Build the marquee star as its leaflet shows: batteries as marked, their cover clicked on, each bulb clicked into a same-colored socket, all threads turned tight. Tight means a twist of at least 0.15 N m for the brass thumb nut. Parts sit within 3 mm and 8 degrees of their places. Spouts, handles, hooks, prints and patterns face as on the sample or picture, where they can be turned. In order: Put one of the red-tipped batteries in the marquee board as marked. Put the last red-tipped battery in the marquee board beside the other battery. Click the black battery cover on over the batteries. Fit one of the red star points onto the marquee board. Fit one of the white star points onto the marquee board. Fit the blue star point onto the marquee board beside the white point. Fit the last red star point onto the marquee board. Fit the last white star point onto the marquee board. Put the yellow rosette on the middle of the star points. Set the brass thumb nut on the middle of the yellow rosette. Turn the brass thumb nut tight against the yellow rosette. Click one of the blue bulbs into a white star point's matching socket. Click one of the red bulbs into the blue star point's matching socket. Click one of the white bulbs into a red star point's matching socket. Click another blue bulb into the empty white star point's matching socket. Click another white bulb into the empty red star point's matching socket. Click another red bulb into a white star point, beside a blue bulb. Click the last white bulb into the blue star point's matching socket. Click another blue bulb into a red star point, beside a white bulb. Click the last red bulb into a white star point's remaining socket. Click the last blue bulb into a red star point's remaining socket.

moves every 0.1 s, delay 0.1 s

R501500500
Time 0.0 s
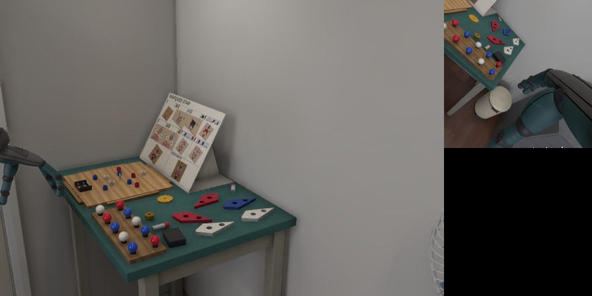C518 R408593451500600500587500549081t513490603i518589604m503590605e315532463

B502498500
B508492501
B516484503
B525475504
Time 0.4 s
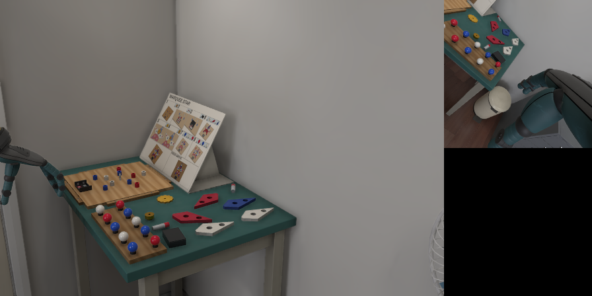C518 R412593450500600500587500549081t513490603i518589604m503590605e319532462

B532467505
B539461506
B544456507
B548452508
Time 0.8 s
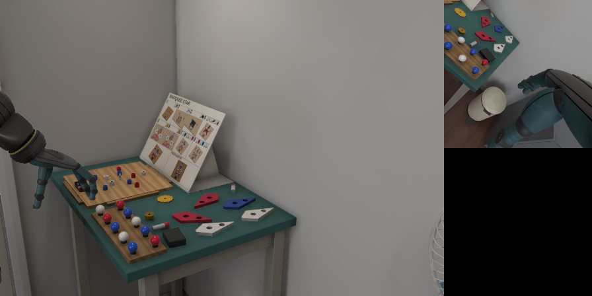C518 R432593446500600500586500550081t513490603i518589604m503590605e339532456

B550449508
B551448508
B551449508
B550451508
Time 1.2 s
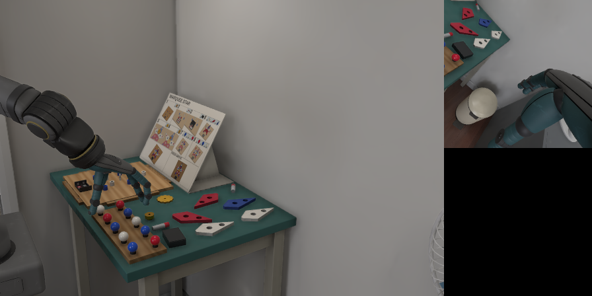C518 R460593441500600500585500552081t513490603i518589604m503590605e367532449

B546454507
B541459506
B535465506
B528472505
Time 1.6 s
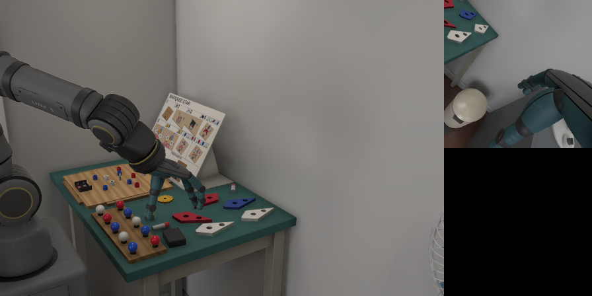C518 R484593437500600500584500554081t513490603i518589604m503590605e390532444

B520479503
B511488502
hold
hold
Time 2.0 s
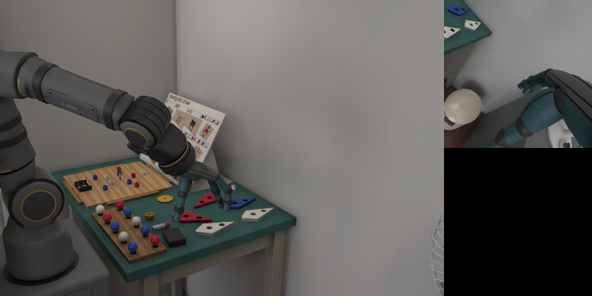C518 R492593436500600500584500554081t513490603i518589604m503590605e398532442

hold
hold
hold
R496506514500493500500t500501500i500499500
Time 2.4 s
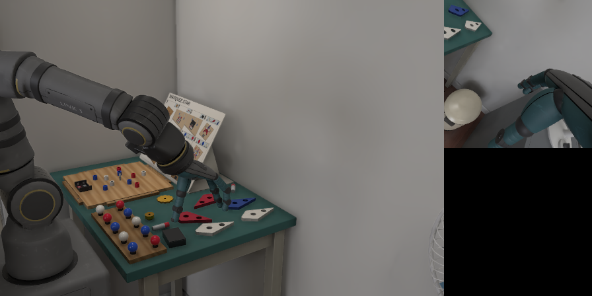C518 R492593436500600500584500554081t513490603i518589604m503590605e398532442

R491512528500486500500t500506501i500497501m500498500
R486518541500480500500t500501501i500499501
R484520546500477500500t500505501i500494501m500495500
R483521548500476500500i500495500m500495500
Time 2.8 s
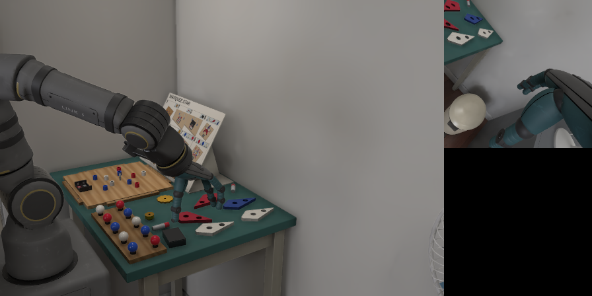C518 R488598446500600500574500567081t513493604i518585606m503587605e396533440

R482521549500475500500t500506500i500498500m500495500
R482521549500475501500t500504500i500502499m500495500
R482521549500475501500t500504500i500500498m500495500
R483521549500475501500t500504500i500497498m500495500
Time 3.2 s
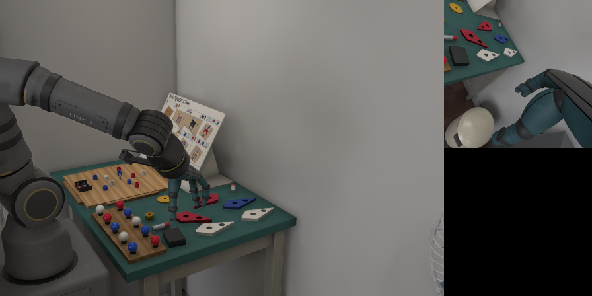C518 R483604461500600499553500585068t513499605i517580607m503580605e397533438

R483522549501475500500t500503500i500505498m500499500
R483522549501475500500t500509500i500502500m500497500
R483522549501475500500t500504500i500496500m500495500
R482521549500475500500t500504500i500491500
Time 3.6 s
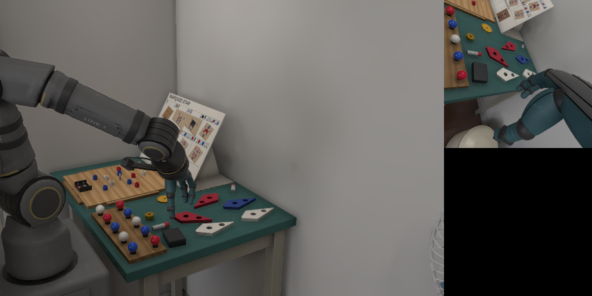C518 R478611476500600500529500596059t513506605i517579606m504576605e402532439

R482521549500475500500t500504500i500490500m500495500
R482521548500475500500i500497500m500495500
R482521549501475500500t500504500i500496500m500495500
R483522549501476500500t500504500i500497500m500495500
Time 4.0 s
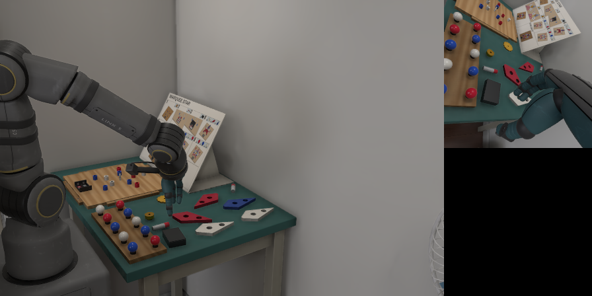C518 R472617491500600499503501600048t513510605i517571606m504570605e410531447

R483521549501476500500t500504500i500496500m500495500
R483522549500476500500t500504500i500496500m500495500
R483522548500475500500t500504500i500495500m500495500
R482523548500475501500t500504500i500495500m500495500
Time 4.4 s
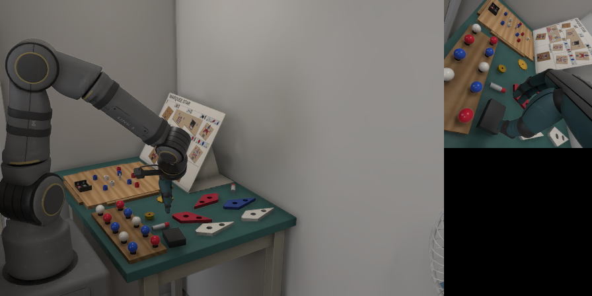C518 R467624506500600499477501597038t513514605i517566606m504564605e416531463

R482526548501475501500t500504500i500494500m500495500
R483535546501477501500t500504500i500494500m500496500
R485544542501479500500t500501500i500498500m500499500
R489549531501485500500t500506499i500495499m500498500e516528551
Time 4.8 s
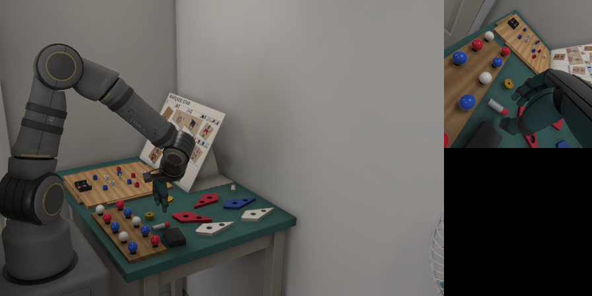C518 R462634521500600500453500588029t513518605i517560606m504559605e421537480

R493547519501490500500t500502500i500498500m500499500e515526541
R497534508t500503499i500496499
Rt500499500i500501500
hold
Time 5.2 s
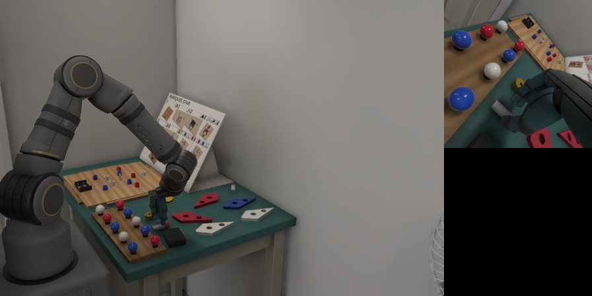C518 R460646526499600500445500584024t513521604i517556605m504558605e425543491

R500501500
hold
hold
R501508499
R501514499t500502500i500498500m500498500
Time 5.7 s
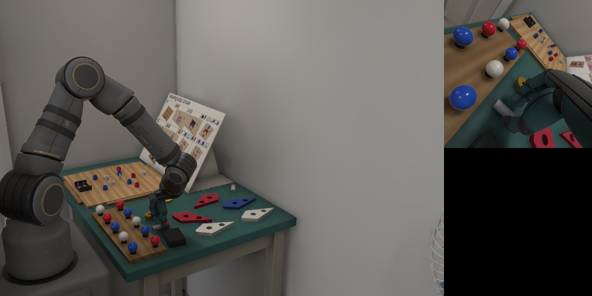C518 R460647526500600500445500584025t513520604i517558605m504558605e425544491

R501515499499499500500t500503500m500499500
R501510499t500501500m500499500
Rt500503500i500498500m500499500
R500504499500500500500t500508498i500495499m500497499
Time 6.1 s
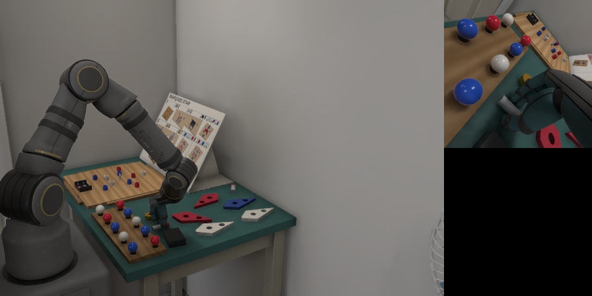C518 R460650526500600500445500583022t513522604i517556605m504557605e427545493

Rt501513497i500491498m500495499
Rt501512497
Ri500492498m500496499
R501503498
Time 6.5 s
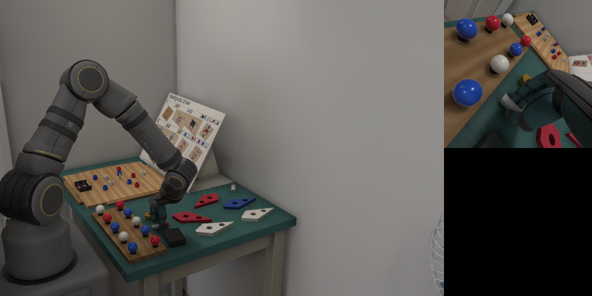C518 R460650526499600500445499583010t514531603i517554605m504553604e427545493

Rt500506498i500492498m500496499
hold
Rt500507498i500492498
hold
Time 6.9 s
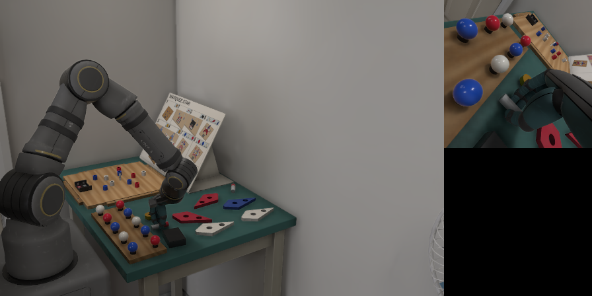C518 R460650526499600500445499583010t513530603i518553604m504552604e427545493

hold
R501492498
R500480499
R492465503500504499500
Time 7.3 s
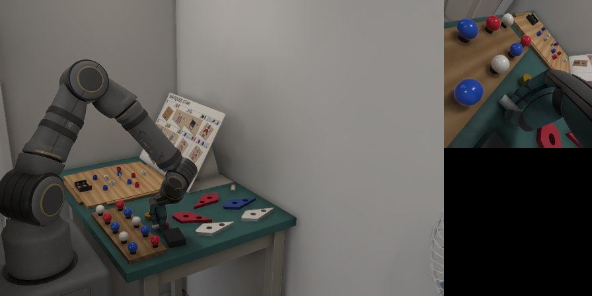C518 R460649526500600500445500583010t513530603i518552604m504552604e426545492

R481457509500510499500t501509497m500496499
R466464517500518500500
R453478525500525500500
R444490531500530501500
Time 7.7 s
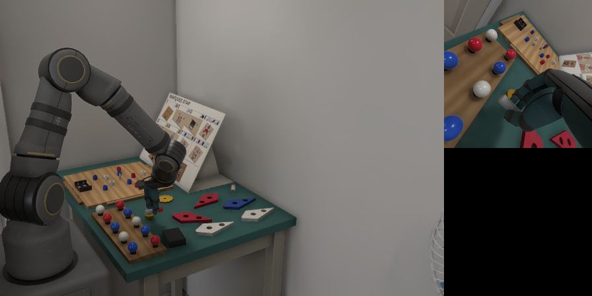C518 R452637530501600500458500591009t513530603i518552604m504552605e417536480

R440497535500533501500
R440499537500534501500
R441500538500534500500
R444499540500534500500
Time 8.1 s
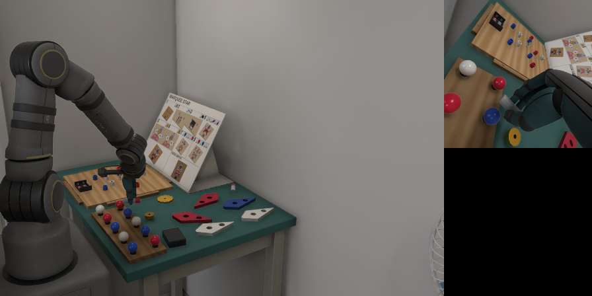C518 R434637542500600500492500600009t513530603i518552604m504552605e411532472

R445499542500534500500
R447499545501535500500
R448499547501535500500
R450498549501535500500
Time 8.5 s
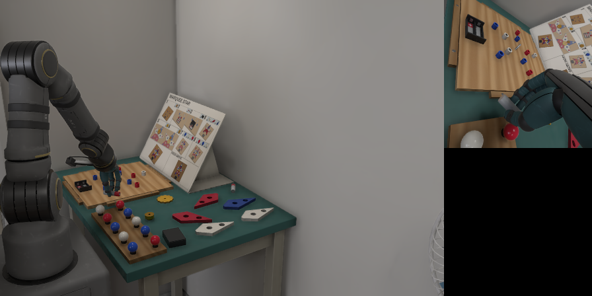C518 R417637556500600500528500596009t513530603i518552604m504552605e405533476

R451498550500534500500
R453499552500534500500
R454500553500534500500
R457501554500533500500e470539549
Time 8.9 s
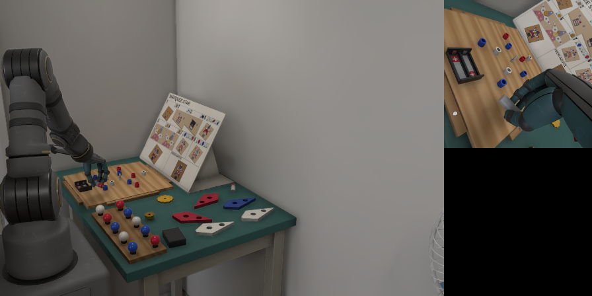C518 R403637572501600500561500579009t513530603i518552604m504552605e398540490

R460503552500531501500
R468509542500525501500
R478515530501518501500
R488514517501511500500
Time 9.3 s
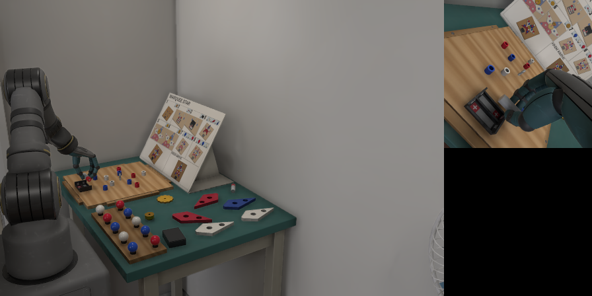C518 R392639587500600499581501558009t513530603i518552604m504552605e391553503

hold
R499503503
hold
hold
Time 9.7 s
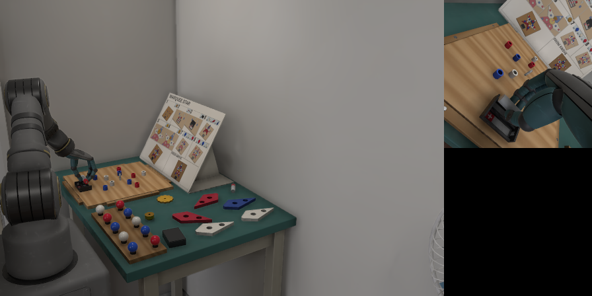C518 R391642589500600500584500554009t513530603i518552604m504552605e389557506

hold
hold
hold
R502498500
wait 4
R501501499500498500500t502517494i499489497m500494498
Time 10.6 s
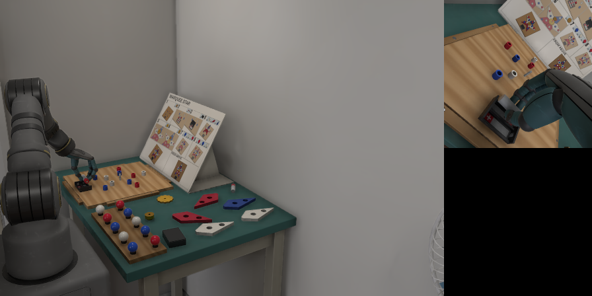C518 R391641589500600500584500554009t513530603i518552604m504552605e389557506

R502503498499497500500t502521491i499486496m500493497
R502507498i499486495m500492497
R502509498499498500500t502522490i499484494m501491496
R501512499
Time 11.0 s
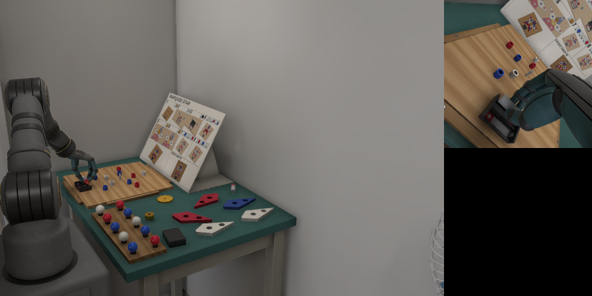C518 R391643589500600499583500556008t513531603i517551605m503551605e389557506

R501512500
hold
Rt502517493i501488496m500494498
R501501499t500506498i501496499m500498499
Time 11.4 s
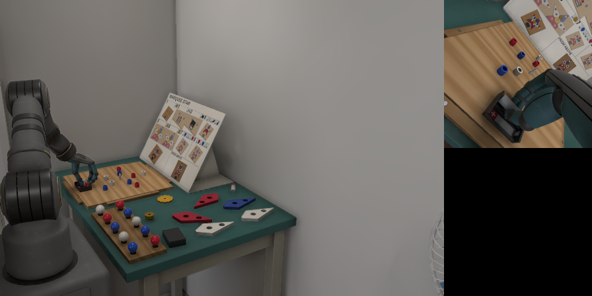C518 R391645589500600499582500557008t513530603i516551605m504551604e389558507

R501497499t500499500i500501500m500501500
R501489499500501500500t500499500i499501500m500501500
R501481499t499500500i501498499
R499480498501502500500t500507498i501493498m500498499
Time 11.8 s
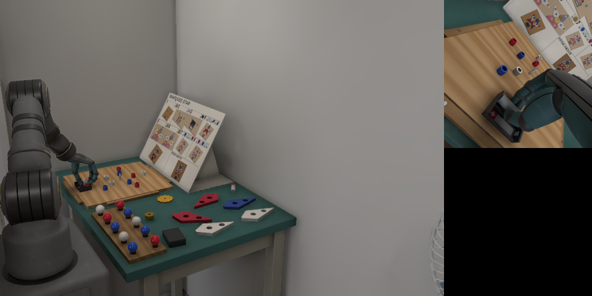C518 R391643589500600499583500556011t514529604i516552605m504552605e390557506

R498486497501502500500t501514495i501489496m500495498
R497494497t502521491i500486494m500493497
Rt499494502i501504501m500502501
R500499498500501501500t500500501i500499500m500501501
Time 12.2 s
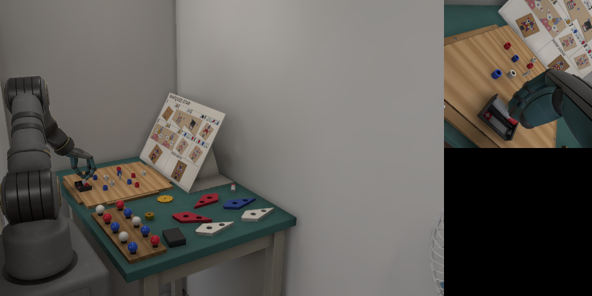C518 R390640588500600500584500555000t513538601i518546603m504547603e390556505

R501499499t500490503i500504502m499503502
Rt500493503
R501499500500500500500t500493502m500501501
R501500499t500500501i500499501m500499501
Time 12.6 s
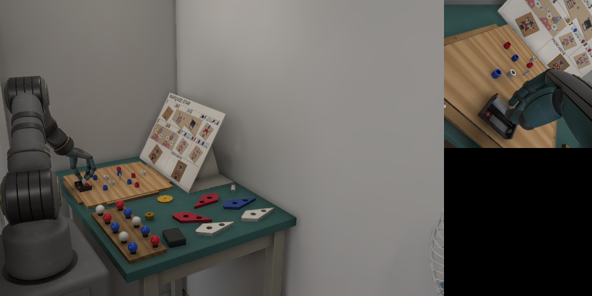C518 R390640588500600500584500554008t513529604i518550605m503550605e390555505

R502502499t500504499i500498500m500499500
R502505498t501516494i500490496m500495498
R502510498t500502499i500498499m500499499
R501514498t501509497i499493498m500496499
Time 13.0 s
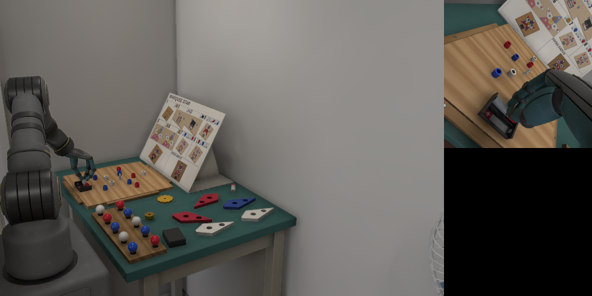C518 R390641588500600500584500555000t513537602i518545604m503547604e390556505

R500517498t500501500i500498500m500499500
R499518498t502511496i499492497m500497499
R499516498500500500500t501505499i500497499m500500501
R500512498t501498501i500502501m500503502
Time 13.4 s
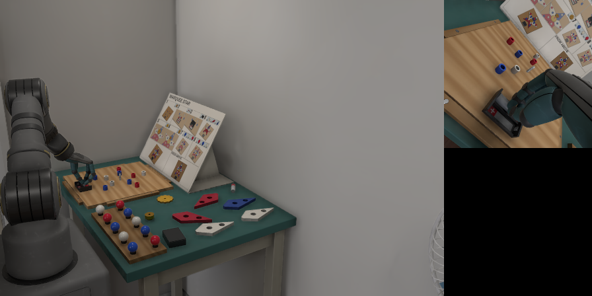C518 R390645587500600500584500555000t511536603i517541603m503543602e389557506

Ri501504502m500504503
Rt501496501i501506503
Ri501508503m500505504
Ri501509503m500507505
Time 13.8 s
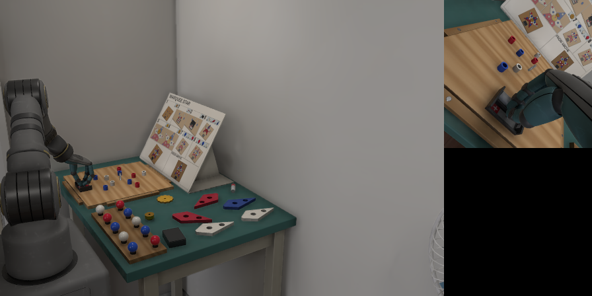C518 R390645587501600501584499555000t512531604i517541603m504541602e389558506

Ri501510503m499509505
Rt501501500i501511503m499510506
Ri501512503m499511506
Ri501512504m499512507
Ri501513504m499513506
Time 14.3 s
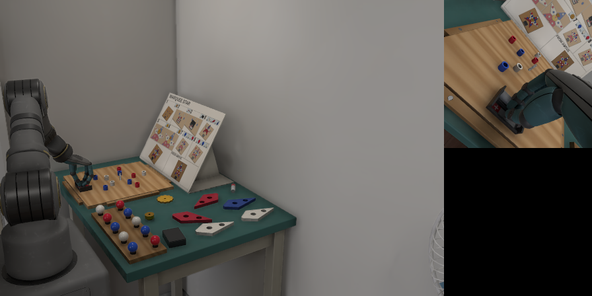C518 R389645587501600501584499555000t513532604i517543604m504542603e389558506

Ri501513504m499514506
Ri501513503m499515506
Ri501514503
Rm500516506
Ri501515504m500516507
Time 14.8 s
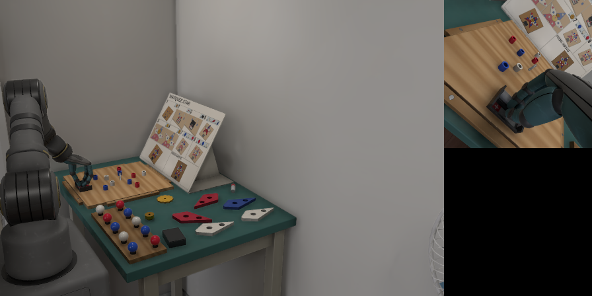C518 R389645587500600501584499555000t513532604i517544604m504543604e389557506

Rm500517507
hold
Ri501515503m499517506
Rm499517506
Rm499518506
hold
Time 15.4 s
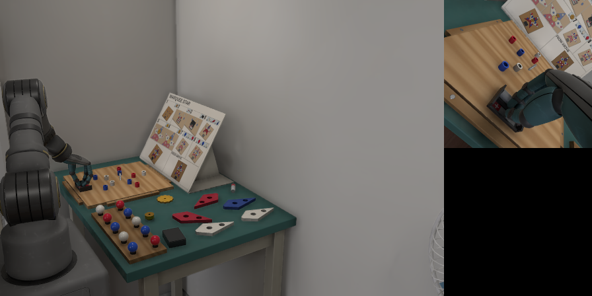C518 R389645587500600501584499555001t513532604i518546605m504545605e389557506

Ri502515503m499519506
hold
Ri502516503
Rm499520506
hold
hold
Rm498520505
Rm498521505
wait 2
Rm499521506
R507508502t500498500i501518503m499523506
R507504502i501519503m499524506
R507499502t500498500m499524506
R508488502m499524505
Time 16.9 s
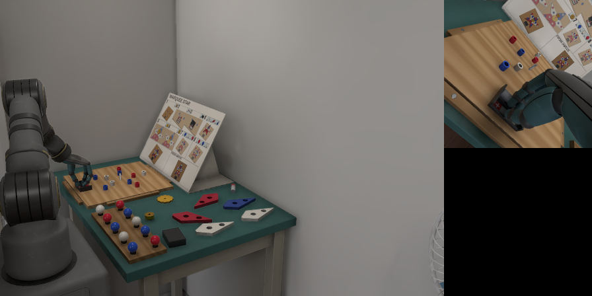C518 R388645586500600501584500555005t513530604i518548605m503547605e389557506

R512476501t500498500i501519502m499525505
R524468496500501499500
R534466489501501499500t500498500i500498499m500498499
R550473483i499488498m501484496e517472478
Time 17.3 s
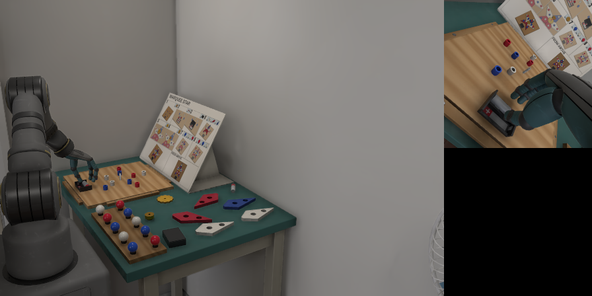C518 R392638587501600500584499554027t513529604i519566608m502571610e392552503

R563484480502501498500t500497500m501484496
R571494480502502497500m501490497
R574498481t500497500i500499499m500497498
R576499484502502497500m500500499
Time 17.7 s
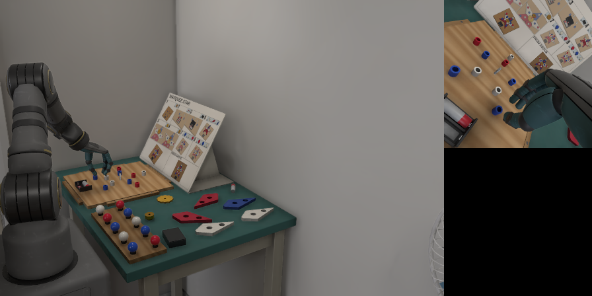C518 R411633581503600502585496553015t512526604i518554606m504554606e398545496

R576499487501502497500t500497500i500502500m500502500
R577500490502502497500
R577500493502502497500t500497500i500503500m500503500
R577500497502502497500i500502500
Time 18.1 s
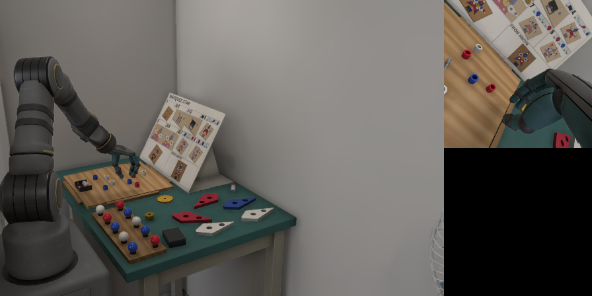C518 R434633577506600504586493551020t512523604i518555605m503555605e404543495

R578500500502502497500t500497500i500502500m500503500e520507509
R577500503502502497500i500502500e521510513
R577500506502501496500t500497500i500503500m500503500e524514515
R576499510502501496500m500502500e528517516
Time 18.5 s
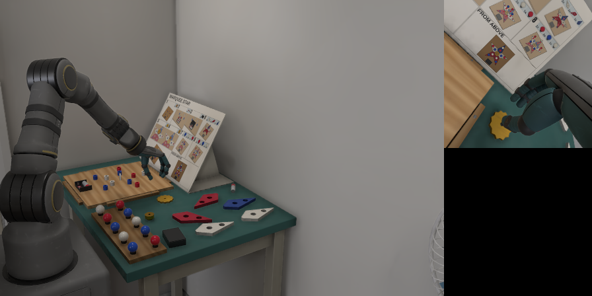C518 R457633577509599505586490549025t512520604i518558605m503558605e411546498

R576499513502501496500t500497500i500503500m500502500e533521517
R575499517502502497500m500502500e537526517
R575499520502502497500t501497500i500502500m500503500e541531517
R573500523502502497500i500502500e543538517
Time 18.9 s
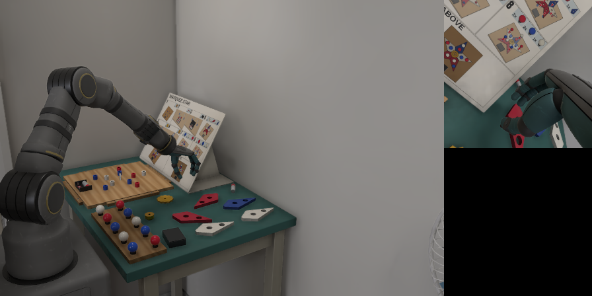C518 R481633581513599507586486548031t512518604i518561605m503561605e422553503

R572501526502502497500t500497500i500502500m500502500
R568507528503501497500i500502500
R563515527503501497500m500501500
R547526520
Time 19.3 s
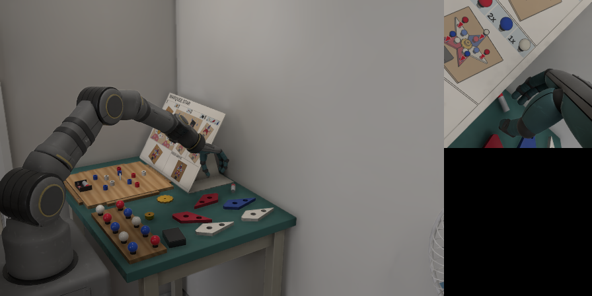C518 R503634588516598508587482546036t513515604i518564605m503564605e437568508

R530533512
R514527505
hold
R502506500
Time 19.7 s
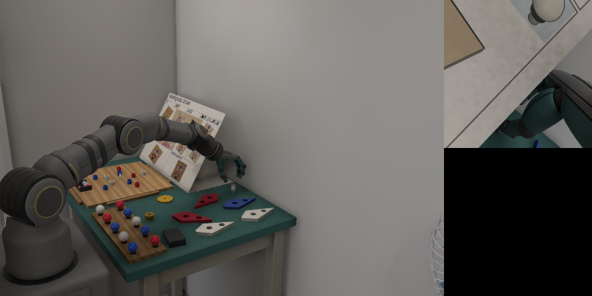C518 R513643592517598509587481546037t513515604i518564605m503564605e442582510

hold
hold
hold
hold
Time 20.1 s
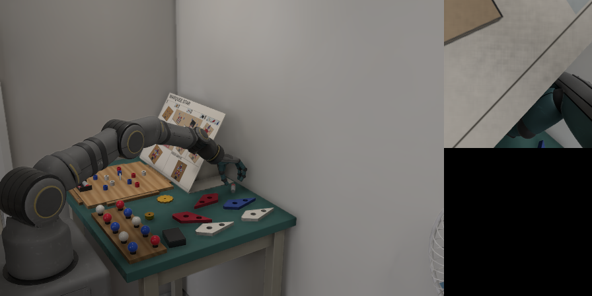C518 R513644592518598509587480546037t513515604i518564605m503564605e442583510

hold
hold
R499500499
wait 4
R501504499
R501509499500501500500
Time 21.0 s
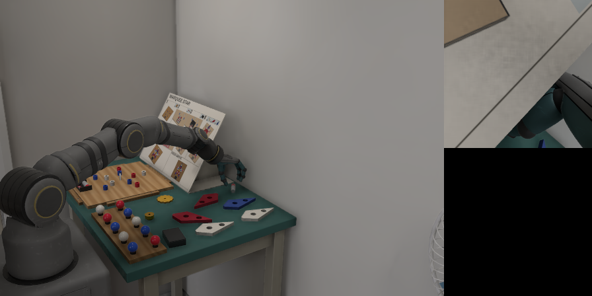C518 R512644592518598509587480546037t513515604i518564605m503564605e442582510

R500514499
R500515499i500499500
R500512499t500505500i500497500m500498500
Rt500502500i500498500
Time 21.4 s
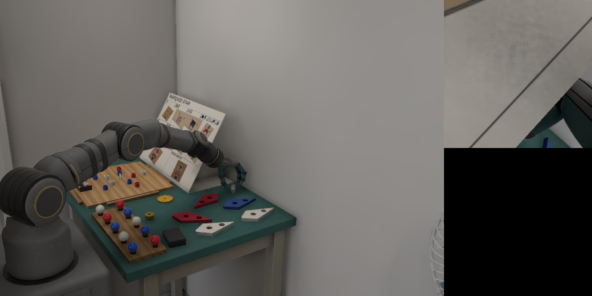C518 R512648592518598509587480545037t512515604i518564605m503564605e442585510

Rt500505500i500497500
Rt500499500i500501500
Rt500504500i500495500m500495500
Ri500495500
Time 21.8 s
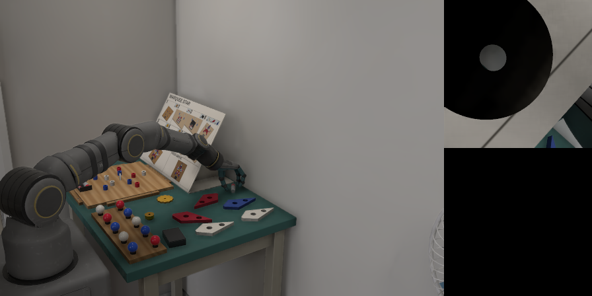C518 R512649592518598509587480545030t512518604i518561605m503561605e442585510

Ri500494500m500495500
Rt500503500i500494500m500495500
Rt500503500i500494500m500495500
Rt500503500i500494500m500495500
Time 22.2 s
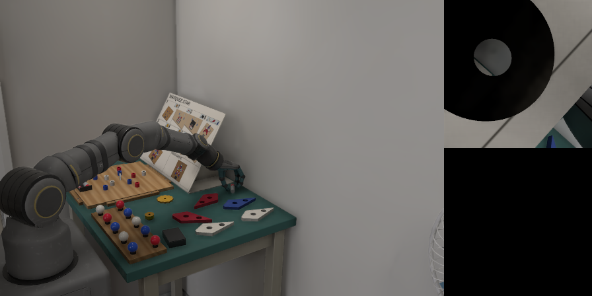C518 R512649592518598509587480545020t513522604i518553606m503554605e442585510

Rt500504500i500494500m500495500
Rt500504500i500497500m500495500
Rt500499500i500500499m500495500
Ri500500499m500495500
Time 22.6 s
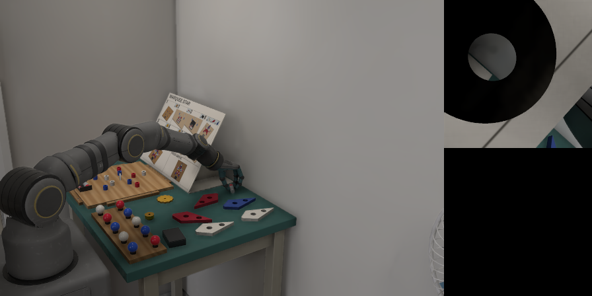C518 R512649592518598509587480545014t512523605i518550606m503548605e442585510

Rm500495500
Rt500501500
Rt501506499i500496499m500499499
Rt501511498i499493498m500498498
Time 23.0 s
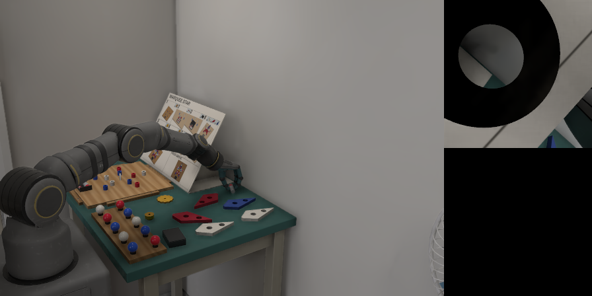C518 R512649592518598509587480545012t513523604i518550605m503545606e442585510

Rt501514496i499491497m500497497
hold
Rt501513496i500491497m501495498
R500500499
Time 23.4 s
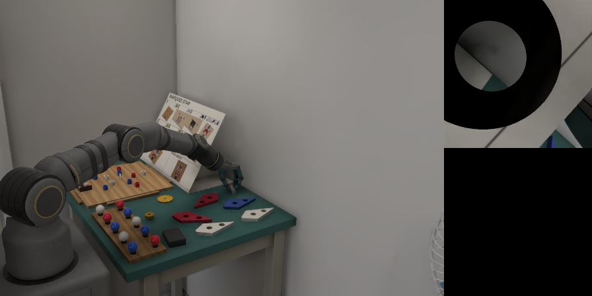C518 R512649592518598509587480545009t512526604i518549605m503546605e442585510

Re504500498
Ri499492497e508500495
R501492499
R501480499
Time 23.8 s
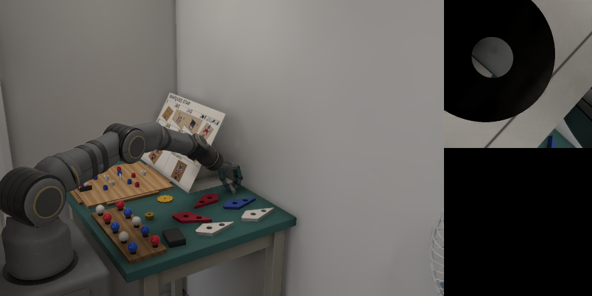C518 R512649592518598509587480545009t512526604i518548605m504546605e443585509

R494470493500499499500
R482466481500497499500
R467471469500495499500
R454481459500493499500
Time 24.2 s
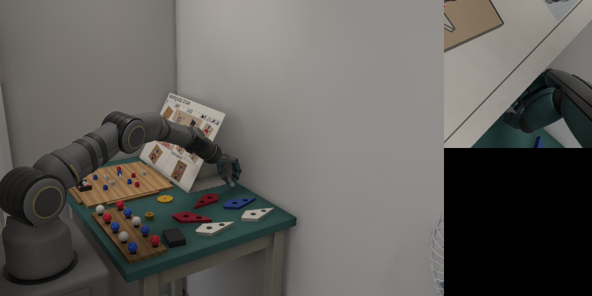C518 R508640589519598510586479547008t512526604i518548605m504546605e441571506

R443491457500492499500
R436498459500491499500e452445482
R436500466500491500500e456459484
R444501476499492500500e465471486
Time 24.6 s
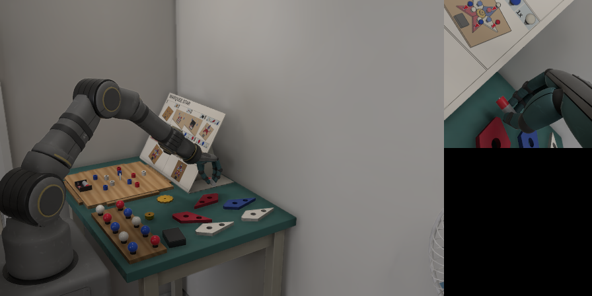C518 R490638577520597512581477554008t512526604i518548605m504545605e427553501

R453501484499493500500
R459501489499494500500
R455501491500494500500
R445500492500493499500
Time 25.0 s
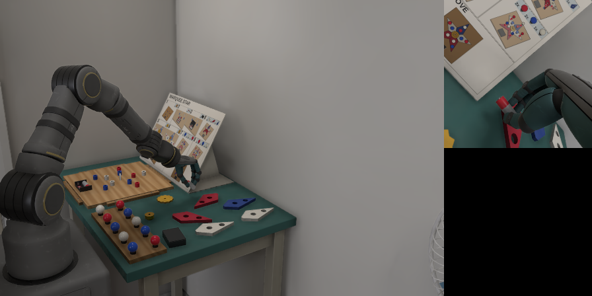C518 R476638573519597513577477560008t512526604i518548605m504545605e420547497

R434500494500491499500
R427500497500489498500
R425500500500489499500
R424500503500489499500
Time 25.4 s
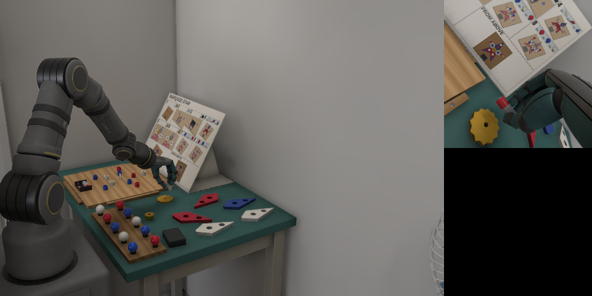C518 R455638572519597515570476568008t512526604i518548605m504545605e413542493

R424500506500489499500
R424500508500489499500
R425500510501489498500
R425500512501489499500
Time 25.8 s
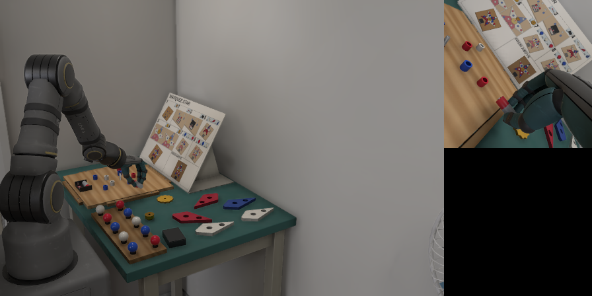C518 R431638575519597517561475575008t512526604i518548605m504545605e407541493

R425500514501489499500t503513496
R425500516501490499500
R426500517501490499500
R427500517501490499500
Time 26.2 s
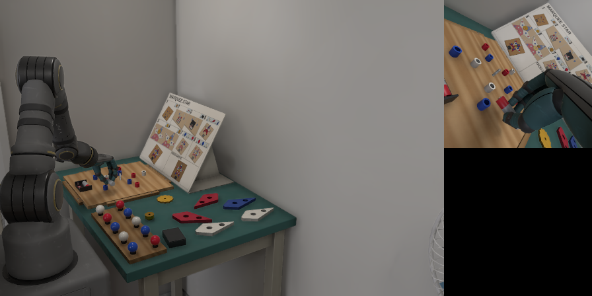C518 R408638581519596520552473581008t513526604i518548605m504545605e401544495

R434502515501490499500
R445506512501492499500
R462509508500494500500
R479507505500497500500
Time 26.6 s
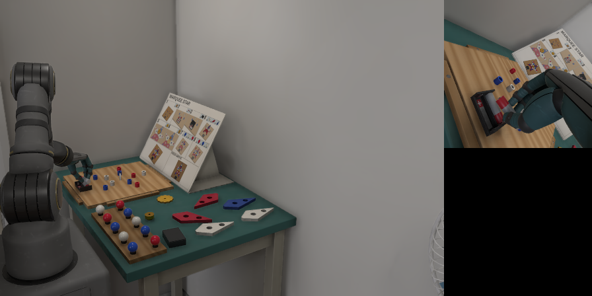C518 R389640585518596523544472585008t513526604i518548605m504545605e396548499

hold
hold
hold
hold
hold
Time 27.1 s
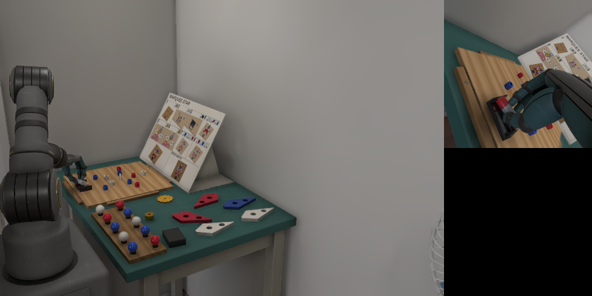C518 R387641586517596523543472586008t513526604i518548605m504545605e395549500

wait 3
R502499500
hold
hold
R501499500501503500500
R501499500501506500500
R501499500501508501500
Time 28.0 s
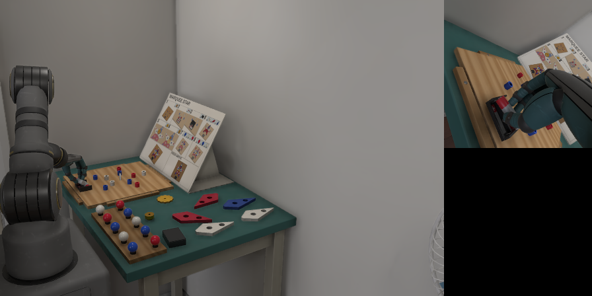C518 R387641586518596523544472585008t513526604i518548605m504545605e395549500

R502499500501509501500
R503499500501510501500
R502499500501510501500
R502499500501510501500
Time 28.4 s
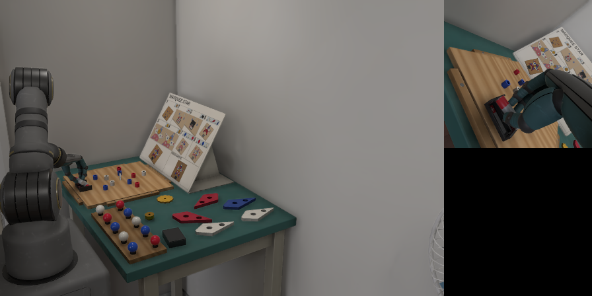C518 R388640586519596522552471580008t513526604i518548605m504545605e394551502

R502499500501510501500
R502498500501510501500t501513496
R502498500501509500500
R502499500501507500500
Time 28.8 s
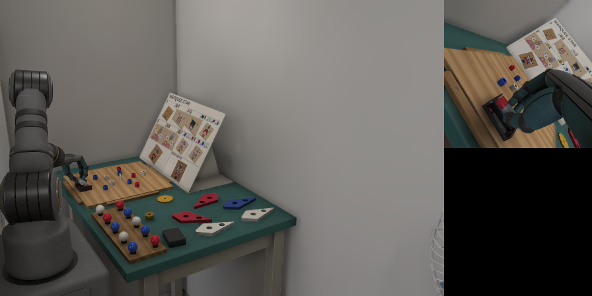C518 R388640586520596521561471574008t513526604i518548605m504545605e393552503

hold
hold
hold
hold
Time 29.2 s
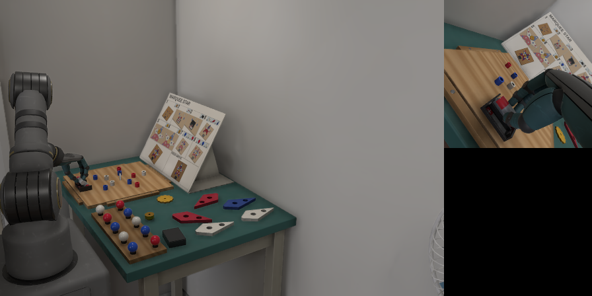C518 R388640587522595521564470571008t513526604i518548605m504545605e393553503

R501501500499502500500
R500502500499503500500
R500505500
R500508500
R501510500500501500500
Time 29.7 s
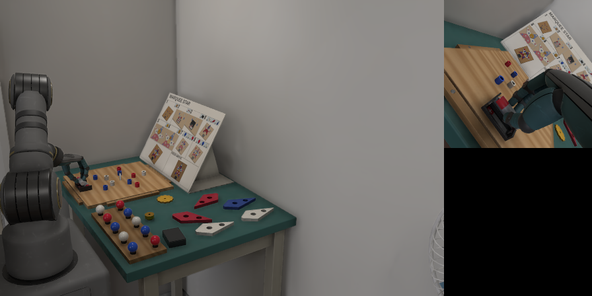C518 R388641587522596519566471569008t513526604i518548605m504545605e392554505

R501510500
hold
Rt501509497i500495498m500496498
R501501500t500503499i500498499m500498499
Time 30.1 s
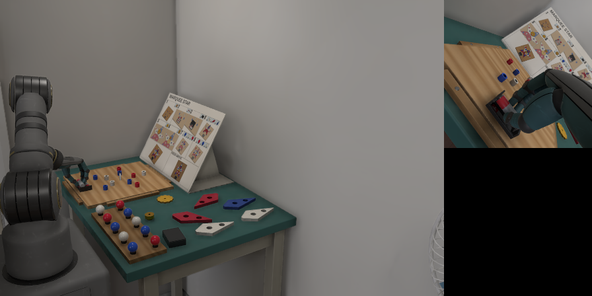C518 R388643587523595519566470569008t513526604i518548605m504546605e392555505

R501498500499500501500t500499500i500501500m500501500
R501495500497503504500t500499500
R502492500495506507500t500498500i500502500m500502500
R502490501493509509500t500498500i500502500m500502500
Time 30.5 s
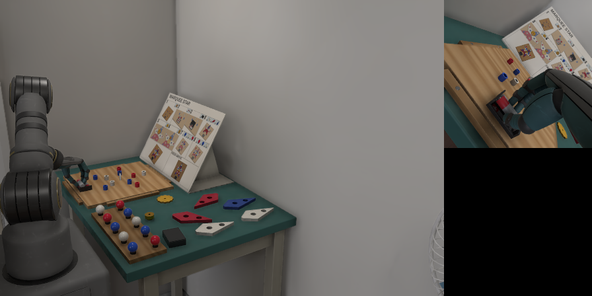C518 R388643587521596518567473569012t512524604i518550605m504547606e393555505

R502490501492510510500t500499500i500502500m500502500
R501492500491510511500t500501500i500502500m500505500
R500495499492510512500t500503500i500501500
R499496498492510512500
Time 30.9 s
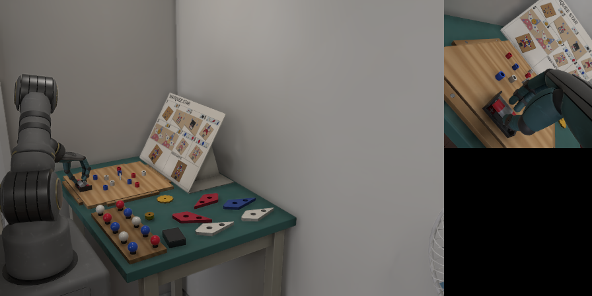C518 R388640587512599508577486563015t512523604i518552605m504551605e396555506

R499497497493510511500
R499498498495508509500m499500500
Rt500501501
hold
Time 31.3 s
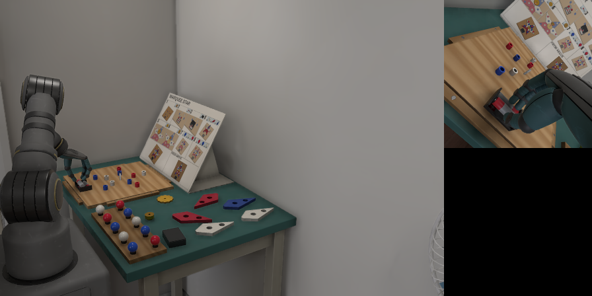C518 R387640586501600500583499555014t512526604i518552605m504553605e398556507

Rt500501500i500498500m500498500
Rt501503499
Rt501508498i499496499m500497499
R501500499t500501500i499500500m500499500
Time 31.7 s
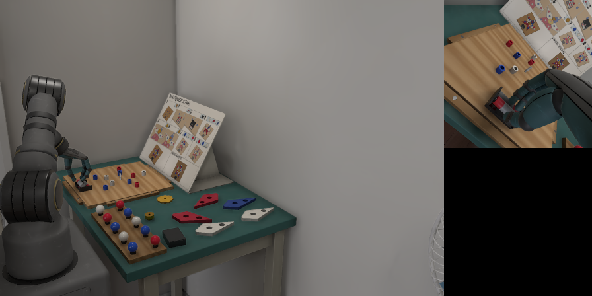C518 R387640586500600500584500554010t513528604i518551605m503551605e398556507

Rt500505499i500497499m500498499
Rt500497501i500501501m500501500
Rt500497501
hold
hold
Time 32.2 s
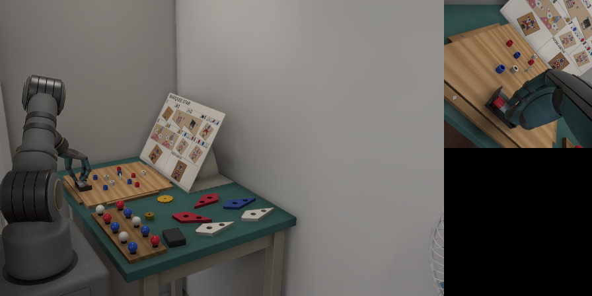C518 R387640586500600500584500554010t513529604i517550606m503551605e398556507

R501500500t500502500i500498500m500498500
R500502500t501510497i500493498m500497499
R500508499t500502500i500497500m500498500
R499514499t500505499i500496499m500499500e494506503
R500518498t501515494i500490496m501495498
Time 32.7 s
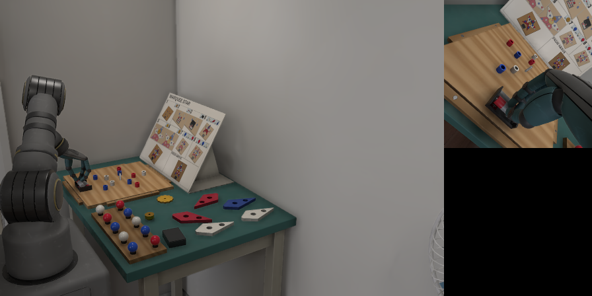C518 R387641586500600500584500554002t513533604i517546605m503548605e398557508

R499522498t503526486i499483491m501491496
R499519498t503520490i499488494m500495498
Rt503509496i499495498m500499500
R501509499499500500500t502501500i500502501m500504503
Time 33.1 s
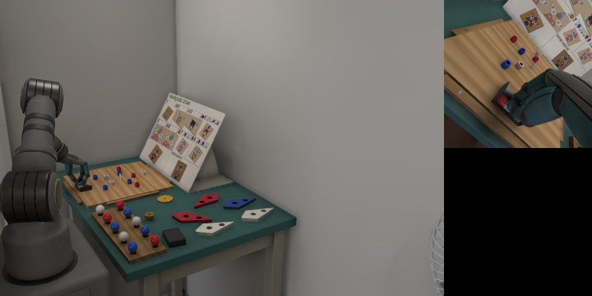C518 R386645586500600501584500554000t511539602i518540602m504543601e397558509

R501509499t502496501i501505503m500505504
Rt501494502i501508504m499506505
Rt501495501i501509503m499507505
Ri501510503m499508505
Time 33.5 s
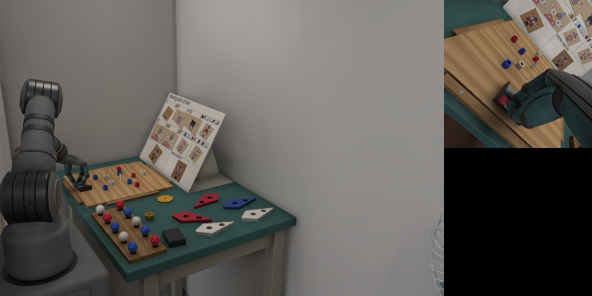C518 R386645586500600501584499554000t511532604i517540603m504542602e396558509

Rt501499500i501511503m499509506
R502508499t501499500i501513504m499511506
R503504500i501514504m499512507
R503499500i501516504m500514507
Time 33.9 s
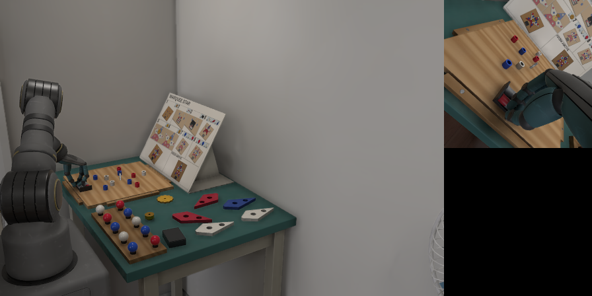C518 R386645585500600500584499554000t512530604i517542603m503543603e396558509

R505493501i500516504m500514507
R506490501t500501500i501509503m500508504
R508493497t501503500i500501500m500501500
R508499492t501509497i500489496m500495497
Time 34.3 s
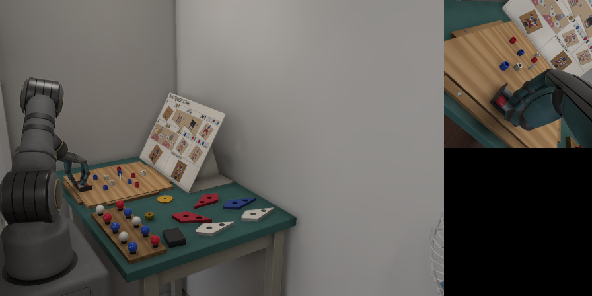C518 R387643586500600500584500554008t512530604i518552606m504550607e397557508

R506505490t502515495i499485495m500491496
R504510493t502515494i499488496m500493497
R502512497t500495502i500503501m500501501
R500513498t500496501i500502500m500502501
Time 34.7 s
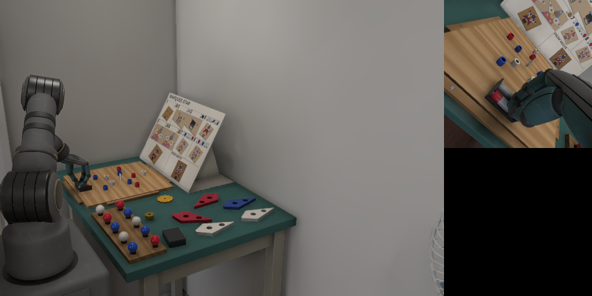C518 R388644583500600500584500554000t512536602i518543604m503543604e398556507

Rt500495502i501505502m500504501
Ri501506503m500505502
R502504500t501499501i500507503m500507504
R503498500i500509503m500509504
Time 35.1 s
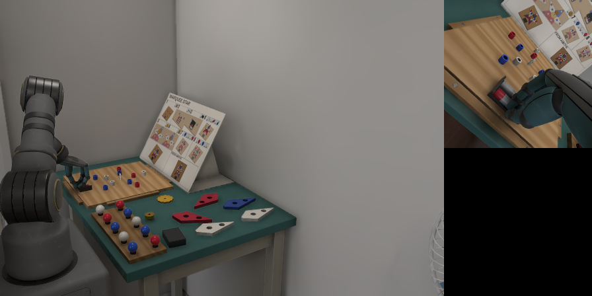C518 R387645583500600500584500554000t512531604i517541603m504542602e397556508

R504492501i500510503m499510505
R505489502i501511503m499510505
R502490506i501510503m499509505
R498495509m500506503
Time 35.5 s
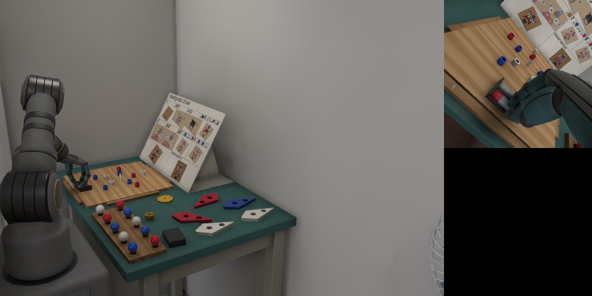C518 R388643584500600500584500554007t513532604i518551606m503551607e398556507

R493499512i500498500m500499500
R492501513i500495499m500495498
R493505510i500495499
R495509505i500497499m500497498
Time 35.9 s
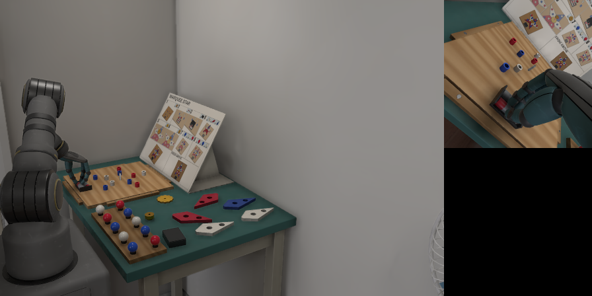C518 R386643587500600499584500554004t513532605i518548606m503548606e397559509

R497512501
R498514499
R498514498
Rm501501501
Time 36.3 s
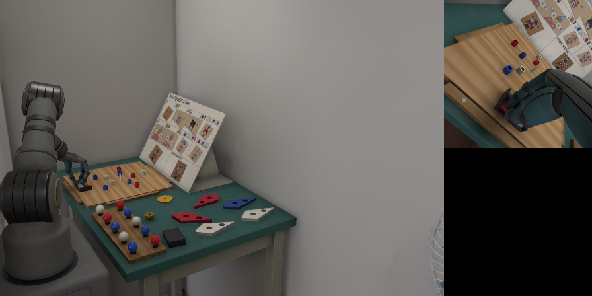C518 R385644588501600501584499554002t513532605i518546605m503546604e396560510

hold
Rm500502502
Rm500503502
hold
Ri500501501
Rm500504503
R498512498t500498500i500504501m500507503
R498506498
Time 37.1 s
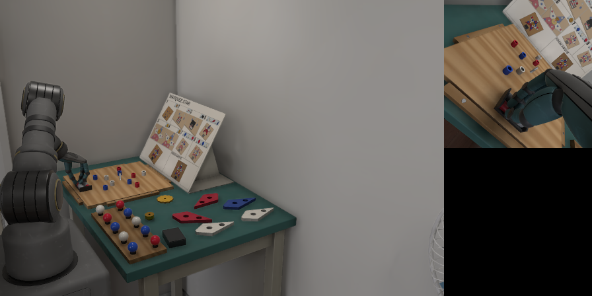C518 R385644588501600502584498554002t513531605i518547605m504546605e396560510

R498499498t500498500i500505500m499508502
R501489497498498501500m499508502
R507480495499497500500t500498500i500504500m499509502
R521478489500492500500t500497500i500503500e513472482
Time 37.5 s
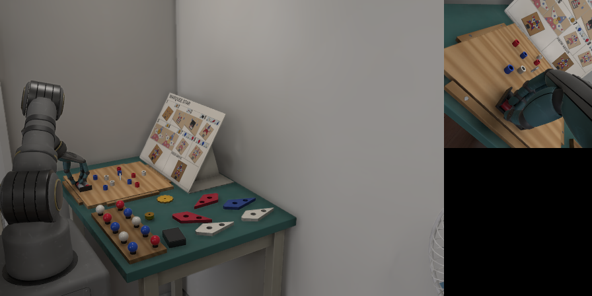C518 R385642588500600500583500555011t513529605i518552605m503554606e397558509

R534483481500487500500t500497500i500501500m500500499e519465475
R545492475500483500500t500496500i500502500m501499499e523463470
R549497471500482500500
R550499469500481500500t500495500i500504500m500502500
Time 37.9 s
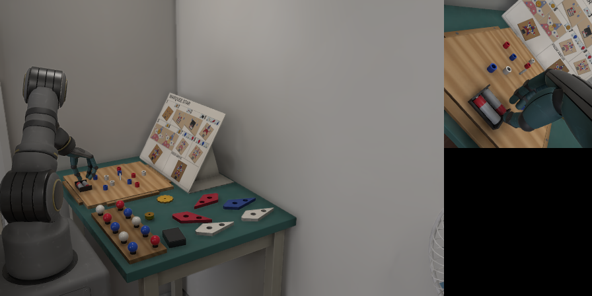C518 R396638581501600500574499567017t513525605i518554605m504555606e403548500

R550499468499481500500t500497500i500502500m500501500
R549499468499481500500t500495500i500505500m500505500
R548500467499481500500t500498500i500502500m500502500
R547500466500481501500t500494500i500505500m500506500
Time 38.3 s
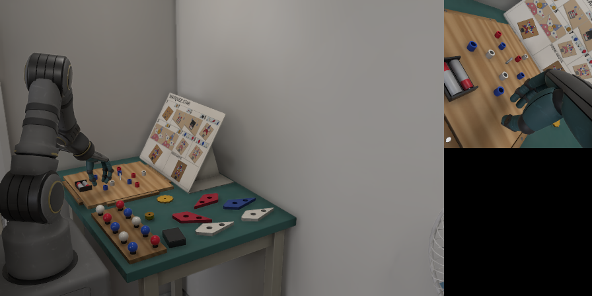C518 R411638571501600500559499581025t512521605i518558605m503558606e409540490

R546500466500481501500t500498500i500501500m500501500
R545500465500481501500t500494500i500506500m500506500
R545500464499481500500t500498500i500502500m500501500
R544500464499481500500t500494500i500506500m500506500
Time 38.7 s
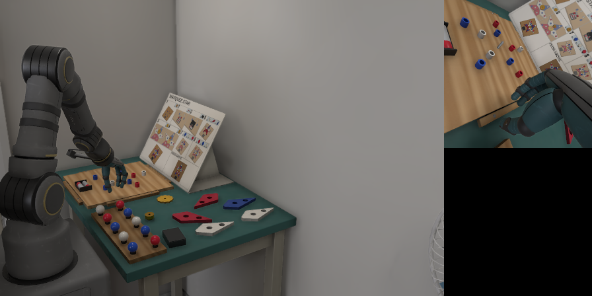C518 R425638561500600500541500591034t512516605i518563605m503563606e413535480

R544500463499481500500t500498500i500501500m500501500
R543500462500481500500t500494500i500506500m500506500e504495482
R543500461500480500500t500499500i500501500m500501499
R541500461500480500500t501494500i500506500m500506499
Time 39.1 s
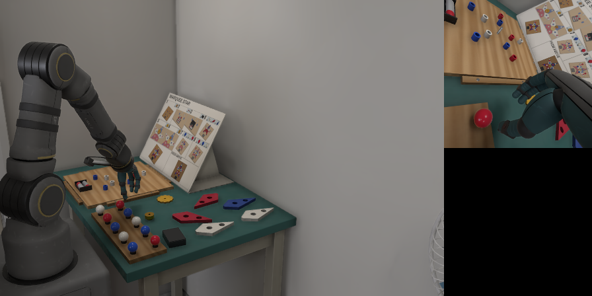C518 R438637549501600500521500598043t512512605i518567605m503567606e415533474

R541500460500481500500t501498500i500501500m500502500
R540500459500481500500t500493500i500506500m500507500
R540500458499481500500t500498500i500502500m500502500
R539500457499481500500t500493500i500507500m500506500
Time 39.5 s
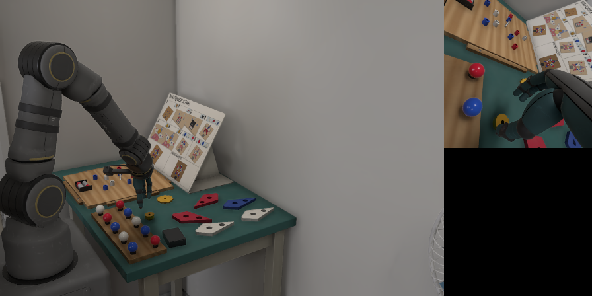C518 R450637537501600501501499600053t513507605i518572606m503572605e418533471

R538500457499481500500t500497500i500503500m500502500
R538500456499481501500t500492500i500507500m500507500
R537501456499481501500t500497500i500503500m500503500
R537502455500481500500t500493500i500507500m500507500
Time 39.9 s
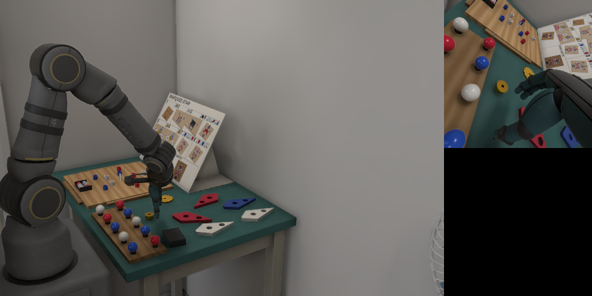C518 R461637523500600500480500598065t513500605i518578606m503578605e423534471

R535506456500481500500t500497500i500504500m500504500
R528514464500485500500t500496500i500504500m500505500
R520522474499489500500
R511520486
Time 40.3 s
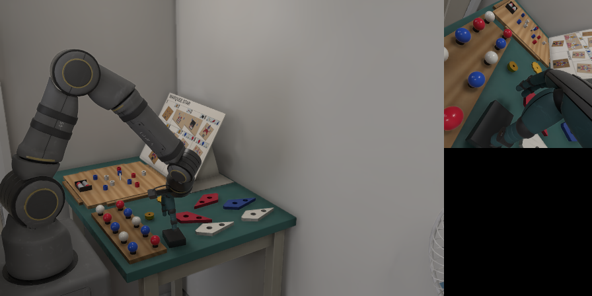C518 R470641511500600500463500593075t512496605i518583606m503583605e431537473

R505513493
R502505498500499500500
hold
hold
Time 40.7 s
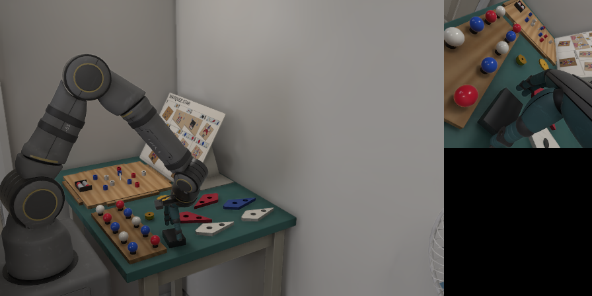C518 R472644510500600500461500592076t512495605i518584606m503584605e434539474

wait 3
R500500500
hold
hold
R500509499
R500516499t500502500i500498500m500498500
R500517499t500503501m500499500
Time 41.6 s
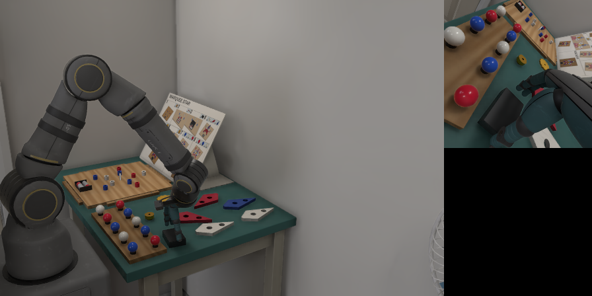C518 R471646510500600500461500592075t512496605i518583606m503583605e435540475

R500511500t500501500i500499500m500498500
R500505500t500503500i500499500
Rt500509501i500495501m500497500
Rt500499500i500501500m500499500
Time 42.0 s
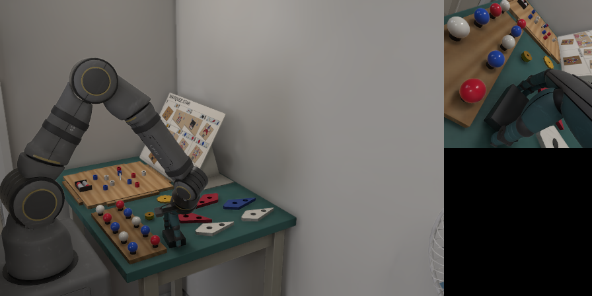C518 R471649510500600500461500592068t513500605i518580606m503581605e437541476

Rt500496499i500502499m500501500
Rt500499499i500499499m500495500
Rt500501499m500495500
Rt500503500i500496500
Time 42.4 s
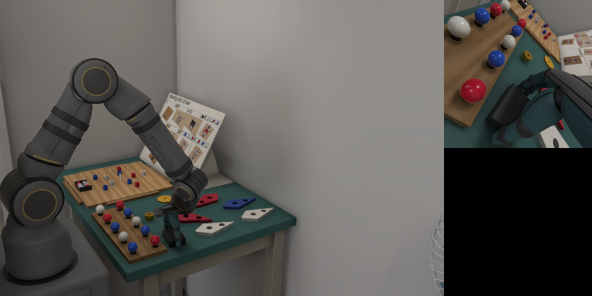C518 R471649510500600500461500592066t513500605i518579605m503577605e437541476

Rt500503500i500495500m500495500
Rt500504500i500495500m500495500
Rt500499500i500495500m500501500
Rt500503500i500498500m500500499
Rt500511501i500495501m500497500
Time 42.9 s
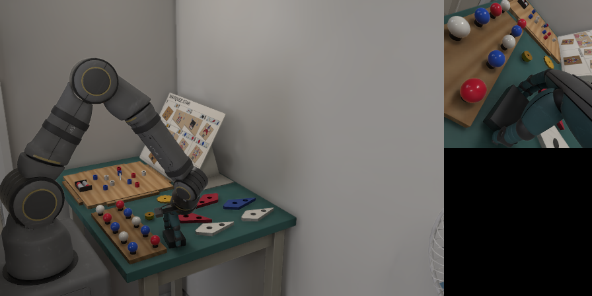C518 R471649510500600500461500592063t513499605i518575605m503576605e437541476

Rt501518500i499492500m500494499
Rt501517500i499490500
R500494500t501517500i500489500m500494500
R500483500
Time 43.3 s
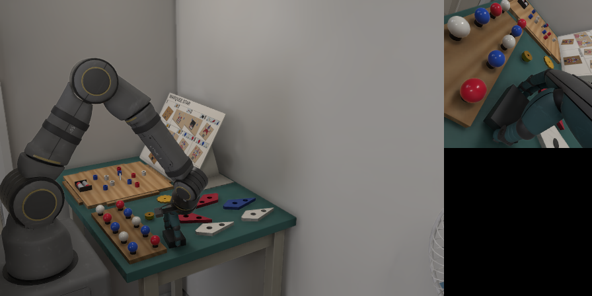C518 R471649510500600500461500592060t513502605i517575605m503575605e437541476

R494472505t500516500
R485465514
R471468526500498500500
R460478537
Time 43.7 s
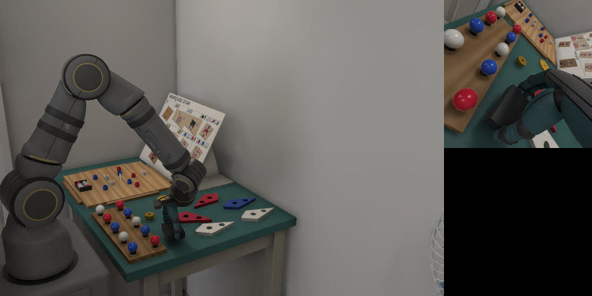C518 R469641512500600500461500592060t513502605i518575606m503575606e430537472

R452489544500497501500
R449496548500497501500
R447499549501496501500
R447500548
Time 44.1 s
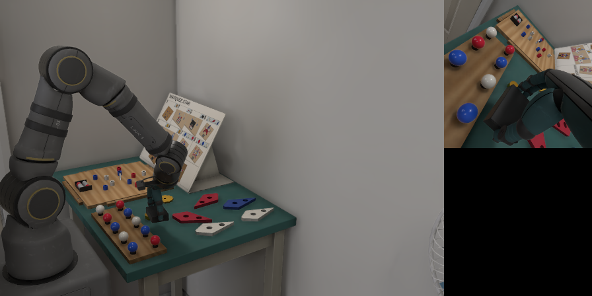C518 R455637525500600499458501591060t513502605i518575606m503575606e423534472

R446500548501497500500
R447499548500497500500
R446499549500496500500
R447499549e489505520
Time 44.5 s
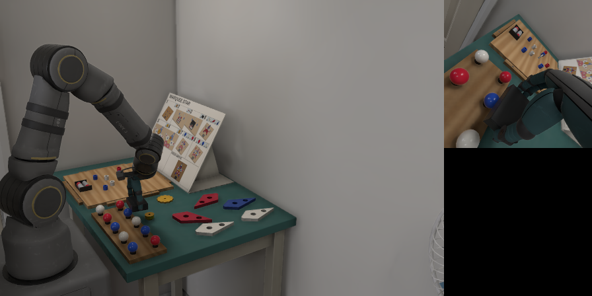C518 R439637541500600499455501589060t513502605i518575606m503575606e420535476

R446500549501497500500
R447499549501497500500
R446499548501496500500
R447499548
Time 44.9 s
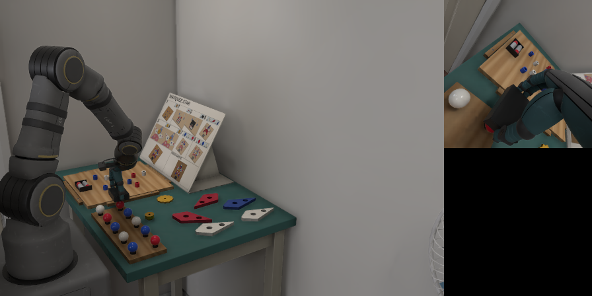C518 R422637556500600499452501588060t513502605i518575606m503575606e417537483

R447499548501497501500
R447499549501497501500
R447499549501497500500
R447499548501497500500
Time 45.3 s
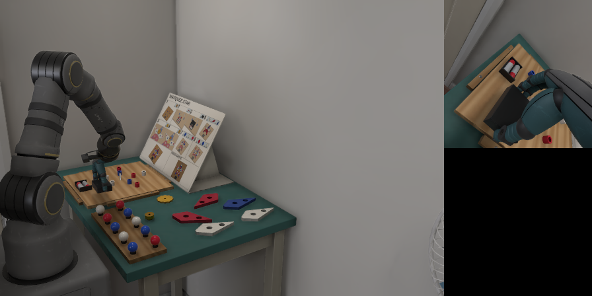C518 R406637572500600500449500586060t513502605i518575606m503575606e413541492

R453502543501497500500
R462506535e480521526
R474508524
R485506513500499500500
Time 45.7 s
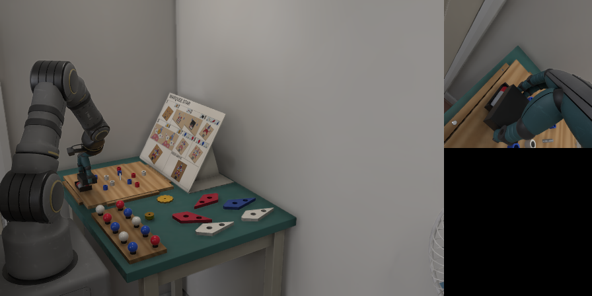C518 R392638585500600500446500584060t513502605i518575606m503575606e407548501

hold
hold
R501500500
hold
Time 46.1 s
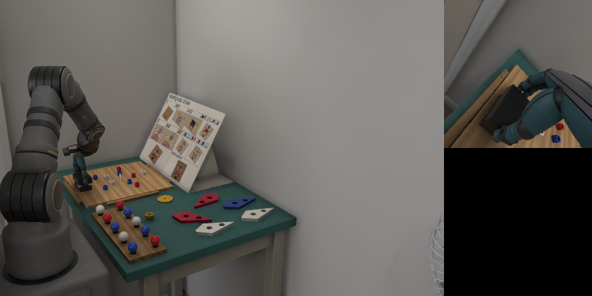C518 R389640587500600500446501584060t513502605i518575606m503575606e406549502

hold
R501501500
R501504501499500499500
R501508501498500499500
R501511501
R500513500t502517500i499489500m501493499
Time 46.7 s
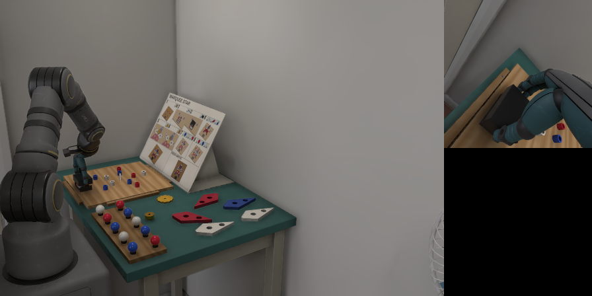C518 R389641588501600498446502584060t513502605i518575606m503575606e405550503

R501514499t501512500i499492500m500495499
R501510499t500504500i500497500m500498500
R502505498t499500500i500501500m500501500
Rt500499500i500502500m500502500
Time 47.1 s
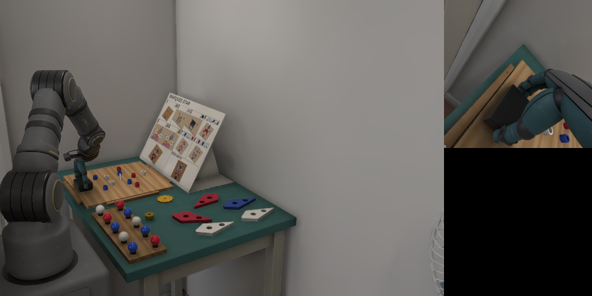C518 R389645588501600498446503584062t513501605i518575606m503575605e406552505

R502498498t500499500i500502500m500502500
R501491499501500501500t500498500i500502500m500503500
R501483499t500502500m500499500
R500484499502500501500t500508500m500499500
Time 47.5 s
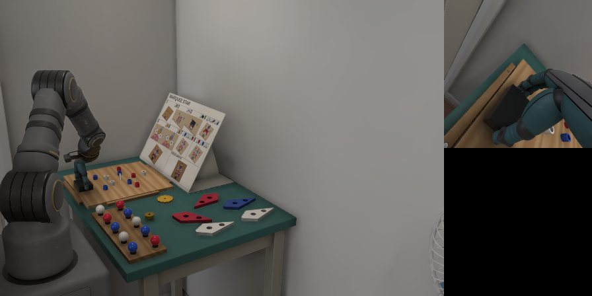C518 R390644587501600498446502584066t513499605i518578605m503578605e406551504

R500490498502500501500t500502500i500499500m500499500
Rt500507500i500493500m500497500
Rt500503500i500496500m500495500
Rt500504500i500496500m500495500
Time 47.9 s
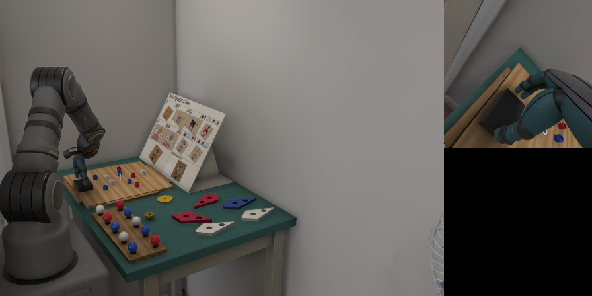C518 R389641587500600500446500584057t513505605i518574606m503576605e407549502

Rt500503500i500496500m500495500
R501499500t500504500m500495500
Rt500501500i500499500m500499500
Rt500508500i500495500m500497500
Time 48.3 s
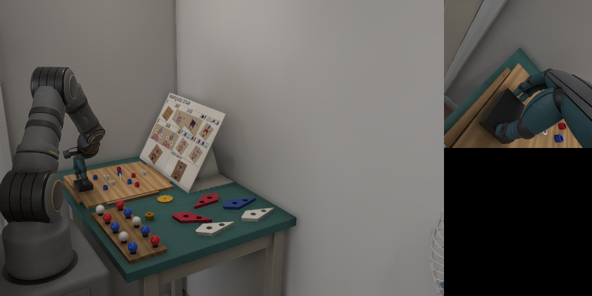C518 R389641587500600500446500584048t513509605i518570606m503569605e407549502

Rt500501500i500498500m500499500
Rt500504500i500497500m500497500
Rt500498500i500501500m500500499
Rm500501500
R501502499i500501500m500501500
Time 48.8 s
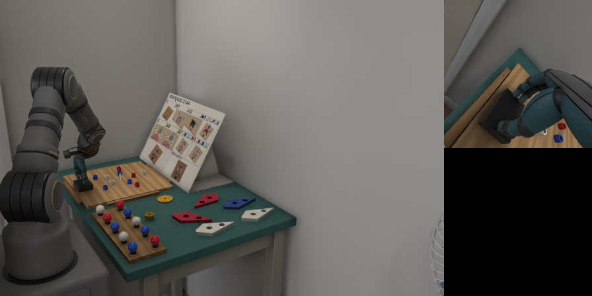C518 R390641587500600500446500584043t513512605i518568606m503568605e407550502

R501504499
R501507499
R501509499
R501512499t500499500
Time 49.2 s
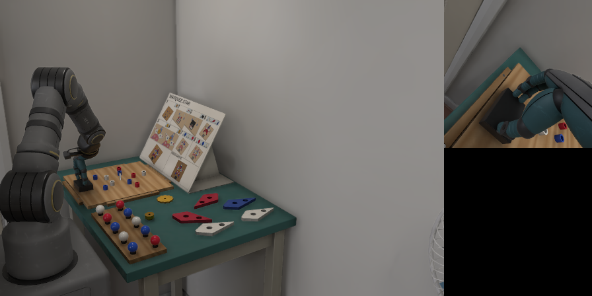C518 R389642587500600500446500584045t513511605i518568605m503568605e407550503

R501514499
R501515499
R501513499
R501506499
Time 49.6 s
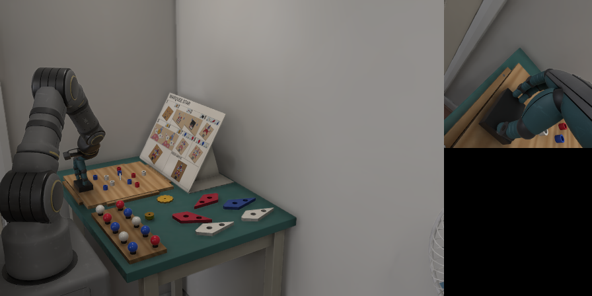C518 R389642587500600501446499584045t513511604i518568605m503568605e407550503

R501498499
R501497499
Rt500499500
R501497499
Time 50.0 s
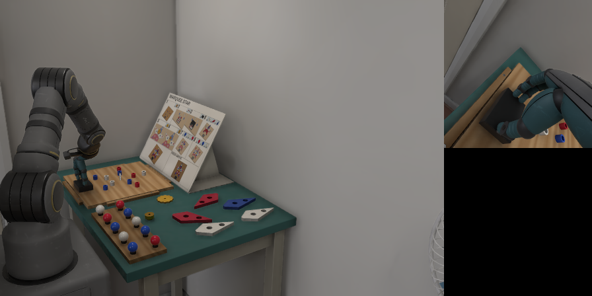C518 R389642587500600500446500584045t513510605i518568606m503568605e407550503

hold
hold
hold
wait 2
R509496495
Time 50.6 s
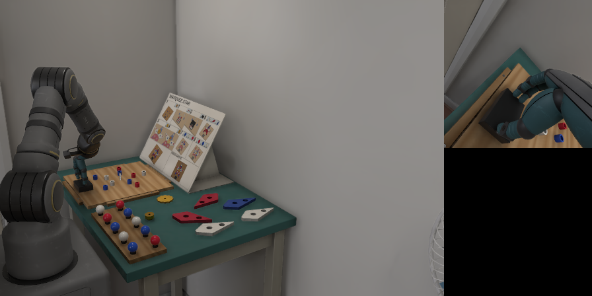C518 R389641587500600500446500584046t513510605i518568606m503568605e407550502

R520492489500502501500t500499500i500501500m500502500
R537492480500503501500
R551495473500505500500t500498500i500502500m500502500e519484481
R561498468500506500500e522485479
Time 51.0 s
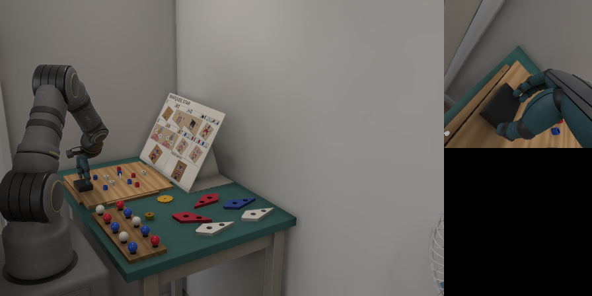C518 R396640584499600500447500585048t513509605i518569606m503570605e411546499

R565499466500506500500t500498500i500502500m500502500e521486479
R567500465500506500500t500498500i500502500
R567500465500506500500t500497500i500503500m500502500
R567500465500506500500t500498500i500502500
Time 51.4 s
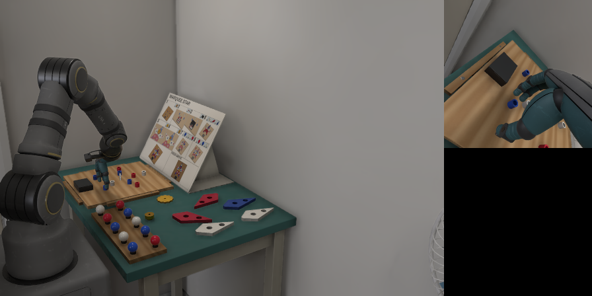C518 R415639573500600501453499588052t512507605i518571606m503572605e418542492

R567500465499506500500t500498500i500502500m500502500
R567500465499506500500m500502500
R567500464499507500500t500497500i500502500m500503500
R566500464500507500500t500498500m500502500
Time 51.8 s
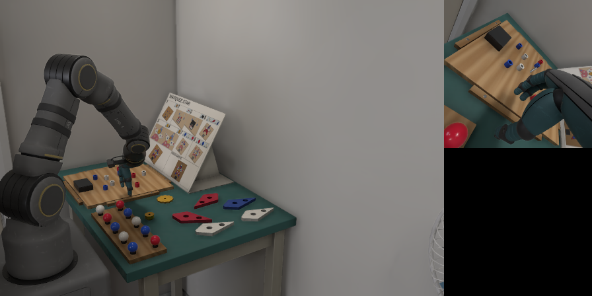C518 R435640562499600500459500591056t512505605i518574606m503574605e424541487

R567500464500507500500t500497500i500502500m500502500
R566500465500506500500
R567501465500506500500t500498500i500502500m500502500
R565503466500506500500e520508498
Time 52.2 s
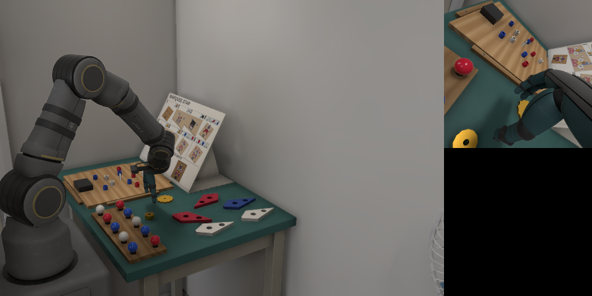C518 R455640551499600500465499594061t512502605i518576606m503576605e430541484

R562507467500506500500
R549516474
R533524482499503500500
R517522490
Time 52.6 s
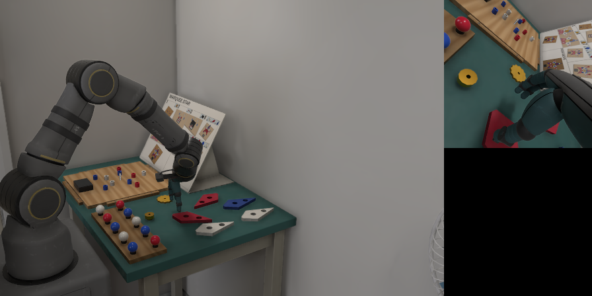C518 R473642542499600501470499596063t512502605i518577606m503577605e437545484

hold
hold
R501501500
hold
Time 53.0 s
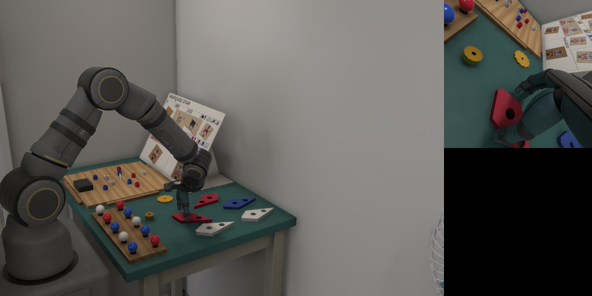C518 R476647540499600500471500596063t512502605i518577606m503577605e439547485

hold
R500506500
R500511500501501499500t500501500i500499500m500499500
R500512500t500504500m500498500
Rt500502500
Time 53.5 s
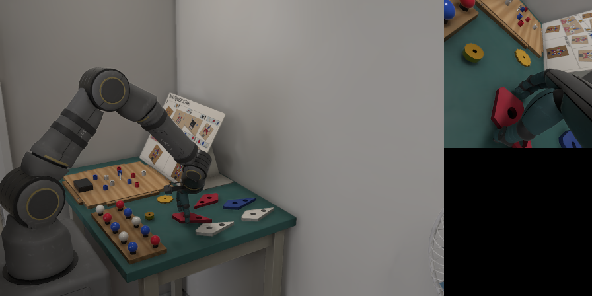C518 R476649540500600500472500596061t512503605i518576606m503576605e440548486

R500504499500500500500t500505500i500496500m500495500
Rm500495500
Ri500496500m500495500
Rt500505500i500496500m500495500
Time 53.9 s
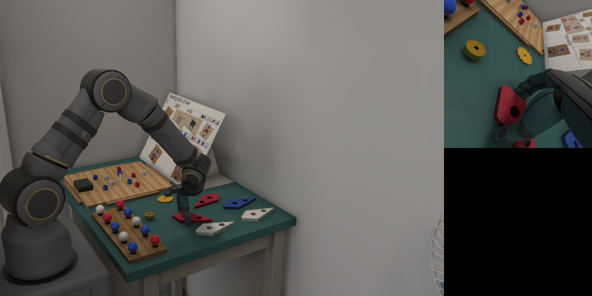C518 R476650540500600501472500596056t512505604i518574606m503572605e440548486

Ri500496500m500495500
Rt500505500i500496500m500495500
Rt501500500i500495500m500501500
Rm500501500
Ri500495500
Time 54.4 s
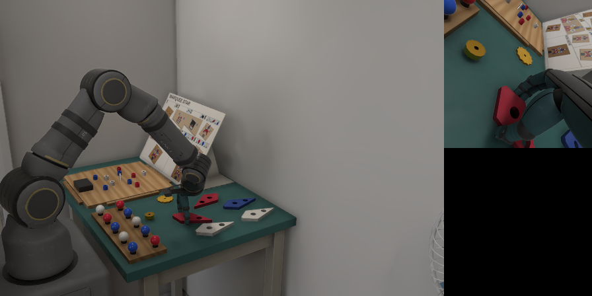C518 R476650540500600501472499596053t513505604i518569606m503571605e440548486

hold
hold
Ri500495500
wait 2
Rt500501500i499500500
R500502499t500507500i500497500m500498500
Rt501512500i500493500m500496500
R500500500t501515499i500490499m500495500
R500490500
R498479500500501500500t501514499i499490499m500494499
R488466501500506500500
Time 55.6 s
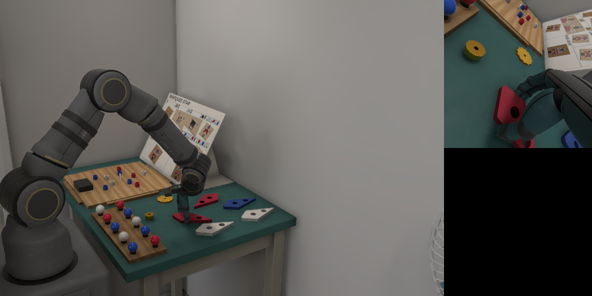C518 R476649540500600500472500596049t513508604i518568605m503570605e439547485

R474461503500513500500
R456469508500522500500
R442481513500530500500
R434492518500535500500
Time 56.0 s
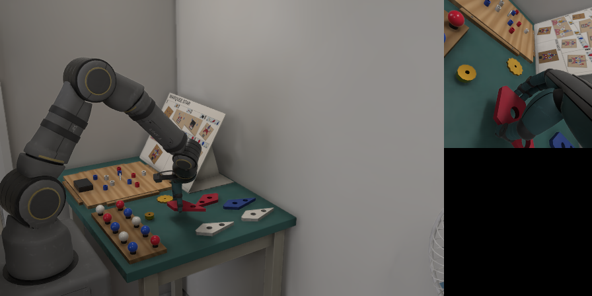C518 R468639542500600501486500599049t513508605i517568605m503570605e427538479

R432498521500539501500
R434500525500540501500
R436501529500541501500
R440500535500542500500
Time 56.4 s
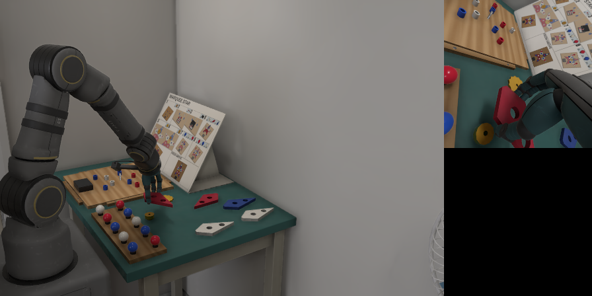C518 R447637550500600501527499596049t513508605i517568605m503570605e417534476

R443499541500542500500
R447499547500542500500
R450499551500542500500t500515499
R455500555500541500500
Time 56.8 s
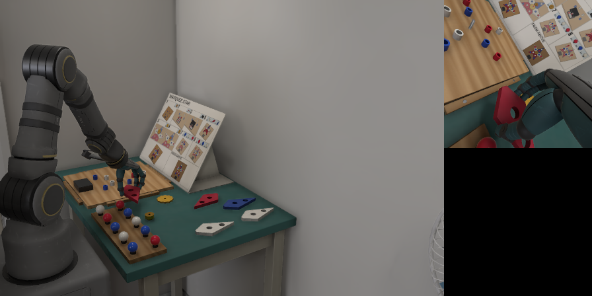C518 R430637563500600501566499575049t513508605i517568605m503570605e413538486

R459500559500541500500
R465500561500539500500
R470501561500537500500
R477504552500531500500
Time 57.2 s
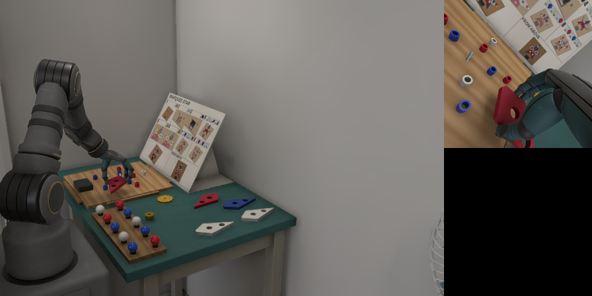C518 R418638582500600500591500541049t512508605i517568605m503570605e409552505

R484508540500524500500
R491507524
R497504512501507500500
R500501505
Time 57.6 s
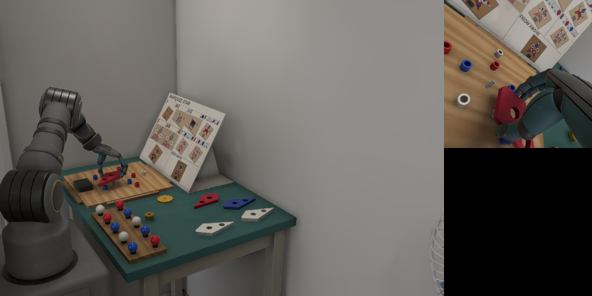C518 R412640594500600499599500517049t512508605i517568605m503570605e404567515

hold
hold
hold
hold
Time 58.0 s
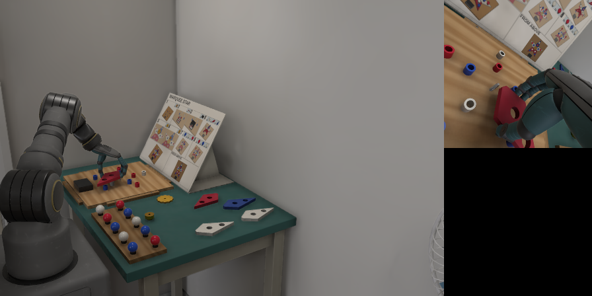C518 R412640595500600500599500516049t512508605i517568605m503570605e404568515

hold
R501498499
hold
hold
R501499499
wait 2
R501504500499500500500
R502508501498500500500
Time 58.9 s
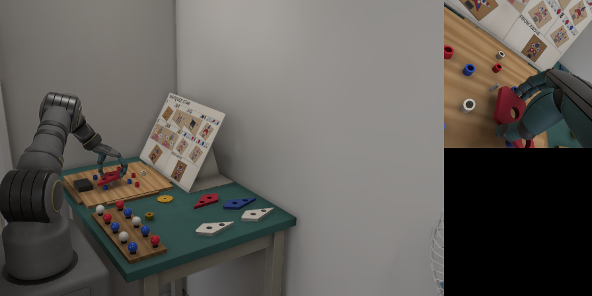C518 R412640595500600500599500516049t512508605i517568605m503570605e404568515

R502512501
R501514500t499514498i500491499
R501514499
R500514499t500511499i500493499m500496499
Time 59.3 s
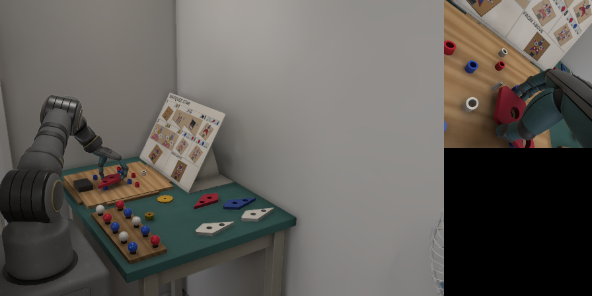C518 R413643595500600499599500516049t512508604i518568605m503570605e404571516

Rt501504500i500498500m500499500
R501507499t501500500i500501500m500501500
Rt501499500i500502500m500501500
Rt500498500i500502500m500502500
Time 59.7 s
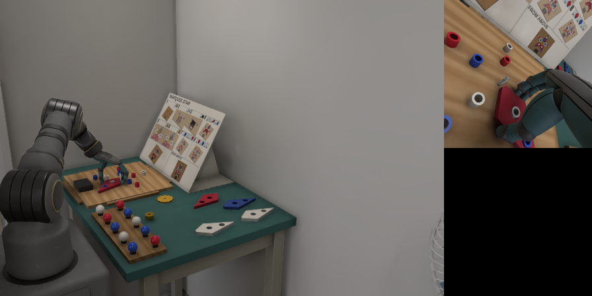C518 R412647595500600498599500516051t512506604i518569605m503571605e404572517

R501499500t500498500i500502500m500502500
Rt500495500i500507500m500505500
Rt500497500i500507500
Ri500504500
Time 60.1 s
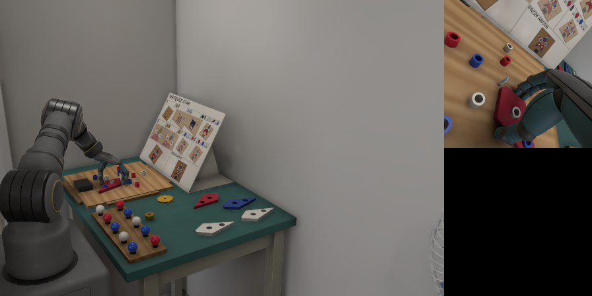C518 R413647595500600499599500516059t512503604i518574606m503575605e404572517

hold
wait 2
R501488499
R505477497500501500500
R520472491500503500500
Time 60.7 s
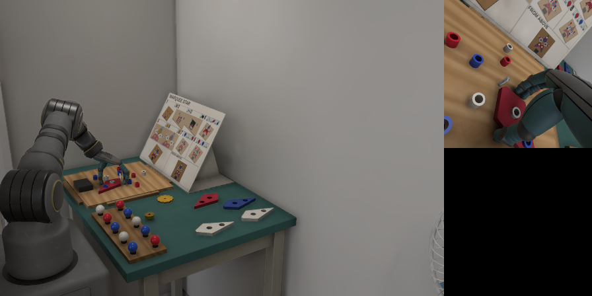C518 R413646595500600499599500516062t512502604i518576605m503576605e404571517

R537476483500506501500
R553484477500509501500e521471485
R562492473500511500500
R566496471500512500500
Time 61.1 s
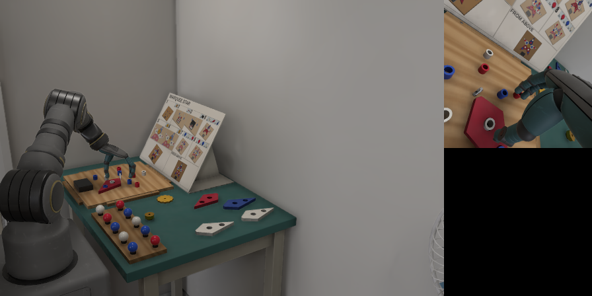C518 R423639590500600499600500510062t512502604i518576605m503576605e410562512

R568499469500512500500
R569499469500512500500
R569500469500512500500
R569500469500513500500
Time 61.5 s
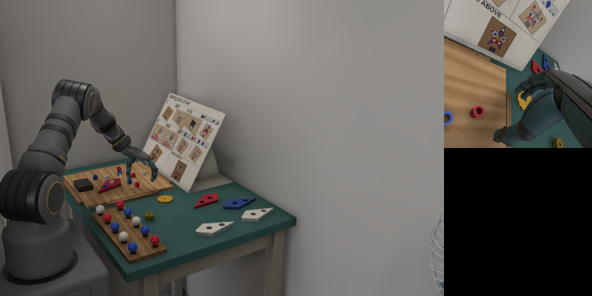C518 R444638581500600499600500497062t512502604i518576605m503576605e418557508

R569499470500513500500i500501500
R568499469500512500500
R568499470500512500500
R568499470500512500500
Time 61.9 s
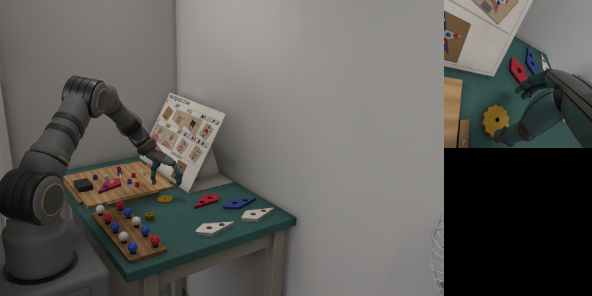C518 R464638572499600499599501484062t512502604i518577606m503576605e426555504

R568500469500512500500t501499500m500501500e522504493
R568500470500512499500e522506494
R568500469501512499500e523509495
R568500470501512499500e525512495
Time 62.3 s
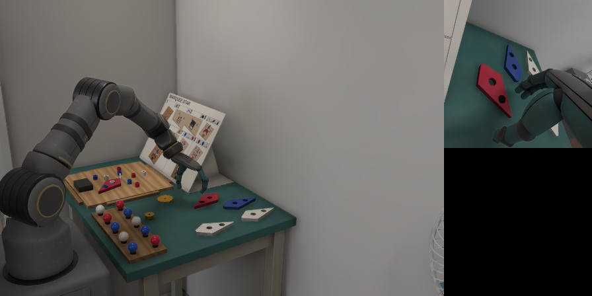C518 R485638562499600499596500471063t513501604i518577606m503577605e433557502

R569500469500512500500e527515495
R568499470500512500500
R568500470500512500500
R566504470500512499500
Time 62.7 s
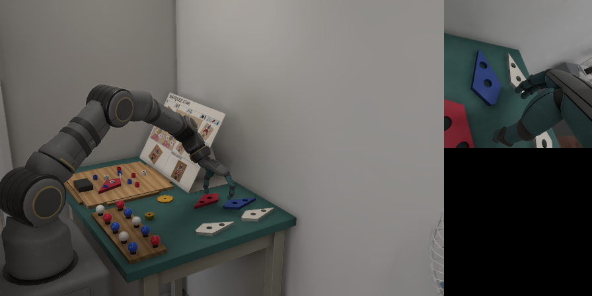C518 R506638553499600500591500459063t513501604i518577606m503577605e442562500

R562510472501511499500
R547520478501508499500
R531527485500505500500
R516523493
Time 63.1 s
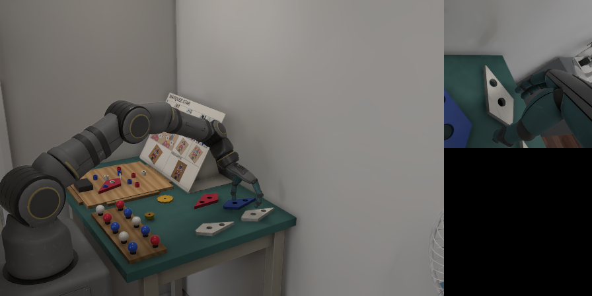C518 R524642544500600500586500449063t513501604i518577606m503577605e450573500

R507514497500501500500
hold
hold
hold
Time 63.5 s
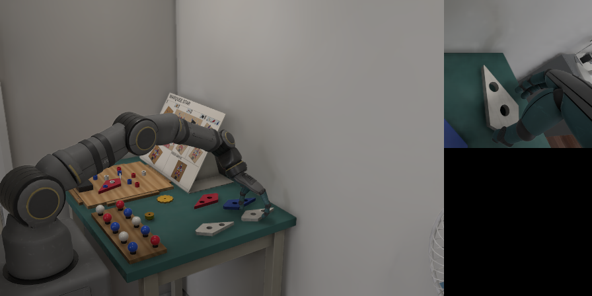C518 R526647543499600500585500448063t513501604i518577606m503577605e451576500

hold
hold
hold
R499500499
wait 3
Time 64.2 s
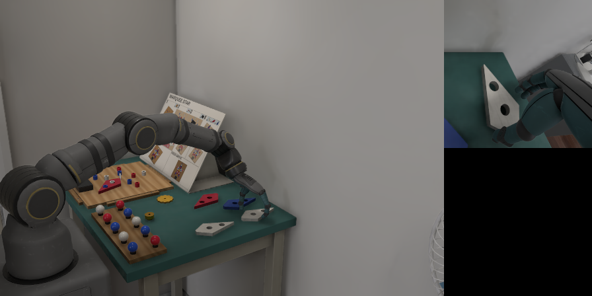C518 R526647543500600500585500448063t513501604i518577606m503577605e451576500

hold
R500506500
R500512501t500501500i500499500m500499500
R500513501
hold
Ri500499500
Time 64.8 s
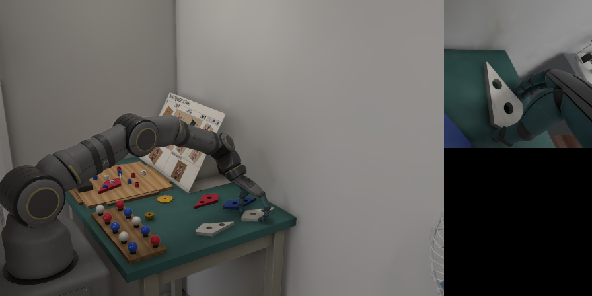C518 R526650543500600500585500448062t513502604i518577605m503577605e452578500

hold
R500502499500500500500m501499501
Rt500506500i500495500m501495501
hold
Rt500506500i500496500m500495500
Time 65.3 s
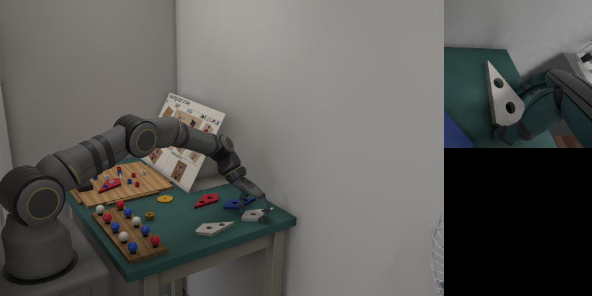C518 R526650543501600500585499448055t513506604i518573605m504575605e451578500

R500502500t500505500i500495500m500495500
Rt499500500i499500500m500495500
Rm500495500
Ri500501500m500495500
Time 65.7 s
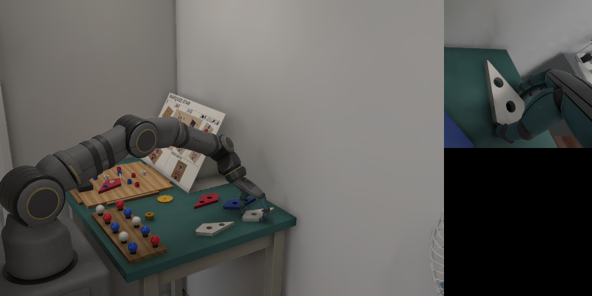C518 R526650543500600500585499448053t513507604i517572605m503572605e451578500

Rm500495500
Rm500495500
Rt500503500i500499500m500499500
Rt501509500i500495500m500498500
Rt501514499i500492499m500497499
R500495500t501515499i500491500m500495500
R500484500t501515499i500491500m500494500
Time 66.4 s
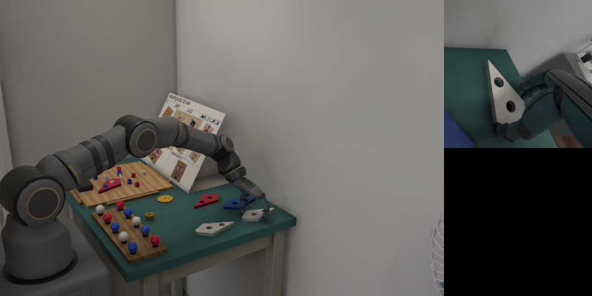C518 R526650543500600500585500448049t513509604i518571605m503570605e451578500

R494469501500499500500
R483456503500496500500i500490499m500494499
R467458506500492500500e476451492
R450470510500487500500
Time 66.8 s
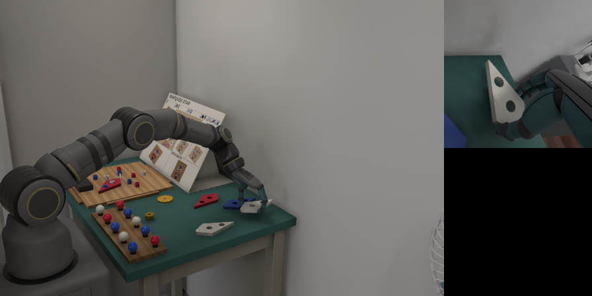C518 R522639545500600500587500450048t513509605i518570605m503569605e449569499

R437484513500484500500
R430494516500482500500
R428498519500481501500
R428500522500481501500
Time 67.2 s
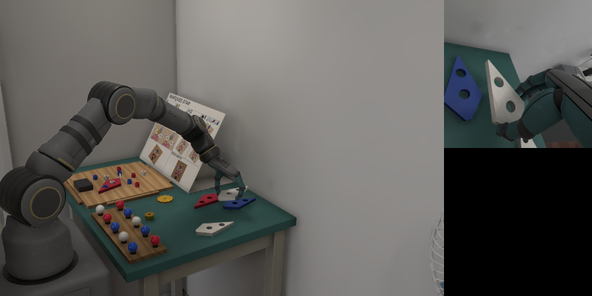C518 R502636550501600500594499467048t513509605i518570605m503569605e438554497

R429500525500480501500
R430500527500480500500
R431499529500480500500
R432500531500480500500e475493504
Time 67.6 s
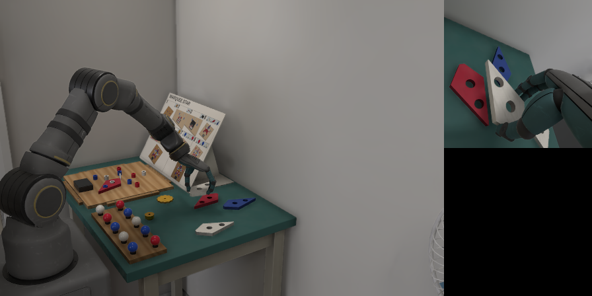C518 R481636558501600500599499487048t513509605i518570605m503569605e429549496

R434500534500480501500e477497507
R435500537500480501500
R437499539500480501500
R438499542500480500500
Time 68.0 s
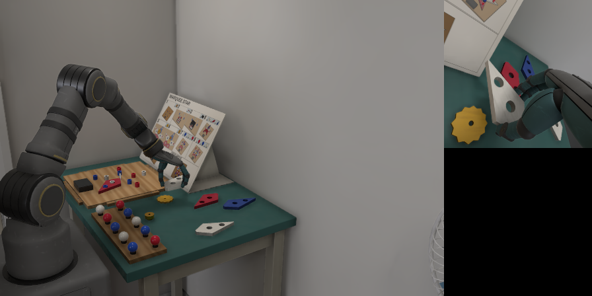C518 R461636570500600500600500509048t513509605i518570605m503569605e423548498

R440499543500480500500
R441500546500479500500
R443500547500480501500
R445500550500480501500
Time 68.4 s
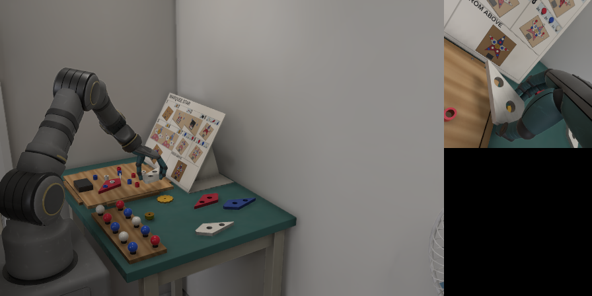C518 R442636584500600500595500530048t513509605i518570605m503569605e419552504

R446499551500480501500
R448499553501480500500
R450499554501480500500
R452500556501481500500
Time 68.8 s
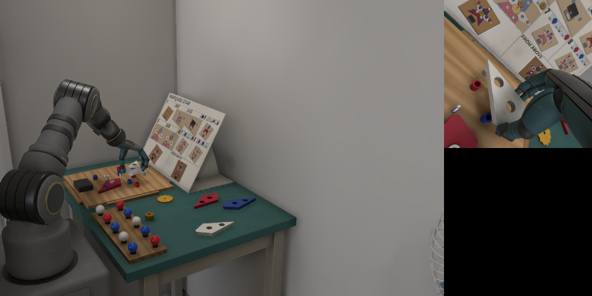C518 R426636600500600499587500550048t513509605i518570605m503569605e414562512

R459505550501483500500
R469513539501487500500
R481516525501491500500
R491513513
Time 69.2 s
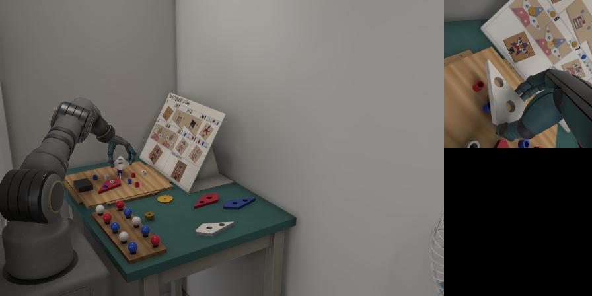C518 R415638614500600499578500563048t513509605i518570605m503569605e408578519

R496506506
hold
hold
hold
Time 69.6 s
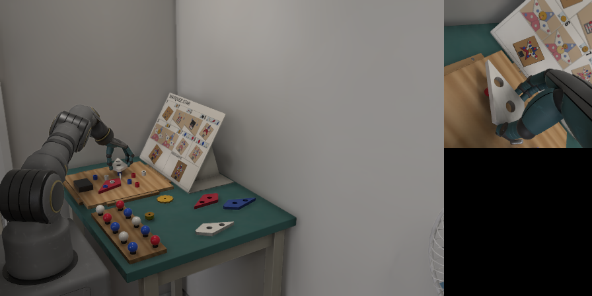C518 R414640616500600500577500564048t513509605i518570605m503569605e407581520

hold
R502503498
R503507497
R503511497
R502513497
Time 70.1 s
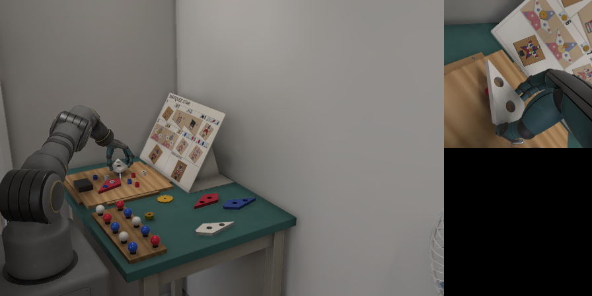C518 R414642616500600500577500564048t513509605i518570605m503569605e408581520

R501514498
R501513499t500511499i499493500m501496500
R501510499t500504500i500498500m500499500
Rt500499500i500501500m500501500
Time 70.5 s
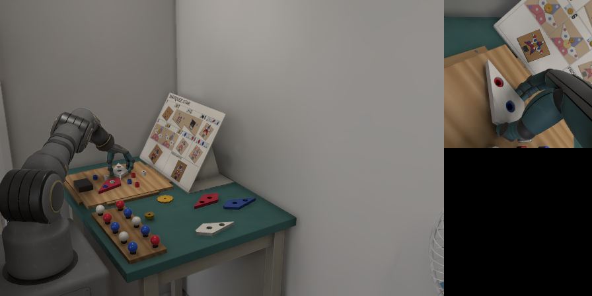C518 R414646615500600500577500564049t513509605i518571605m504570606e408583520

Rt500499500i500501500
Rt500498500i500502500m500502500
Rt500498500i500502500m500503500
Rt500495500i500505500m500506500
Ri500503500m500507500
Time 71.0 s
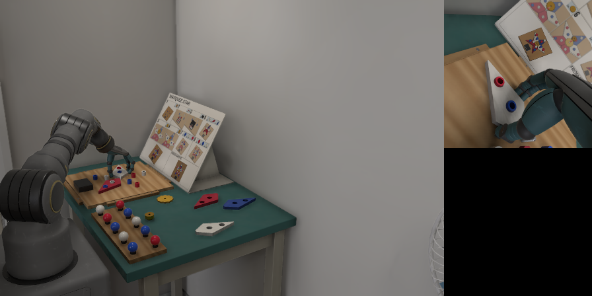C518 R414647615500600500577500564055t513506605i518573605m504572605e408583520

Rt500497500i500502500m500506500
hold
hold
hold
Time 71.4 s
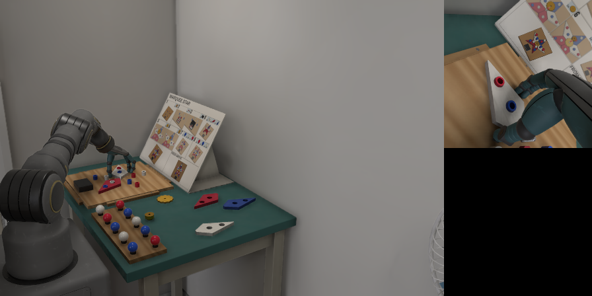C518 R414647615500600500577500564063t513502605i518576606m504579605e408583520

R501492500m500499500
R501483500
R501472500m500498500
R501466499
R500466499
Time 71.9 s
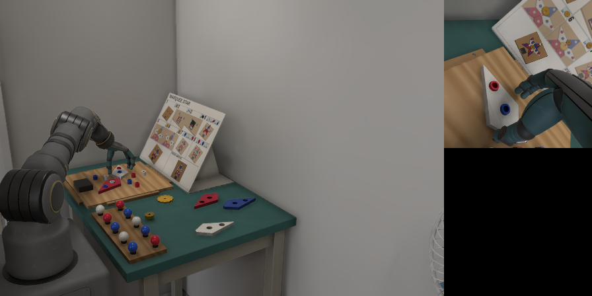C518 R414641616500600500577500564062t513502605i518576606m504577605e408580520

R501469499
R500479499
hold
hold
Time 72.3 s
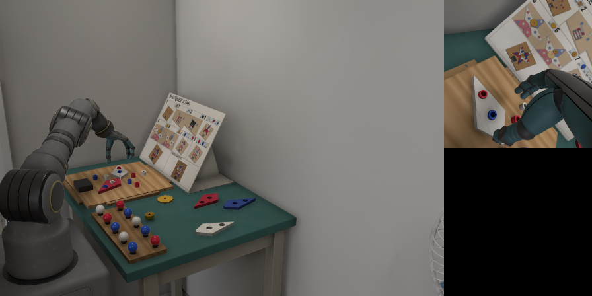C518 R414633615500600500577500564062t513502605i518576606m504577605e408577519

hold
hold
R513498489501498499500e509474490
R525498477503495497500
R540498464504493496500
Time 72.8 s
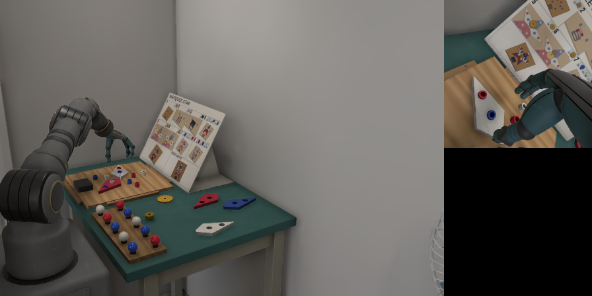C518 R415633615501600501576499565062t513502605i518576606m504577605e410572517

R549499455505491495500
R554500451505490495500
R556501449505489495500
R558502449504488496500
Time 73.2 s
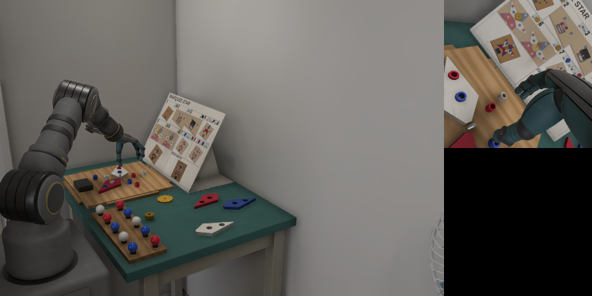C518 R430632602506600507569491571062t513502605i518576606m504577605e418554505

R559503451504487497500e511468464
R561503453503487497500
R561503455503486498500i500501500
R563503457502485498500
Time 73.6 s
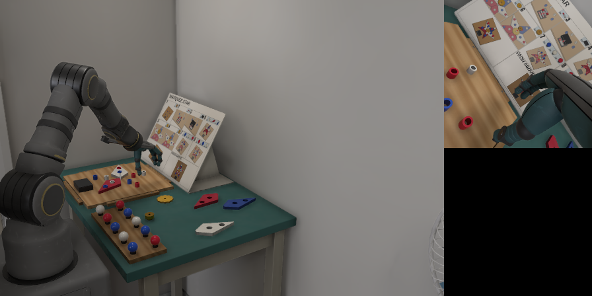C518 R448633588509599513558484580062t513502605i518576606m504577605e421545494

R563505458501483500500
R565507460499482500500
R566507463498481501500
R569506468498479501500
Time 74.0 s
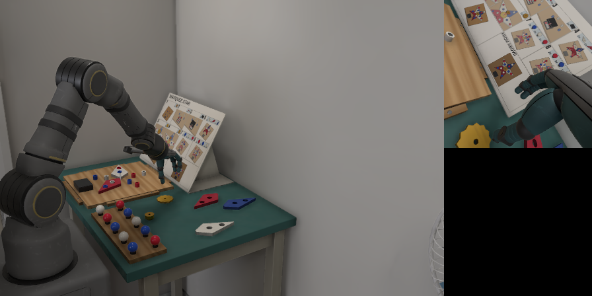C518 R467634575507599515543483588063t513502605i518577606m504577605e435544485

R571505472497478501500m500501500
R573507476496477501500e547530487
R574508480494476501500t500499500i500501500
R573512484491475501500
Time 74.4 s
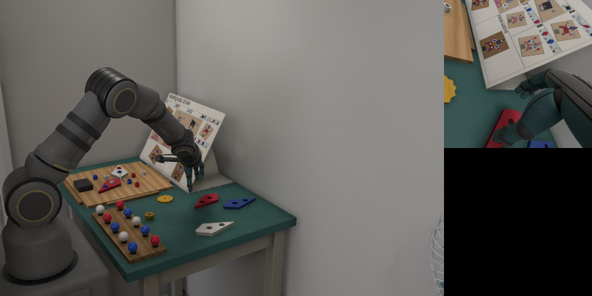C518 R487636567503599513522486597063t513502605i518577606m504577605e449552479

R571515489489474501500
R557521492489477500500
R541527495492483499500
R524525497495490499500
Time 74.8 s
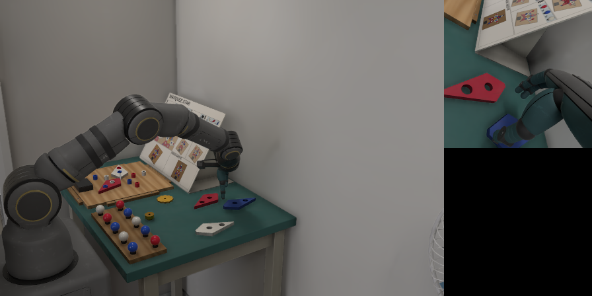C518 R508641563499600503496497600064t513501605i518578606m504578605e459571486

hold
hold
hold
hold
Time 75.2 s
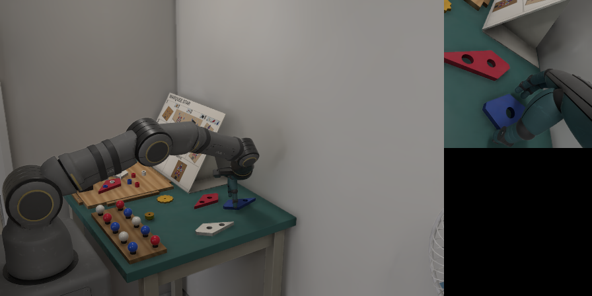C518 R512647562500600500489500599064t513501605i518578606m504578605e461578488

hold
R500506500
R500511500t500502500i500498500m500498500
R500513500t500503500m500499500
Rt500501500i500499500m500499500
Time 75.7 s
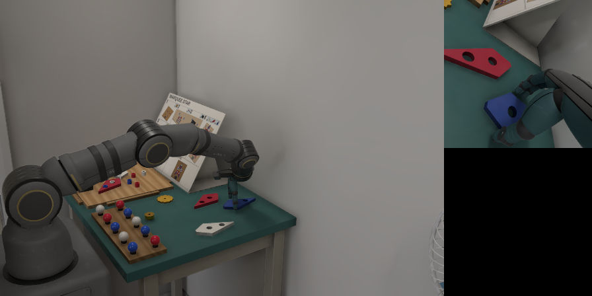C518 R512649562500600500490500599062t513502605i518576606m504577605e461579488

Rt500503500i500498500m500498500
Rt500500499i500500499m500499500
Rt500499500i500500499
Rt500504500i500496500m500495500
Rt500505500i500493500
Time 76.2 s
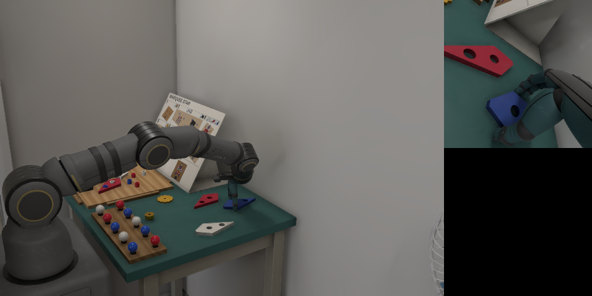C518 R512650562500600500490500599059t513503604i518575605m504576605e461579488

hold
Rt500505500i500494500m500495500
Rt499500500i500499500m500495500
Rm500495500
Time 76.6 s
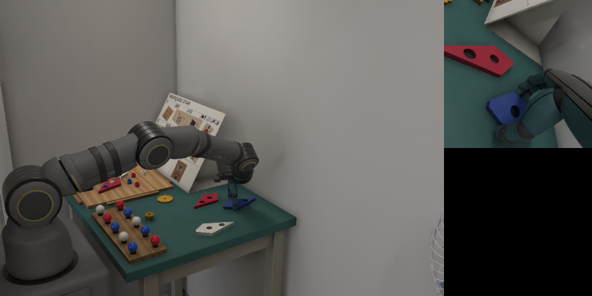C518 R512650562500600500490500599052t513506604i518569605m504571605e461579488

Rt500502500i500499500m500500501
Rt501508500i500495500m500499500
Rt501514500i500492500m500497500
Rt501516499i500491500m500496500
R500495499
R500484499i499490499m500494500
R492471499m500494499
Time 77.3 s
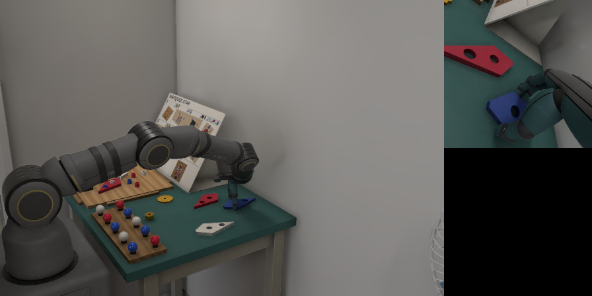C518 R512650562500600500490500599049t513508605i518569606m504571605e461579488

R479461500
R461464501
R445476503
R433488505
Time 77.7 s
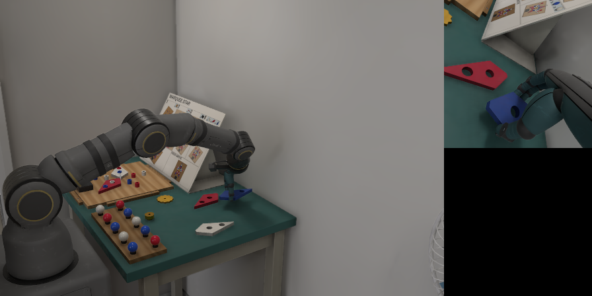C518 R506639563500600500490500599049t513508605i517568605m503570605e457565485

R428496509500499500500
R426499512
R427500516
R428500521500499500500
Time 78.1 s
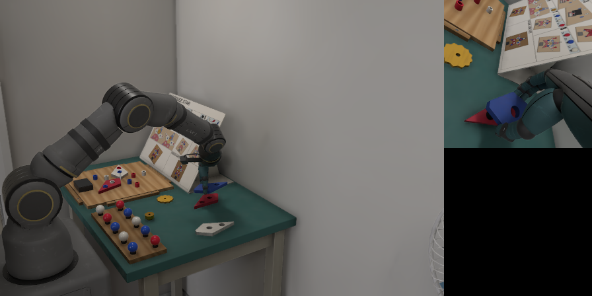C518 R484638566500600500489500599049t513508605i517568605m503570605e448553484

R430500526
R432499530
R434500534500499501500
R437499539
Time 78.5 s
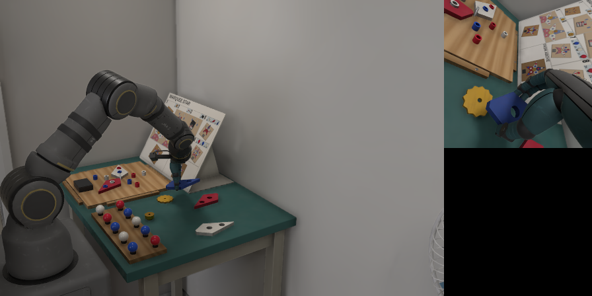C518 R463638574501600500489500599049t513508605i517568605m503570605e440550489

R439499543
R442499547500499500500
R445499550
R448499553
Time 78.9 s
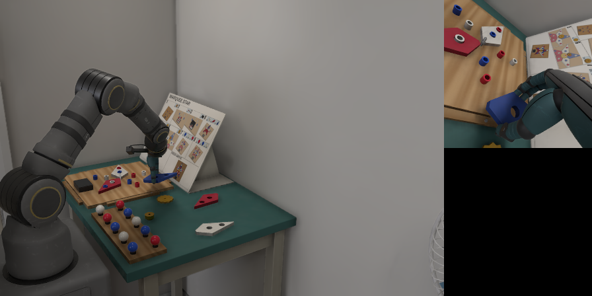C518 R444638588500600500488500599049t513508605i517568605m503570605e431552498

R451500555501499500500
R458502551
R466507543501499500500
R477508530
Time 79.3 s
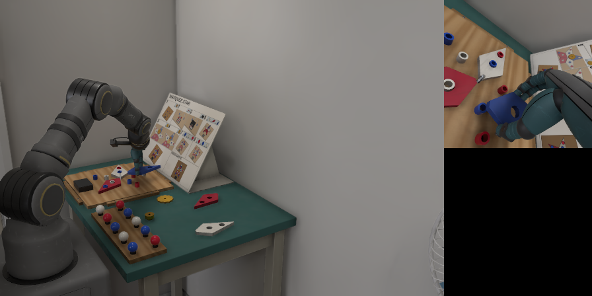C518 R430638605500600500487500599049t513508605i517568605m503570605e422561510

R487507517
hold
hold
hold
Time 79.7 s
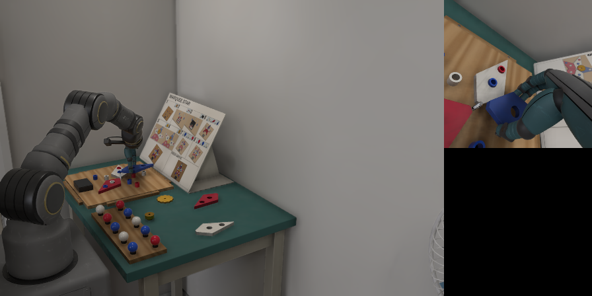C518 R425640611500600500486500599049t513508605i517568605m503570605e420566513

hold
R501502500500500499500
R501506500
R501510500500501499500
R501512500
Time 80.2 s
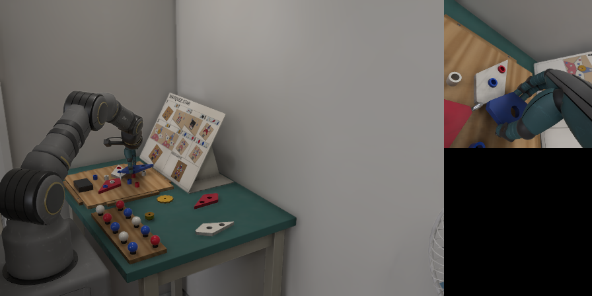C518 R425641611501600500486500599049t513508605i517568605m503570605e420567513

R501513499
R501514499t500511499i500493499m500496499
Rt500504500i500497500m500499500
Rt500499500i500501500m500501500
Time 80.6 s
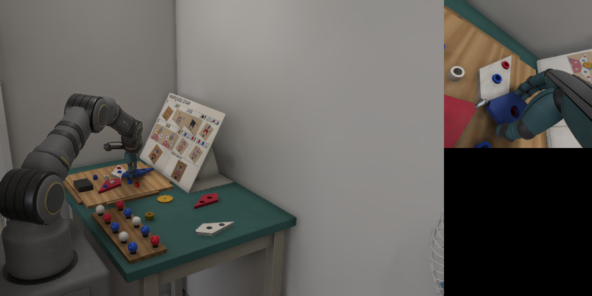C518 R425646611501600500487500599049t513508605i518568605m503570605e420568514

Rt500499500i500502500m500501500
Rt500499500i500502500m500502500
Rt500498500i500502500m500503500
Rt500495500i500506500m500505500
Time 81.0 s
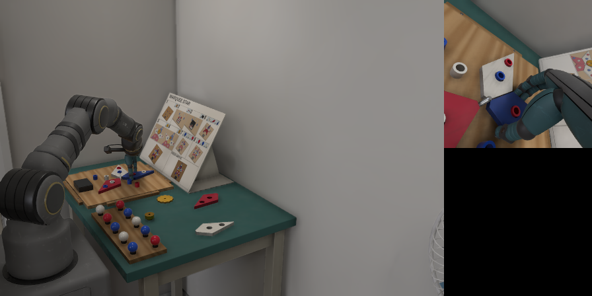C518 R425647611501600500487500599053t513506605i518571605m503572605e420569514

Rt500496500
Rt500498500m500502500
hold
hold
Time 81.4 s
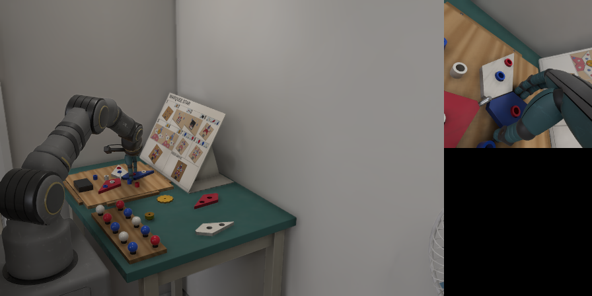C518 R425646611501600500487500599061t512502605i518576605m503576605e420569514

hold
R503491497500499500500
R507483492500497499500
R518482479500492498500
R530487466500487497500
R541494456501483496500t500504500i500497500m500498500e538476472
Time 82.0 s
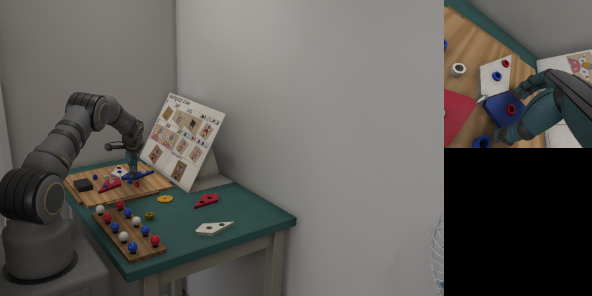C518 R428643608502600500483500599061t512502605i518576605m503576605e424563510

R547497452501480496500t500501500i500499500m500499500e542481468
R550499452502479496500t500504500i500498500m500498500e543487468
R553499453502479496500t500500499i500499500m500499500
R555499456502478496500t500499500i500501500
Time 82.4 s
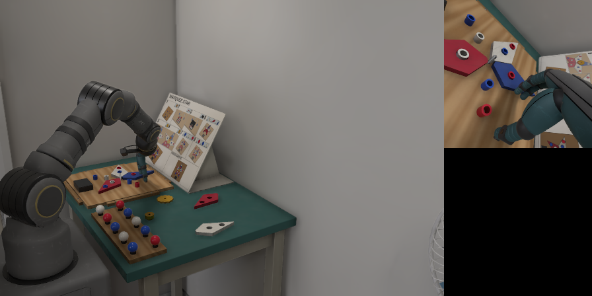C518 R442642594506600502464500593057t513505605i518574605m503575605e437558500

R558499458502478496500t500499500i500501500
R559499461502478496500
R561499464503479496500i500499500
R563499467503479496500
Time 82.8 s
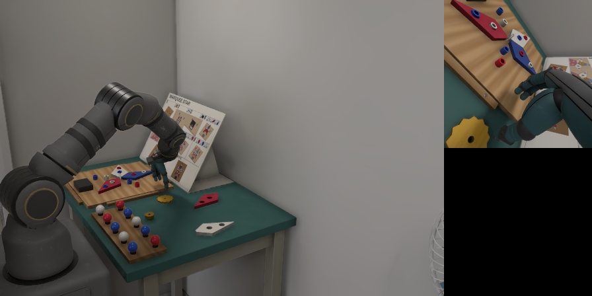C518 R459642581510599507443500582058t513504604i518575605m503575605e448560492

R565500470503479496500i500501500
R565501474503479497500t500501500i500499500m500499500
R563503478503481497500
R551509483503485498500i500499500
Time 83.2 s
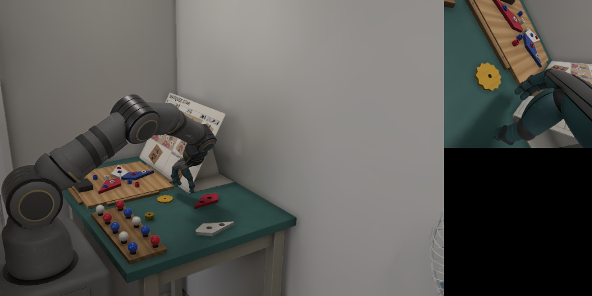C518 R479642572512599513426500567057t513504604i518574605m503574605e457569489

R537515487502489498500
R521515492
hold
R504504499
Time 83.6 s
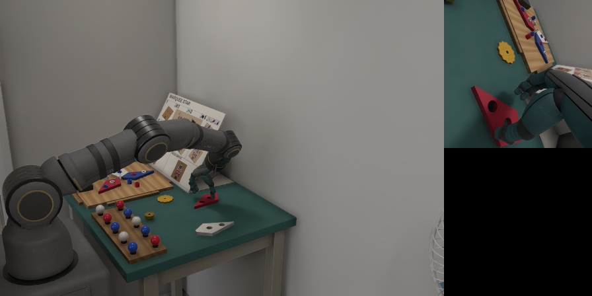C518 R490646568512598516419500558057t513505604i518574605m503574605e460578490

hold
hold
hold
R500506500
R499511500t500502500i500498500m500498500
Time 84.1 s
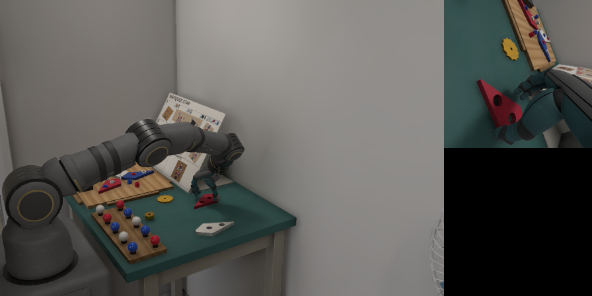C518 R491646568512598516419500558056t513505604i518574605m503574605e460579490

R499512500t500504500
R499508500t500502500
R500504499
hold
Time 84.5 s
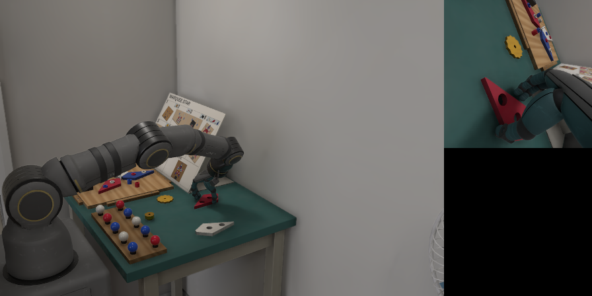C518 R491649568512598516419500558052t513507604i518572605m503572605e460580490

Rt500502500i500498500m500497500
Rt500505500i500495500m500495500
Rm500495500
Rt500505500m500495500
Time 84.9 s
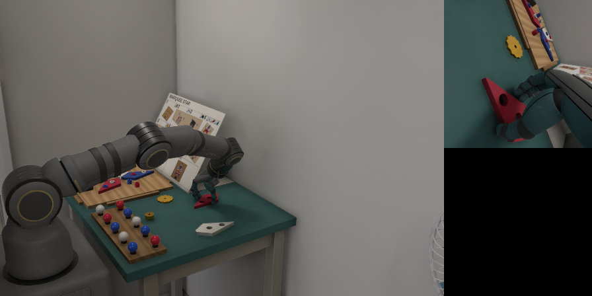C518 R490650568512598516419500558047t513510605i517571605m503568605e460580490

Rt500499500i501495500m500499500
hold
Ri500495500
Ri500495500
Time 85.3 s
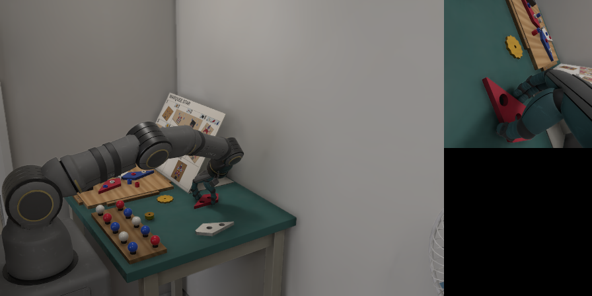C518 R490649568511598517419500558046t513509605i517568605m503568606e460580490

hold
Ri500495500
hold
Ri500495500
Ri500495500
hold
Ri500494500
hold
Ri501494500
Ri501493500
hold
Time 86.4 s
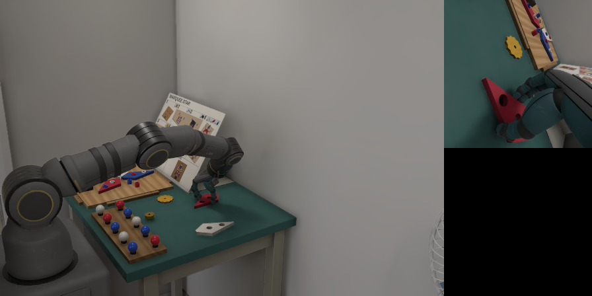C518 R490649568511598517419500558043t513509605i517562606m503568606e460580490

R501502499
Rt500506500i500495499m500498500
Rt501512499i500492498m500496499
R501500499t501516498i499489497m500495499
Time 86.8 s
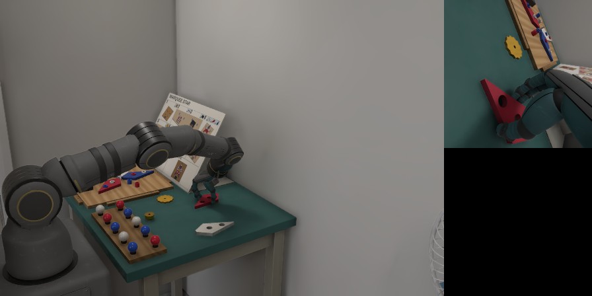C518 R490649568511598517419500558041t513511605i518561606m503566605e460580490

R501490499t501514498
R499478499t501515498i500488497m500494499
R490462501500503500500t501512498i500489497m500495499
R478455503500506500500t500510499i500491498m500496499
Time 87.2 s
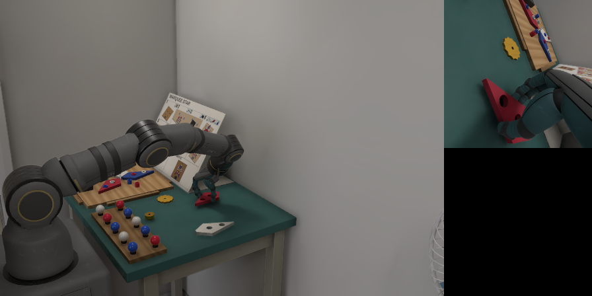C518 R490645568512598516419500558039t513511604i518559605m503565605e460577490

R460462506500511500500
R445476508500516500500m500497500
R433490510500519500500t501513498
R429497512500521500500t501515498i499490498m500496499
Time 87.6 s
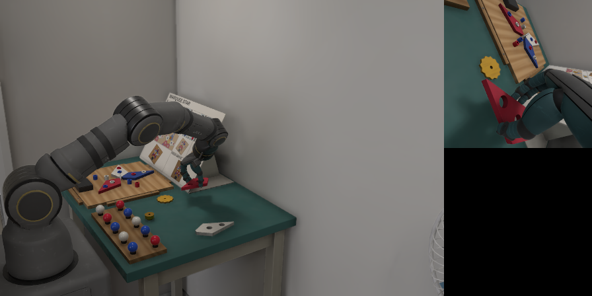C518 R476635571514598514428500569039t513510604i518559605m503565605e454561485

R427499514500521501500t501516498
R428500517500521501500i499489498
R429500519500521501500
R430500522500522500500
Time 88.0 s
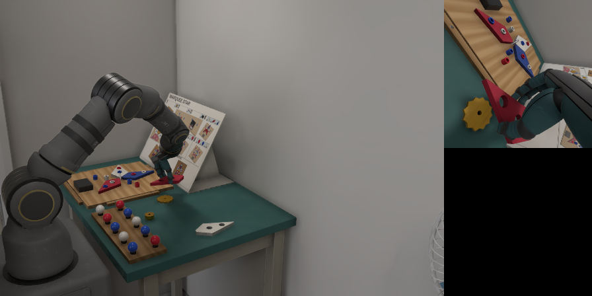C518 R454635577517598511445500584039t513511604i517559606m503565605e443550486

R431500525500522500500
R433499527500521500500
R442499525500518500500t501511499i500492498m500497500
R453498522501515500500
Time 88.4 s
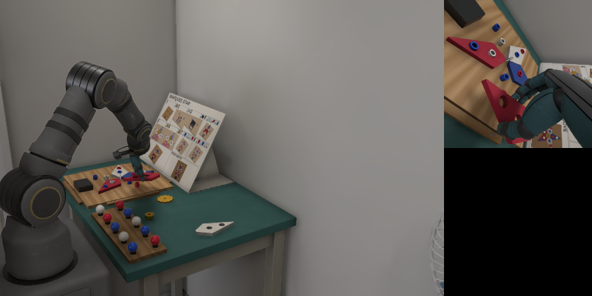C518 R433636585519598506466501594039t513511604i517559606m503565605e427546493

R461498519501513500500
R466498518501511500500
R467498518500511500500
R468499518500511500500
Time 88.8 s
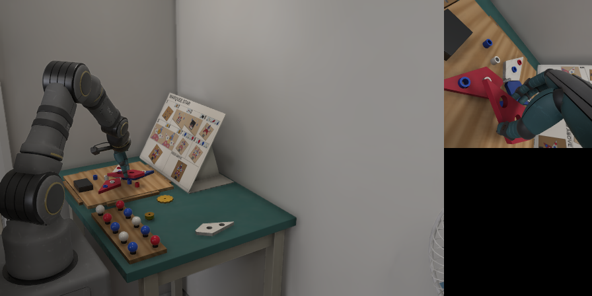C518 R422635591519598504478500598039t513511604i518559606m503565606e413546498

R468499519500511500500
R467499520501511500500
R461500525501513500500
R455501530501516500500
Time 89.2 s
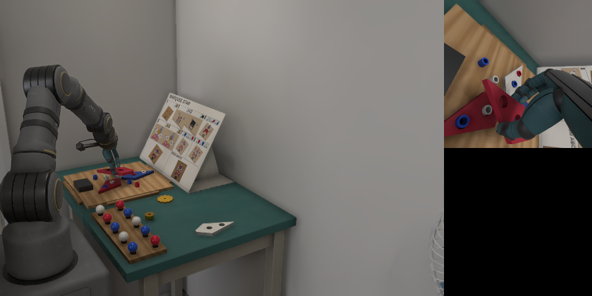C518 R412635597519598501490500600039t513511604i518559606m503565606e400550503

R457508529500515500500
R466514523500511499500
R480514513501506499500
R491509506
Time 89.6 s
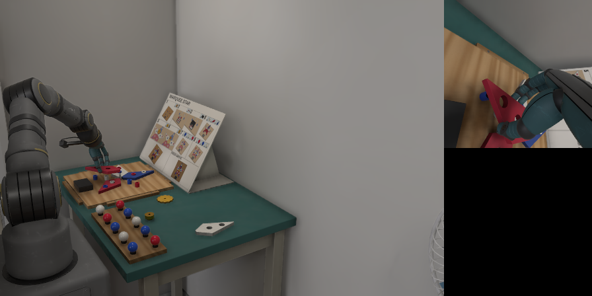C518 R400639605520598498504501600039t513511604i518559606m503565606e387560508

R497503502501501500500
hold
hold
hold
hold
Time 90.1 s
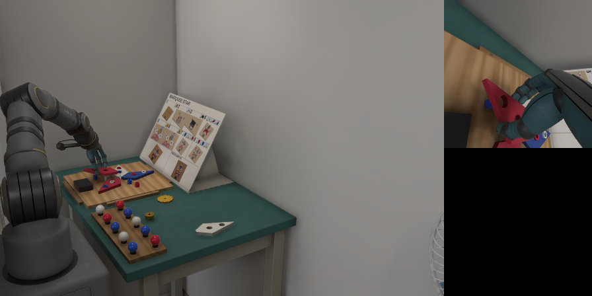C518 R399640606520598499505500600039t513511604i518559606m503565606e386562508

hold
R502499499
R503499499
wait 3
R500504501501501497500
R498508502502502495500
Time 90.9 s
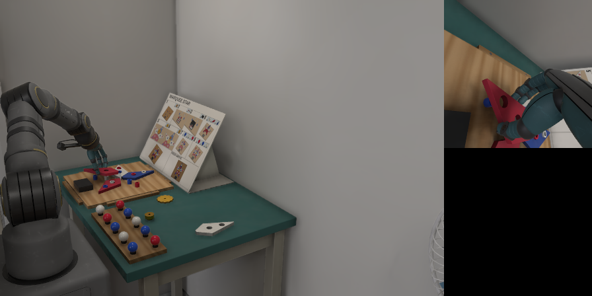C518 R400640606520598499505500600039t513511604i518559606m503565606e386562508

R498512503
R499513502
R501513501501500498500
R501513500t500509499i500494499m500498499
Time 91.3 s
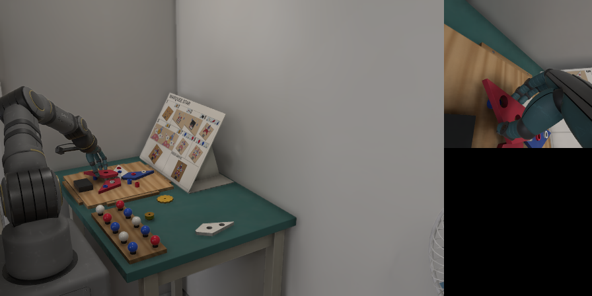C518 R399643607524597500506498600039t513511604i518559606m503565606e383565509

R500510499t500503500i500498500m500499500
R501506499500500500500t500499500i500501500m500501500
Rt500499500i500501500m500501500
Rt500498500i500502500m500502500
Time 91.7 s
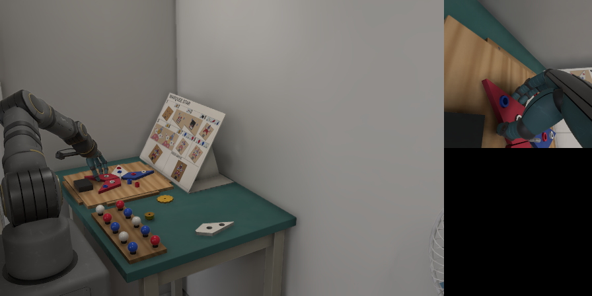C518 R399646607525597500506498600042t513509605i518560606m503566606e382567509

Rt500498500i500503500m500503500
Rt500495500i500508500m500506500
Ri500515499
Rt500498500i500514499
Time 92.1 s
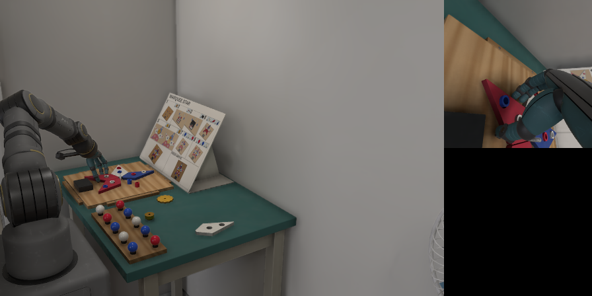C518 R399646607525597500506498600053t513505605i518568606m503571606e382567509

Rt500501500
Rt500502500i500500499
Ri500497500
hold
Ri500498501
hold
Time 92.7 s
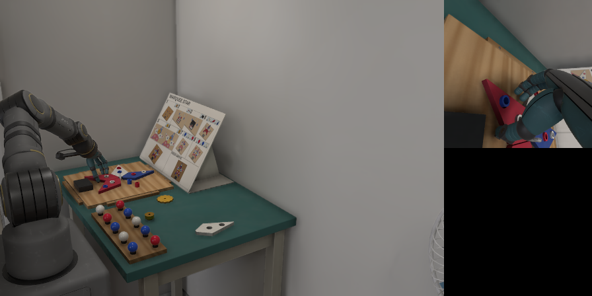C518 R399646607525597500506498600054t513506605i518572605m503572606e383567510

Ri500499500
hold
R501497499
R501487499
R505477496
R518474486500497501500
R534478473500495503500
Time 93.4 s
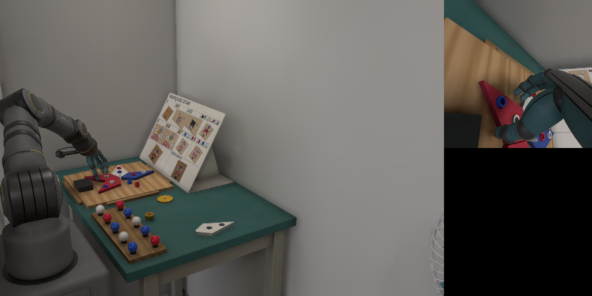C518 R400643606525597501506498600054t513506605i518572605m503572606e383563508

R548486462499493504500
R556493456499492504500
R558497453499491504500
R557498453499491504500
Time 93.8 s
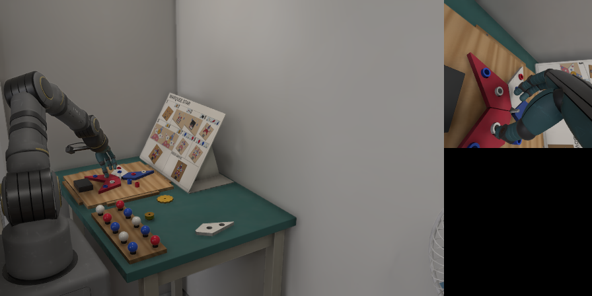C518 R413639595521598502499498600054t513506605i518572605m503572606e398549502

R550498459500492504500
R542498466500493503500
R535498472500494503500
R533498474499494502500
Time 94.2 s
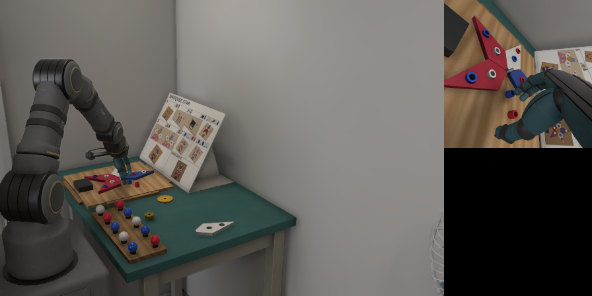C518 R428638583518598503491498600054t513506605i518572605m503572606e417543494

R540499469499494503500
R549499462499493503500i500501500
R556499456499492504500e557502459
R560498453499491505500
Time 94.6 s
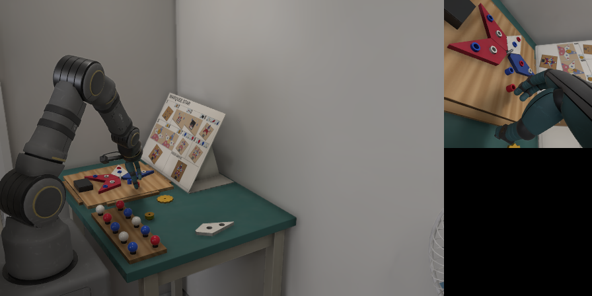C518 R440639573515599503484499599054t513506605i518573605m503572606e433542484

R560497453499491505500
R561498452499491505500t500499500m500501500
R561498452499491504500
R561499452499491504500
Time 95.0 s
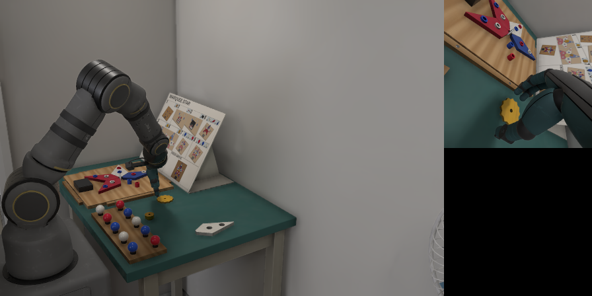C518 R457638558510599503474499597055t513506605i518573605m503573606e446545470

R561500452498491504500
R561500452498491504500
R560500452498491504500
R559501452498491504500
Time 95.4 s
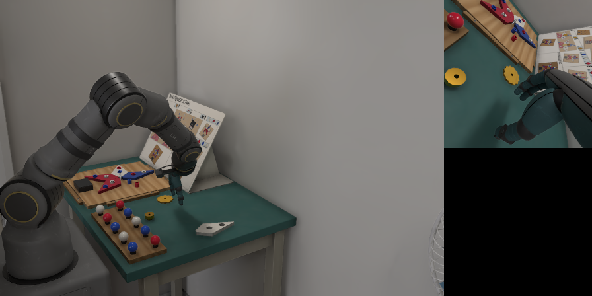C518 R475638543505600503465499594055t512505605i518573605m503573606e454550460

R558505453498491504500
R554510456498491503500
R542520466498493502500
R528527477
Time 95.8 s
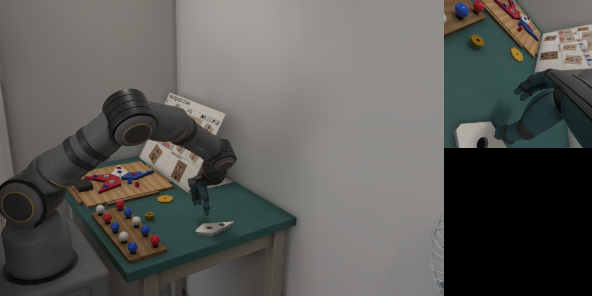C518 R493640529501600501456499590055t512505605i518573605m503573606e460558455

R514524488499498501500
hold
hold
hold
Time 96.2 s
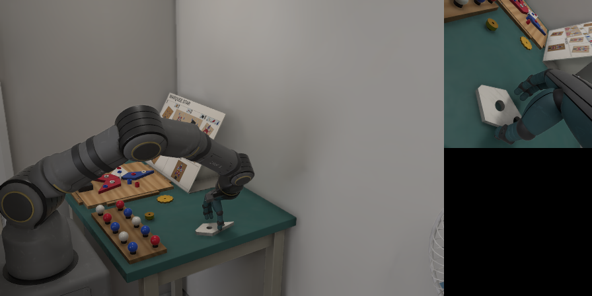C518 R498646525500600500453500588055t512505605i518573605m503573606e463563455

hold
R500500500
hold
hold
R499500501
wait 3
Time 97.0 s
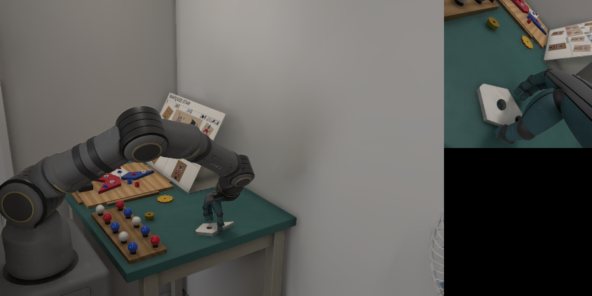C518 R497647525500600500453500588055t512505605i518573605m503573606e463563455

hold
R500506500
R500512500i500499500
R500513500t500505500i500496500m500498499
Rt500501500i500499500m500499500
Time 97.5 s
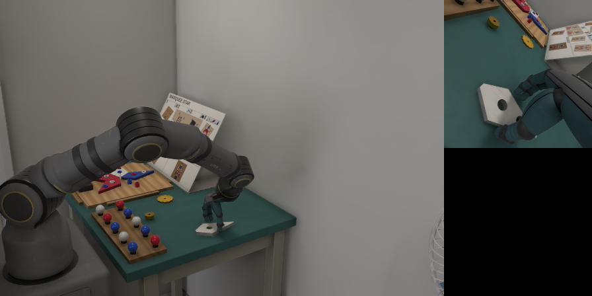C518 R497649525500600500453500588055t512505605i518573605m503573606e464564455

hold
hold
Rt500504500i500495500m500495500
hold
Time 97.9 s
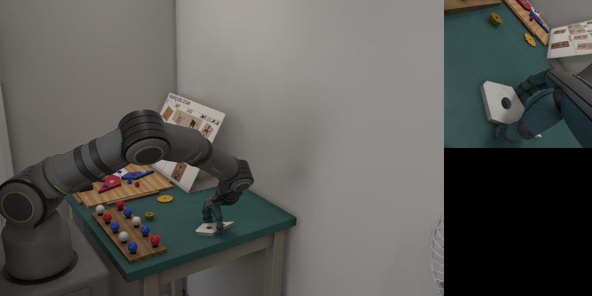C518 R497650525500600500453500588051t513507605i518571605m503572605e464564455

Ri500495500
Rt500505500i500498500m500495500
Rt500499500i500501500m500495500
Ri500501500m500495500
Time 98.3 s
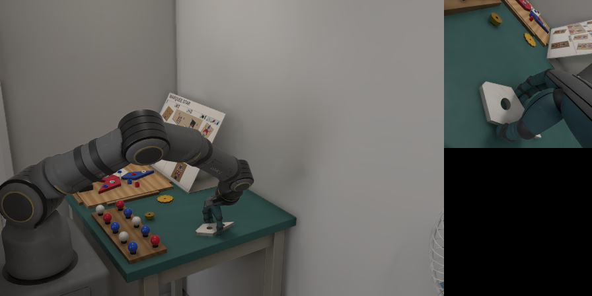C518 R497650525500600500453500588046t513508605i518568605m503566605e464564455

Rm500495500
Rm500495500
R501502499m500495500
Rt500504500i500498500m501500500
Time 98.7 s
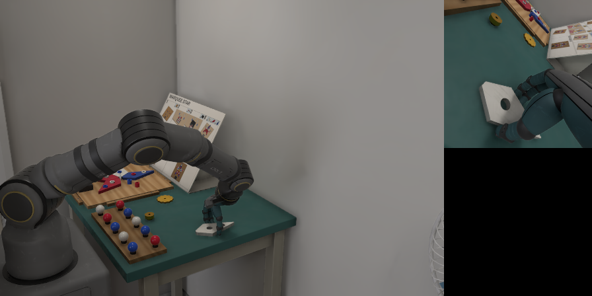C518 R497650525500600500453500588045t513507605i518568605m503562605e464564455

Rt501510500i500495500m500499500
R501502499499500500500t501515499i500491499m500497499
R500496500t501515499m500496499
R500485500t501515498i500491499m500494499
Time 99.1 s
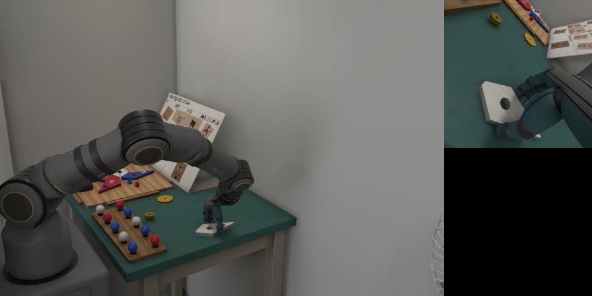C518 R497650525500600500453500588042t513510605i518566605m503562605e464564455

R496473505500502500500
R487462512500506500500i500491499m500494499
R475464524500512500500t500512499i500492499
R464475535500517500500t500510499i500493499m500496499
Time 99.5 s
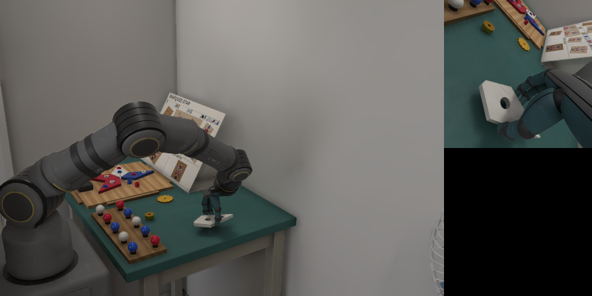C518 R495641528500600500458500591041t513510605i518566605m503561605e460558455

R456487543500521500500
R451496547500523500500t500512499m500495499
R450499549500524500500t500510499m500496499
R449499549501525500500t500512499
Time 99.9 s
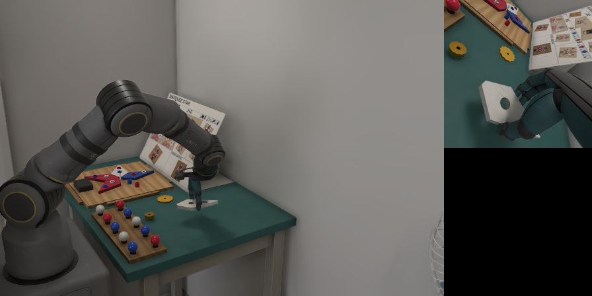C518 R481638542500600499479501598041t513510605i518566605m503561605e453549461

R449499549501524500500t501513498i499492499m501495498
R449500549501524500500t501515498i499491499
R453500545500522500500
R461499538500519500500t501513499i500492499m500495499
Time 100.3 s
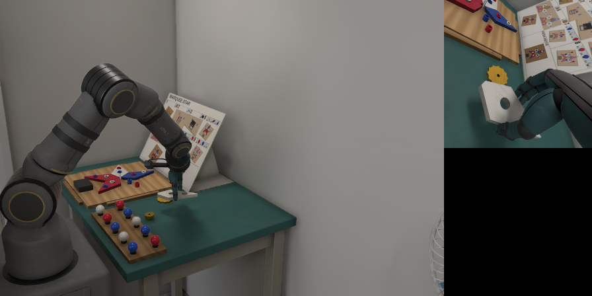C518 R466638557500600499505501600041t513510604i517566605m504561605e443544473

R468498531501516500500t501515498i500491499
R472498527501514500500t501512499i500493499
R474499525501513500500t500510499i500494499m500496499
R474499525500512500500
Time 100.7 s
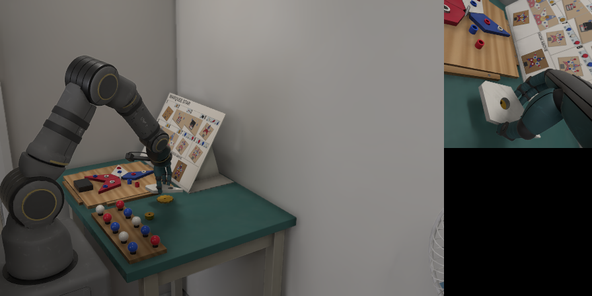C518 R456638567500600499521501598041t513510604i518566605m503561605e432542483

R475499525500512500500
R475499525500512499500
R474499525500512499500
R474499525500512499500
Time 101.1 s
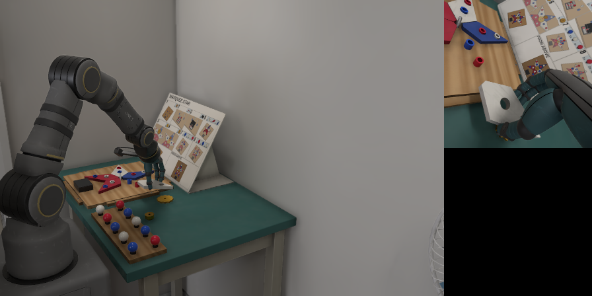C518 R449638574500600499534501594041t512510604i518566605m503561605e420542492

R474499525500512500500
R475498525501512500500
R471499528501514500500
R465500534501517499500
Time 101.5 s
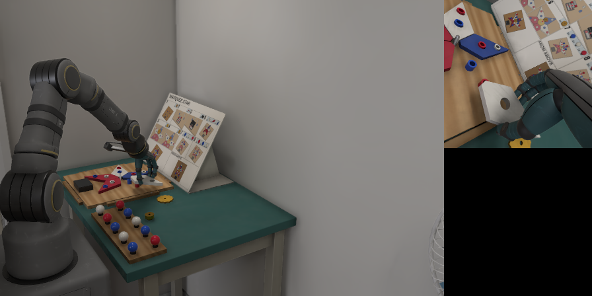C518 R441638582499600499546501589041t512510604i518566605m503561605e407546499

R461502536500518499500
R464506534500516499500t501511499
R473507524501511499500
R485506513
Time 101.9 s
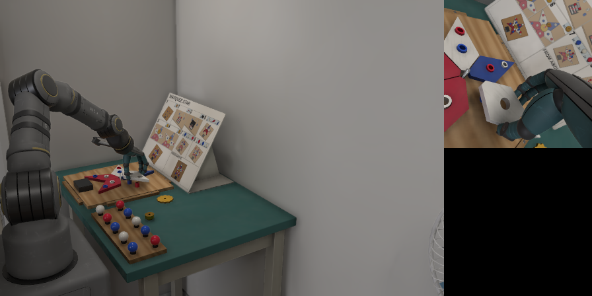C518 R430639593500600499561501579041t513510604i518566605m503561605e392556506

R494503505501503500500
hold
R501500500
hold
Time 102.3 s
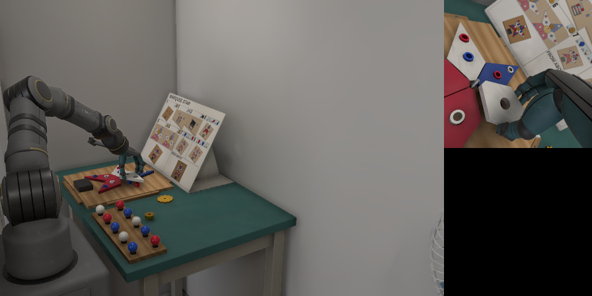C518 R428640595500600500563500578041t513510604i518566605m503561605e390558507

hold
R502503501499500500500
R503507502499501500500
R503511503
R503513502
R502514500
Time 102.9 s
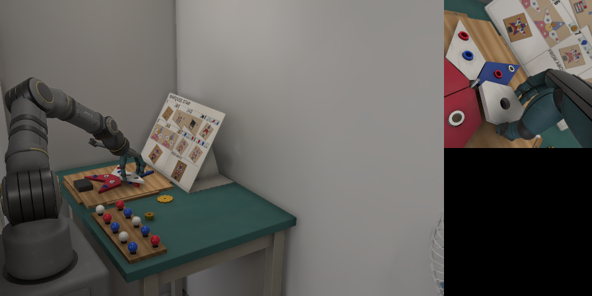C518 R429643595500600499564501577041t513510604i518566605m503561605e390560508

R501514499t501508499i500496499m500497499
Rt500503500i500499500m500499500
Rt500499500i500501500m500501500
R501501500t500499500i500501500m500501500
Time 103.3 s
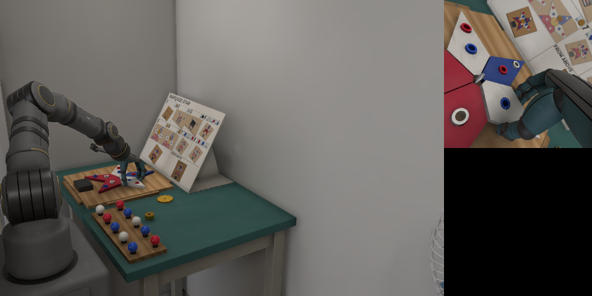C518 R429647595500600499564501577043t513509604i518567605m503562605e390562509

Rt500498500i500502500m500502500
Rt500498500i500502500m500503500
Rt500495500i500505500m500508500
Rt500498500i500504500m500511500
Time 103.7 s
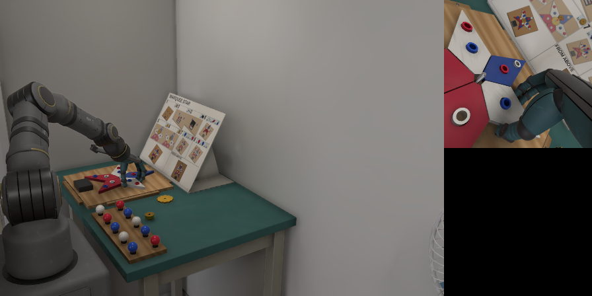C518 R429647595500600499564501577047t513507604i518569605m503564605e390562510

Rm500511499
Rt500501500
Rm500502500
Rt500501500m500498500
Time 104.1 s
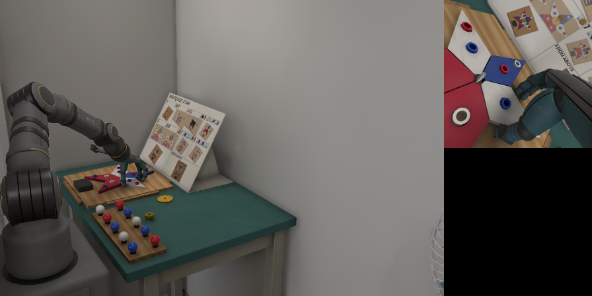C518 R429647595500600499564501577055t513506604i518572605m503575605e390562510

Rm500497501
hold
Rm500498500
hold
Rm500499500
hold
hold
hold
R501499499
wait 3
R501492499
R501485499
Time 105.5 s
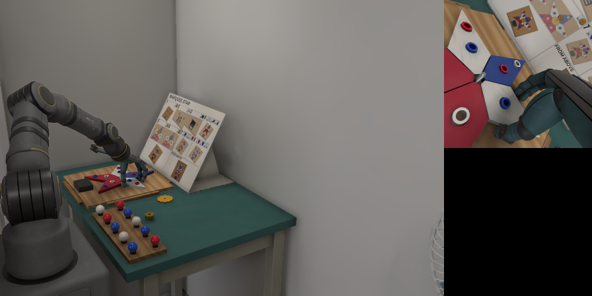C518 R429646595500600499564501577054t513506604i518572605m503572605e390561509

R501478499
R501476499501500500500
R501482499
hold
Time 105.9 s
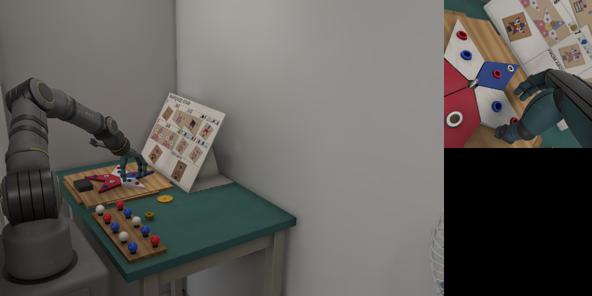C518 R429640595500600500564500577054t513506604i518572605m503572605e390558507

hold
hold
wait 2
Rt500499500i499503501m500496499
Rt500494501i498508501m500482492
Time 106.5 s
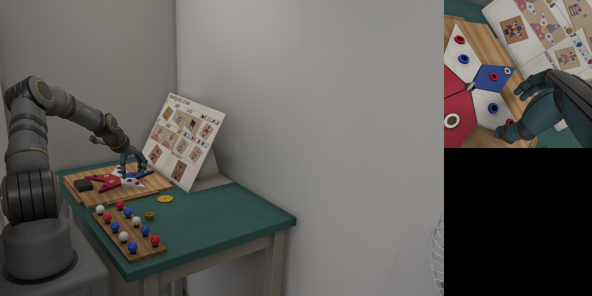C518 R429639595500600500564500577054t513506604i518573605m503572605e390558507

Rt500488500i496513500m501470476
Rt500486499i496512498m502471466
Rt500490498i497508498m502483468
hold
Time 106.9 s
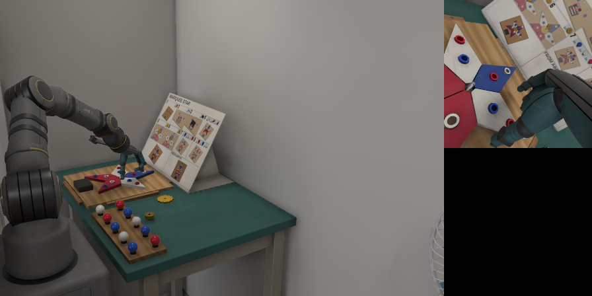C518 R429639595500600500564500577058t513493604i514587605m505539576e390558507

Rm500499492
Rm500500497
R502499499t500501501i500498501
R508499494
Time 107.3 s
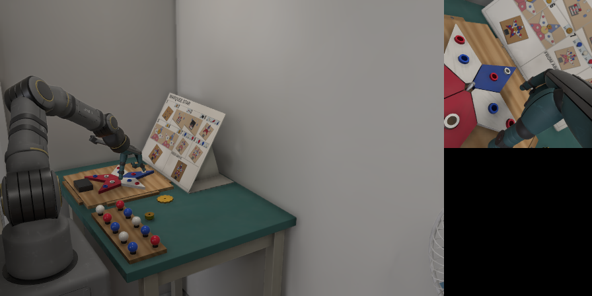C518 R429639595500600500564500577060t512490603i513589604m505537563e390558507

R516499488t500504501i500498501
R523499482t500502501i500498501
R526500479500499500500t500507502i500492502m500500498
R527500479t500504501i500496501m500500499
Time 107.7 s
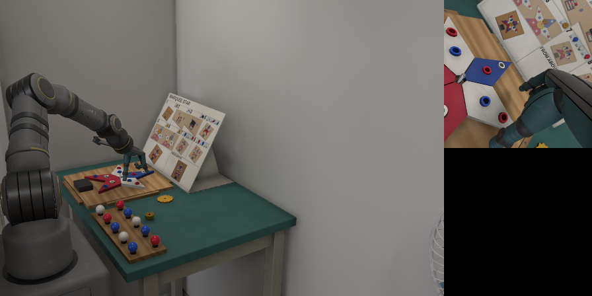C518 R435639591500600500564500577055t513493604i513584605m505537562e393555505

R527500478t500505501i500497501
R528499478t500499499i500500499m500500501
R528499478t500501497i500497497
R527499479t500502496i500498498
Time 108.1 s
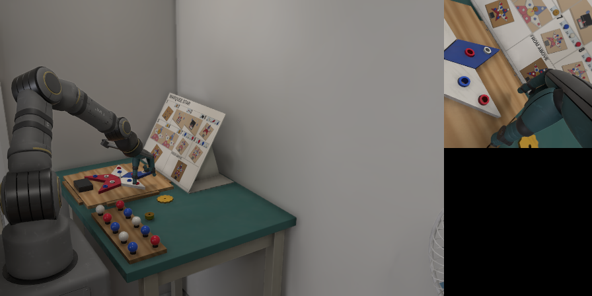C518 R443639584500600500563500578049t513497605i513580606m505537562e398550503

R528500479t500505494i500499496
R527500479500499501500t500505494i500497494
R528502478t500505494i500496494
R527508478t500504495i500496494
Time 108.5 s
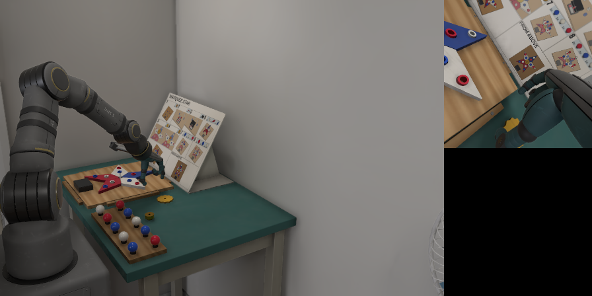C518 R451639578500600500562500578040t513504598i513575600m505537562e404547500

R526516479t500502499i500499500
R521525483t500505499i500496500m500500499
R515529488t499500500i500499500m500499500
R508524493t500503499i500496498m500500499
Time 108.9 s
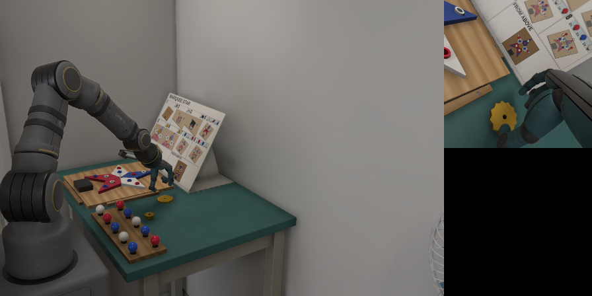C518 R458645572500600500562500578034t513508595i513572598m505537562e411547500

Rt500506499i500493498m500500497
Rt501508499i501491499m500500497
R501501499m500500497
Rt499494499i499506498m500500503
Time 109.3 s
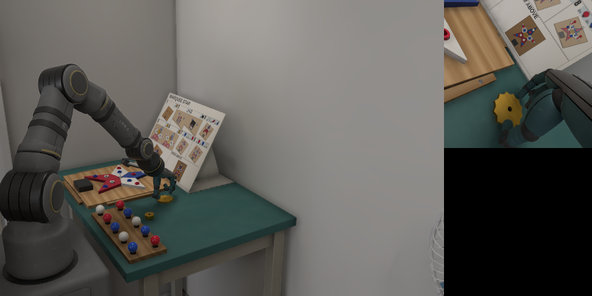C518 R458649571500600500562500578023t513514594i514564597m505537559e413549501

Rt499495500i499506499m500500503
R501501500t500499500i500501499m500501500
R501508500t500497499i500503499m500500501
R500515500t500498498i500502497
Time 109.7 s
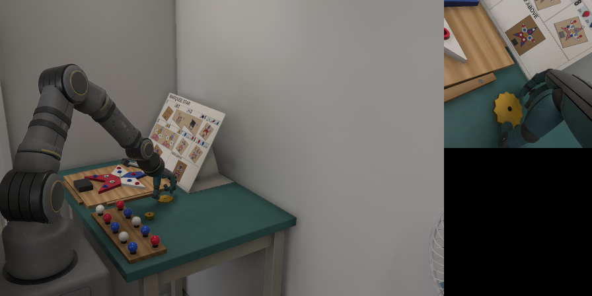C518 R458650571500600500562500578030t513510594i513568595m505537561e413549502

R500515500t500497501i500502500
Rt500503500i500496499m500500498
R501504499500499499500t500500498i500500498m500500501
R501504499t500499501i499501500m500500501
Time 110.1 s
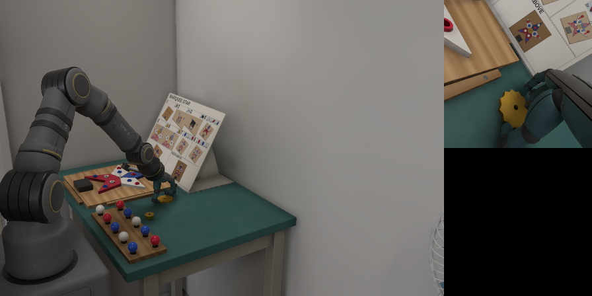C518 R458653572500600500562500578032t513508593i513568593m505536561e413551503

Rt500503500i500498499m500501500
R501502499500500500500t500503500i500498499m500500497
Rt500505499i500496498
Rt500505500i500497499m500500497
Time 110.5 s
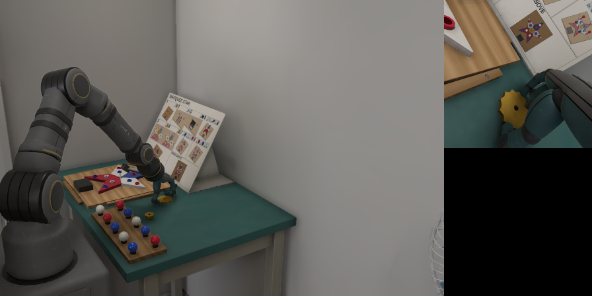C518 R458653571500600499562500579030t513509592i513567592m505537560e413551503

R501496500m500500497
R501485500t500506499i500496499
R496472503m500500497
R488460509i501496499
R474462518500501500500t501506499i501494499m500500498
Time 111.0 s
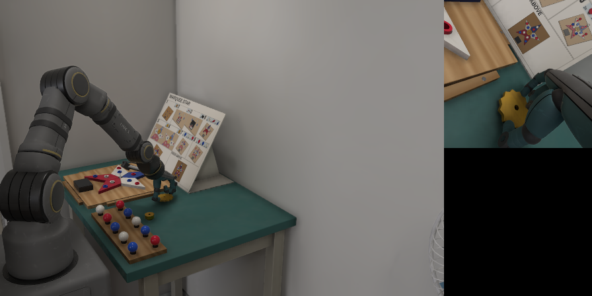C518 R458649572500600500562500579028t513511591i513567592m505537556e411548501

R462473529500502500500m500500498
R451486536m500500498e453516511
R446494540500503500500
R444498542
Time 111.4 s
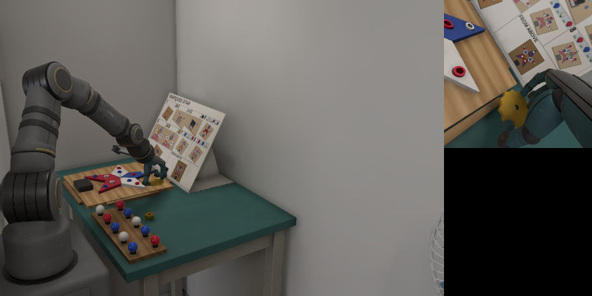C518 R447641581500600499563500578028t513511591i513567592m505537554e398551503

R443499542501503500500t500505499m500501499
R444500542
R445500541501502500500
R450503536500502500500
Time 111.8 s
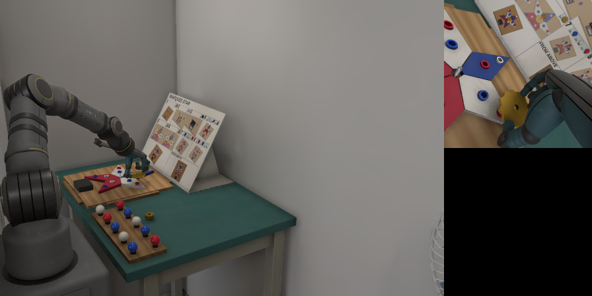C518 R430640594500600500565500576029t513511591i513567592m505538553e387560507

R460507529
R472509520500501500500
R485507511
hold
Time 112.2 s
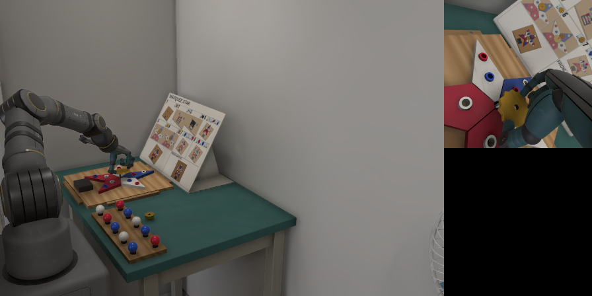C518 R417642603500600499567500575029t513511591i513567592m505538553e383568511

hold
hold
hold
R501500500502500501500
R502499501503500502500
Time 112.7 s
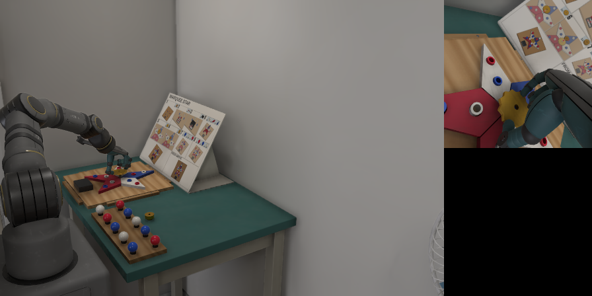C518 R416643604500600500567500575029t513511591i513567592m505538553e383569511

R502499501504499503500
R502500501504499503500
R502504500
R501508500
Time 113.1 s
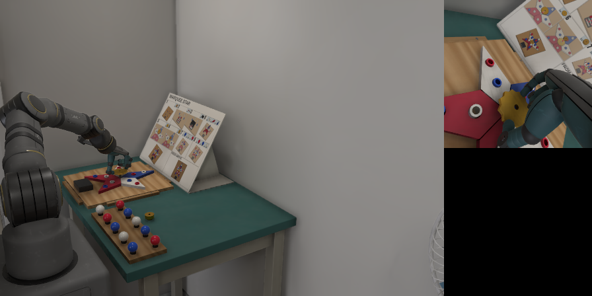C518 R416643605498600504566499575029t513511591i513567592m505538553e384568511

R501512500
R501513499t499504499i500495499
Rt500501500i500498500
R501503499t500499500i500501500
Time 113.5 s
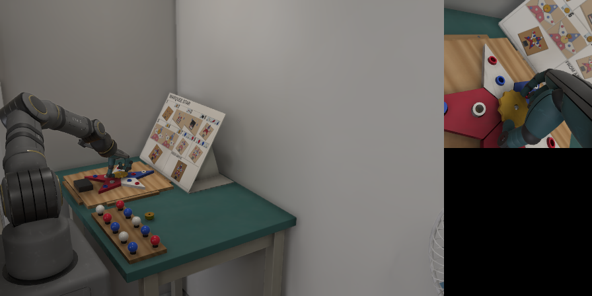C518 R416646605497600504566498575029t513511591i513567592m505538553e384569511

Rt499498500
Rt499498500i500502500
Rt500497501i500503501
Rt501496503i500505503m500499503
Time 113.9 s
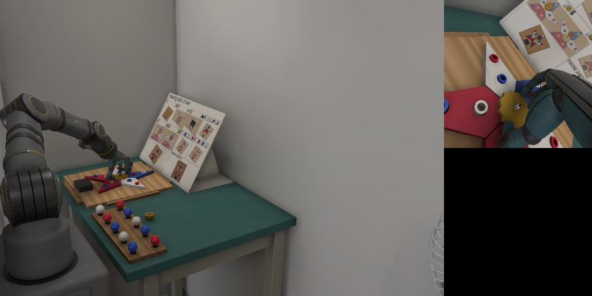C518 R416647605497600505566498575031t512509591i513569592m505538553e384569511

Rt500497503i500503503m500499506
Rm500498506
R501498500t500499501m500500505
R501493499t501499500
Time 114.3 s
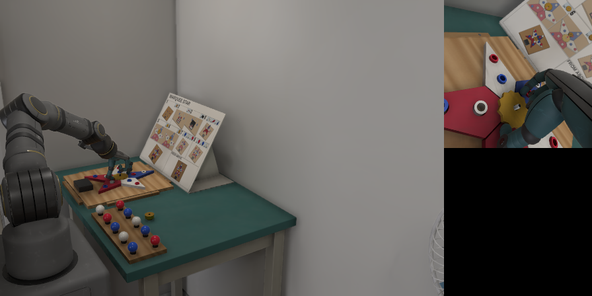C518 R416647605497600504566498575035t513506594i513572595m505536559e384569511

R501485499
R501478499t499500500m500500501
R501476500t499500500m500500501
R501481500m500500502
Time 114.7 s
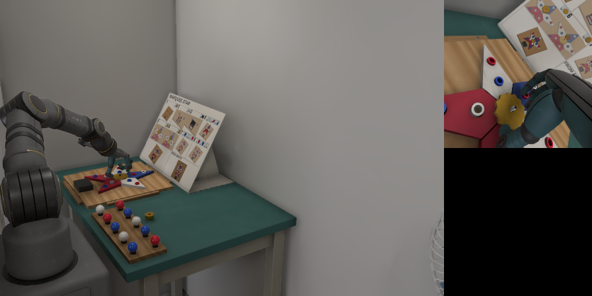C518 R417643605497600505566498575036t513506594i513572595m505537561e384567510

hold
hold
hold
hold
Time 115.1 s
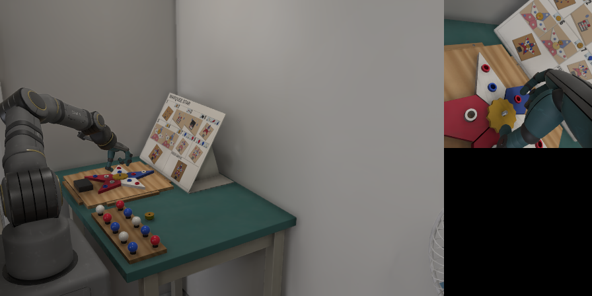C518 R417639605497600505566498575036t513506594i513572595m505537562e384565510

hold
Rt500499502i500503503m500500503
Rt501494507i502508508m499503518
Rt502489509i505513509m499522536
Rt501486507m500544538
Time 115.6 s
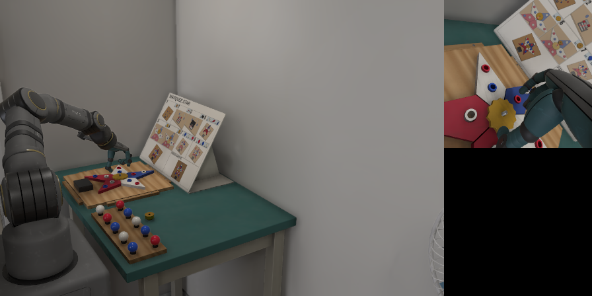C518 R417639605497600504566498575049t514500601i515582603m504540583e384565510

Rt499490502i505507501m501547523
Rm501531506
Rm501516500
hold
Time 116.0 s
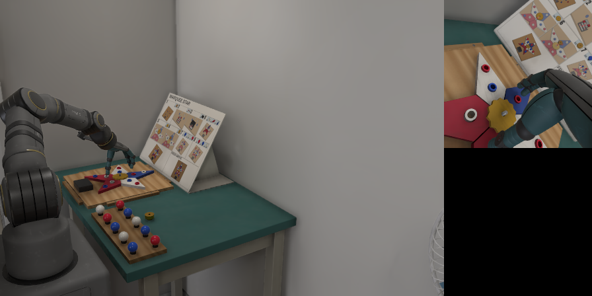C518 R417639605497600504566498575081t513490603i519589604m505586606e384565510

Rt500499500m500503500
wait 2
R506495494
R513491487
R526490474
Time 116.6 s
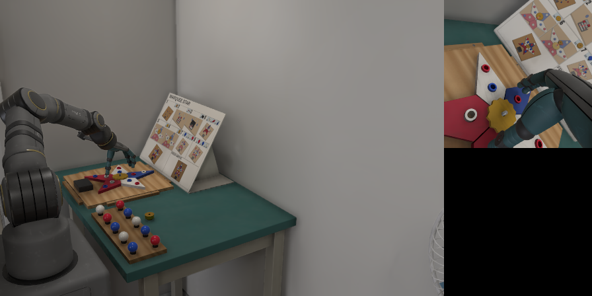C518 R417639604497600504566498575081t513489603i520589604m505589606e385564509

R536493463
R545497454
R549499450
R550500449
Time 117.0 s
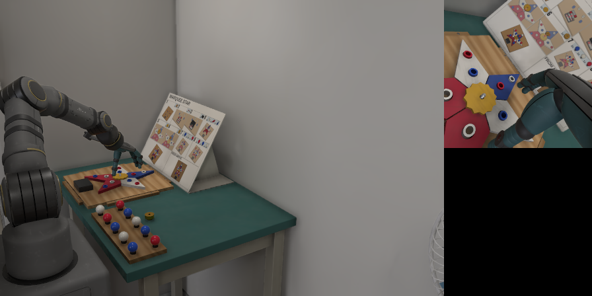C518 R427637593497600505566498575081t513489603i520589604m505589606e389554503

R548501450500500500500
R541505457
R532508466
R520508479
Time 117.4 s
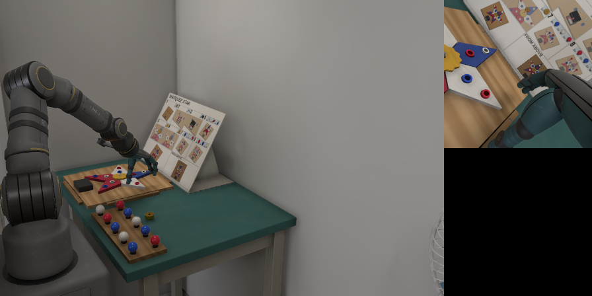C518 R441637579497600505566498575081t513489603i520589604m505589606e398546498

hold
hold
hold
hold
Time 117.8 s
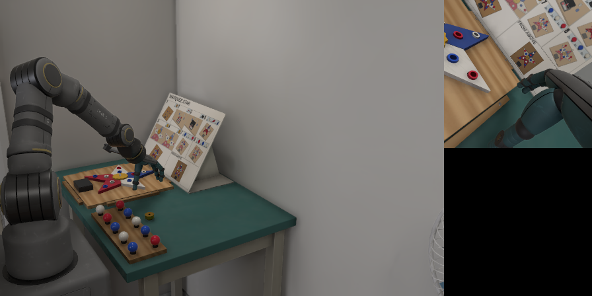C518 R445639575497600505566498575081t513489603i520589604m505589606e400545497

hold
B499503500
B496511500
B491522500
B487533500
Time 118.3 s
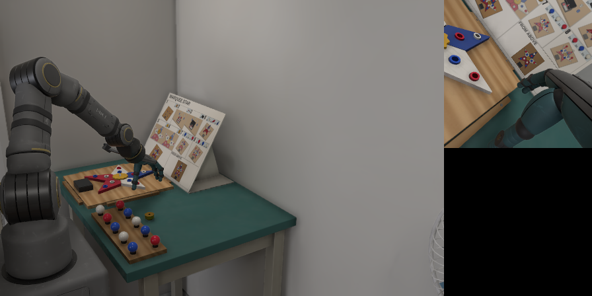C518 R442639577497600505566498575081t513489603i520589604m505589606e396545499

B483543500
B479552500
B476559500
B475564500
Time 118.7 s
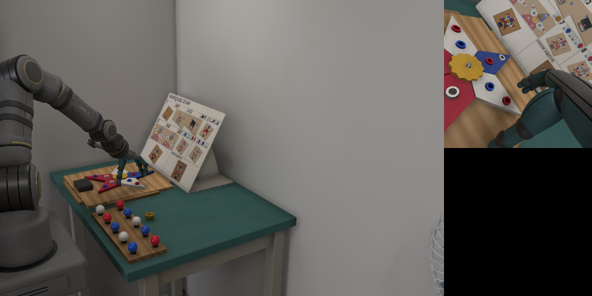C518 R424639589497600505566498575081t513489603i520589604m505589606e379545511

B474566500
B474567500
B474565500
B475562500
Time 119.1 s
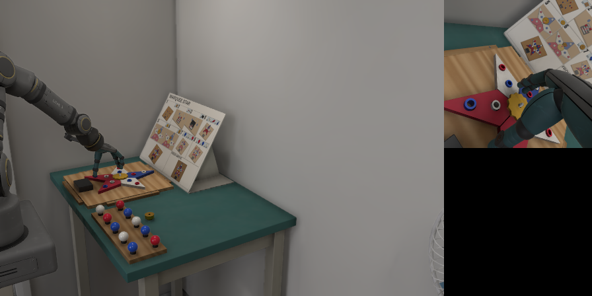C518 R401639606497600505566498575081t513489603i520589604m505589606e356545528

B477557500
B480550500
B484541500
B488530500
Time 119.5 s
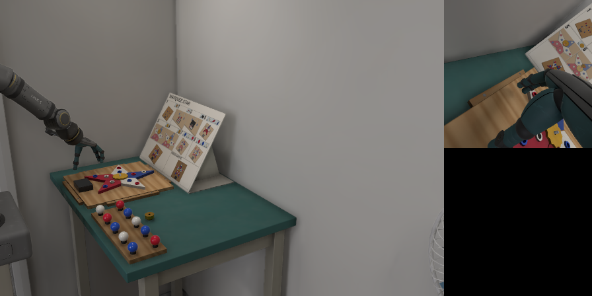C518 R383639619497600505566498575081t513489603i520589604m505589606e338545541

B493519500
hold
hold
hold
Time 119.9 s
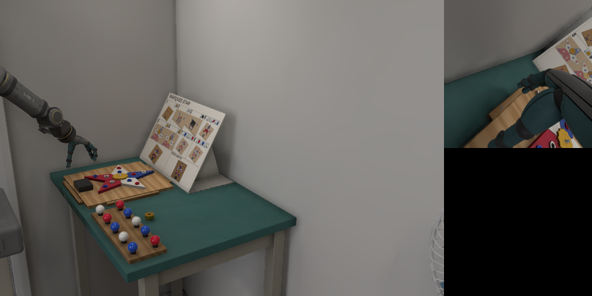C518 R379639622497600505566498575081t513489603i520589604m505589606e334545544

hold
hold
hold
hold
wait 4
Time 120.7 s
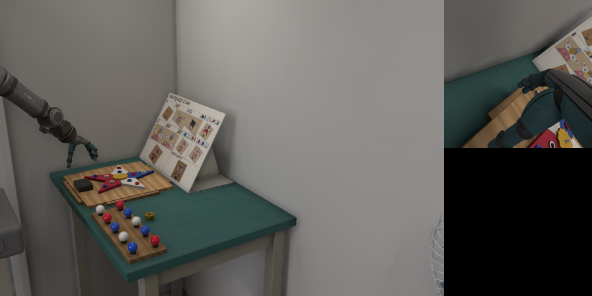C518 R379639622497600505566498575081t513489603i520589604m505589606e334545544

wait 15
R508496491t500502501i500498501m500498500
R516492482500501500500t500504501i500497501m500496499
R529492468500502500500m500497500
R539494457499503500500t500501501i500496501
R546498450499504500500t500502500i500498500m500499500
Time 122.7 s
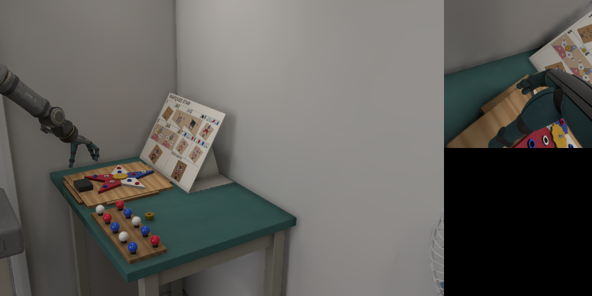C518 R384637616497600505567498574081t513492604i520586605m505586605e338541539

R549499446499504500500t500504501i500498501m500497500
R550500445499504499500t500502500i500498500m500498500
R550499445499503499500t500505500i500496500m500495500
R550499445499503499500m500495500
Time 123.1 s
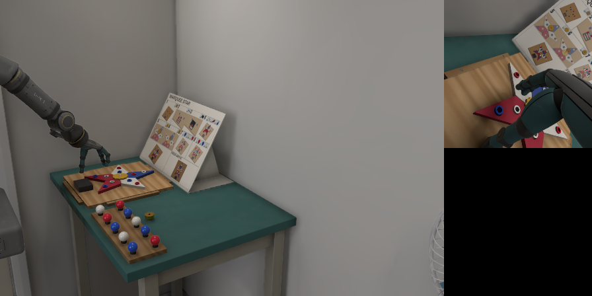C518 R399637600498600504570498572075t513496605i519583606m505584605e349537531

R550499445499503500500t500504500i501497500m500495500
R550499445499504500500t500504500i501497500m500495500
R551499445499504500500t500505500i500496500m500495500
R551499445499504499500m500495500
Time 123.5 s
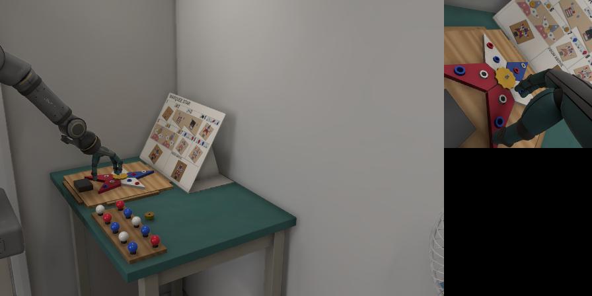C518 R413637583498600503572499569064t513501605i520578606m505577605e360535519

R551499444499504499500t500504500i500497500m500495500
R551499444499504500500t500504500i500497500m500495500
R550499444499504500500t500504500i500494500m500495500
R551499444499504500500t500504500i500497500m500495500
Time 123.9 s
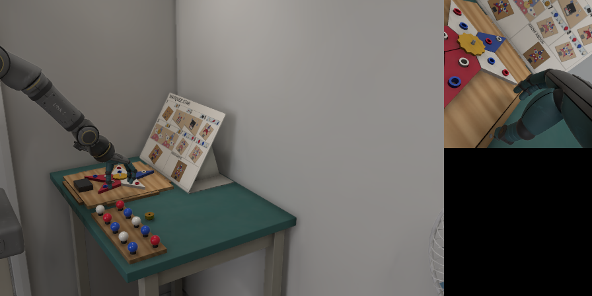C518 R428637566499600502575500567054t513506605i520574606m505571605e369537507

R550500444499504499500t500504500i500495500m500495500
R550503444499504499500t500504500m500495500
R547508447499504499500t500504500i500496500
R537518458t500504500i500496500
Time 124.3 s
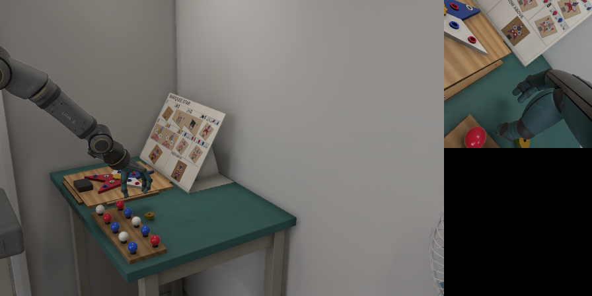C518 R443637549500600501577500564044t513510605i520569606m505565605e376540496

R525526472t500501500i500498500
R513523485t500504500i500498500m500497500
R506515493500501500500t500501500i500498500m501500500
R502506498t500503500i500497500m500499500
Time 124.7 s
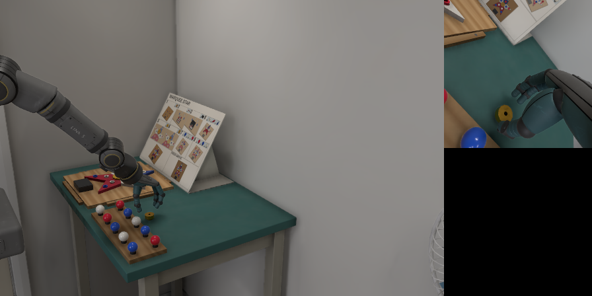C518 R451644540500600500578500562038t513514605i520566606m505563605e382545492

Rt500501500m500501500
hold
hold
R500507500
R500513500i500499500
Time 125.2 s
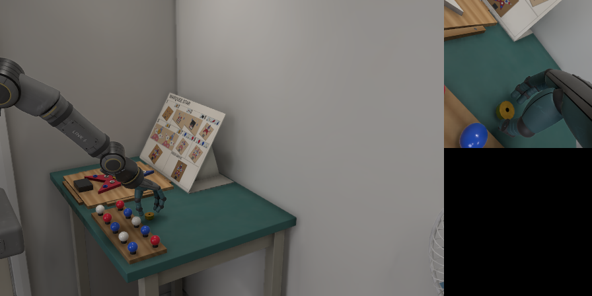C518 R451645539500600500579500562036t513515605i520563606m505563605e382546492

R500514500t500505499i500496499m500498499
Rt500502500i500499500m500498500
R500504501m500499500
Ri500501500
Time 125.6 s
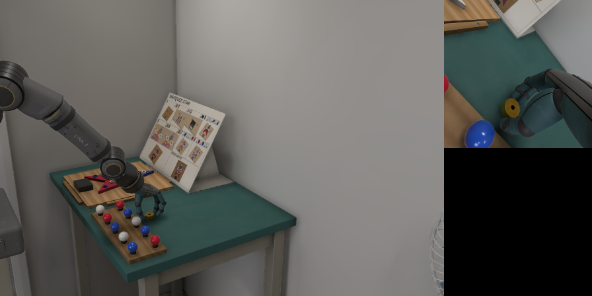C518 R451649539500600500579500562032t513518604i520561605m505562605e384547492

hold
R500500500t500503500i500496500m500498500
Rt500505500i500495500m500495500
Rt500505500i500495500
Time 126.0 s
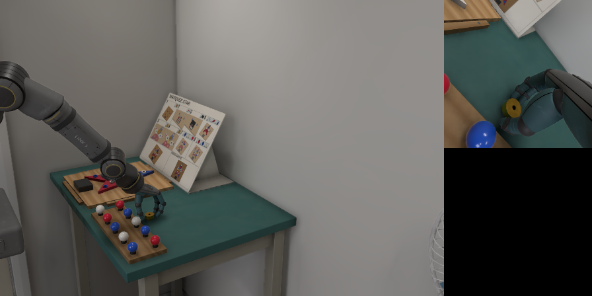C518 R451649539500600500579500562028t513519605i520559605m505560605e384547492

Rt500505500i500494500m500495500
Rt500502500i500495500m500495500
Rt500499500i500500499m500495500
Rt500502499i500498499m500500499
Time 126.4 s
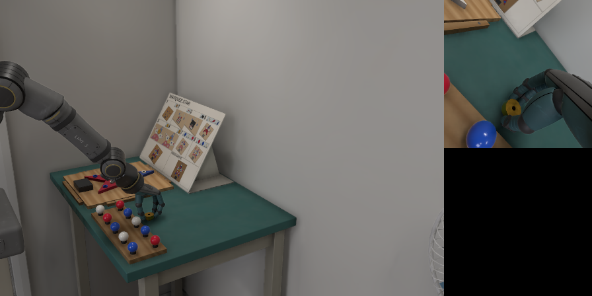C518 R451649539500600500579500562023t513520605i520556606m505555606e384547492

Rt501509498i499496499m500499499
Rt501514497i499493499m500497499
Rt501511498m500496499
R500498500
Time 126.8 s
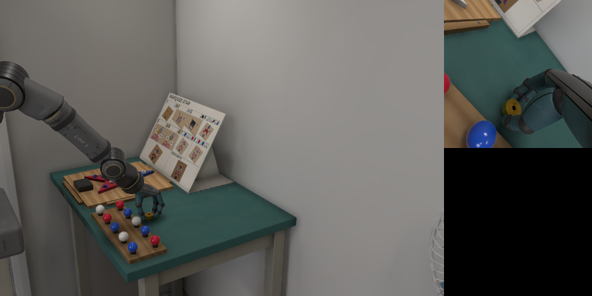C518 R451649539500600500579500562021t513522604i520556606m505555605e384547492

R500489500
R499478501t501511497i499493498
R495465509
R489459519m500496498
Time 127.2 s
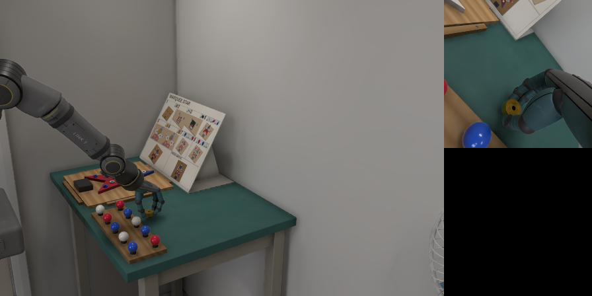C518 R451644540500600500579500562020t512522604i520555606m505555605e381545492

R482466534t502513497i499492498m500495498
R475479547499500500500t502514496
R469491556
R467497560i499491497
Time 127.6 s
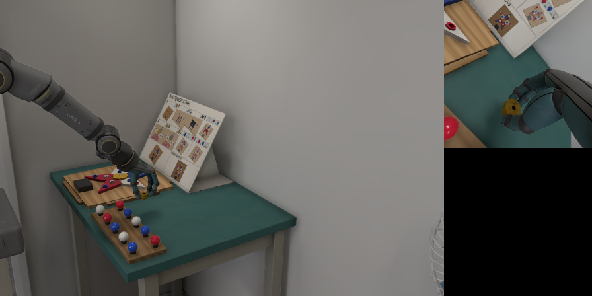C518 R444636552500600499579501562020t512523604i520555606m505555605e374539502

R466498561
R466499562
R466499562
R466499562
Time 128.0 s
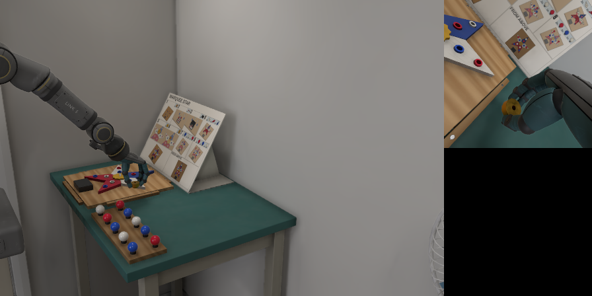C518 R434636571500600499579501561020t512523604i521555605m505555605e368538517

R466499562
R466499562
R466500561
R467500559
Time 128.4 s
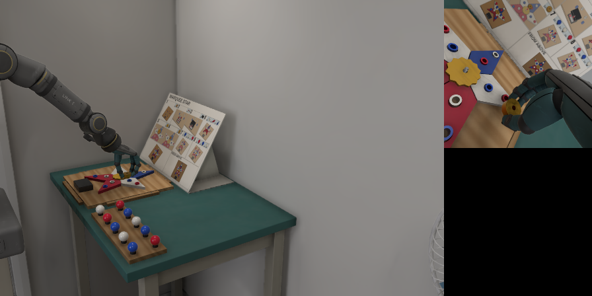C518 R424636590500600499579501561020t512523604i521555605m505555605e361540530

R472504550
R478508538
R486508523
hold
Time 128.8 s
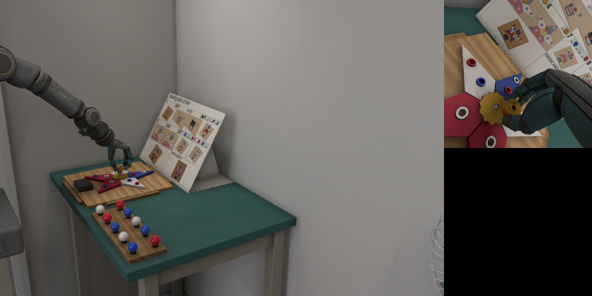C518 R417638603500600499579501562020t512523604i521555605m505555605e355543539

hold
R500500501501500500500t503514496
hold
hold
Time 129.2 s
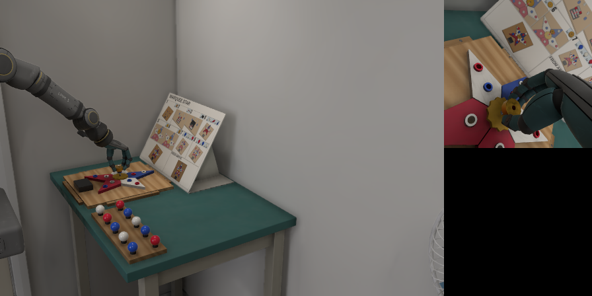C518 R416638605500600500579500562020t513523604i521555605m505555605e355544540

R502501499501500500500
R503503499502500500500
R503506499
R502507499
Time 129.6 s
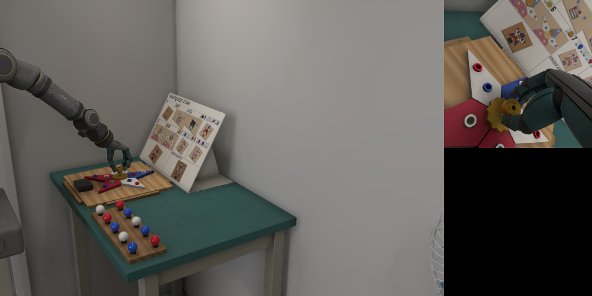C518 R417639605500600501579499562020t513523604i521555605m505555605e356544540

R501508499
R500508499500501500500
R500507499500509501500
R500504499500518501500
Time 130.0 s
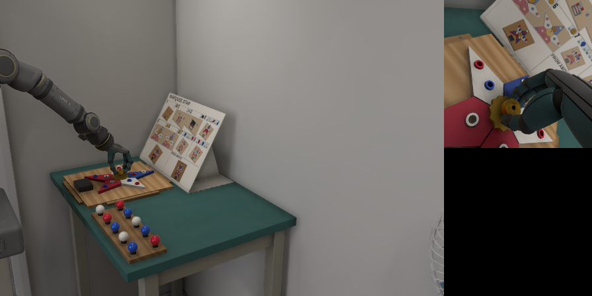C518 R417641605500600501580499560020t513522604i521555605m505555605e355545542

R501502499500524500500
R501501499500527500500
R501501499500527499500
R501501499500529500500
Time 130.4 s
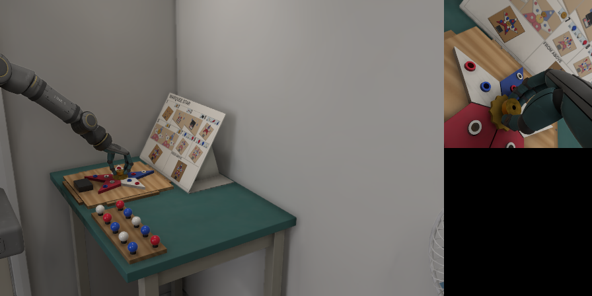C518 R417642604500600502593500538020t513522604i521555605m505554605e346549549

R501501499500536500500
R501501499500545500500
R500501499500552500500
R500501499499555499500e487547529
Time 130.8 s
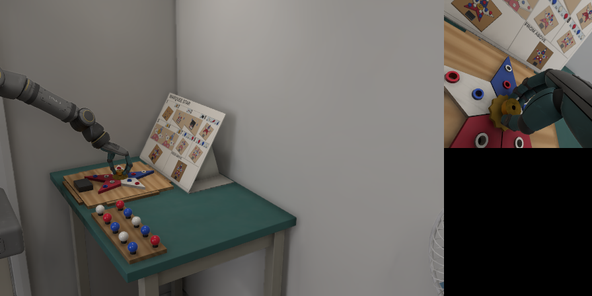C518 R417642604500600502600500497020t513522604i521555605m505554604e338558556

R500501499499556499500
R500501499499554500500
R500501499500548500500
R500501499500539500500t502511497i498493498m500498499
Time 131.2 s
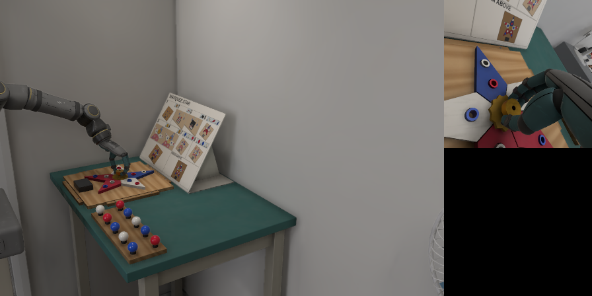C518 R417642604501600501582500443020t513522604i521554605m505554604e340571564

R500501499500526500500t501504500i499498500m500499500
R500500499t500499500i500501500m500501500
Rt500499500i501501500m500501500
Rt500498500i501502500m500502500
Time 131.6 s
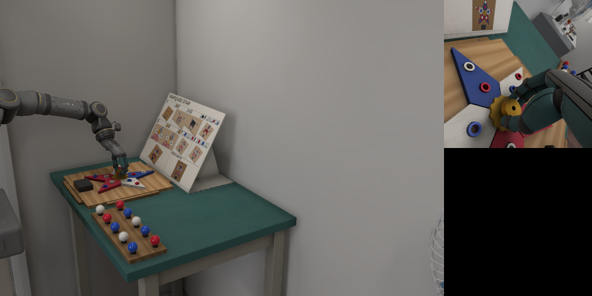C518 R416642604502600501568500426023t513520605i521556605m505555605e344576565

Rt500498500i500503500m500503500
Rt500495500i500506500m500506500
Ri499506500m500506500
hold
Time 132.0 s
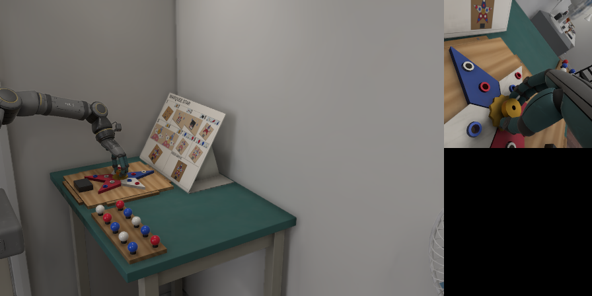C518 R416642604501600501567500426032t513516605i521561605m506561605e344576565

Rm500503501
R503499499500497500500
R509499500499489501500m500501500
R515499501499480502500
R521500503499474501500
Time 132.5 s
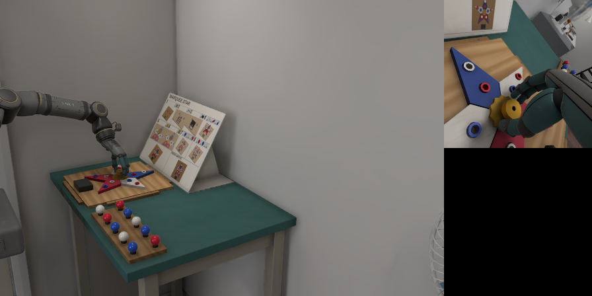C518 R417642604501600501571500430036t513515605i520563605m506563605e344575565

R524500501499472501500
R524500496500471500500t500502500
R519499490500471500500
R511499485500471500500t499504499
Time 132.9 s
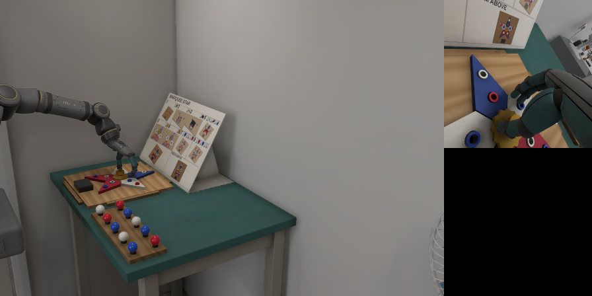C518 R424642605500600500589500454039t515512605i520563605m506563605e345570563

R501500483500471500500t496505499
R491500485500471500500
R483500492500470500500t492498500
R478500502500470500500t494494501
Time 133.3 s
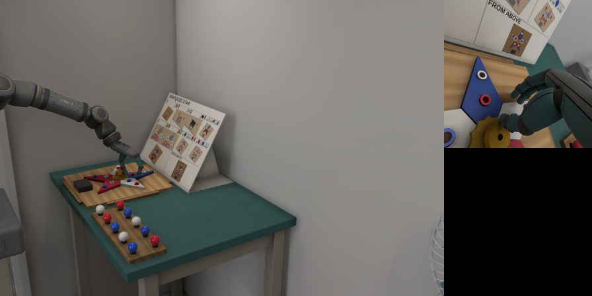C518 R425641600500600500598500482029t514522603i520563605m506563605e342561558

R479500512500470500500t497493501
R484500520500471500500t500493501
R492500525501471500500t502494501
R501500526501471500500t505497501
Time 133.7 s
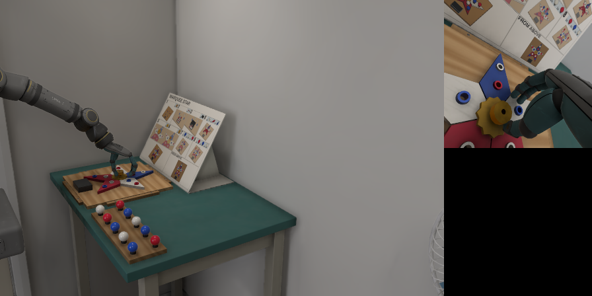C518 R419642604500600499599500514037t507514604i520563605m506563605e341555554

R509500523501471500500t505500500
R516500516500471500500t505503500
R519500508500472500500t504505500
R519500498500472500500t501506500
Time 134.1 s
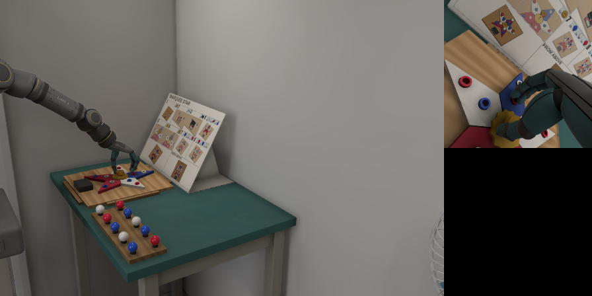C518 R421642611500600499590500544042t514509605i520563605m506563605e352553551

R514500489501471500500t498507499
R506500482501471500500t495505499
R497500480500471500500t492500500
R486500483500471500500t492494501
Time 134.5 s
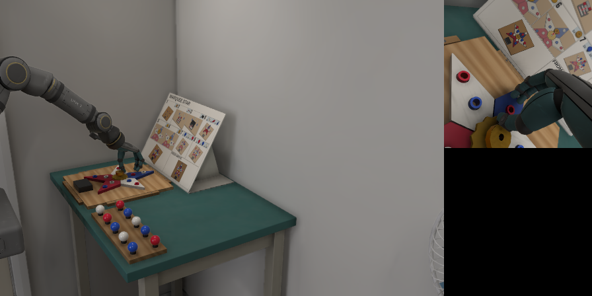C518 R425642609500600500573500568027t517524603i520563605m506563605e366548540

R477500491500470501500t495490501
R473499500500470501500t498490501
R474499509500470501500t501492501
R480499516501471501500t503495501
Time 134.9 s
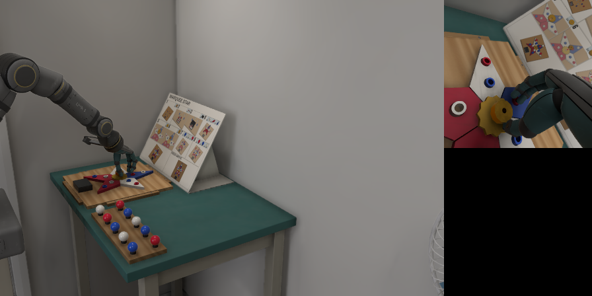C518 R418642606500600499548501588036t508514604i520563605m506563605e376547529

R488499521501471500500t504498501
R497499522501471501500t505502500
R505499519501471500500t504506500
R513500511501472501500t501507500
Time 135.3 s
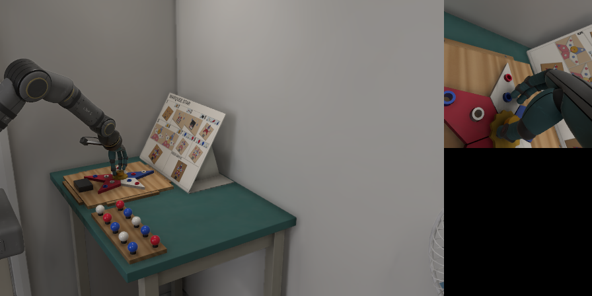C518 R414642612500600499519501598043t514508605i520563605m506563605e386554526

R517500502501472500500t498508499
R518500492500471500500t493506499
R513501483500471500500t492501500
R504502476500470501500t492496501
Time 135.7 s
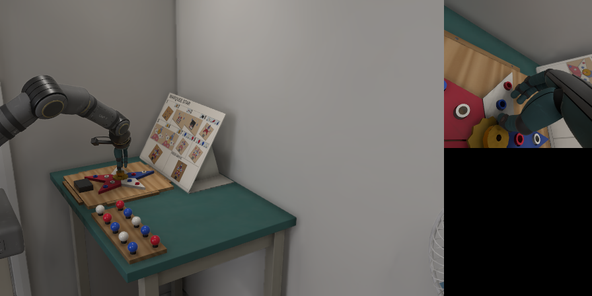C518 R418641614501600500489500599028t517523603i520563605m506563605e395564522

R494502474500471501500t493491501
R485503476499471501500t496486502
R480503478499471500500t499481503
R478503479499471501500t504477503
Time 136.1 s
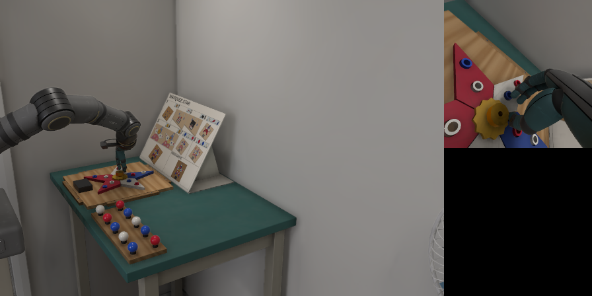C518 R416641608501600501459500591021t503530601i520563605m506563605e398568518

R484503479499471501500t511475504
R496504481498471501500t517475504
R507506489498471501500t522479504
R514507499498471501500t521485502
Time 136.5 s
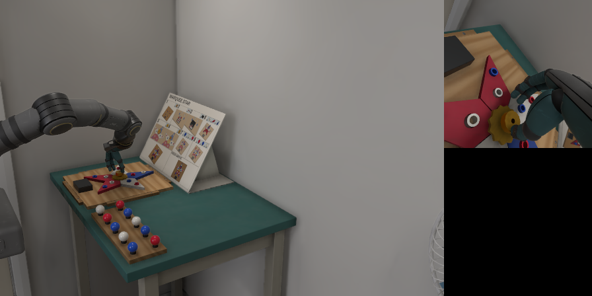C518 R413641603501600501433500574041t505510604i520563605m506563605e400572519

R513502506499475501500t506503500
R508501506t498511500
Rt496512500
R502500501500497500500
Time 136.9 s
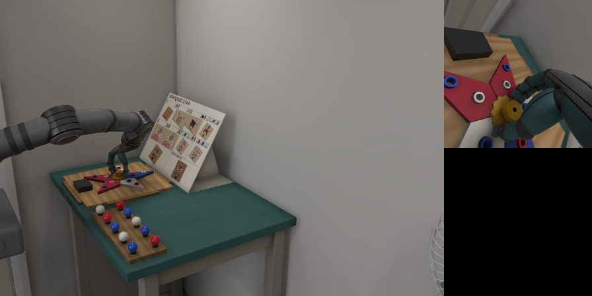C518 R416642604500600500417500555041t515510605i520563605m506563605e400580527

Rt499504500
hold
hold
hold
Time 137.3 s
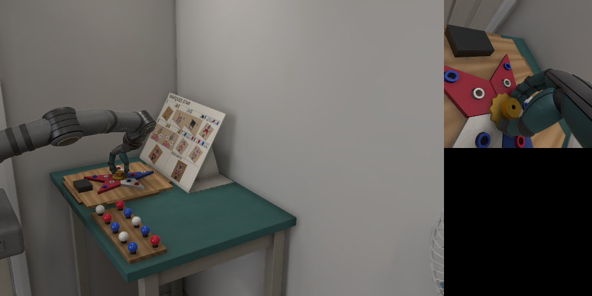C518 R417642605500600500416500554036t513515605i520563605m506563605e400580528

R499500498t500501500i500499500
R498500497500499500500t500507499i500496499m500497499
Rt499502500i500498500m500498500
Rt499504500i500495500m500496500
Rt500503500m500496500
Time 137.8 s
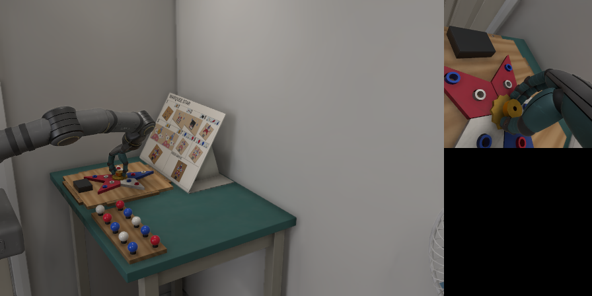C518 R416642604500600500415500553029t513518604i520560605m506561605e400580527

Rt500504500i500495500m500496500
Rt500504500i500495500m500496500
Rt500499500i500495500m500496501
Ri499500500m500496500
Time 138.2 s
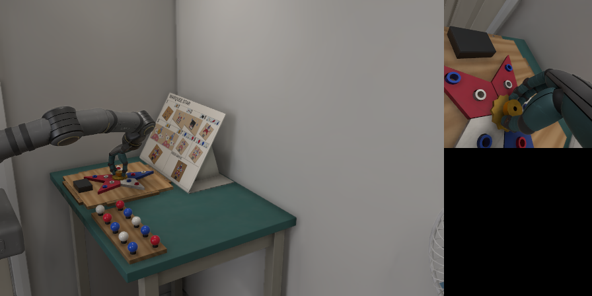C518 R416642604500600500415500553023t513520605i520555606m506556606e400580527

Rt501510498i499496499m500497499
Rt502521494i499492497m499494497
R501500499500502500500t503528490i498487495m499489495
R500500499500509500500t502525491m499488495
R500499500500520500500t502525491i498487496m500487495
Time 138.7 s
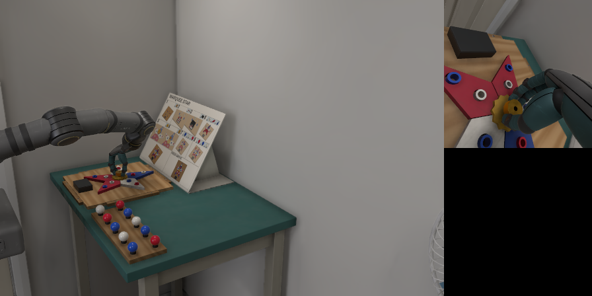C518 R416642604500600500416500555019t513523604i520554605m505556605e400579527

R500499500500533500500
R501499499500543500500t504525490
R501499499500550500500
R501499499500552500500
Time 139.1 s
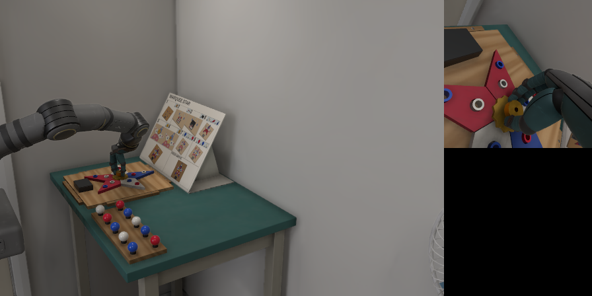C518 R416642604500600499443501582018t508524604i520552605m506557605e400571518

R501499499501548500500t509525490m498485493
R502499499501540500500
R502499499501527500500t511525490
hold
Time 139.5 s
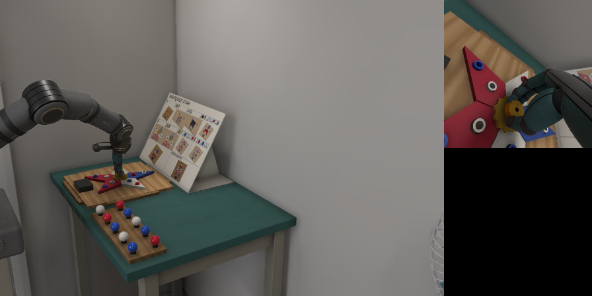C518 R416642604500600500485500599017t506525603i521552605m505557605e394560515

R502499499t514525491
hold
hold
Rt515525490
R502499499500502500500
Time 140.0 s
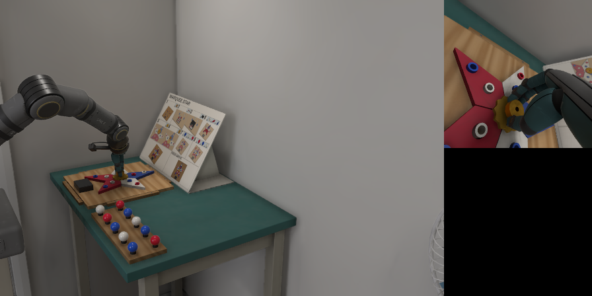C518 R416642604500600500490500599017t506525603i521552605m505558605e394558515

R502499499500510500500t516525490i497488495
R502500499499520500500
R501500499499528500500t517525490
R502499499499530500500
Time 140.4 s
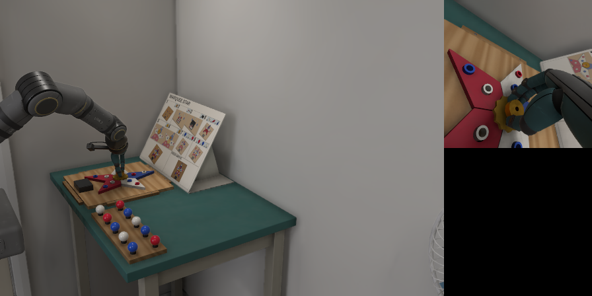C518 R416642604500600500505500600018t508525604i521552605m505558605e390555517

R501499498500523500500
R502499498
Rt517526489i496487495
hold
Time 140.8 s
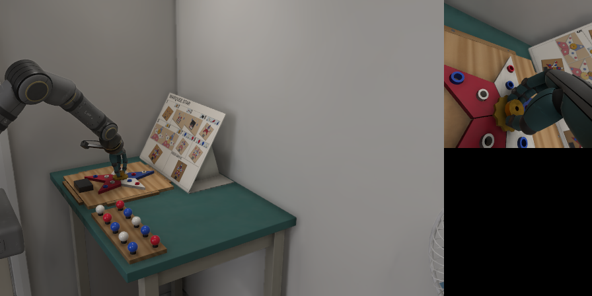C518 R416642604499600500523500597017t507525604i522552605m505558605e385550520

hold
hold
R502500498499511500500
R502500498499520500500
R502499498499525499500
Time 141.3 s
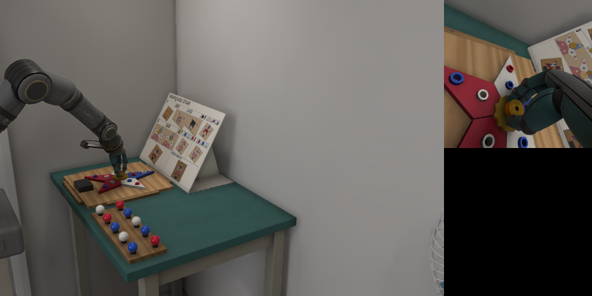C518 R416642604499600500527500596018t508525604i522552605m505558605e382549522

R501499498500523499500
R502499498500521500500
R503499498500518500500i496486494m499482492
R503499498499514500500
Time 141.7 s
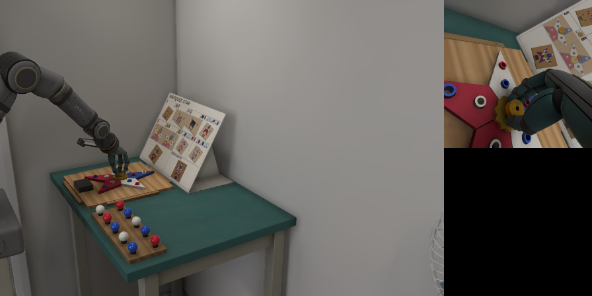C518 R416642604500600500548500588017t506525603i522552605m506558605e373545529

hold
hold
hold
hold
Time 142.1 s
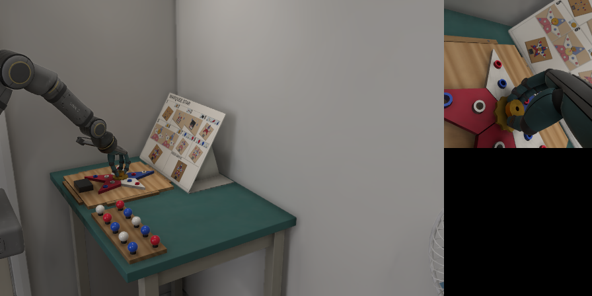C518 R416642604500600500555500583017t506525603i522551605m506558605e370545532

hold
R503499497500506500500
R503500497500511500500
R503500497499516500500
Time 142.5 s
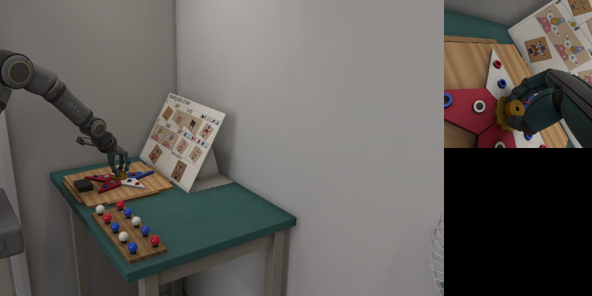C518 R415642604500600501558500582017t505525603i522551605m506558605e368544533

R503499497499518500500
R504499496499518500500t516526488i496486495m498479491
R504499495499518500500t511524489i496488496
R505499493499518500500t494514493i498492497m499484494
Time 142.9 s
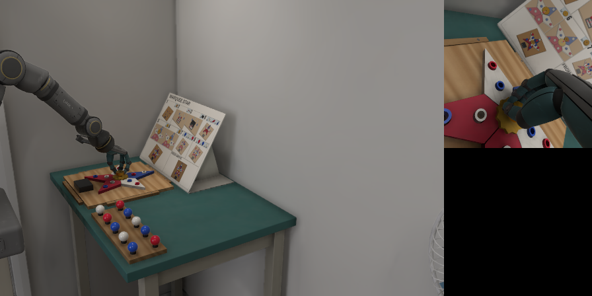C518 R415642606499600501571500570000t525542598i519547604m504554604e360545539

R504499492499517499500t491507498i498492497m500487495
R504499492499513499500
hold
hold
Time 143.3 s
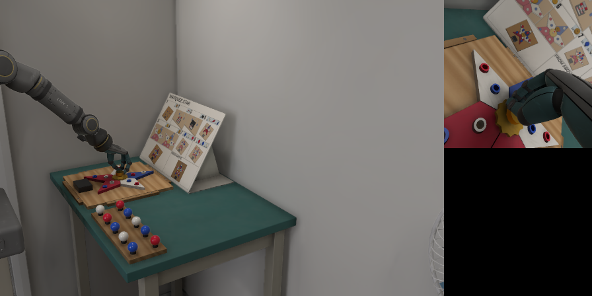C518 R415642606500600502580499560000t522543599i519547604m505555605e353546544

Rt494507496
R504500491498501500500t495509496i499489496m499484494
hold
R504500492t496508496i499489496m499485494
R502500495t494501500i499495498m499490496
R500500499t492486504i500507500m500500498
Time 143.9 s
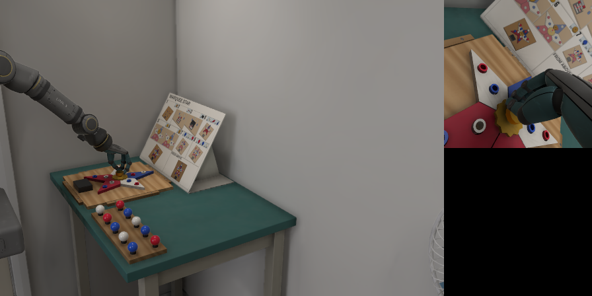C518 R415642606500600501581499559000t522542599i520547605m506554606e352546544

R498500503t490475505i501514500m500507499
R496499505t490473505i500516501m500508500
R495500505t488472504i500510501m500508501
R495500501t488473502m500503500
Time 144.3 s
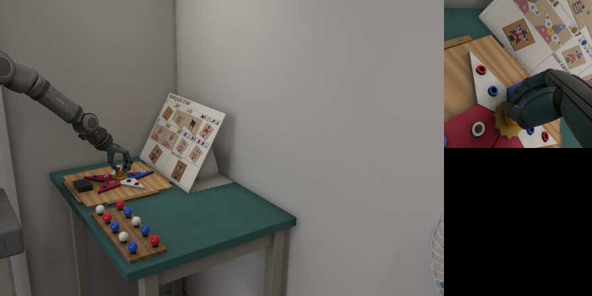C518 R415642607500600501582500558022t518526603i520561605m506561605e351547545

R498490499499501500500t495490500
R502480492499505500500t501502500
R509479474500516500500t503506500
R515485456500528500500t503506500
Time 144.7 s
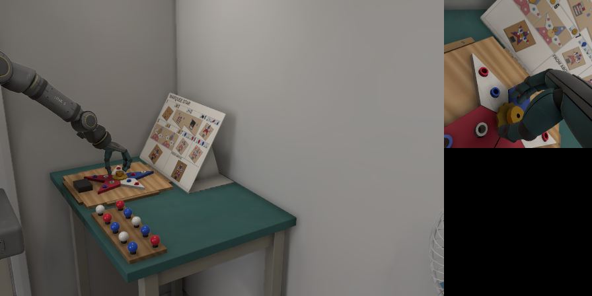C518 R415639606500600500583500556039t511512604i520563606m506563605e348546544

R520493440500538500500
R522497432500544500500
R524498429500546500500
R524498428500547499500
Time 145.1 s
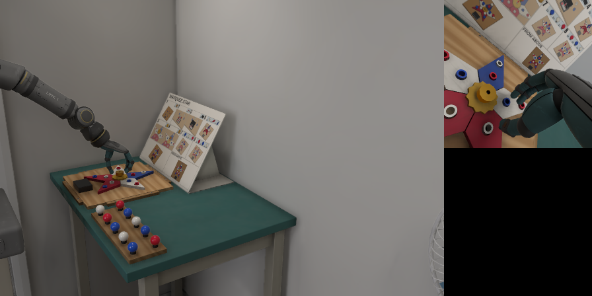C518 R420636589499600500598501521034t513516604i520563606m506563605e339546545

R524498428499547499500
R524499427499547500500
R524499427499547500500
R525500427499547500500
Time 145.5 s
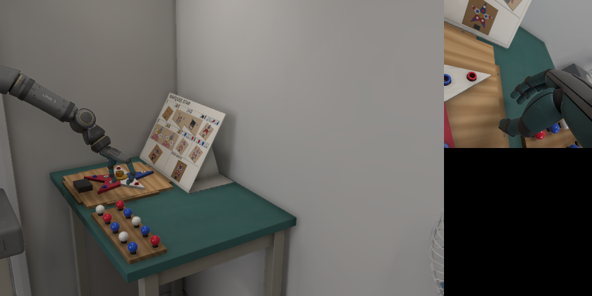C518 R427636567500600501596500472034t513516604i520563606m506563605e337550550

R524500428499547500500
R523501430499545500500
R519505440499538500500
R515509453499530500500
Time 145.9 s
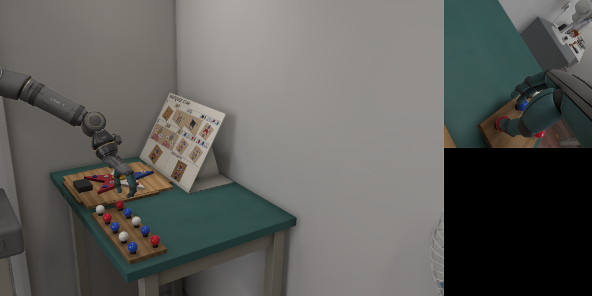C518 R434636545500600500571500430034t513516604i520563606m506563605e344556555

R509509471499519500500
R505506485
hold
hold
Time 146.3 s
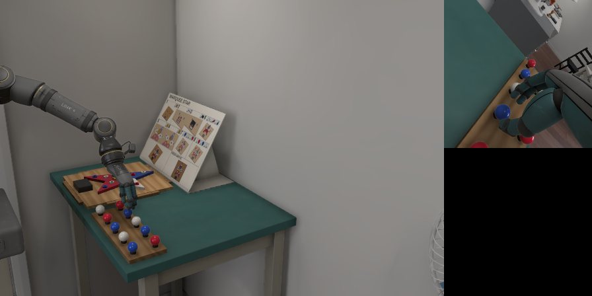C518 R436638535500600500554500416034t513516604i520563606m506563605e348559557

hold
hold
R501507500
R501515500
R501522500501499500500
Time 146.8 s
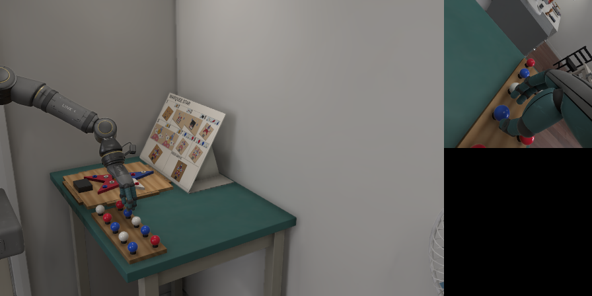C518 R436639535500600499554500416034t513516604i520563606m506563605e349560557

R500523500t500502500i500496500m500497500
R500518499t500504500i500494500m500495500
R500512499i500494500
Rt500504500i500494500m500495500
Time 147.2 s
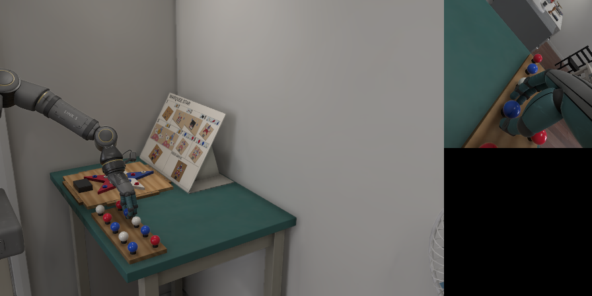C518 R436646535500600500555500416028t513518604i520558606m506559605e351562558

Rt500504500i500494500m500495500
Rt500504500i500494499m500495500
Rt500504500i500493499m500495500
Rt500504500i500494500m500495500
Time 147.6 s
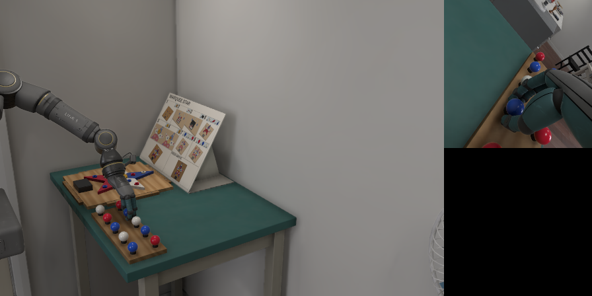C518 R436647535500600500555500416017t513523604i520551605m506553605e351563558

Rt500504500m500495500
Rt500499500i500501500m500495500
Rt500499500m500495500
R501496500t500502500i499498500m500499500
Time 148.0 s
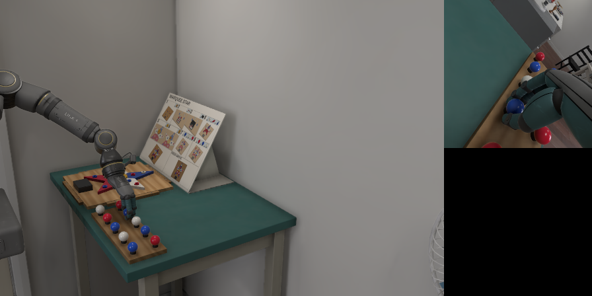C518 R436647535500600500555500416013t513523605i520549606m506548606e351563558

R500492500t500509498i499494499m499498499
R500486500t501514497i499492498m499496498
R500481500t501512497e493494498
R500473500m500495497
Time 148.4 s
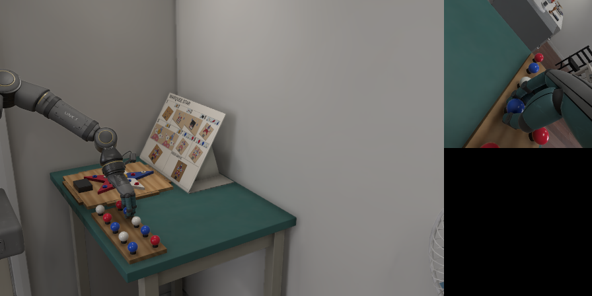C518 R436644535500600500555500416009t512526604i521548606m505548606e350561558

R499468504500498500500i498492497
R494469520499489500500
R488475538499478499500
R483485556499468499500
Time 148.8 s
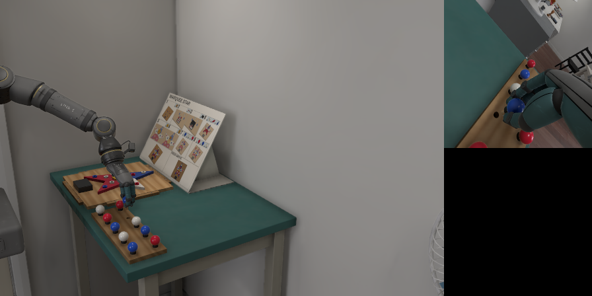C518 R436635538500600500559500419009t512526604i521547606m505547605e344557556

R480492566499462499500t502511497
R478497570499460499500
R477499572499459498500
R477500572499459498500t502512497
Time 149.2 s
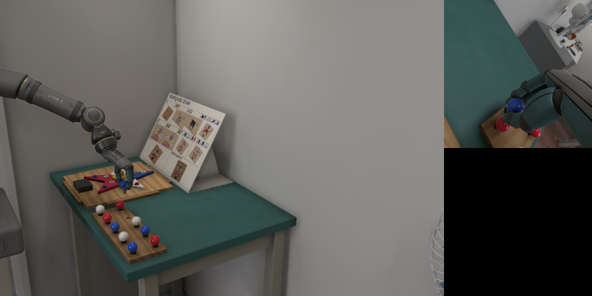C518 R430632558502600499585498448009t512526604i521547606m505547605e335553552

R477500572500459498500i498492497
R477500572500459498500t502513496m499495498
R477499572500459499500t503514496i498491497m499494498
R478499573500458498500
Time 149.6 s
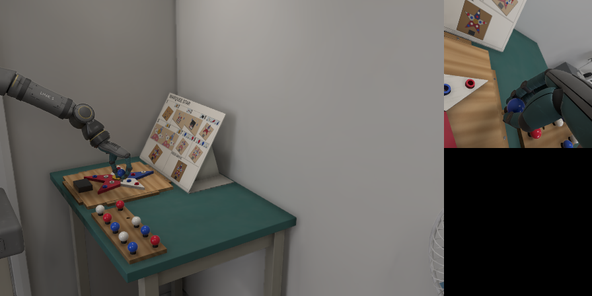C518 R423633580504600499599496489008t512526604i521547606m505547605e332551550

R478499572500459498500m500494497
R478501571501459498500
R479504567501461499500
R484513553501469499500
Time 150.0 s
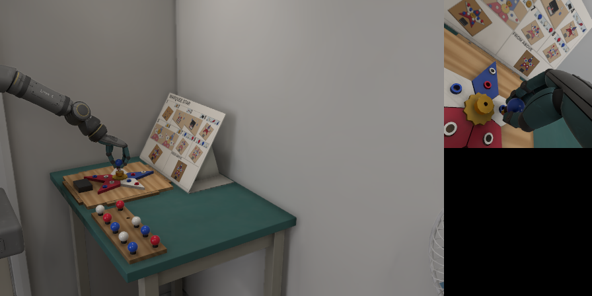C518 R416633603506600500594494532008t513526604i521547606m505546605e337549549

R490520537501478500500
R495519520
R498513509
R500506502501498500500
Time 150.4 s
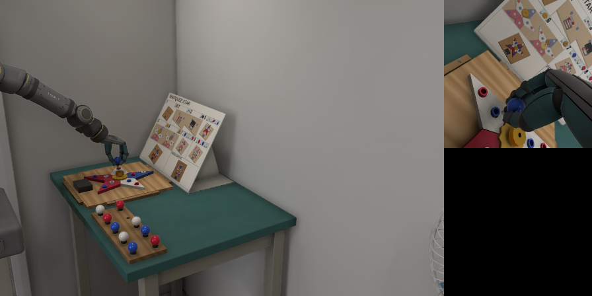C518 R413638615507600502584493554008t513526604i521547606m505546605e343551551

Ri497490496m500495498
R501500498501500500500
hold
hold
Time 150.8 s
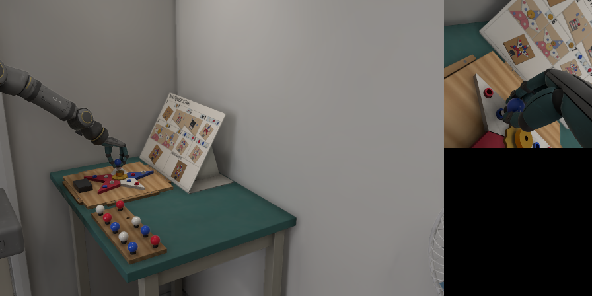C518 R413639615507600503583493555008t513526604i521547606m506547605e343551551

R502500501499500500500
R503501501498500499500
R503503501
R502504500498501500500
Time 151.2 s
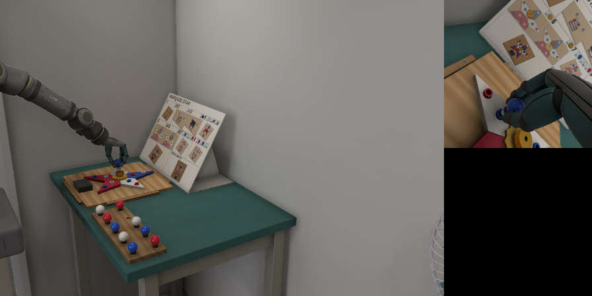C518 R413639616507600502583493555008t513526604i521547606m506547605e343552551

R502505500
R501506500
R501505500500500500500
hold
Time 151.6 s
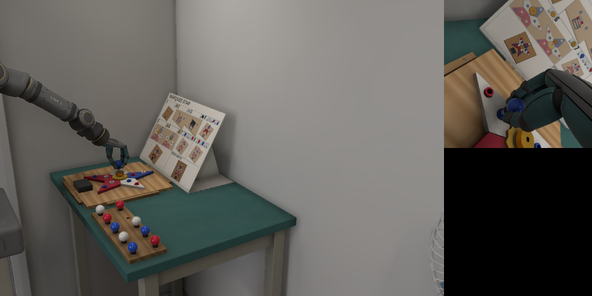C518 R414641616507600501584494554008t513526604i521547606m506547605e343553552

hold
hold
hold
R501503499t503521492i496487494m499491495
R501507499t504528487i495483492m499488493
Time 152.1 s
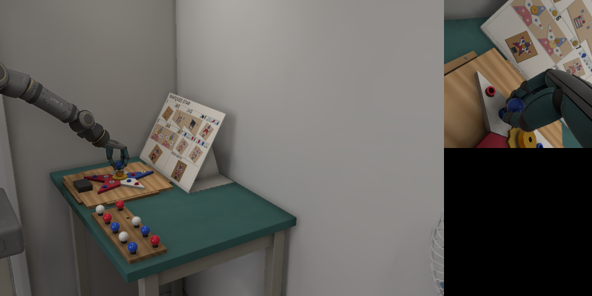C518 R414641616507600501584494554008t513526604i521547606m506547605e343553553

R501511499
R500514499
R500515500t506527488m496487493
R500517499
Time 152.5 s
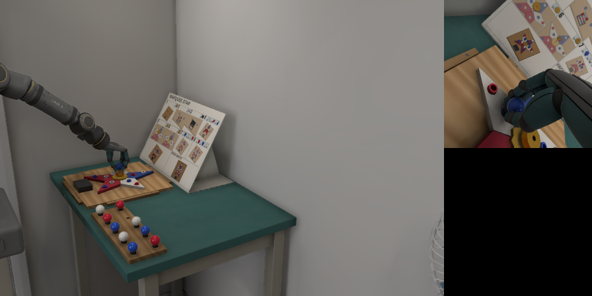C518 R414644616507600501584493554004t510528603i524544604m508547605e343554554

hold
R500515499t506527488i493490495
R500506499
R500498499
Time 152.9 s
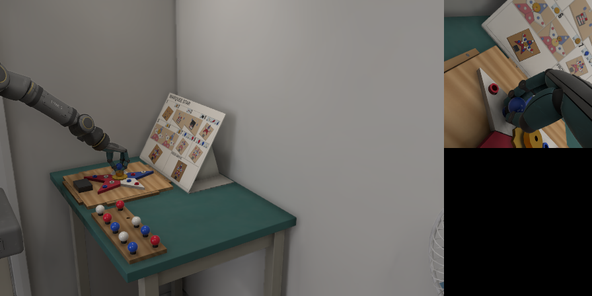C518 R414644616508600502584492554005t509528603i522545605m507546604e344555554

R500497499i496487494
R501497498
hold
hold
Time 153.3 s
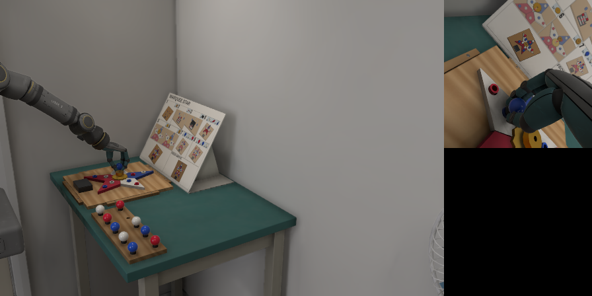C518 R414643616507600501584493554006t509529603i521546605m508548605e343554553

hold
hold
R501500499t508530485i495484493m496484491
R501501499t506527488i495486494m496486492
Rt502510497i499495498m499495498
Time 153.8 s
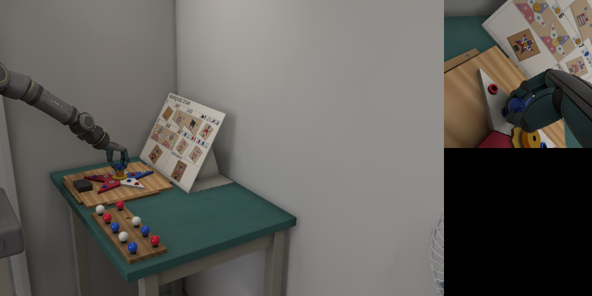C518 R414643616507600501584493554006t509529603i520547605m507547605e343554553

Rt500499500i503499499m501501500
Rt500499500i502500499m500502500
Rt500499500i501501500m501502500
Rt500498500i500502500m501502500
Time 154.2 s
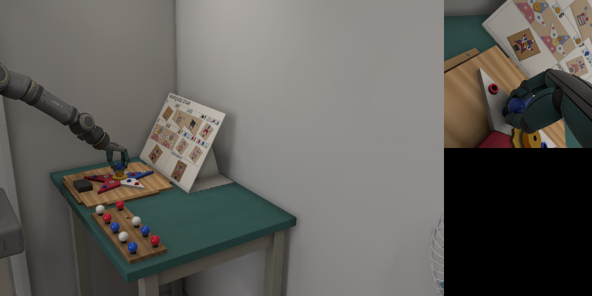C518 R414644616507600501584494554010t509526604i521548605m508549605e343554553

Rt500495500i501507500m501507500
R500500500t502490501i500514500m499513500
Rt503493501i499512500m499510500
Ri498506500m498505500
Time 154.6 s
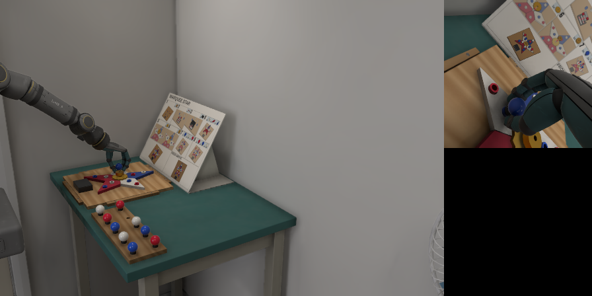C518 R414644616507600501584494554026t510520604i522557605m508558605e343554554

Rt502500500m498501500
hold
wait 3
R500498499500500504500
R499495498499500507500
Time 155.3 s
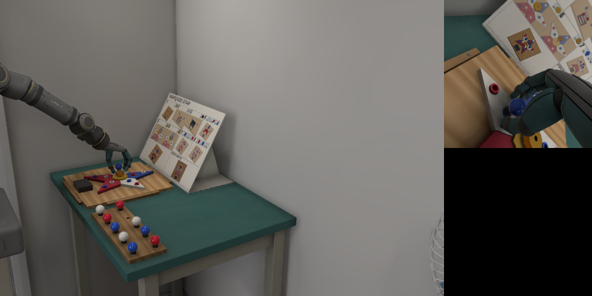C518 R413644616507600501584494554030t512518604i520561605m506561605e344554553

R499492498499500508500
R499490498
R500488499
R500487500t500503500i500498500m499497500
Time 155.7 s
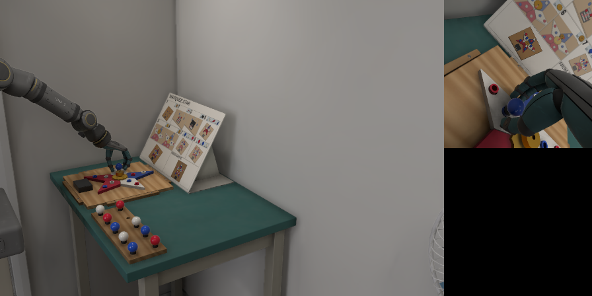C518 R413642615500600500584500554030t512518604i520561605m506561605e347551551

R501486500t500508500i500493500m499492500
R501485499t500511500i500489500m500488500
R501487499t501504499i500499500m500499499
R500490499t502517495i499493498m500493497
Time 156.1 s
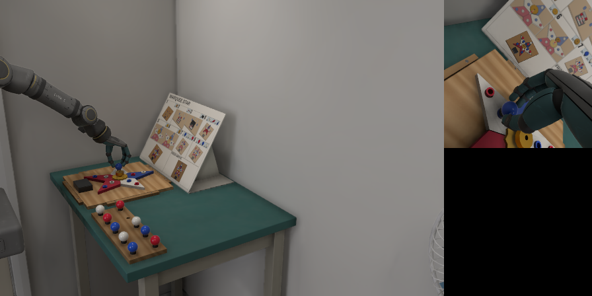C518 R413638615500600500584500554014t512526605i520553605m505553605e347550549

Rm499494497
Rt501515495i499492498m499492498
R501504499t501507497
R500510499t500504498i499496499m500497499
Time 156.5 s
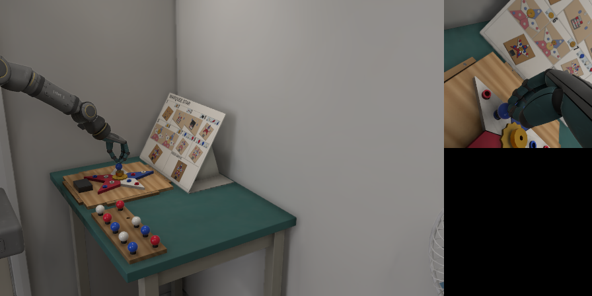C518 R413636615500600500584500554000t514540600i519548603m505547603e347549549

R500515499t499490505i501501502m501502503
R500513499t500501500i500499500m500499500
R501500499t502516492i498491496m500492497
Rt503523488i497487494m500491496
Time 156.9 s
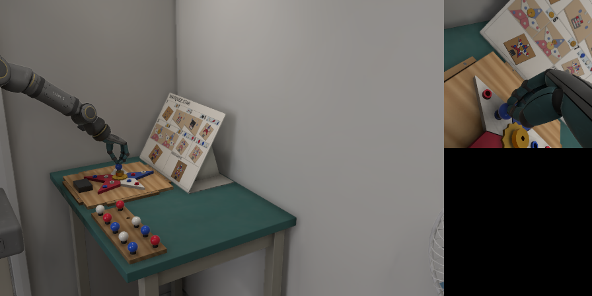C518 R413637615500600501584499554000t514537602i520549605m505544602e347550549

Rt503522488m500492496
R502500499500500500500t502515491m499494497
Rt500509494i499491497m498497499
R500502499t497486505i501501502m500508505
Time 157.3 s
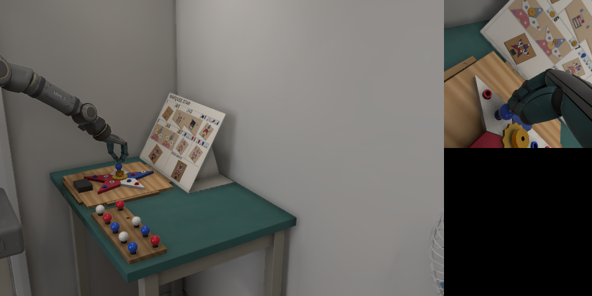C518 R413637616500600500584500554000t515544599i519548604m505541601e347550549

R500510499t498486505i501501501m501508504
R499513498t498485505i501502500m501509503
R499505498t498483505m501509503
R500496498t497480506i500501500m500510504
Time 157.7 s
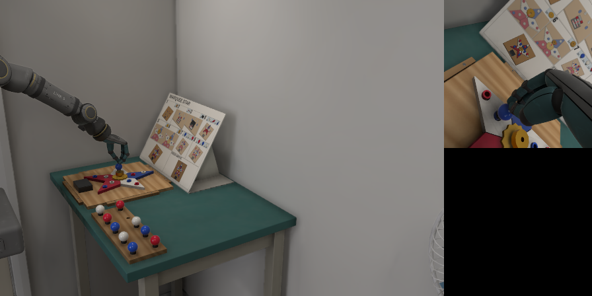C518 R413637616501600501584499554000t515542600i520550605m505544602e347550549

R500494499t497476506m501510504
R500495499t497476506m500507503
Rt499493501m500499500
Rt500505499
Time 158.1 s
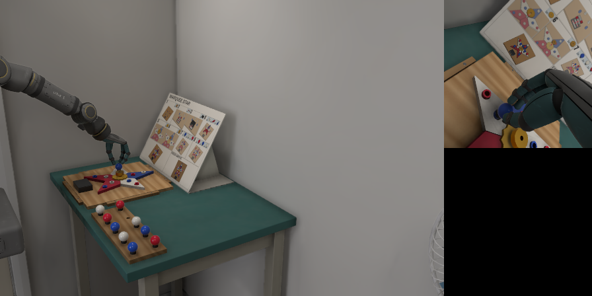C518 R413636615500600500584500554020t512520606i520551605m506554606e347549548

Rt501508499
Rt501506499
Rt501505500i500498500m500497500
Rt501506498i500497499m500497498
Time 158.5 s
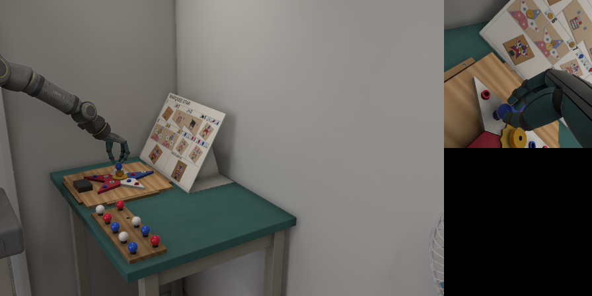C518 R413635615500600500584500554011t513527605i520551605m505551606e347549548

R501500499t500501500i500499500m500499500
Rt500501500i500499500m500499500
hold
hold
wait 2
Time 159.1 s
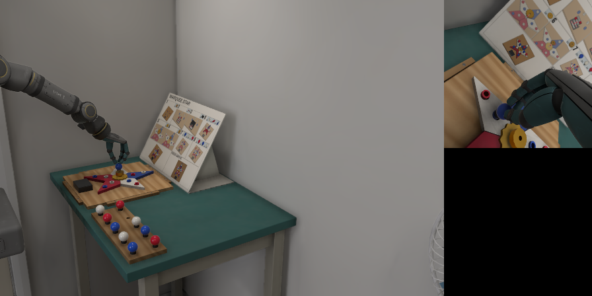C518 R413636615500600500584500554005t513531604i520548605m505548605e347549548

R500502499
R500507499
R500513499
R500517499t500499500
R499520498m500501501
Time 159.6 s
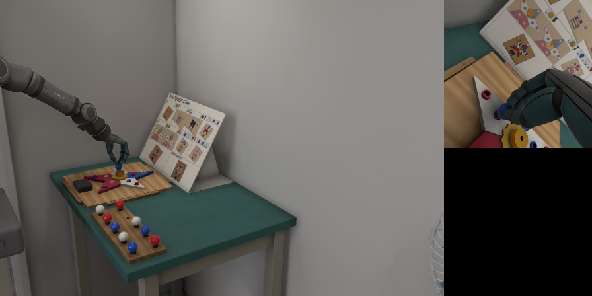C518 R413637615501600501584499554005t513530605i520548605m505546603e347550549

R498519498m500503503
R498514498t500498500i500503500m500507504
R498502499m501507505
R498493499t499498500i500503500m501508505
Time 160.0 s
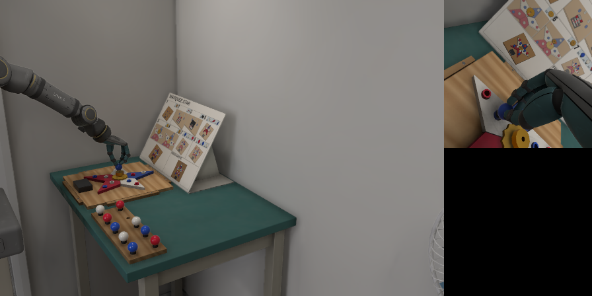C518 R413637615501600501584498554006t514530604i520550605m505547602e347550549

R499492500m501508506
R500493500
Rm500502501
R501497499i500499500m500497498
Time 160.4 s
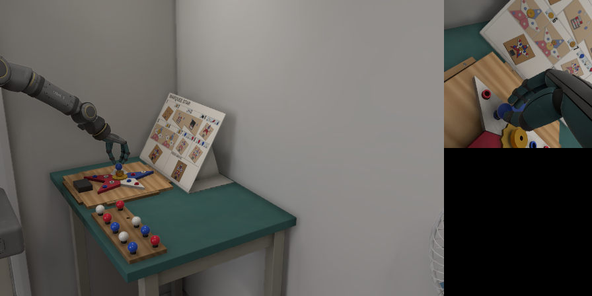C518 R413636615500600500584500554013t513528604i520552605m506555608e347549548

Rm500496498
hold
R501497498500499500500
R502490494500496500500
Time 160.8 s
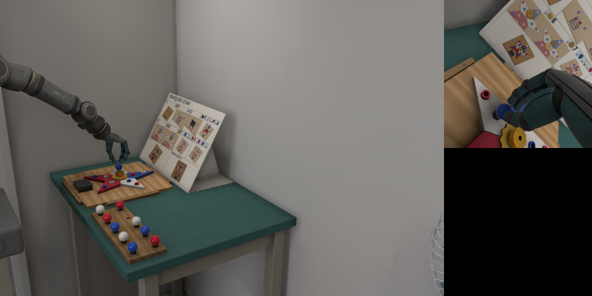C518 R413635615500600500584500555011t512528604i520551605m506551606e347549548

R504485487500492500500t500499500i500501500m500501499
R506487479500487500500
R507493472500482500500t500498500i500502500m500502500
R508497468500479500500
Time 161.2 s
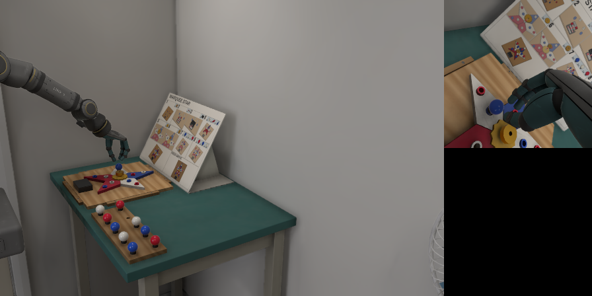C518 R414632610500600500577500564013t512527604i520552605m506552605e351544542

R509499466500478500500t500498500i500502500m500502500
R509499466500477500500
R509498466500477500500t500498500i500502500m500502500
R510498465500477500500
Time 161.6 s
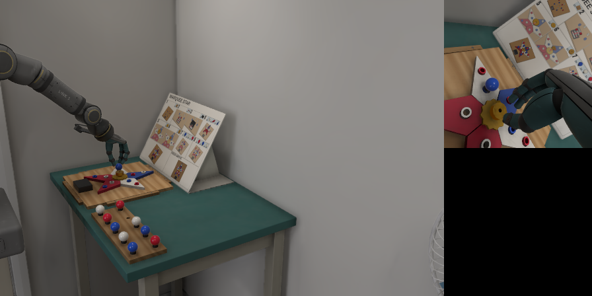C518 R416632600500600500560500580017t512525604i520554605m506554605e362539528

R510498465500477500500t500498500i500502500m500502500
R510499465500476500500
R510498465501476500500t501498500i500502500m500502500
R510498465501476500500
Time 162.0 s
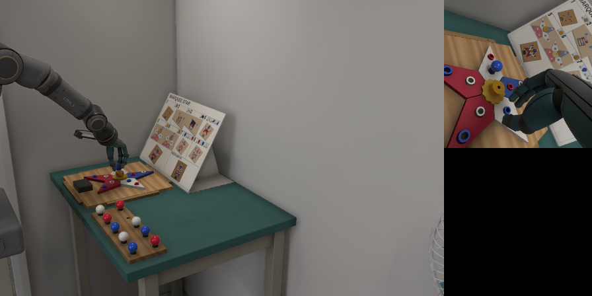C518 R419632589500600499539500592021t512523604i520556605m506556605e372539515

R510498462501474500500t500497500i500503500m500503500
R512499453500468500500
R515499443500462500500t500496500i500504500m500503500
R518499435500457500500m500503500
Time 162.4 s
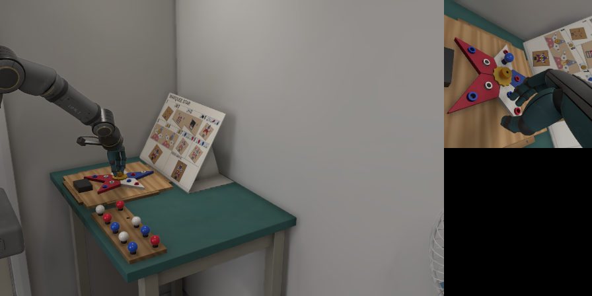C518 R422632576500600500508500600027t512520604i520559605m506559605e378542502

R518500431500455500500t500496500i500503500m500503500
R518504431500455500500i500503500m500503500
R516510437500459501500
R512519452500468501500
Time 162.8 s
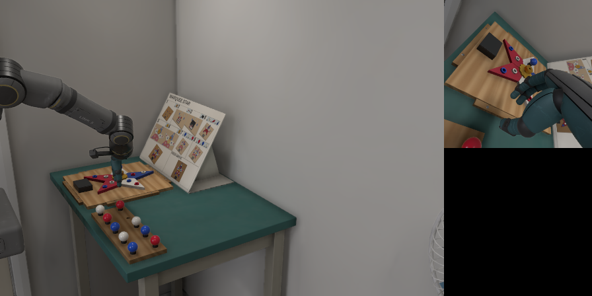C518 R426632556501600501462499593034t512516604i520563605m506563605e384548491

R508526469499479501500
R504529484
R502528494
R501527497
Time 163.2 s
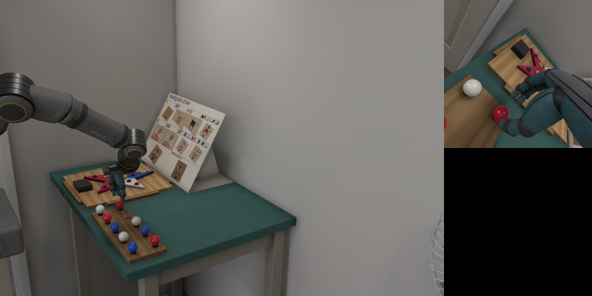C518 R428640548500600501446499584035t512516604i520563605m506563605e390554488

R501523499
R500516500
hold
R500503500
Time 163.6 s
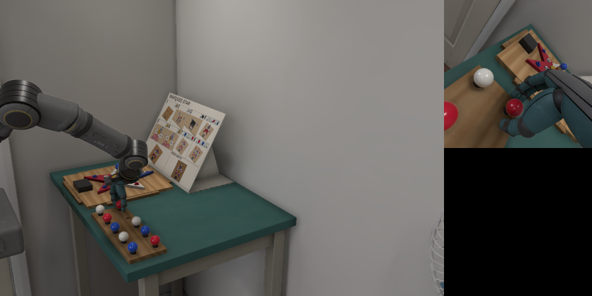C518 R428646548500600500446500584035t512516604i520563605m506563605e392557488

hold
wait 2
R500501500t500504500i500496500m499496500
Rt500505500i500495500m499495500
R500502501t500505500m500495500
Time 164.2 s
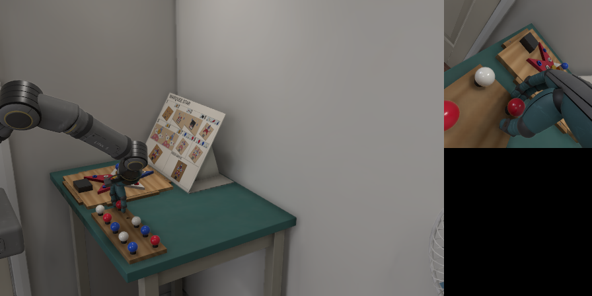C518 R428646548500600500446500584031t512518604i520561605m505561605e392557488

Rt500504500i500495500m500495500
Rt500504500i500495500m500495500
R500500500i500495500m500495500
Rt500504500i500495500m500495500
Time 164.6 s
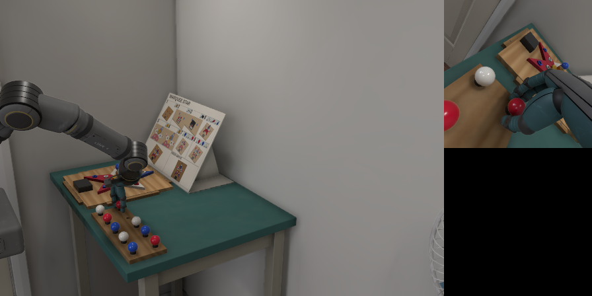C518 R428647548500600500446500584021t513522604i520555605m505555605e393557489

Rt500504500i500495500m500495500
Rt500505500i500495500m500495500
Rt500505500i500495500m500495500
R500497500t500501500i500495500m500500499
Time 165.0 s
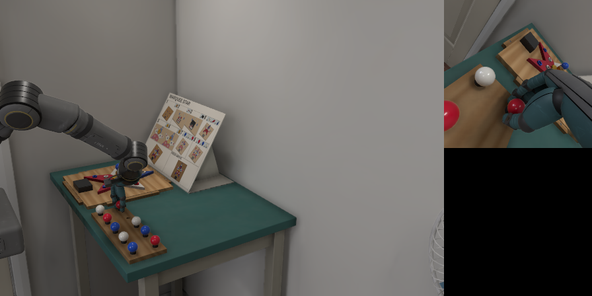C518 R428647548500600500446500584012t513525605i520550606m505550606e392557489

R500493500t501505498i499498499m500497498
R500486500t501511497i498496498m500495498
R500481500t502515495i498495497m500493497
R500476503t501513496i499494497
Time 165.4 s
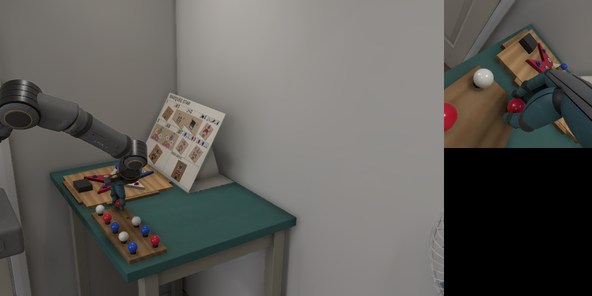C518 R428644548500600500446500584009t513527604i520549605m506549605e391556489

R500474510m499493497
R499479529501499500500i499493498
R497487547
R497494562502500500500
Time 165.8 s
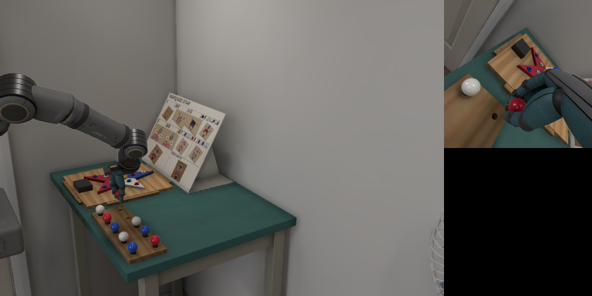C518 R428637552500600501445500584008t513528604i520549605m505549605e390554492

R496498570502500500500
R496499573503500501500
R496500573503500501500
R496500573503500501500
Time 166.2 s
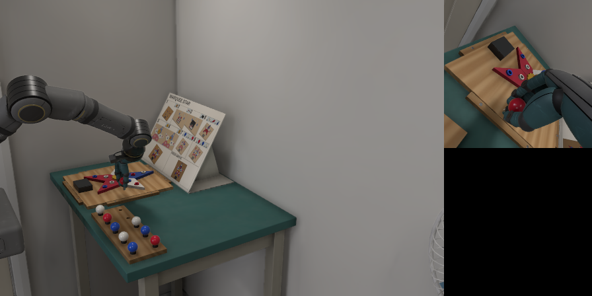C518 R427636573499600502445498584008t513528604i520548605m505549605e395559503

R496500573
R496500572503500500500
R496501569
R496505559503500500500
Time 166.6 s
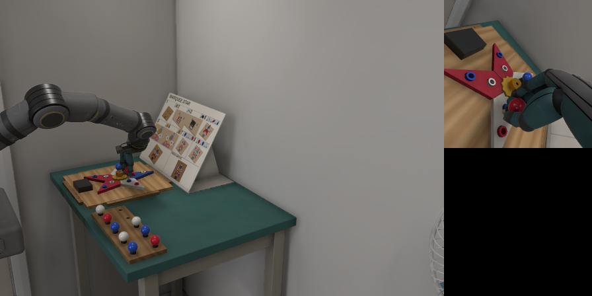C518 R427636596498600505445495583008t513528604i520548605m505549605e398567518

R497508546
R499508528
R500505514
hold
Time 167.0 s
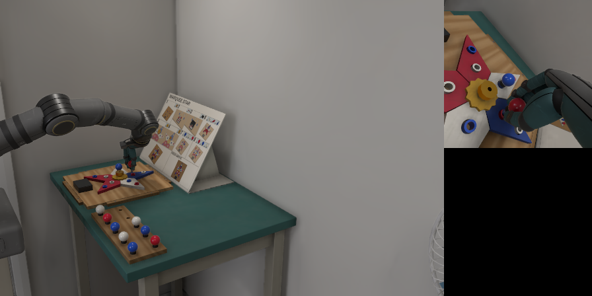C518 R426639610498600506445494583008t513528604i520548605m505549605e398573527

hold
Rt500511497
hold
hold
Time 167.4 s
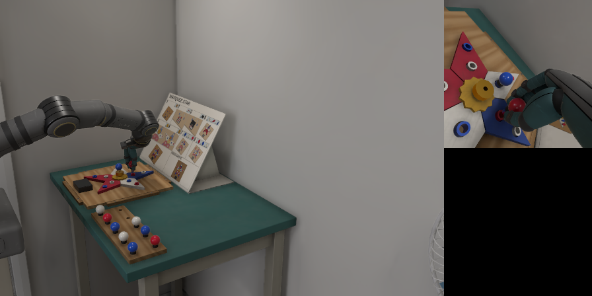C518 R426639611499600507445494583008t513528604i520548605m505549605e398574527

R501501499501501499500
R501502499501501498500
R501503499
R501504499
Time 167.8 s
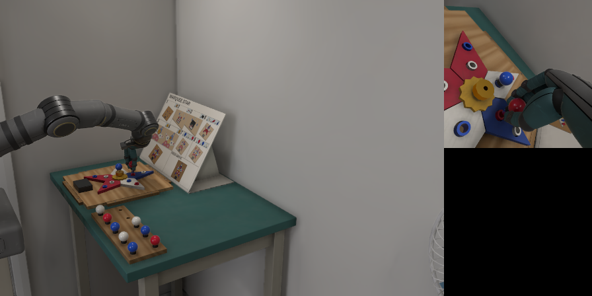C518 R426639611500600508446494584008t513528604i520548605m505549605e398573527

R501505499
R501506499
R500505500
hold
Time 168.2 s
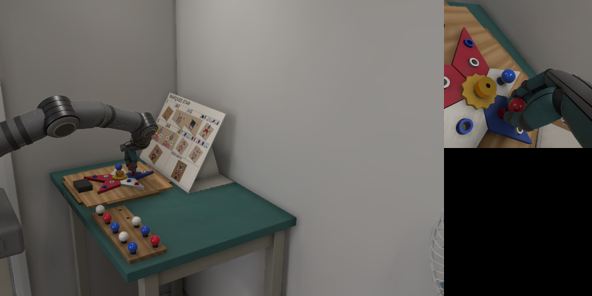C518 R426641611500600508446494584008t513528604i520548605m505549605e398574527

hold
hold
hold
R500504499t501521491i497489495m500489494
R500508499t502521492
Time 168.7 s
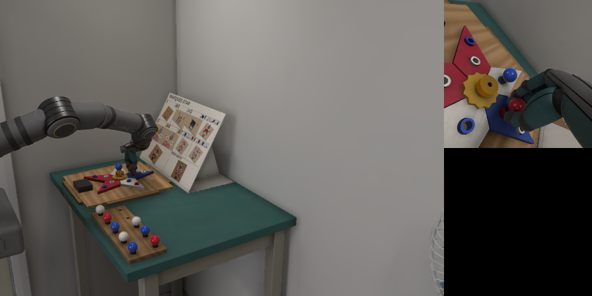C518 R426642611500600508446494584008t512528604i520548605m505548605e398574527

R500508499t501507498i499496499m500496498
R501506500t500499500i501501500m499501500
Rt500498500i501502500m499502500
Rt500498500i501503500m499502500
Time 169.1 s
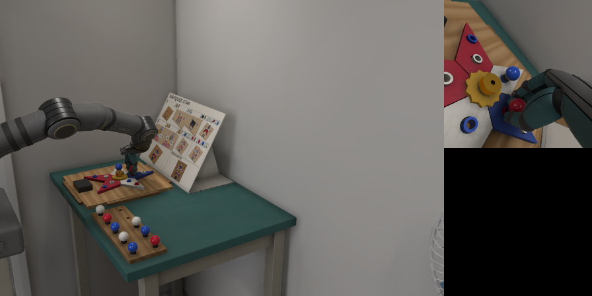C518 R426643611500600508446494584010t512527604i520549605m505549605e399575527

Rt500497500i500503500m500503500
R500500499t500494500i500507500m500507500
Rt500489500i500510500m500510500
Rt501488500
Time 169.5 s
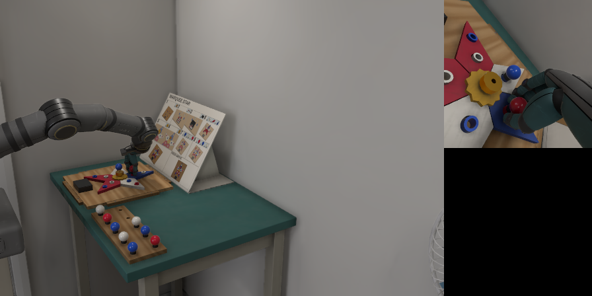C518 R426644611500600508446494584018t512523604i520554605m505555605e399575527

Rt501490500
Rt501493500
hold
Rt500497501
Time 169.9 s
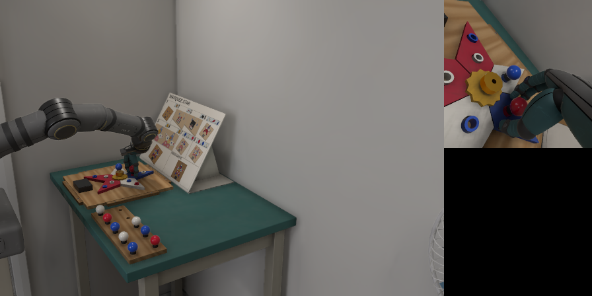C518 R426644611500600508446494584035t513513604i521561605m505561605e399575527

R500497499496500500500t500499501
R500495499493500500500t500503500
R500491499493500500500t500506500
R500489499495500500500t500506500
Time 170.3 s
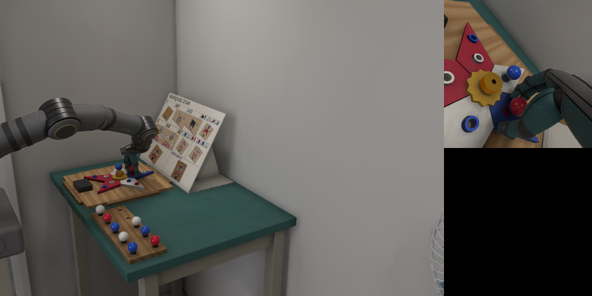C518 R426643610500600504446497584035t513513604i521561605m505561605e398575529

R500487499
R500487500i499498500m500498500
R500486500t500506500i499493500m500492500
R500485500t500511500i500489500m500489500
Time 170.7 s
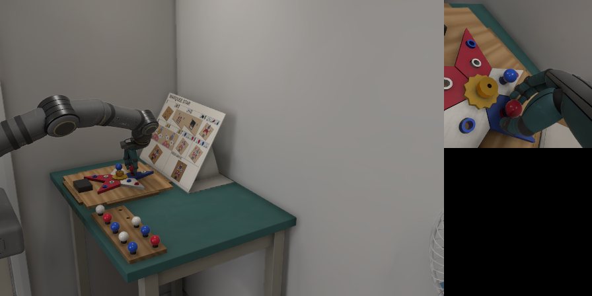C518 R426640610500600500446500584029t513518604i520560605m505560605e397573530

R500487499i500492500m500493500
R500490499t500510497i499496499m500496498
Rt499500500i500499500m500498500
R501498500t500501500m500499500
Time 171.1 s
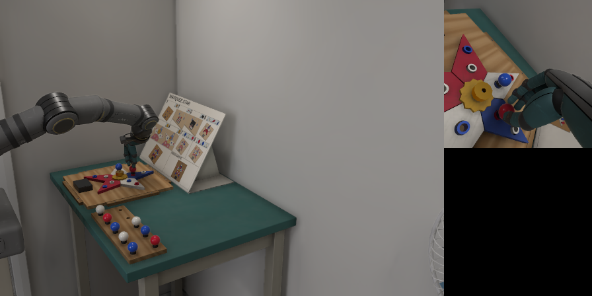C518 R426636610500600500446500584008t513530603i519550605m505550604e396572529

R501504499t501514495i499493498m500493497
R501511499t500500501i500499500m500499500
R501516499t500503499i500499500m500499500
R501519498t502513495i499494498m500494498
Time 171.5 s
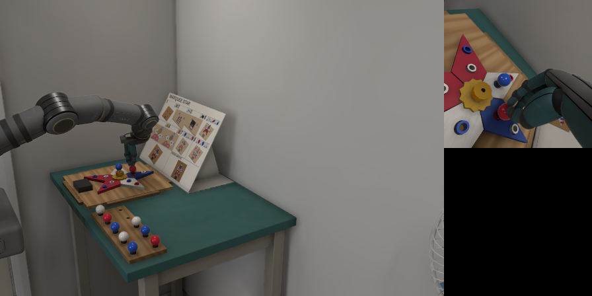C518 R426637610500600501446499584000t513534603i519547604m505546603e396572529

R501519498t502517492i499492497m500493498
R500516498t502515493m500496499
R499505500t502509497i499492498m500500501
R499494501t501499501i499497499m500506503
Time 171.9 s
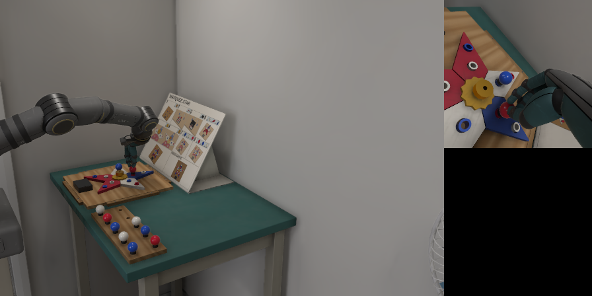C518 R427637610501600502446499584000t513536602i521550605m505541601e397573529

R499492501t500492503i499500500m500509504
Rt500491503i499501500m500510504
Rt499493502m501508503
Rm500503501
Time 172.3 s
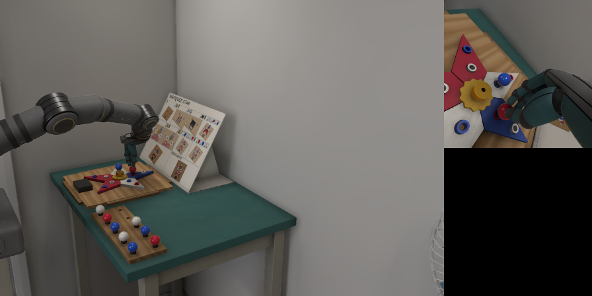C518 R426636610500600500446500584008t513529604i520550605m505550605e396572529

Rt500499500m501500500
Rm500499500
R500498499
R499492494
R498485487t500498500i500503500m500502500
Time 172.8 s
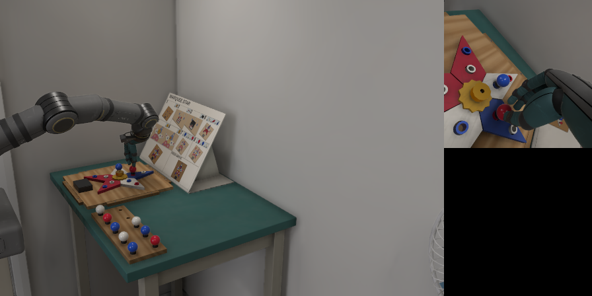C518 R426635610500600500446500584010t513528605i520550605m505551606e396571529

R496485469
R494490451t500498500
R492496437t500497500i500503500m500503500
R490499430
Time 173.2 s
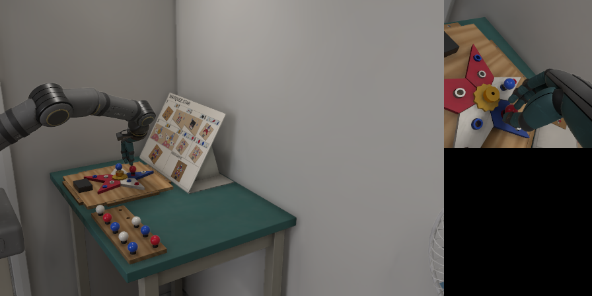C518 R425632598501600501446500584016t513525605i520554605m506553606e395562518

R489500428t500496500i500503500m500504500
R489500427t500498500m500502500
R490500427t500496500i500503500m500503500
R490500427t500498500
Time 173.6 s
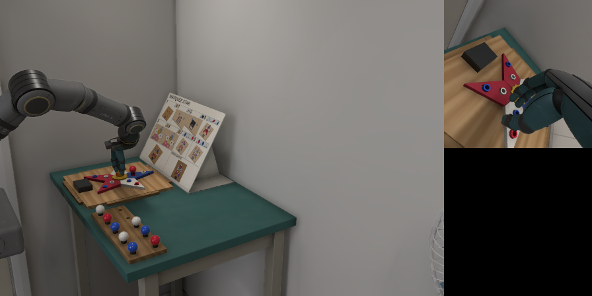C518 R421631576501600501446500584022t512522605i520557605m506557606e390552503

R490500427t500496500i500504500m500504500
R490501427t500498500i500502500m500502500
R490503429t500496500i500504500m500504500
R491507433t500498500i500502500m500502500
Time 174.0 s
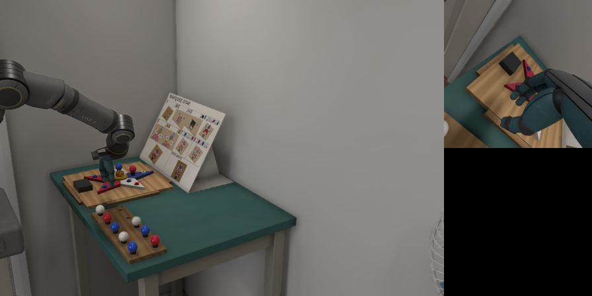C518 R418632554501600501446500584029t512519605i520560605m506561606e382546491

R493516448t500497500i500503500m500503500
R495524465
R497528482
R499528492
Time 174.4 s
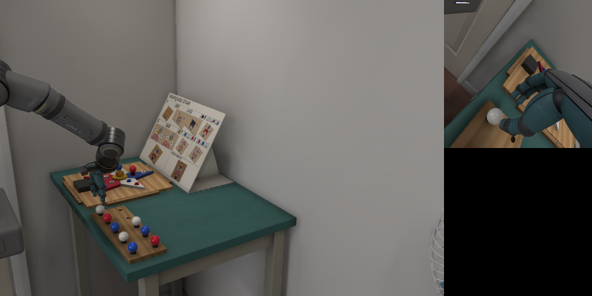C518 R416638540500600501446499584035t512516605i520563605m506563606e379545485

R500526497
R500524499
R501518500
hold
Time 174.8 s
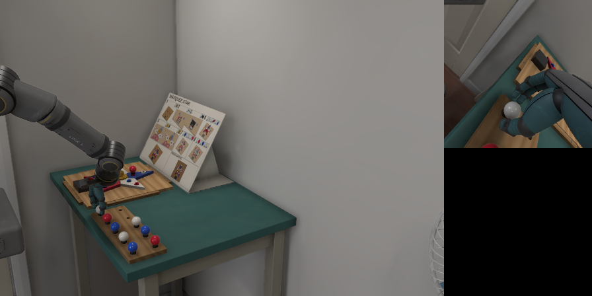C518 R415645540500600501446500584035t512516605i520563605m506563606e383549484

hold
hold
R500500500
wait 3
Rt501506500i500495500m500494500
R500501500
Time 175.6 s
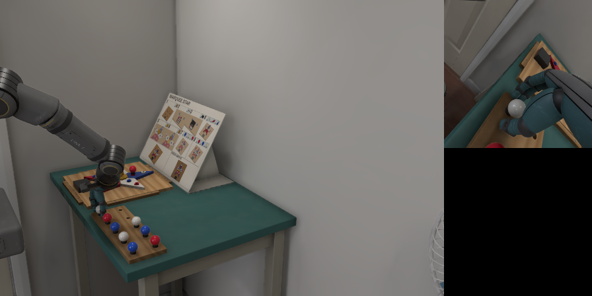C518 R415646540500600501446500584035t512516605i520563605m506563606e384549484

Rt500506500i500495500m500494500
Rt500505500i500495500m500494500
Rt500504500i500495500m500494500
Rt500504500i500495500m500494500
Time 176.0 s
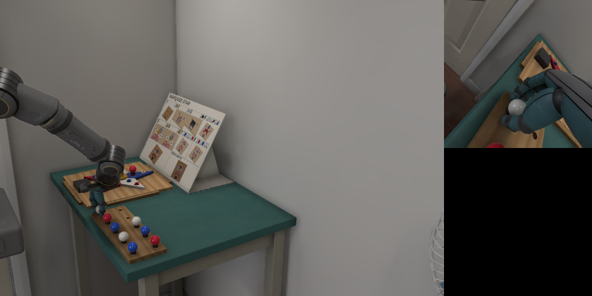C518 R415647540500600501446500584020t513523605i520556605m506555606e384550484

Rt500505500i500495500m500494500
Rt500505500i500495500m500494500
Rt500502500i500495500m500499499
R501500500t500500499i500495500
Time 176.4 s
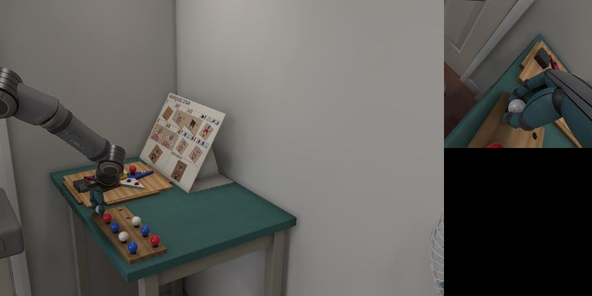C518 R415646540500600501446500584012t513526605i520550605m506550606e384549484

R501497500499500501500t500503499i500498500m500497499
R501492500t500508498i500498499m499494498
R501486500t501513496i499497498m499492497
R500481500500500500500t501516495i499494497m499491496
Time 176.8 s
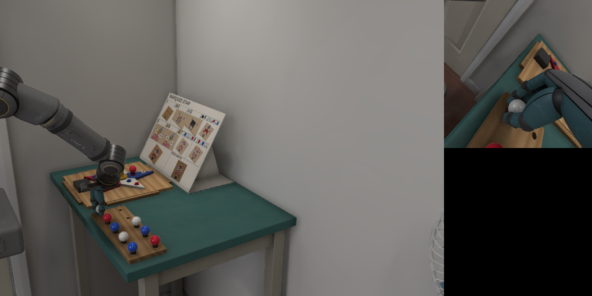C518 R415645540500600500446500584010t513527605i520549605m505550606e383549484

R499476504
R498474512t501513496
R494480531501500500500
R491488549502500500500
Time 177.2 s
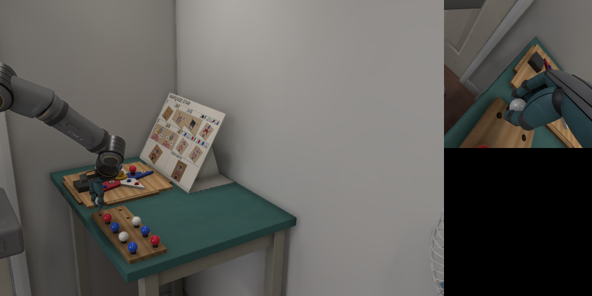C518 R415638541500600500446500584007t513529604i520548605m505550606e380545486

R488495565
R487498572503500501500
R486499574
R485500575503500500500
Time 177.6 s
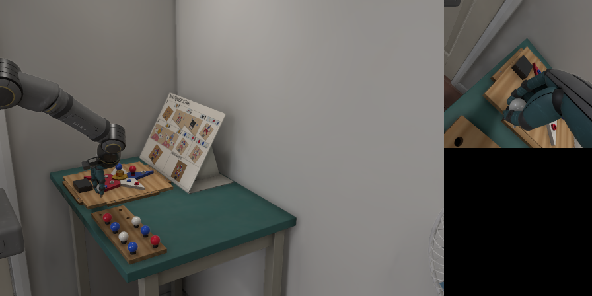C518 R412636560499600502446498584007t513529604i520548605m505550606e384547494

R485500575503500500500
R485500575503500500500
R486500574503500500500
R486501571503500500500
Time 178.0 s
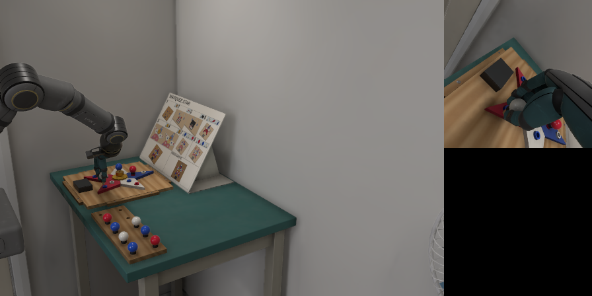C518 R408637583499600504445496584007t513529604i520548605m505550606e390552506

R488505561
R490508547502501500500
R494508530
hold
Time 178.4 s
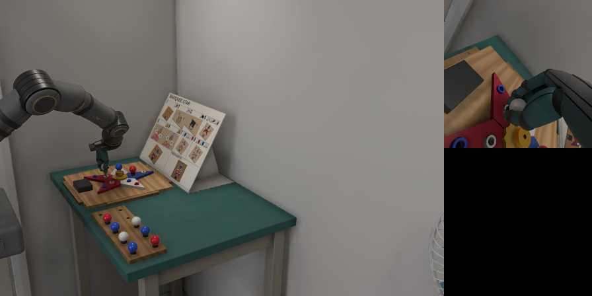C518 R404638602499600506445494584007t513529604i520548605m505550606e392557517

hold
hold
hold
R500501498503500498500
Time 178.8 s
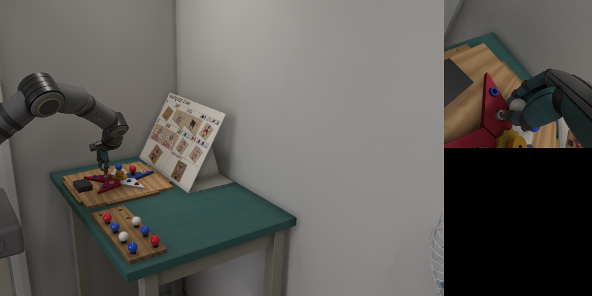C518 R404639605499600507446494584007t513529604i520548605m505550606e392558518

R500502498504500497500t500512496m500491496
R500503498504500497500
R501504499
R501506499
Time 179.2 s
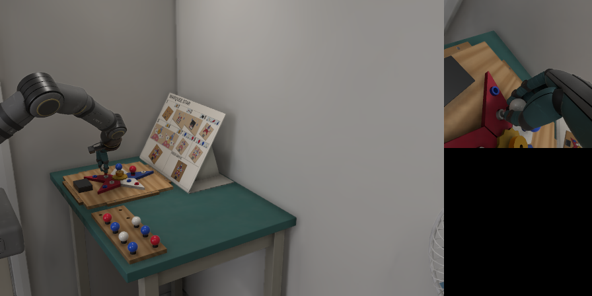C518 R404640605502599510446492584007t513529604i520548605m506550606e393558516

R500506499
R500505499
hold
hold
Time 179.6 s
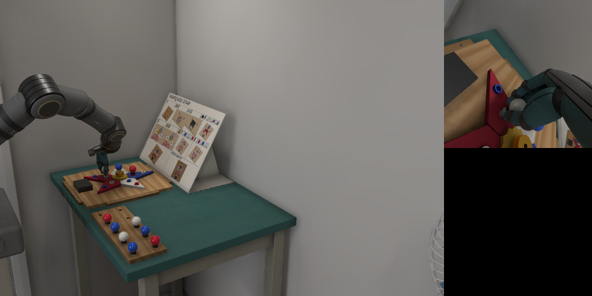C518 R404642604502599511446492584007t513529604i520548605m506550606e393558516

hold
hold
R500504500t501522491i498490496m499486493
R500508500m499487494
R500509500t500507498i499497499m499495498
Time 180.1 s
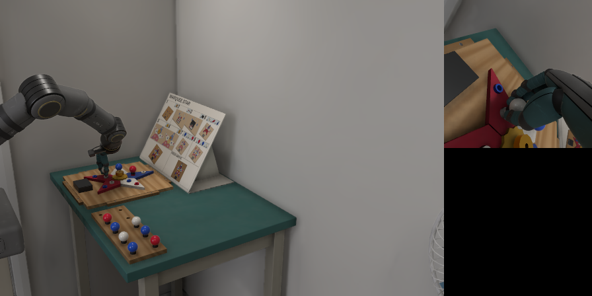C518 R404643604502599511446492584006t513529604i521546604m507550606e394559516

Rt500499500i500502500m499500500
Rt501498500i500503501m499501500
R501503500t501498500i500504501m500502500
Rt500498500i500504500m500503500
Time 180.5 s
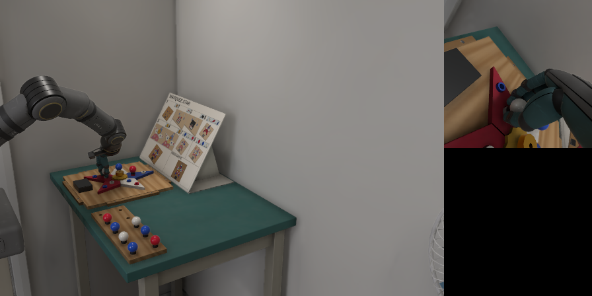C518 R404644605502599511446492584011t513527604i521549605m506551606e394560517

Rt500494500i500507500m500508500
Rt499489500i500509500m500509499
Rt499487500i500508500
Rt499488501i500505501m499503500
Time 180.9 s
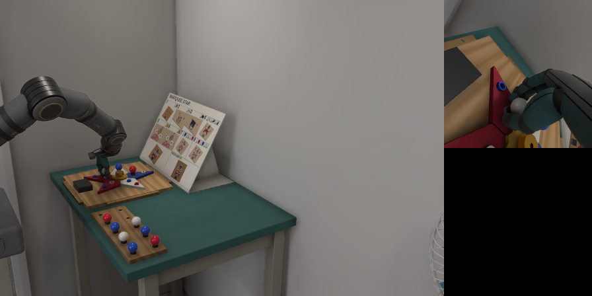C518 R404644605502599511446492584026t513520604i521558605m506560605e394560517

Rt500491500
Rt500493500
hold
Rt500496501
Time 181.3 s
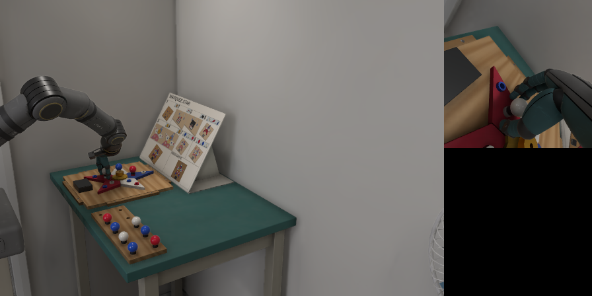C518 R404644605502599510446492584034t512514604i521560606m505561606e394560517

hold
R501498499495499501500t501498501
R502496499490499502500
R502492500489499502500t501499501
R501489500t500504501
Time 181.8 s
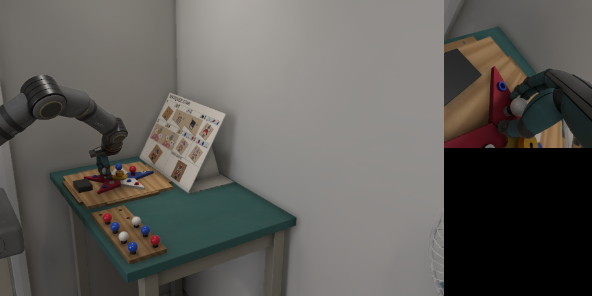C518 R404643604501600503445498583035t513513605i521560606m505561606e393559520

R501487500t500505500
R500486500i499495500m500497500
R500485500t500507499i499493499m500491499
R500485500t500512500i500493500m500488500
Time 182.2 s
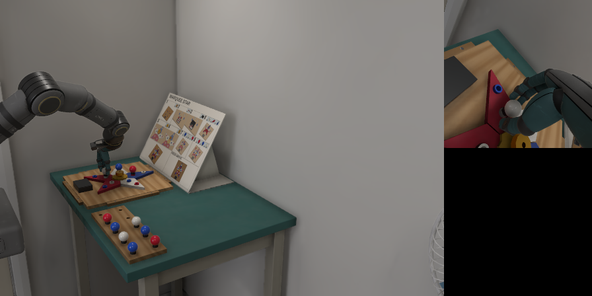C518 R404639604500600500445500584026t513518605i520556606m505557605e391557521

R500487499t500512500i500494500m500495500
R500491499t500505500i500495500m500495500
R501494499i500498499m500498499
R501498500t500507497i499496498m500494498
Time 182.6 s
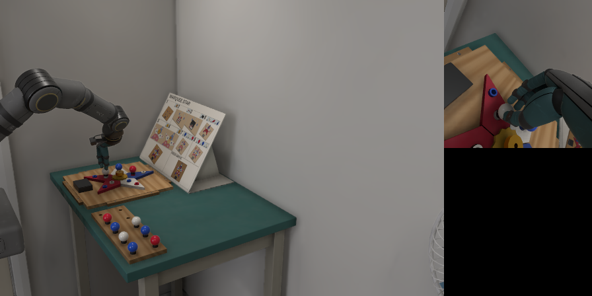C518 R404636604500600500445500583010t513527605i520550605m505550605e390556520

R501504500t501515495i499493498m500492497
R500511499t502521492i498490497m499490496
R501516499t499496502i501502501m500503501
R501519498t499492503
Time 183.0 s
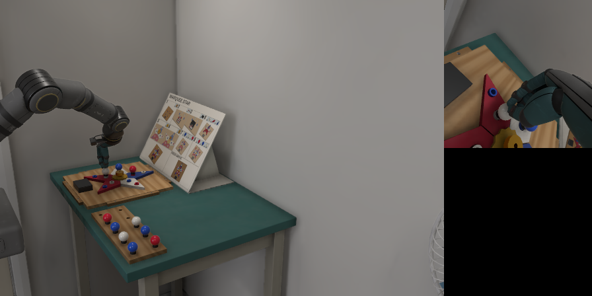C518 R404637604500600501445500584000t513538602i519545604m504543603e390556521

R502520498t499490504i501504502
R501517499t499490502i500504501m501509503
R500504499t499491502m501512506
R500494499t499490502i500503501m501513507
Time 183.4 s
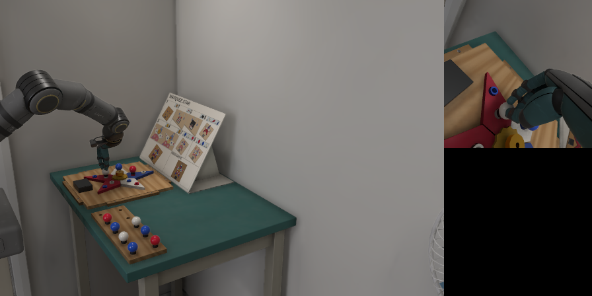C518 R405638604501600501445499584001t513533603i520550605m505543600e391557521

R499491499t499489502i500503501m502514507
Rt500494501m502515507
Rt500502500i500500499
Rt500504499i500499499m499497499
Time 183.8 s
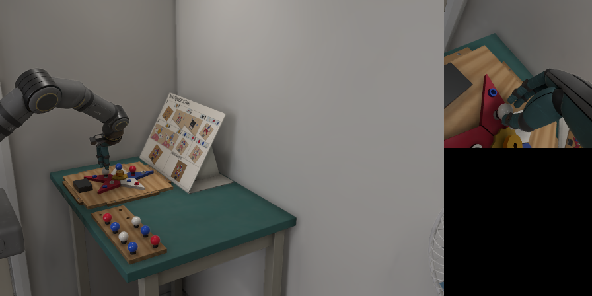C518 R404636604500600500445500584019t512524605i520552606m507558608e390556520

Rt500504499m499493497
Ri500499500
R501498499
R502492495
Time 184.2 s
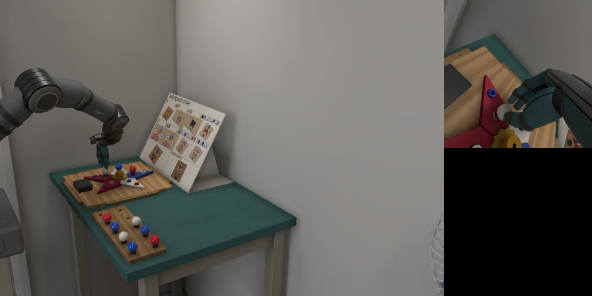C518 R404635604500600500445500583011t512527604i520551605m506552605e390555520

R505485487t500499500i500502500m500501500
R510486470
R516490453t500497500i500503500m500502500
R520496439m500502500
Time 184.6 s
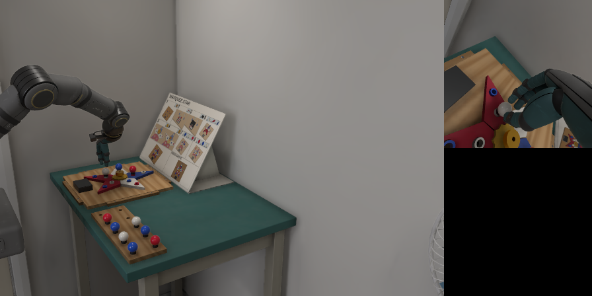C518 R406632597500600500445500584014t512526604i520553605m506553605e389552515

R522499433t500497500i500502500m500503500
R522500431i500502500
R523500431t501498500i500503500m500503500
R523500431t501498500
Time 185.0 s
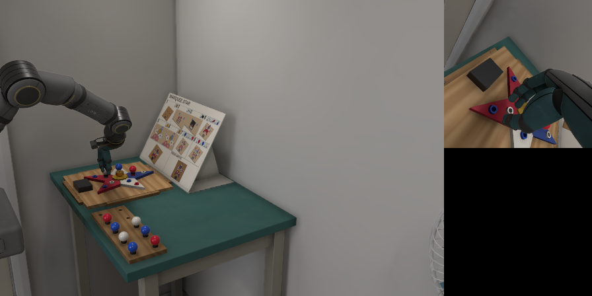C518 R413631577500600501445500584020t512523604i520555605m506556605e386548503

R523500430t500497500i500502500m500502500
R523500430i500502500m500502500
R523500430t500497500i500502500m500502500
R523500431i500503500m500502500
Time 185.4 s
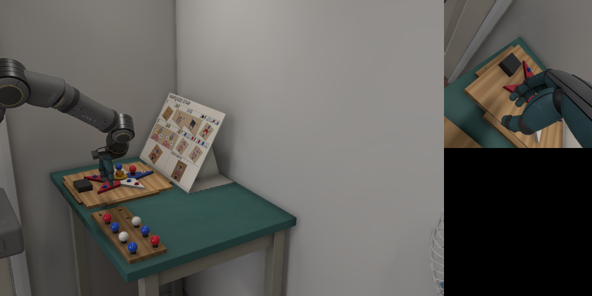C518 R420631555500600501445500584025t513521604i520558605m506558605e383546493

R523501431t500498500m500502500
R523501431t500497500i500503500m500503500
R522501431
R522503432t500497500i500502500m500503500
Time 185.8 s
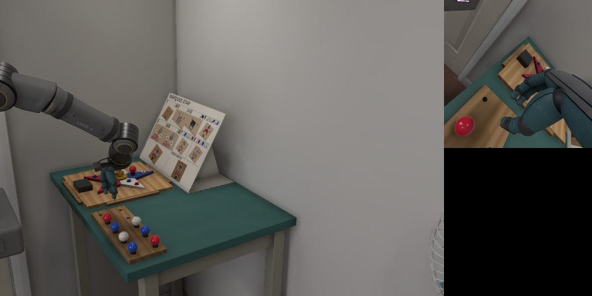C518 R426632534500600501445500584031t512518604i520561605m506561605e381547485

R521507436i500502500
R516516450
R511524466
R506528483
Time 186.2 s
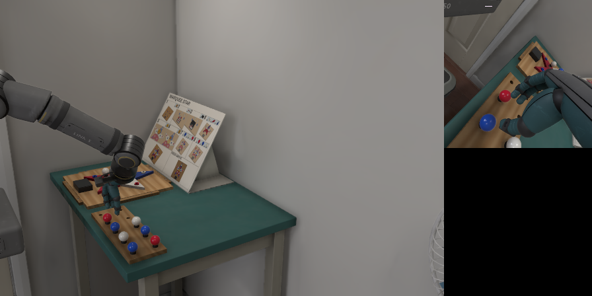C518 R432635517500600501445499583035t512516604i520563605m506563605e383551479

R503528492
R502527498
R500524500
R500518501500501500500
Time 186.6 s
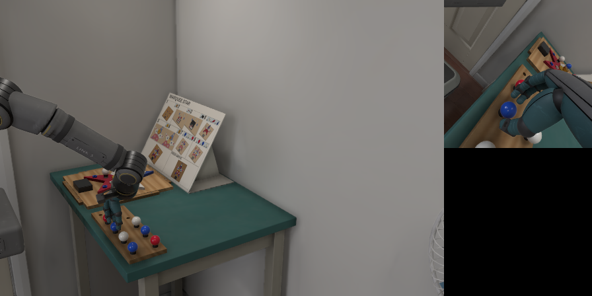C518 R432644514500600500445500583035t512516604i520563605m506563605e386555478

hold
hold
hold
hold
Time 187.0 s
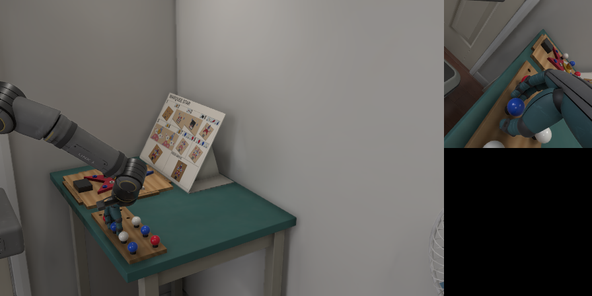C518 R432647515500600500446500584035t512516604i520563605m506563605e387556477

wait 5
R499500501t500505500i500495500m500495500
R499501501
Rt500505500m500495500
Rt500504500i500496500m500495500
Rt500504500i500496500m500495500
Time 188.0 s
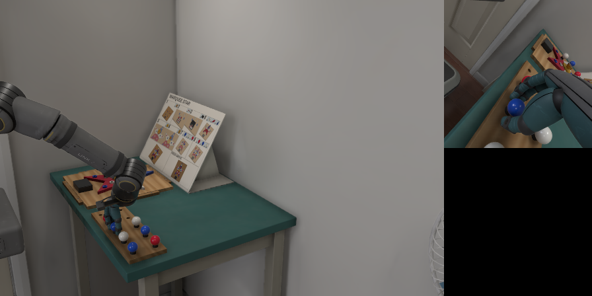C518 R432647515500600500446500584025t512521604i520558605m506558605e387556477

Rt500504500i500496500m500495500
Rt500504500i500496500m500494500
Rt500505500i500496500m500494500
Rt500505500i500495500m500494500
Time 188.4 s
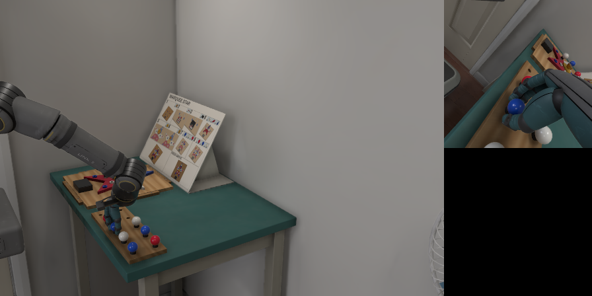C518 R432647515500600500446500584016t512524605i520553605m506551606e387556477

R500500500t500506500i500495500m500499500
R500497500t500500499i500495500
R500493499t500503499i500499500m499497499
R500486500t501508498i499498499m499494498
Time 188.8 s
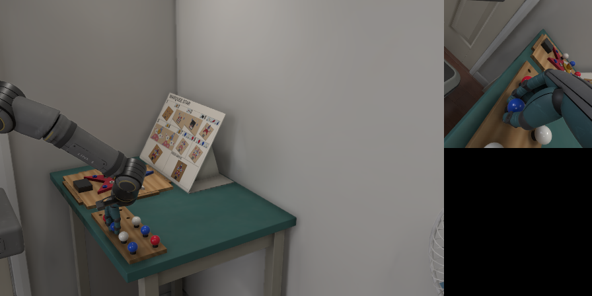C518 R432646515500600500446500584012t512525605i521549606m506550606e386555477

R500481500t501514496i499496498m499492497
R500476504500501500500t501516495i498494497m500492496
R500475510500503500500m500492496
R498480527500509500500t501513496
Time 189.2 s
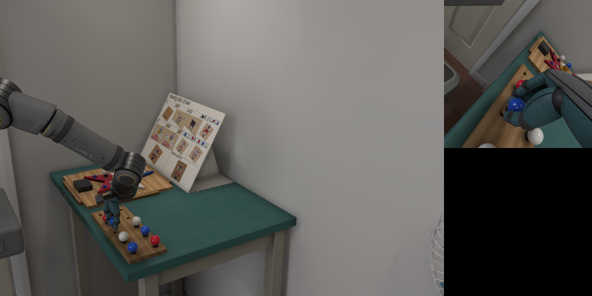C518 R432641515500600500446500584008t513528604i520549605m505548606e384552478

R496488545501516500500
R494495560502522500500
R493498567502525500500
R493499569502526500500
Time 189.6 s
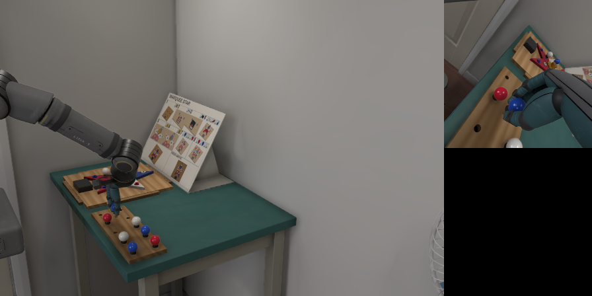C518 R431637528500600501460499592008t513528604i519549605m506548606e382548483

R493499570502526500500
R493500570502526499500
R493500570502526499500
R492500571503526499500
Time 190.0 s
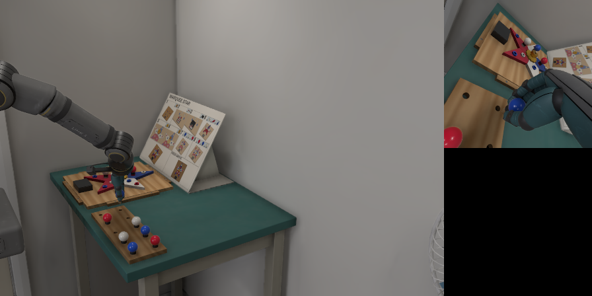C518 R429637550501600502487498599008t513528604i519549605m506548606e381545490

R493500571503527499500
R493499571503527499500
R493499570502527498500t499513496
R493500569502526498500
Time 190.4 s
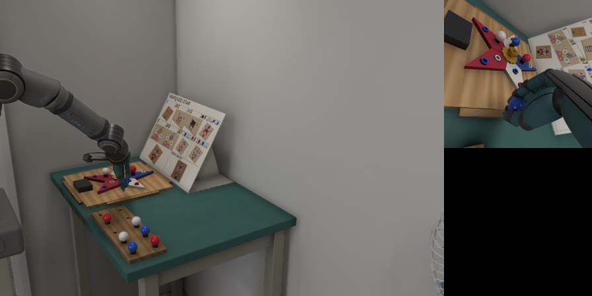C518 R427637571503600504515496599008t513528604i519549605m506548606e381544501

R493501567501525498500
R494504558502521498500
R496506546502516498500
R498506528501510498500
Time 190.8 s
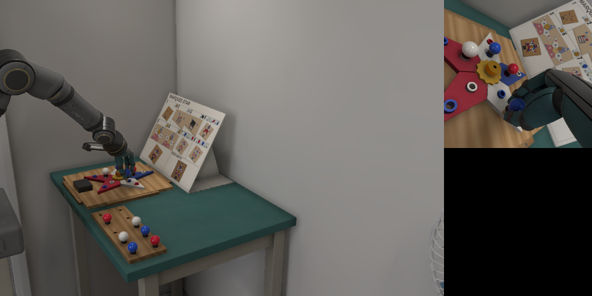C518 R426638591505600504539494592008t512528604i519549605m506549606e378543517

R499504514
hold
hold
hold
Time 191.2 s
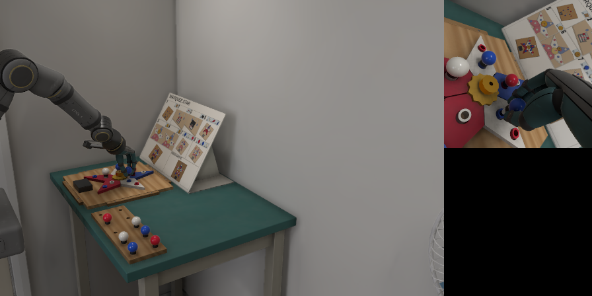C518 R425639596507600504545493589008t512528604i519549605m506549606e376544522

hold
R500501500500500497500
R500502500500500495500
R500503500500500495500
R500504500
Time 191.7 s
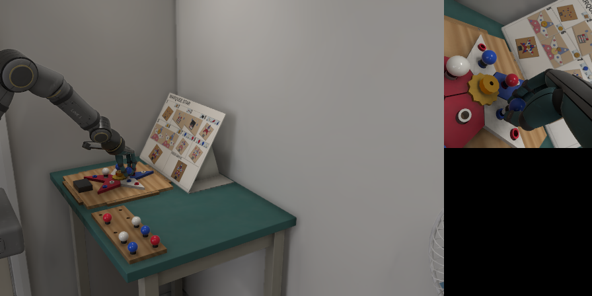C518 R425639596510599504545492589008t512528604i519549605m506549606e376544522

R501506500
R501507500
hold
hold
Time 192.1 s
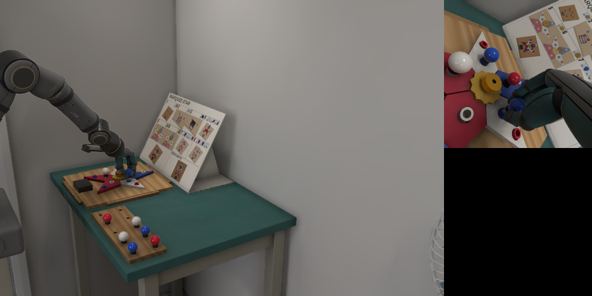C518 R425641597512599504545491589008t512528604i519549605m506549606e378545522

hold
R500500499
hold
hold
R500504500t500516494i499493498m499489495
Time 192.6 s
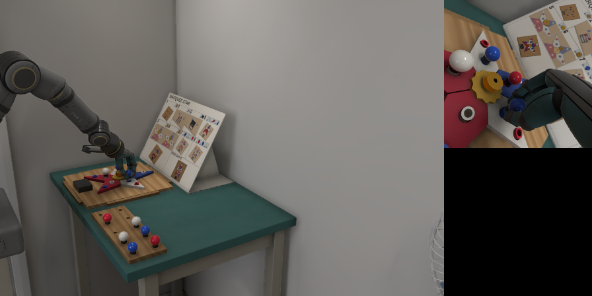C518 R425642596512599504545491589008t512528604i519549605m506549606e378545522

R500508500t500517494i499492498m499490495
R500509500t500506498i500497499m500496498
Rt500499500i500501500m500501500
Rt500498500i500502500m500502500
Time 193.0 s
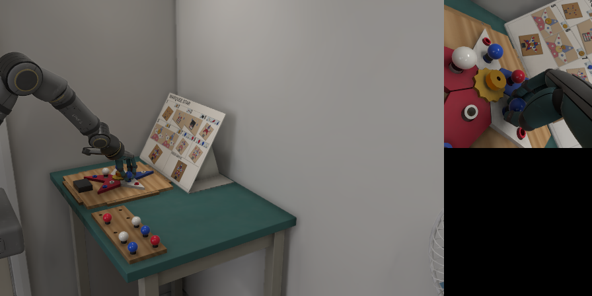C518 R425643597512599504545491589009t512528604i520549605m506549606e379546522

Rt500498500i499503500m500502500
R500502500500500500500t500497500i500503500m500502500
Rt500494500i500506500m500507500
Rt501489500i500508500m500511499
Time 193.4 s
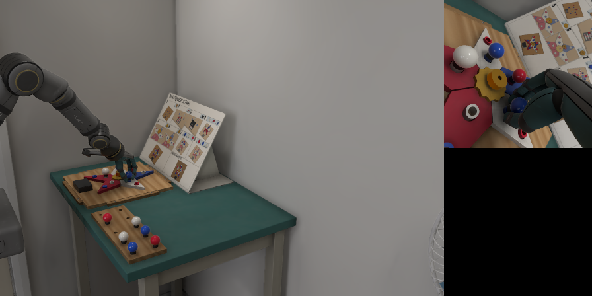C518 R425644597512599504545491589015t512526604i520553605m506553606e379546522

Rt501488500m500508499
R501500499t501489501m500504500
Rt501492500
Rt501493501
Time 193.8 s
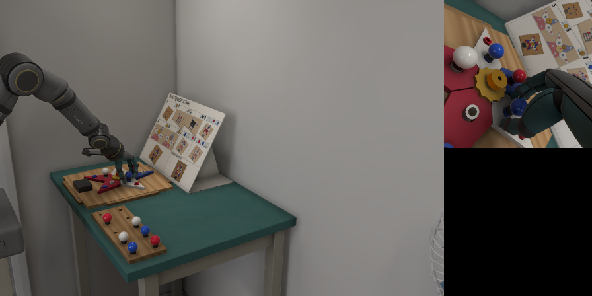C518 R425644597512599504545491589031t513517604i520560605m506561605e379546522

R501501499500500501500
R501499499498500507500t500496501
R501496498496500512500t500497501
R501493498496500512500
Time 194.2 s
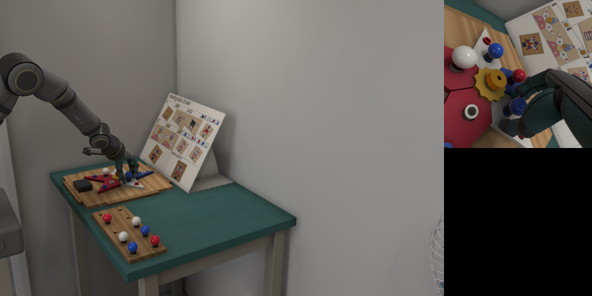C518 R425644596507600502545495589034t513514605i520560605m506561605e379546523

R501489499t500502500i500501500
R500487499t500505500
R501486500i500499501m500497500
R500485500t500508500i500493501m500491500
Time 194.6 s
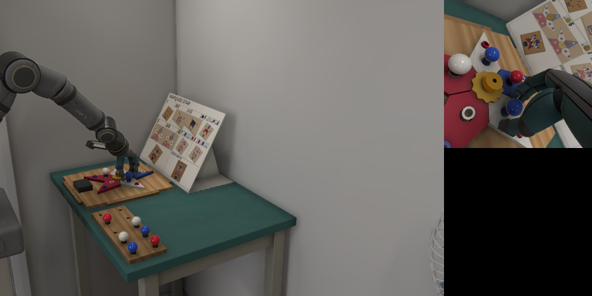C518 R425640596500600500545500589031t513516605i520561605m506560605e376545525

R501486500t500512500i500489500m500488500
R500488500t500506499i500497499m500497499
R500491499t501517494i499494497m499494496
R500494499t503529486i498487494m499486492
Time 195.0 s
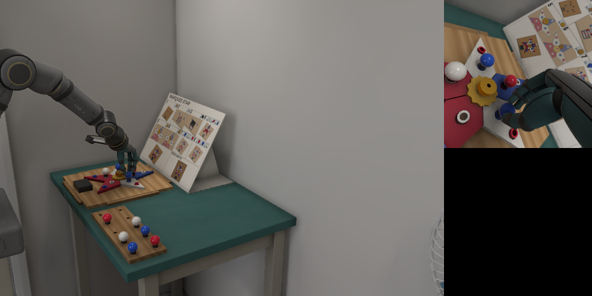C518 R425637596500600500545500589012t513528603i519552604m506552604e374543524

R500498499t505536479i497480492m499481490
R500504499t499488505i501505503m500504504
R500511499t499487507i503503502m501506505
R500516499i505501501
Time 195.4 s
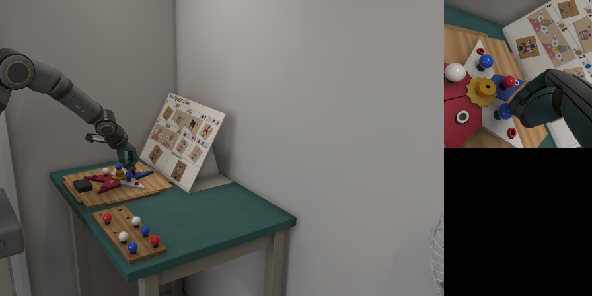C518 R425637596500600500545500589000t514535602i518551605m505545603e374543524

R500519498t500501500i502499499m501501501
R499519498t500506498i500498499m500501502
R498515499
R499504500t500502500i499497500m500505504
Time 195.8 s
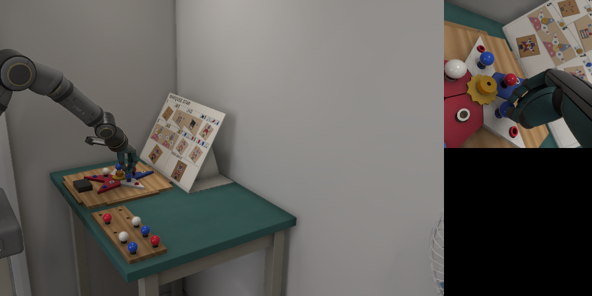C518 R425638596501600501545498589000t514534603i520551604m505541600e375544524

R499493501t499497501i500498500m501507504
R499491501t499494502i500499501m501509505
Rt499494501m501509504
Rm500508503
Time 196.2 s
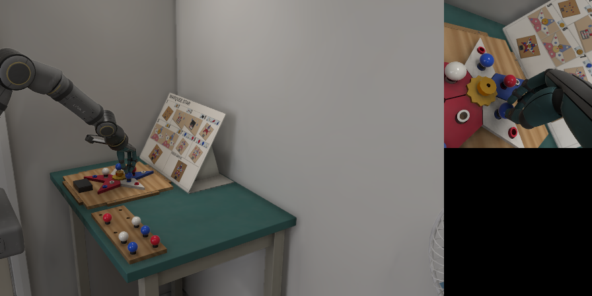C518 R425636596500600500545500589008t513530604i520551606m505549605e374543524

Rm500503501
Rm500501500
R501499500m500499500
R501498499
R502492494500499500500
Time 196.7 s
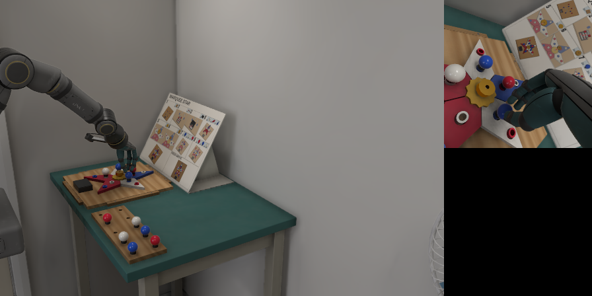C518 R425636596500600500545500589010t513528604i520551606m505551606e373543524

R505486485500497500500t500497501i500502500m500502500
R510486467500493500500e499491477
R515491449500490500500i500503500
R519496435500487500500t500497500i500503500m500503500
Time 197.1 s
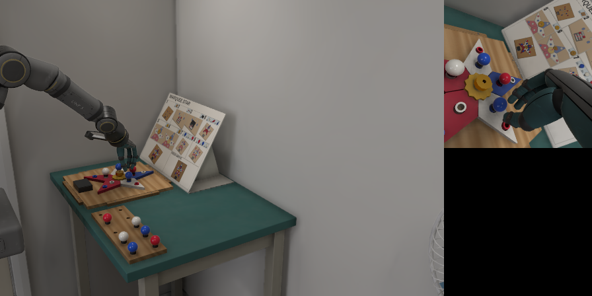C518 R427632588500600500540500591014t512526605i520553606m505553606e373540519

R520499429500485500500t500499500i500502500m500501500
R521499427500485500500t500496500i500503500m500503500
R521499426500484500500t500499500i500501500m500501500
R521500426500485501500t500496500i500504500m500504500
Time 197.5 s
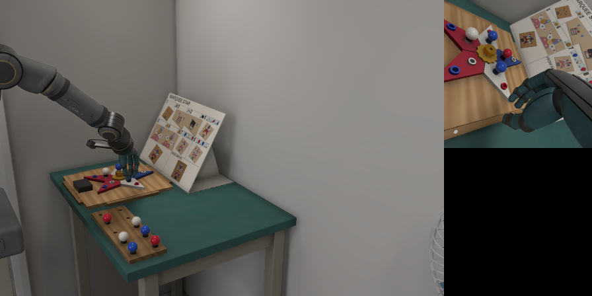C518 R433632567500600500526500597020t512523605i520556606m505556606e375539507

R521500426500485501500t500499500i500501500m500501500
R521501426500485501500t500495500i500505500m500505500
R521500426500485500500t501499500i500501500m500501500
R520503427500485500500t501495500i500505500m500505500
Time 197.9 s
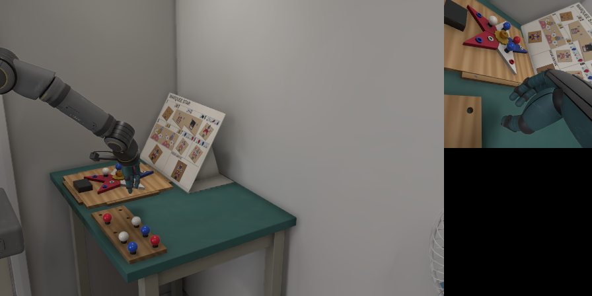C518 R439632544500600501510499600027t512520605i520559606m505559606e378541499

R519506430500486500500t500499500i500501500m500501500
R515516445499489500500t500496500i500503500m500504500
R511525462499492500500
R506529480
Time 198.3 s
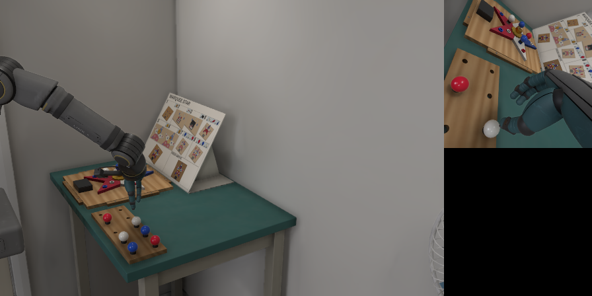C518 R444635525500600500496500600033t513517605i520562606m506563606e383546492

R503529492
R501527497
R500524500
R500517500
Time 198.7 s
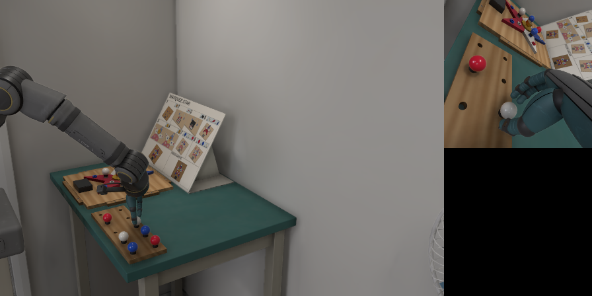C518 R444644523500600500495500600035t513516605i520563606m506564606e387550490

hold
hold
R500501500
hold
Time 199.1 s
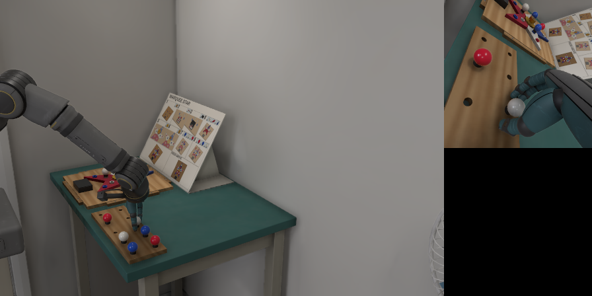C518 R444646523500600500495500600035t513516605i520563606m506564606e388551490

hold
R500501501t500507500i500493500m500494500
R500502501
Rt500507500i500493500m500494500
Rt500506500i500493500m500494500
R500501500500500501500i500493500m500494500
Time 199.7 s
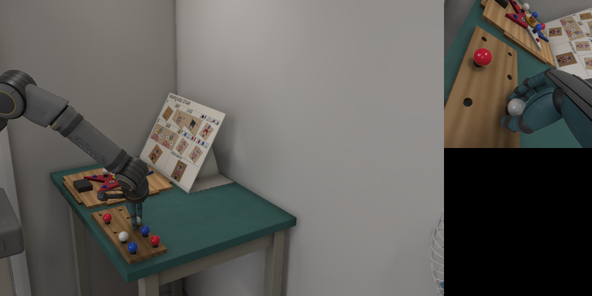C518 R444647523500600500495500600023t513521605i520555606m506557606e388551490

Rt500507499i500493499m500494499
Rt500508499i500493499m500494499
Ri500494500m500494500
Rt500502499i499499500m500499500
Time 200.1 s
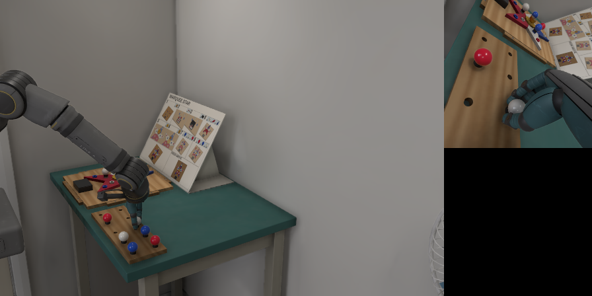C518 R444647523499600500495500600012t512525605i521548606m506551605e388552490

Rt501507498i498497499m500498499
R500498500t502513496i498495497m499496497
R500493500t502515495i499493497m499494497
R501487500i499493497
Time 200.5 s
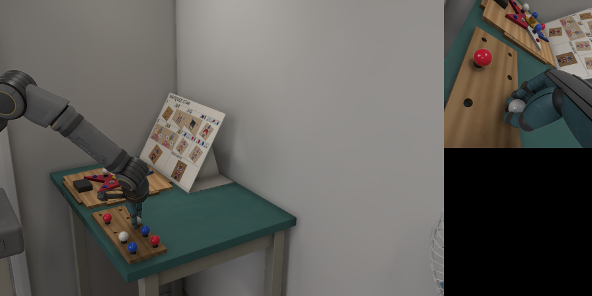C518 R444647523499600500495500600009t513528604i520548605m505550605e388551490

R500481501t501513496i498492497m500494497
R499476504500498500500
R495474511501495500500
R486479528501488499500
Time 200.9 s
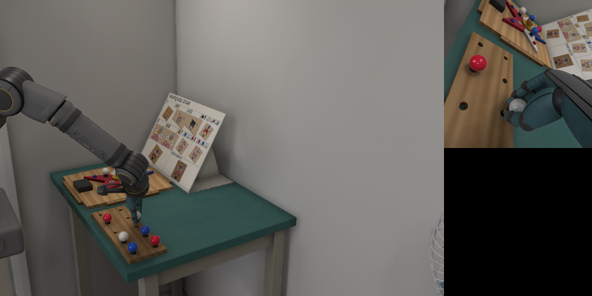C518 R444641523499600500494500600008t513528604i520547605m505550605e385549491

R478487545502481499500
R471494559502475499500
R468498565502471500500
R467500567503470500500
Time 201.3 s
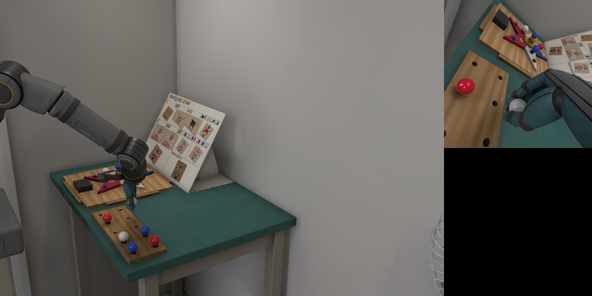C518 R438637537500600502475498597008t512528604i520547605m505550605e385547496

R466500568503470500500
R467500568503471500500
R467499568503471500500
R467499568503471500500
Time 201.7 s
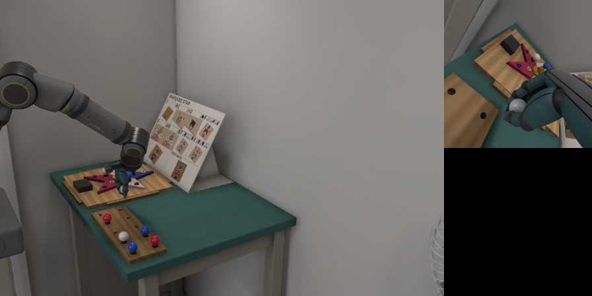C518 R428637558499600504446496584008t512528604i520547605m505550605e388550504

R467499567503471500500
R467499567503471501500
R468500564503472501500
R472505555502476501500
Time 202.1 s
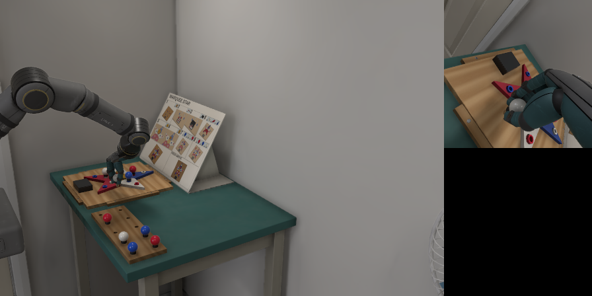C518 R418636579497600507423494563008t512528604i520547605m505550605e392556515

R478509543502481500500
R486508527501488500500
hold
hold
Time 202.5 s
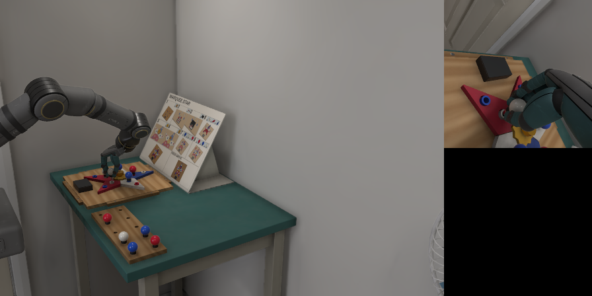C518 R412639592495600507412492546008t512528604i520547605m505550605e394563524

Rt500512496
hold
hold
hold
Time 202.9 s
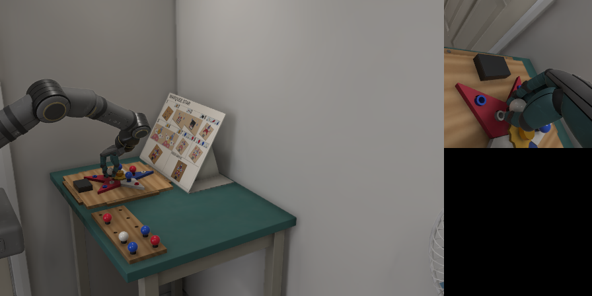C518 R411639593495600507411492545008t512528604i520547605m505550605e394563524

hold
R501500499
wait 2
R501501499499500499500
R501502498498500499500
R501503499
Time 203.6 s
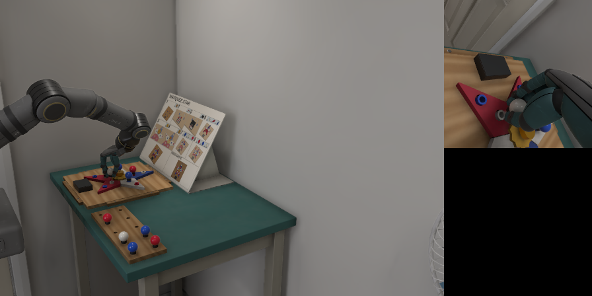C518 R412639593496600507411493545008t512528604i520547605m505550605e394563524

R501504499
R500505500
R500506499t502511497m500493497
R500505499
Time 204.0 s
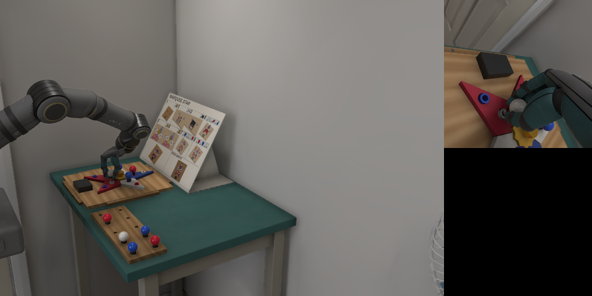C518 R412641592496600506411494545008t512528604i520547605m505550605e394564525

hold
hold
hold
hold
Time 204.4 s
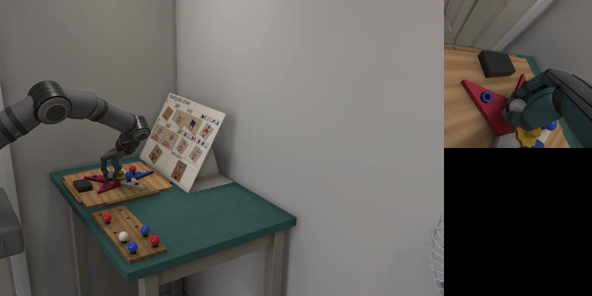C518 R412642592496600506411494545008t512528604i520547605m506550605e394564525

R500504500t503522491i498488495m499489494
R500508500i498489495
R500509500t501507498i499496499m500496499
Rt500498500i499501500m500501500
Rt500498500i500502500m500502500
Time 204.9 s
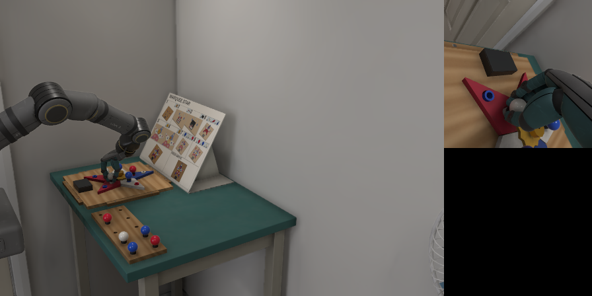C518 R412643592496600506411494545008t512528604i520547605m506550605e395565525

Rt500498500i500503500m500502500
Rt500497500i500503500m500503500
Rt500494500i500508500m500506500
Rt501489500i500511500m500508500
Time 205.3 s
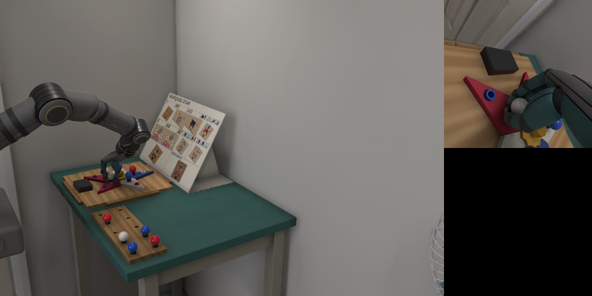C518 R412644592496600506411494545013t512526604i520550605m506553605e395565525

Rt501488501
Rt501490501
Rt501492501
hold
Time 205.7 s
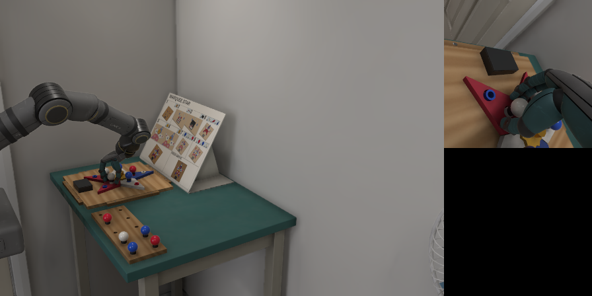C518 R412644592496600506411494545030t513517604i520560605m506560605e395565525

R501500499499500499500
R501498500497500498500
R501495501494500496500t500501500
R501491501t500504500
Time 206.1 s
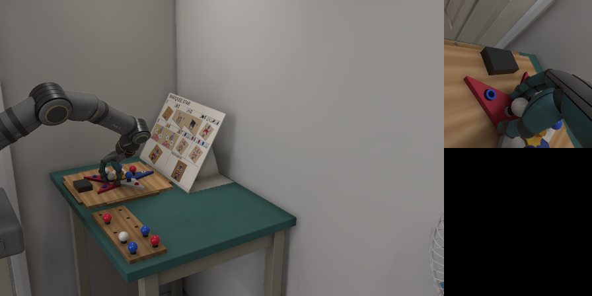C518 R412644592497600504411496545036t513512605i520560605m506560605e394565526

R501489500t500506500
R500487500
R500486499i500498500m500498500
R500485500t499507499i500493500m500493500
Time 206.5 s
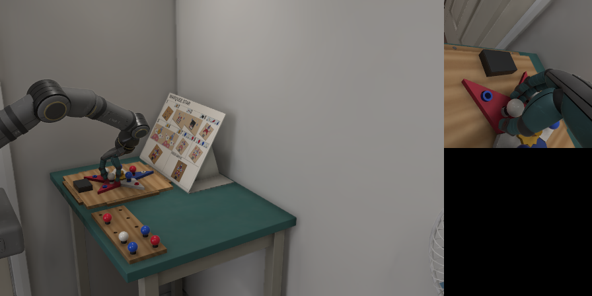C518 R412641592500600500411500545031t513517605i520560605m506560605e393563527

R500485500t499512500i500489501m500489501
R500487500t500506499i500499500m500499500
R500490500t502518495i499492498m499493497
Rt504531485i497484493m499485492
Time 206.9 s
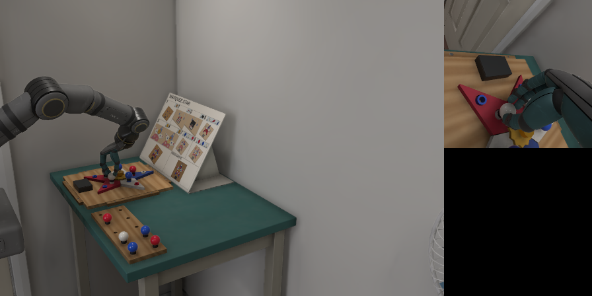C518 R412637592500600500411500546015t513526604i520553605m506553605e392561526

R501498499t505536479i497480491m499480490
R501505499t498490505i501502502m500502503
R501511499t499487506i500503502
R501516499t499488505i499502501m501507504
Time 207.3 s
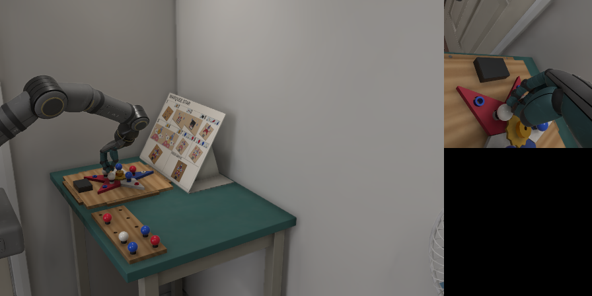C518 R412636592500600500411500546000t514542600i521547604m504542602e392561526

R501518499t499491503i499500500m501505503
R501519499t499493502m501507504
R501514498t499496501i499500500
R500503499t499496501i500501500
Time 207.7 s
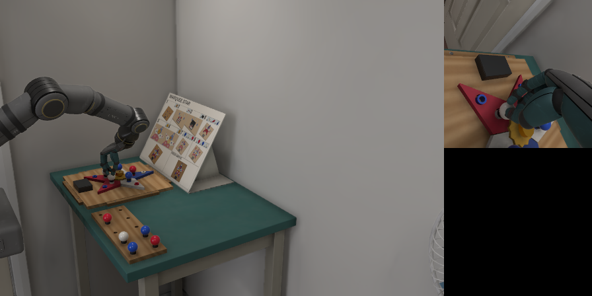C518 R412638593500600501411499545000t514532603i520549605m505541600e392562526

R500493499
R500491499m501509505
Rt499496502i500501501m501509505
R499494499t500498501m500508503
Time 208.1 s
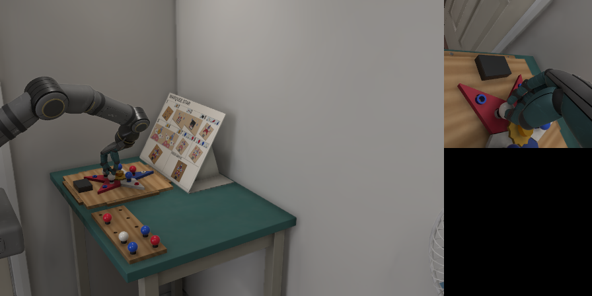C518 R412636592500600500411500546007t513529604i520550605m505547604e392561526

Rt500499500m500502500
hold
hold
R501492496
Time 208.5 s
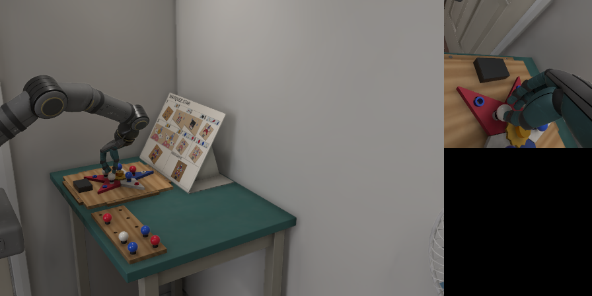C518 R412635592500600500411500545010t513528604i520551606m506551605e392561526

R502486489500502500500t500498500i500502499m500502500
R506485472500506500500e491478482
R509490455500510500500t500498500i500503500m500502500e489472471
R512496442500513500500t500497500i500503500m500503500
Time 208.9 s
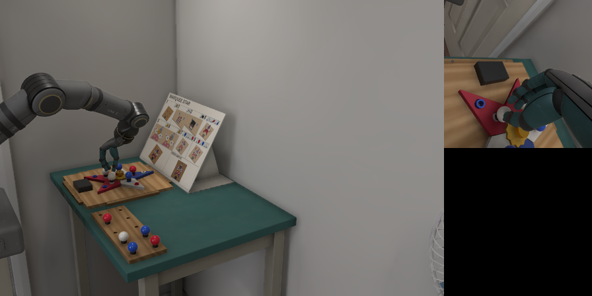C518 R413632588500600500412500548013t513526604i520552605m506553605e390556522

R513498435500515500500t500497500i500503500
R514499433499516500500t500496500i500504500m500503500
R513500432499516500500
R513500432499516500500t500496500i500504500m500504500
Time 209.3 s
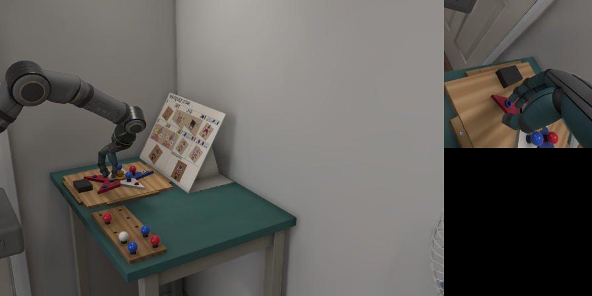C518 R417631569500600500421500561021t513523604i520556605m506556605e385547510

R513500432500515500500i500502500m500503500
R513500432500515500500t500496500i500503500m500504500
R514500432500515501500
R513503434500515501500t500496500i500504500m500504500
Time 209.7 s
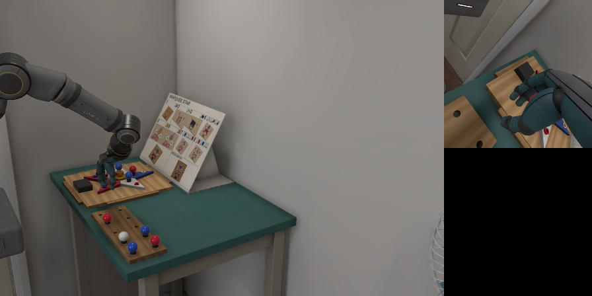C518 R420631548501600500432500573028t512519604i520559605m506560605e380543501

R512508438499514501500m500502500
R509516453499511500500m500502500
R506524469499508500500
R504527484
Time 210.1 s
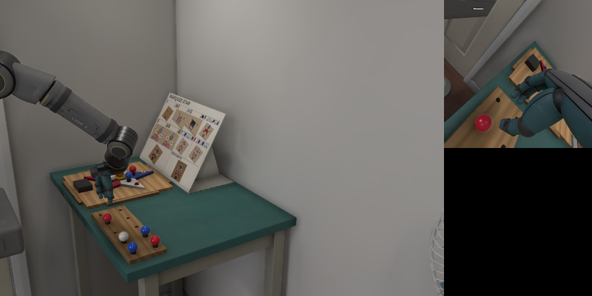C518 R423634530500600500443500582034t512516604i520563605m506563605e379543495

R502527493
R501526498
R500524500
R500518500
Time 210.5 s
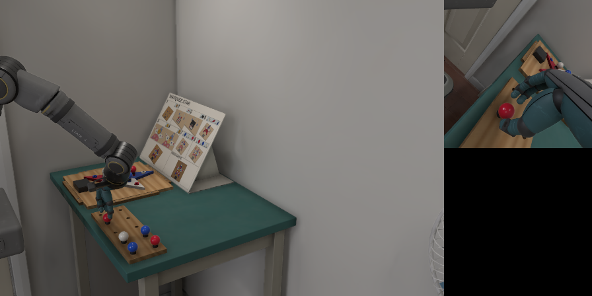C518 R424643527500600500446500584035t512516604i520563605m506563605e383546494

hold
hold
hold
hold
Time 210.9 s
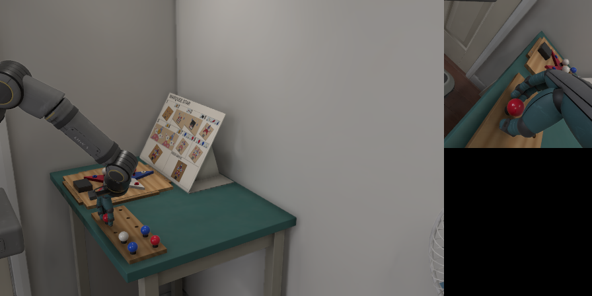C518 R424646527500600500446500584035t512516604i520563605m506563605e384547494

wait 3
R500500501
hold
hold
R500501500t500505500i500496500m500495500
hold
R500501500t500505500i500496500m500495500
R500501500t500504500i500496500m500495500
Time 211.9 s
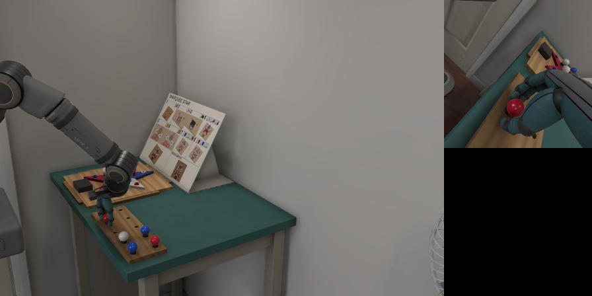C518 R424646527500600500446500584027t512520604i520560605m506559605e384547494

Rt500504500i500496500m500495500
Rt500504500i500496500m500495500
Rt500504500i500496500m500495500
Rt500504500i500496500m500495500
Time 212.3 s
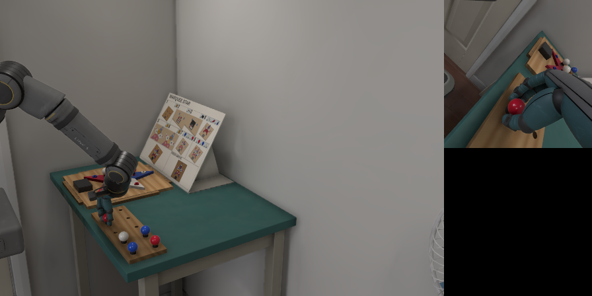C518 R424647527500600500446500584017t513524604i520555605m506553605e384547494

Rt500504500i500496500m500495500
R500499500t500499500i500495500m499500500
R500496500t500499500i500495500
R500492500i500495500m500500499
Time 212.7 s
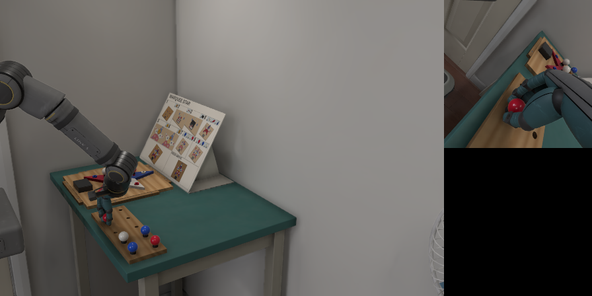C518 R424647527500600500446500584013t513525605i520550605m505551606e384547494

R500486500t500503499i500499499m500498499
R500481500t501508498i499499499m500497499
R500473500t501509498i499499499m500497499
R500465502i499497499m500497499
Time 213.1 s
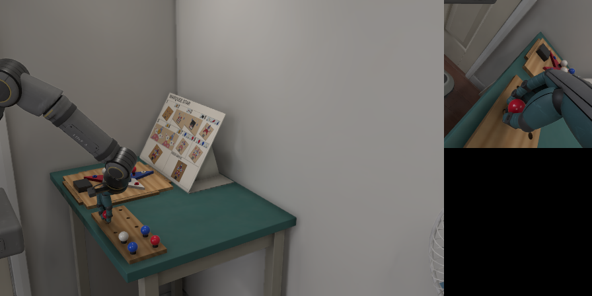C518 R424642527500600500446500584010t513527604i520549605m505550605e382545494

R499455510501504500500t500507498i499496499m500496498
R497450522501510500500t500508498i499495499m500495498
R494458541501519500500
R491473557502527500500
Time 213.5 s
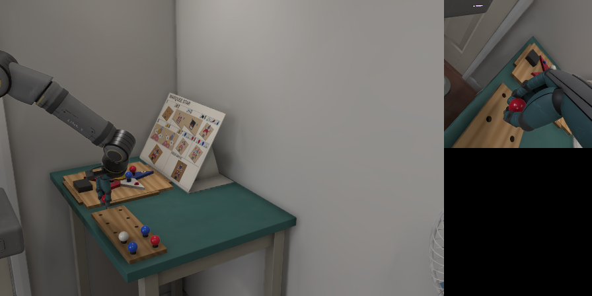C518 R423629531500600500450500587009t513528604i520549605m505550605e374539497

R489487569502532500500
R489495574502534500500
R488499575502535499500t501510497i499495498m499494498
R488500576502536499500t501512496
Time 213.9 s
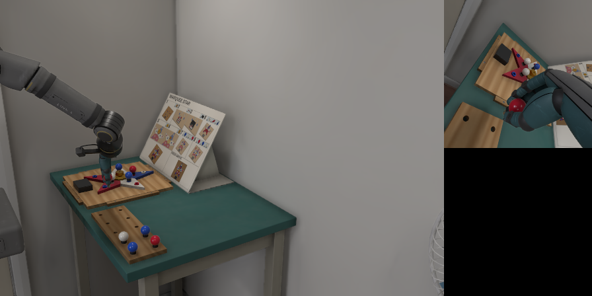C518 R421624551501600501480499598009t513528604i520548605m505550605e366535503

R488500576502536499500i499494498m500494497
R488500576502536499500m500494497
R489500574502535499500
R489500572502534498500
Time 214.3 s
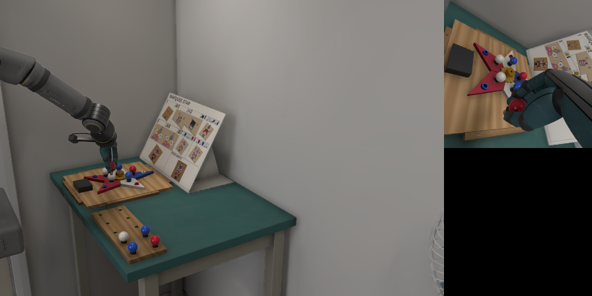C518 R417624574502600502518498598008t513528604i520548605m505550605e363534509

R490500564502530498500
R491499556502525498500
R493499548502521498500
R494499542502519498500
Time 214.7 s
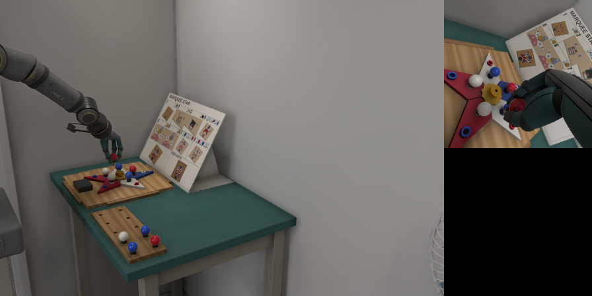C518 R414625593504600501548497588008t513528604i520548605m505550605e360535520

R494499540502518498500
R494499539501518498500t501509497i499495498
R494499539501518498500t501508498i499496498m500495498
R494501539501518498500t501509497i499495498
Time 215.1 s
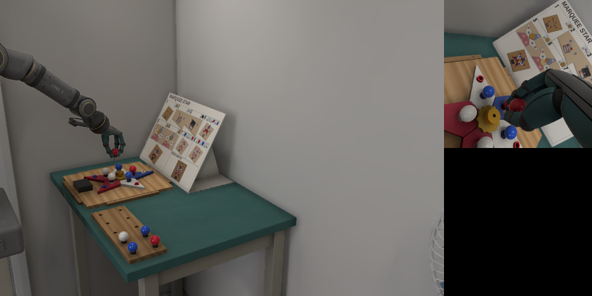C518 R413625606505600502564495577008t513528604i520548605m505550605e353539533

R494510543501520498500t501511497m500494497
R493523547501522498500
R493535542501519498500t501510497
R495541530501513499500t501511496
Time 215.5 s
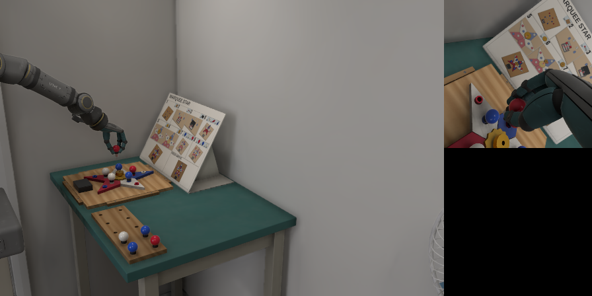C518 R411629619507600501579494562008t513528604i520548605m505550605e343549549

R497534515501507499500
hold
R500509501t500507498i499496499m500495498
hold
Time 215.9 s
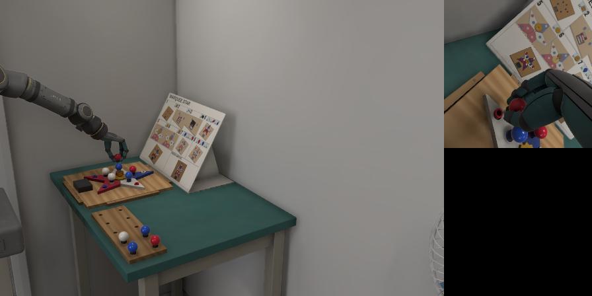C518 R410639625508600500584493554008t513528604i520548605m505550605e341556555

hold
Rm499495498
hold
hold
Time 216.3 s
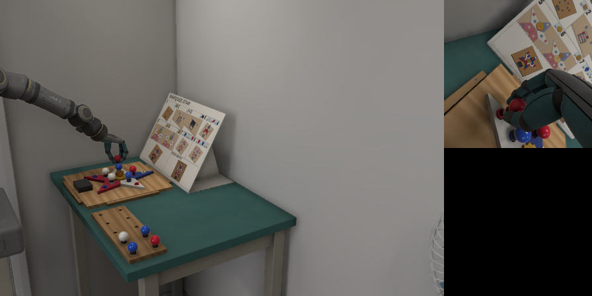C518 R410639625508600501584493554009t513528604i520548605m505550605e341557556

hold
R501499498
hold
hold
hold
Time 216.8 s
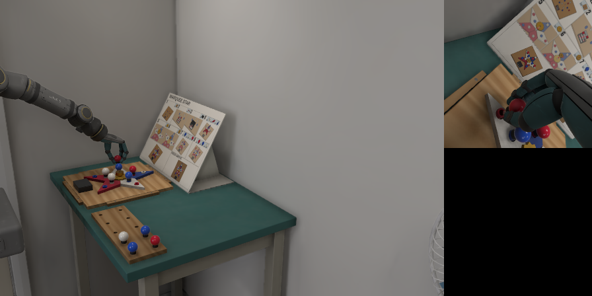C518 R410639625508600501584493554009t513528604i520548605m505549605e341556555

R501501501501500501500
R502502502502500502500
R502503502
R502504501
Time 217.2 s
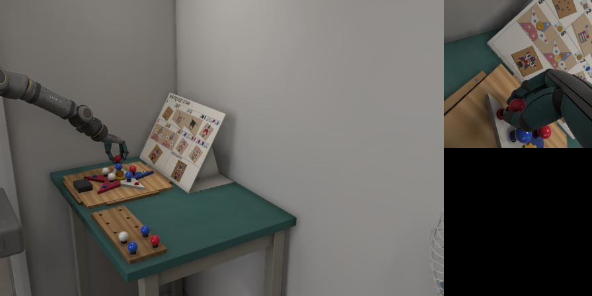C518 R411639625507600502584493554009t513528604i520548605m505549605e342557556

R501505500
R500506499
R500505499
hold
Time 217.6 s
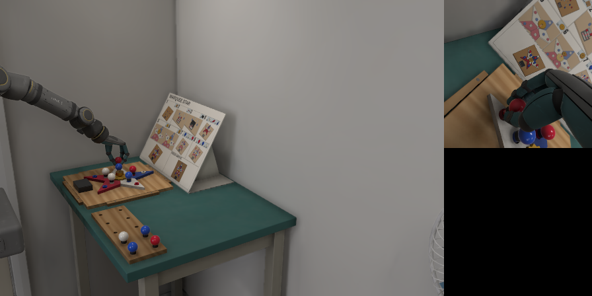C518 R411641625507600502584493554009t513528604i520548605m505549605e342557556

hold
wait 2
R501504499t501514495i498493497m500492496
R501508499
R501508499t500505499i500498499m500497499
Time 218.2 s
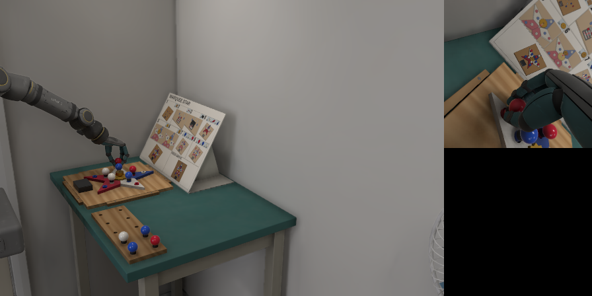C518 R410642625507600502584493554008t513528604i520547605m505549605e342558557

Rt500499500i501501500m500501500
R501502500t500498500i500502500m500502500
Rt500498500i500503500m500502500
Rt500497500i500503500m500503500
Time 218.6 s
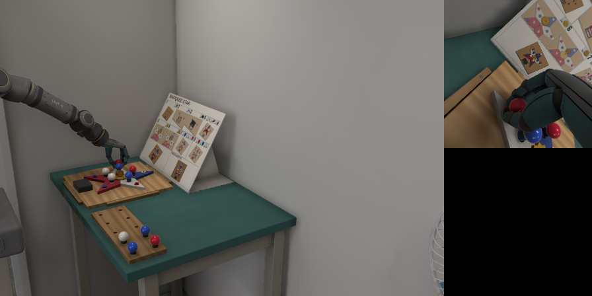C518 R411644625507600502584493554011t513526604i520549605m505551605e343559557

Rt500494500i500507500m500506500
Rt500493500i500510500m500508500
Ri500508501
hold
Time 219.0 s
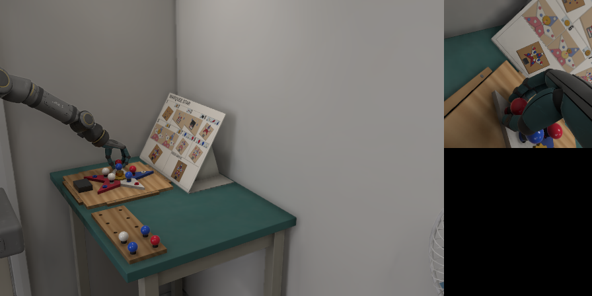C518 R411644626507600502584493554025t513520604i520558605m505558605e343559557

Rm500502500
Rt500499501
R500499499500500501500
R500498497498500504500
R500495497497500507500
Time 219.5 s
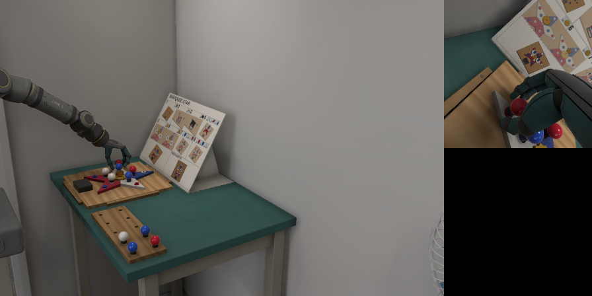C518 R410644625506600502584494554030t512518605i520560606m505561605e343558557

R501491497
R501489498
R501487499
R501487499500500501500t500504500i500496500m500498501
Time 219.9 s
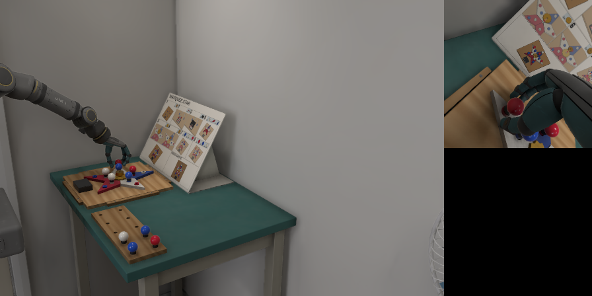C518 R410641625500600500584500554030t512518605i520560606m505561605e346556555

R501485499t500510500i500490500m500493501
R501485499t500511500i500493500m500488500
R501487499t500506500i500493500m500494500
R500490499i499499499m500496499
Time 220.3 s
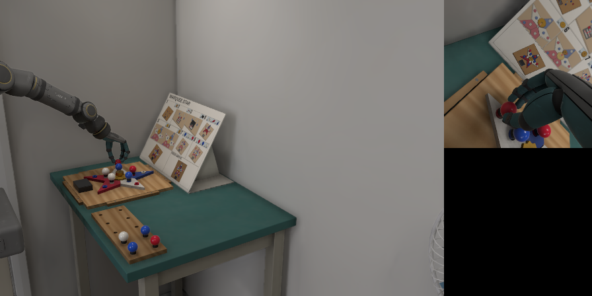C518 R410637625500600500584500554015t512526605i521553606m505553606e346554554

Rt501514495i498492497m500494497
R500498499t503526489i498487495m499489494
R500505499t503522491i498489497m499490495
R500511499t503521491i498488496m499487494
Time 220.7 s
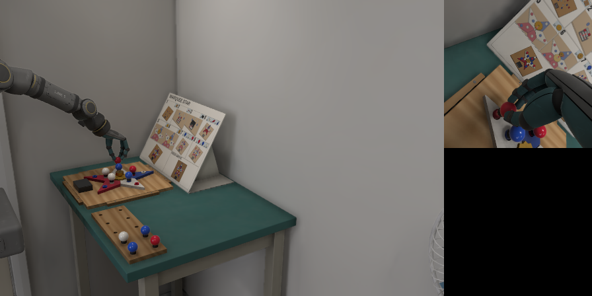C518 R410636625500600500584500554011t512529604i520551605m505554606e346554553

R499517499
R499517499t503522490i498486494m500486493
R499513498t503524489i497485494m500485493
R499511498i497486495m500486494
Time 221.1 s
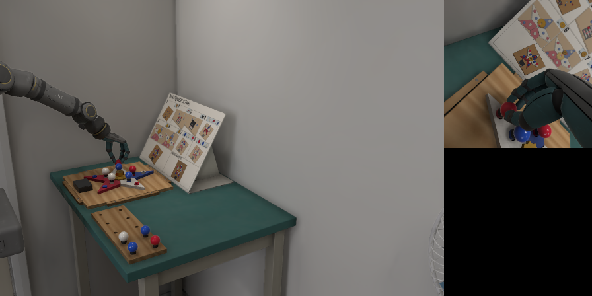C518 R410638625501600501584499554011t512529604i521551605m505553605e346555554

R500500499t503521491i497489496m500488495
R500490499t503517494i498490497m500489496
R501488499t503514495i498491497m500490496
R501489499t502512496i498492498m500491497
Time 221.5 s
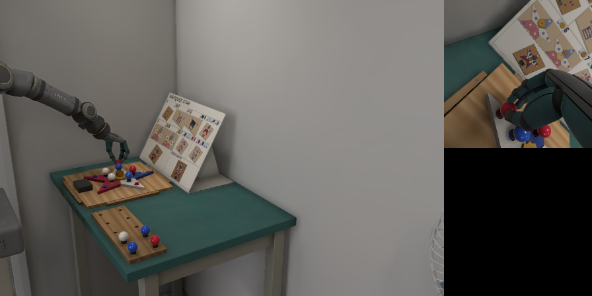C518 R410637625500600500584500554011t512529604i521551606m505554606e346554554

R500492499t502510497i498494498m500493497
Rt502505499i499496499m500496499
Rt502504499i499497499
Rt502504499m500497499
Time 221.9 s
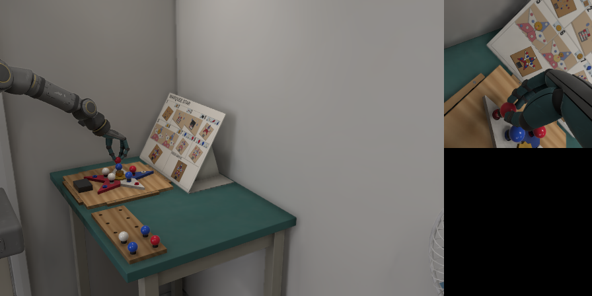C518 R410635625500600500584500554012t512528604i520551606m505553606e346554553

Rt501504499m500498499
R501499500
R502499500
hold
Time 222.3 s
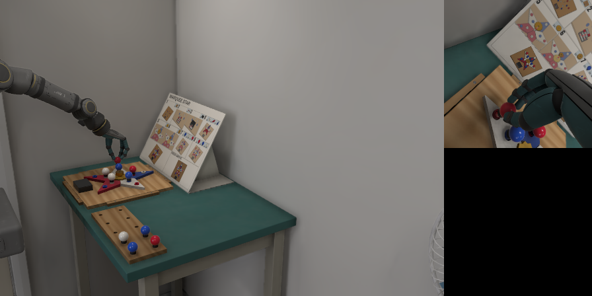C518 R410635625500600500584500554012t512527605i520551606m505553605e346554553

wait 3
R501500500
R502500500
hold
hold
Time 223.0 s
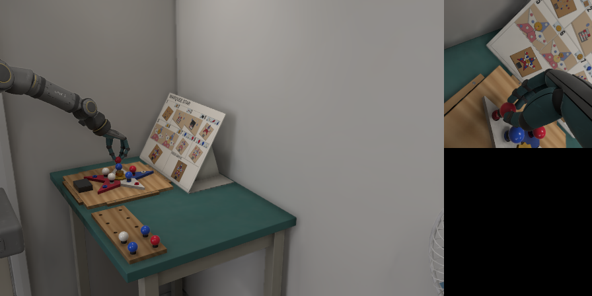C518 R411635625500600500584500554012t512527605i520551606m505553605e346554553

R501500500
R501502500
R501503499
R501504499t500505498i500498499
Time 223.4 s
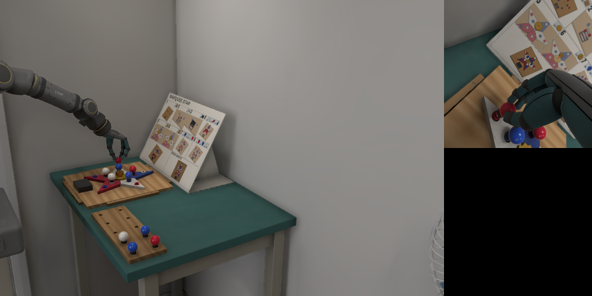C518 R411636625500600500584500554012t512527605i520551606m505553605e347554554

hold
hold
Rt501508498i499496499m500497499
Rt501512496i499494498m500495498
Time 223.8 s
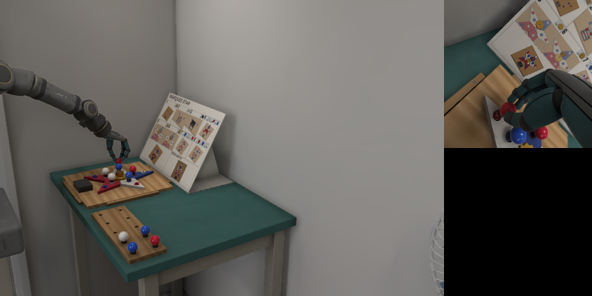C518 R411637625500600500584500554012t512528604i521552605m505553605e347554554

Rt501514496i499493498m500494498
Rt501513496
Rt502511496
R500502499t502510497i498494498
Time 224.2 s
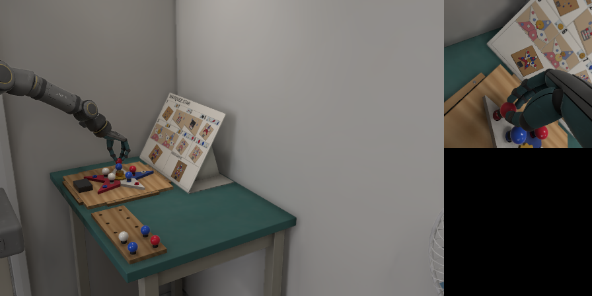C518 R411637625500600500584500554010t511529604i521551605m506554606e347555554

R499504499t502507498i499496499m499495498
R499505499t501502500i500499500m500498500
Rt500499500i500501500m500501500
Ri500501500m500502500
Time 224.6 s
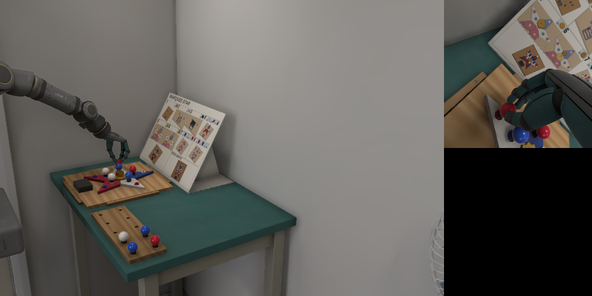C518 R411638625500600500584500554012t511528604i521552606m506554606e346555554

Rt500499500i500502500m500503500
Rt500498500i500502500m500503500
Ri500503500
Rt500498500i500502500
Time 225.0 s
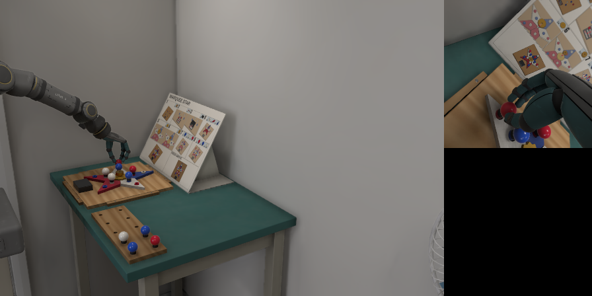C518 R410638625500600500584500554017t511526604i521554606m506557606e346555554

hold
Rt501499500m500499500
Rt501499500i499500499
Rt502498500m500499499
Ri499500500
R500496499
R499494498t500502500i500499500m500497500
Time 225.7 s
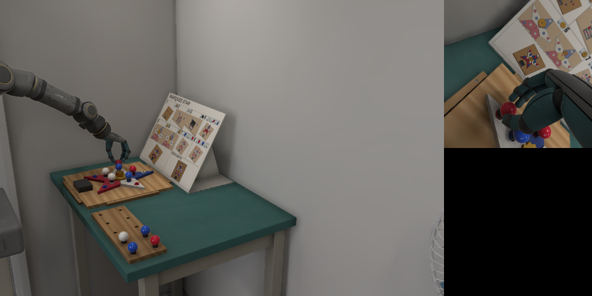C518 R411638625500600500584500554020t513523604i520556605m506556605e346555554

R499492498500500501500t500504500i500495500m500496500
R500493498m500495500
R501495499t500503500i500495500m500495500
Rt500503500
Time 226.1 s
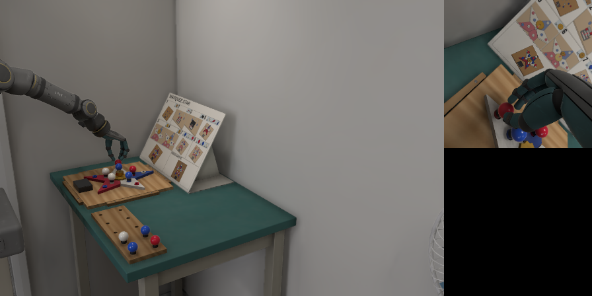C518 R410636625499600500584501554011t513527604i520551605m506551605e346554553

R501498500t500499500i500499500m499500500
Rt501508497i499495498m500496498
Rt500501500i500499500m500499500
R500500499t500505499i499498499m500497499
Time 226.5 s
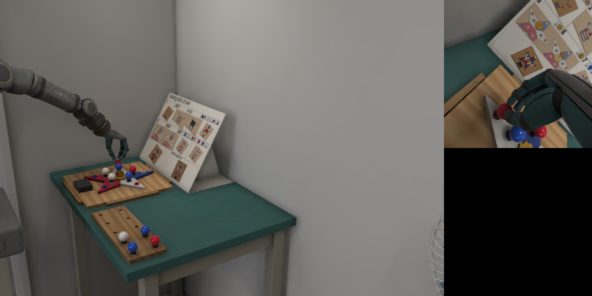C518 R410636625499600500584501554003t513531603i520547604m505548604e347554553

R500505499t501513495i499494498m499494497
R500511499t503524489i498488495m499488494
R500516498t502518491i498490496m500491495
R499518498t500492503i500504501m501505502
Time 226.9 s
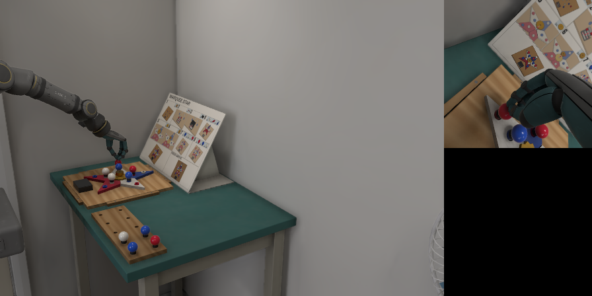C518 R410637625500600501584500554000t513540600i520544603m505542602e347554554

R499519497t499490504i500506502m500507503
R500517497t499487504i501511503m500510504
R500511497498500501500t499489502i501514504m500513504
R501504497t500493501i501516504m500515505
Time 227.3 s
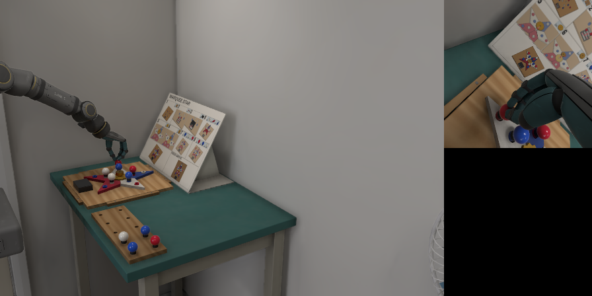C518 R410637625500600502584499555004t513528604i519546603m505544602e346554554

R502500498i501516504m500516505
R503497498i501516503m501516505
R501495500i500500499m501516506
Ri500494499m501504501
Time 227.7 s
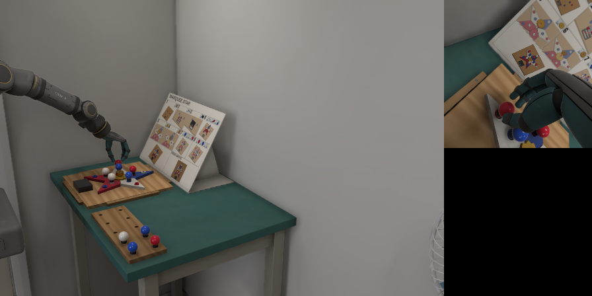C518 R410637625499600500584501554024t513525605i520561606m505561607e346554553

Ri500493499m500495499
Rm500493498
Rm500494499
hold
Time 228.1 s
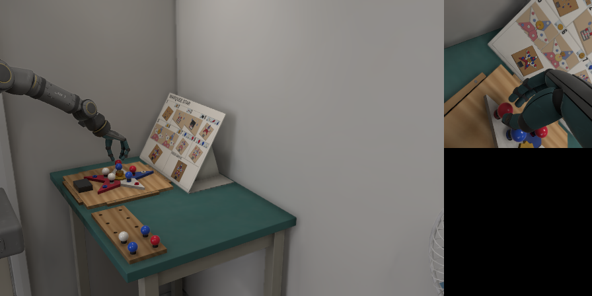C518 R410636625499600500584501554018t513524605i520555605m506555605e346554553

R501497499
R501488497500499500500
R503479492500498500500t500499500m500501500
R507479475500494500500
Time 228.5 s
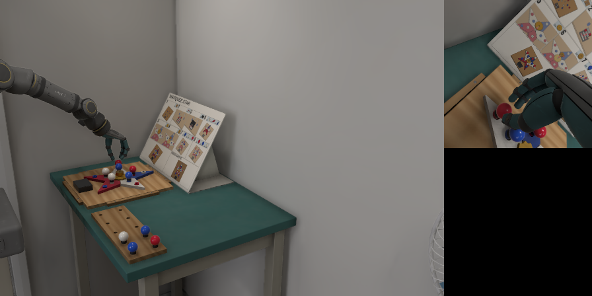C518 R410634624499600500583501555018t513524605i520554605m506554605e347552552

R513484457500490500500i500501500m500502500
R517492440500486500500t500499500
R519496432500484500500t500499500i500502500
R519499429500482501500t500499500m500501500
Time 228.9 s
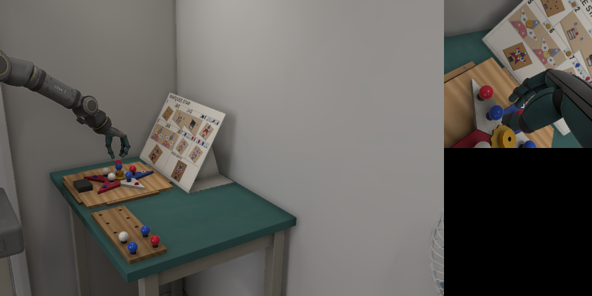C518 R414630609499600500576501565020t513523605i520556605m506556605e352542540

R518499429500482500500t500498500i500502500m500502500
R519498428500482500500e528482439
R519498428500482500500t500498500i500502500e521487443
R520498428500482500500i500501500
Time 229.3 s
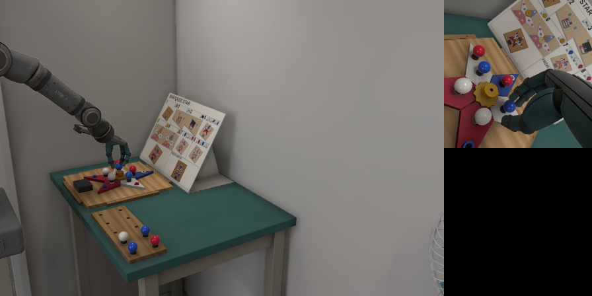C518 R419630587499600500563501578024t512521605i520558605m506558606e361536521

R520499428500482500500t500499500i500501500m500501500
R521499428501482499500t500499500i500501500
R521499428501482499500t500498500i500502500m500502500
R521499428501482500500
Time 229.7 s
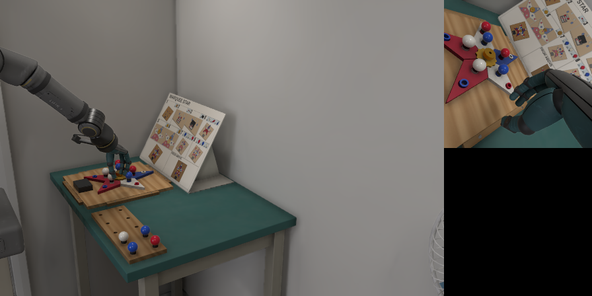C518 R425630565499600500547500588027t512520605i520559605m506559606e364534508

R520500428500482500500t500498500m500502500
R520500428500482500500i500501500
R519500428500482500500t500498500i500501500m500502500
R520500427500482500500i500501500
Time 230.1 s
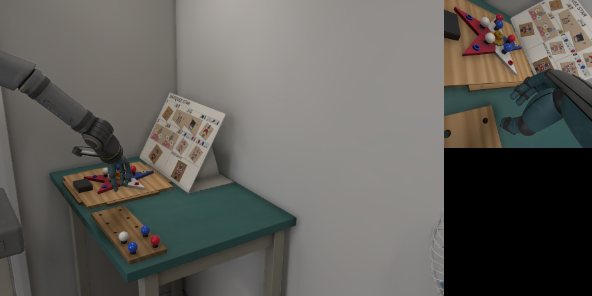C518 R431630543499600501529500596030t512518605i520561605m506561606e366535501

R519500427499482500500i500502500
R519500428499482500500
R519501429499483500500t501498500m500501500
R518505430500483500500i500501500
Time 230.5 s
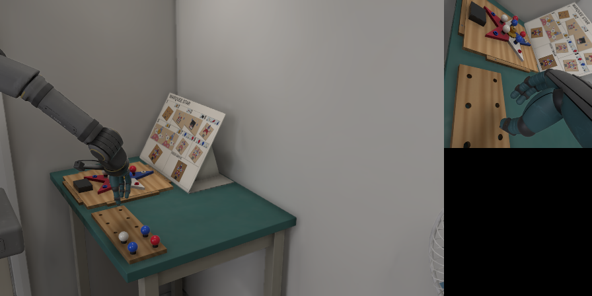C518 R436630521500600500510500599033t512517605i520562606m506562606e372538495

R517511435500484500500
R513521450500488500500
R509529467499492500500
R504531484
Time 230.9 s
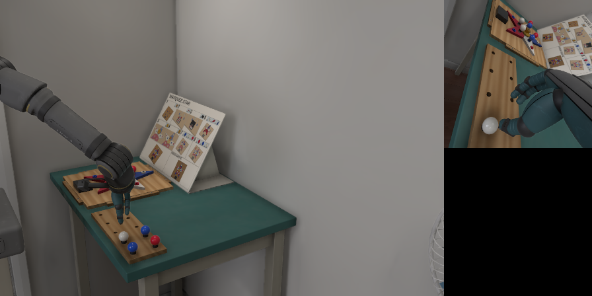C518 R440635504499600501496499600035t513516605i520563606m506563606e380545488

R502530493
R500527498
R500524500
R500517500500500500500
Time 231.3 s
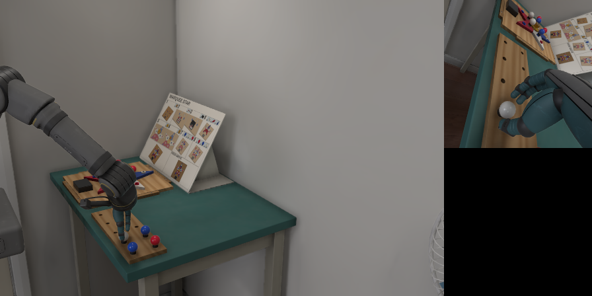C518 R440644502500600500494500600035t513516605i520563606m506563606e384549486

R500510501
hold
hold
hold
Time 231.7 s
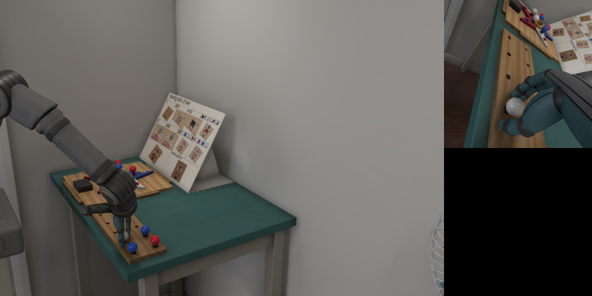C518 R440646502499600500494500600035t513516605i520563606m506563606e385550485

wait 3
R500500501
hold
hold
R499501501t500506500i500494500m500494500
R499502500
R499502500i500494500m500494500
Rt500504500i500494500m500494500
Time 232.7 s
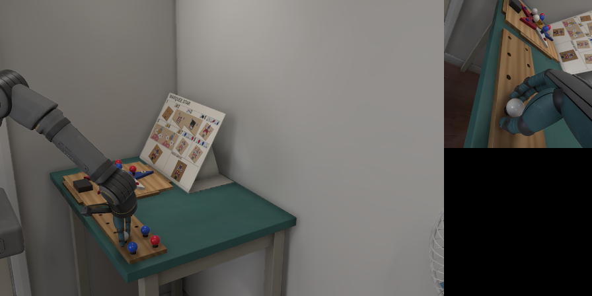C518 R440646502500600500494500600025t513520605i520558606m506558606e385550485

Rt500504500i500494500m500494500
Rt500504500i500494500m500494500
Rt500504500i500494500m500494500
Rt499505500i500494500m499499500
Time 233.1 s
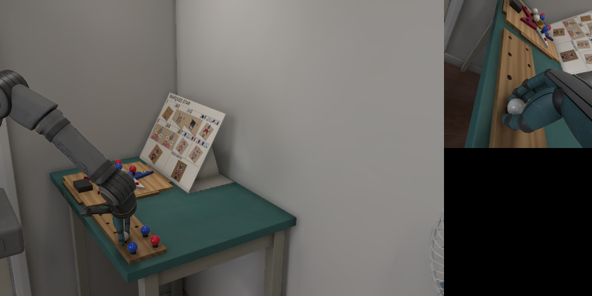C518 R440647502500600500494500600015t513524605i520551606m506552606e385550485

Rt499503500i500493500
Rt500505498i499497498m499496498
R500497500t502510496i498495497m500493497
R500493500t503515495i498493496m500492497
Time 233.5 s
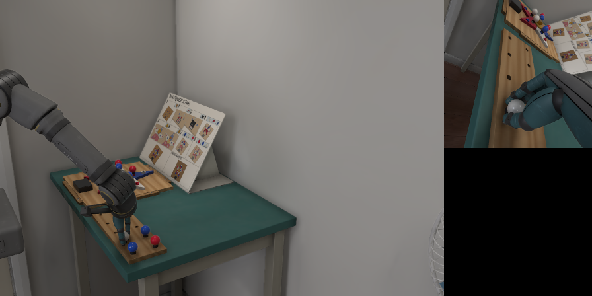C518 R440647502500600500494500600011t512526605i521548606m505550605e385550485

R500486500t502513496
R500481501t501509497i499494498m500495498
R501476505t501507498i499496499m500496498
R502474513
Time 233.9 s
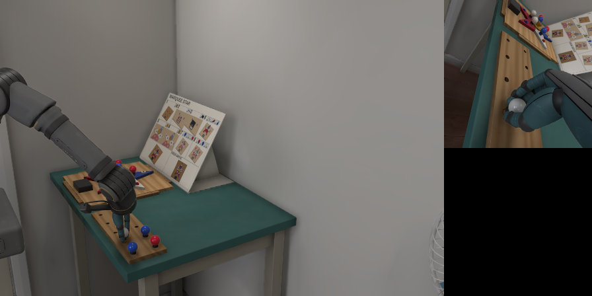C518 R440643502500600500494500600008t513527604i521548605m506549605e383548486

R504480533501500500500
R507488552
R508495568
R508498575501500500500
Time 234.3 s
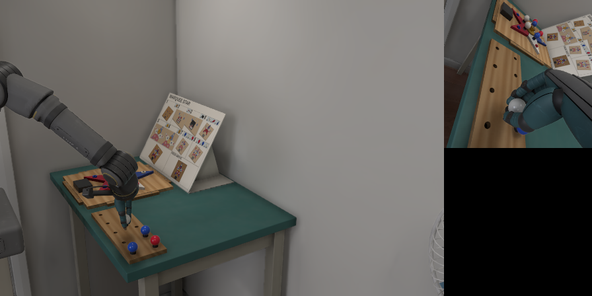C518 R441637512499600501494499600009t513527604i521548605m506549605e382546491

R506499577502500499500
R504500577
R502500577502500499500
R500500577502500499500
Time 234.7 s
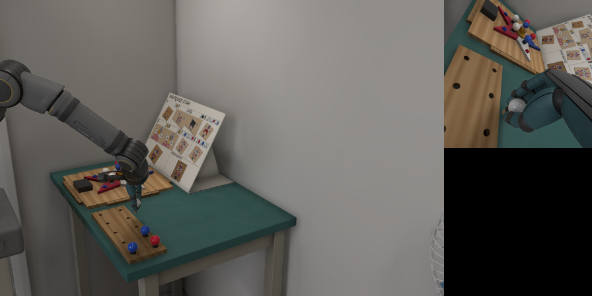C518 R444637535500600502494498600009t513527604i521548605m506549605e385547498

R498500577t501509498i498495498m499495498
R497499577502500499500t501508498
R495499577t501509498
R493499577502500499500t501511497i499494498m500495498
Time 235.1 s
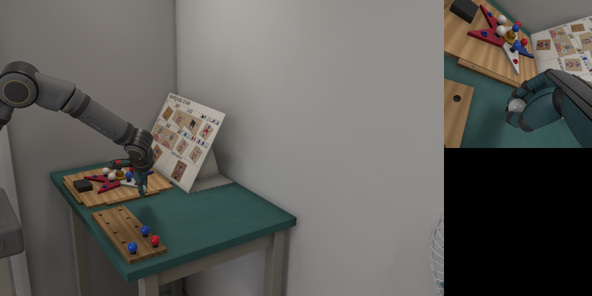C518 R444637559501600503494497600009t513527604i520548605m505549605e388550506

R491499577t502512497m500494498
R489500576502500499500
R487500576t501511496m500494497
R485500575502500499500i499493497
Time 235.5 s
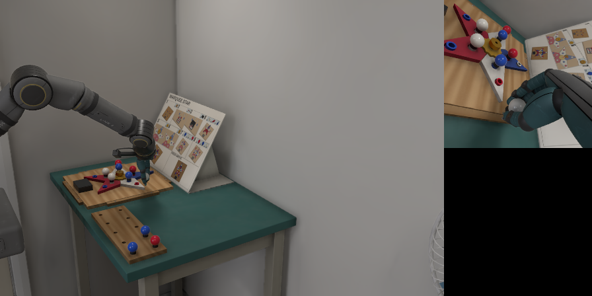C518 R442637583501600504494496600008t514528604i520548605m505549605e390554517

R483499575
R482500572502501499500
R483504561
R486508547
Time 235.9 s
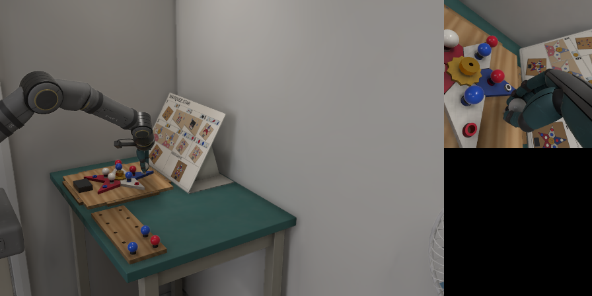C518 R437637606502600506494495600008t513528604i521547605m505549605e389560529

R491508529
R496505515t500507498i499497499m500496498
R499502505501500500500
hold
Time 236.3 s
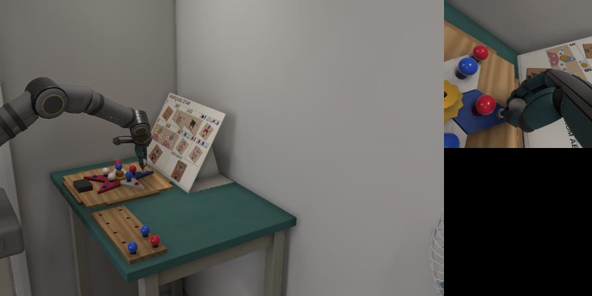C518 R434639616502600506495494600008t513528604i521548605m506549605e389563534

hold
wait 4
R501499499
hold
hold
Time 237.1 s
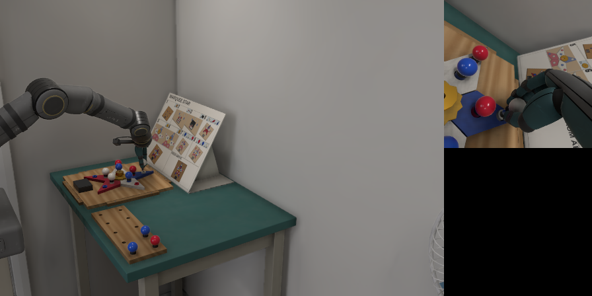C518 R434639616502600507495493600008t513528604i521548605m506549605e389563533

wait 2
R500500500500500498500
R500501500500500496500
R500503500
R500504500
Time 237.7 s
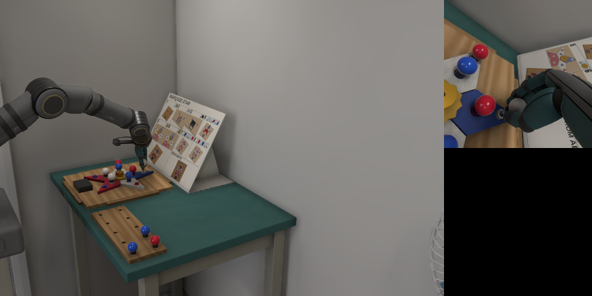C518 R434640616505600507495494600008t513528604i521548605m506549605e389563533

R500505500
R500506499
R500505499
hold
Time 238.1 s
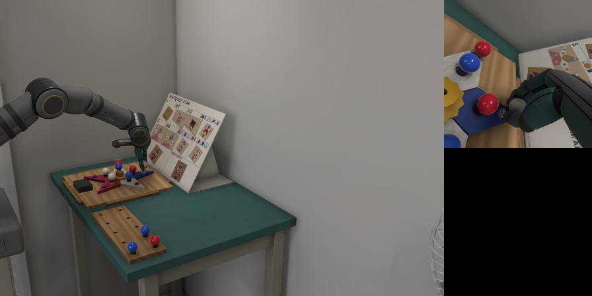C518 R434641616506600507495494600008t513528604i521548605m506549605e389563534

hold
hold
hold
R500504500t501514496i498493498m499491496
R500508500m499492496
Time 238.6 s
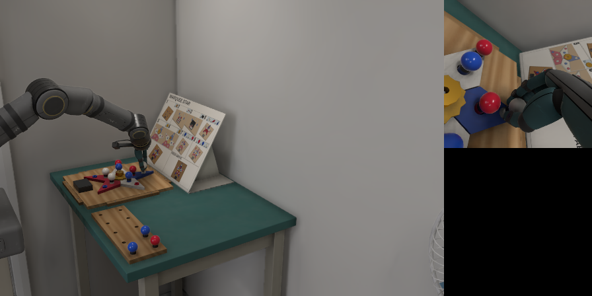C518 R434642616506600507495494600008t513528604i520548605m506549605e389564534

R500508500t500505499i499498499m500497499
Rt500499500i500501500m500501500
R501503499t500498500i501502500m500502500
Rt500498500i500502500m500503500
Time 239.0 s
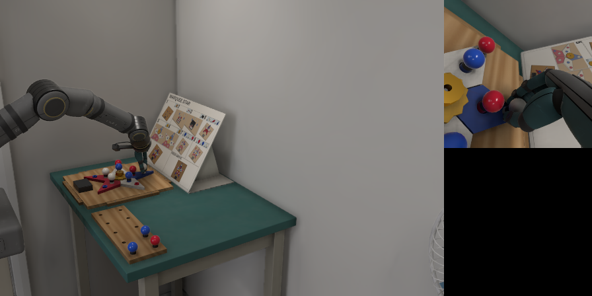C518 R434644616506600507495494600011t513526604i520549605m505550605e390564534

Rt500497500i500503500m500503500
Rt500494500i500507500m501508500
R500500500t500490500i500510500m500509500
Rt499488500
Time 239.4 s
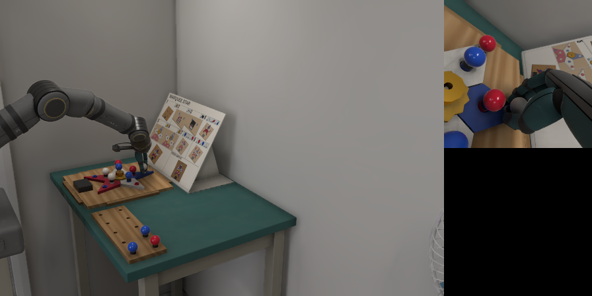C518 R434644616506600507495494600022t513522604i521556605m506557605e390565534

Rt499489500
Rt500491501
Rt500495501
Rt500503500
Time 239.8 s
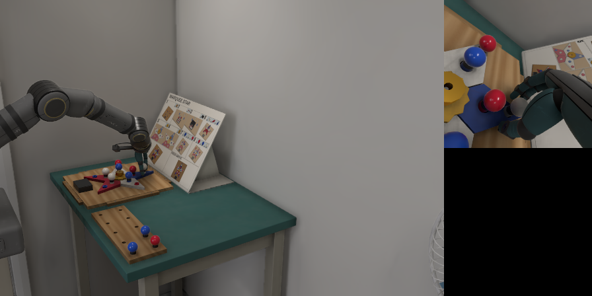C518 R434644616506600506495494600037t513511604i520560605m505561605e390565534

R500497498497500503500t500507500
R501494498493500505500
R501491498493499506500
R500489499
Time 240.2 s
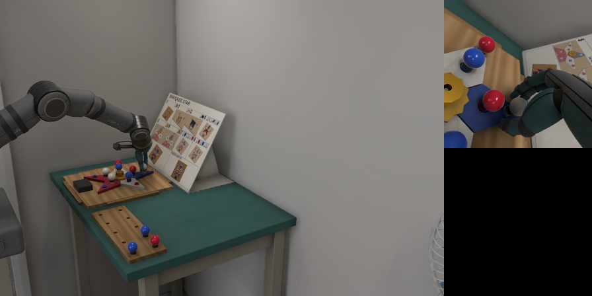C518 R434643616502600502495498600031t513517604i520560605m505561605e389566536

R500487499
R500486499t500502500i500498500m500498500
R500485499t500507500i500492500m500492500e494493502
R500485499t500511500i500489500m500488500
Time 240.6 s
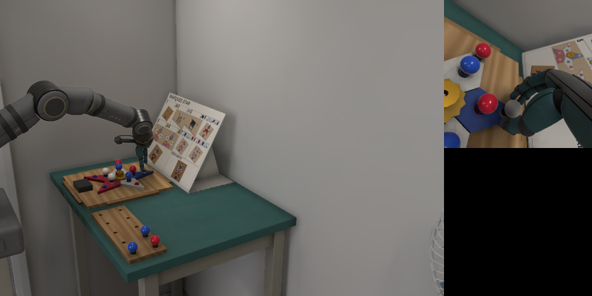C518 R434639615500600500494500600026t513520604i520558605m505558605e388565536

R500488500t500505500i499497500m500498500
R501491500t501513496i499495498m500495497
Rt501512496i499494498m500494497
R500497499t501511496m500493498
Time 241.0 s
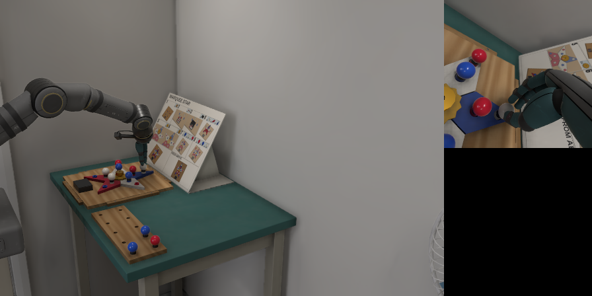C518 R434636615500600500494500600004t513533602i520549604m505550603e387564537

R500498499t499493502i500502501m500502502
R500499499t499494502i500503501m500502501
R500505499t501510496i499495498m499495498
R500511499t500497502i500500501m500499501
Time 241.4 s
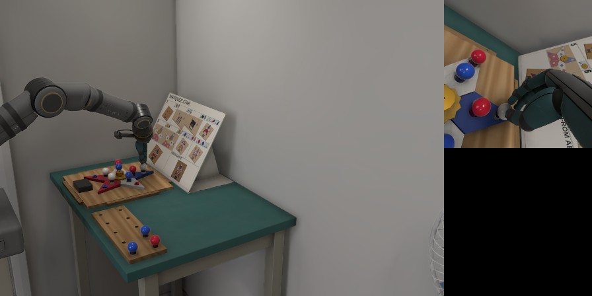C518 R434636615500600500494500600002t513533602i519548604m505549604e387563537

R500516498t500501500i500500501m500499500
R500519498t502512495i499494498m500494498
Rt504528484i498486494m499488494
Rt503524487i498488495m499490496
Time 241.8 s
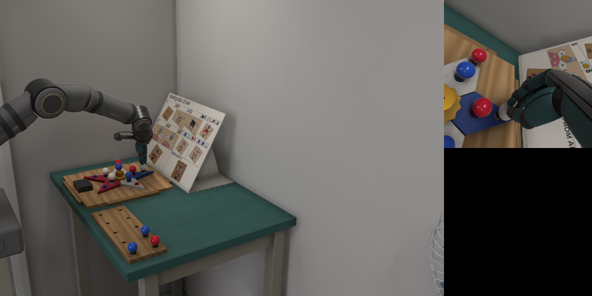C518 R434637616500600502494498600000t514538601i520547604m505542601e388564537

R501512498t502514493i498492497m499498499
R501505499t499496501i499501500m500507503
R502500500t499485505i501507502m501514505
R502497500t499483505i501508502m501513504
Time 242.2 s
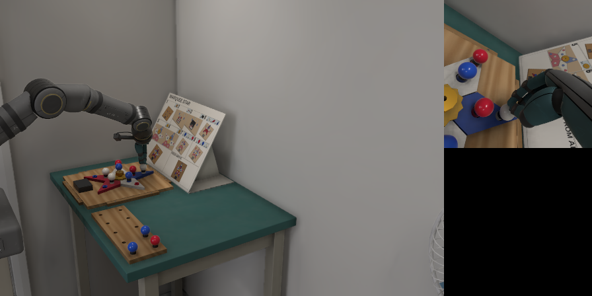C518 R434637615500600501494499600000t514538601i519547603m505543602e388564536

R501496500i501510502
R500497500t500494501i500505501m501510504
Ri500501500m500504501
Ri500499500m500501500
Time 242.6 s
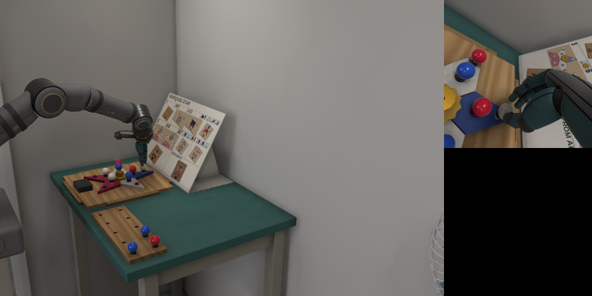C518 R434636615500600500494500600018t513525604i520555606m505556606e387564537

Rm500499500
hold
R500498499m500499500
R501488497
R502479491t500499500i500501500m500500499
R506478474
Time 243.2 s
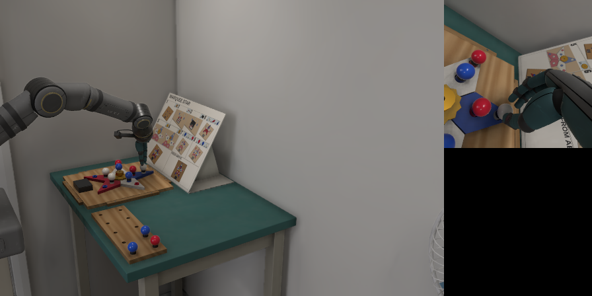C518 R434634615500600500494500600018t513524604i520555606m505554605e387562536

R509484454t500498500m500502500
R513492437i500501500
R514496429t500498500i500502500m500502500
R514499426
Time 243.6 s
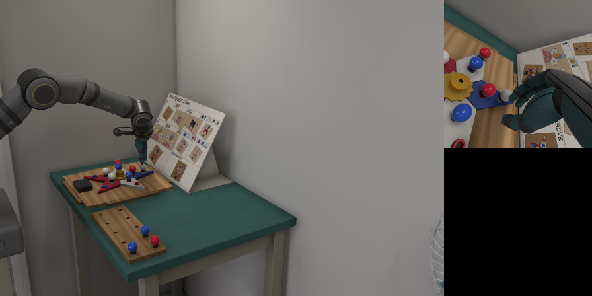C518 R437630599500600500494500600021t513523605i520556606m505556605e386554526

R514500425t500498500i500502500m500502500
R514500425
R515500425t500498500i500502500m500502500
R515500425
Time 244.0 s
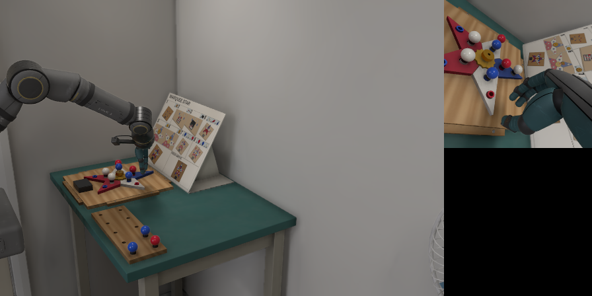C518 R441630576500600501494499600025t512521604i520558606m506558605e385549514

R514500426t500498500i500502500m500502500
R514500426
R514500426t500498500i500502500m500502500
R515500425
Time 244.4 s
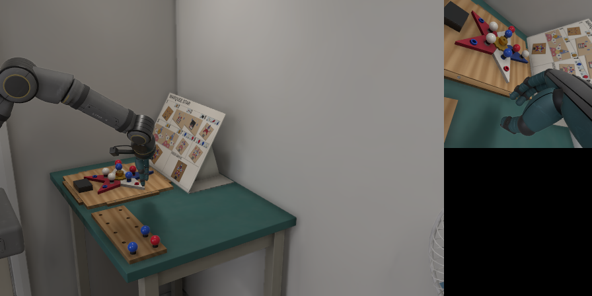C518 R445630553500600501494499600029t512519604i520560606m506560605e385547505

R515500425t500498500i500502500m500502500
R515500425
R515501426t500498500i500502500m500502500
R514505427i500501500
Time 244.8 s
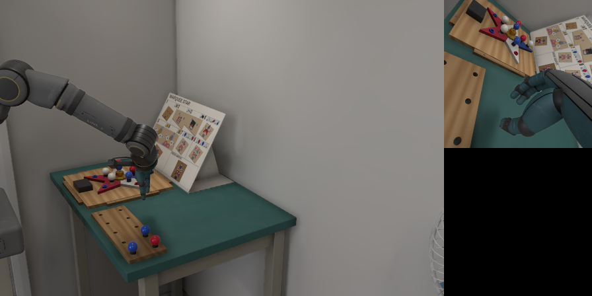C518 R450630530500600500494500600033t512517604i520562606m506562605e385547497

R513510432
R510520447
R507528466
R503531483
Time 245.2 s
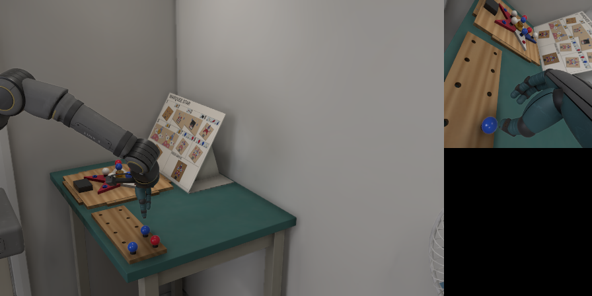C518 R453635512500600501494499600034t512516604i520563606m506563605e389552491

R502530493e510512499
R500527498
R500524500
R500518501
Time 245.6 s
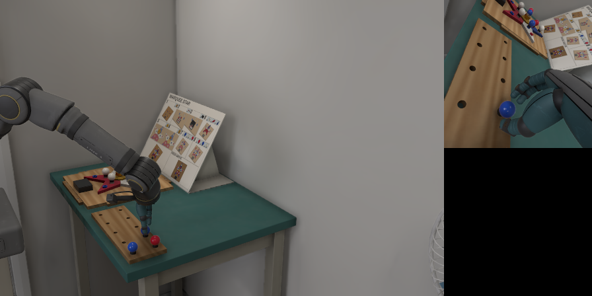C518 R453644510500600500494500600034t512516604i520563606m506563605e392556490

hold
hold
hold
hold
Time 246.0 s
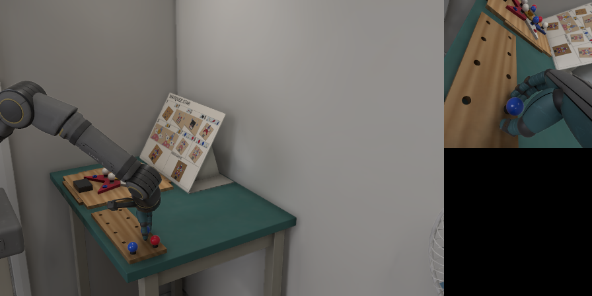C518 R453646510500600500494500600034t512516604i520563606m506563605e393557490

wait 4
R500500501
hold
hold
R499501501500501500500t501505500i500494500m500495500
R498502501
Rt500505500i500494500m500495500
Rt500504500i500494500m500495500
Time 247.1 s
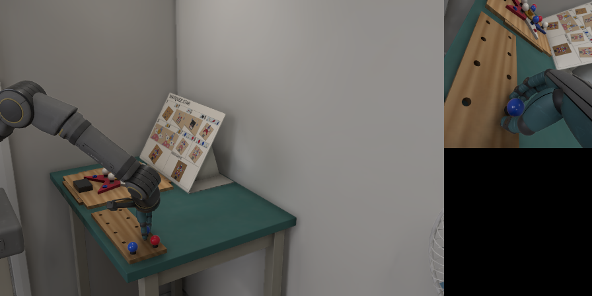C518 R453647511500600500495500600025t513521604i520557606m506558605e393557490

R500501500t500504500i500494500m500495500
Rt500504500i500493499m500495500
Rt500504500i500493499m500495500
Rt500504500i500494500m500495500
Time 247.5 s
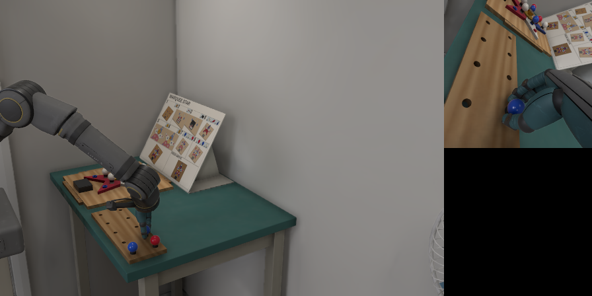C518 R453647510500600500495500600014t513525605i520550605m506552605e392557490

R500501500t500505500i500495500m500495500
Rt500500499i499500500m500495500
R500498500t500504499i499497499m500499499
R500493500t501510497i498495498m499497498
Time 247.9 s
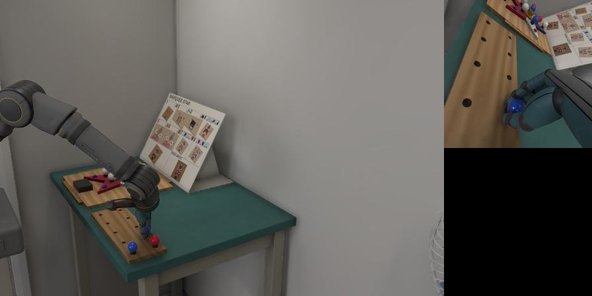C518 R453647511500600500495500600011t513525605i520548606m506549606e392557490

R500487500t501515495i498493497m499496497
R500481500i498492497m499494497
R497476503t501513496
R492474509
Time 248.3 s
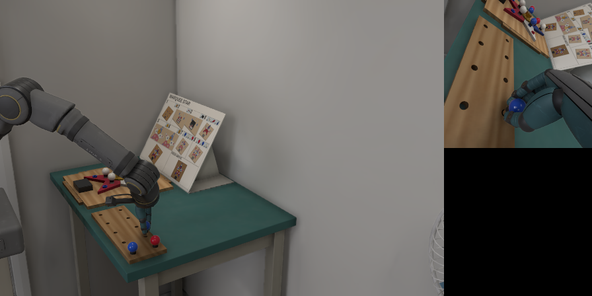C518 R453642510500600500495500600008t513528604i520548605m505549605e391554491

R478479523
R465487537501500500500
R455495548
R451499554502500499500
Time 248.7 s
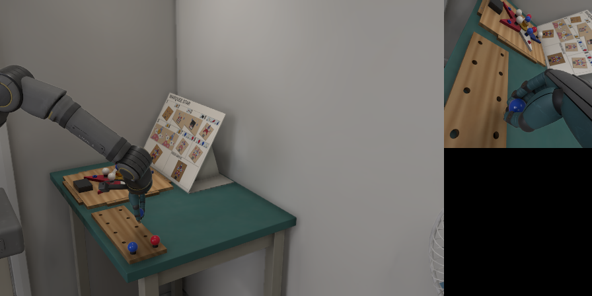C518 R444637520500600501495499600008t512528604i520548605m505549605e384547494

R450500557
R451500558
R452499559501500500500
R454499560501500500500
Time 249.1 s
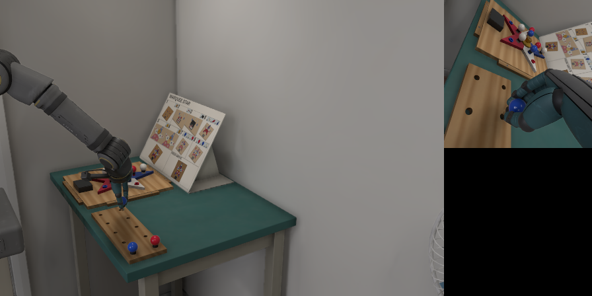C518 R430637538501600502495498600008t512528604i520548605m505549605e375540499

R456499561502500500500
R458500562
R459500563502500500500
R461500564
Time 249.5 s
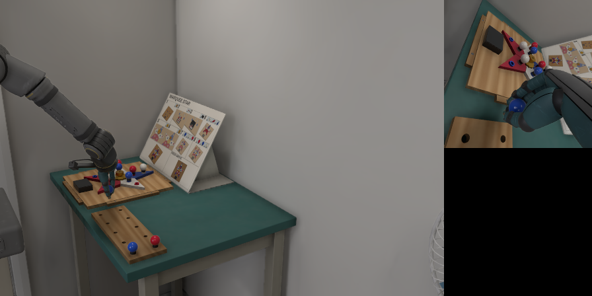C518 R417637557502600503495497600008t512528604i520548605m505549605e370536504

R462500565502500499500
R464500566
R466499567502500499500
R468499568
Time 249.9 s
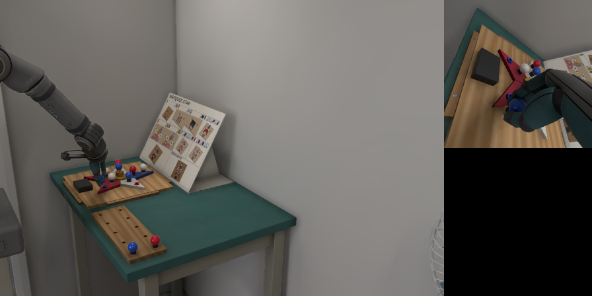C518 R405637577503600505495496600008t512528604i520548605m505549605e369536510

R470499568502500500500
R473500567502500499500t500512497
R478504557
R483508545
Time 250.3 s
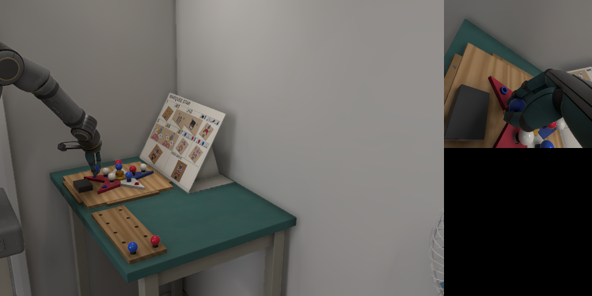C518 R397637598503600506495494600008t512527604i520547605m505549605e372539518

R490508528
R495505514501500500500
hold
hold
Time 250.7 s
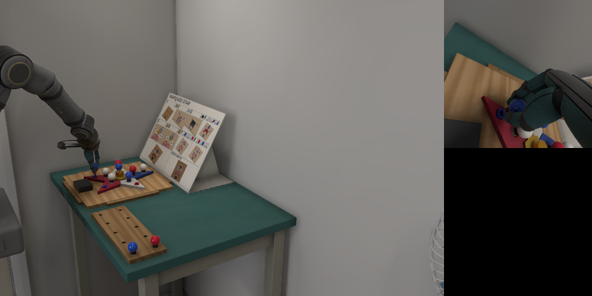C518 R394639605503600506495494600008t511527604i520547605m505549605e373542523

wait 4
R501499499
hold
hold
R501501500500500501500
R500502501499499501500
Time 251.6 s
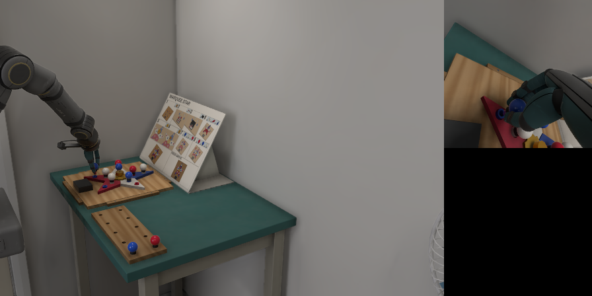C518 R395639605503600507495493600008t511527604i520547605m505549605e374542522

R500503501
R500504500499500501500
R500505500
R500506499
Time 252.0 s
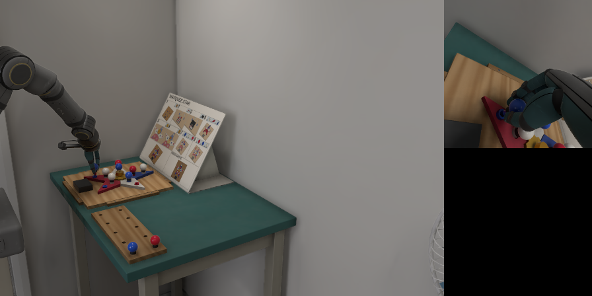C518 R394640605502600506495494600008t511527604i520547605m505549605e374543523

R500505500
hold
hold
hold
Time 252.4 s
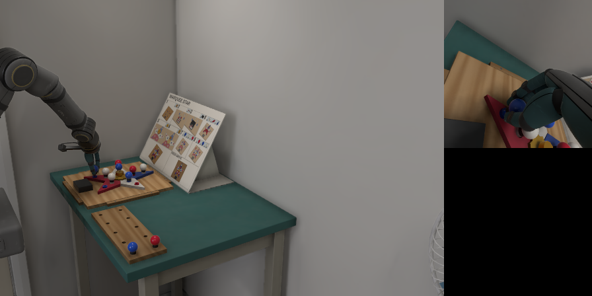C518 R394642605502600506495494600008t511527604i520547605m505549605e375543524

hold
R501504499t503522491i498488495m500490495
R501508499
R501509499t501507498i499496499m500497499
R501506500t500498500i499501500m500501500
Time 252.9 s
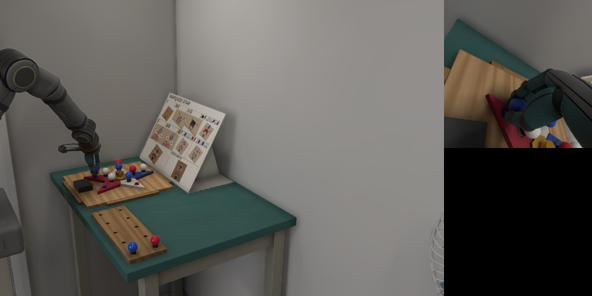C518 R394643605502600506495494600007t512528604i520547605m505549605e377544524

Rt500498500i499502500m500502500
Rt500498500i500502500m500502500
Rt500497500i500503500m500503500
Rt500494500i500508500m500506500
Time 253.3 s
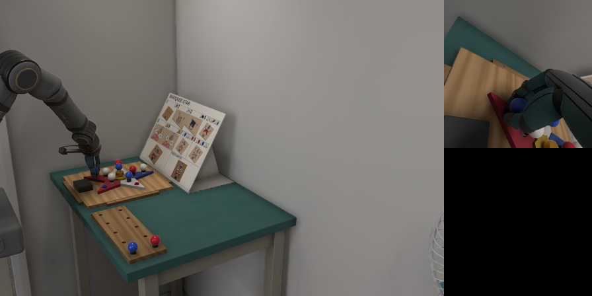C518 R395644605502600506495494600013t511525604i520550605m505551605e377545524

Rt501491500i500511500m500509500
Rt501494500
hold
hold
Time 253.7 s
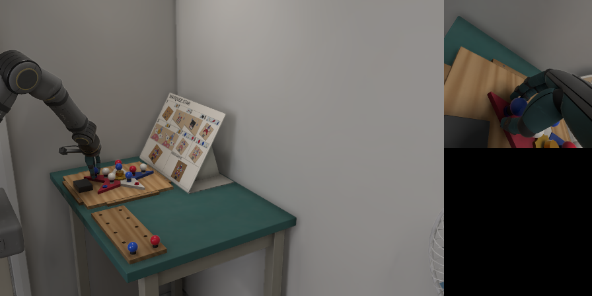C518 R395644605502600506495494600030t512518604i520561605m505560605e377545524

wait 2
R500498499497499501500
R501495498494499502500
R501491498
R501488498496500501500
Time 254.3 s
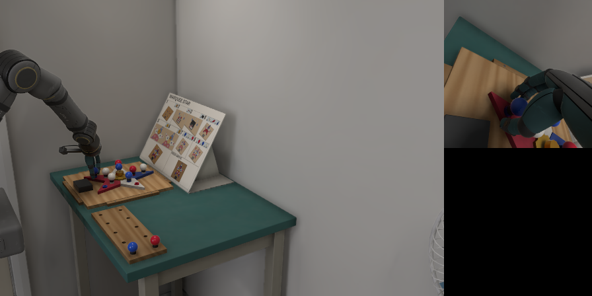C518 R394644605501600503494497600031t512517604i520561605m505560605e374544526

R501487498
R501486499t500502500i500497500m501498500
R501485500t500508500i500492500m501493500
R501485500t500511500i500488500m500489500
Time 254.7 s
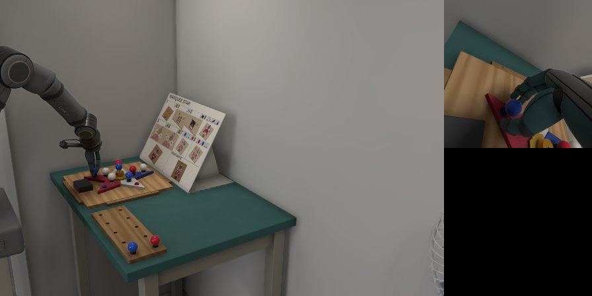C518 R395640605500600500494500600028t512518604i520559605m505559605e370542526

R501488499t500510500i500495500
R500491499t500503500i500495499m500495500
Rt500503500i500500499m500501500
R500497500t501502499i500497499m500498499
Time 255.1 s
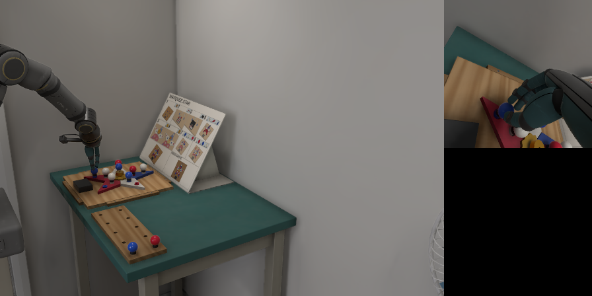C518 R395636605500600500494500600010t512528604i520551605m505551605e368540525

Rt501505498i500497499m500497498
R501499500t501506498i499496499m500496498
R501505499t500499501i500501501m500501501
R501511498t501510497i499497499m500496499
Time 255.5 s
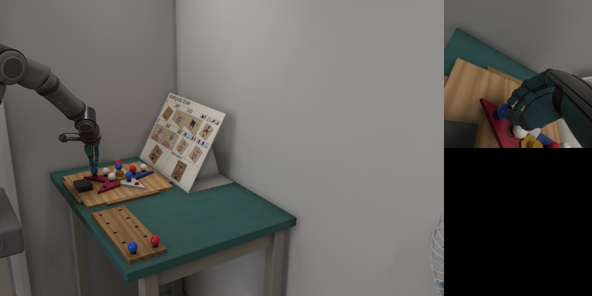C518 R394636605500600500494500600002t513533603i519547604m505548603e368540525

R501516498t503522489i498490496m499489495
R500519498t500499501i500501501m500501501e508507505
R500519497t500504499i500496499m500499500
R501518498t500506498i500494498m500498499
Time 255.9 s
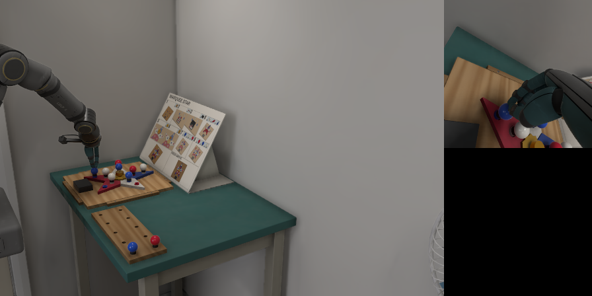C518 R394637605501600502495498600000t514539601i519547604m505544602e369541526

R501512499t500502499i500497499m500501500
R501505499t499492502i500502500m500506502
R501501500t498486504i500506501m500510503
R501497499t498484504i500507501m500510503
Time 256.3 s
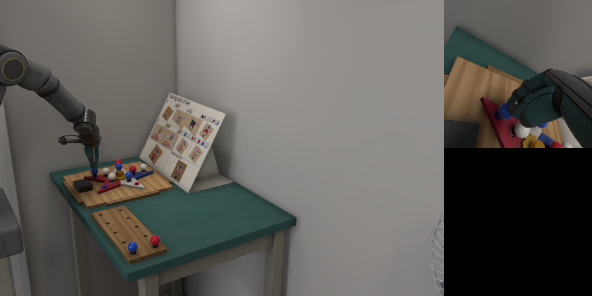C518 R394637605500600501494499600000t514537601i520548603m505545602e369541526

R501496499i500507502m501511504
Rt500496501i500502501m501510503
R500497500m500503501
Rm500499500
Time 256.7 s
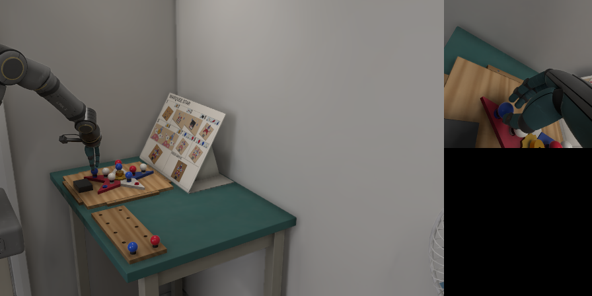C518 R395636605500600500494500600019t512524605i520555605m506557606e368540526

hold
Rm500498500
R501498499
R502489497
R504480493t500499500i500501500
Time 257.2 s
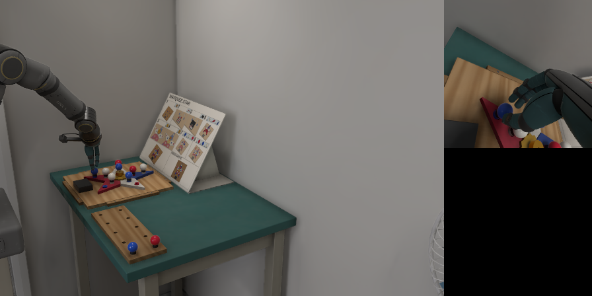C518 R395636605500600500494500600018t513524605i520554605m505555606e368540526

R514479479
R524484462m500501500
R534492448t500499500i500501500
R538497441t500499500i500501500m500502500
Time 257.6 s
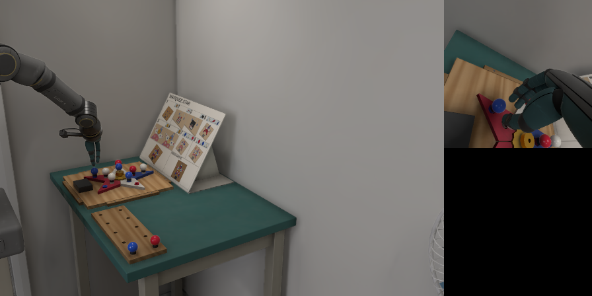C518 R399630598500600500494500600019t512523605i520555605m505555606e365537520

R540499439t500499500i500501500
R540500438t500498500i500502500
R540500438m500501500
R540500437
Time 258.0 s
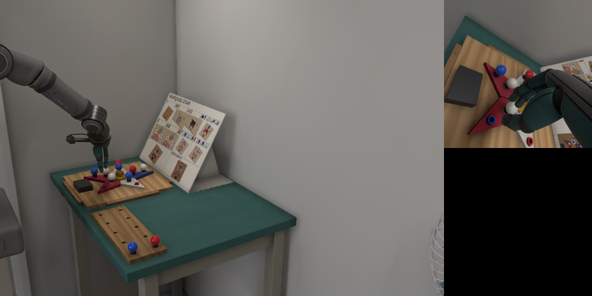C518 R411630579500600500494500600022t512522605i520557605m505557606e366536514

R540500438i500501500m500502500
R540500437t500499500i500501500
R541500438t500498500i500501500
R540500437i500501500
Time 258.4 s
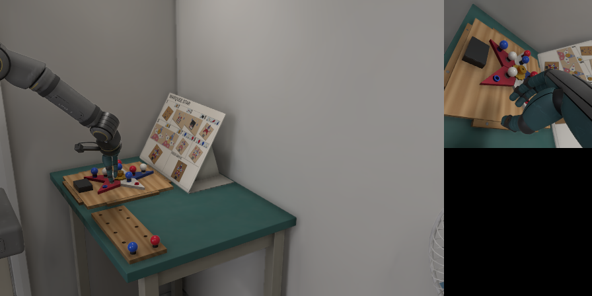C518 R422630560500600501494499600025t512521605i520558605m505558606e370537509

R540500438i500502500m500501500
R540500438t501499500
R540500438t501498500m500502500
R540500438i500501500
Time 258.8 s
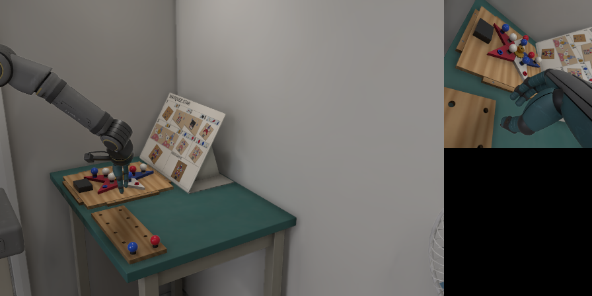C518 R434630541500600501494499600028t513519605i520560605m506559606e376540504

R540500437t500498500i500501500m500502500
R540500438i500501500
R540500438t500498500i500502500e528525484
R540501438m500501500
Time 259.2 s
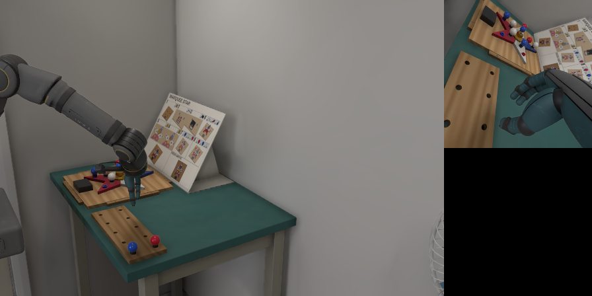C518 R447630521500600501494499600031t513517605i520561606m506561606e384546499

R539505440m500502500
R536511444
R528521457
R518529472
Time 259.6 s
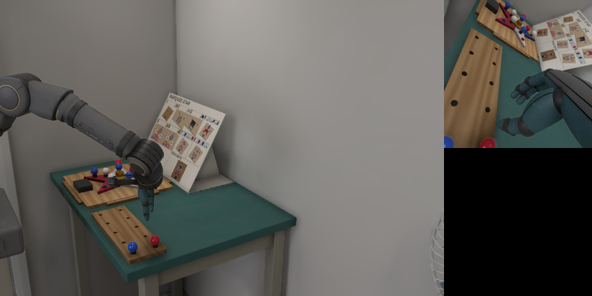C518 R458631503500600500494500600034t513516605i520562606m506563606e393557492

R509531486
R504529494
R501526499
R501524500
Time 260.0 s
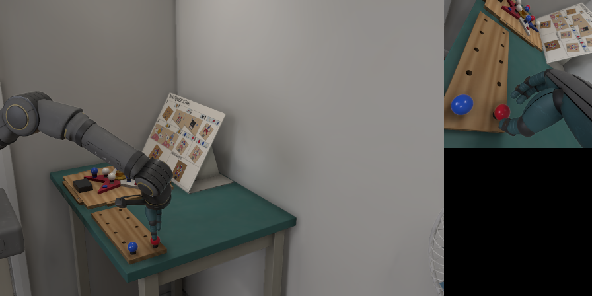C518 R461641497500600500494500600034t513516605i520562606m506563606e397564490

R500518501
hold
hold
hold
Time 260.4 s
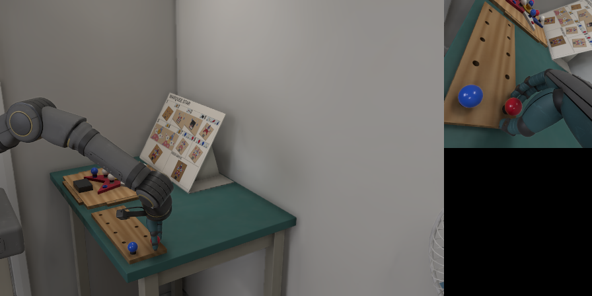C518 R461646497500600500494500600034t513516605i520562606m506563606e398566490

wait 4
R499500501
hold
hold
hold
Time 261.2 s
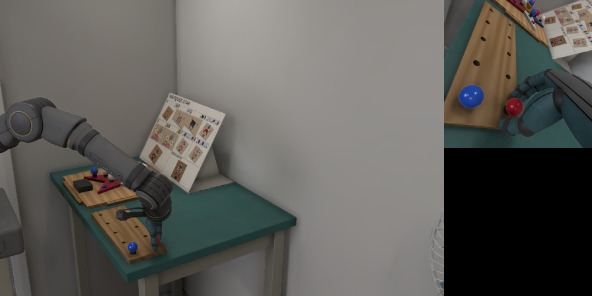C518 R461646498500600500494500600034t513516605i520562606m506563606e398565490

hold
R500501500t500504500i500497500m500496500
R499502499t500506500i500494500m500494500
Rt500506500m500494500
R499501499500501500500t500506500i500494500m500493500
Rt500505500i500494500m500494500
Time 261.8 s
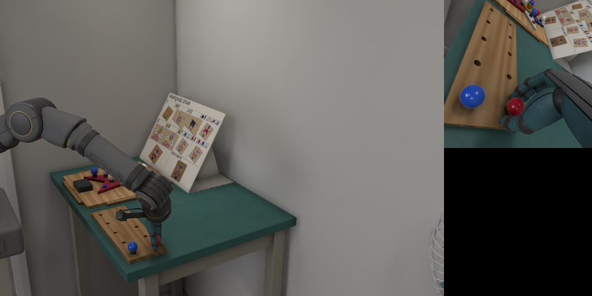C518 R461647498500600500494500600023t513522605i520557606m506558606e398565490

Rt500505500i500494500m500493500
Rt500505500i500494500m500493500
Rt500505500i500494500m500499499
Rt500503499i500498499m500496498
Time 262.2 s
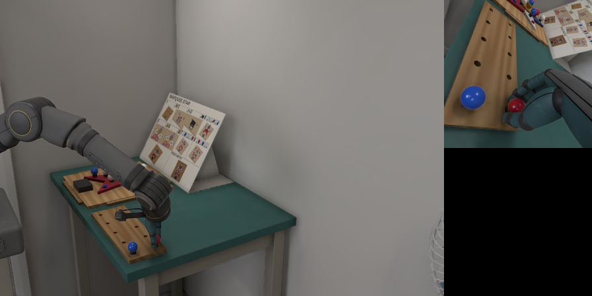C518 R461646498500600500495500600013t513527605i520551606m506552607e398565490

Rt501508497i499496498m499495497
R500497500t501513495i498494497m499493497
R500492501t501509497i499495498m500495498
R500485501
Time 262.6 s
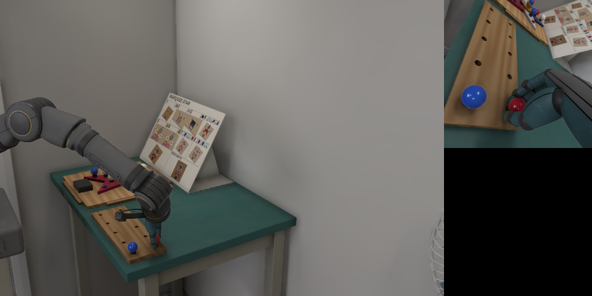C518 R461646497500600500495500600009t513529604i520550605m505551605e397565490

R500480501
R499476504
R496475511500501500500
R491480528500504500500
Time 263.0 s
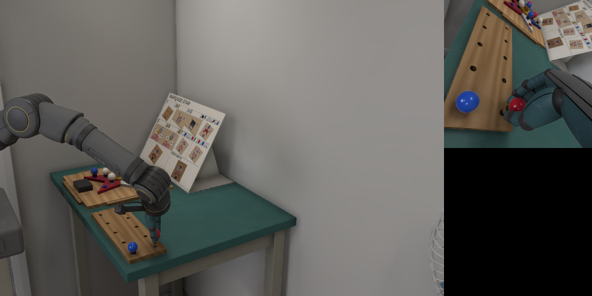C518 R461641498500600500495500600009t513529604i520550605m506551605e396561490

R485488546501507500500
R481495560501510500500
R479498567502511499500
R478499570502511499500
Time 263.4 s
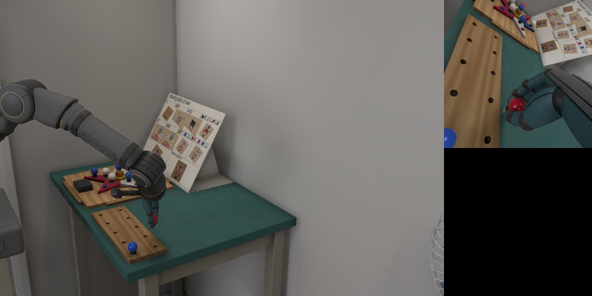C518 R457637511501600501503499600009t513529604i520550605m506551605e390552496

R477499570502511499500
R477499570502511499500t501509497e479480525
R477500570501512499500t500508498
R478500570501512499500
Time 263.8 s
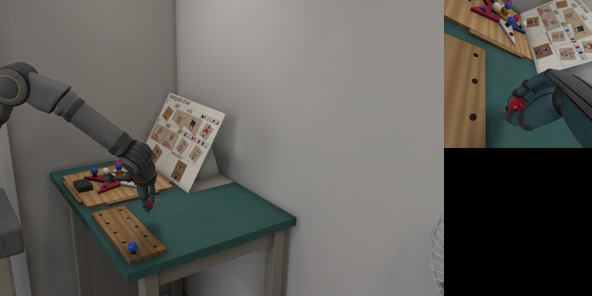C518 R450637533502600502514497599009t513529604i520550605m506551605e383546504

R477500570501512500500
R478500569502511499500m499496499
R478499569502511499500
R478500569502511499500
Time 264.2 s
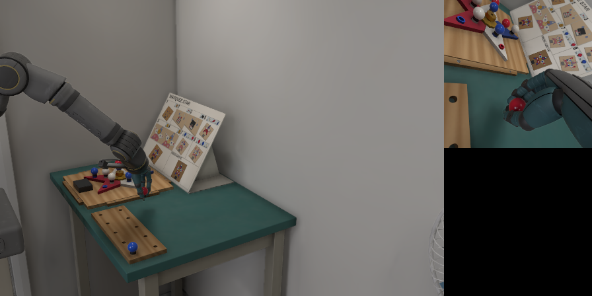C518 R444637555503600503527496596009t512529604i520550605m505551606e379543511

R477499570501511499500
R478500569501511499500
R478500567501511499500
R482504556501509499500
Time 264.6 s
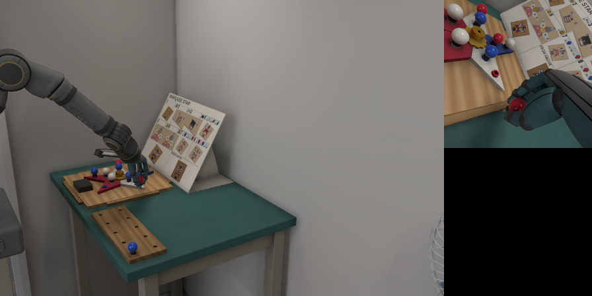C518 R438637576505600504538495592009t512529604i520550605m505551606e376542518

R486508544501507499500
R492508527501505499500
hold
hold
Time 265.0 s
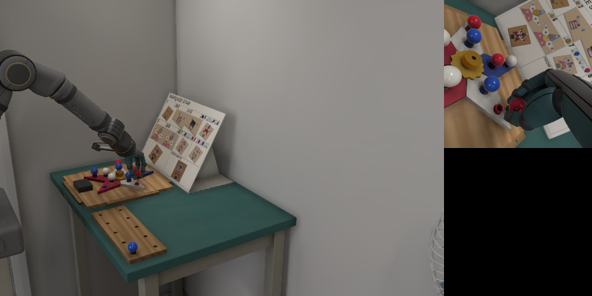C518 R433639590506600504545494589009t512529604i520550605m505551606e376544523

R500500501
hold
hold
hold
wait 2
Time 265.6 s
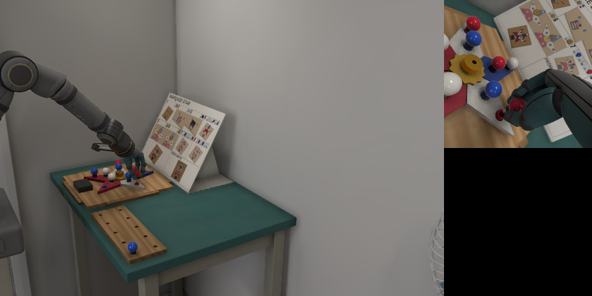C518 R433639591506600504546493589009t512529604i520550605m505551606e376544523

R501499499
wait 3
R499500499500499499500
R498501498500499498500
R498502498
R499503499500500498500
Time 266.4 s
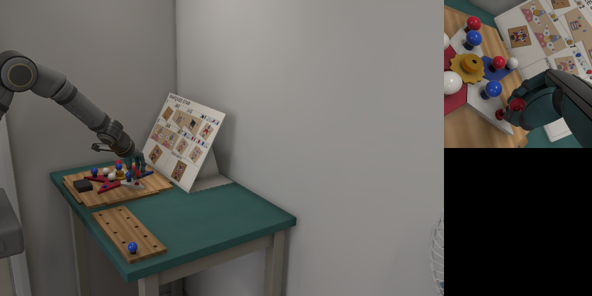C518 R433639590507600504545493589009t512529604i520550605m505551606e377544522

R500505499
R500506500
R500505499
hold
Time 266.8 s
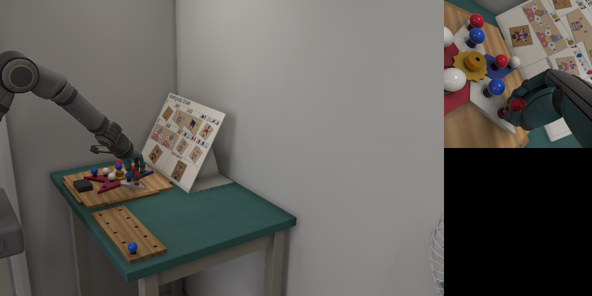C518 R433641590509600504545492589009t512529604i520550605m505551606e378545521

hold
hold
R501500500
hold
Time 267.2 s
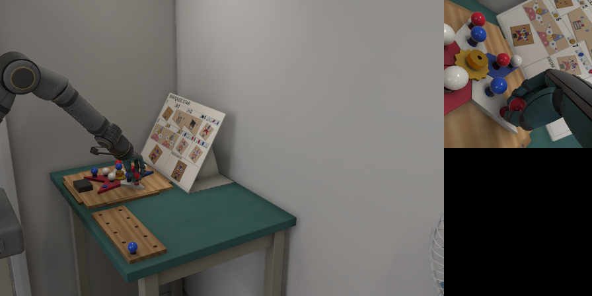C518 R433641590509600504545492589009t512529604i520550605m505551606e378545521

R501501500t502511496i498494498m500495498
R501504500t503520492i498489496m500491496
R500508500t503519492i498490496
R500508499t500506498i500497499m500497499
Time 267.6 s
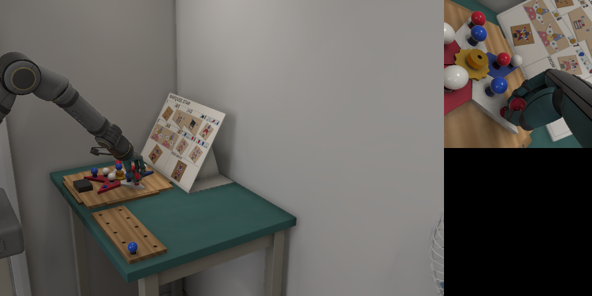C518 R433642590509600504545492589007t513530604i520549605m506550605e379546521

R500506500t500498500i500501500m499501500
Rt500497500i500502500m499502500
Rt500497500i500502500m500502500
Rt500497500i500503500m500503500
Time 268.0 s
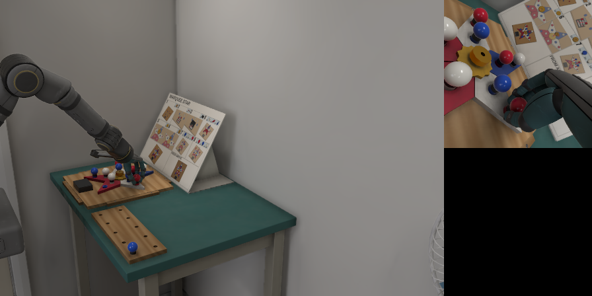C518 R433644590509600504545492589012t513527604i520551605m505552606e381547520

Rt500494501i500506500m500506500
Rt500492501i500508501m500508500
hold
Ri500504500
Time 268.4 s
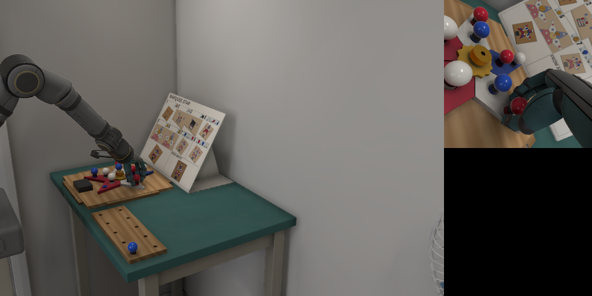C518 R433644590509600504545492589027t513520605i520559606m505560606e381547520

hold
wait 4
R501500499499500503500
R501498499498500505500e484497522
R501496500497500507500
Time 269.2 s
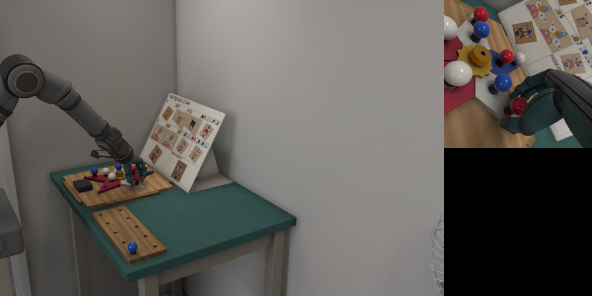C518 R433644590507600504545493589030t512519605i520561605m505561606e380546522

R501493500496500507500
R501492499
R501491499
R500489499
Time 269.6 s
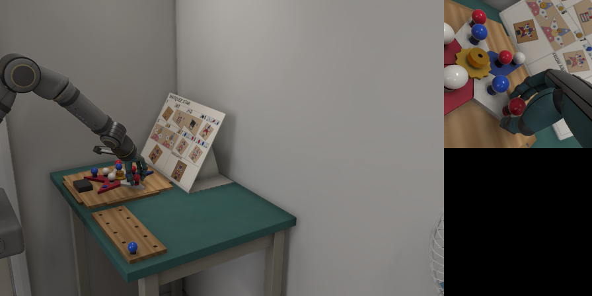C518 R433642590501600501545499589030t512519605i520561605m505561606e375546528

R500488500t500504500i500498500m500496500
R501486499t500507500i500492500m500491500
R500485500i500488500m500488500
R501488499t500505500i500494500m500494500
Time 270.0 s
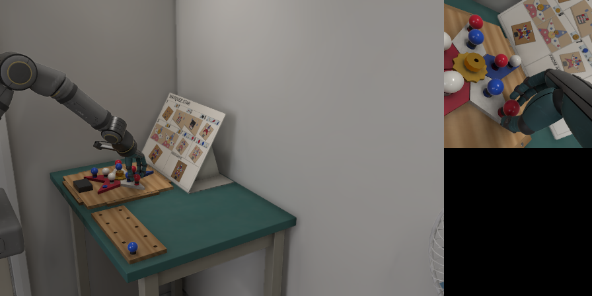C518 R433639590500600500545500589020t513523605i520556605m505555606e373544528

R500491500t500505500i499495500m500499499
Rt500505500i499500500
R500497500t500504498i499497499m500495498
Rt501512495i499492497m500490497
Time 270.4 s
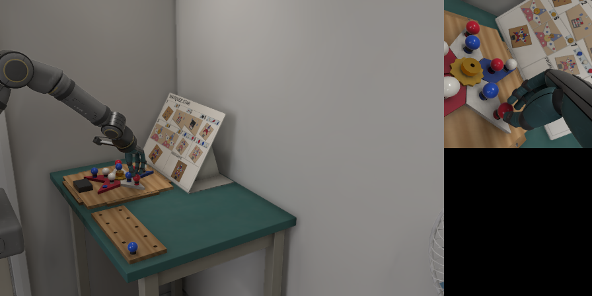C518 R433636590500600500545500589010t513529605i520551606m505552605e372544528

R501500499t500500499i500499500m500499500
R501505499t501507498i500498499m500500499
R500511499t502514495i499495498m500497498
R500516498t503521491i498490496m499492496
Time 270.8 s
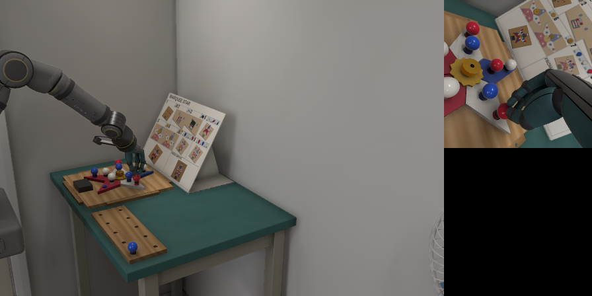C518 R433636590500600500545500589000t513536602i519547604m505548604e372544528

R499519497t502516492
R500520497t501509496i499494498m500498499
R500519498t501506498
R502501501500500500500t500501500i500496499m500501501
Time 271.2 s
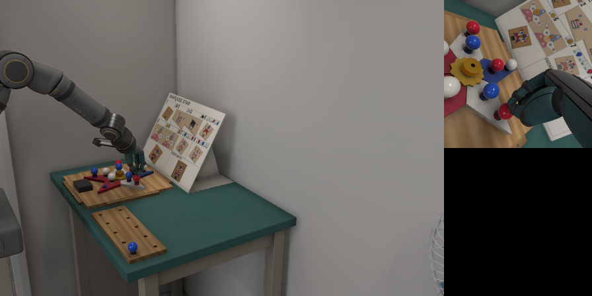C518 R433637590502600502545498589000t514541600i519547604m505544602e373544527

Rt499494503i500500501m500503502
Rt499489504i501502502m500504503
Rt499489504i500502501m501504502
Rt499489503
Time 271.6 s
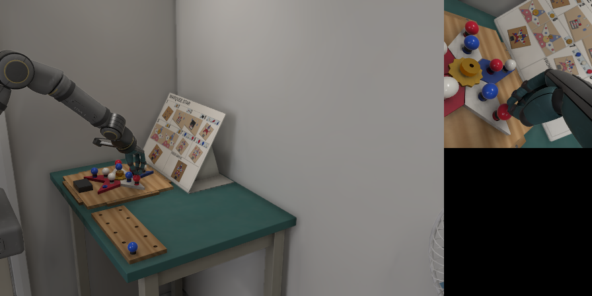C518 R433637590502600502545497589000t513536603i520548605m505548605e373544527

Rt499491502
Rt499490501i500503500m500504501
R499500499499500501500i500503500m500505501
R499498499t500501499i500501500m500502500
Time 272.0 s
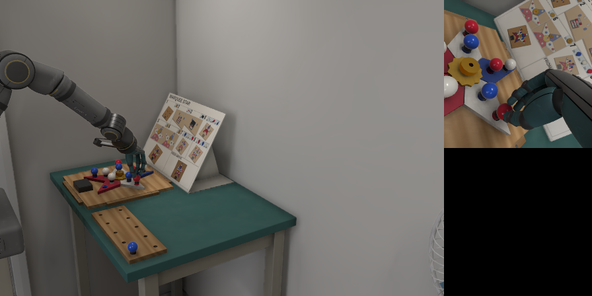C518 R433637590502600502545498589014t512524605i520550605m505551605e373544527

R499496499498500502500t501505499m500499500
R499496499
R500497499m500499500
R500498499t500501500
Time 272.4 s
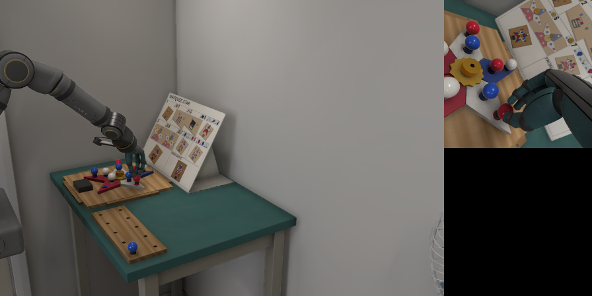C518 R433636590500600500545500589011t513527604i520551605m505551606e372544528

hold
hold
hold
R502492493500499500500
R503486484500497500500t500498500i500502500m500502500
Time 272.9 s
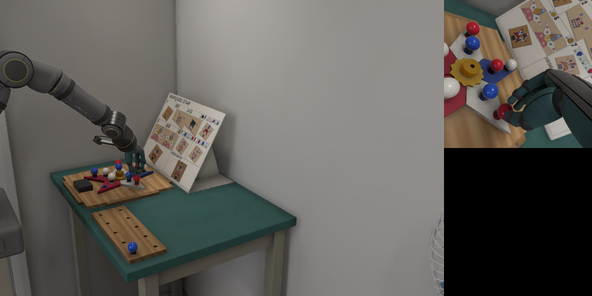C518 R433636590500600500545500589010t513528604i520551605m505551605e372543528

R507485464500494500500
R509490446500492500500t500497500i500503500m500502500
R512496432500490500500m500502500
R513498425500489501500t500498500i500502500m500502500
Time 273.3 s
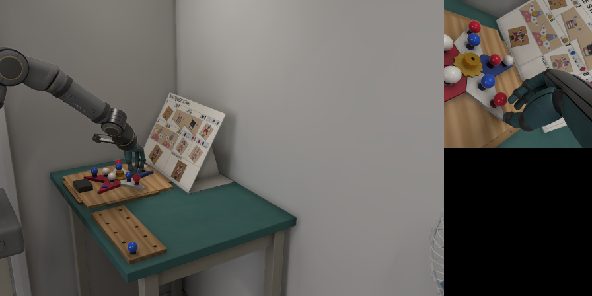C518 R435632579500600500540500592015t513526604i520553605m505553605e371540521

R513499424500488501500t500498500i500502500m500502500
R514500423500488501500t500498500i500502500m500502500
R513500423500489500500t500497500i500502500m500503500
R514500423500489500500i500502500
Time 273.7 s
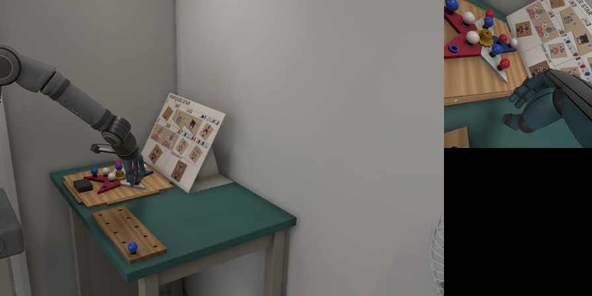C518 R438632556500600500529500596020t513523604i520555605m506555605e373539512

R513500423500489500500t500497500i500503500m500503500
R514499422500488500500
R513500422499488501500t500497500i500503500m500502500e518510483
R513500422499489501500m500502500
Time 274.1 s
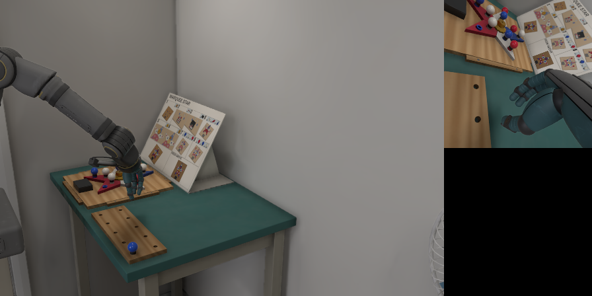C518 R442632532500600500517500599026t512520604i520558605m506559605e377541505

R513500423499489501500t500497500i500503500m500503500
R513500423500489500500
R513502424500489500500t500497500i500503500m500503500
R512506428500489500500
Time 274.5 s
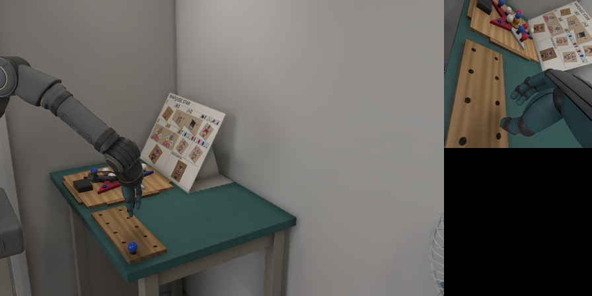C518 R446632508500600500505500600031t512518604i520561605m506561605e384546499

R510515443500491500500
R507525460
R504529479499497500500
R502529491
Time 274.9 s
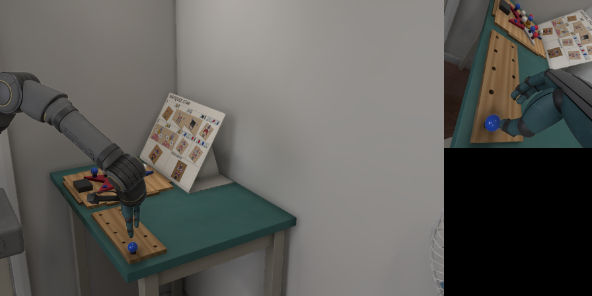C518 R448636491499600500495500600035t512516604i520563605m506563606e391554492

R500527497
R500524500
R500517500
R500510501500500500500
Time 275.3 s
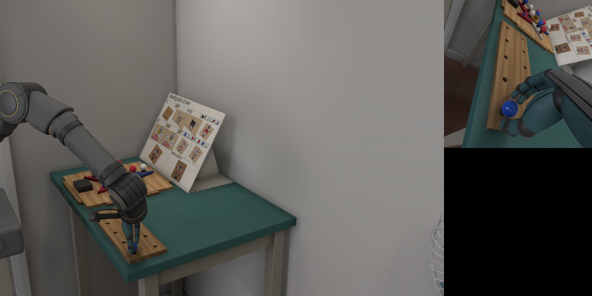C518 R448645489499600500495500600035t512516604i520563605m506563606e393557491

hold
hold
R500500500
hold
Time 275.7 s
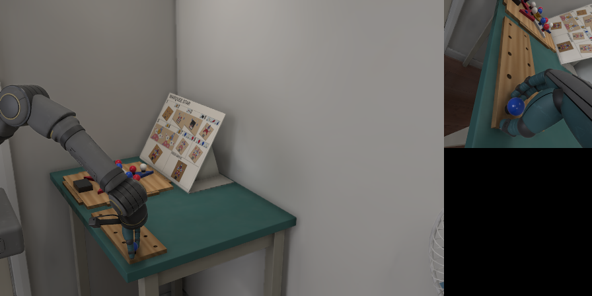C518 R448647489499600500495500600035t512516604i520563605m506563606e393558491

Rt501503500i500497500m500497500
R500500500t501506500i500495500m500494500
R499501501i500495500
R499501501501500499500t500504500i500494500m500494500
Rt500504500i500494500m500494500
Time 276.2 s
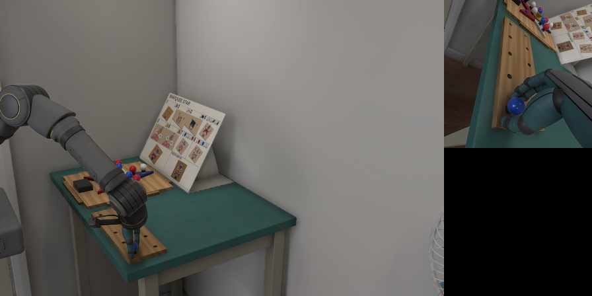C518 R448647489500600500495500600023t513521604i520557606m506557605e393558491

Rt500504500i500494500m500494500
R500500500500500500500t500504500i500494500m500494500
Rt500504500i500494500m500499500
Rt500504500i500494500m500500499
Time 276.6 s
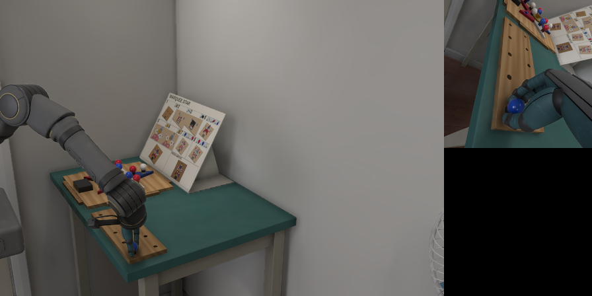C518 R448647490500600500495500600014t513525605i520551606m506553606e393557491

Rt500501500i500498499m500497499
Rt500506498i499496498m500495498
R500497500t501511497i499494498m499493498
R500492500t501513496i499493498m499493498
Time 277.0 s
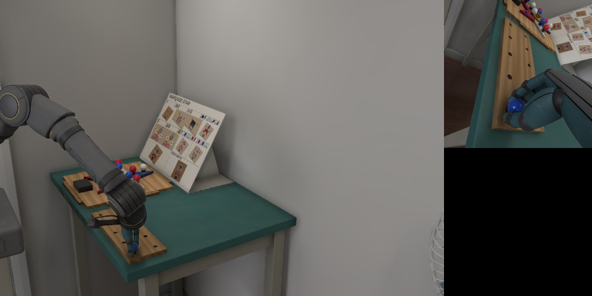C518 R448647489500600500495500600010t513527604i520549605m506550605e393558491

R500486500t501508498i499495499m500496499
R500481501t501507498i499495498
R498476505500498500500m500496498
R495474512500496500500
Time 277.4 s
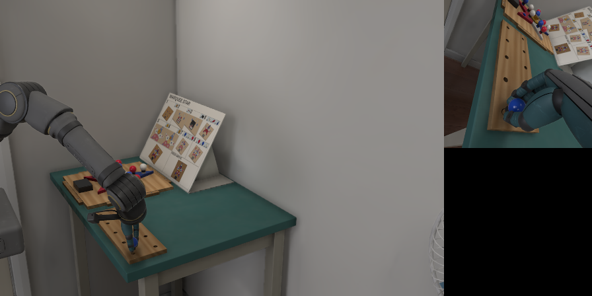C518 R448642489500600500495500600009t513527604i520549605m506550605e391555491

R487479530500490500500
R479488547501485500500
R472495561502480500500e486482526
R470499567502478500500
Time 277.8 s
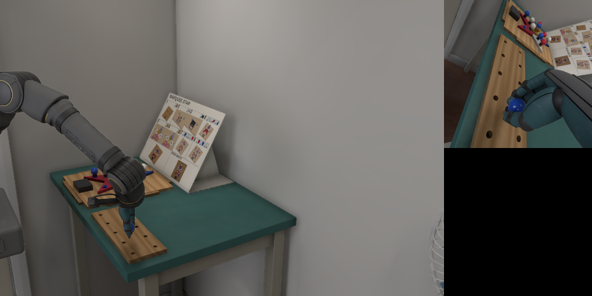C518 R443637501500600501482499598009t513527604i520548605m505550605e387550496

R469499570502477500500
R468500570502477500500
R468500570502478500500
R468500570502478500500
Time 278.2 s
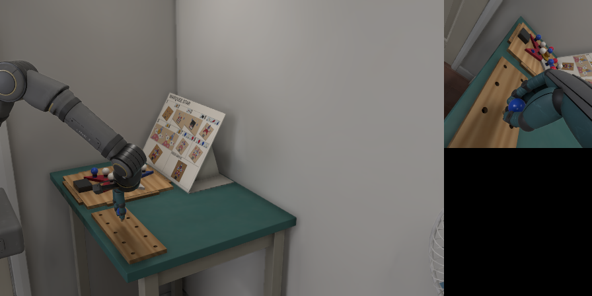C518 R434637523501600503459498591009t513527604i520548605m505550605e384546504

R469500570502478500500
R469499570502477500500
R469499570502477501500
R468499570502477501500
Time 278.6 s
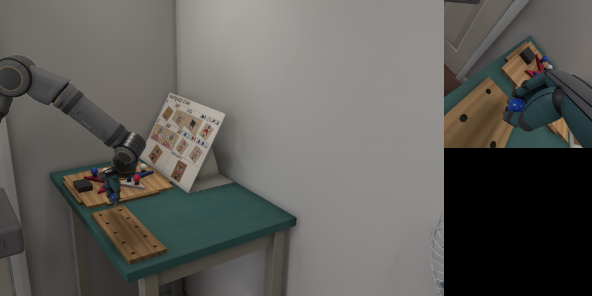C518 R425637544500600505438496578009t513527604i520548605m505550605e382545511

R469500570502478501500
R469500569502478500500
R469500569502478500500
R470501566502478501500t501509497
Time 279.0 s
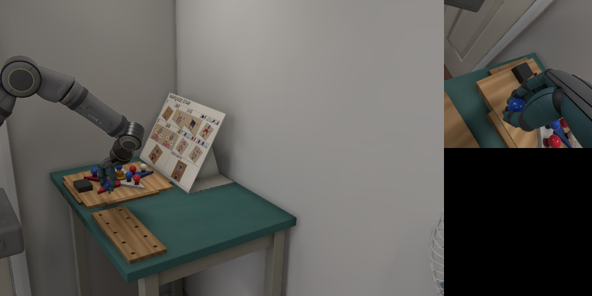C518 R415637566498600506421495561009t513527604i520548605m505550605e382547519

R474504557501481501500t501510497m500495498e503517531
R480508545501486501500t501511496i498494498
R488508528501491500500
Rt501512496i498493497m499493497
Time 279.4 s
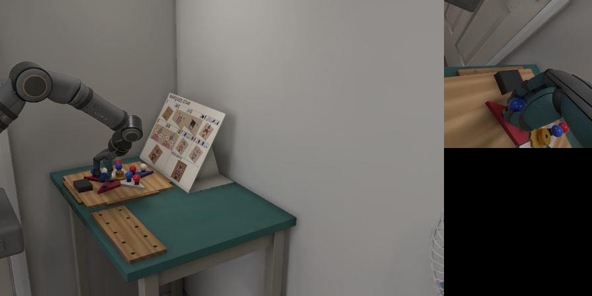C518 R408639582496600506412494546009t513528604i520549605m506550605e384552528

Rt501509497i499494498m499494498
Rt501507498m499496498
R500500500i500495499
hold
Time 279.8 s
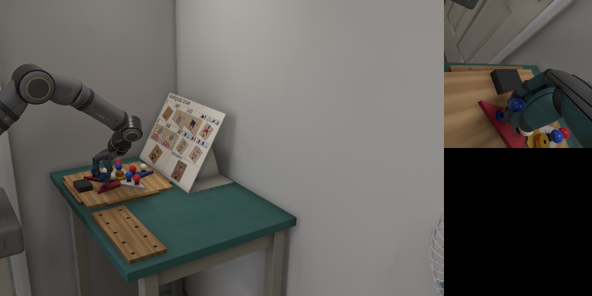C518 R408639583496600507411493545009t513528604i520549605m505549605e384553529

hold
R501500499
R502501500500501499500
R502503500
R502504500
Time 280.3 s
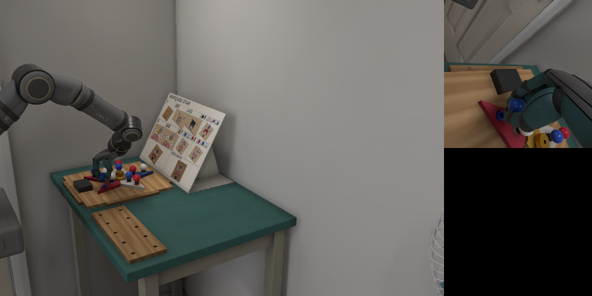C518 R408639584496600507411494545009t513527604i520548605m505549605e384553529

R501505500
R501506499
hold
hold
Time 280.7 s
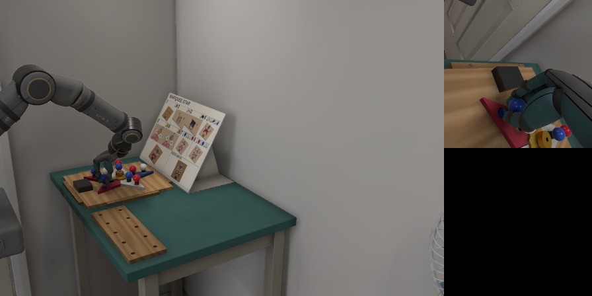C518 R408641584497600507411494546009t513527604i520548605m505549605e384554529

R500501500
R500500500
hold
hold
hold
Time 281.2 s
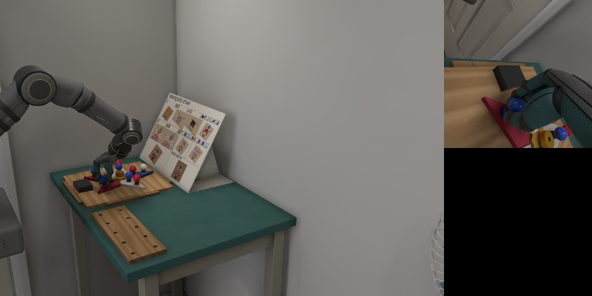C518 R408642584497600507411494546009t513527604i520548605m505549605e385554529

R500504499t501515495i498491497m500493497
R500508499i498492497
R500509499t500505499i499498499m500498499
Rt500499500i500501500m500501500
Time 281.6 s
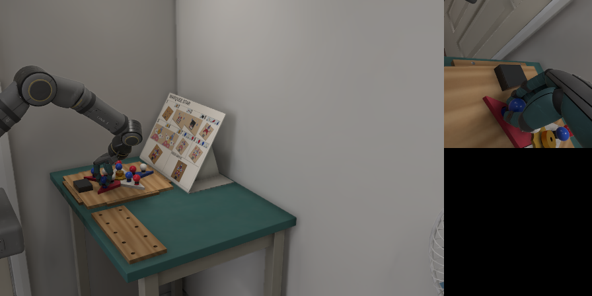C518 R408643584497600507411494546008t513528604i520548605m505549605e385555529

Rt500498500i500502500m500502500
Rt500498500i500503500m500502500
Rt501497500i500503500m500503500
Rt500494500i500507500m500507500
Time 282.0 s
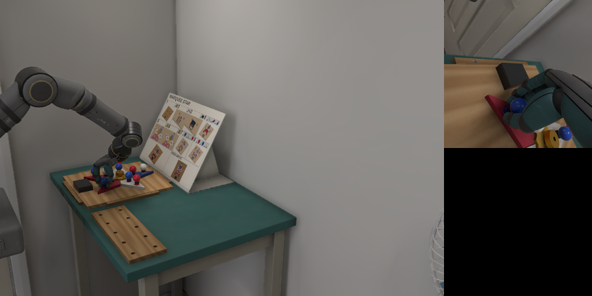C518 R408644584497600507411494546014t513525604i520551605m505552605e385555529

Rt500493500i500510500m500508500
hold
Rm500504501
Rt500499501
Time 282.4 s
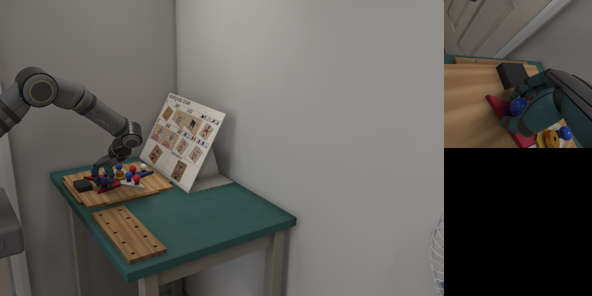C518 R408644584497600507411494546030t513518604i520561605m505560605e385555529

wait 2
R501497500496500498500
R501495500493500497500
R501491500
R500489500496500498500
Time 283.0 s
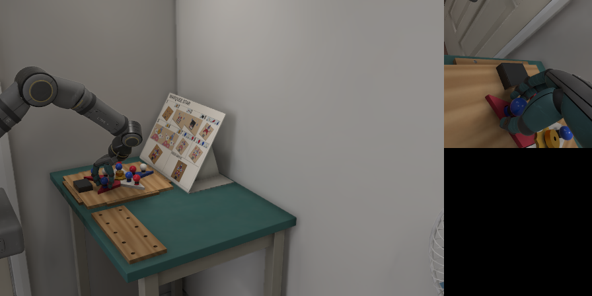C518 R409643583499600503411498546030t513518605i520561605m505560605e384554530

R500487500
R500487499t500504500i500498500m500497500
R500486499t500510500i500492500m500491500
R500486499t500507500i500488500m500489500
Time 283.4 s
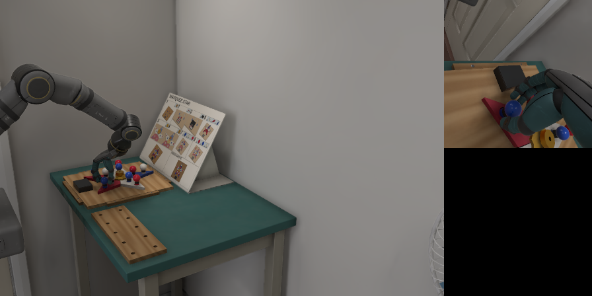C518 R409640583500600500411500546026t513520605i520560605m505559606e383553530

R501488500t500505500i500494500m500494500
R501491500t500500499i500495500m500500499
R501494500t501517494i499495498m500492496
Rt503531486i498488494m499485492
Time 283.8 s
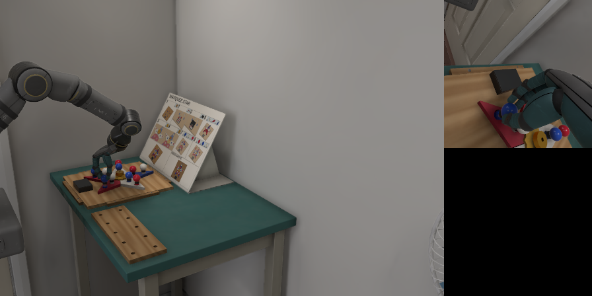C518 R409636583500600500411500546016t513524605i520551606m505554606e382551529

Rt504531486i497487494m499484492
R500500499t503527488i497488495
R500505499m500483492
R501511499
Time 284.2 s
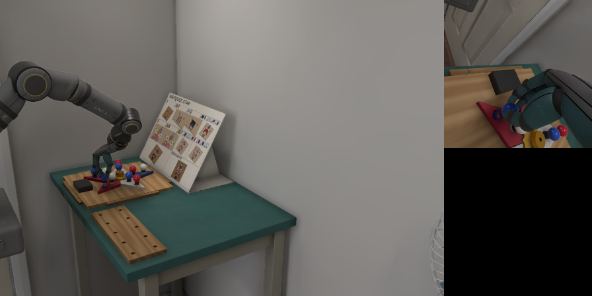C518 R409636583500600500411500546011t513529604i519550605m504554606e382551529

R501515499
R502519499t504528486i498486494m501481490
R502520498t505532483i498484493
R503518498t504525488i498486495m501483493
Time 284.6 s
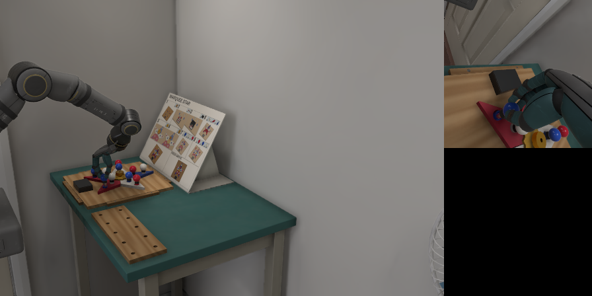C518 R408637584500600501411499546010t513531602i520552605m503555606e382552530

R503511498t501507498i499494498m501492498
R503504498t500495502i499498499m500497499
R504498498t501492503i499497499m500496498
R503495498
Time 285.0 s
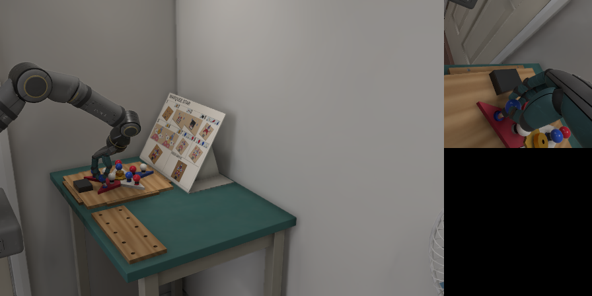C518 R408637584500600501411499546012t512534601i521557606m503561608e382552530

R502496498499500500500t501495502
Ri500499500m502496498
Rt501506499i500498499m502495498
Rt501512496i499496499m501494498
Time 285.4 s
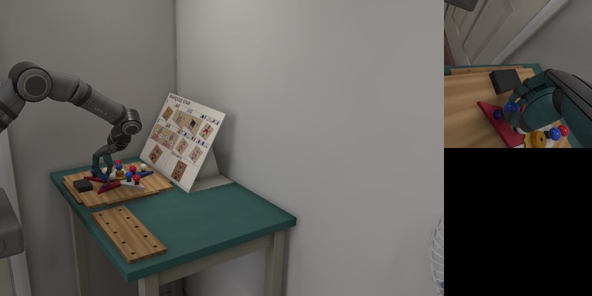C518 R409636583500600500411500546015t513528603i520554605m504557606e382552529

hold
Rt500510497
Rt500506498i500497499m500495498
Rt500504499i500498500m501496499
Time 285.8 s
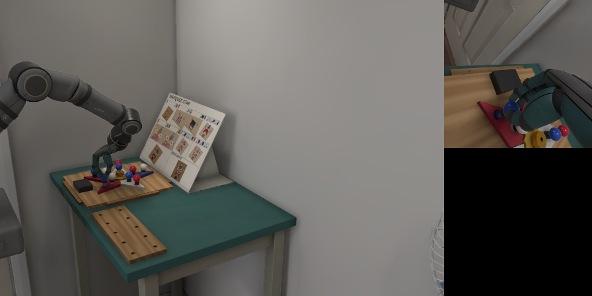C518 R409636583500600500411500546012t513531603i520554605m505557606e382552529

Rt499502499i500499500m501497499
R500499500
Rt500501500
R501499499501500501500t500500501i500500499
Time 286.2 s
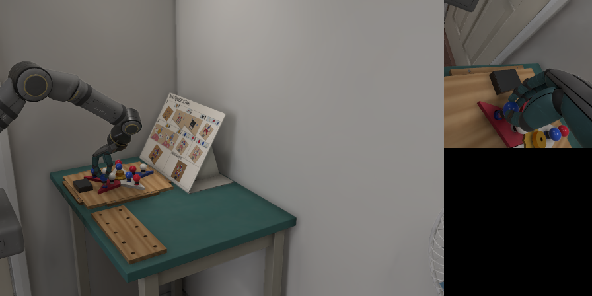C518 R409636583500600500411500546013t512529603i520554605m505557606e382552529

R501499499502500502500
R501499499502500503500i500501500m500498499
R501500499502500503500t501501500i500499501m500498500
R501500499502500503500t501500500i500499501
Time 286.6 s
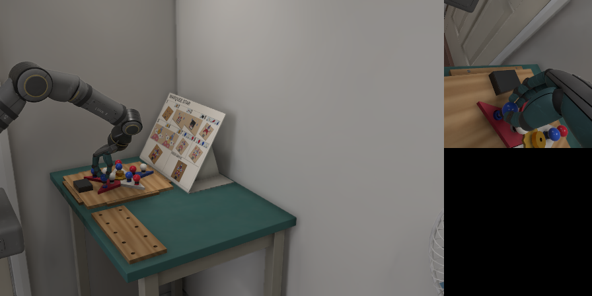C518 R409636583498600502411497546015t512528604i520554605m506556605e383552529

R501500499502500502500i500499500
R501499499502500502500
R502499499502500502500
R502499499502500503500t500500499i500501500
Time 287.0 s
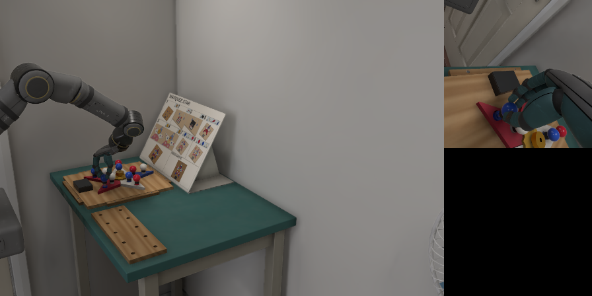C518 R409636583495600504411494546015t513527605i520553605m506555606e384553528

R502500499502500503500
R501500499502500503500
R501500499502500503500
R501499498502500503500t500504500i500499500
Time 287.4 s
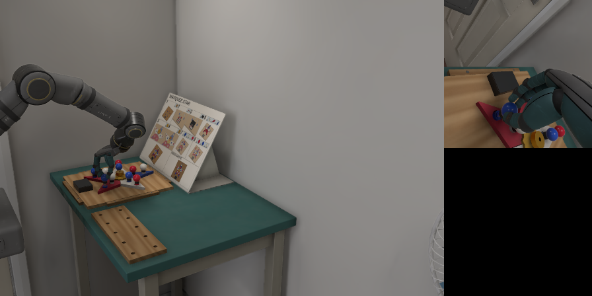C518 R409636583493600506411491545016t513526604i520554605m506555606e385554528

R501499498502500503500t500505499
R501499499503500503500
R501500499i500498499
Rt500502500
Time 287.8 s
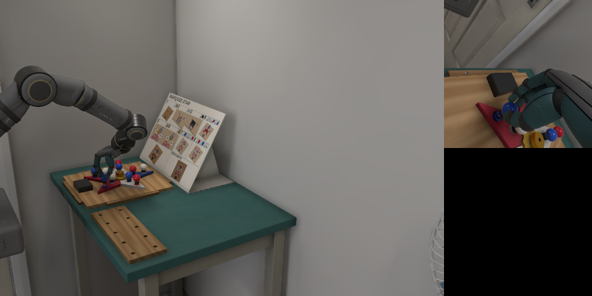C518 R409636583489599508412487545014t513528604i520554605m506556606e386554527

Rt500501500i500499500
Rt499500500i500500501
hold
hold
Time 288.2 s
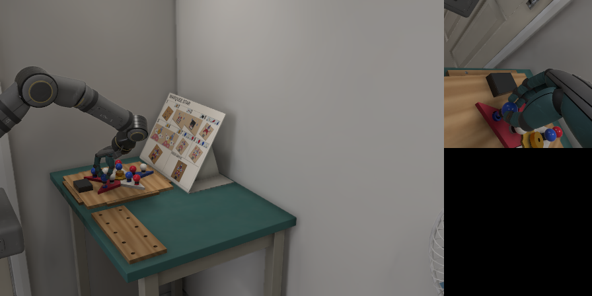C518 R409636583489599509412486545015t513527604i520553605m506556606e386554527

hold
Rt501500500
hold
Rt500501500
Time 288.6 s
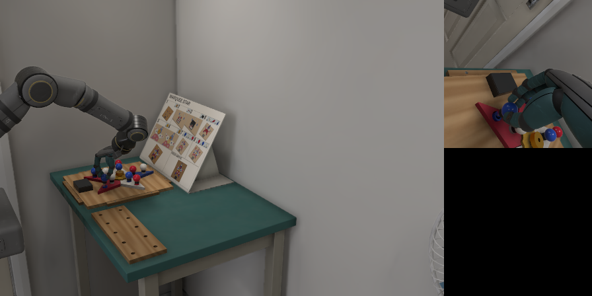C518 R409636583489599509412486545015t513527604i520553606m506555606e386554527

Rt499500500i500501499
R500500500500500499500
hold
hold
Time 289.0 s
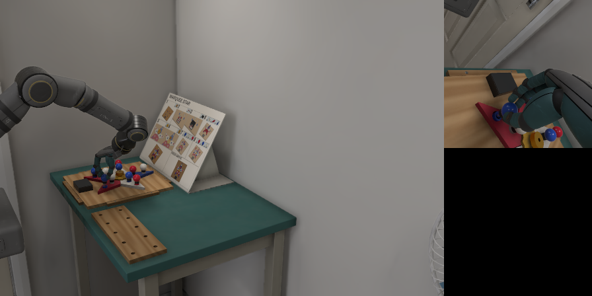C518 R409636583489599509412486545016t513526604i520554605m506555606e386554527

hold
R500499500t500501500
hold
hold
R500500500500500499500
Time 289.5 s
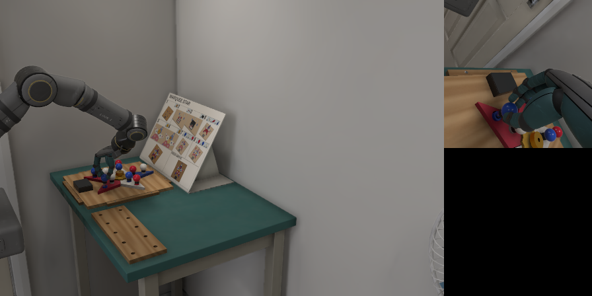C518 R409636583490599509412487545016t513526604i520554605m506555606e386554527

hold
hold
hold
R500499499
hold
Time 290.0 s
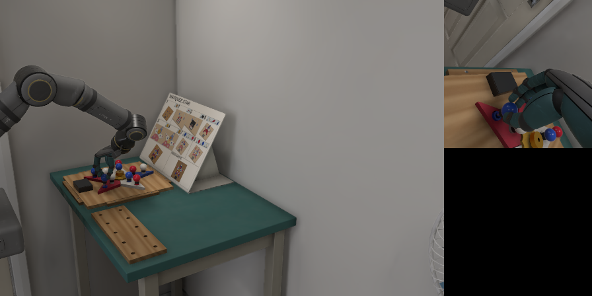C518 R409636583491599509412488545016t513526604i520554605m506555606e385554527

hold
R500500500500500499500
hold
hold
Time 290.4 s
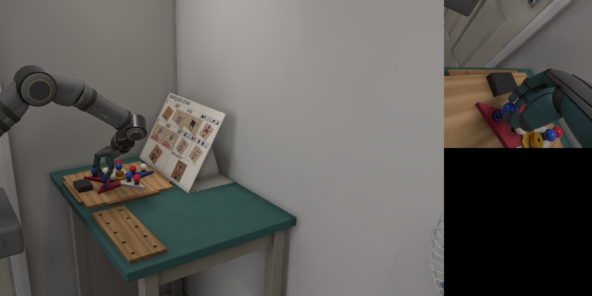C518 R409636583491599509412488545016t513526604i520554605m506555606e385554527

hold
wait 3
R499499500499500499500
hold
hold
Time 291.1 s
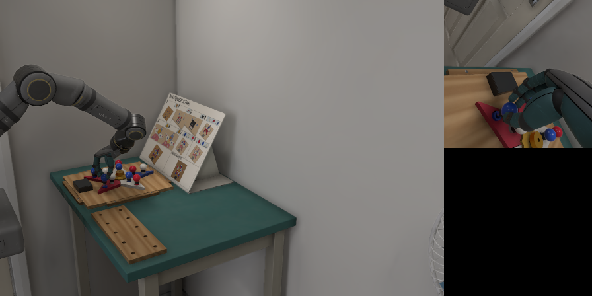C518 R409636583492599508411489545016t513526604i520554605m506555606e385553527

R500500499
hold
hold
hold
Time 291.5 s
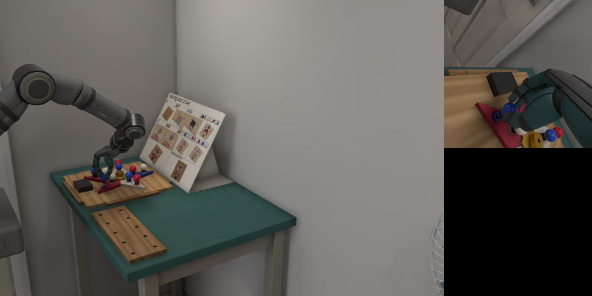C518 R409636583492599508411490545016t513526604i520554605m506555606e385553527

hold
R500500500500500499500
hold
hold
hold
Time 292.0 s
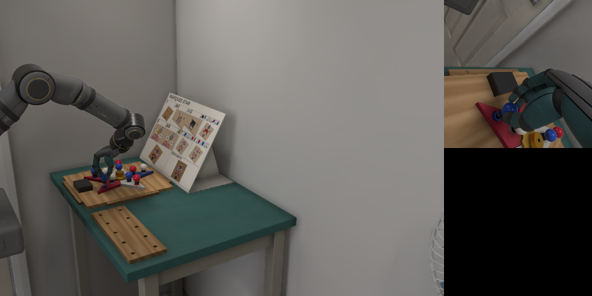C518 R409636583493599508411490545016t513526604i520554605m506555606e384553527

hold
hold
hold
R500499500500500499500
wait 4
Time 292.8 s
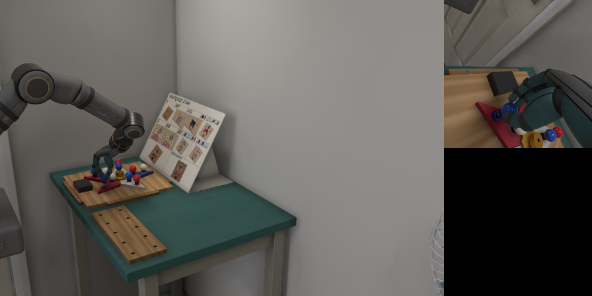C518 R409636583494600508411491545016t513526604i520554605m506555606e384552527

hold
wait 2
R500500500
R500500500500500499500
hold
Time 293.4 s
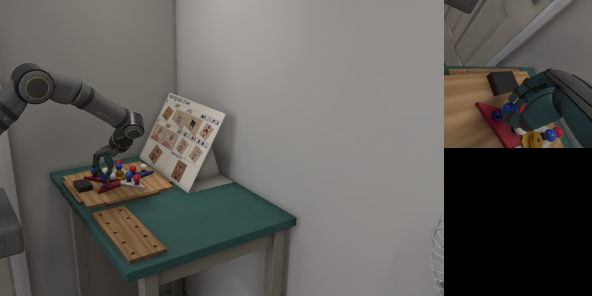C518 R409636583494600508411491545016t513526604i520554605m506555606e384552527

hold
hold
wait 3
R499500499500500499500
hold
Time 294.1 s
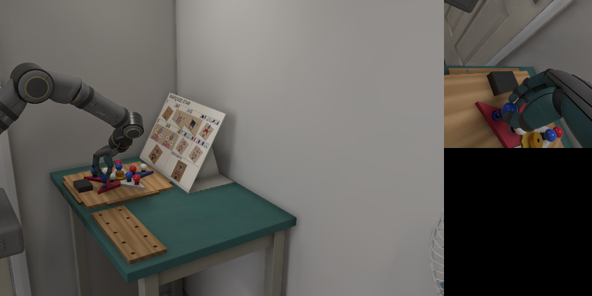C518 R409636583495600508411492545016t513526604i520554605m506555606e384552527

hold
R500500500
hold
hold
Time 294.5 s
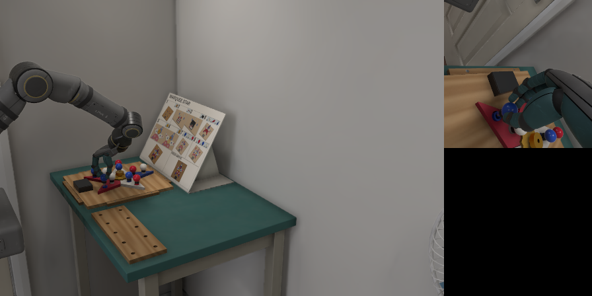C518 R409636583496600508411493545016t513526604i520554605m506555606e383552527

hold
R500499500500500499500
hold
hold
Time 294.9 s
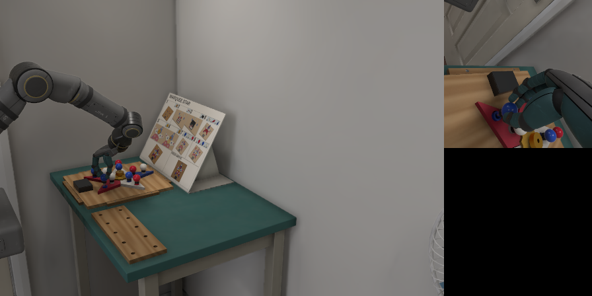C518 R409636583497600508411494545016t513526604i520554605m506555606e383551527

hold
hold
hold
hold
hold
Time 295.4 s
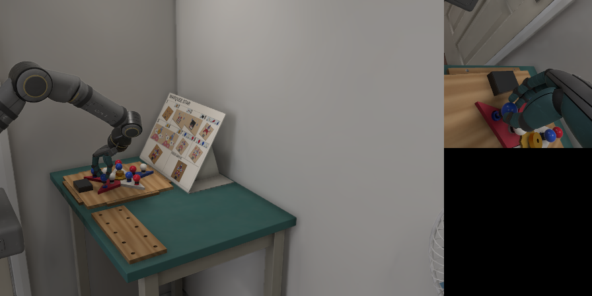C518 R409636583497600508411494545016t513526604i520554605m506555606e383551527

R500500499500500499500
hold
hold
R500500500
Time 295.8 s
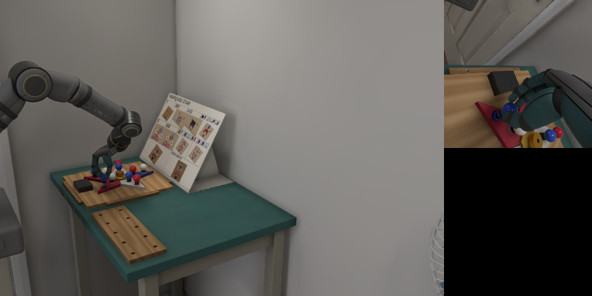C518 R408636583498600508411495545016t513526604i520554605m506555606e383551527

hold
hold
hold
R500499500499500499500
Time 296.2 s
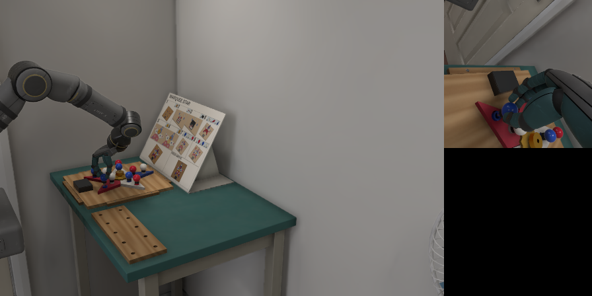C518 R408636583498600508411495545016t513526604i520554605m506555606e383551527

hold
hold
hold
hold
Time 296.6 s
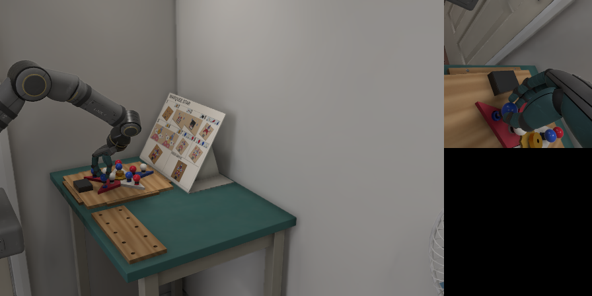C518 R408636583499600507411496545016t513526604i520554605m506555606e382551527

Rt501505498i499498500
Rt501506498
hold
Rt500505499i500498500
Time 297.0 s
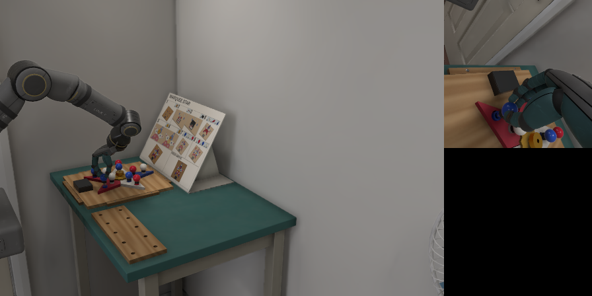C518 R408636583499600507411496545014t513528604i520553605m506556606e382551527

Rt500506498
R502499499t500507498i500497499
R502499498m499497499
hold
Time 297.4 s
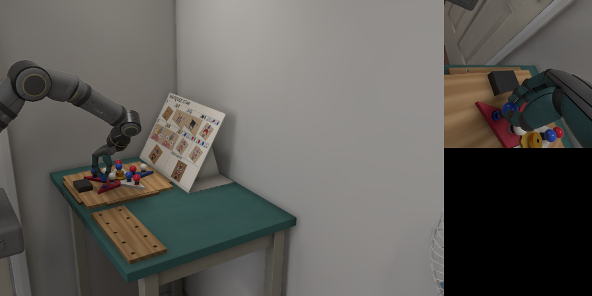C518 R409636583499600507411496545012t513530603i520553605m505556606e382551527

Rt501507498
hold
hold
R500500500t500508497
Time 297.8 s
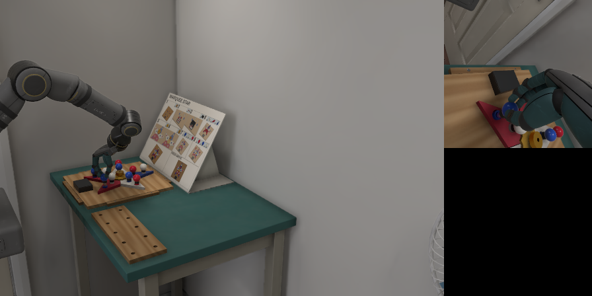C518 R409636583499600507411496545012t513530603i520553605m505556606e382551527

R499500500
hold
hold
R500501500
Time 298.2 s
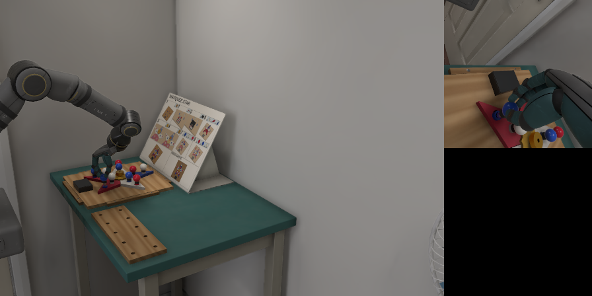C518 R408636583499600507411496545011t513531603i520553605m505557606e382551527

R500502500
R500504500
R500504499
hold
hold
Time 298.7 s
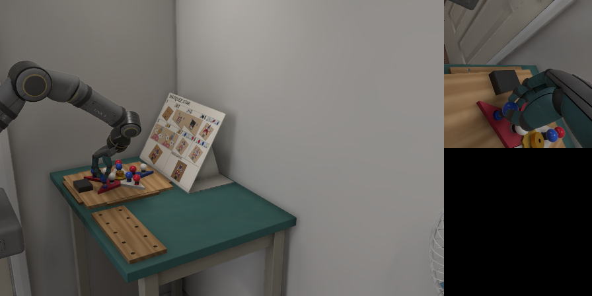C518 R408637583499600507411496545011t513531603i520553605m505557606e383551527

hold
hold
R501501500
R501503500t501511496i499494499m500494498
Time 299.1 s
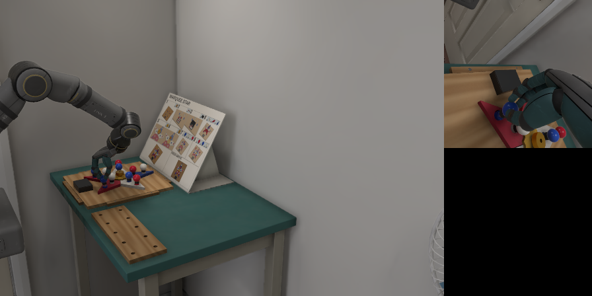C518 R408637583499600507411496545011t513531603i520553605m505557606e383551527

R502504500t502514495i499493498m500493498
R502504500t501510496i499495498m500495498
R502503500t500503499i500499499m500498499
Rt500499500i500502500m500501500
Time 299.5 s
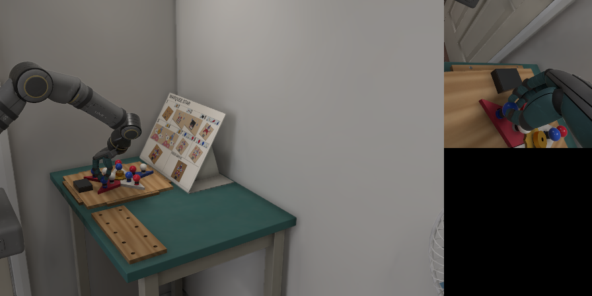C518 R409638583499600507411496545010t513532603i520553605m505556606e383552528

Rt500498500i500502500m500502500
Rt500498500i500503500m500502500
Rt500497500i500503500m500503500
hold
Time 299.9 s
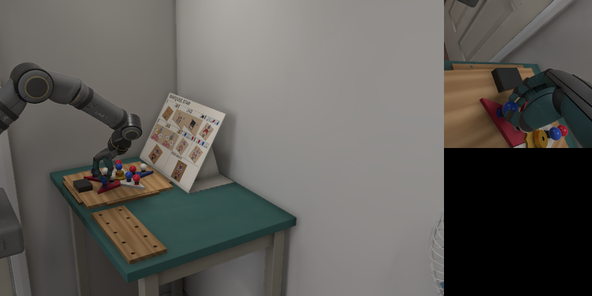C518 R409639583499600507411496545016t513529603i520555605m505559606e384552528

Rm500501500
R500500499t500497501m500499500
Rt500496501
R500499500t500495501m501498499
R499495501497500499500
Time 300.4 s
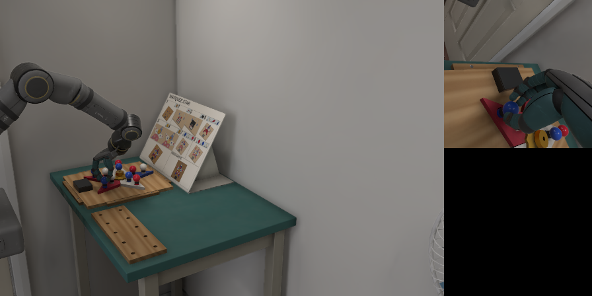C518 R409639583499600507411496545021t513525604i520557605m505559606e384552528

R499491502494500499500t500501501i500499501m500496500
R499490502493500499500t500504501i500493501m500495500
Rt500504500i500496500m500495500
R500496500t500506500i499493500m500494500
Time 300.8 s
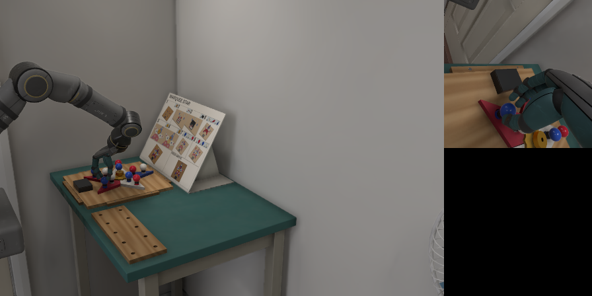C518 R409637583500600501411499545017t513525605i521554606m505555606e382552529

Rt500503500i499497500m500497500
Rt501511497i499494498m500495498
R500498500t500502500i500498500m500498500
Rt501509497i500495498m500495498
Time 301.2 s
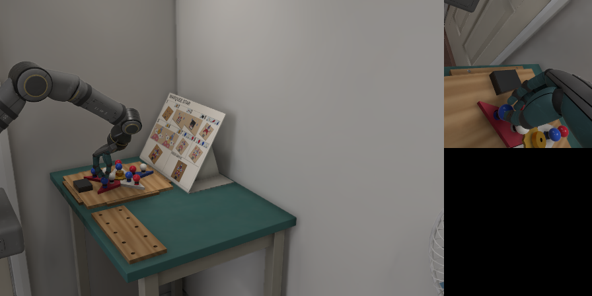C518 R409636583500600500411500545004t513532604i519548605m505549605e382552529

R500500500t501514494i499492497m499493497
R501505499t500497501i500501501m500500501
R501511499m500503502e501504505
R501516499i500503501
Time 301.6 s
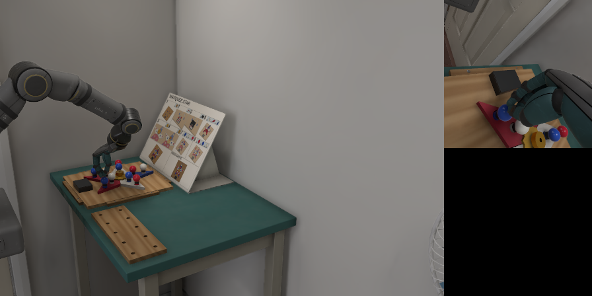C518 R408636584500600500411500545000t513536603i520546605m505546604e382552529

R502519498m501504502
R502519498t500497500m501505503
R502516498t499496500i500504500m501510505
R502510497t499491500i500507500m501513505
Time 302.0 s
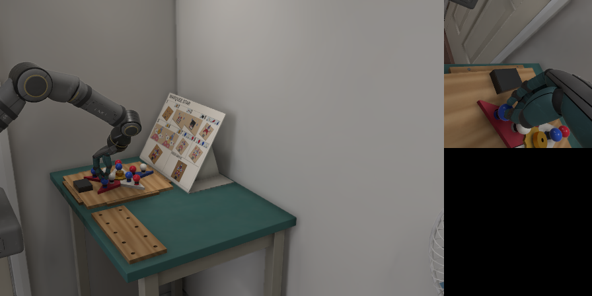C518 R408637584500600501411500545003t514531604i520548605m505545601e382552530

R502500501500500500500t499495501i500503500m501510507
Rm501511508
R501500501t498495502i500497500m501511508
Rt499499501m501510506
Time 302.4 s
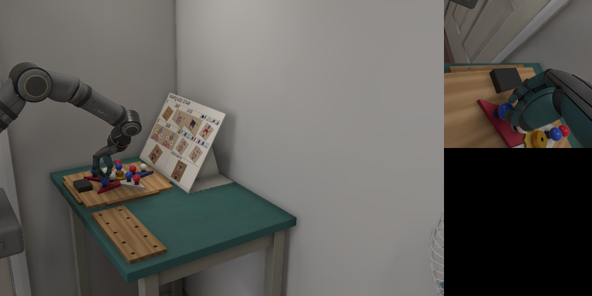C518 R409637584500600502411500545012t513527604i520552605m505550605e382552530

Rt500502500m500499500
R501499499t501500500i500501500m499497497
R501497499m499496497
R500495498499500500500t501502500i500499500m500497498
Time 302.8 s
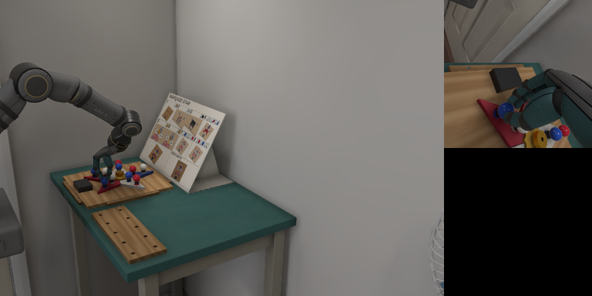C518 R409638584500600501411500545014t512526605i520552605m505553606e382552530

R500494497t500502500
R499494497
R500495498499500501500
hold
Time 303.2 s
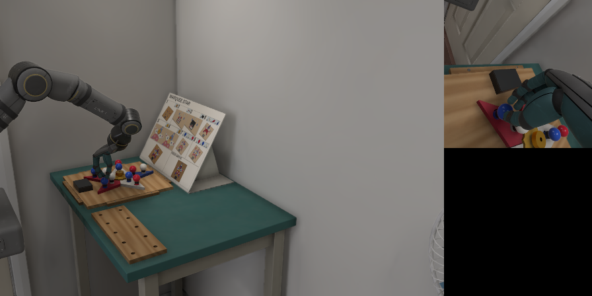C518 R409636583500600500411500545010t513528605i520550605m506551605e381551530

hold
hold
R500487499t500499500i500501500
R500474499t500497500i500503500m500502500
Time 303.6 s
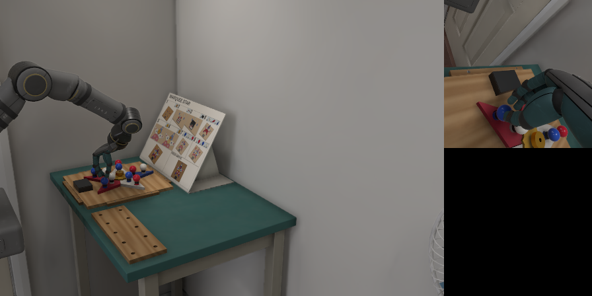C518 R409635583499600500411500545010t513528605i520550605m506551605e381551530

R500456500t500492500i500508500m500508500
R501447500t500498500i500502500m500502500
R501445500t500495500i500505500m500505500
R500451499t500492500i500508500m500508500
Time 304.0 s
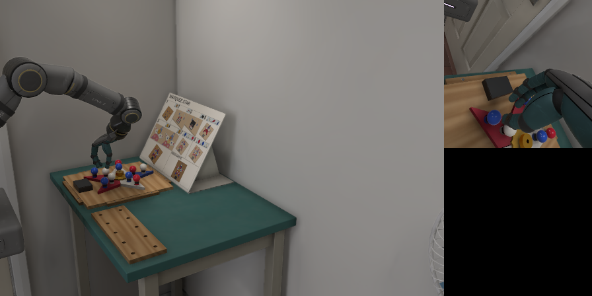C518 R409623583500600500411500545019t513523605i520555605m506555605e378547527

R500467499
R500482499
hold
hold
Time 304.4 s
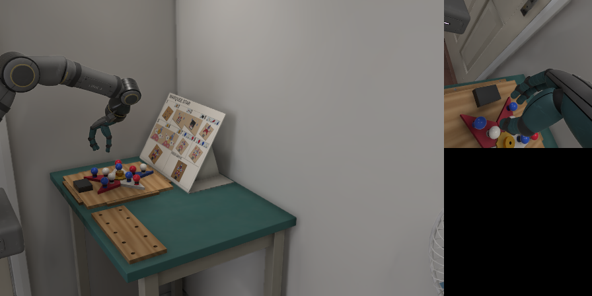C518 R409613583500600500411500545035t513516605i520563605m506563605e376545526

hold
hold
hold
hold
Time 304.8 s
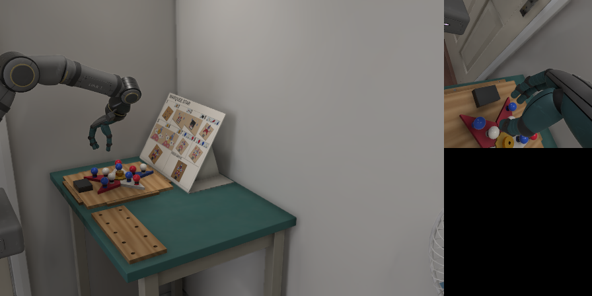C518 R409612583499600500411500545036t513515605i520563605m506564605e376545526

hold
hold
hold
hold
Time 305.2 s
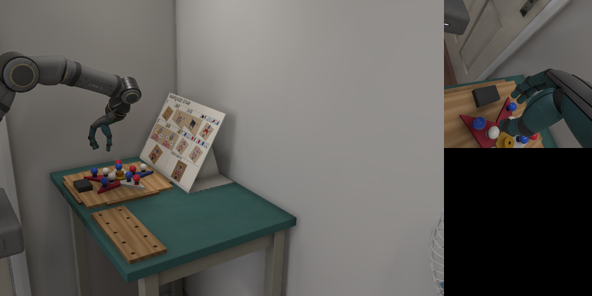C518 R409613583499600500411500545036t513515605i520563605m506564605e376545526

done
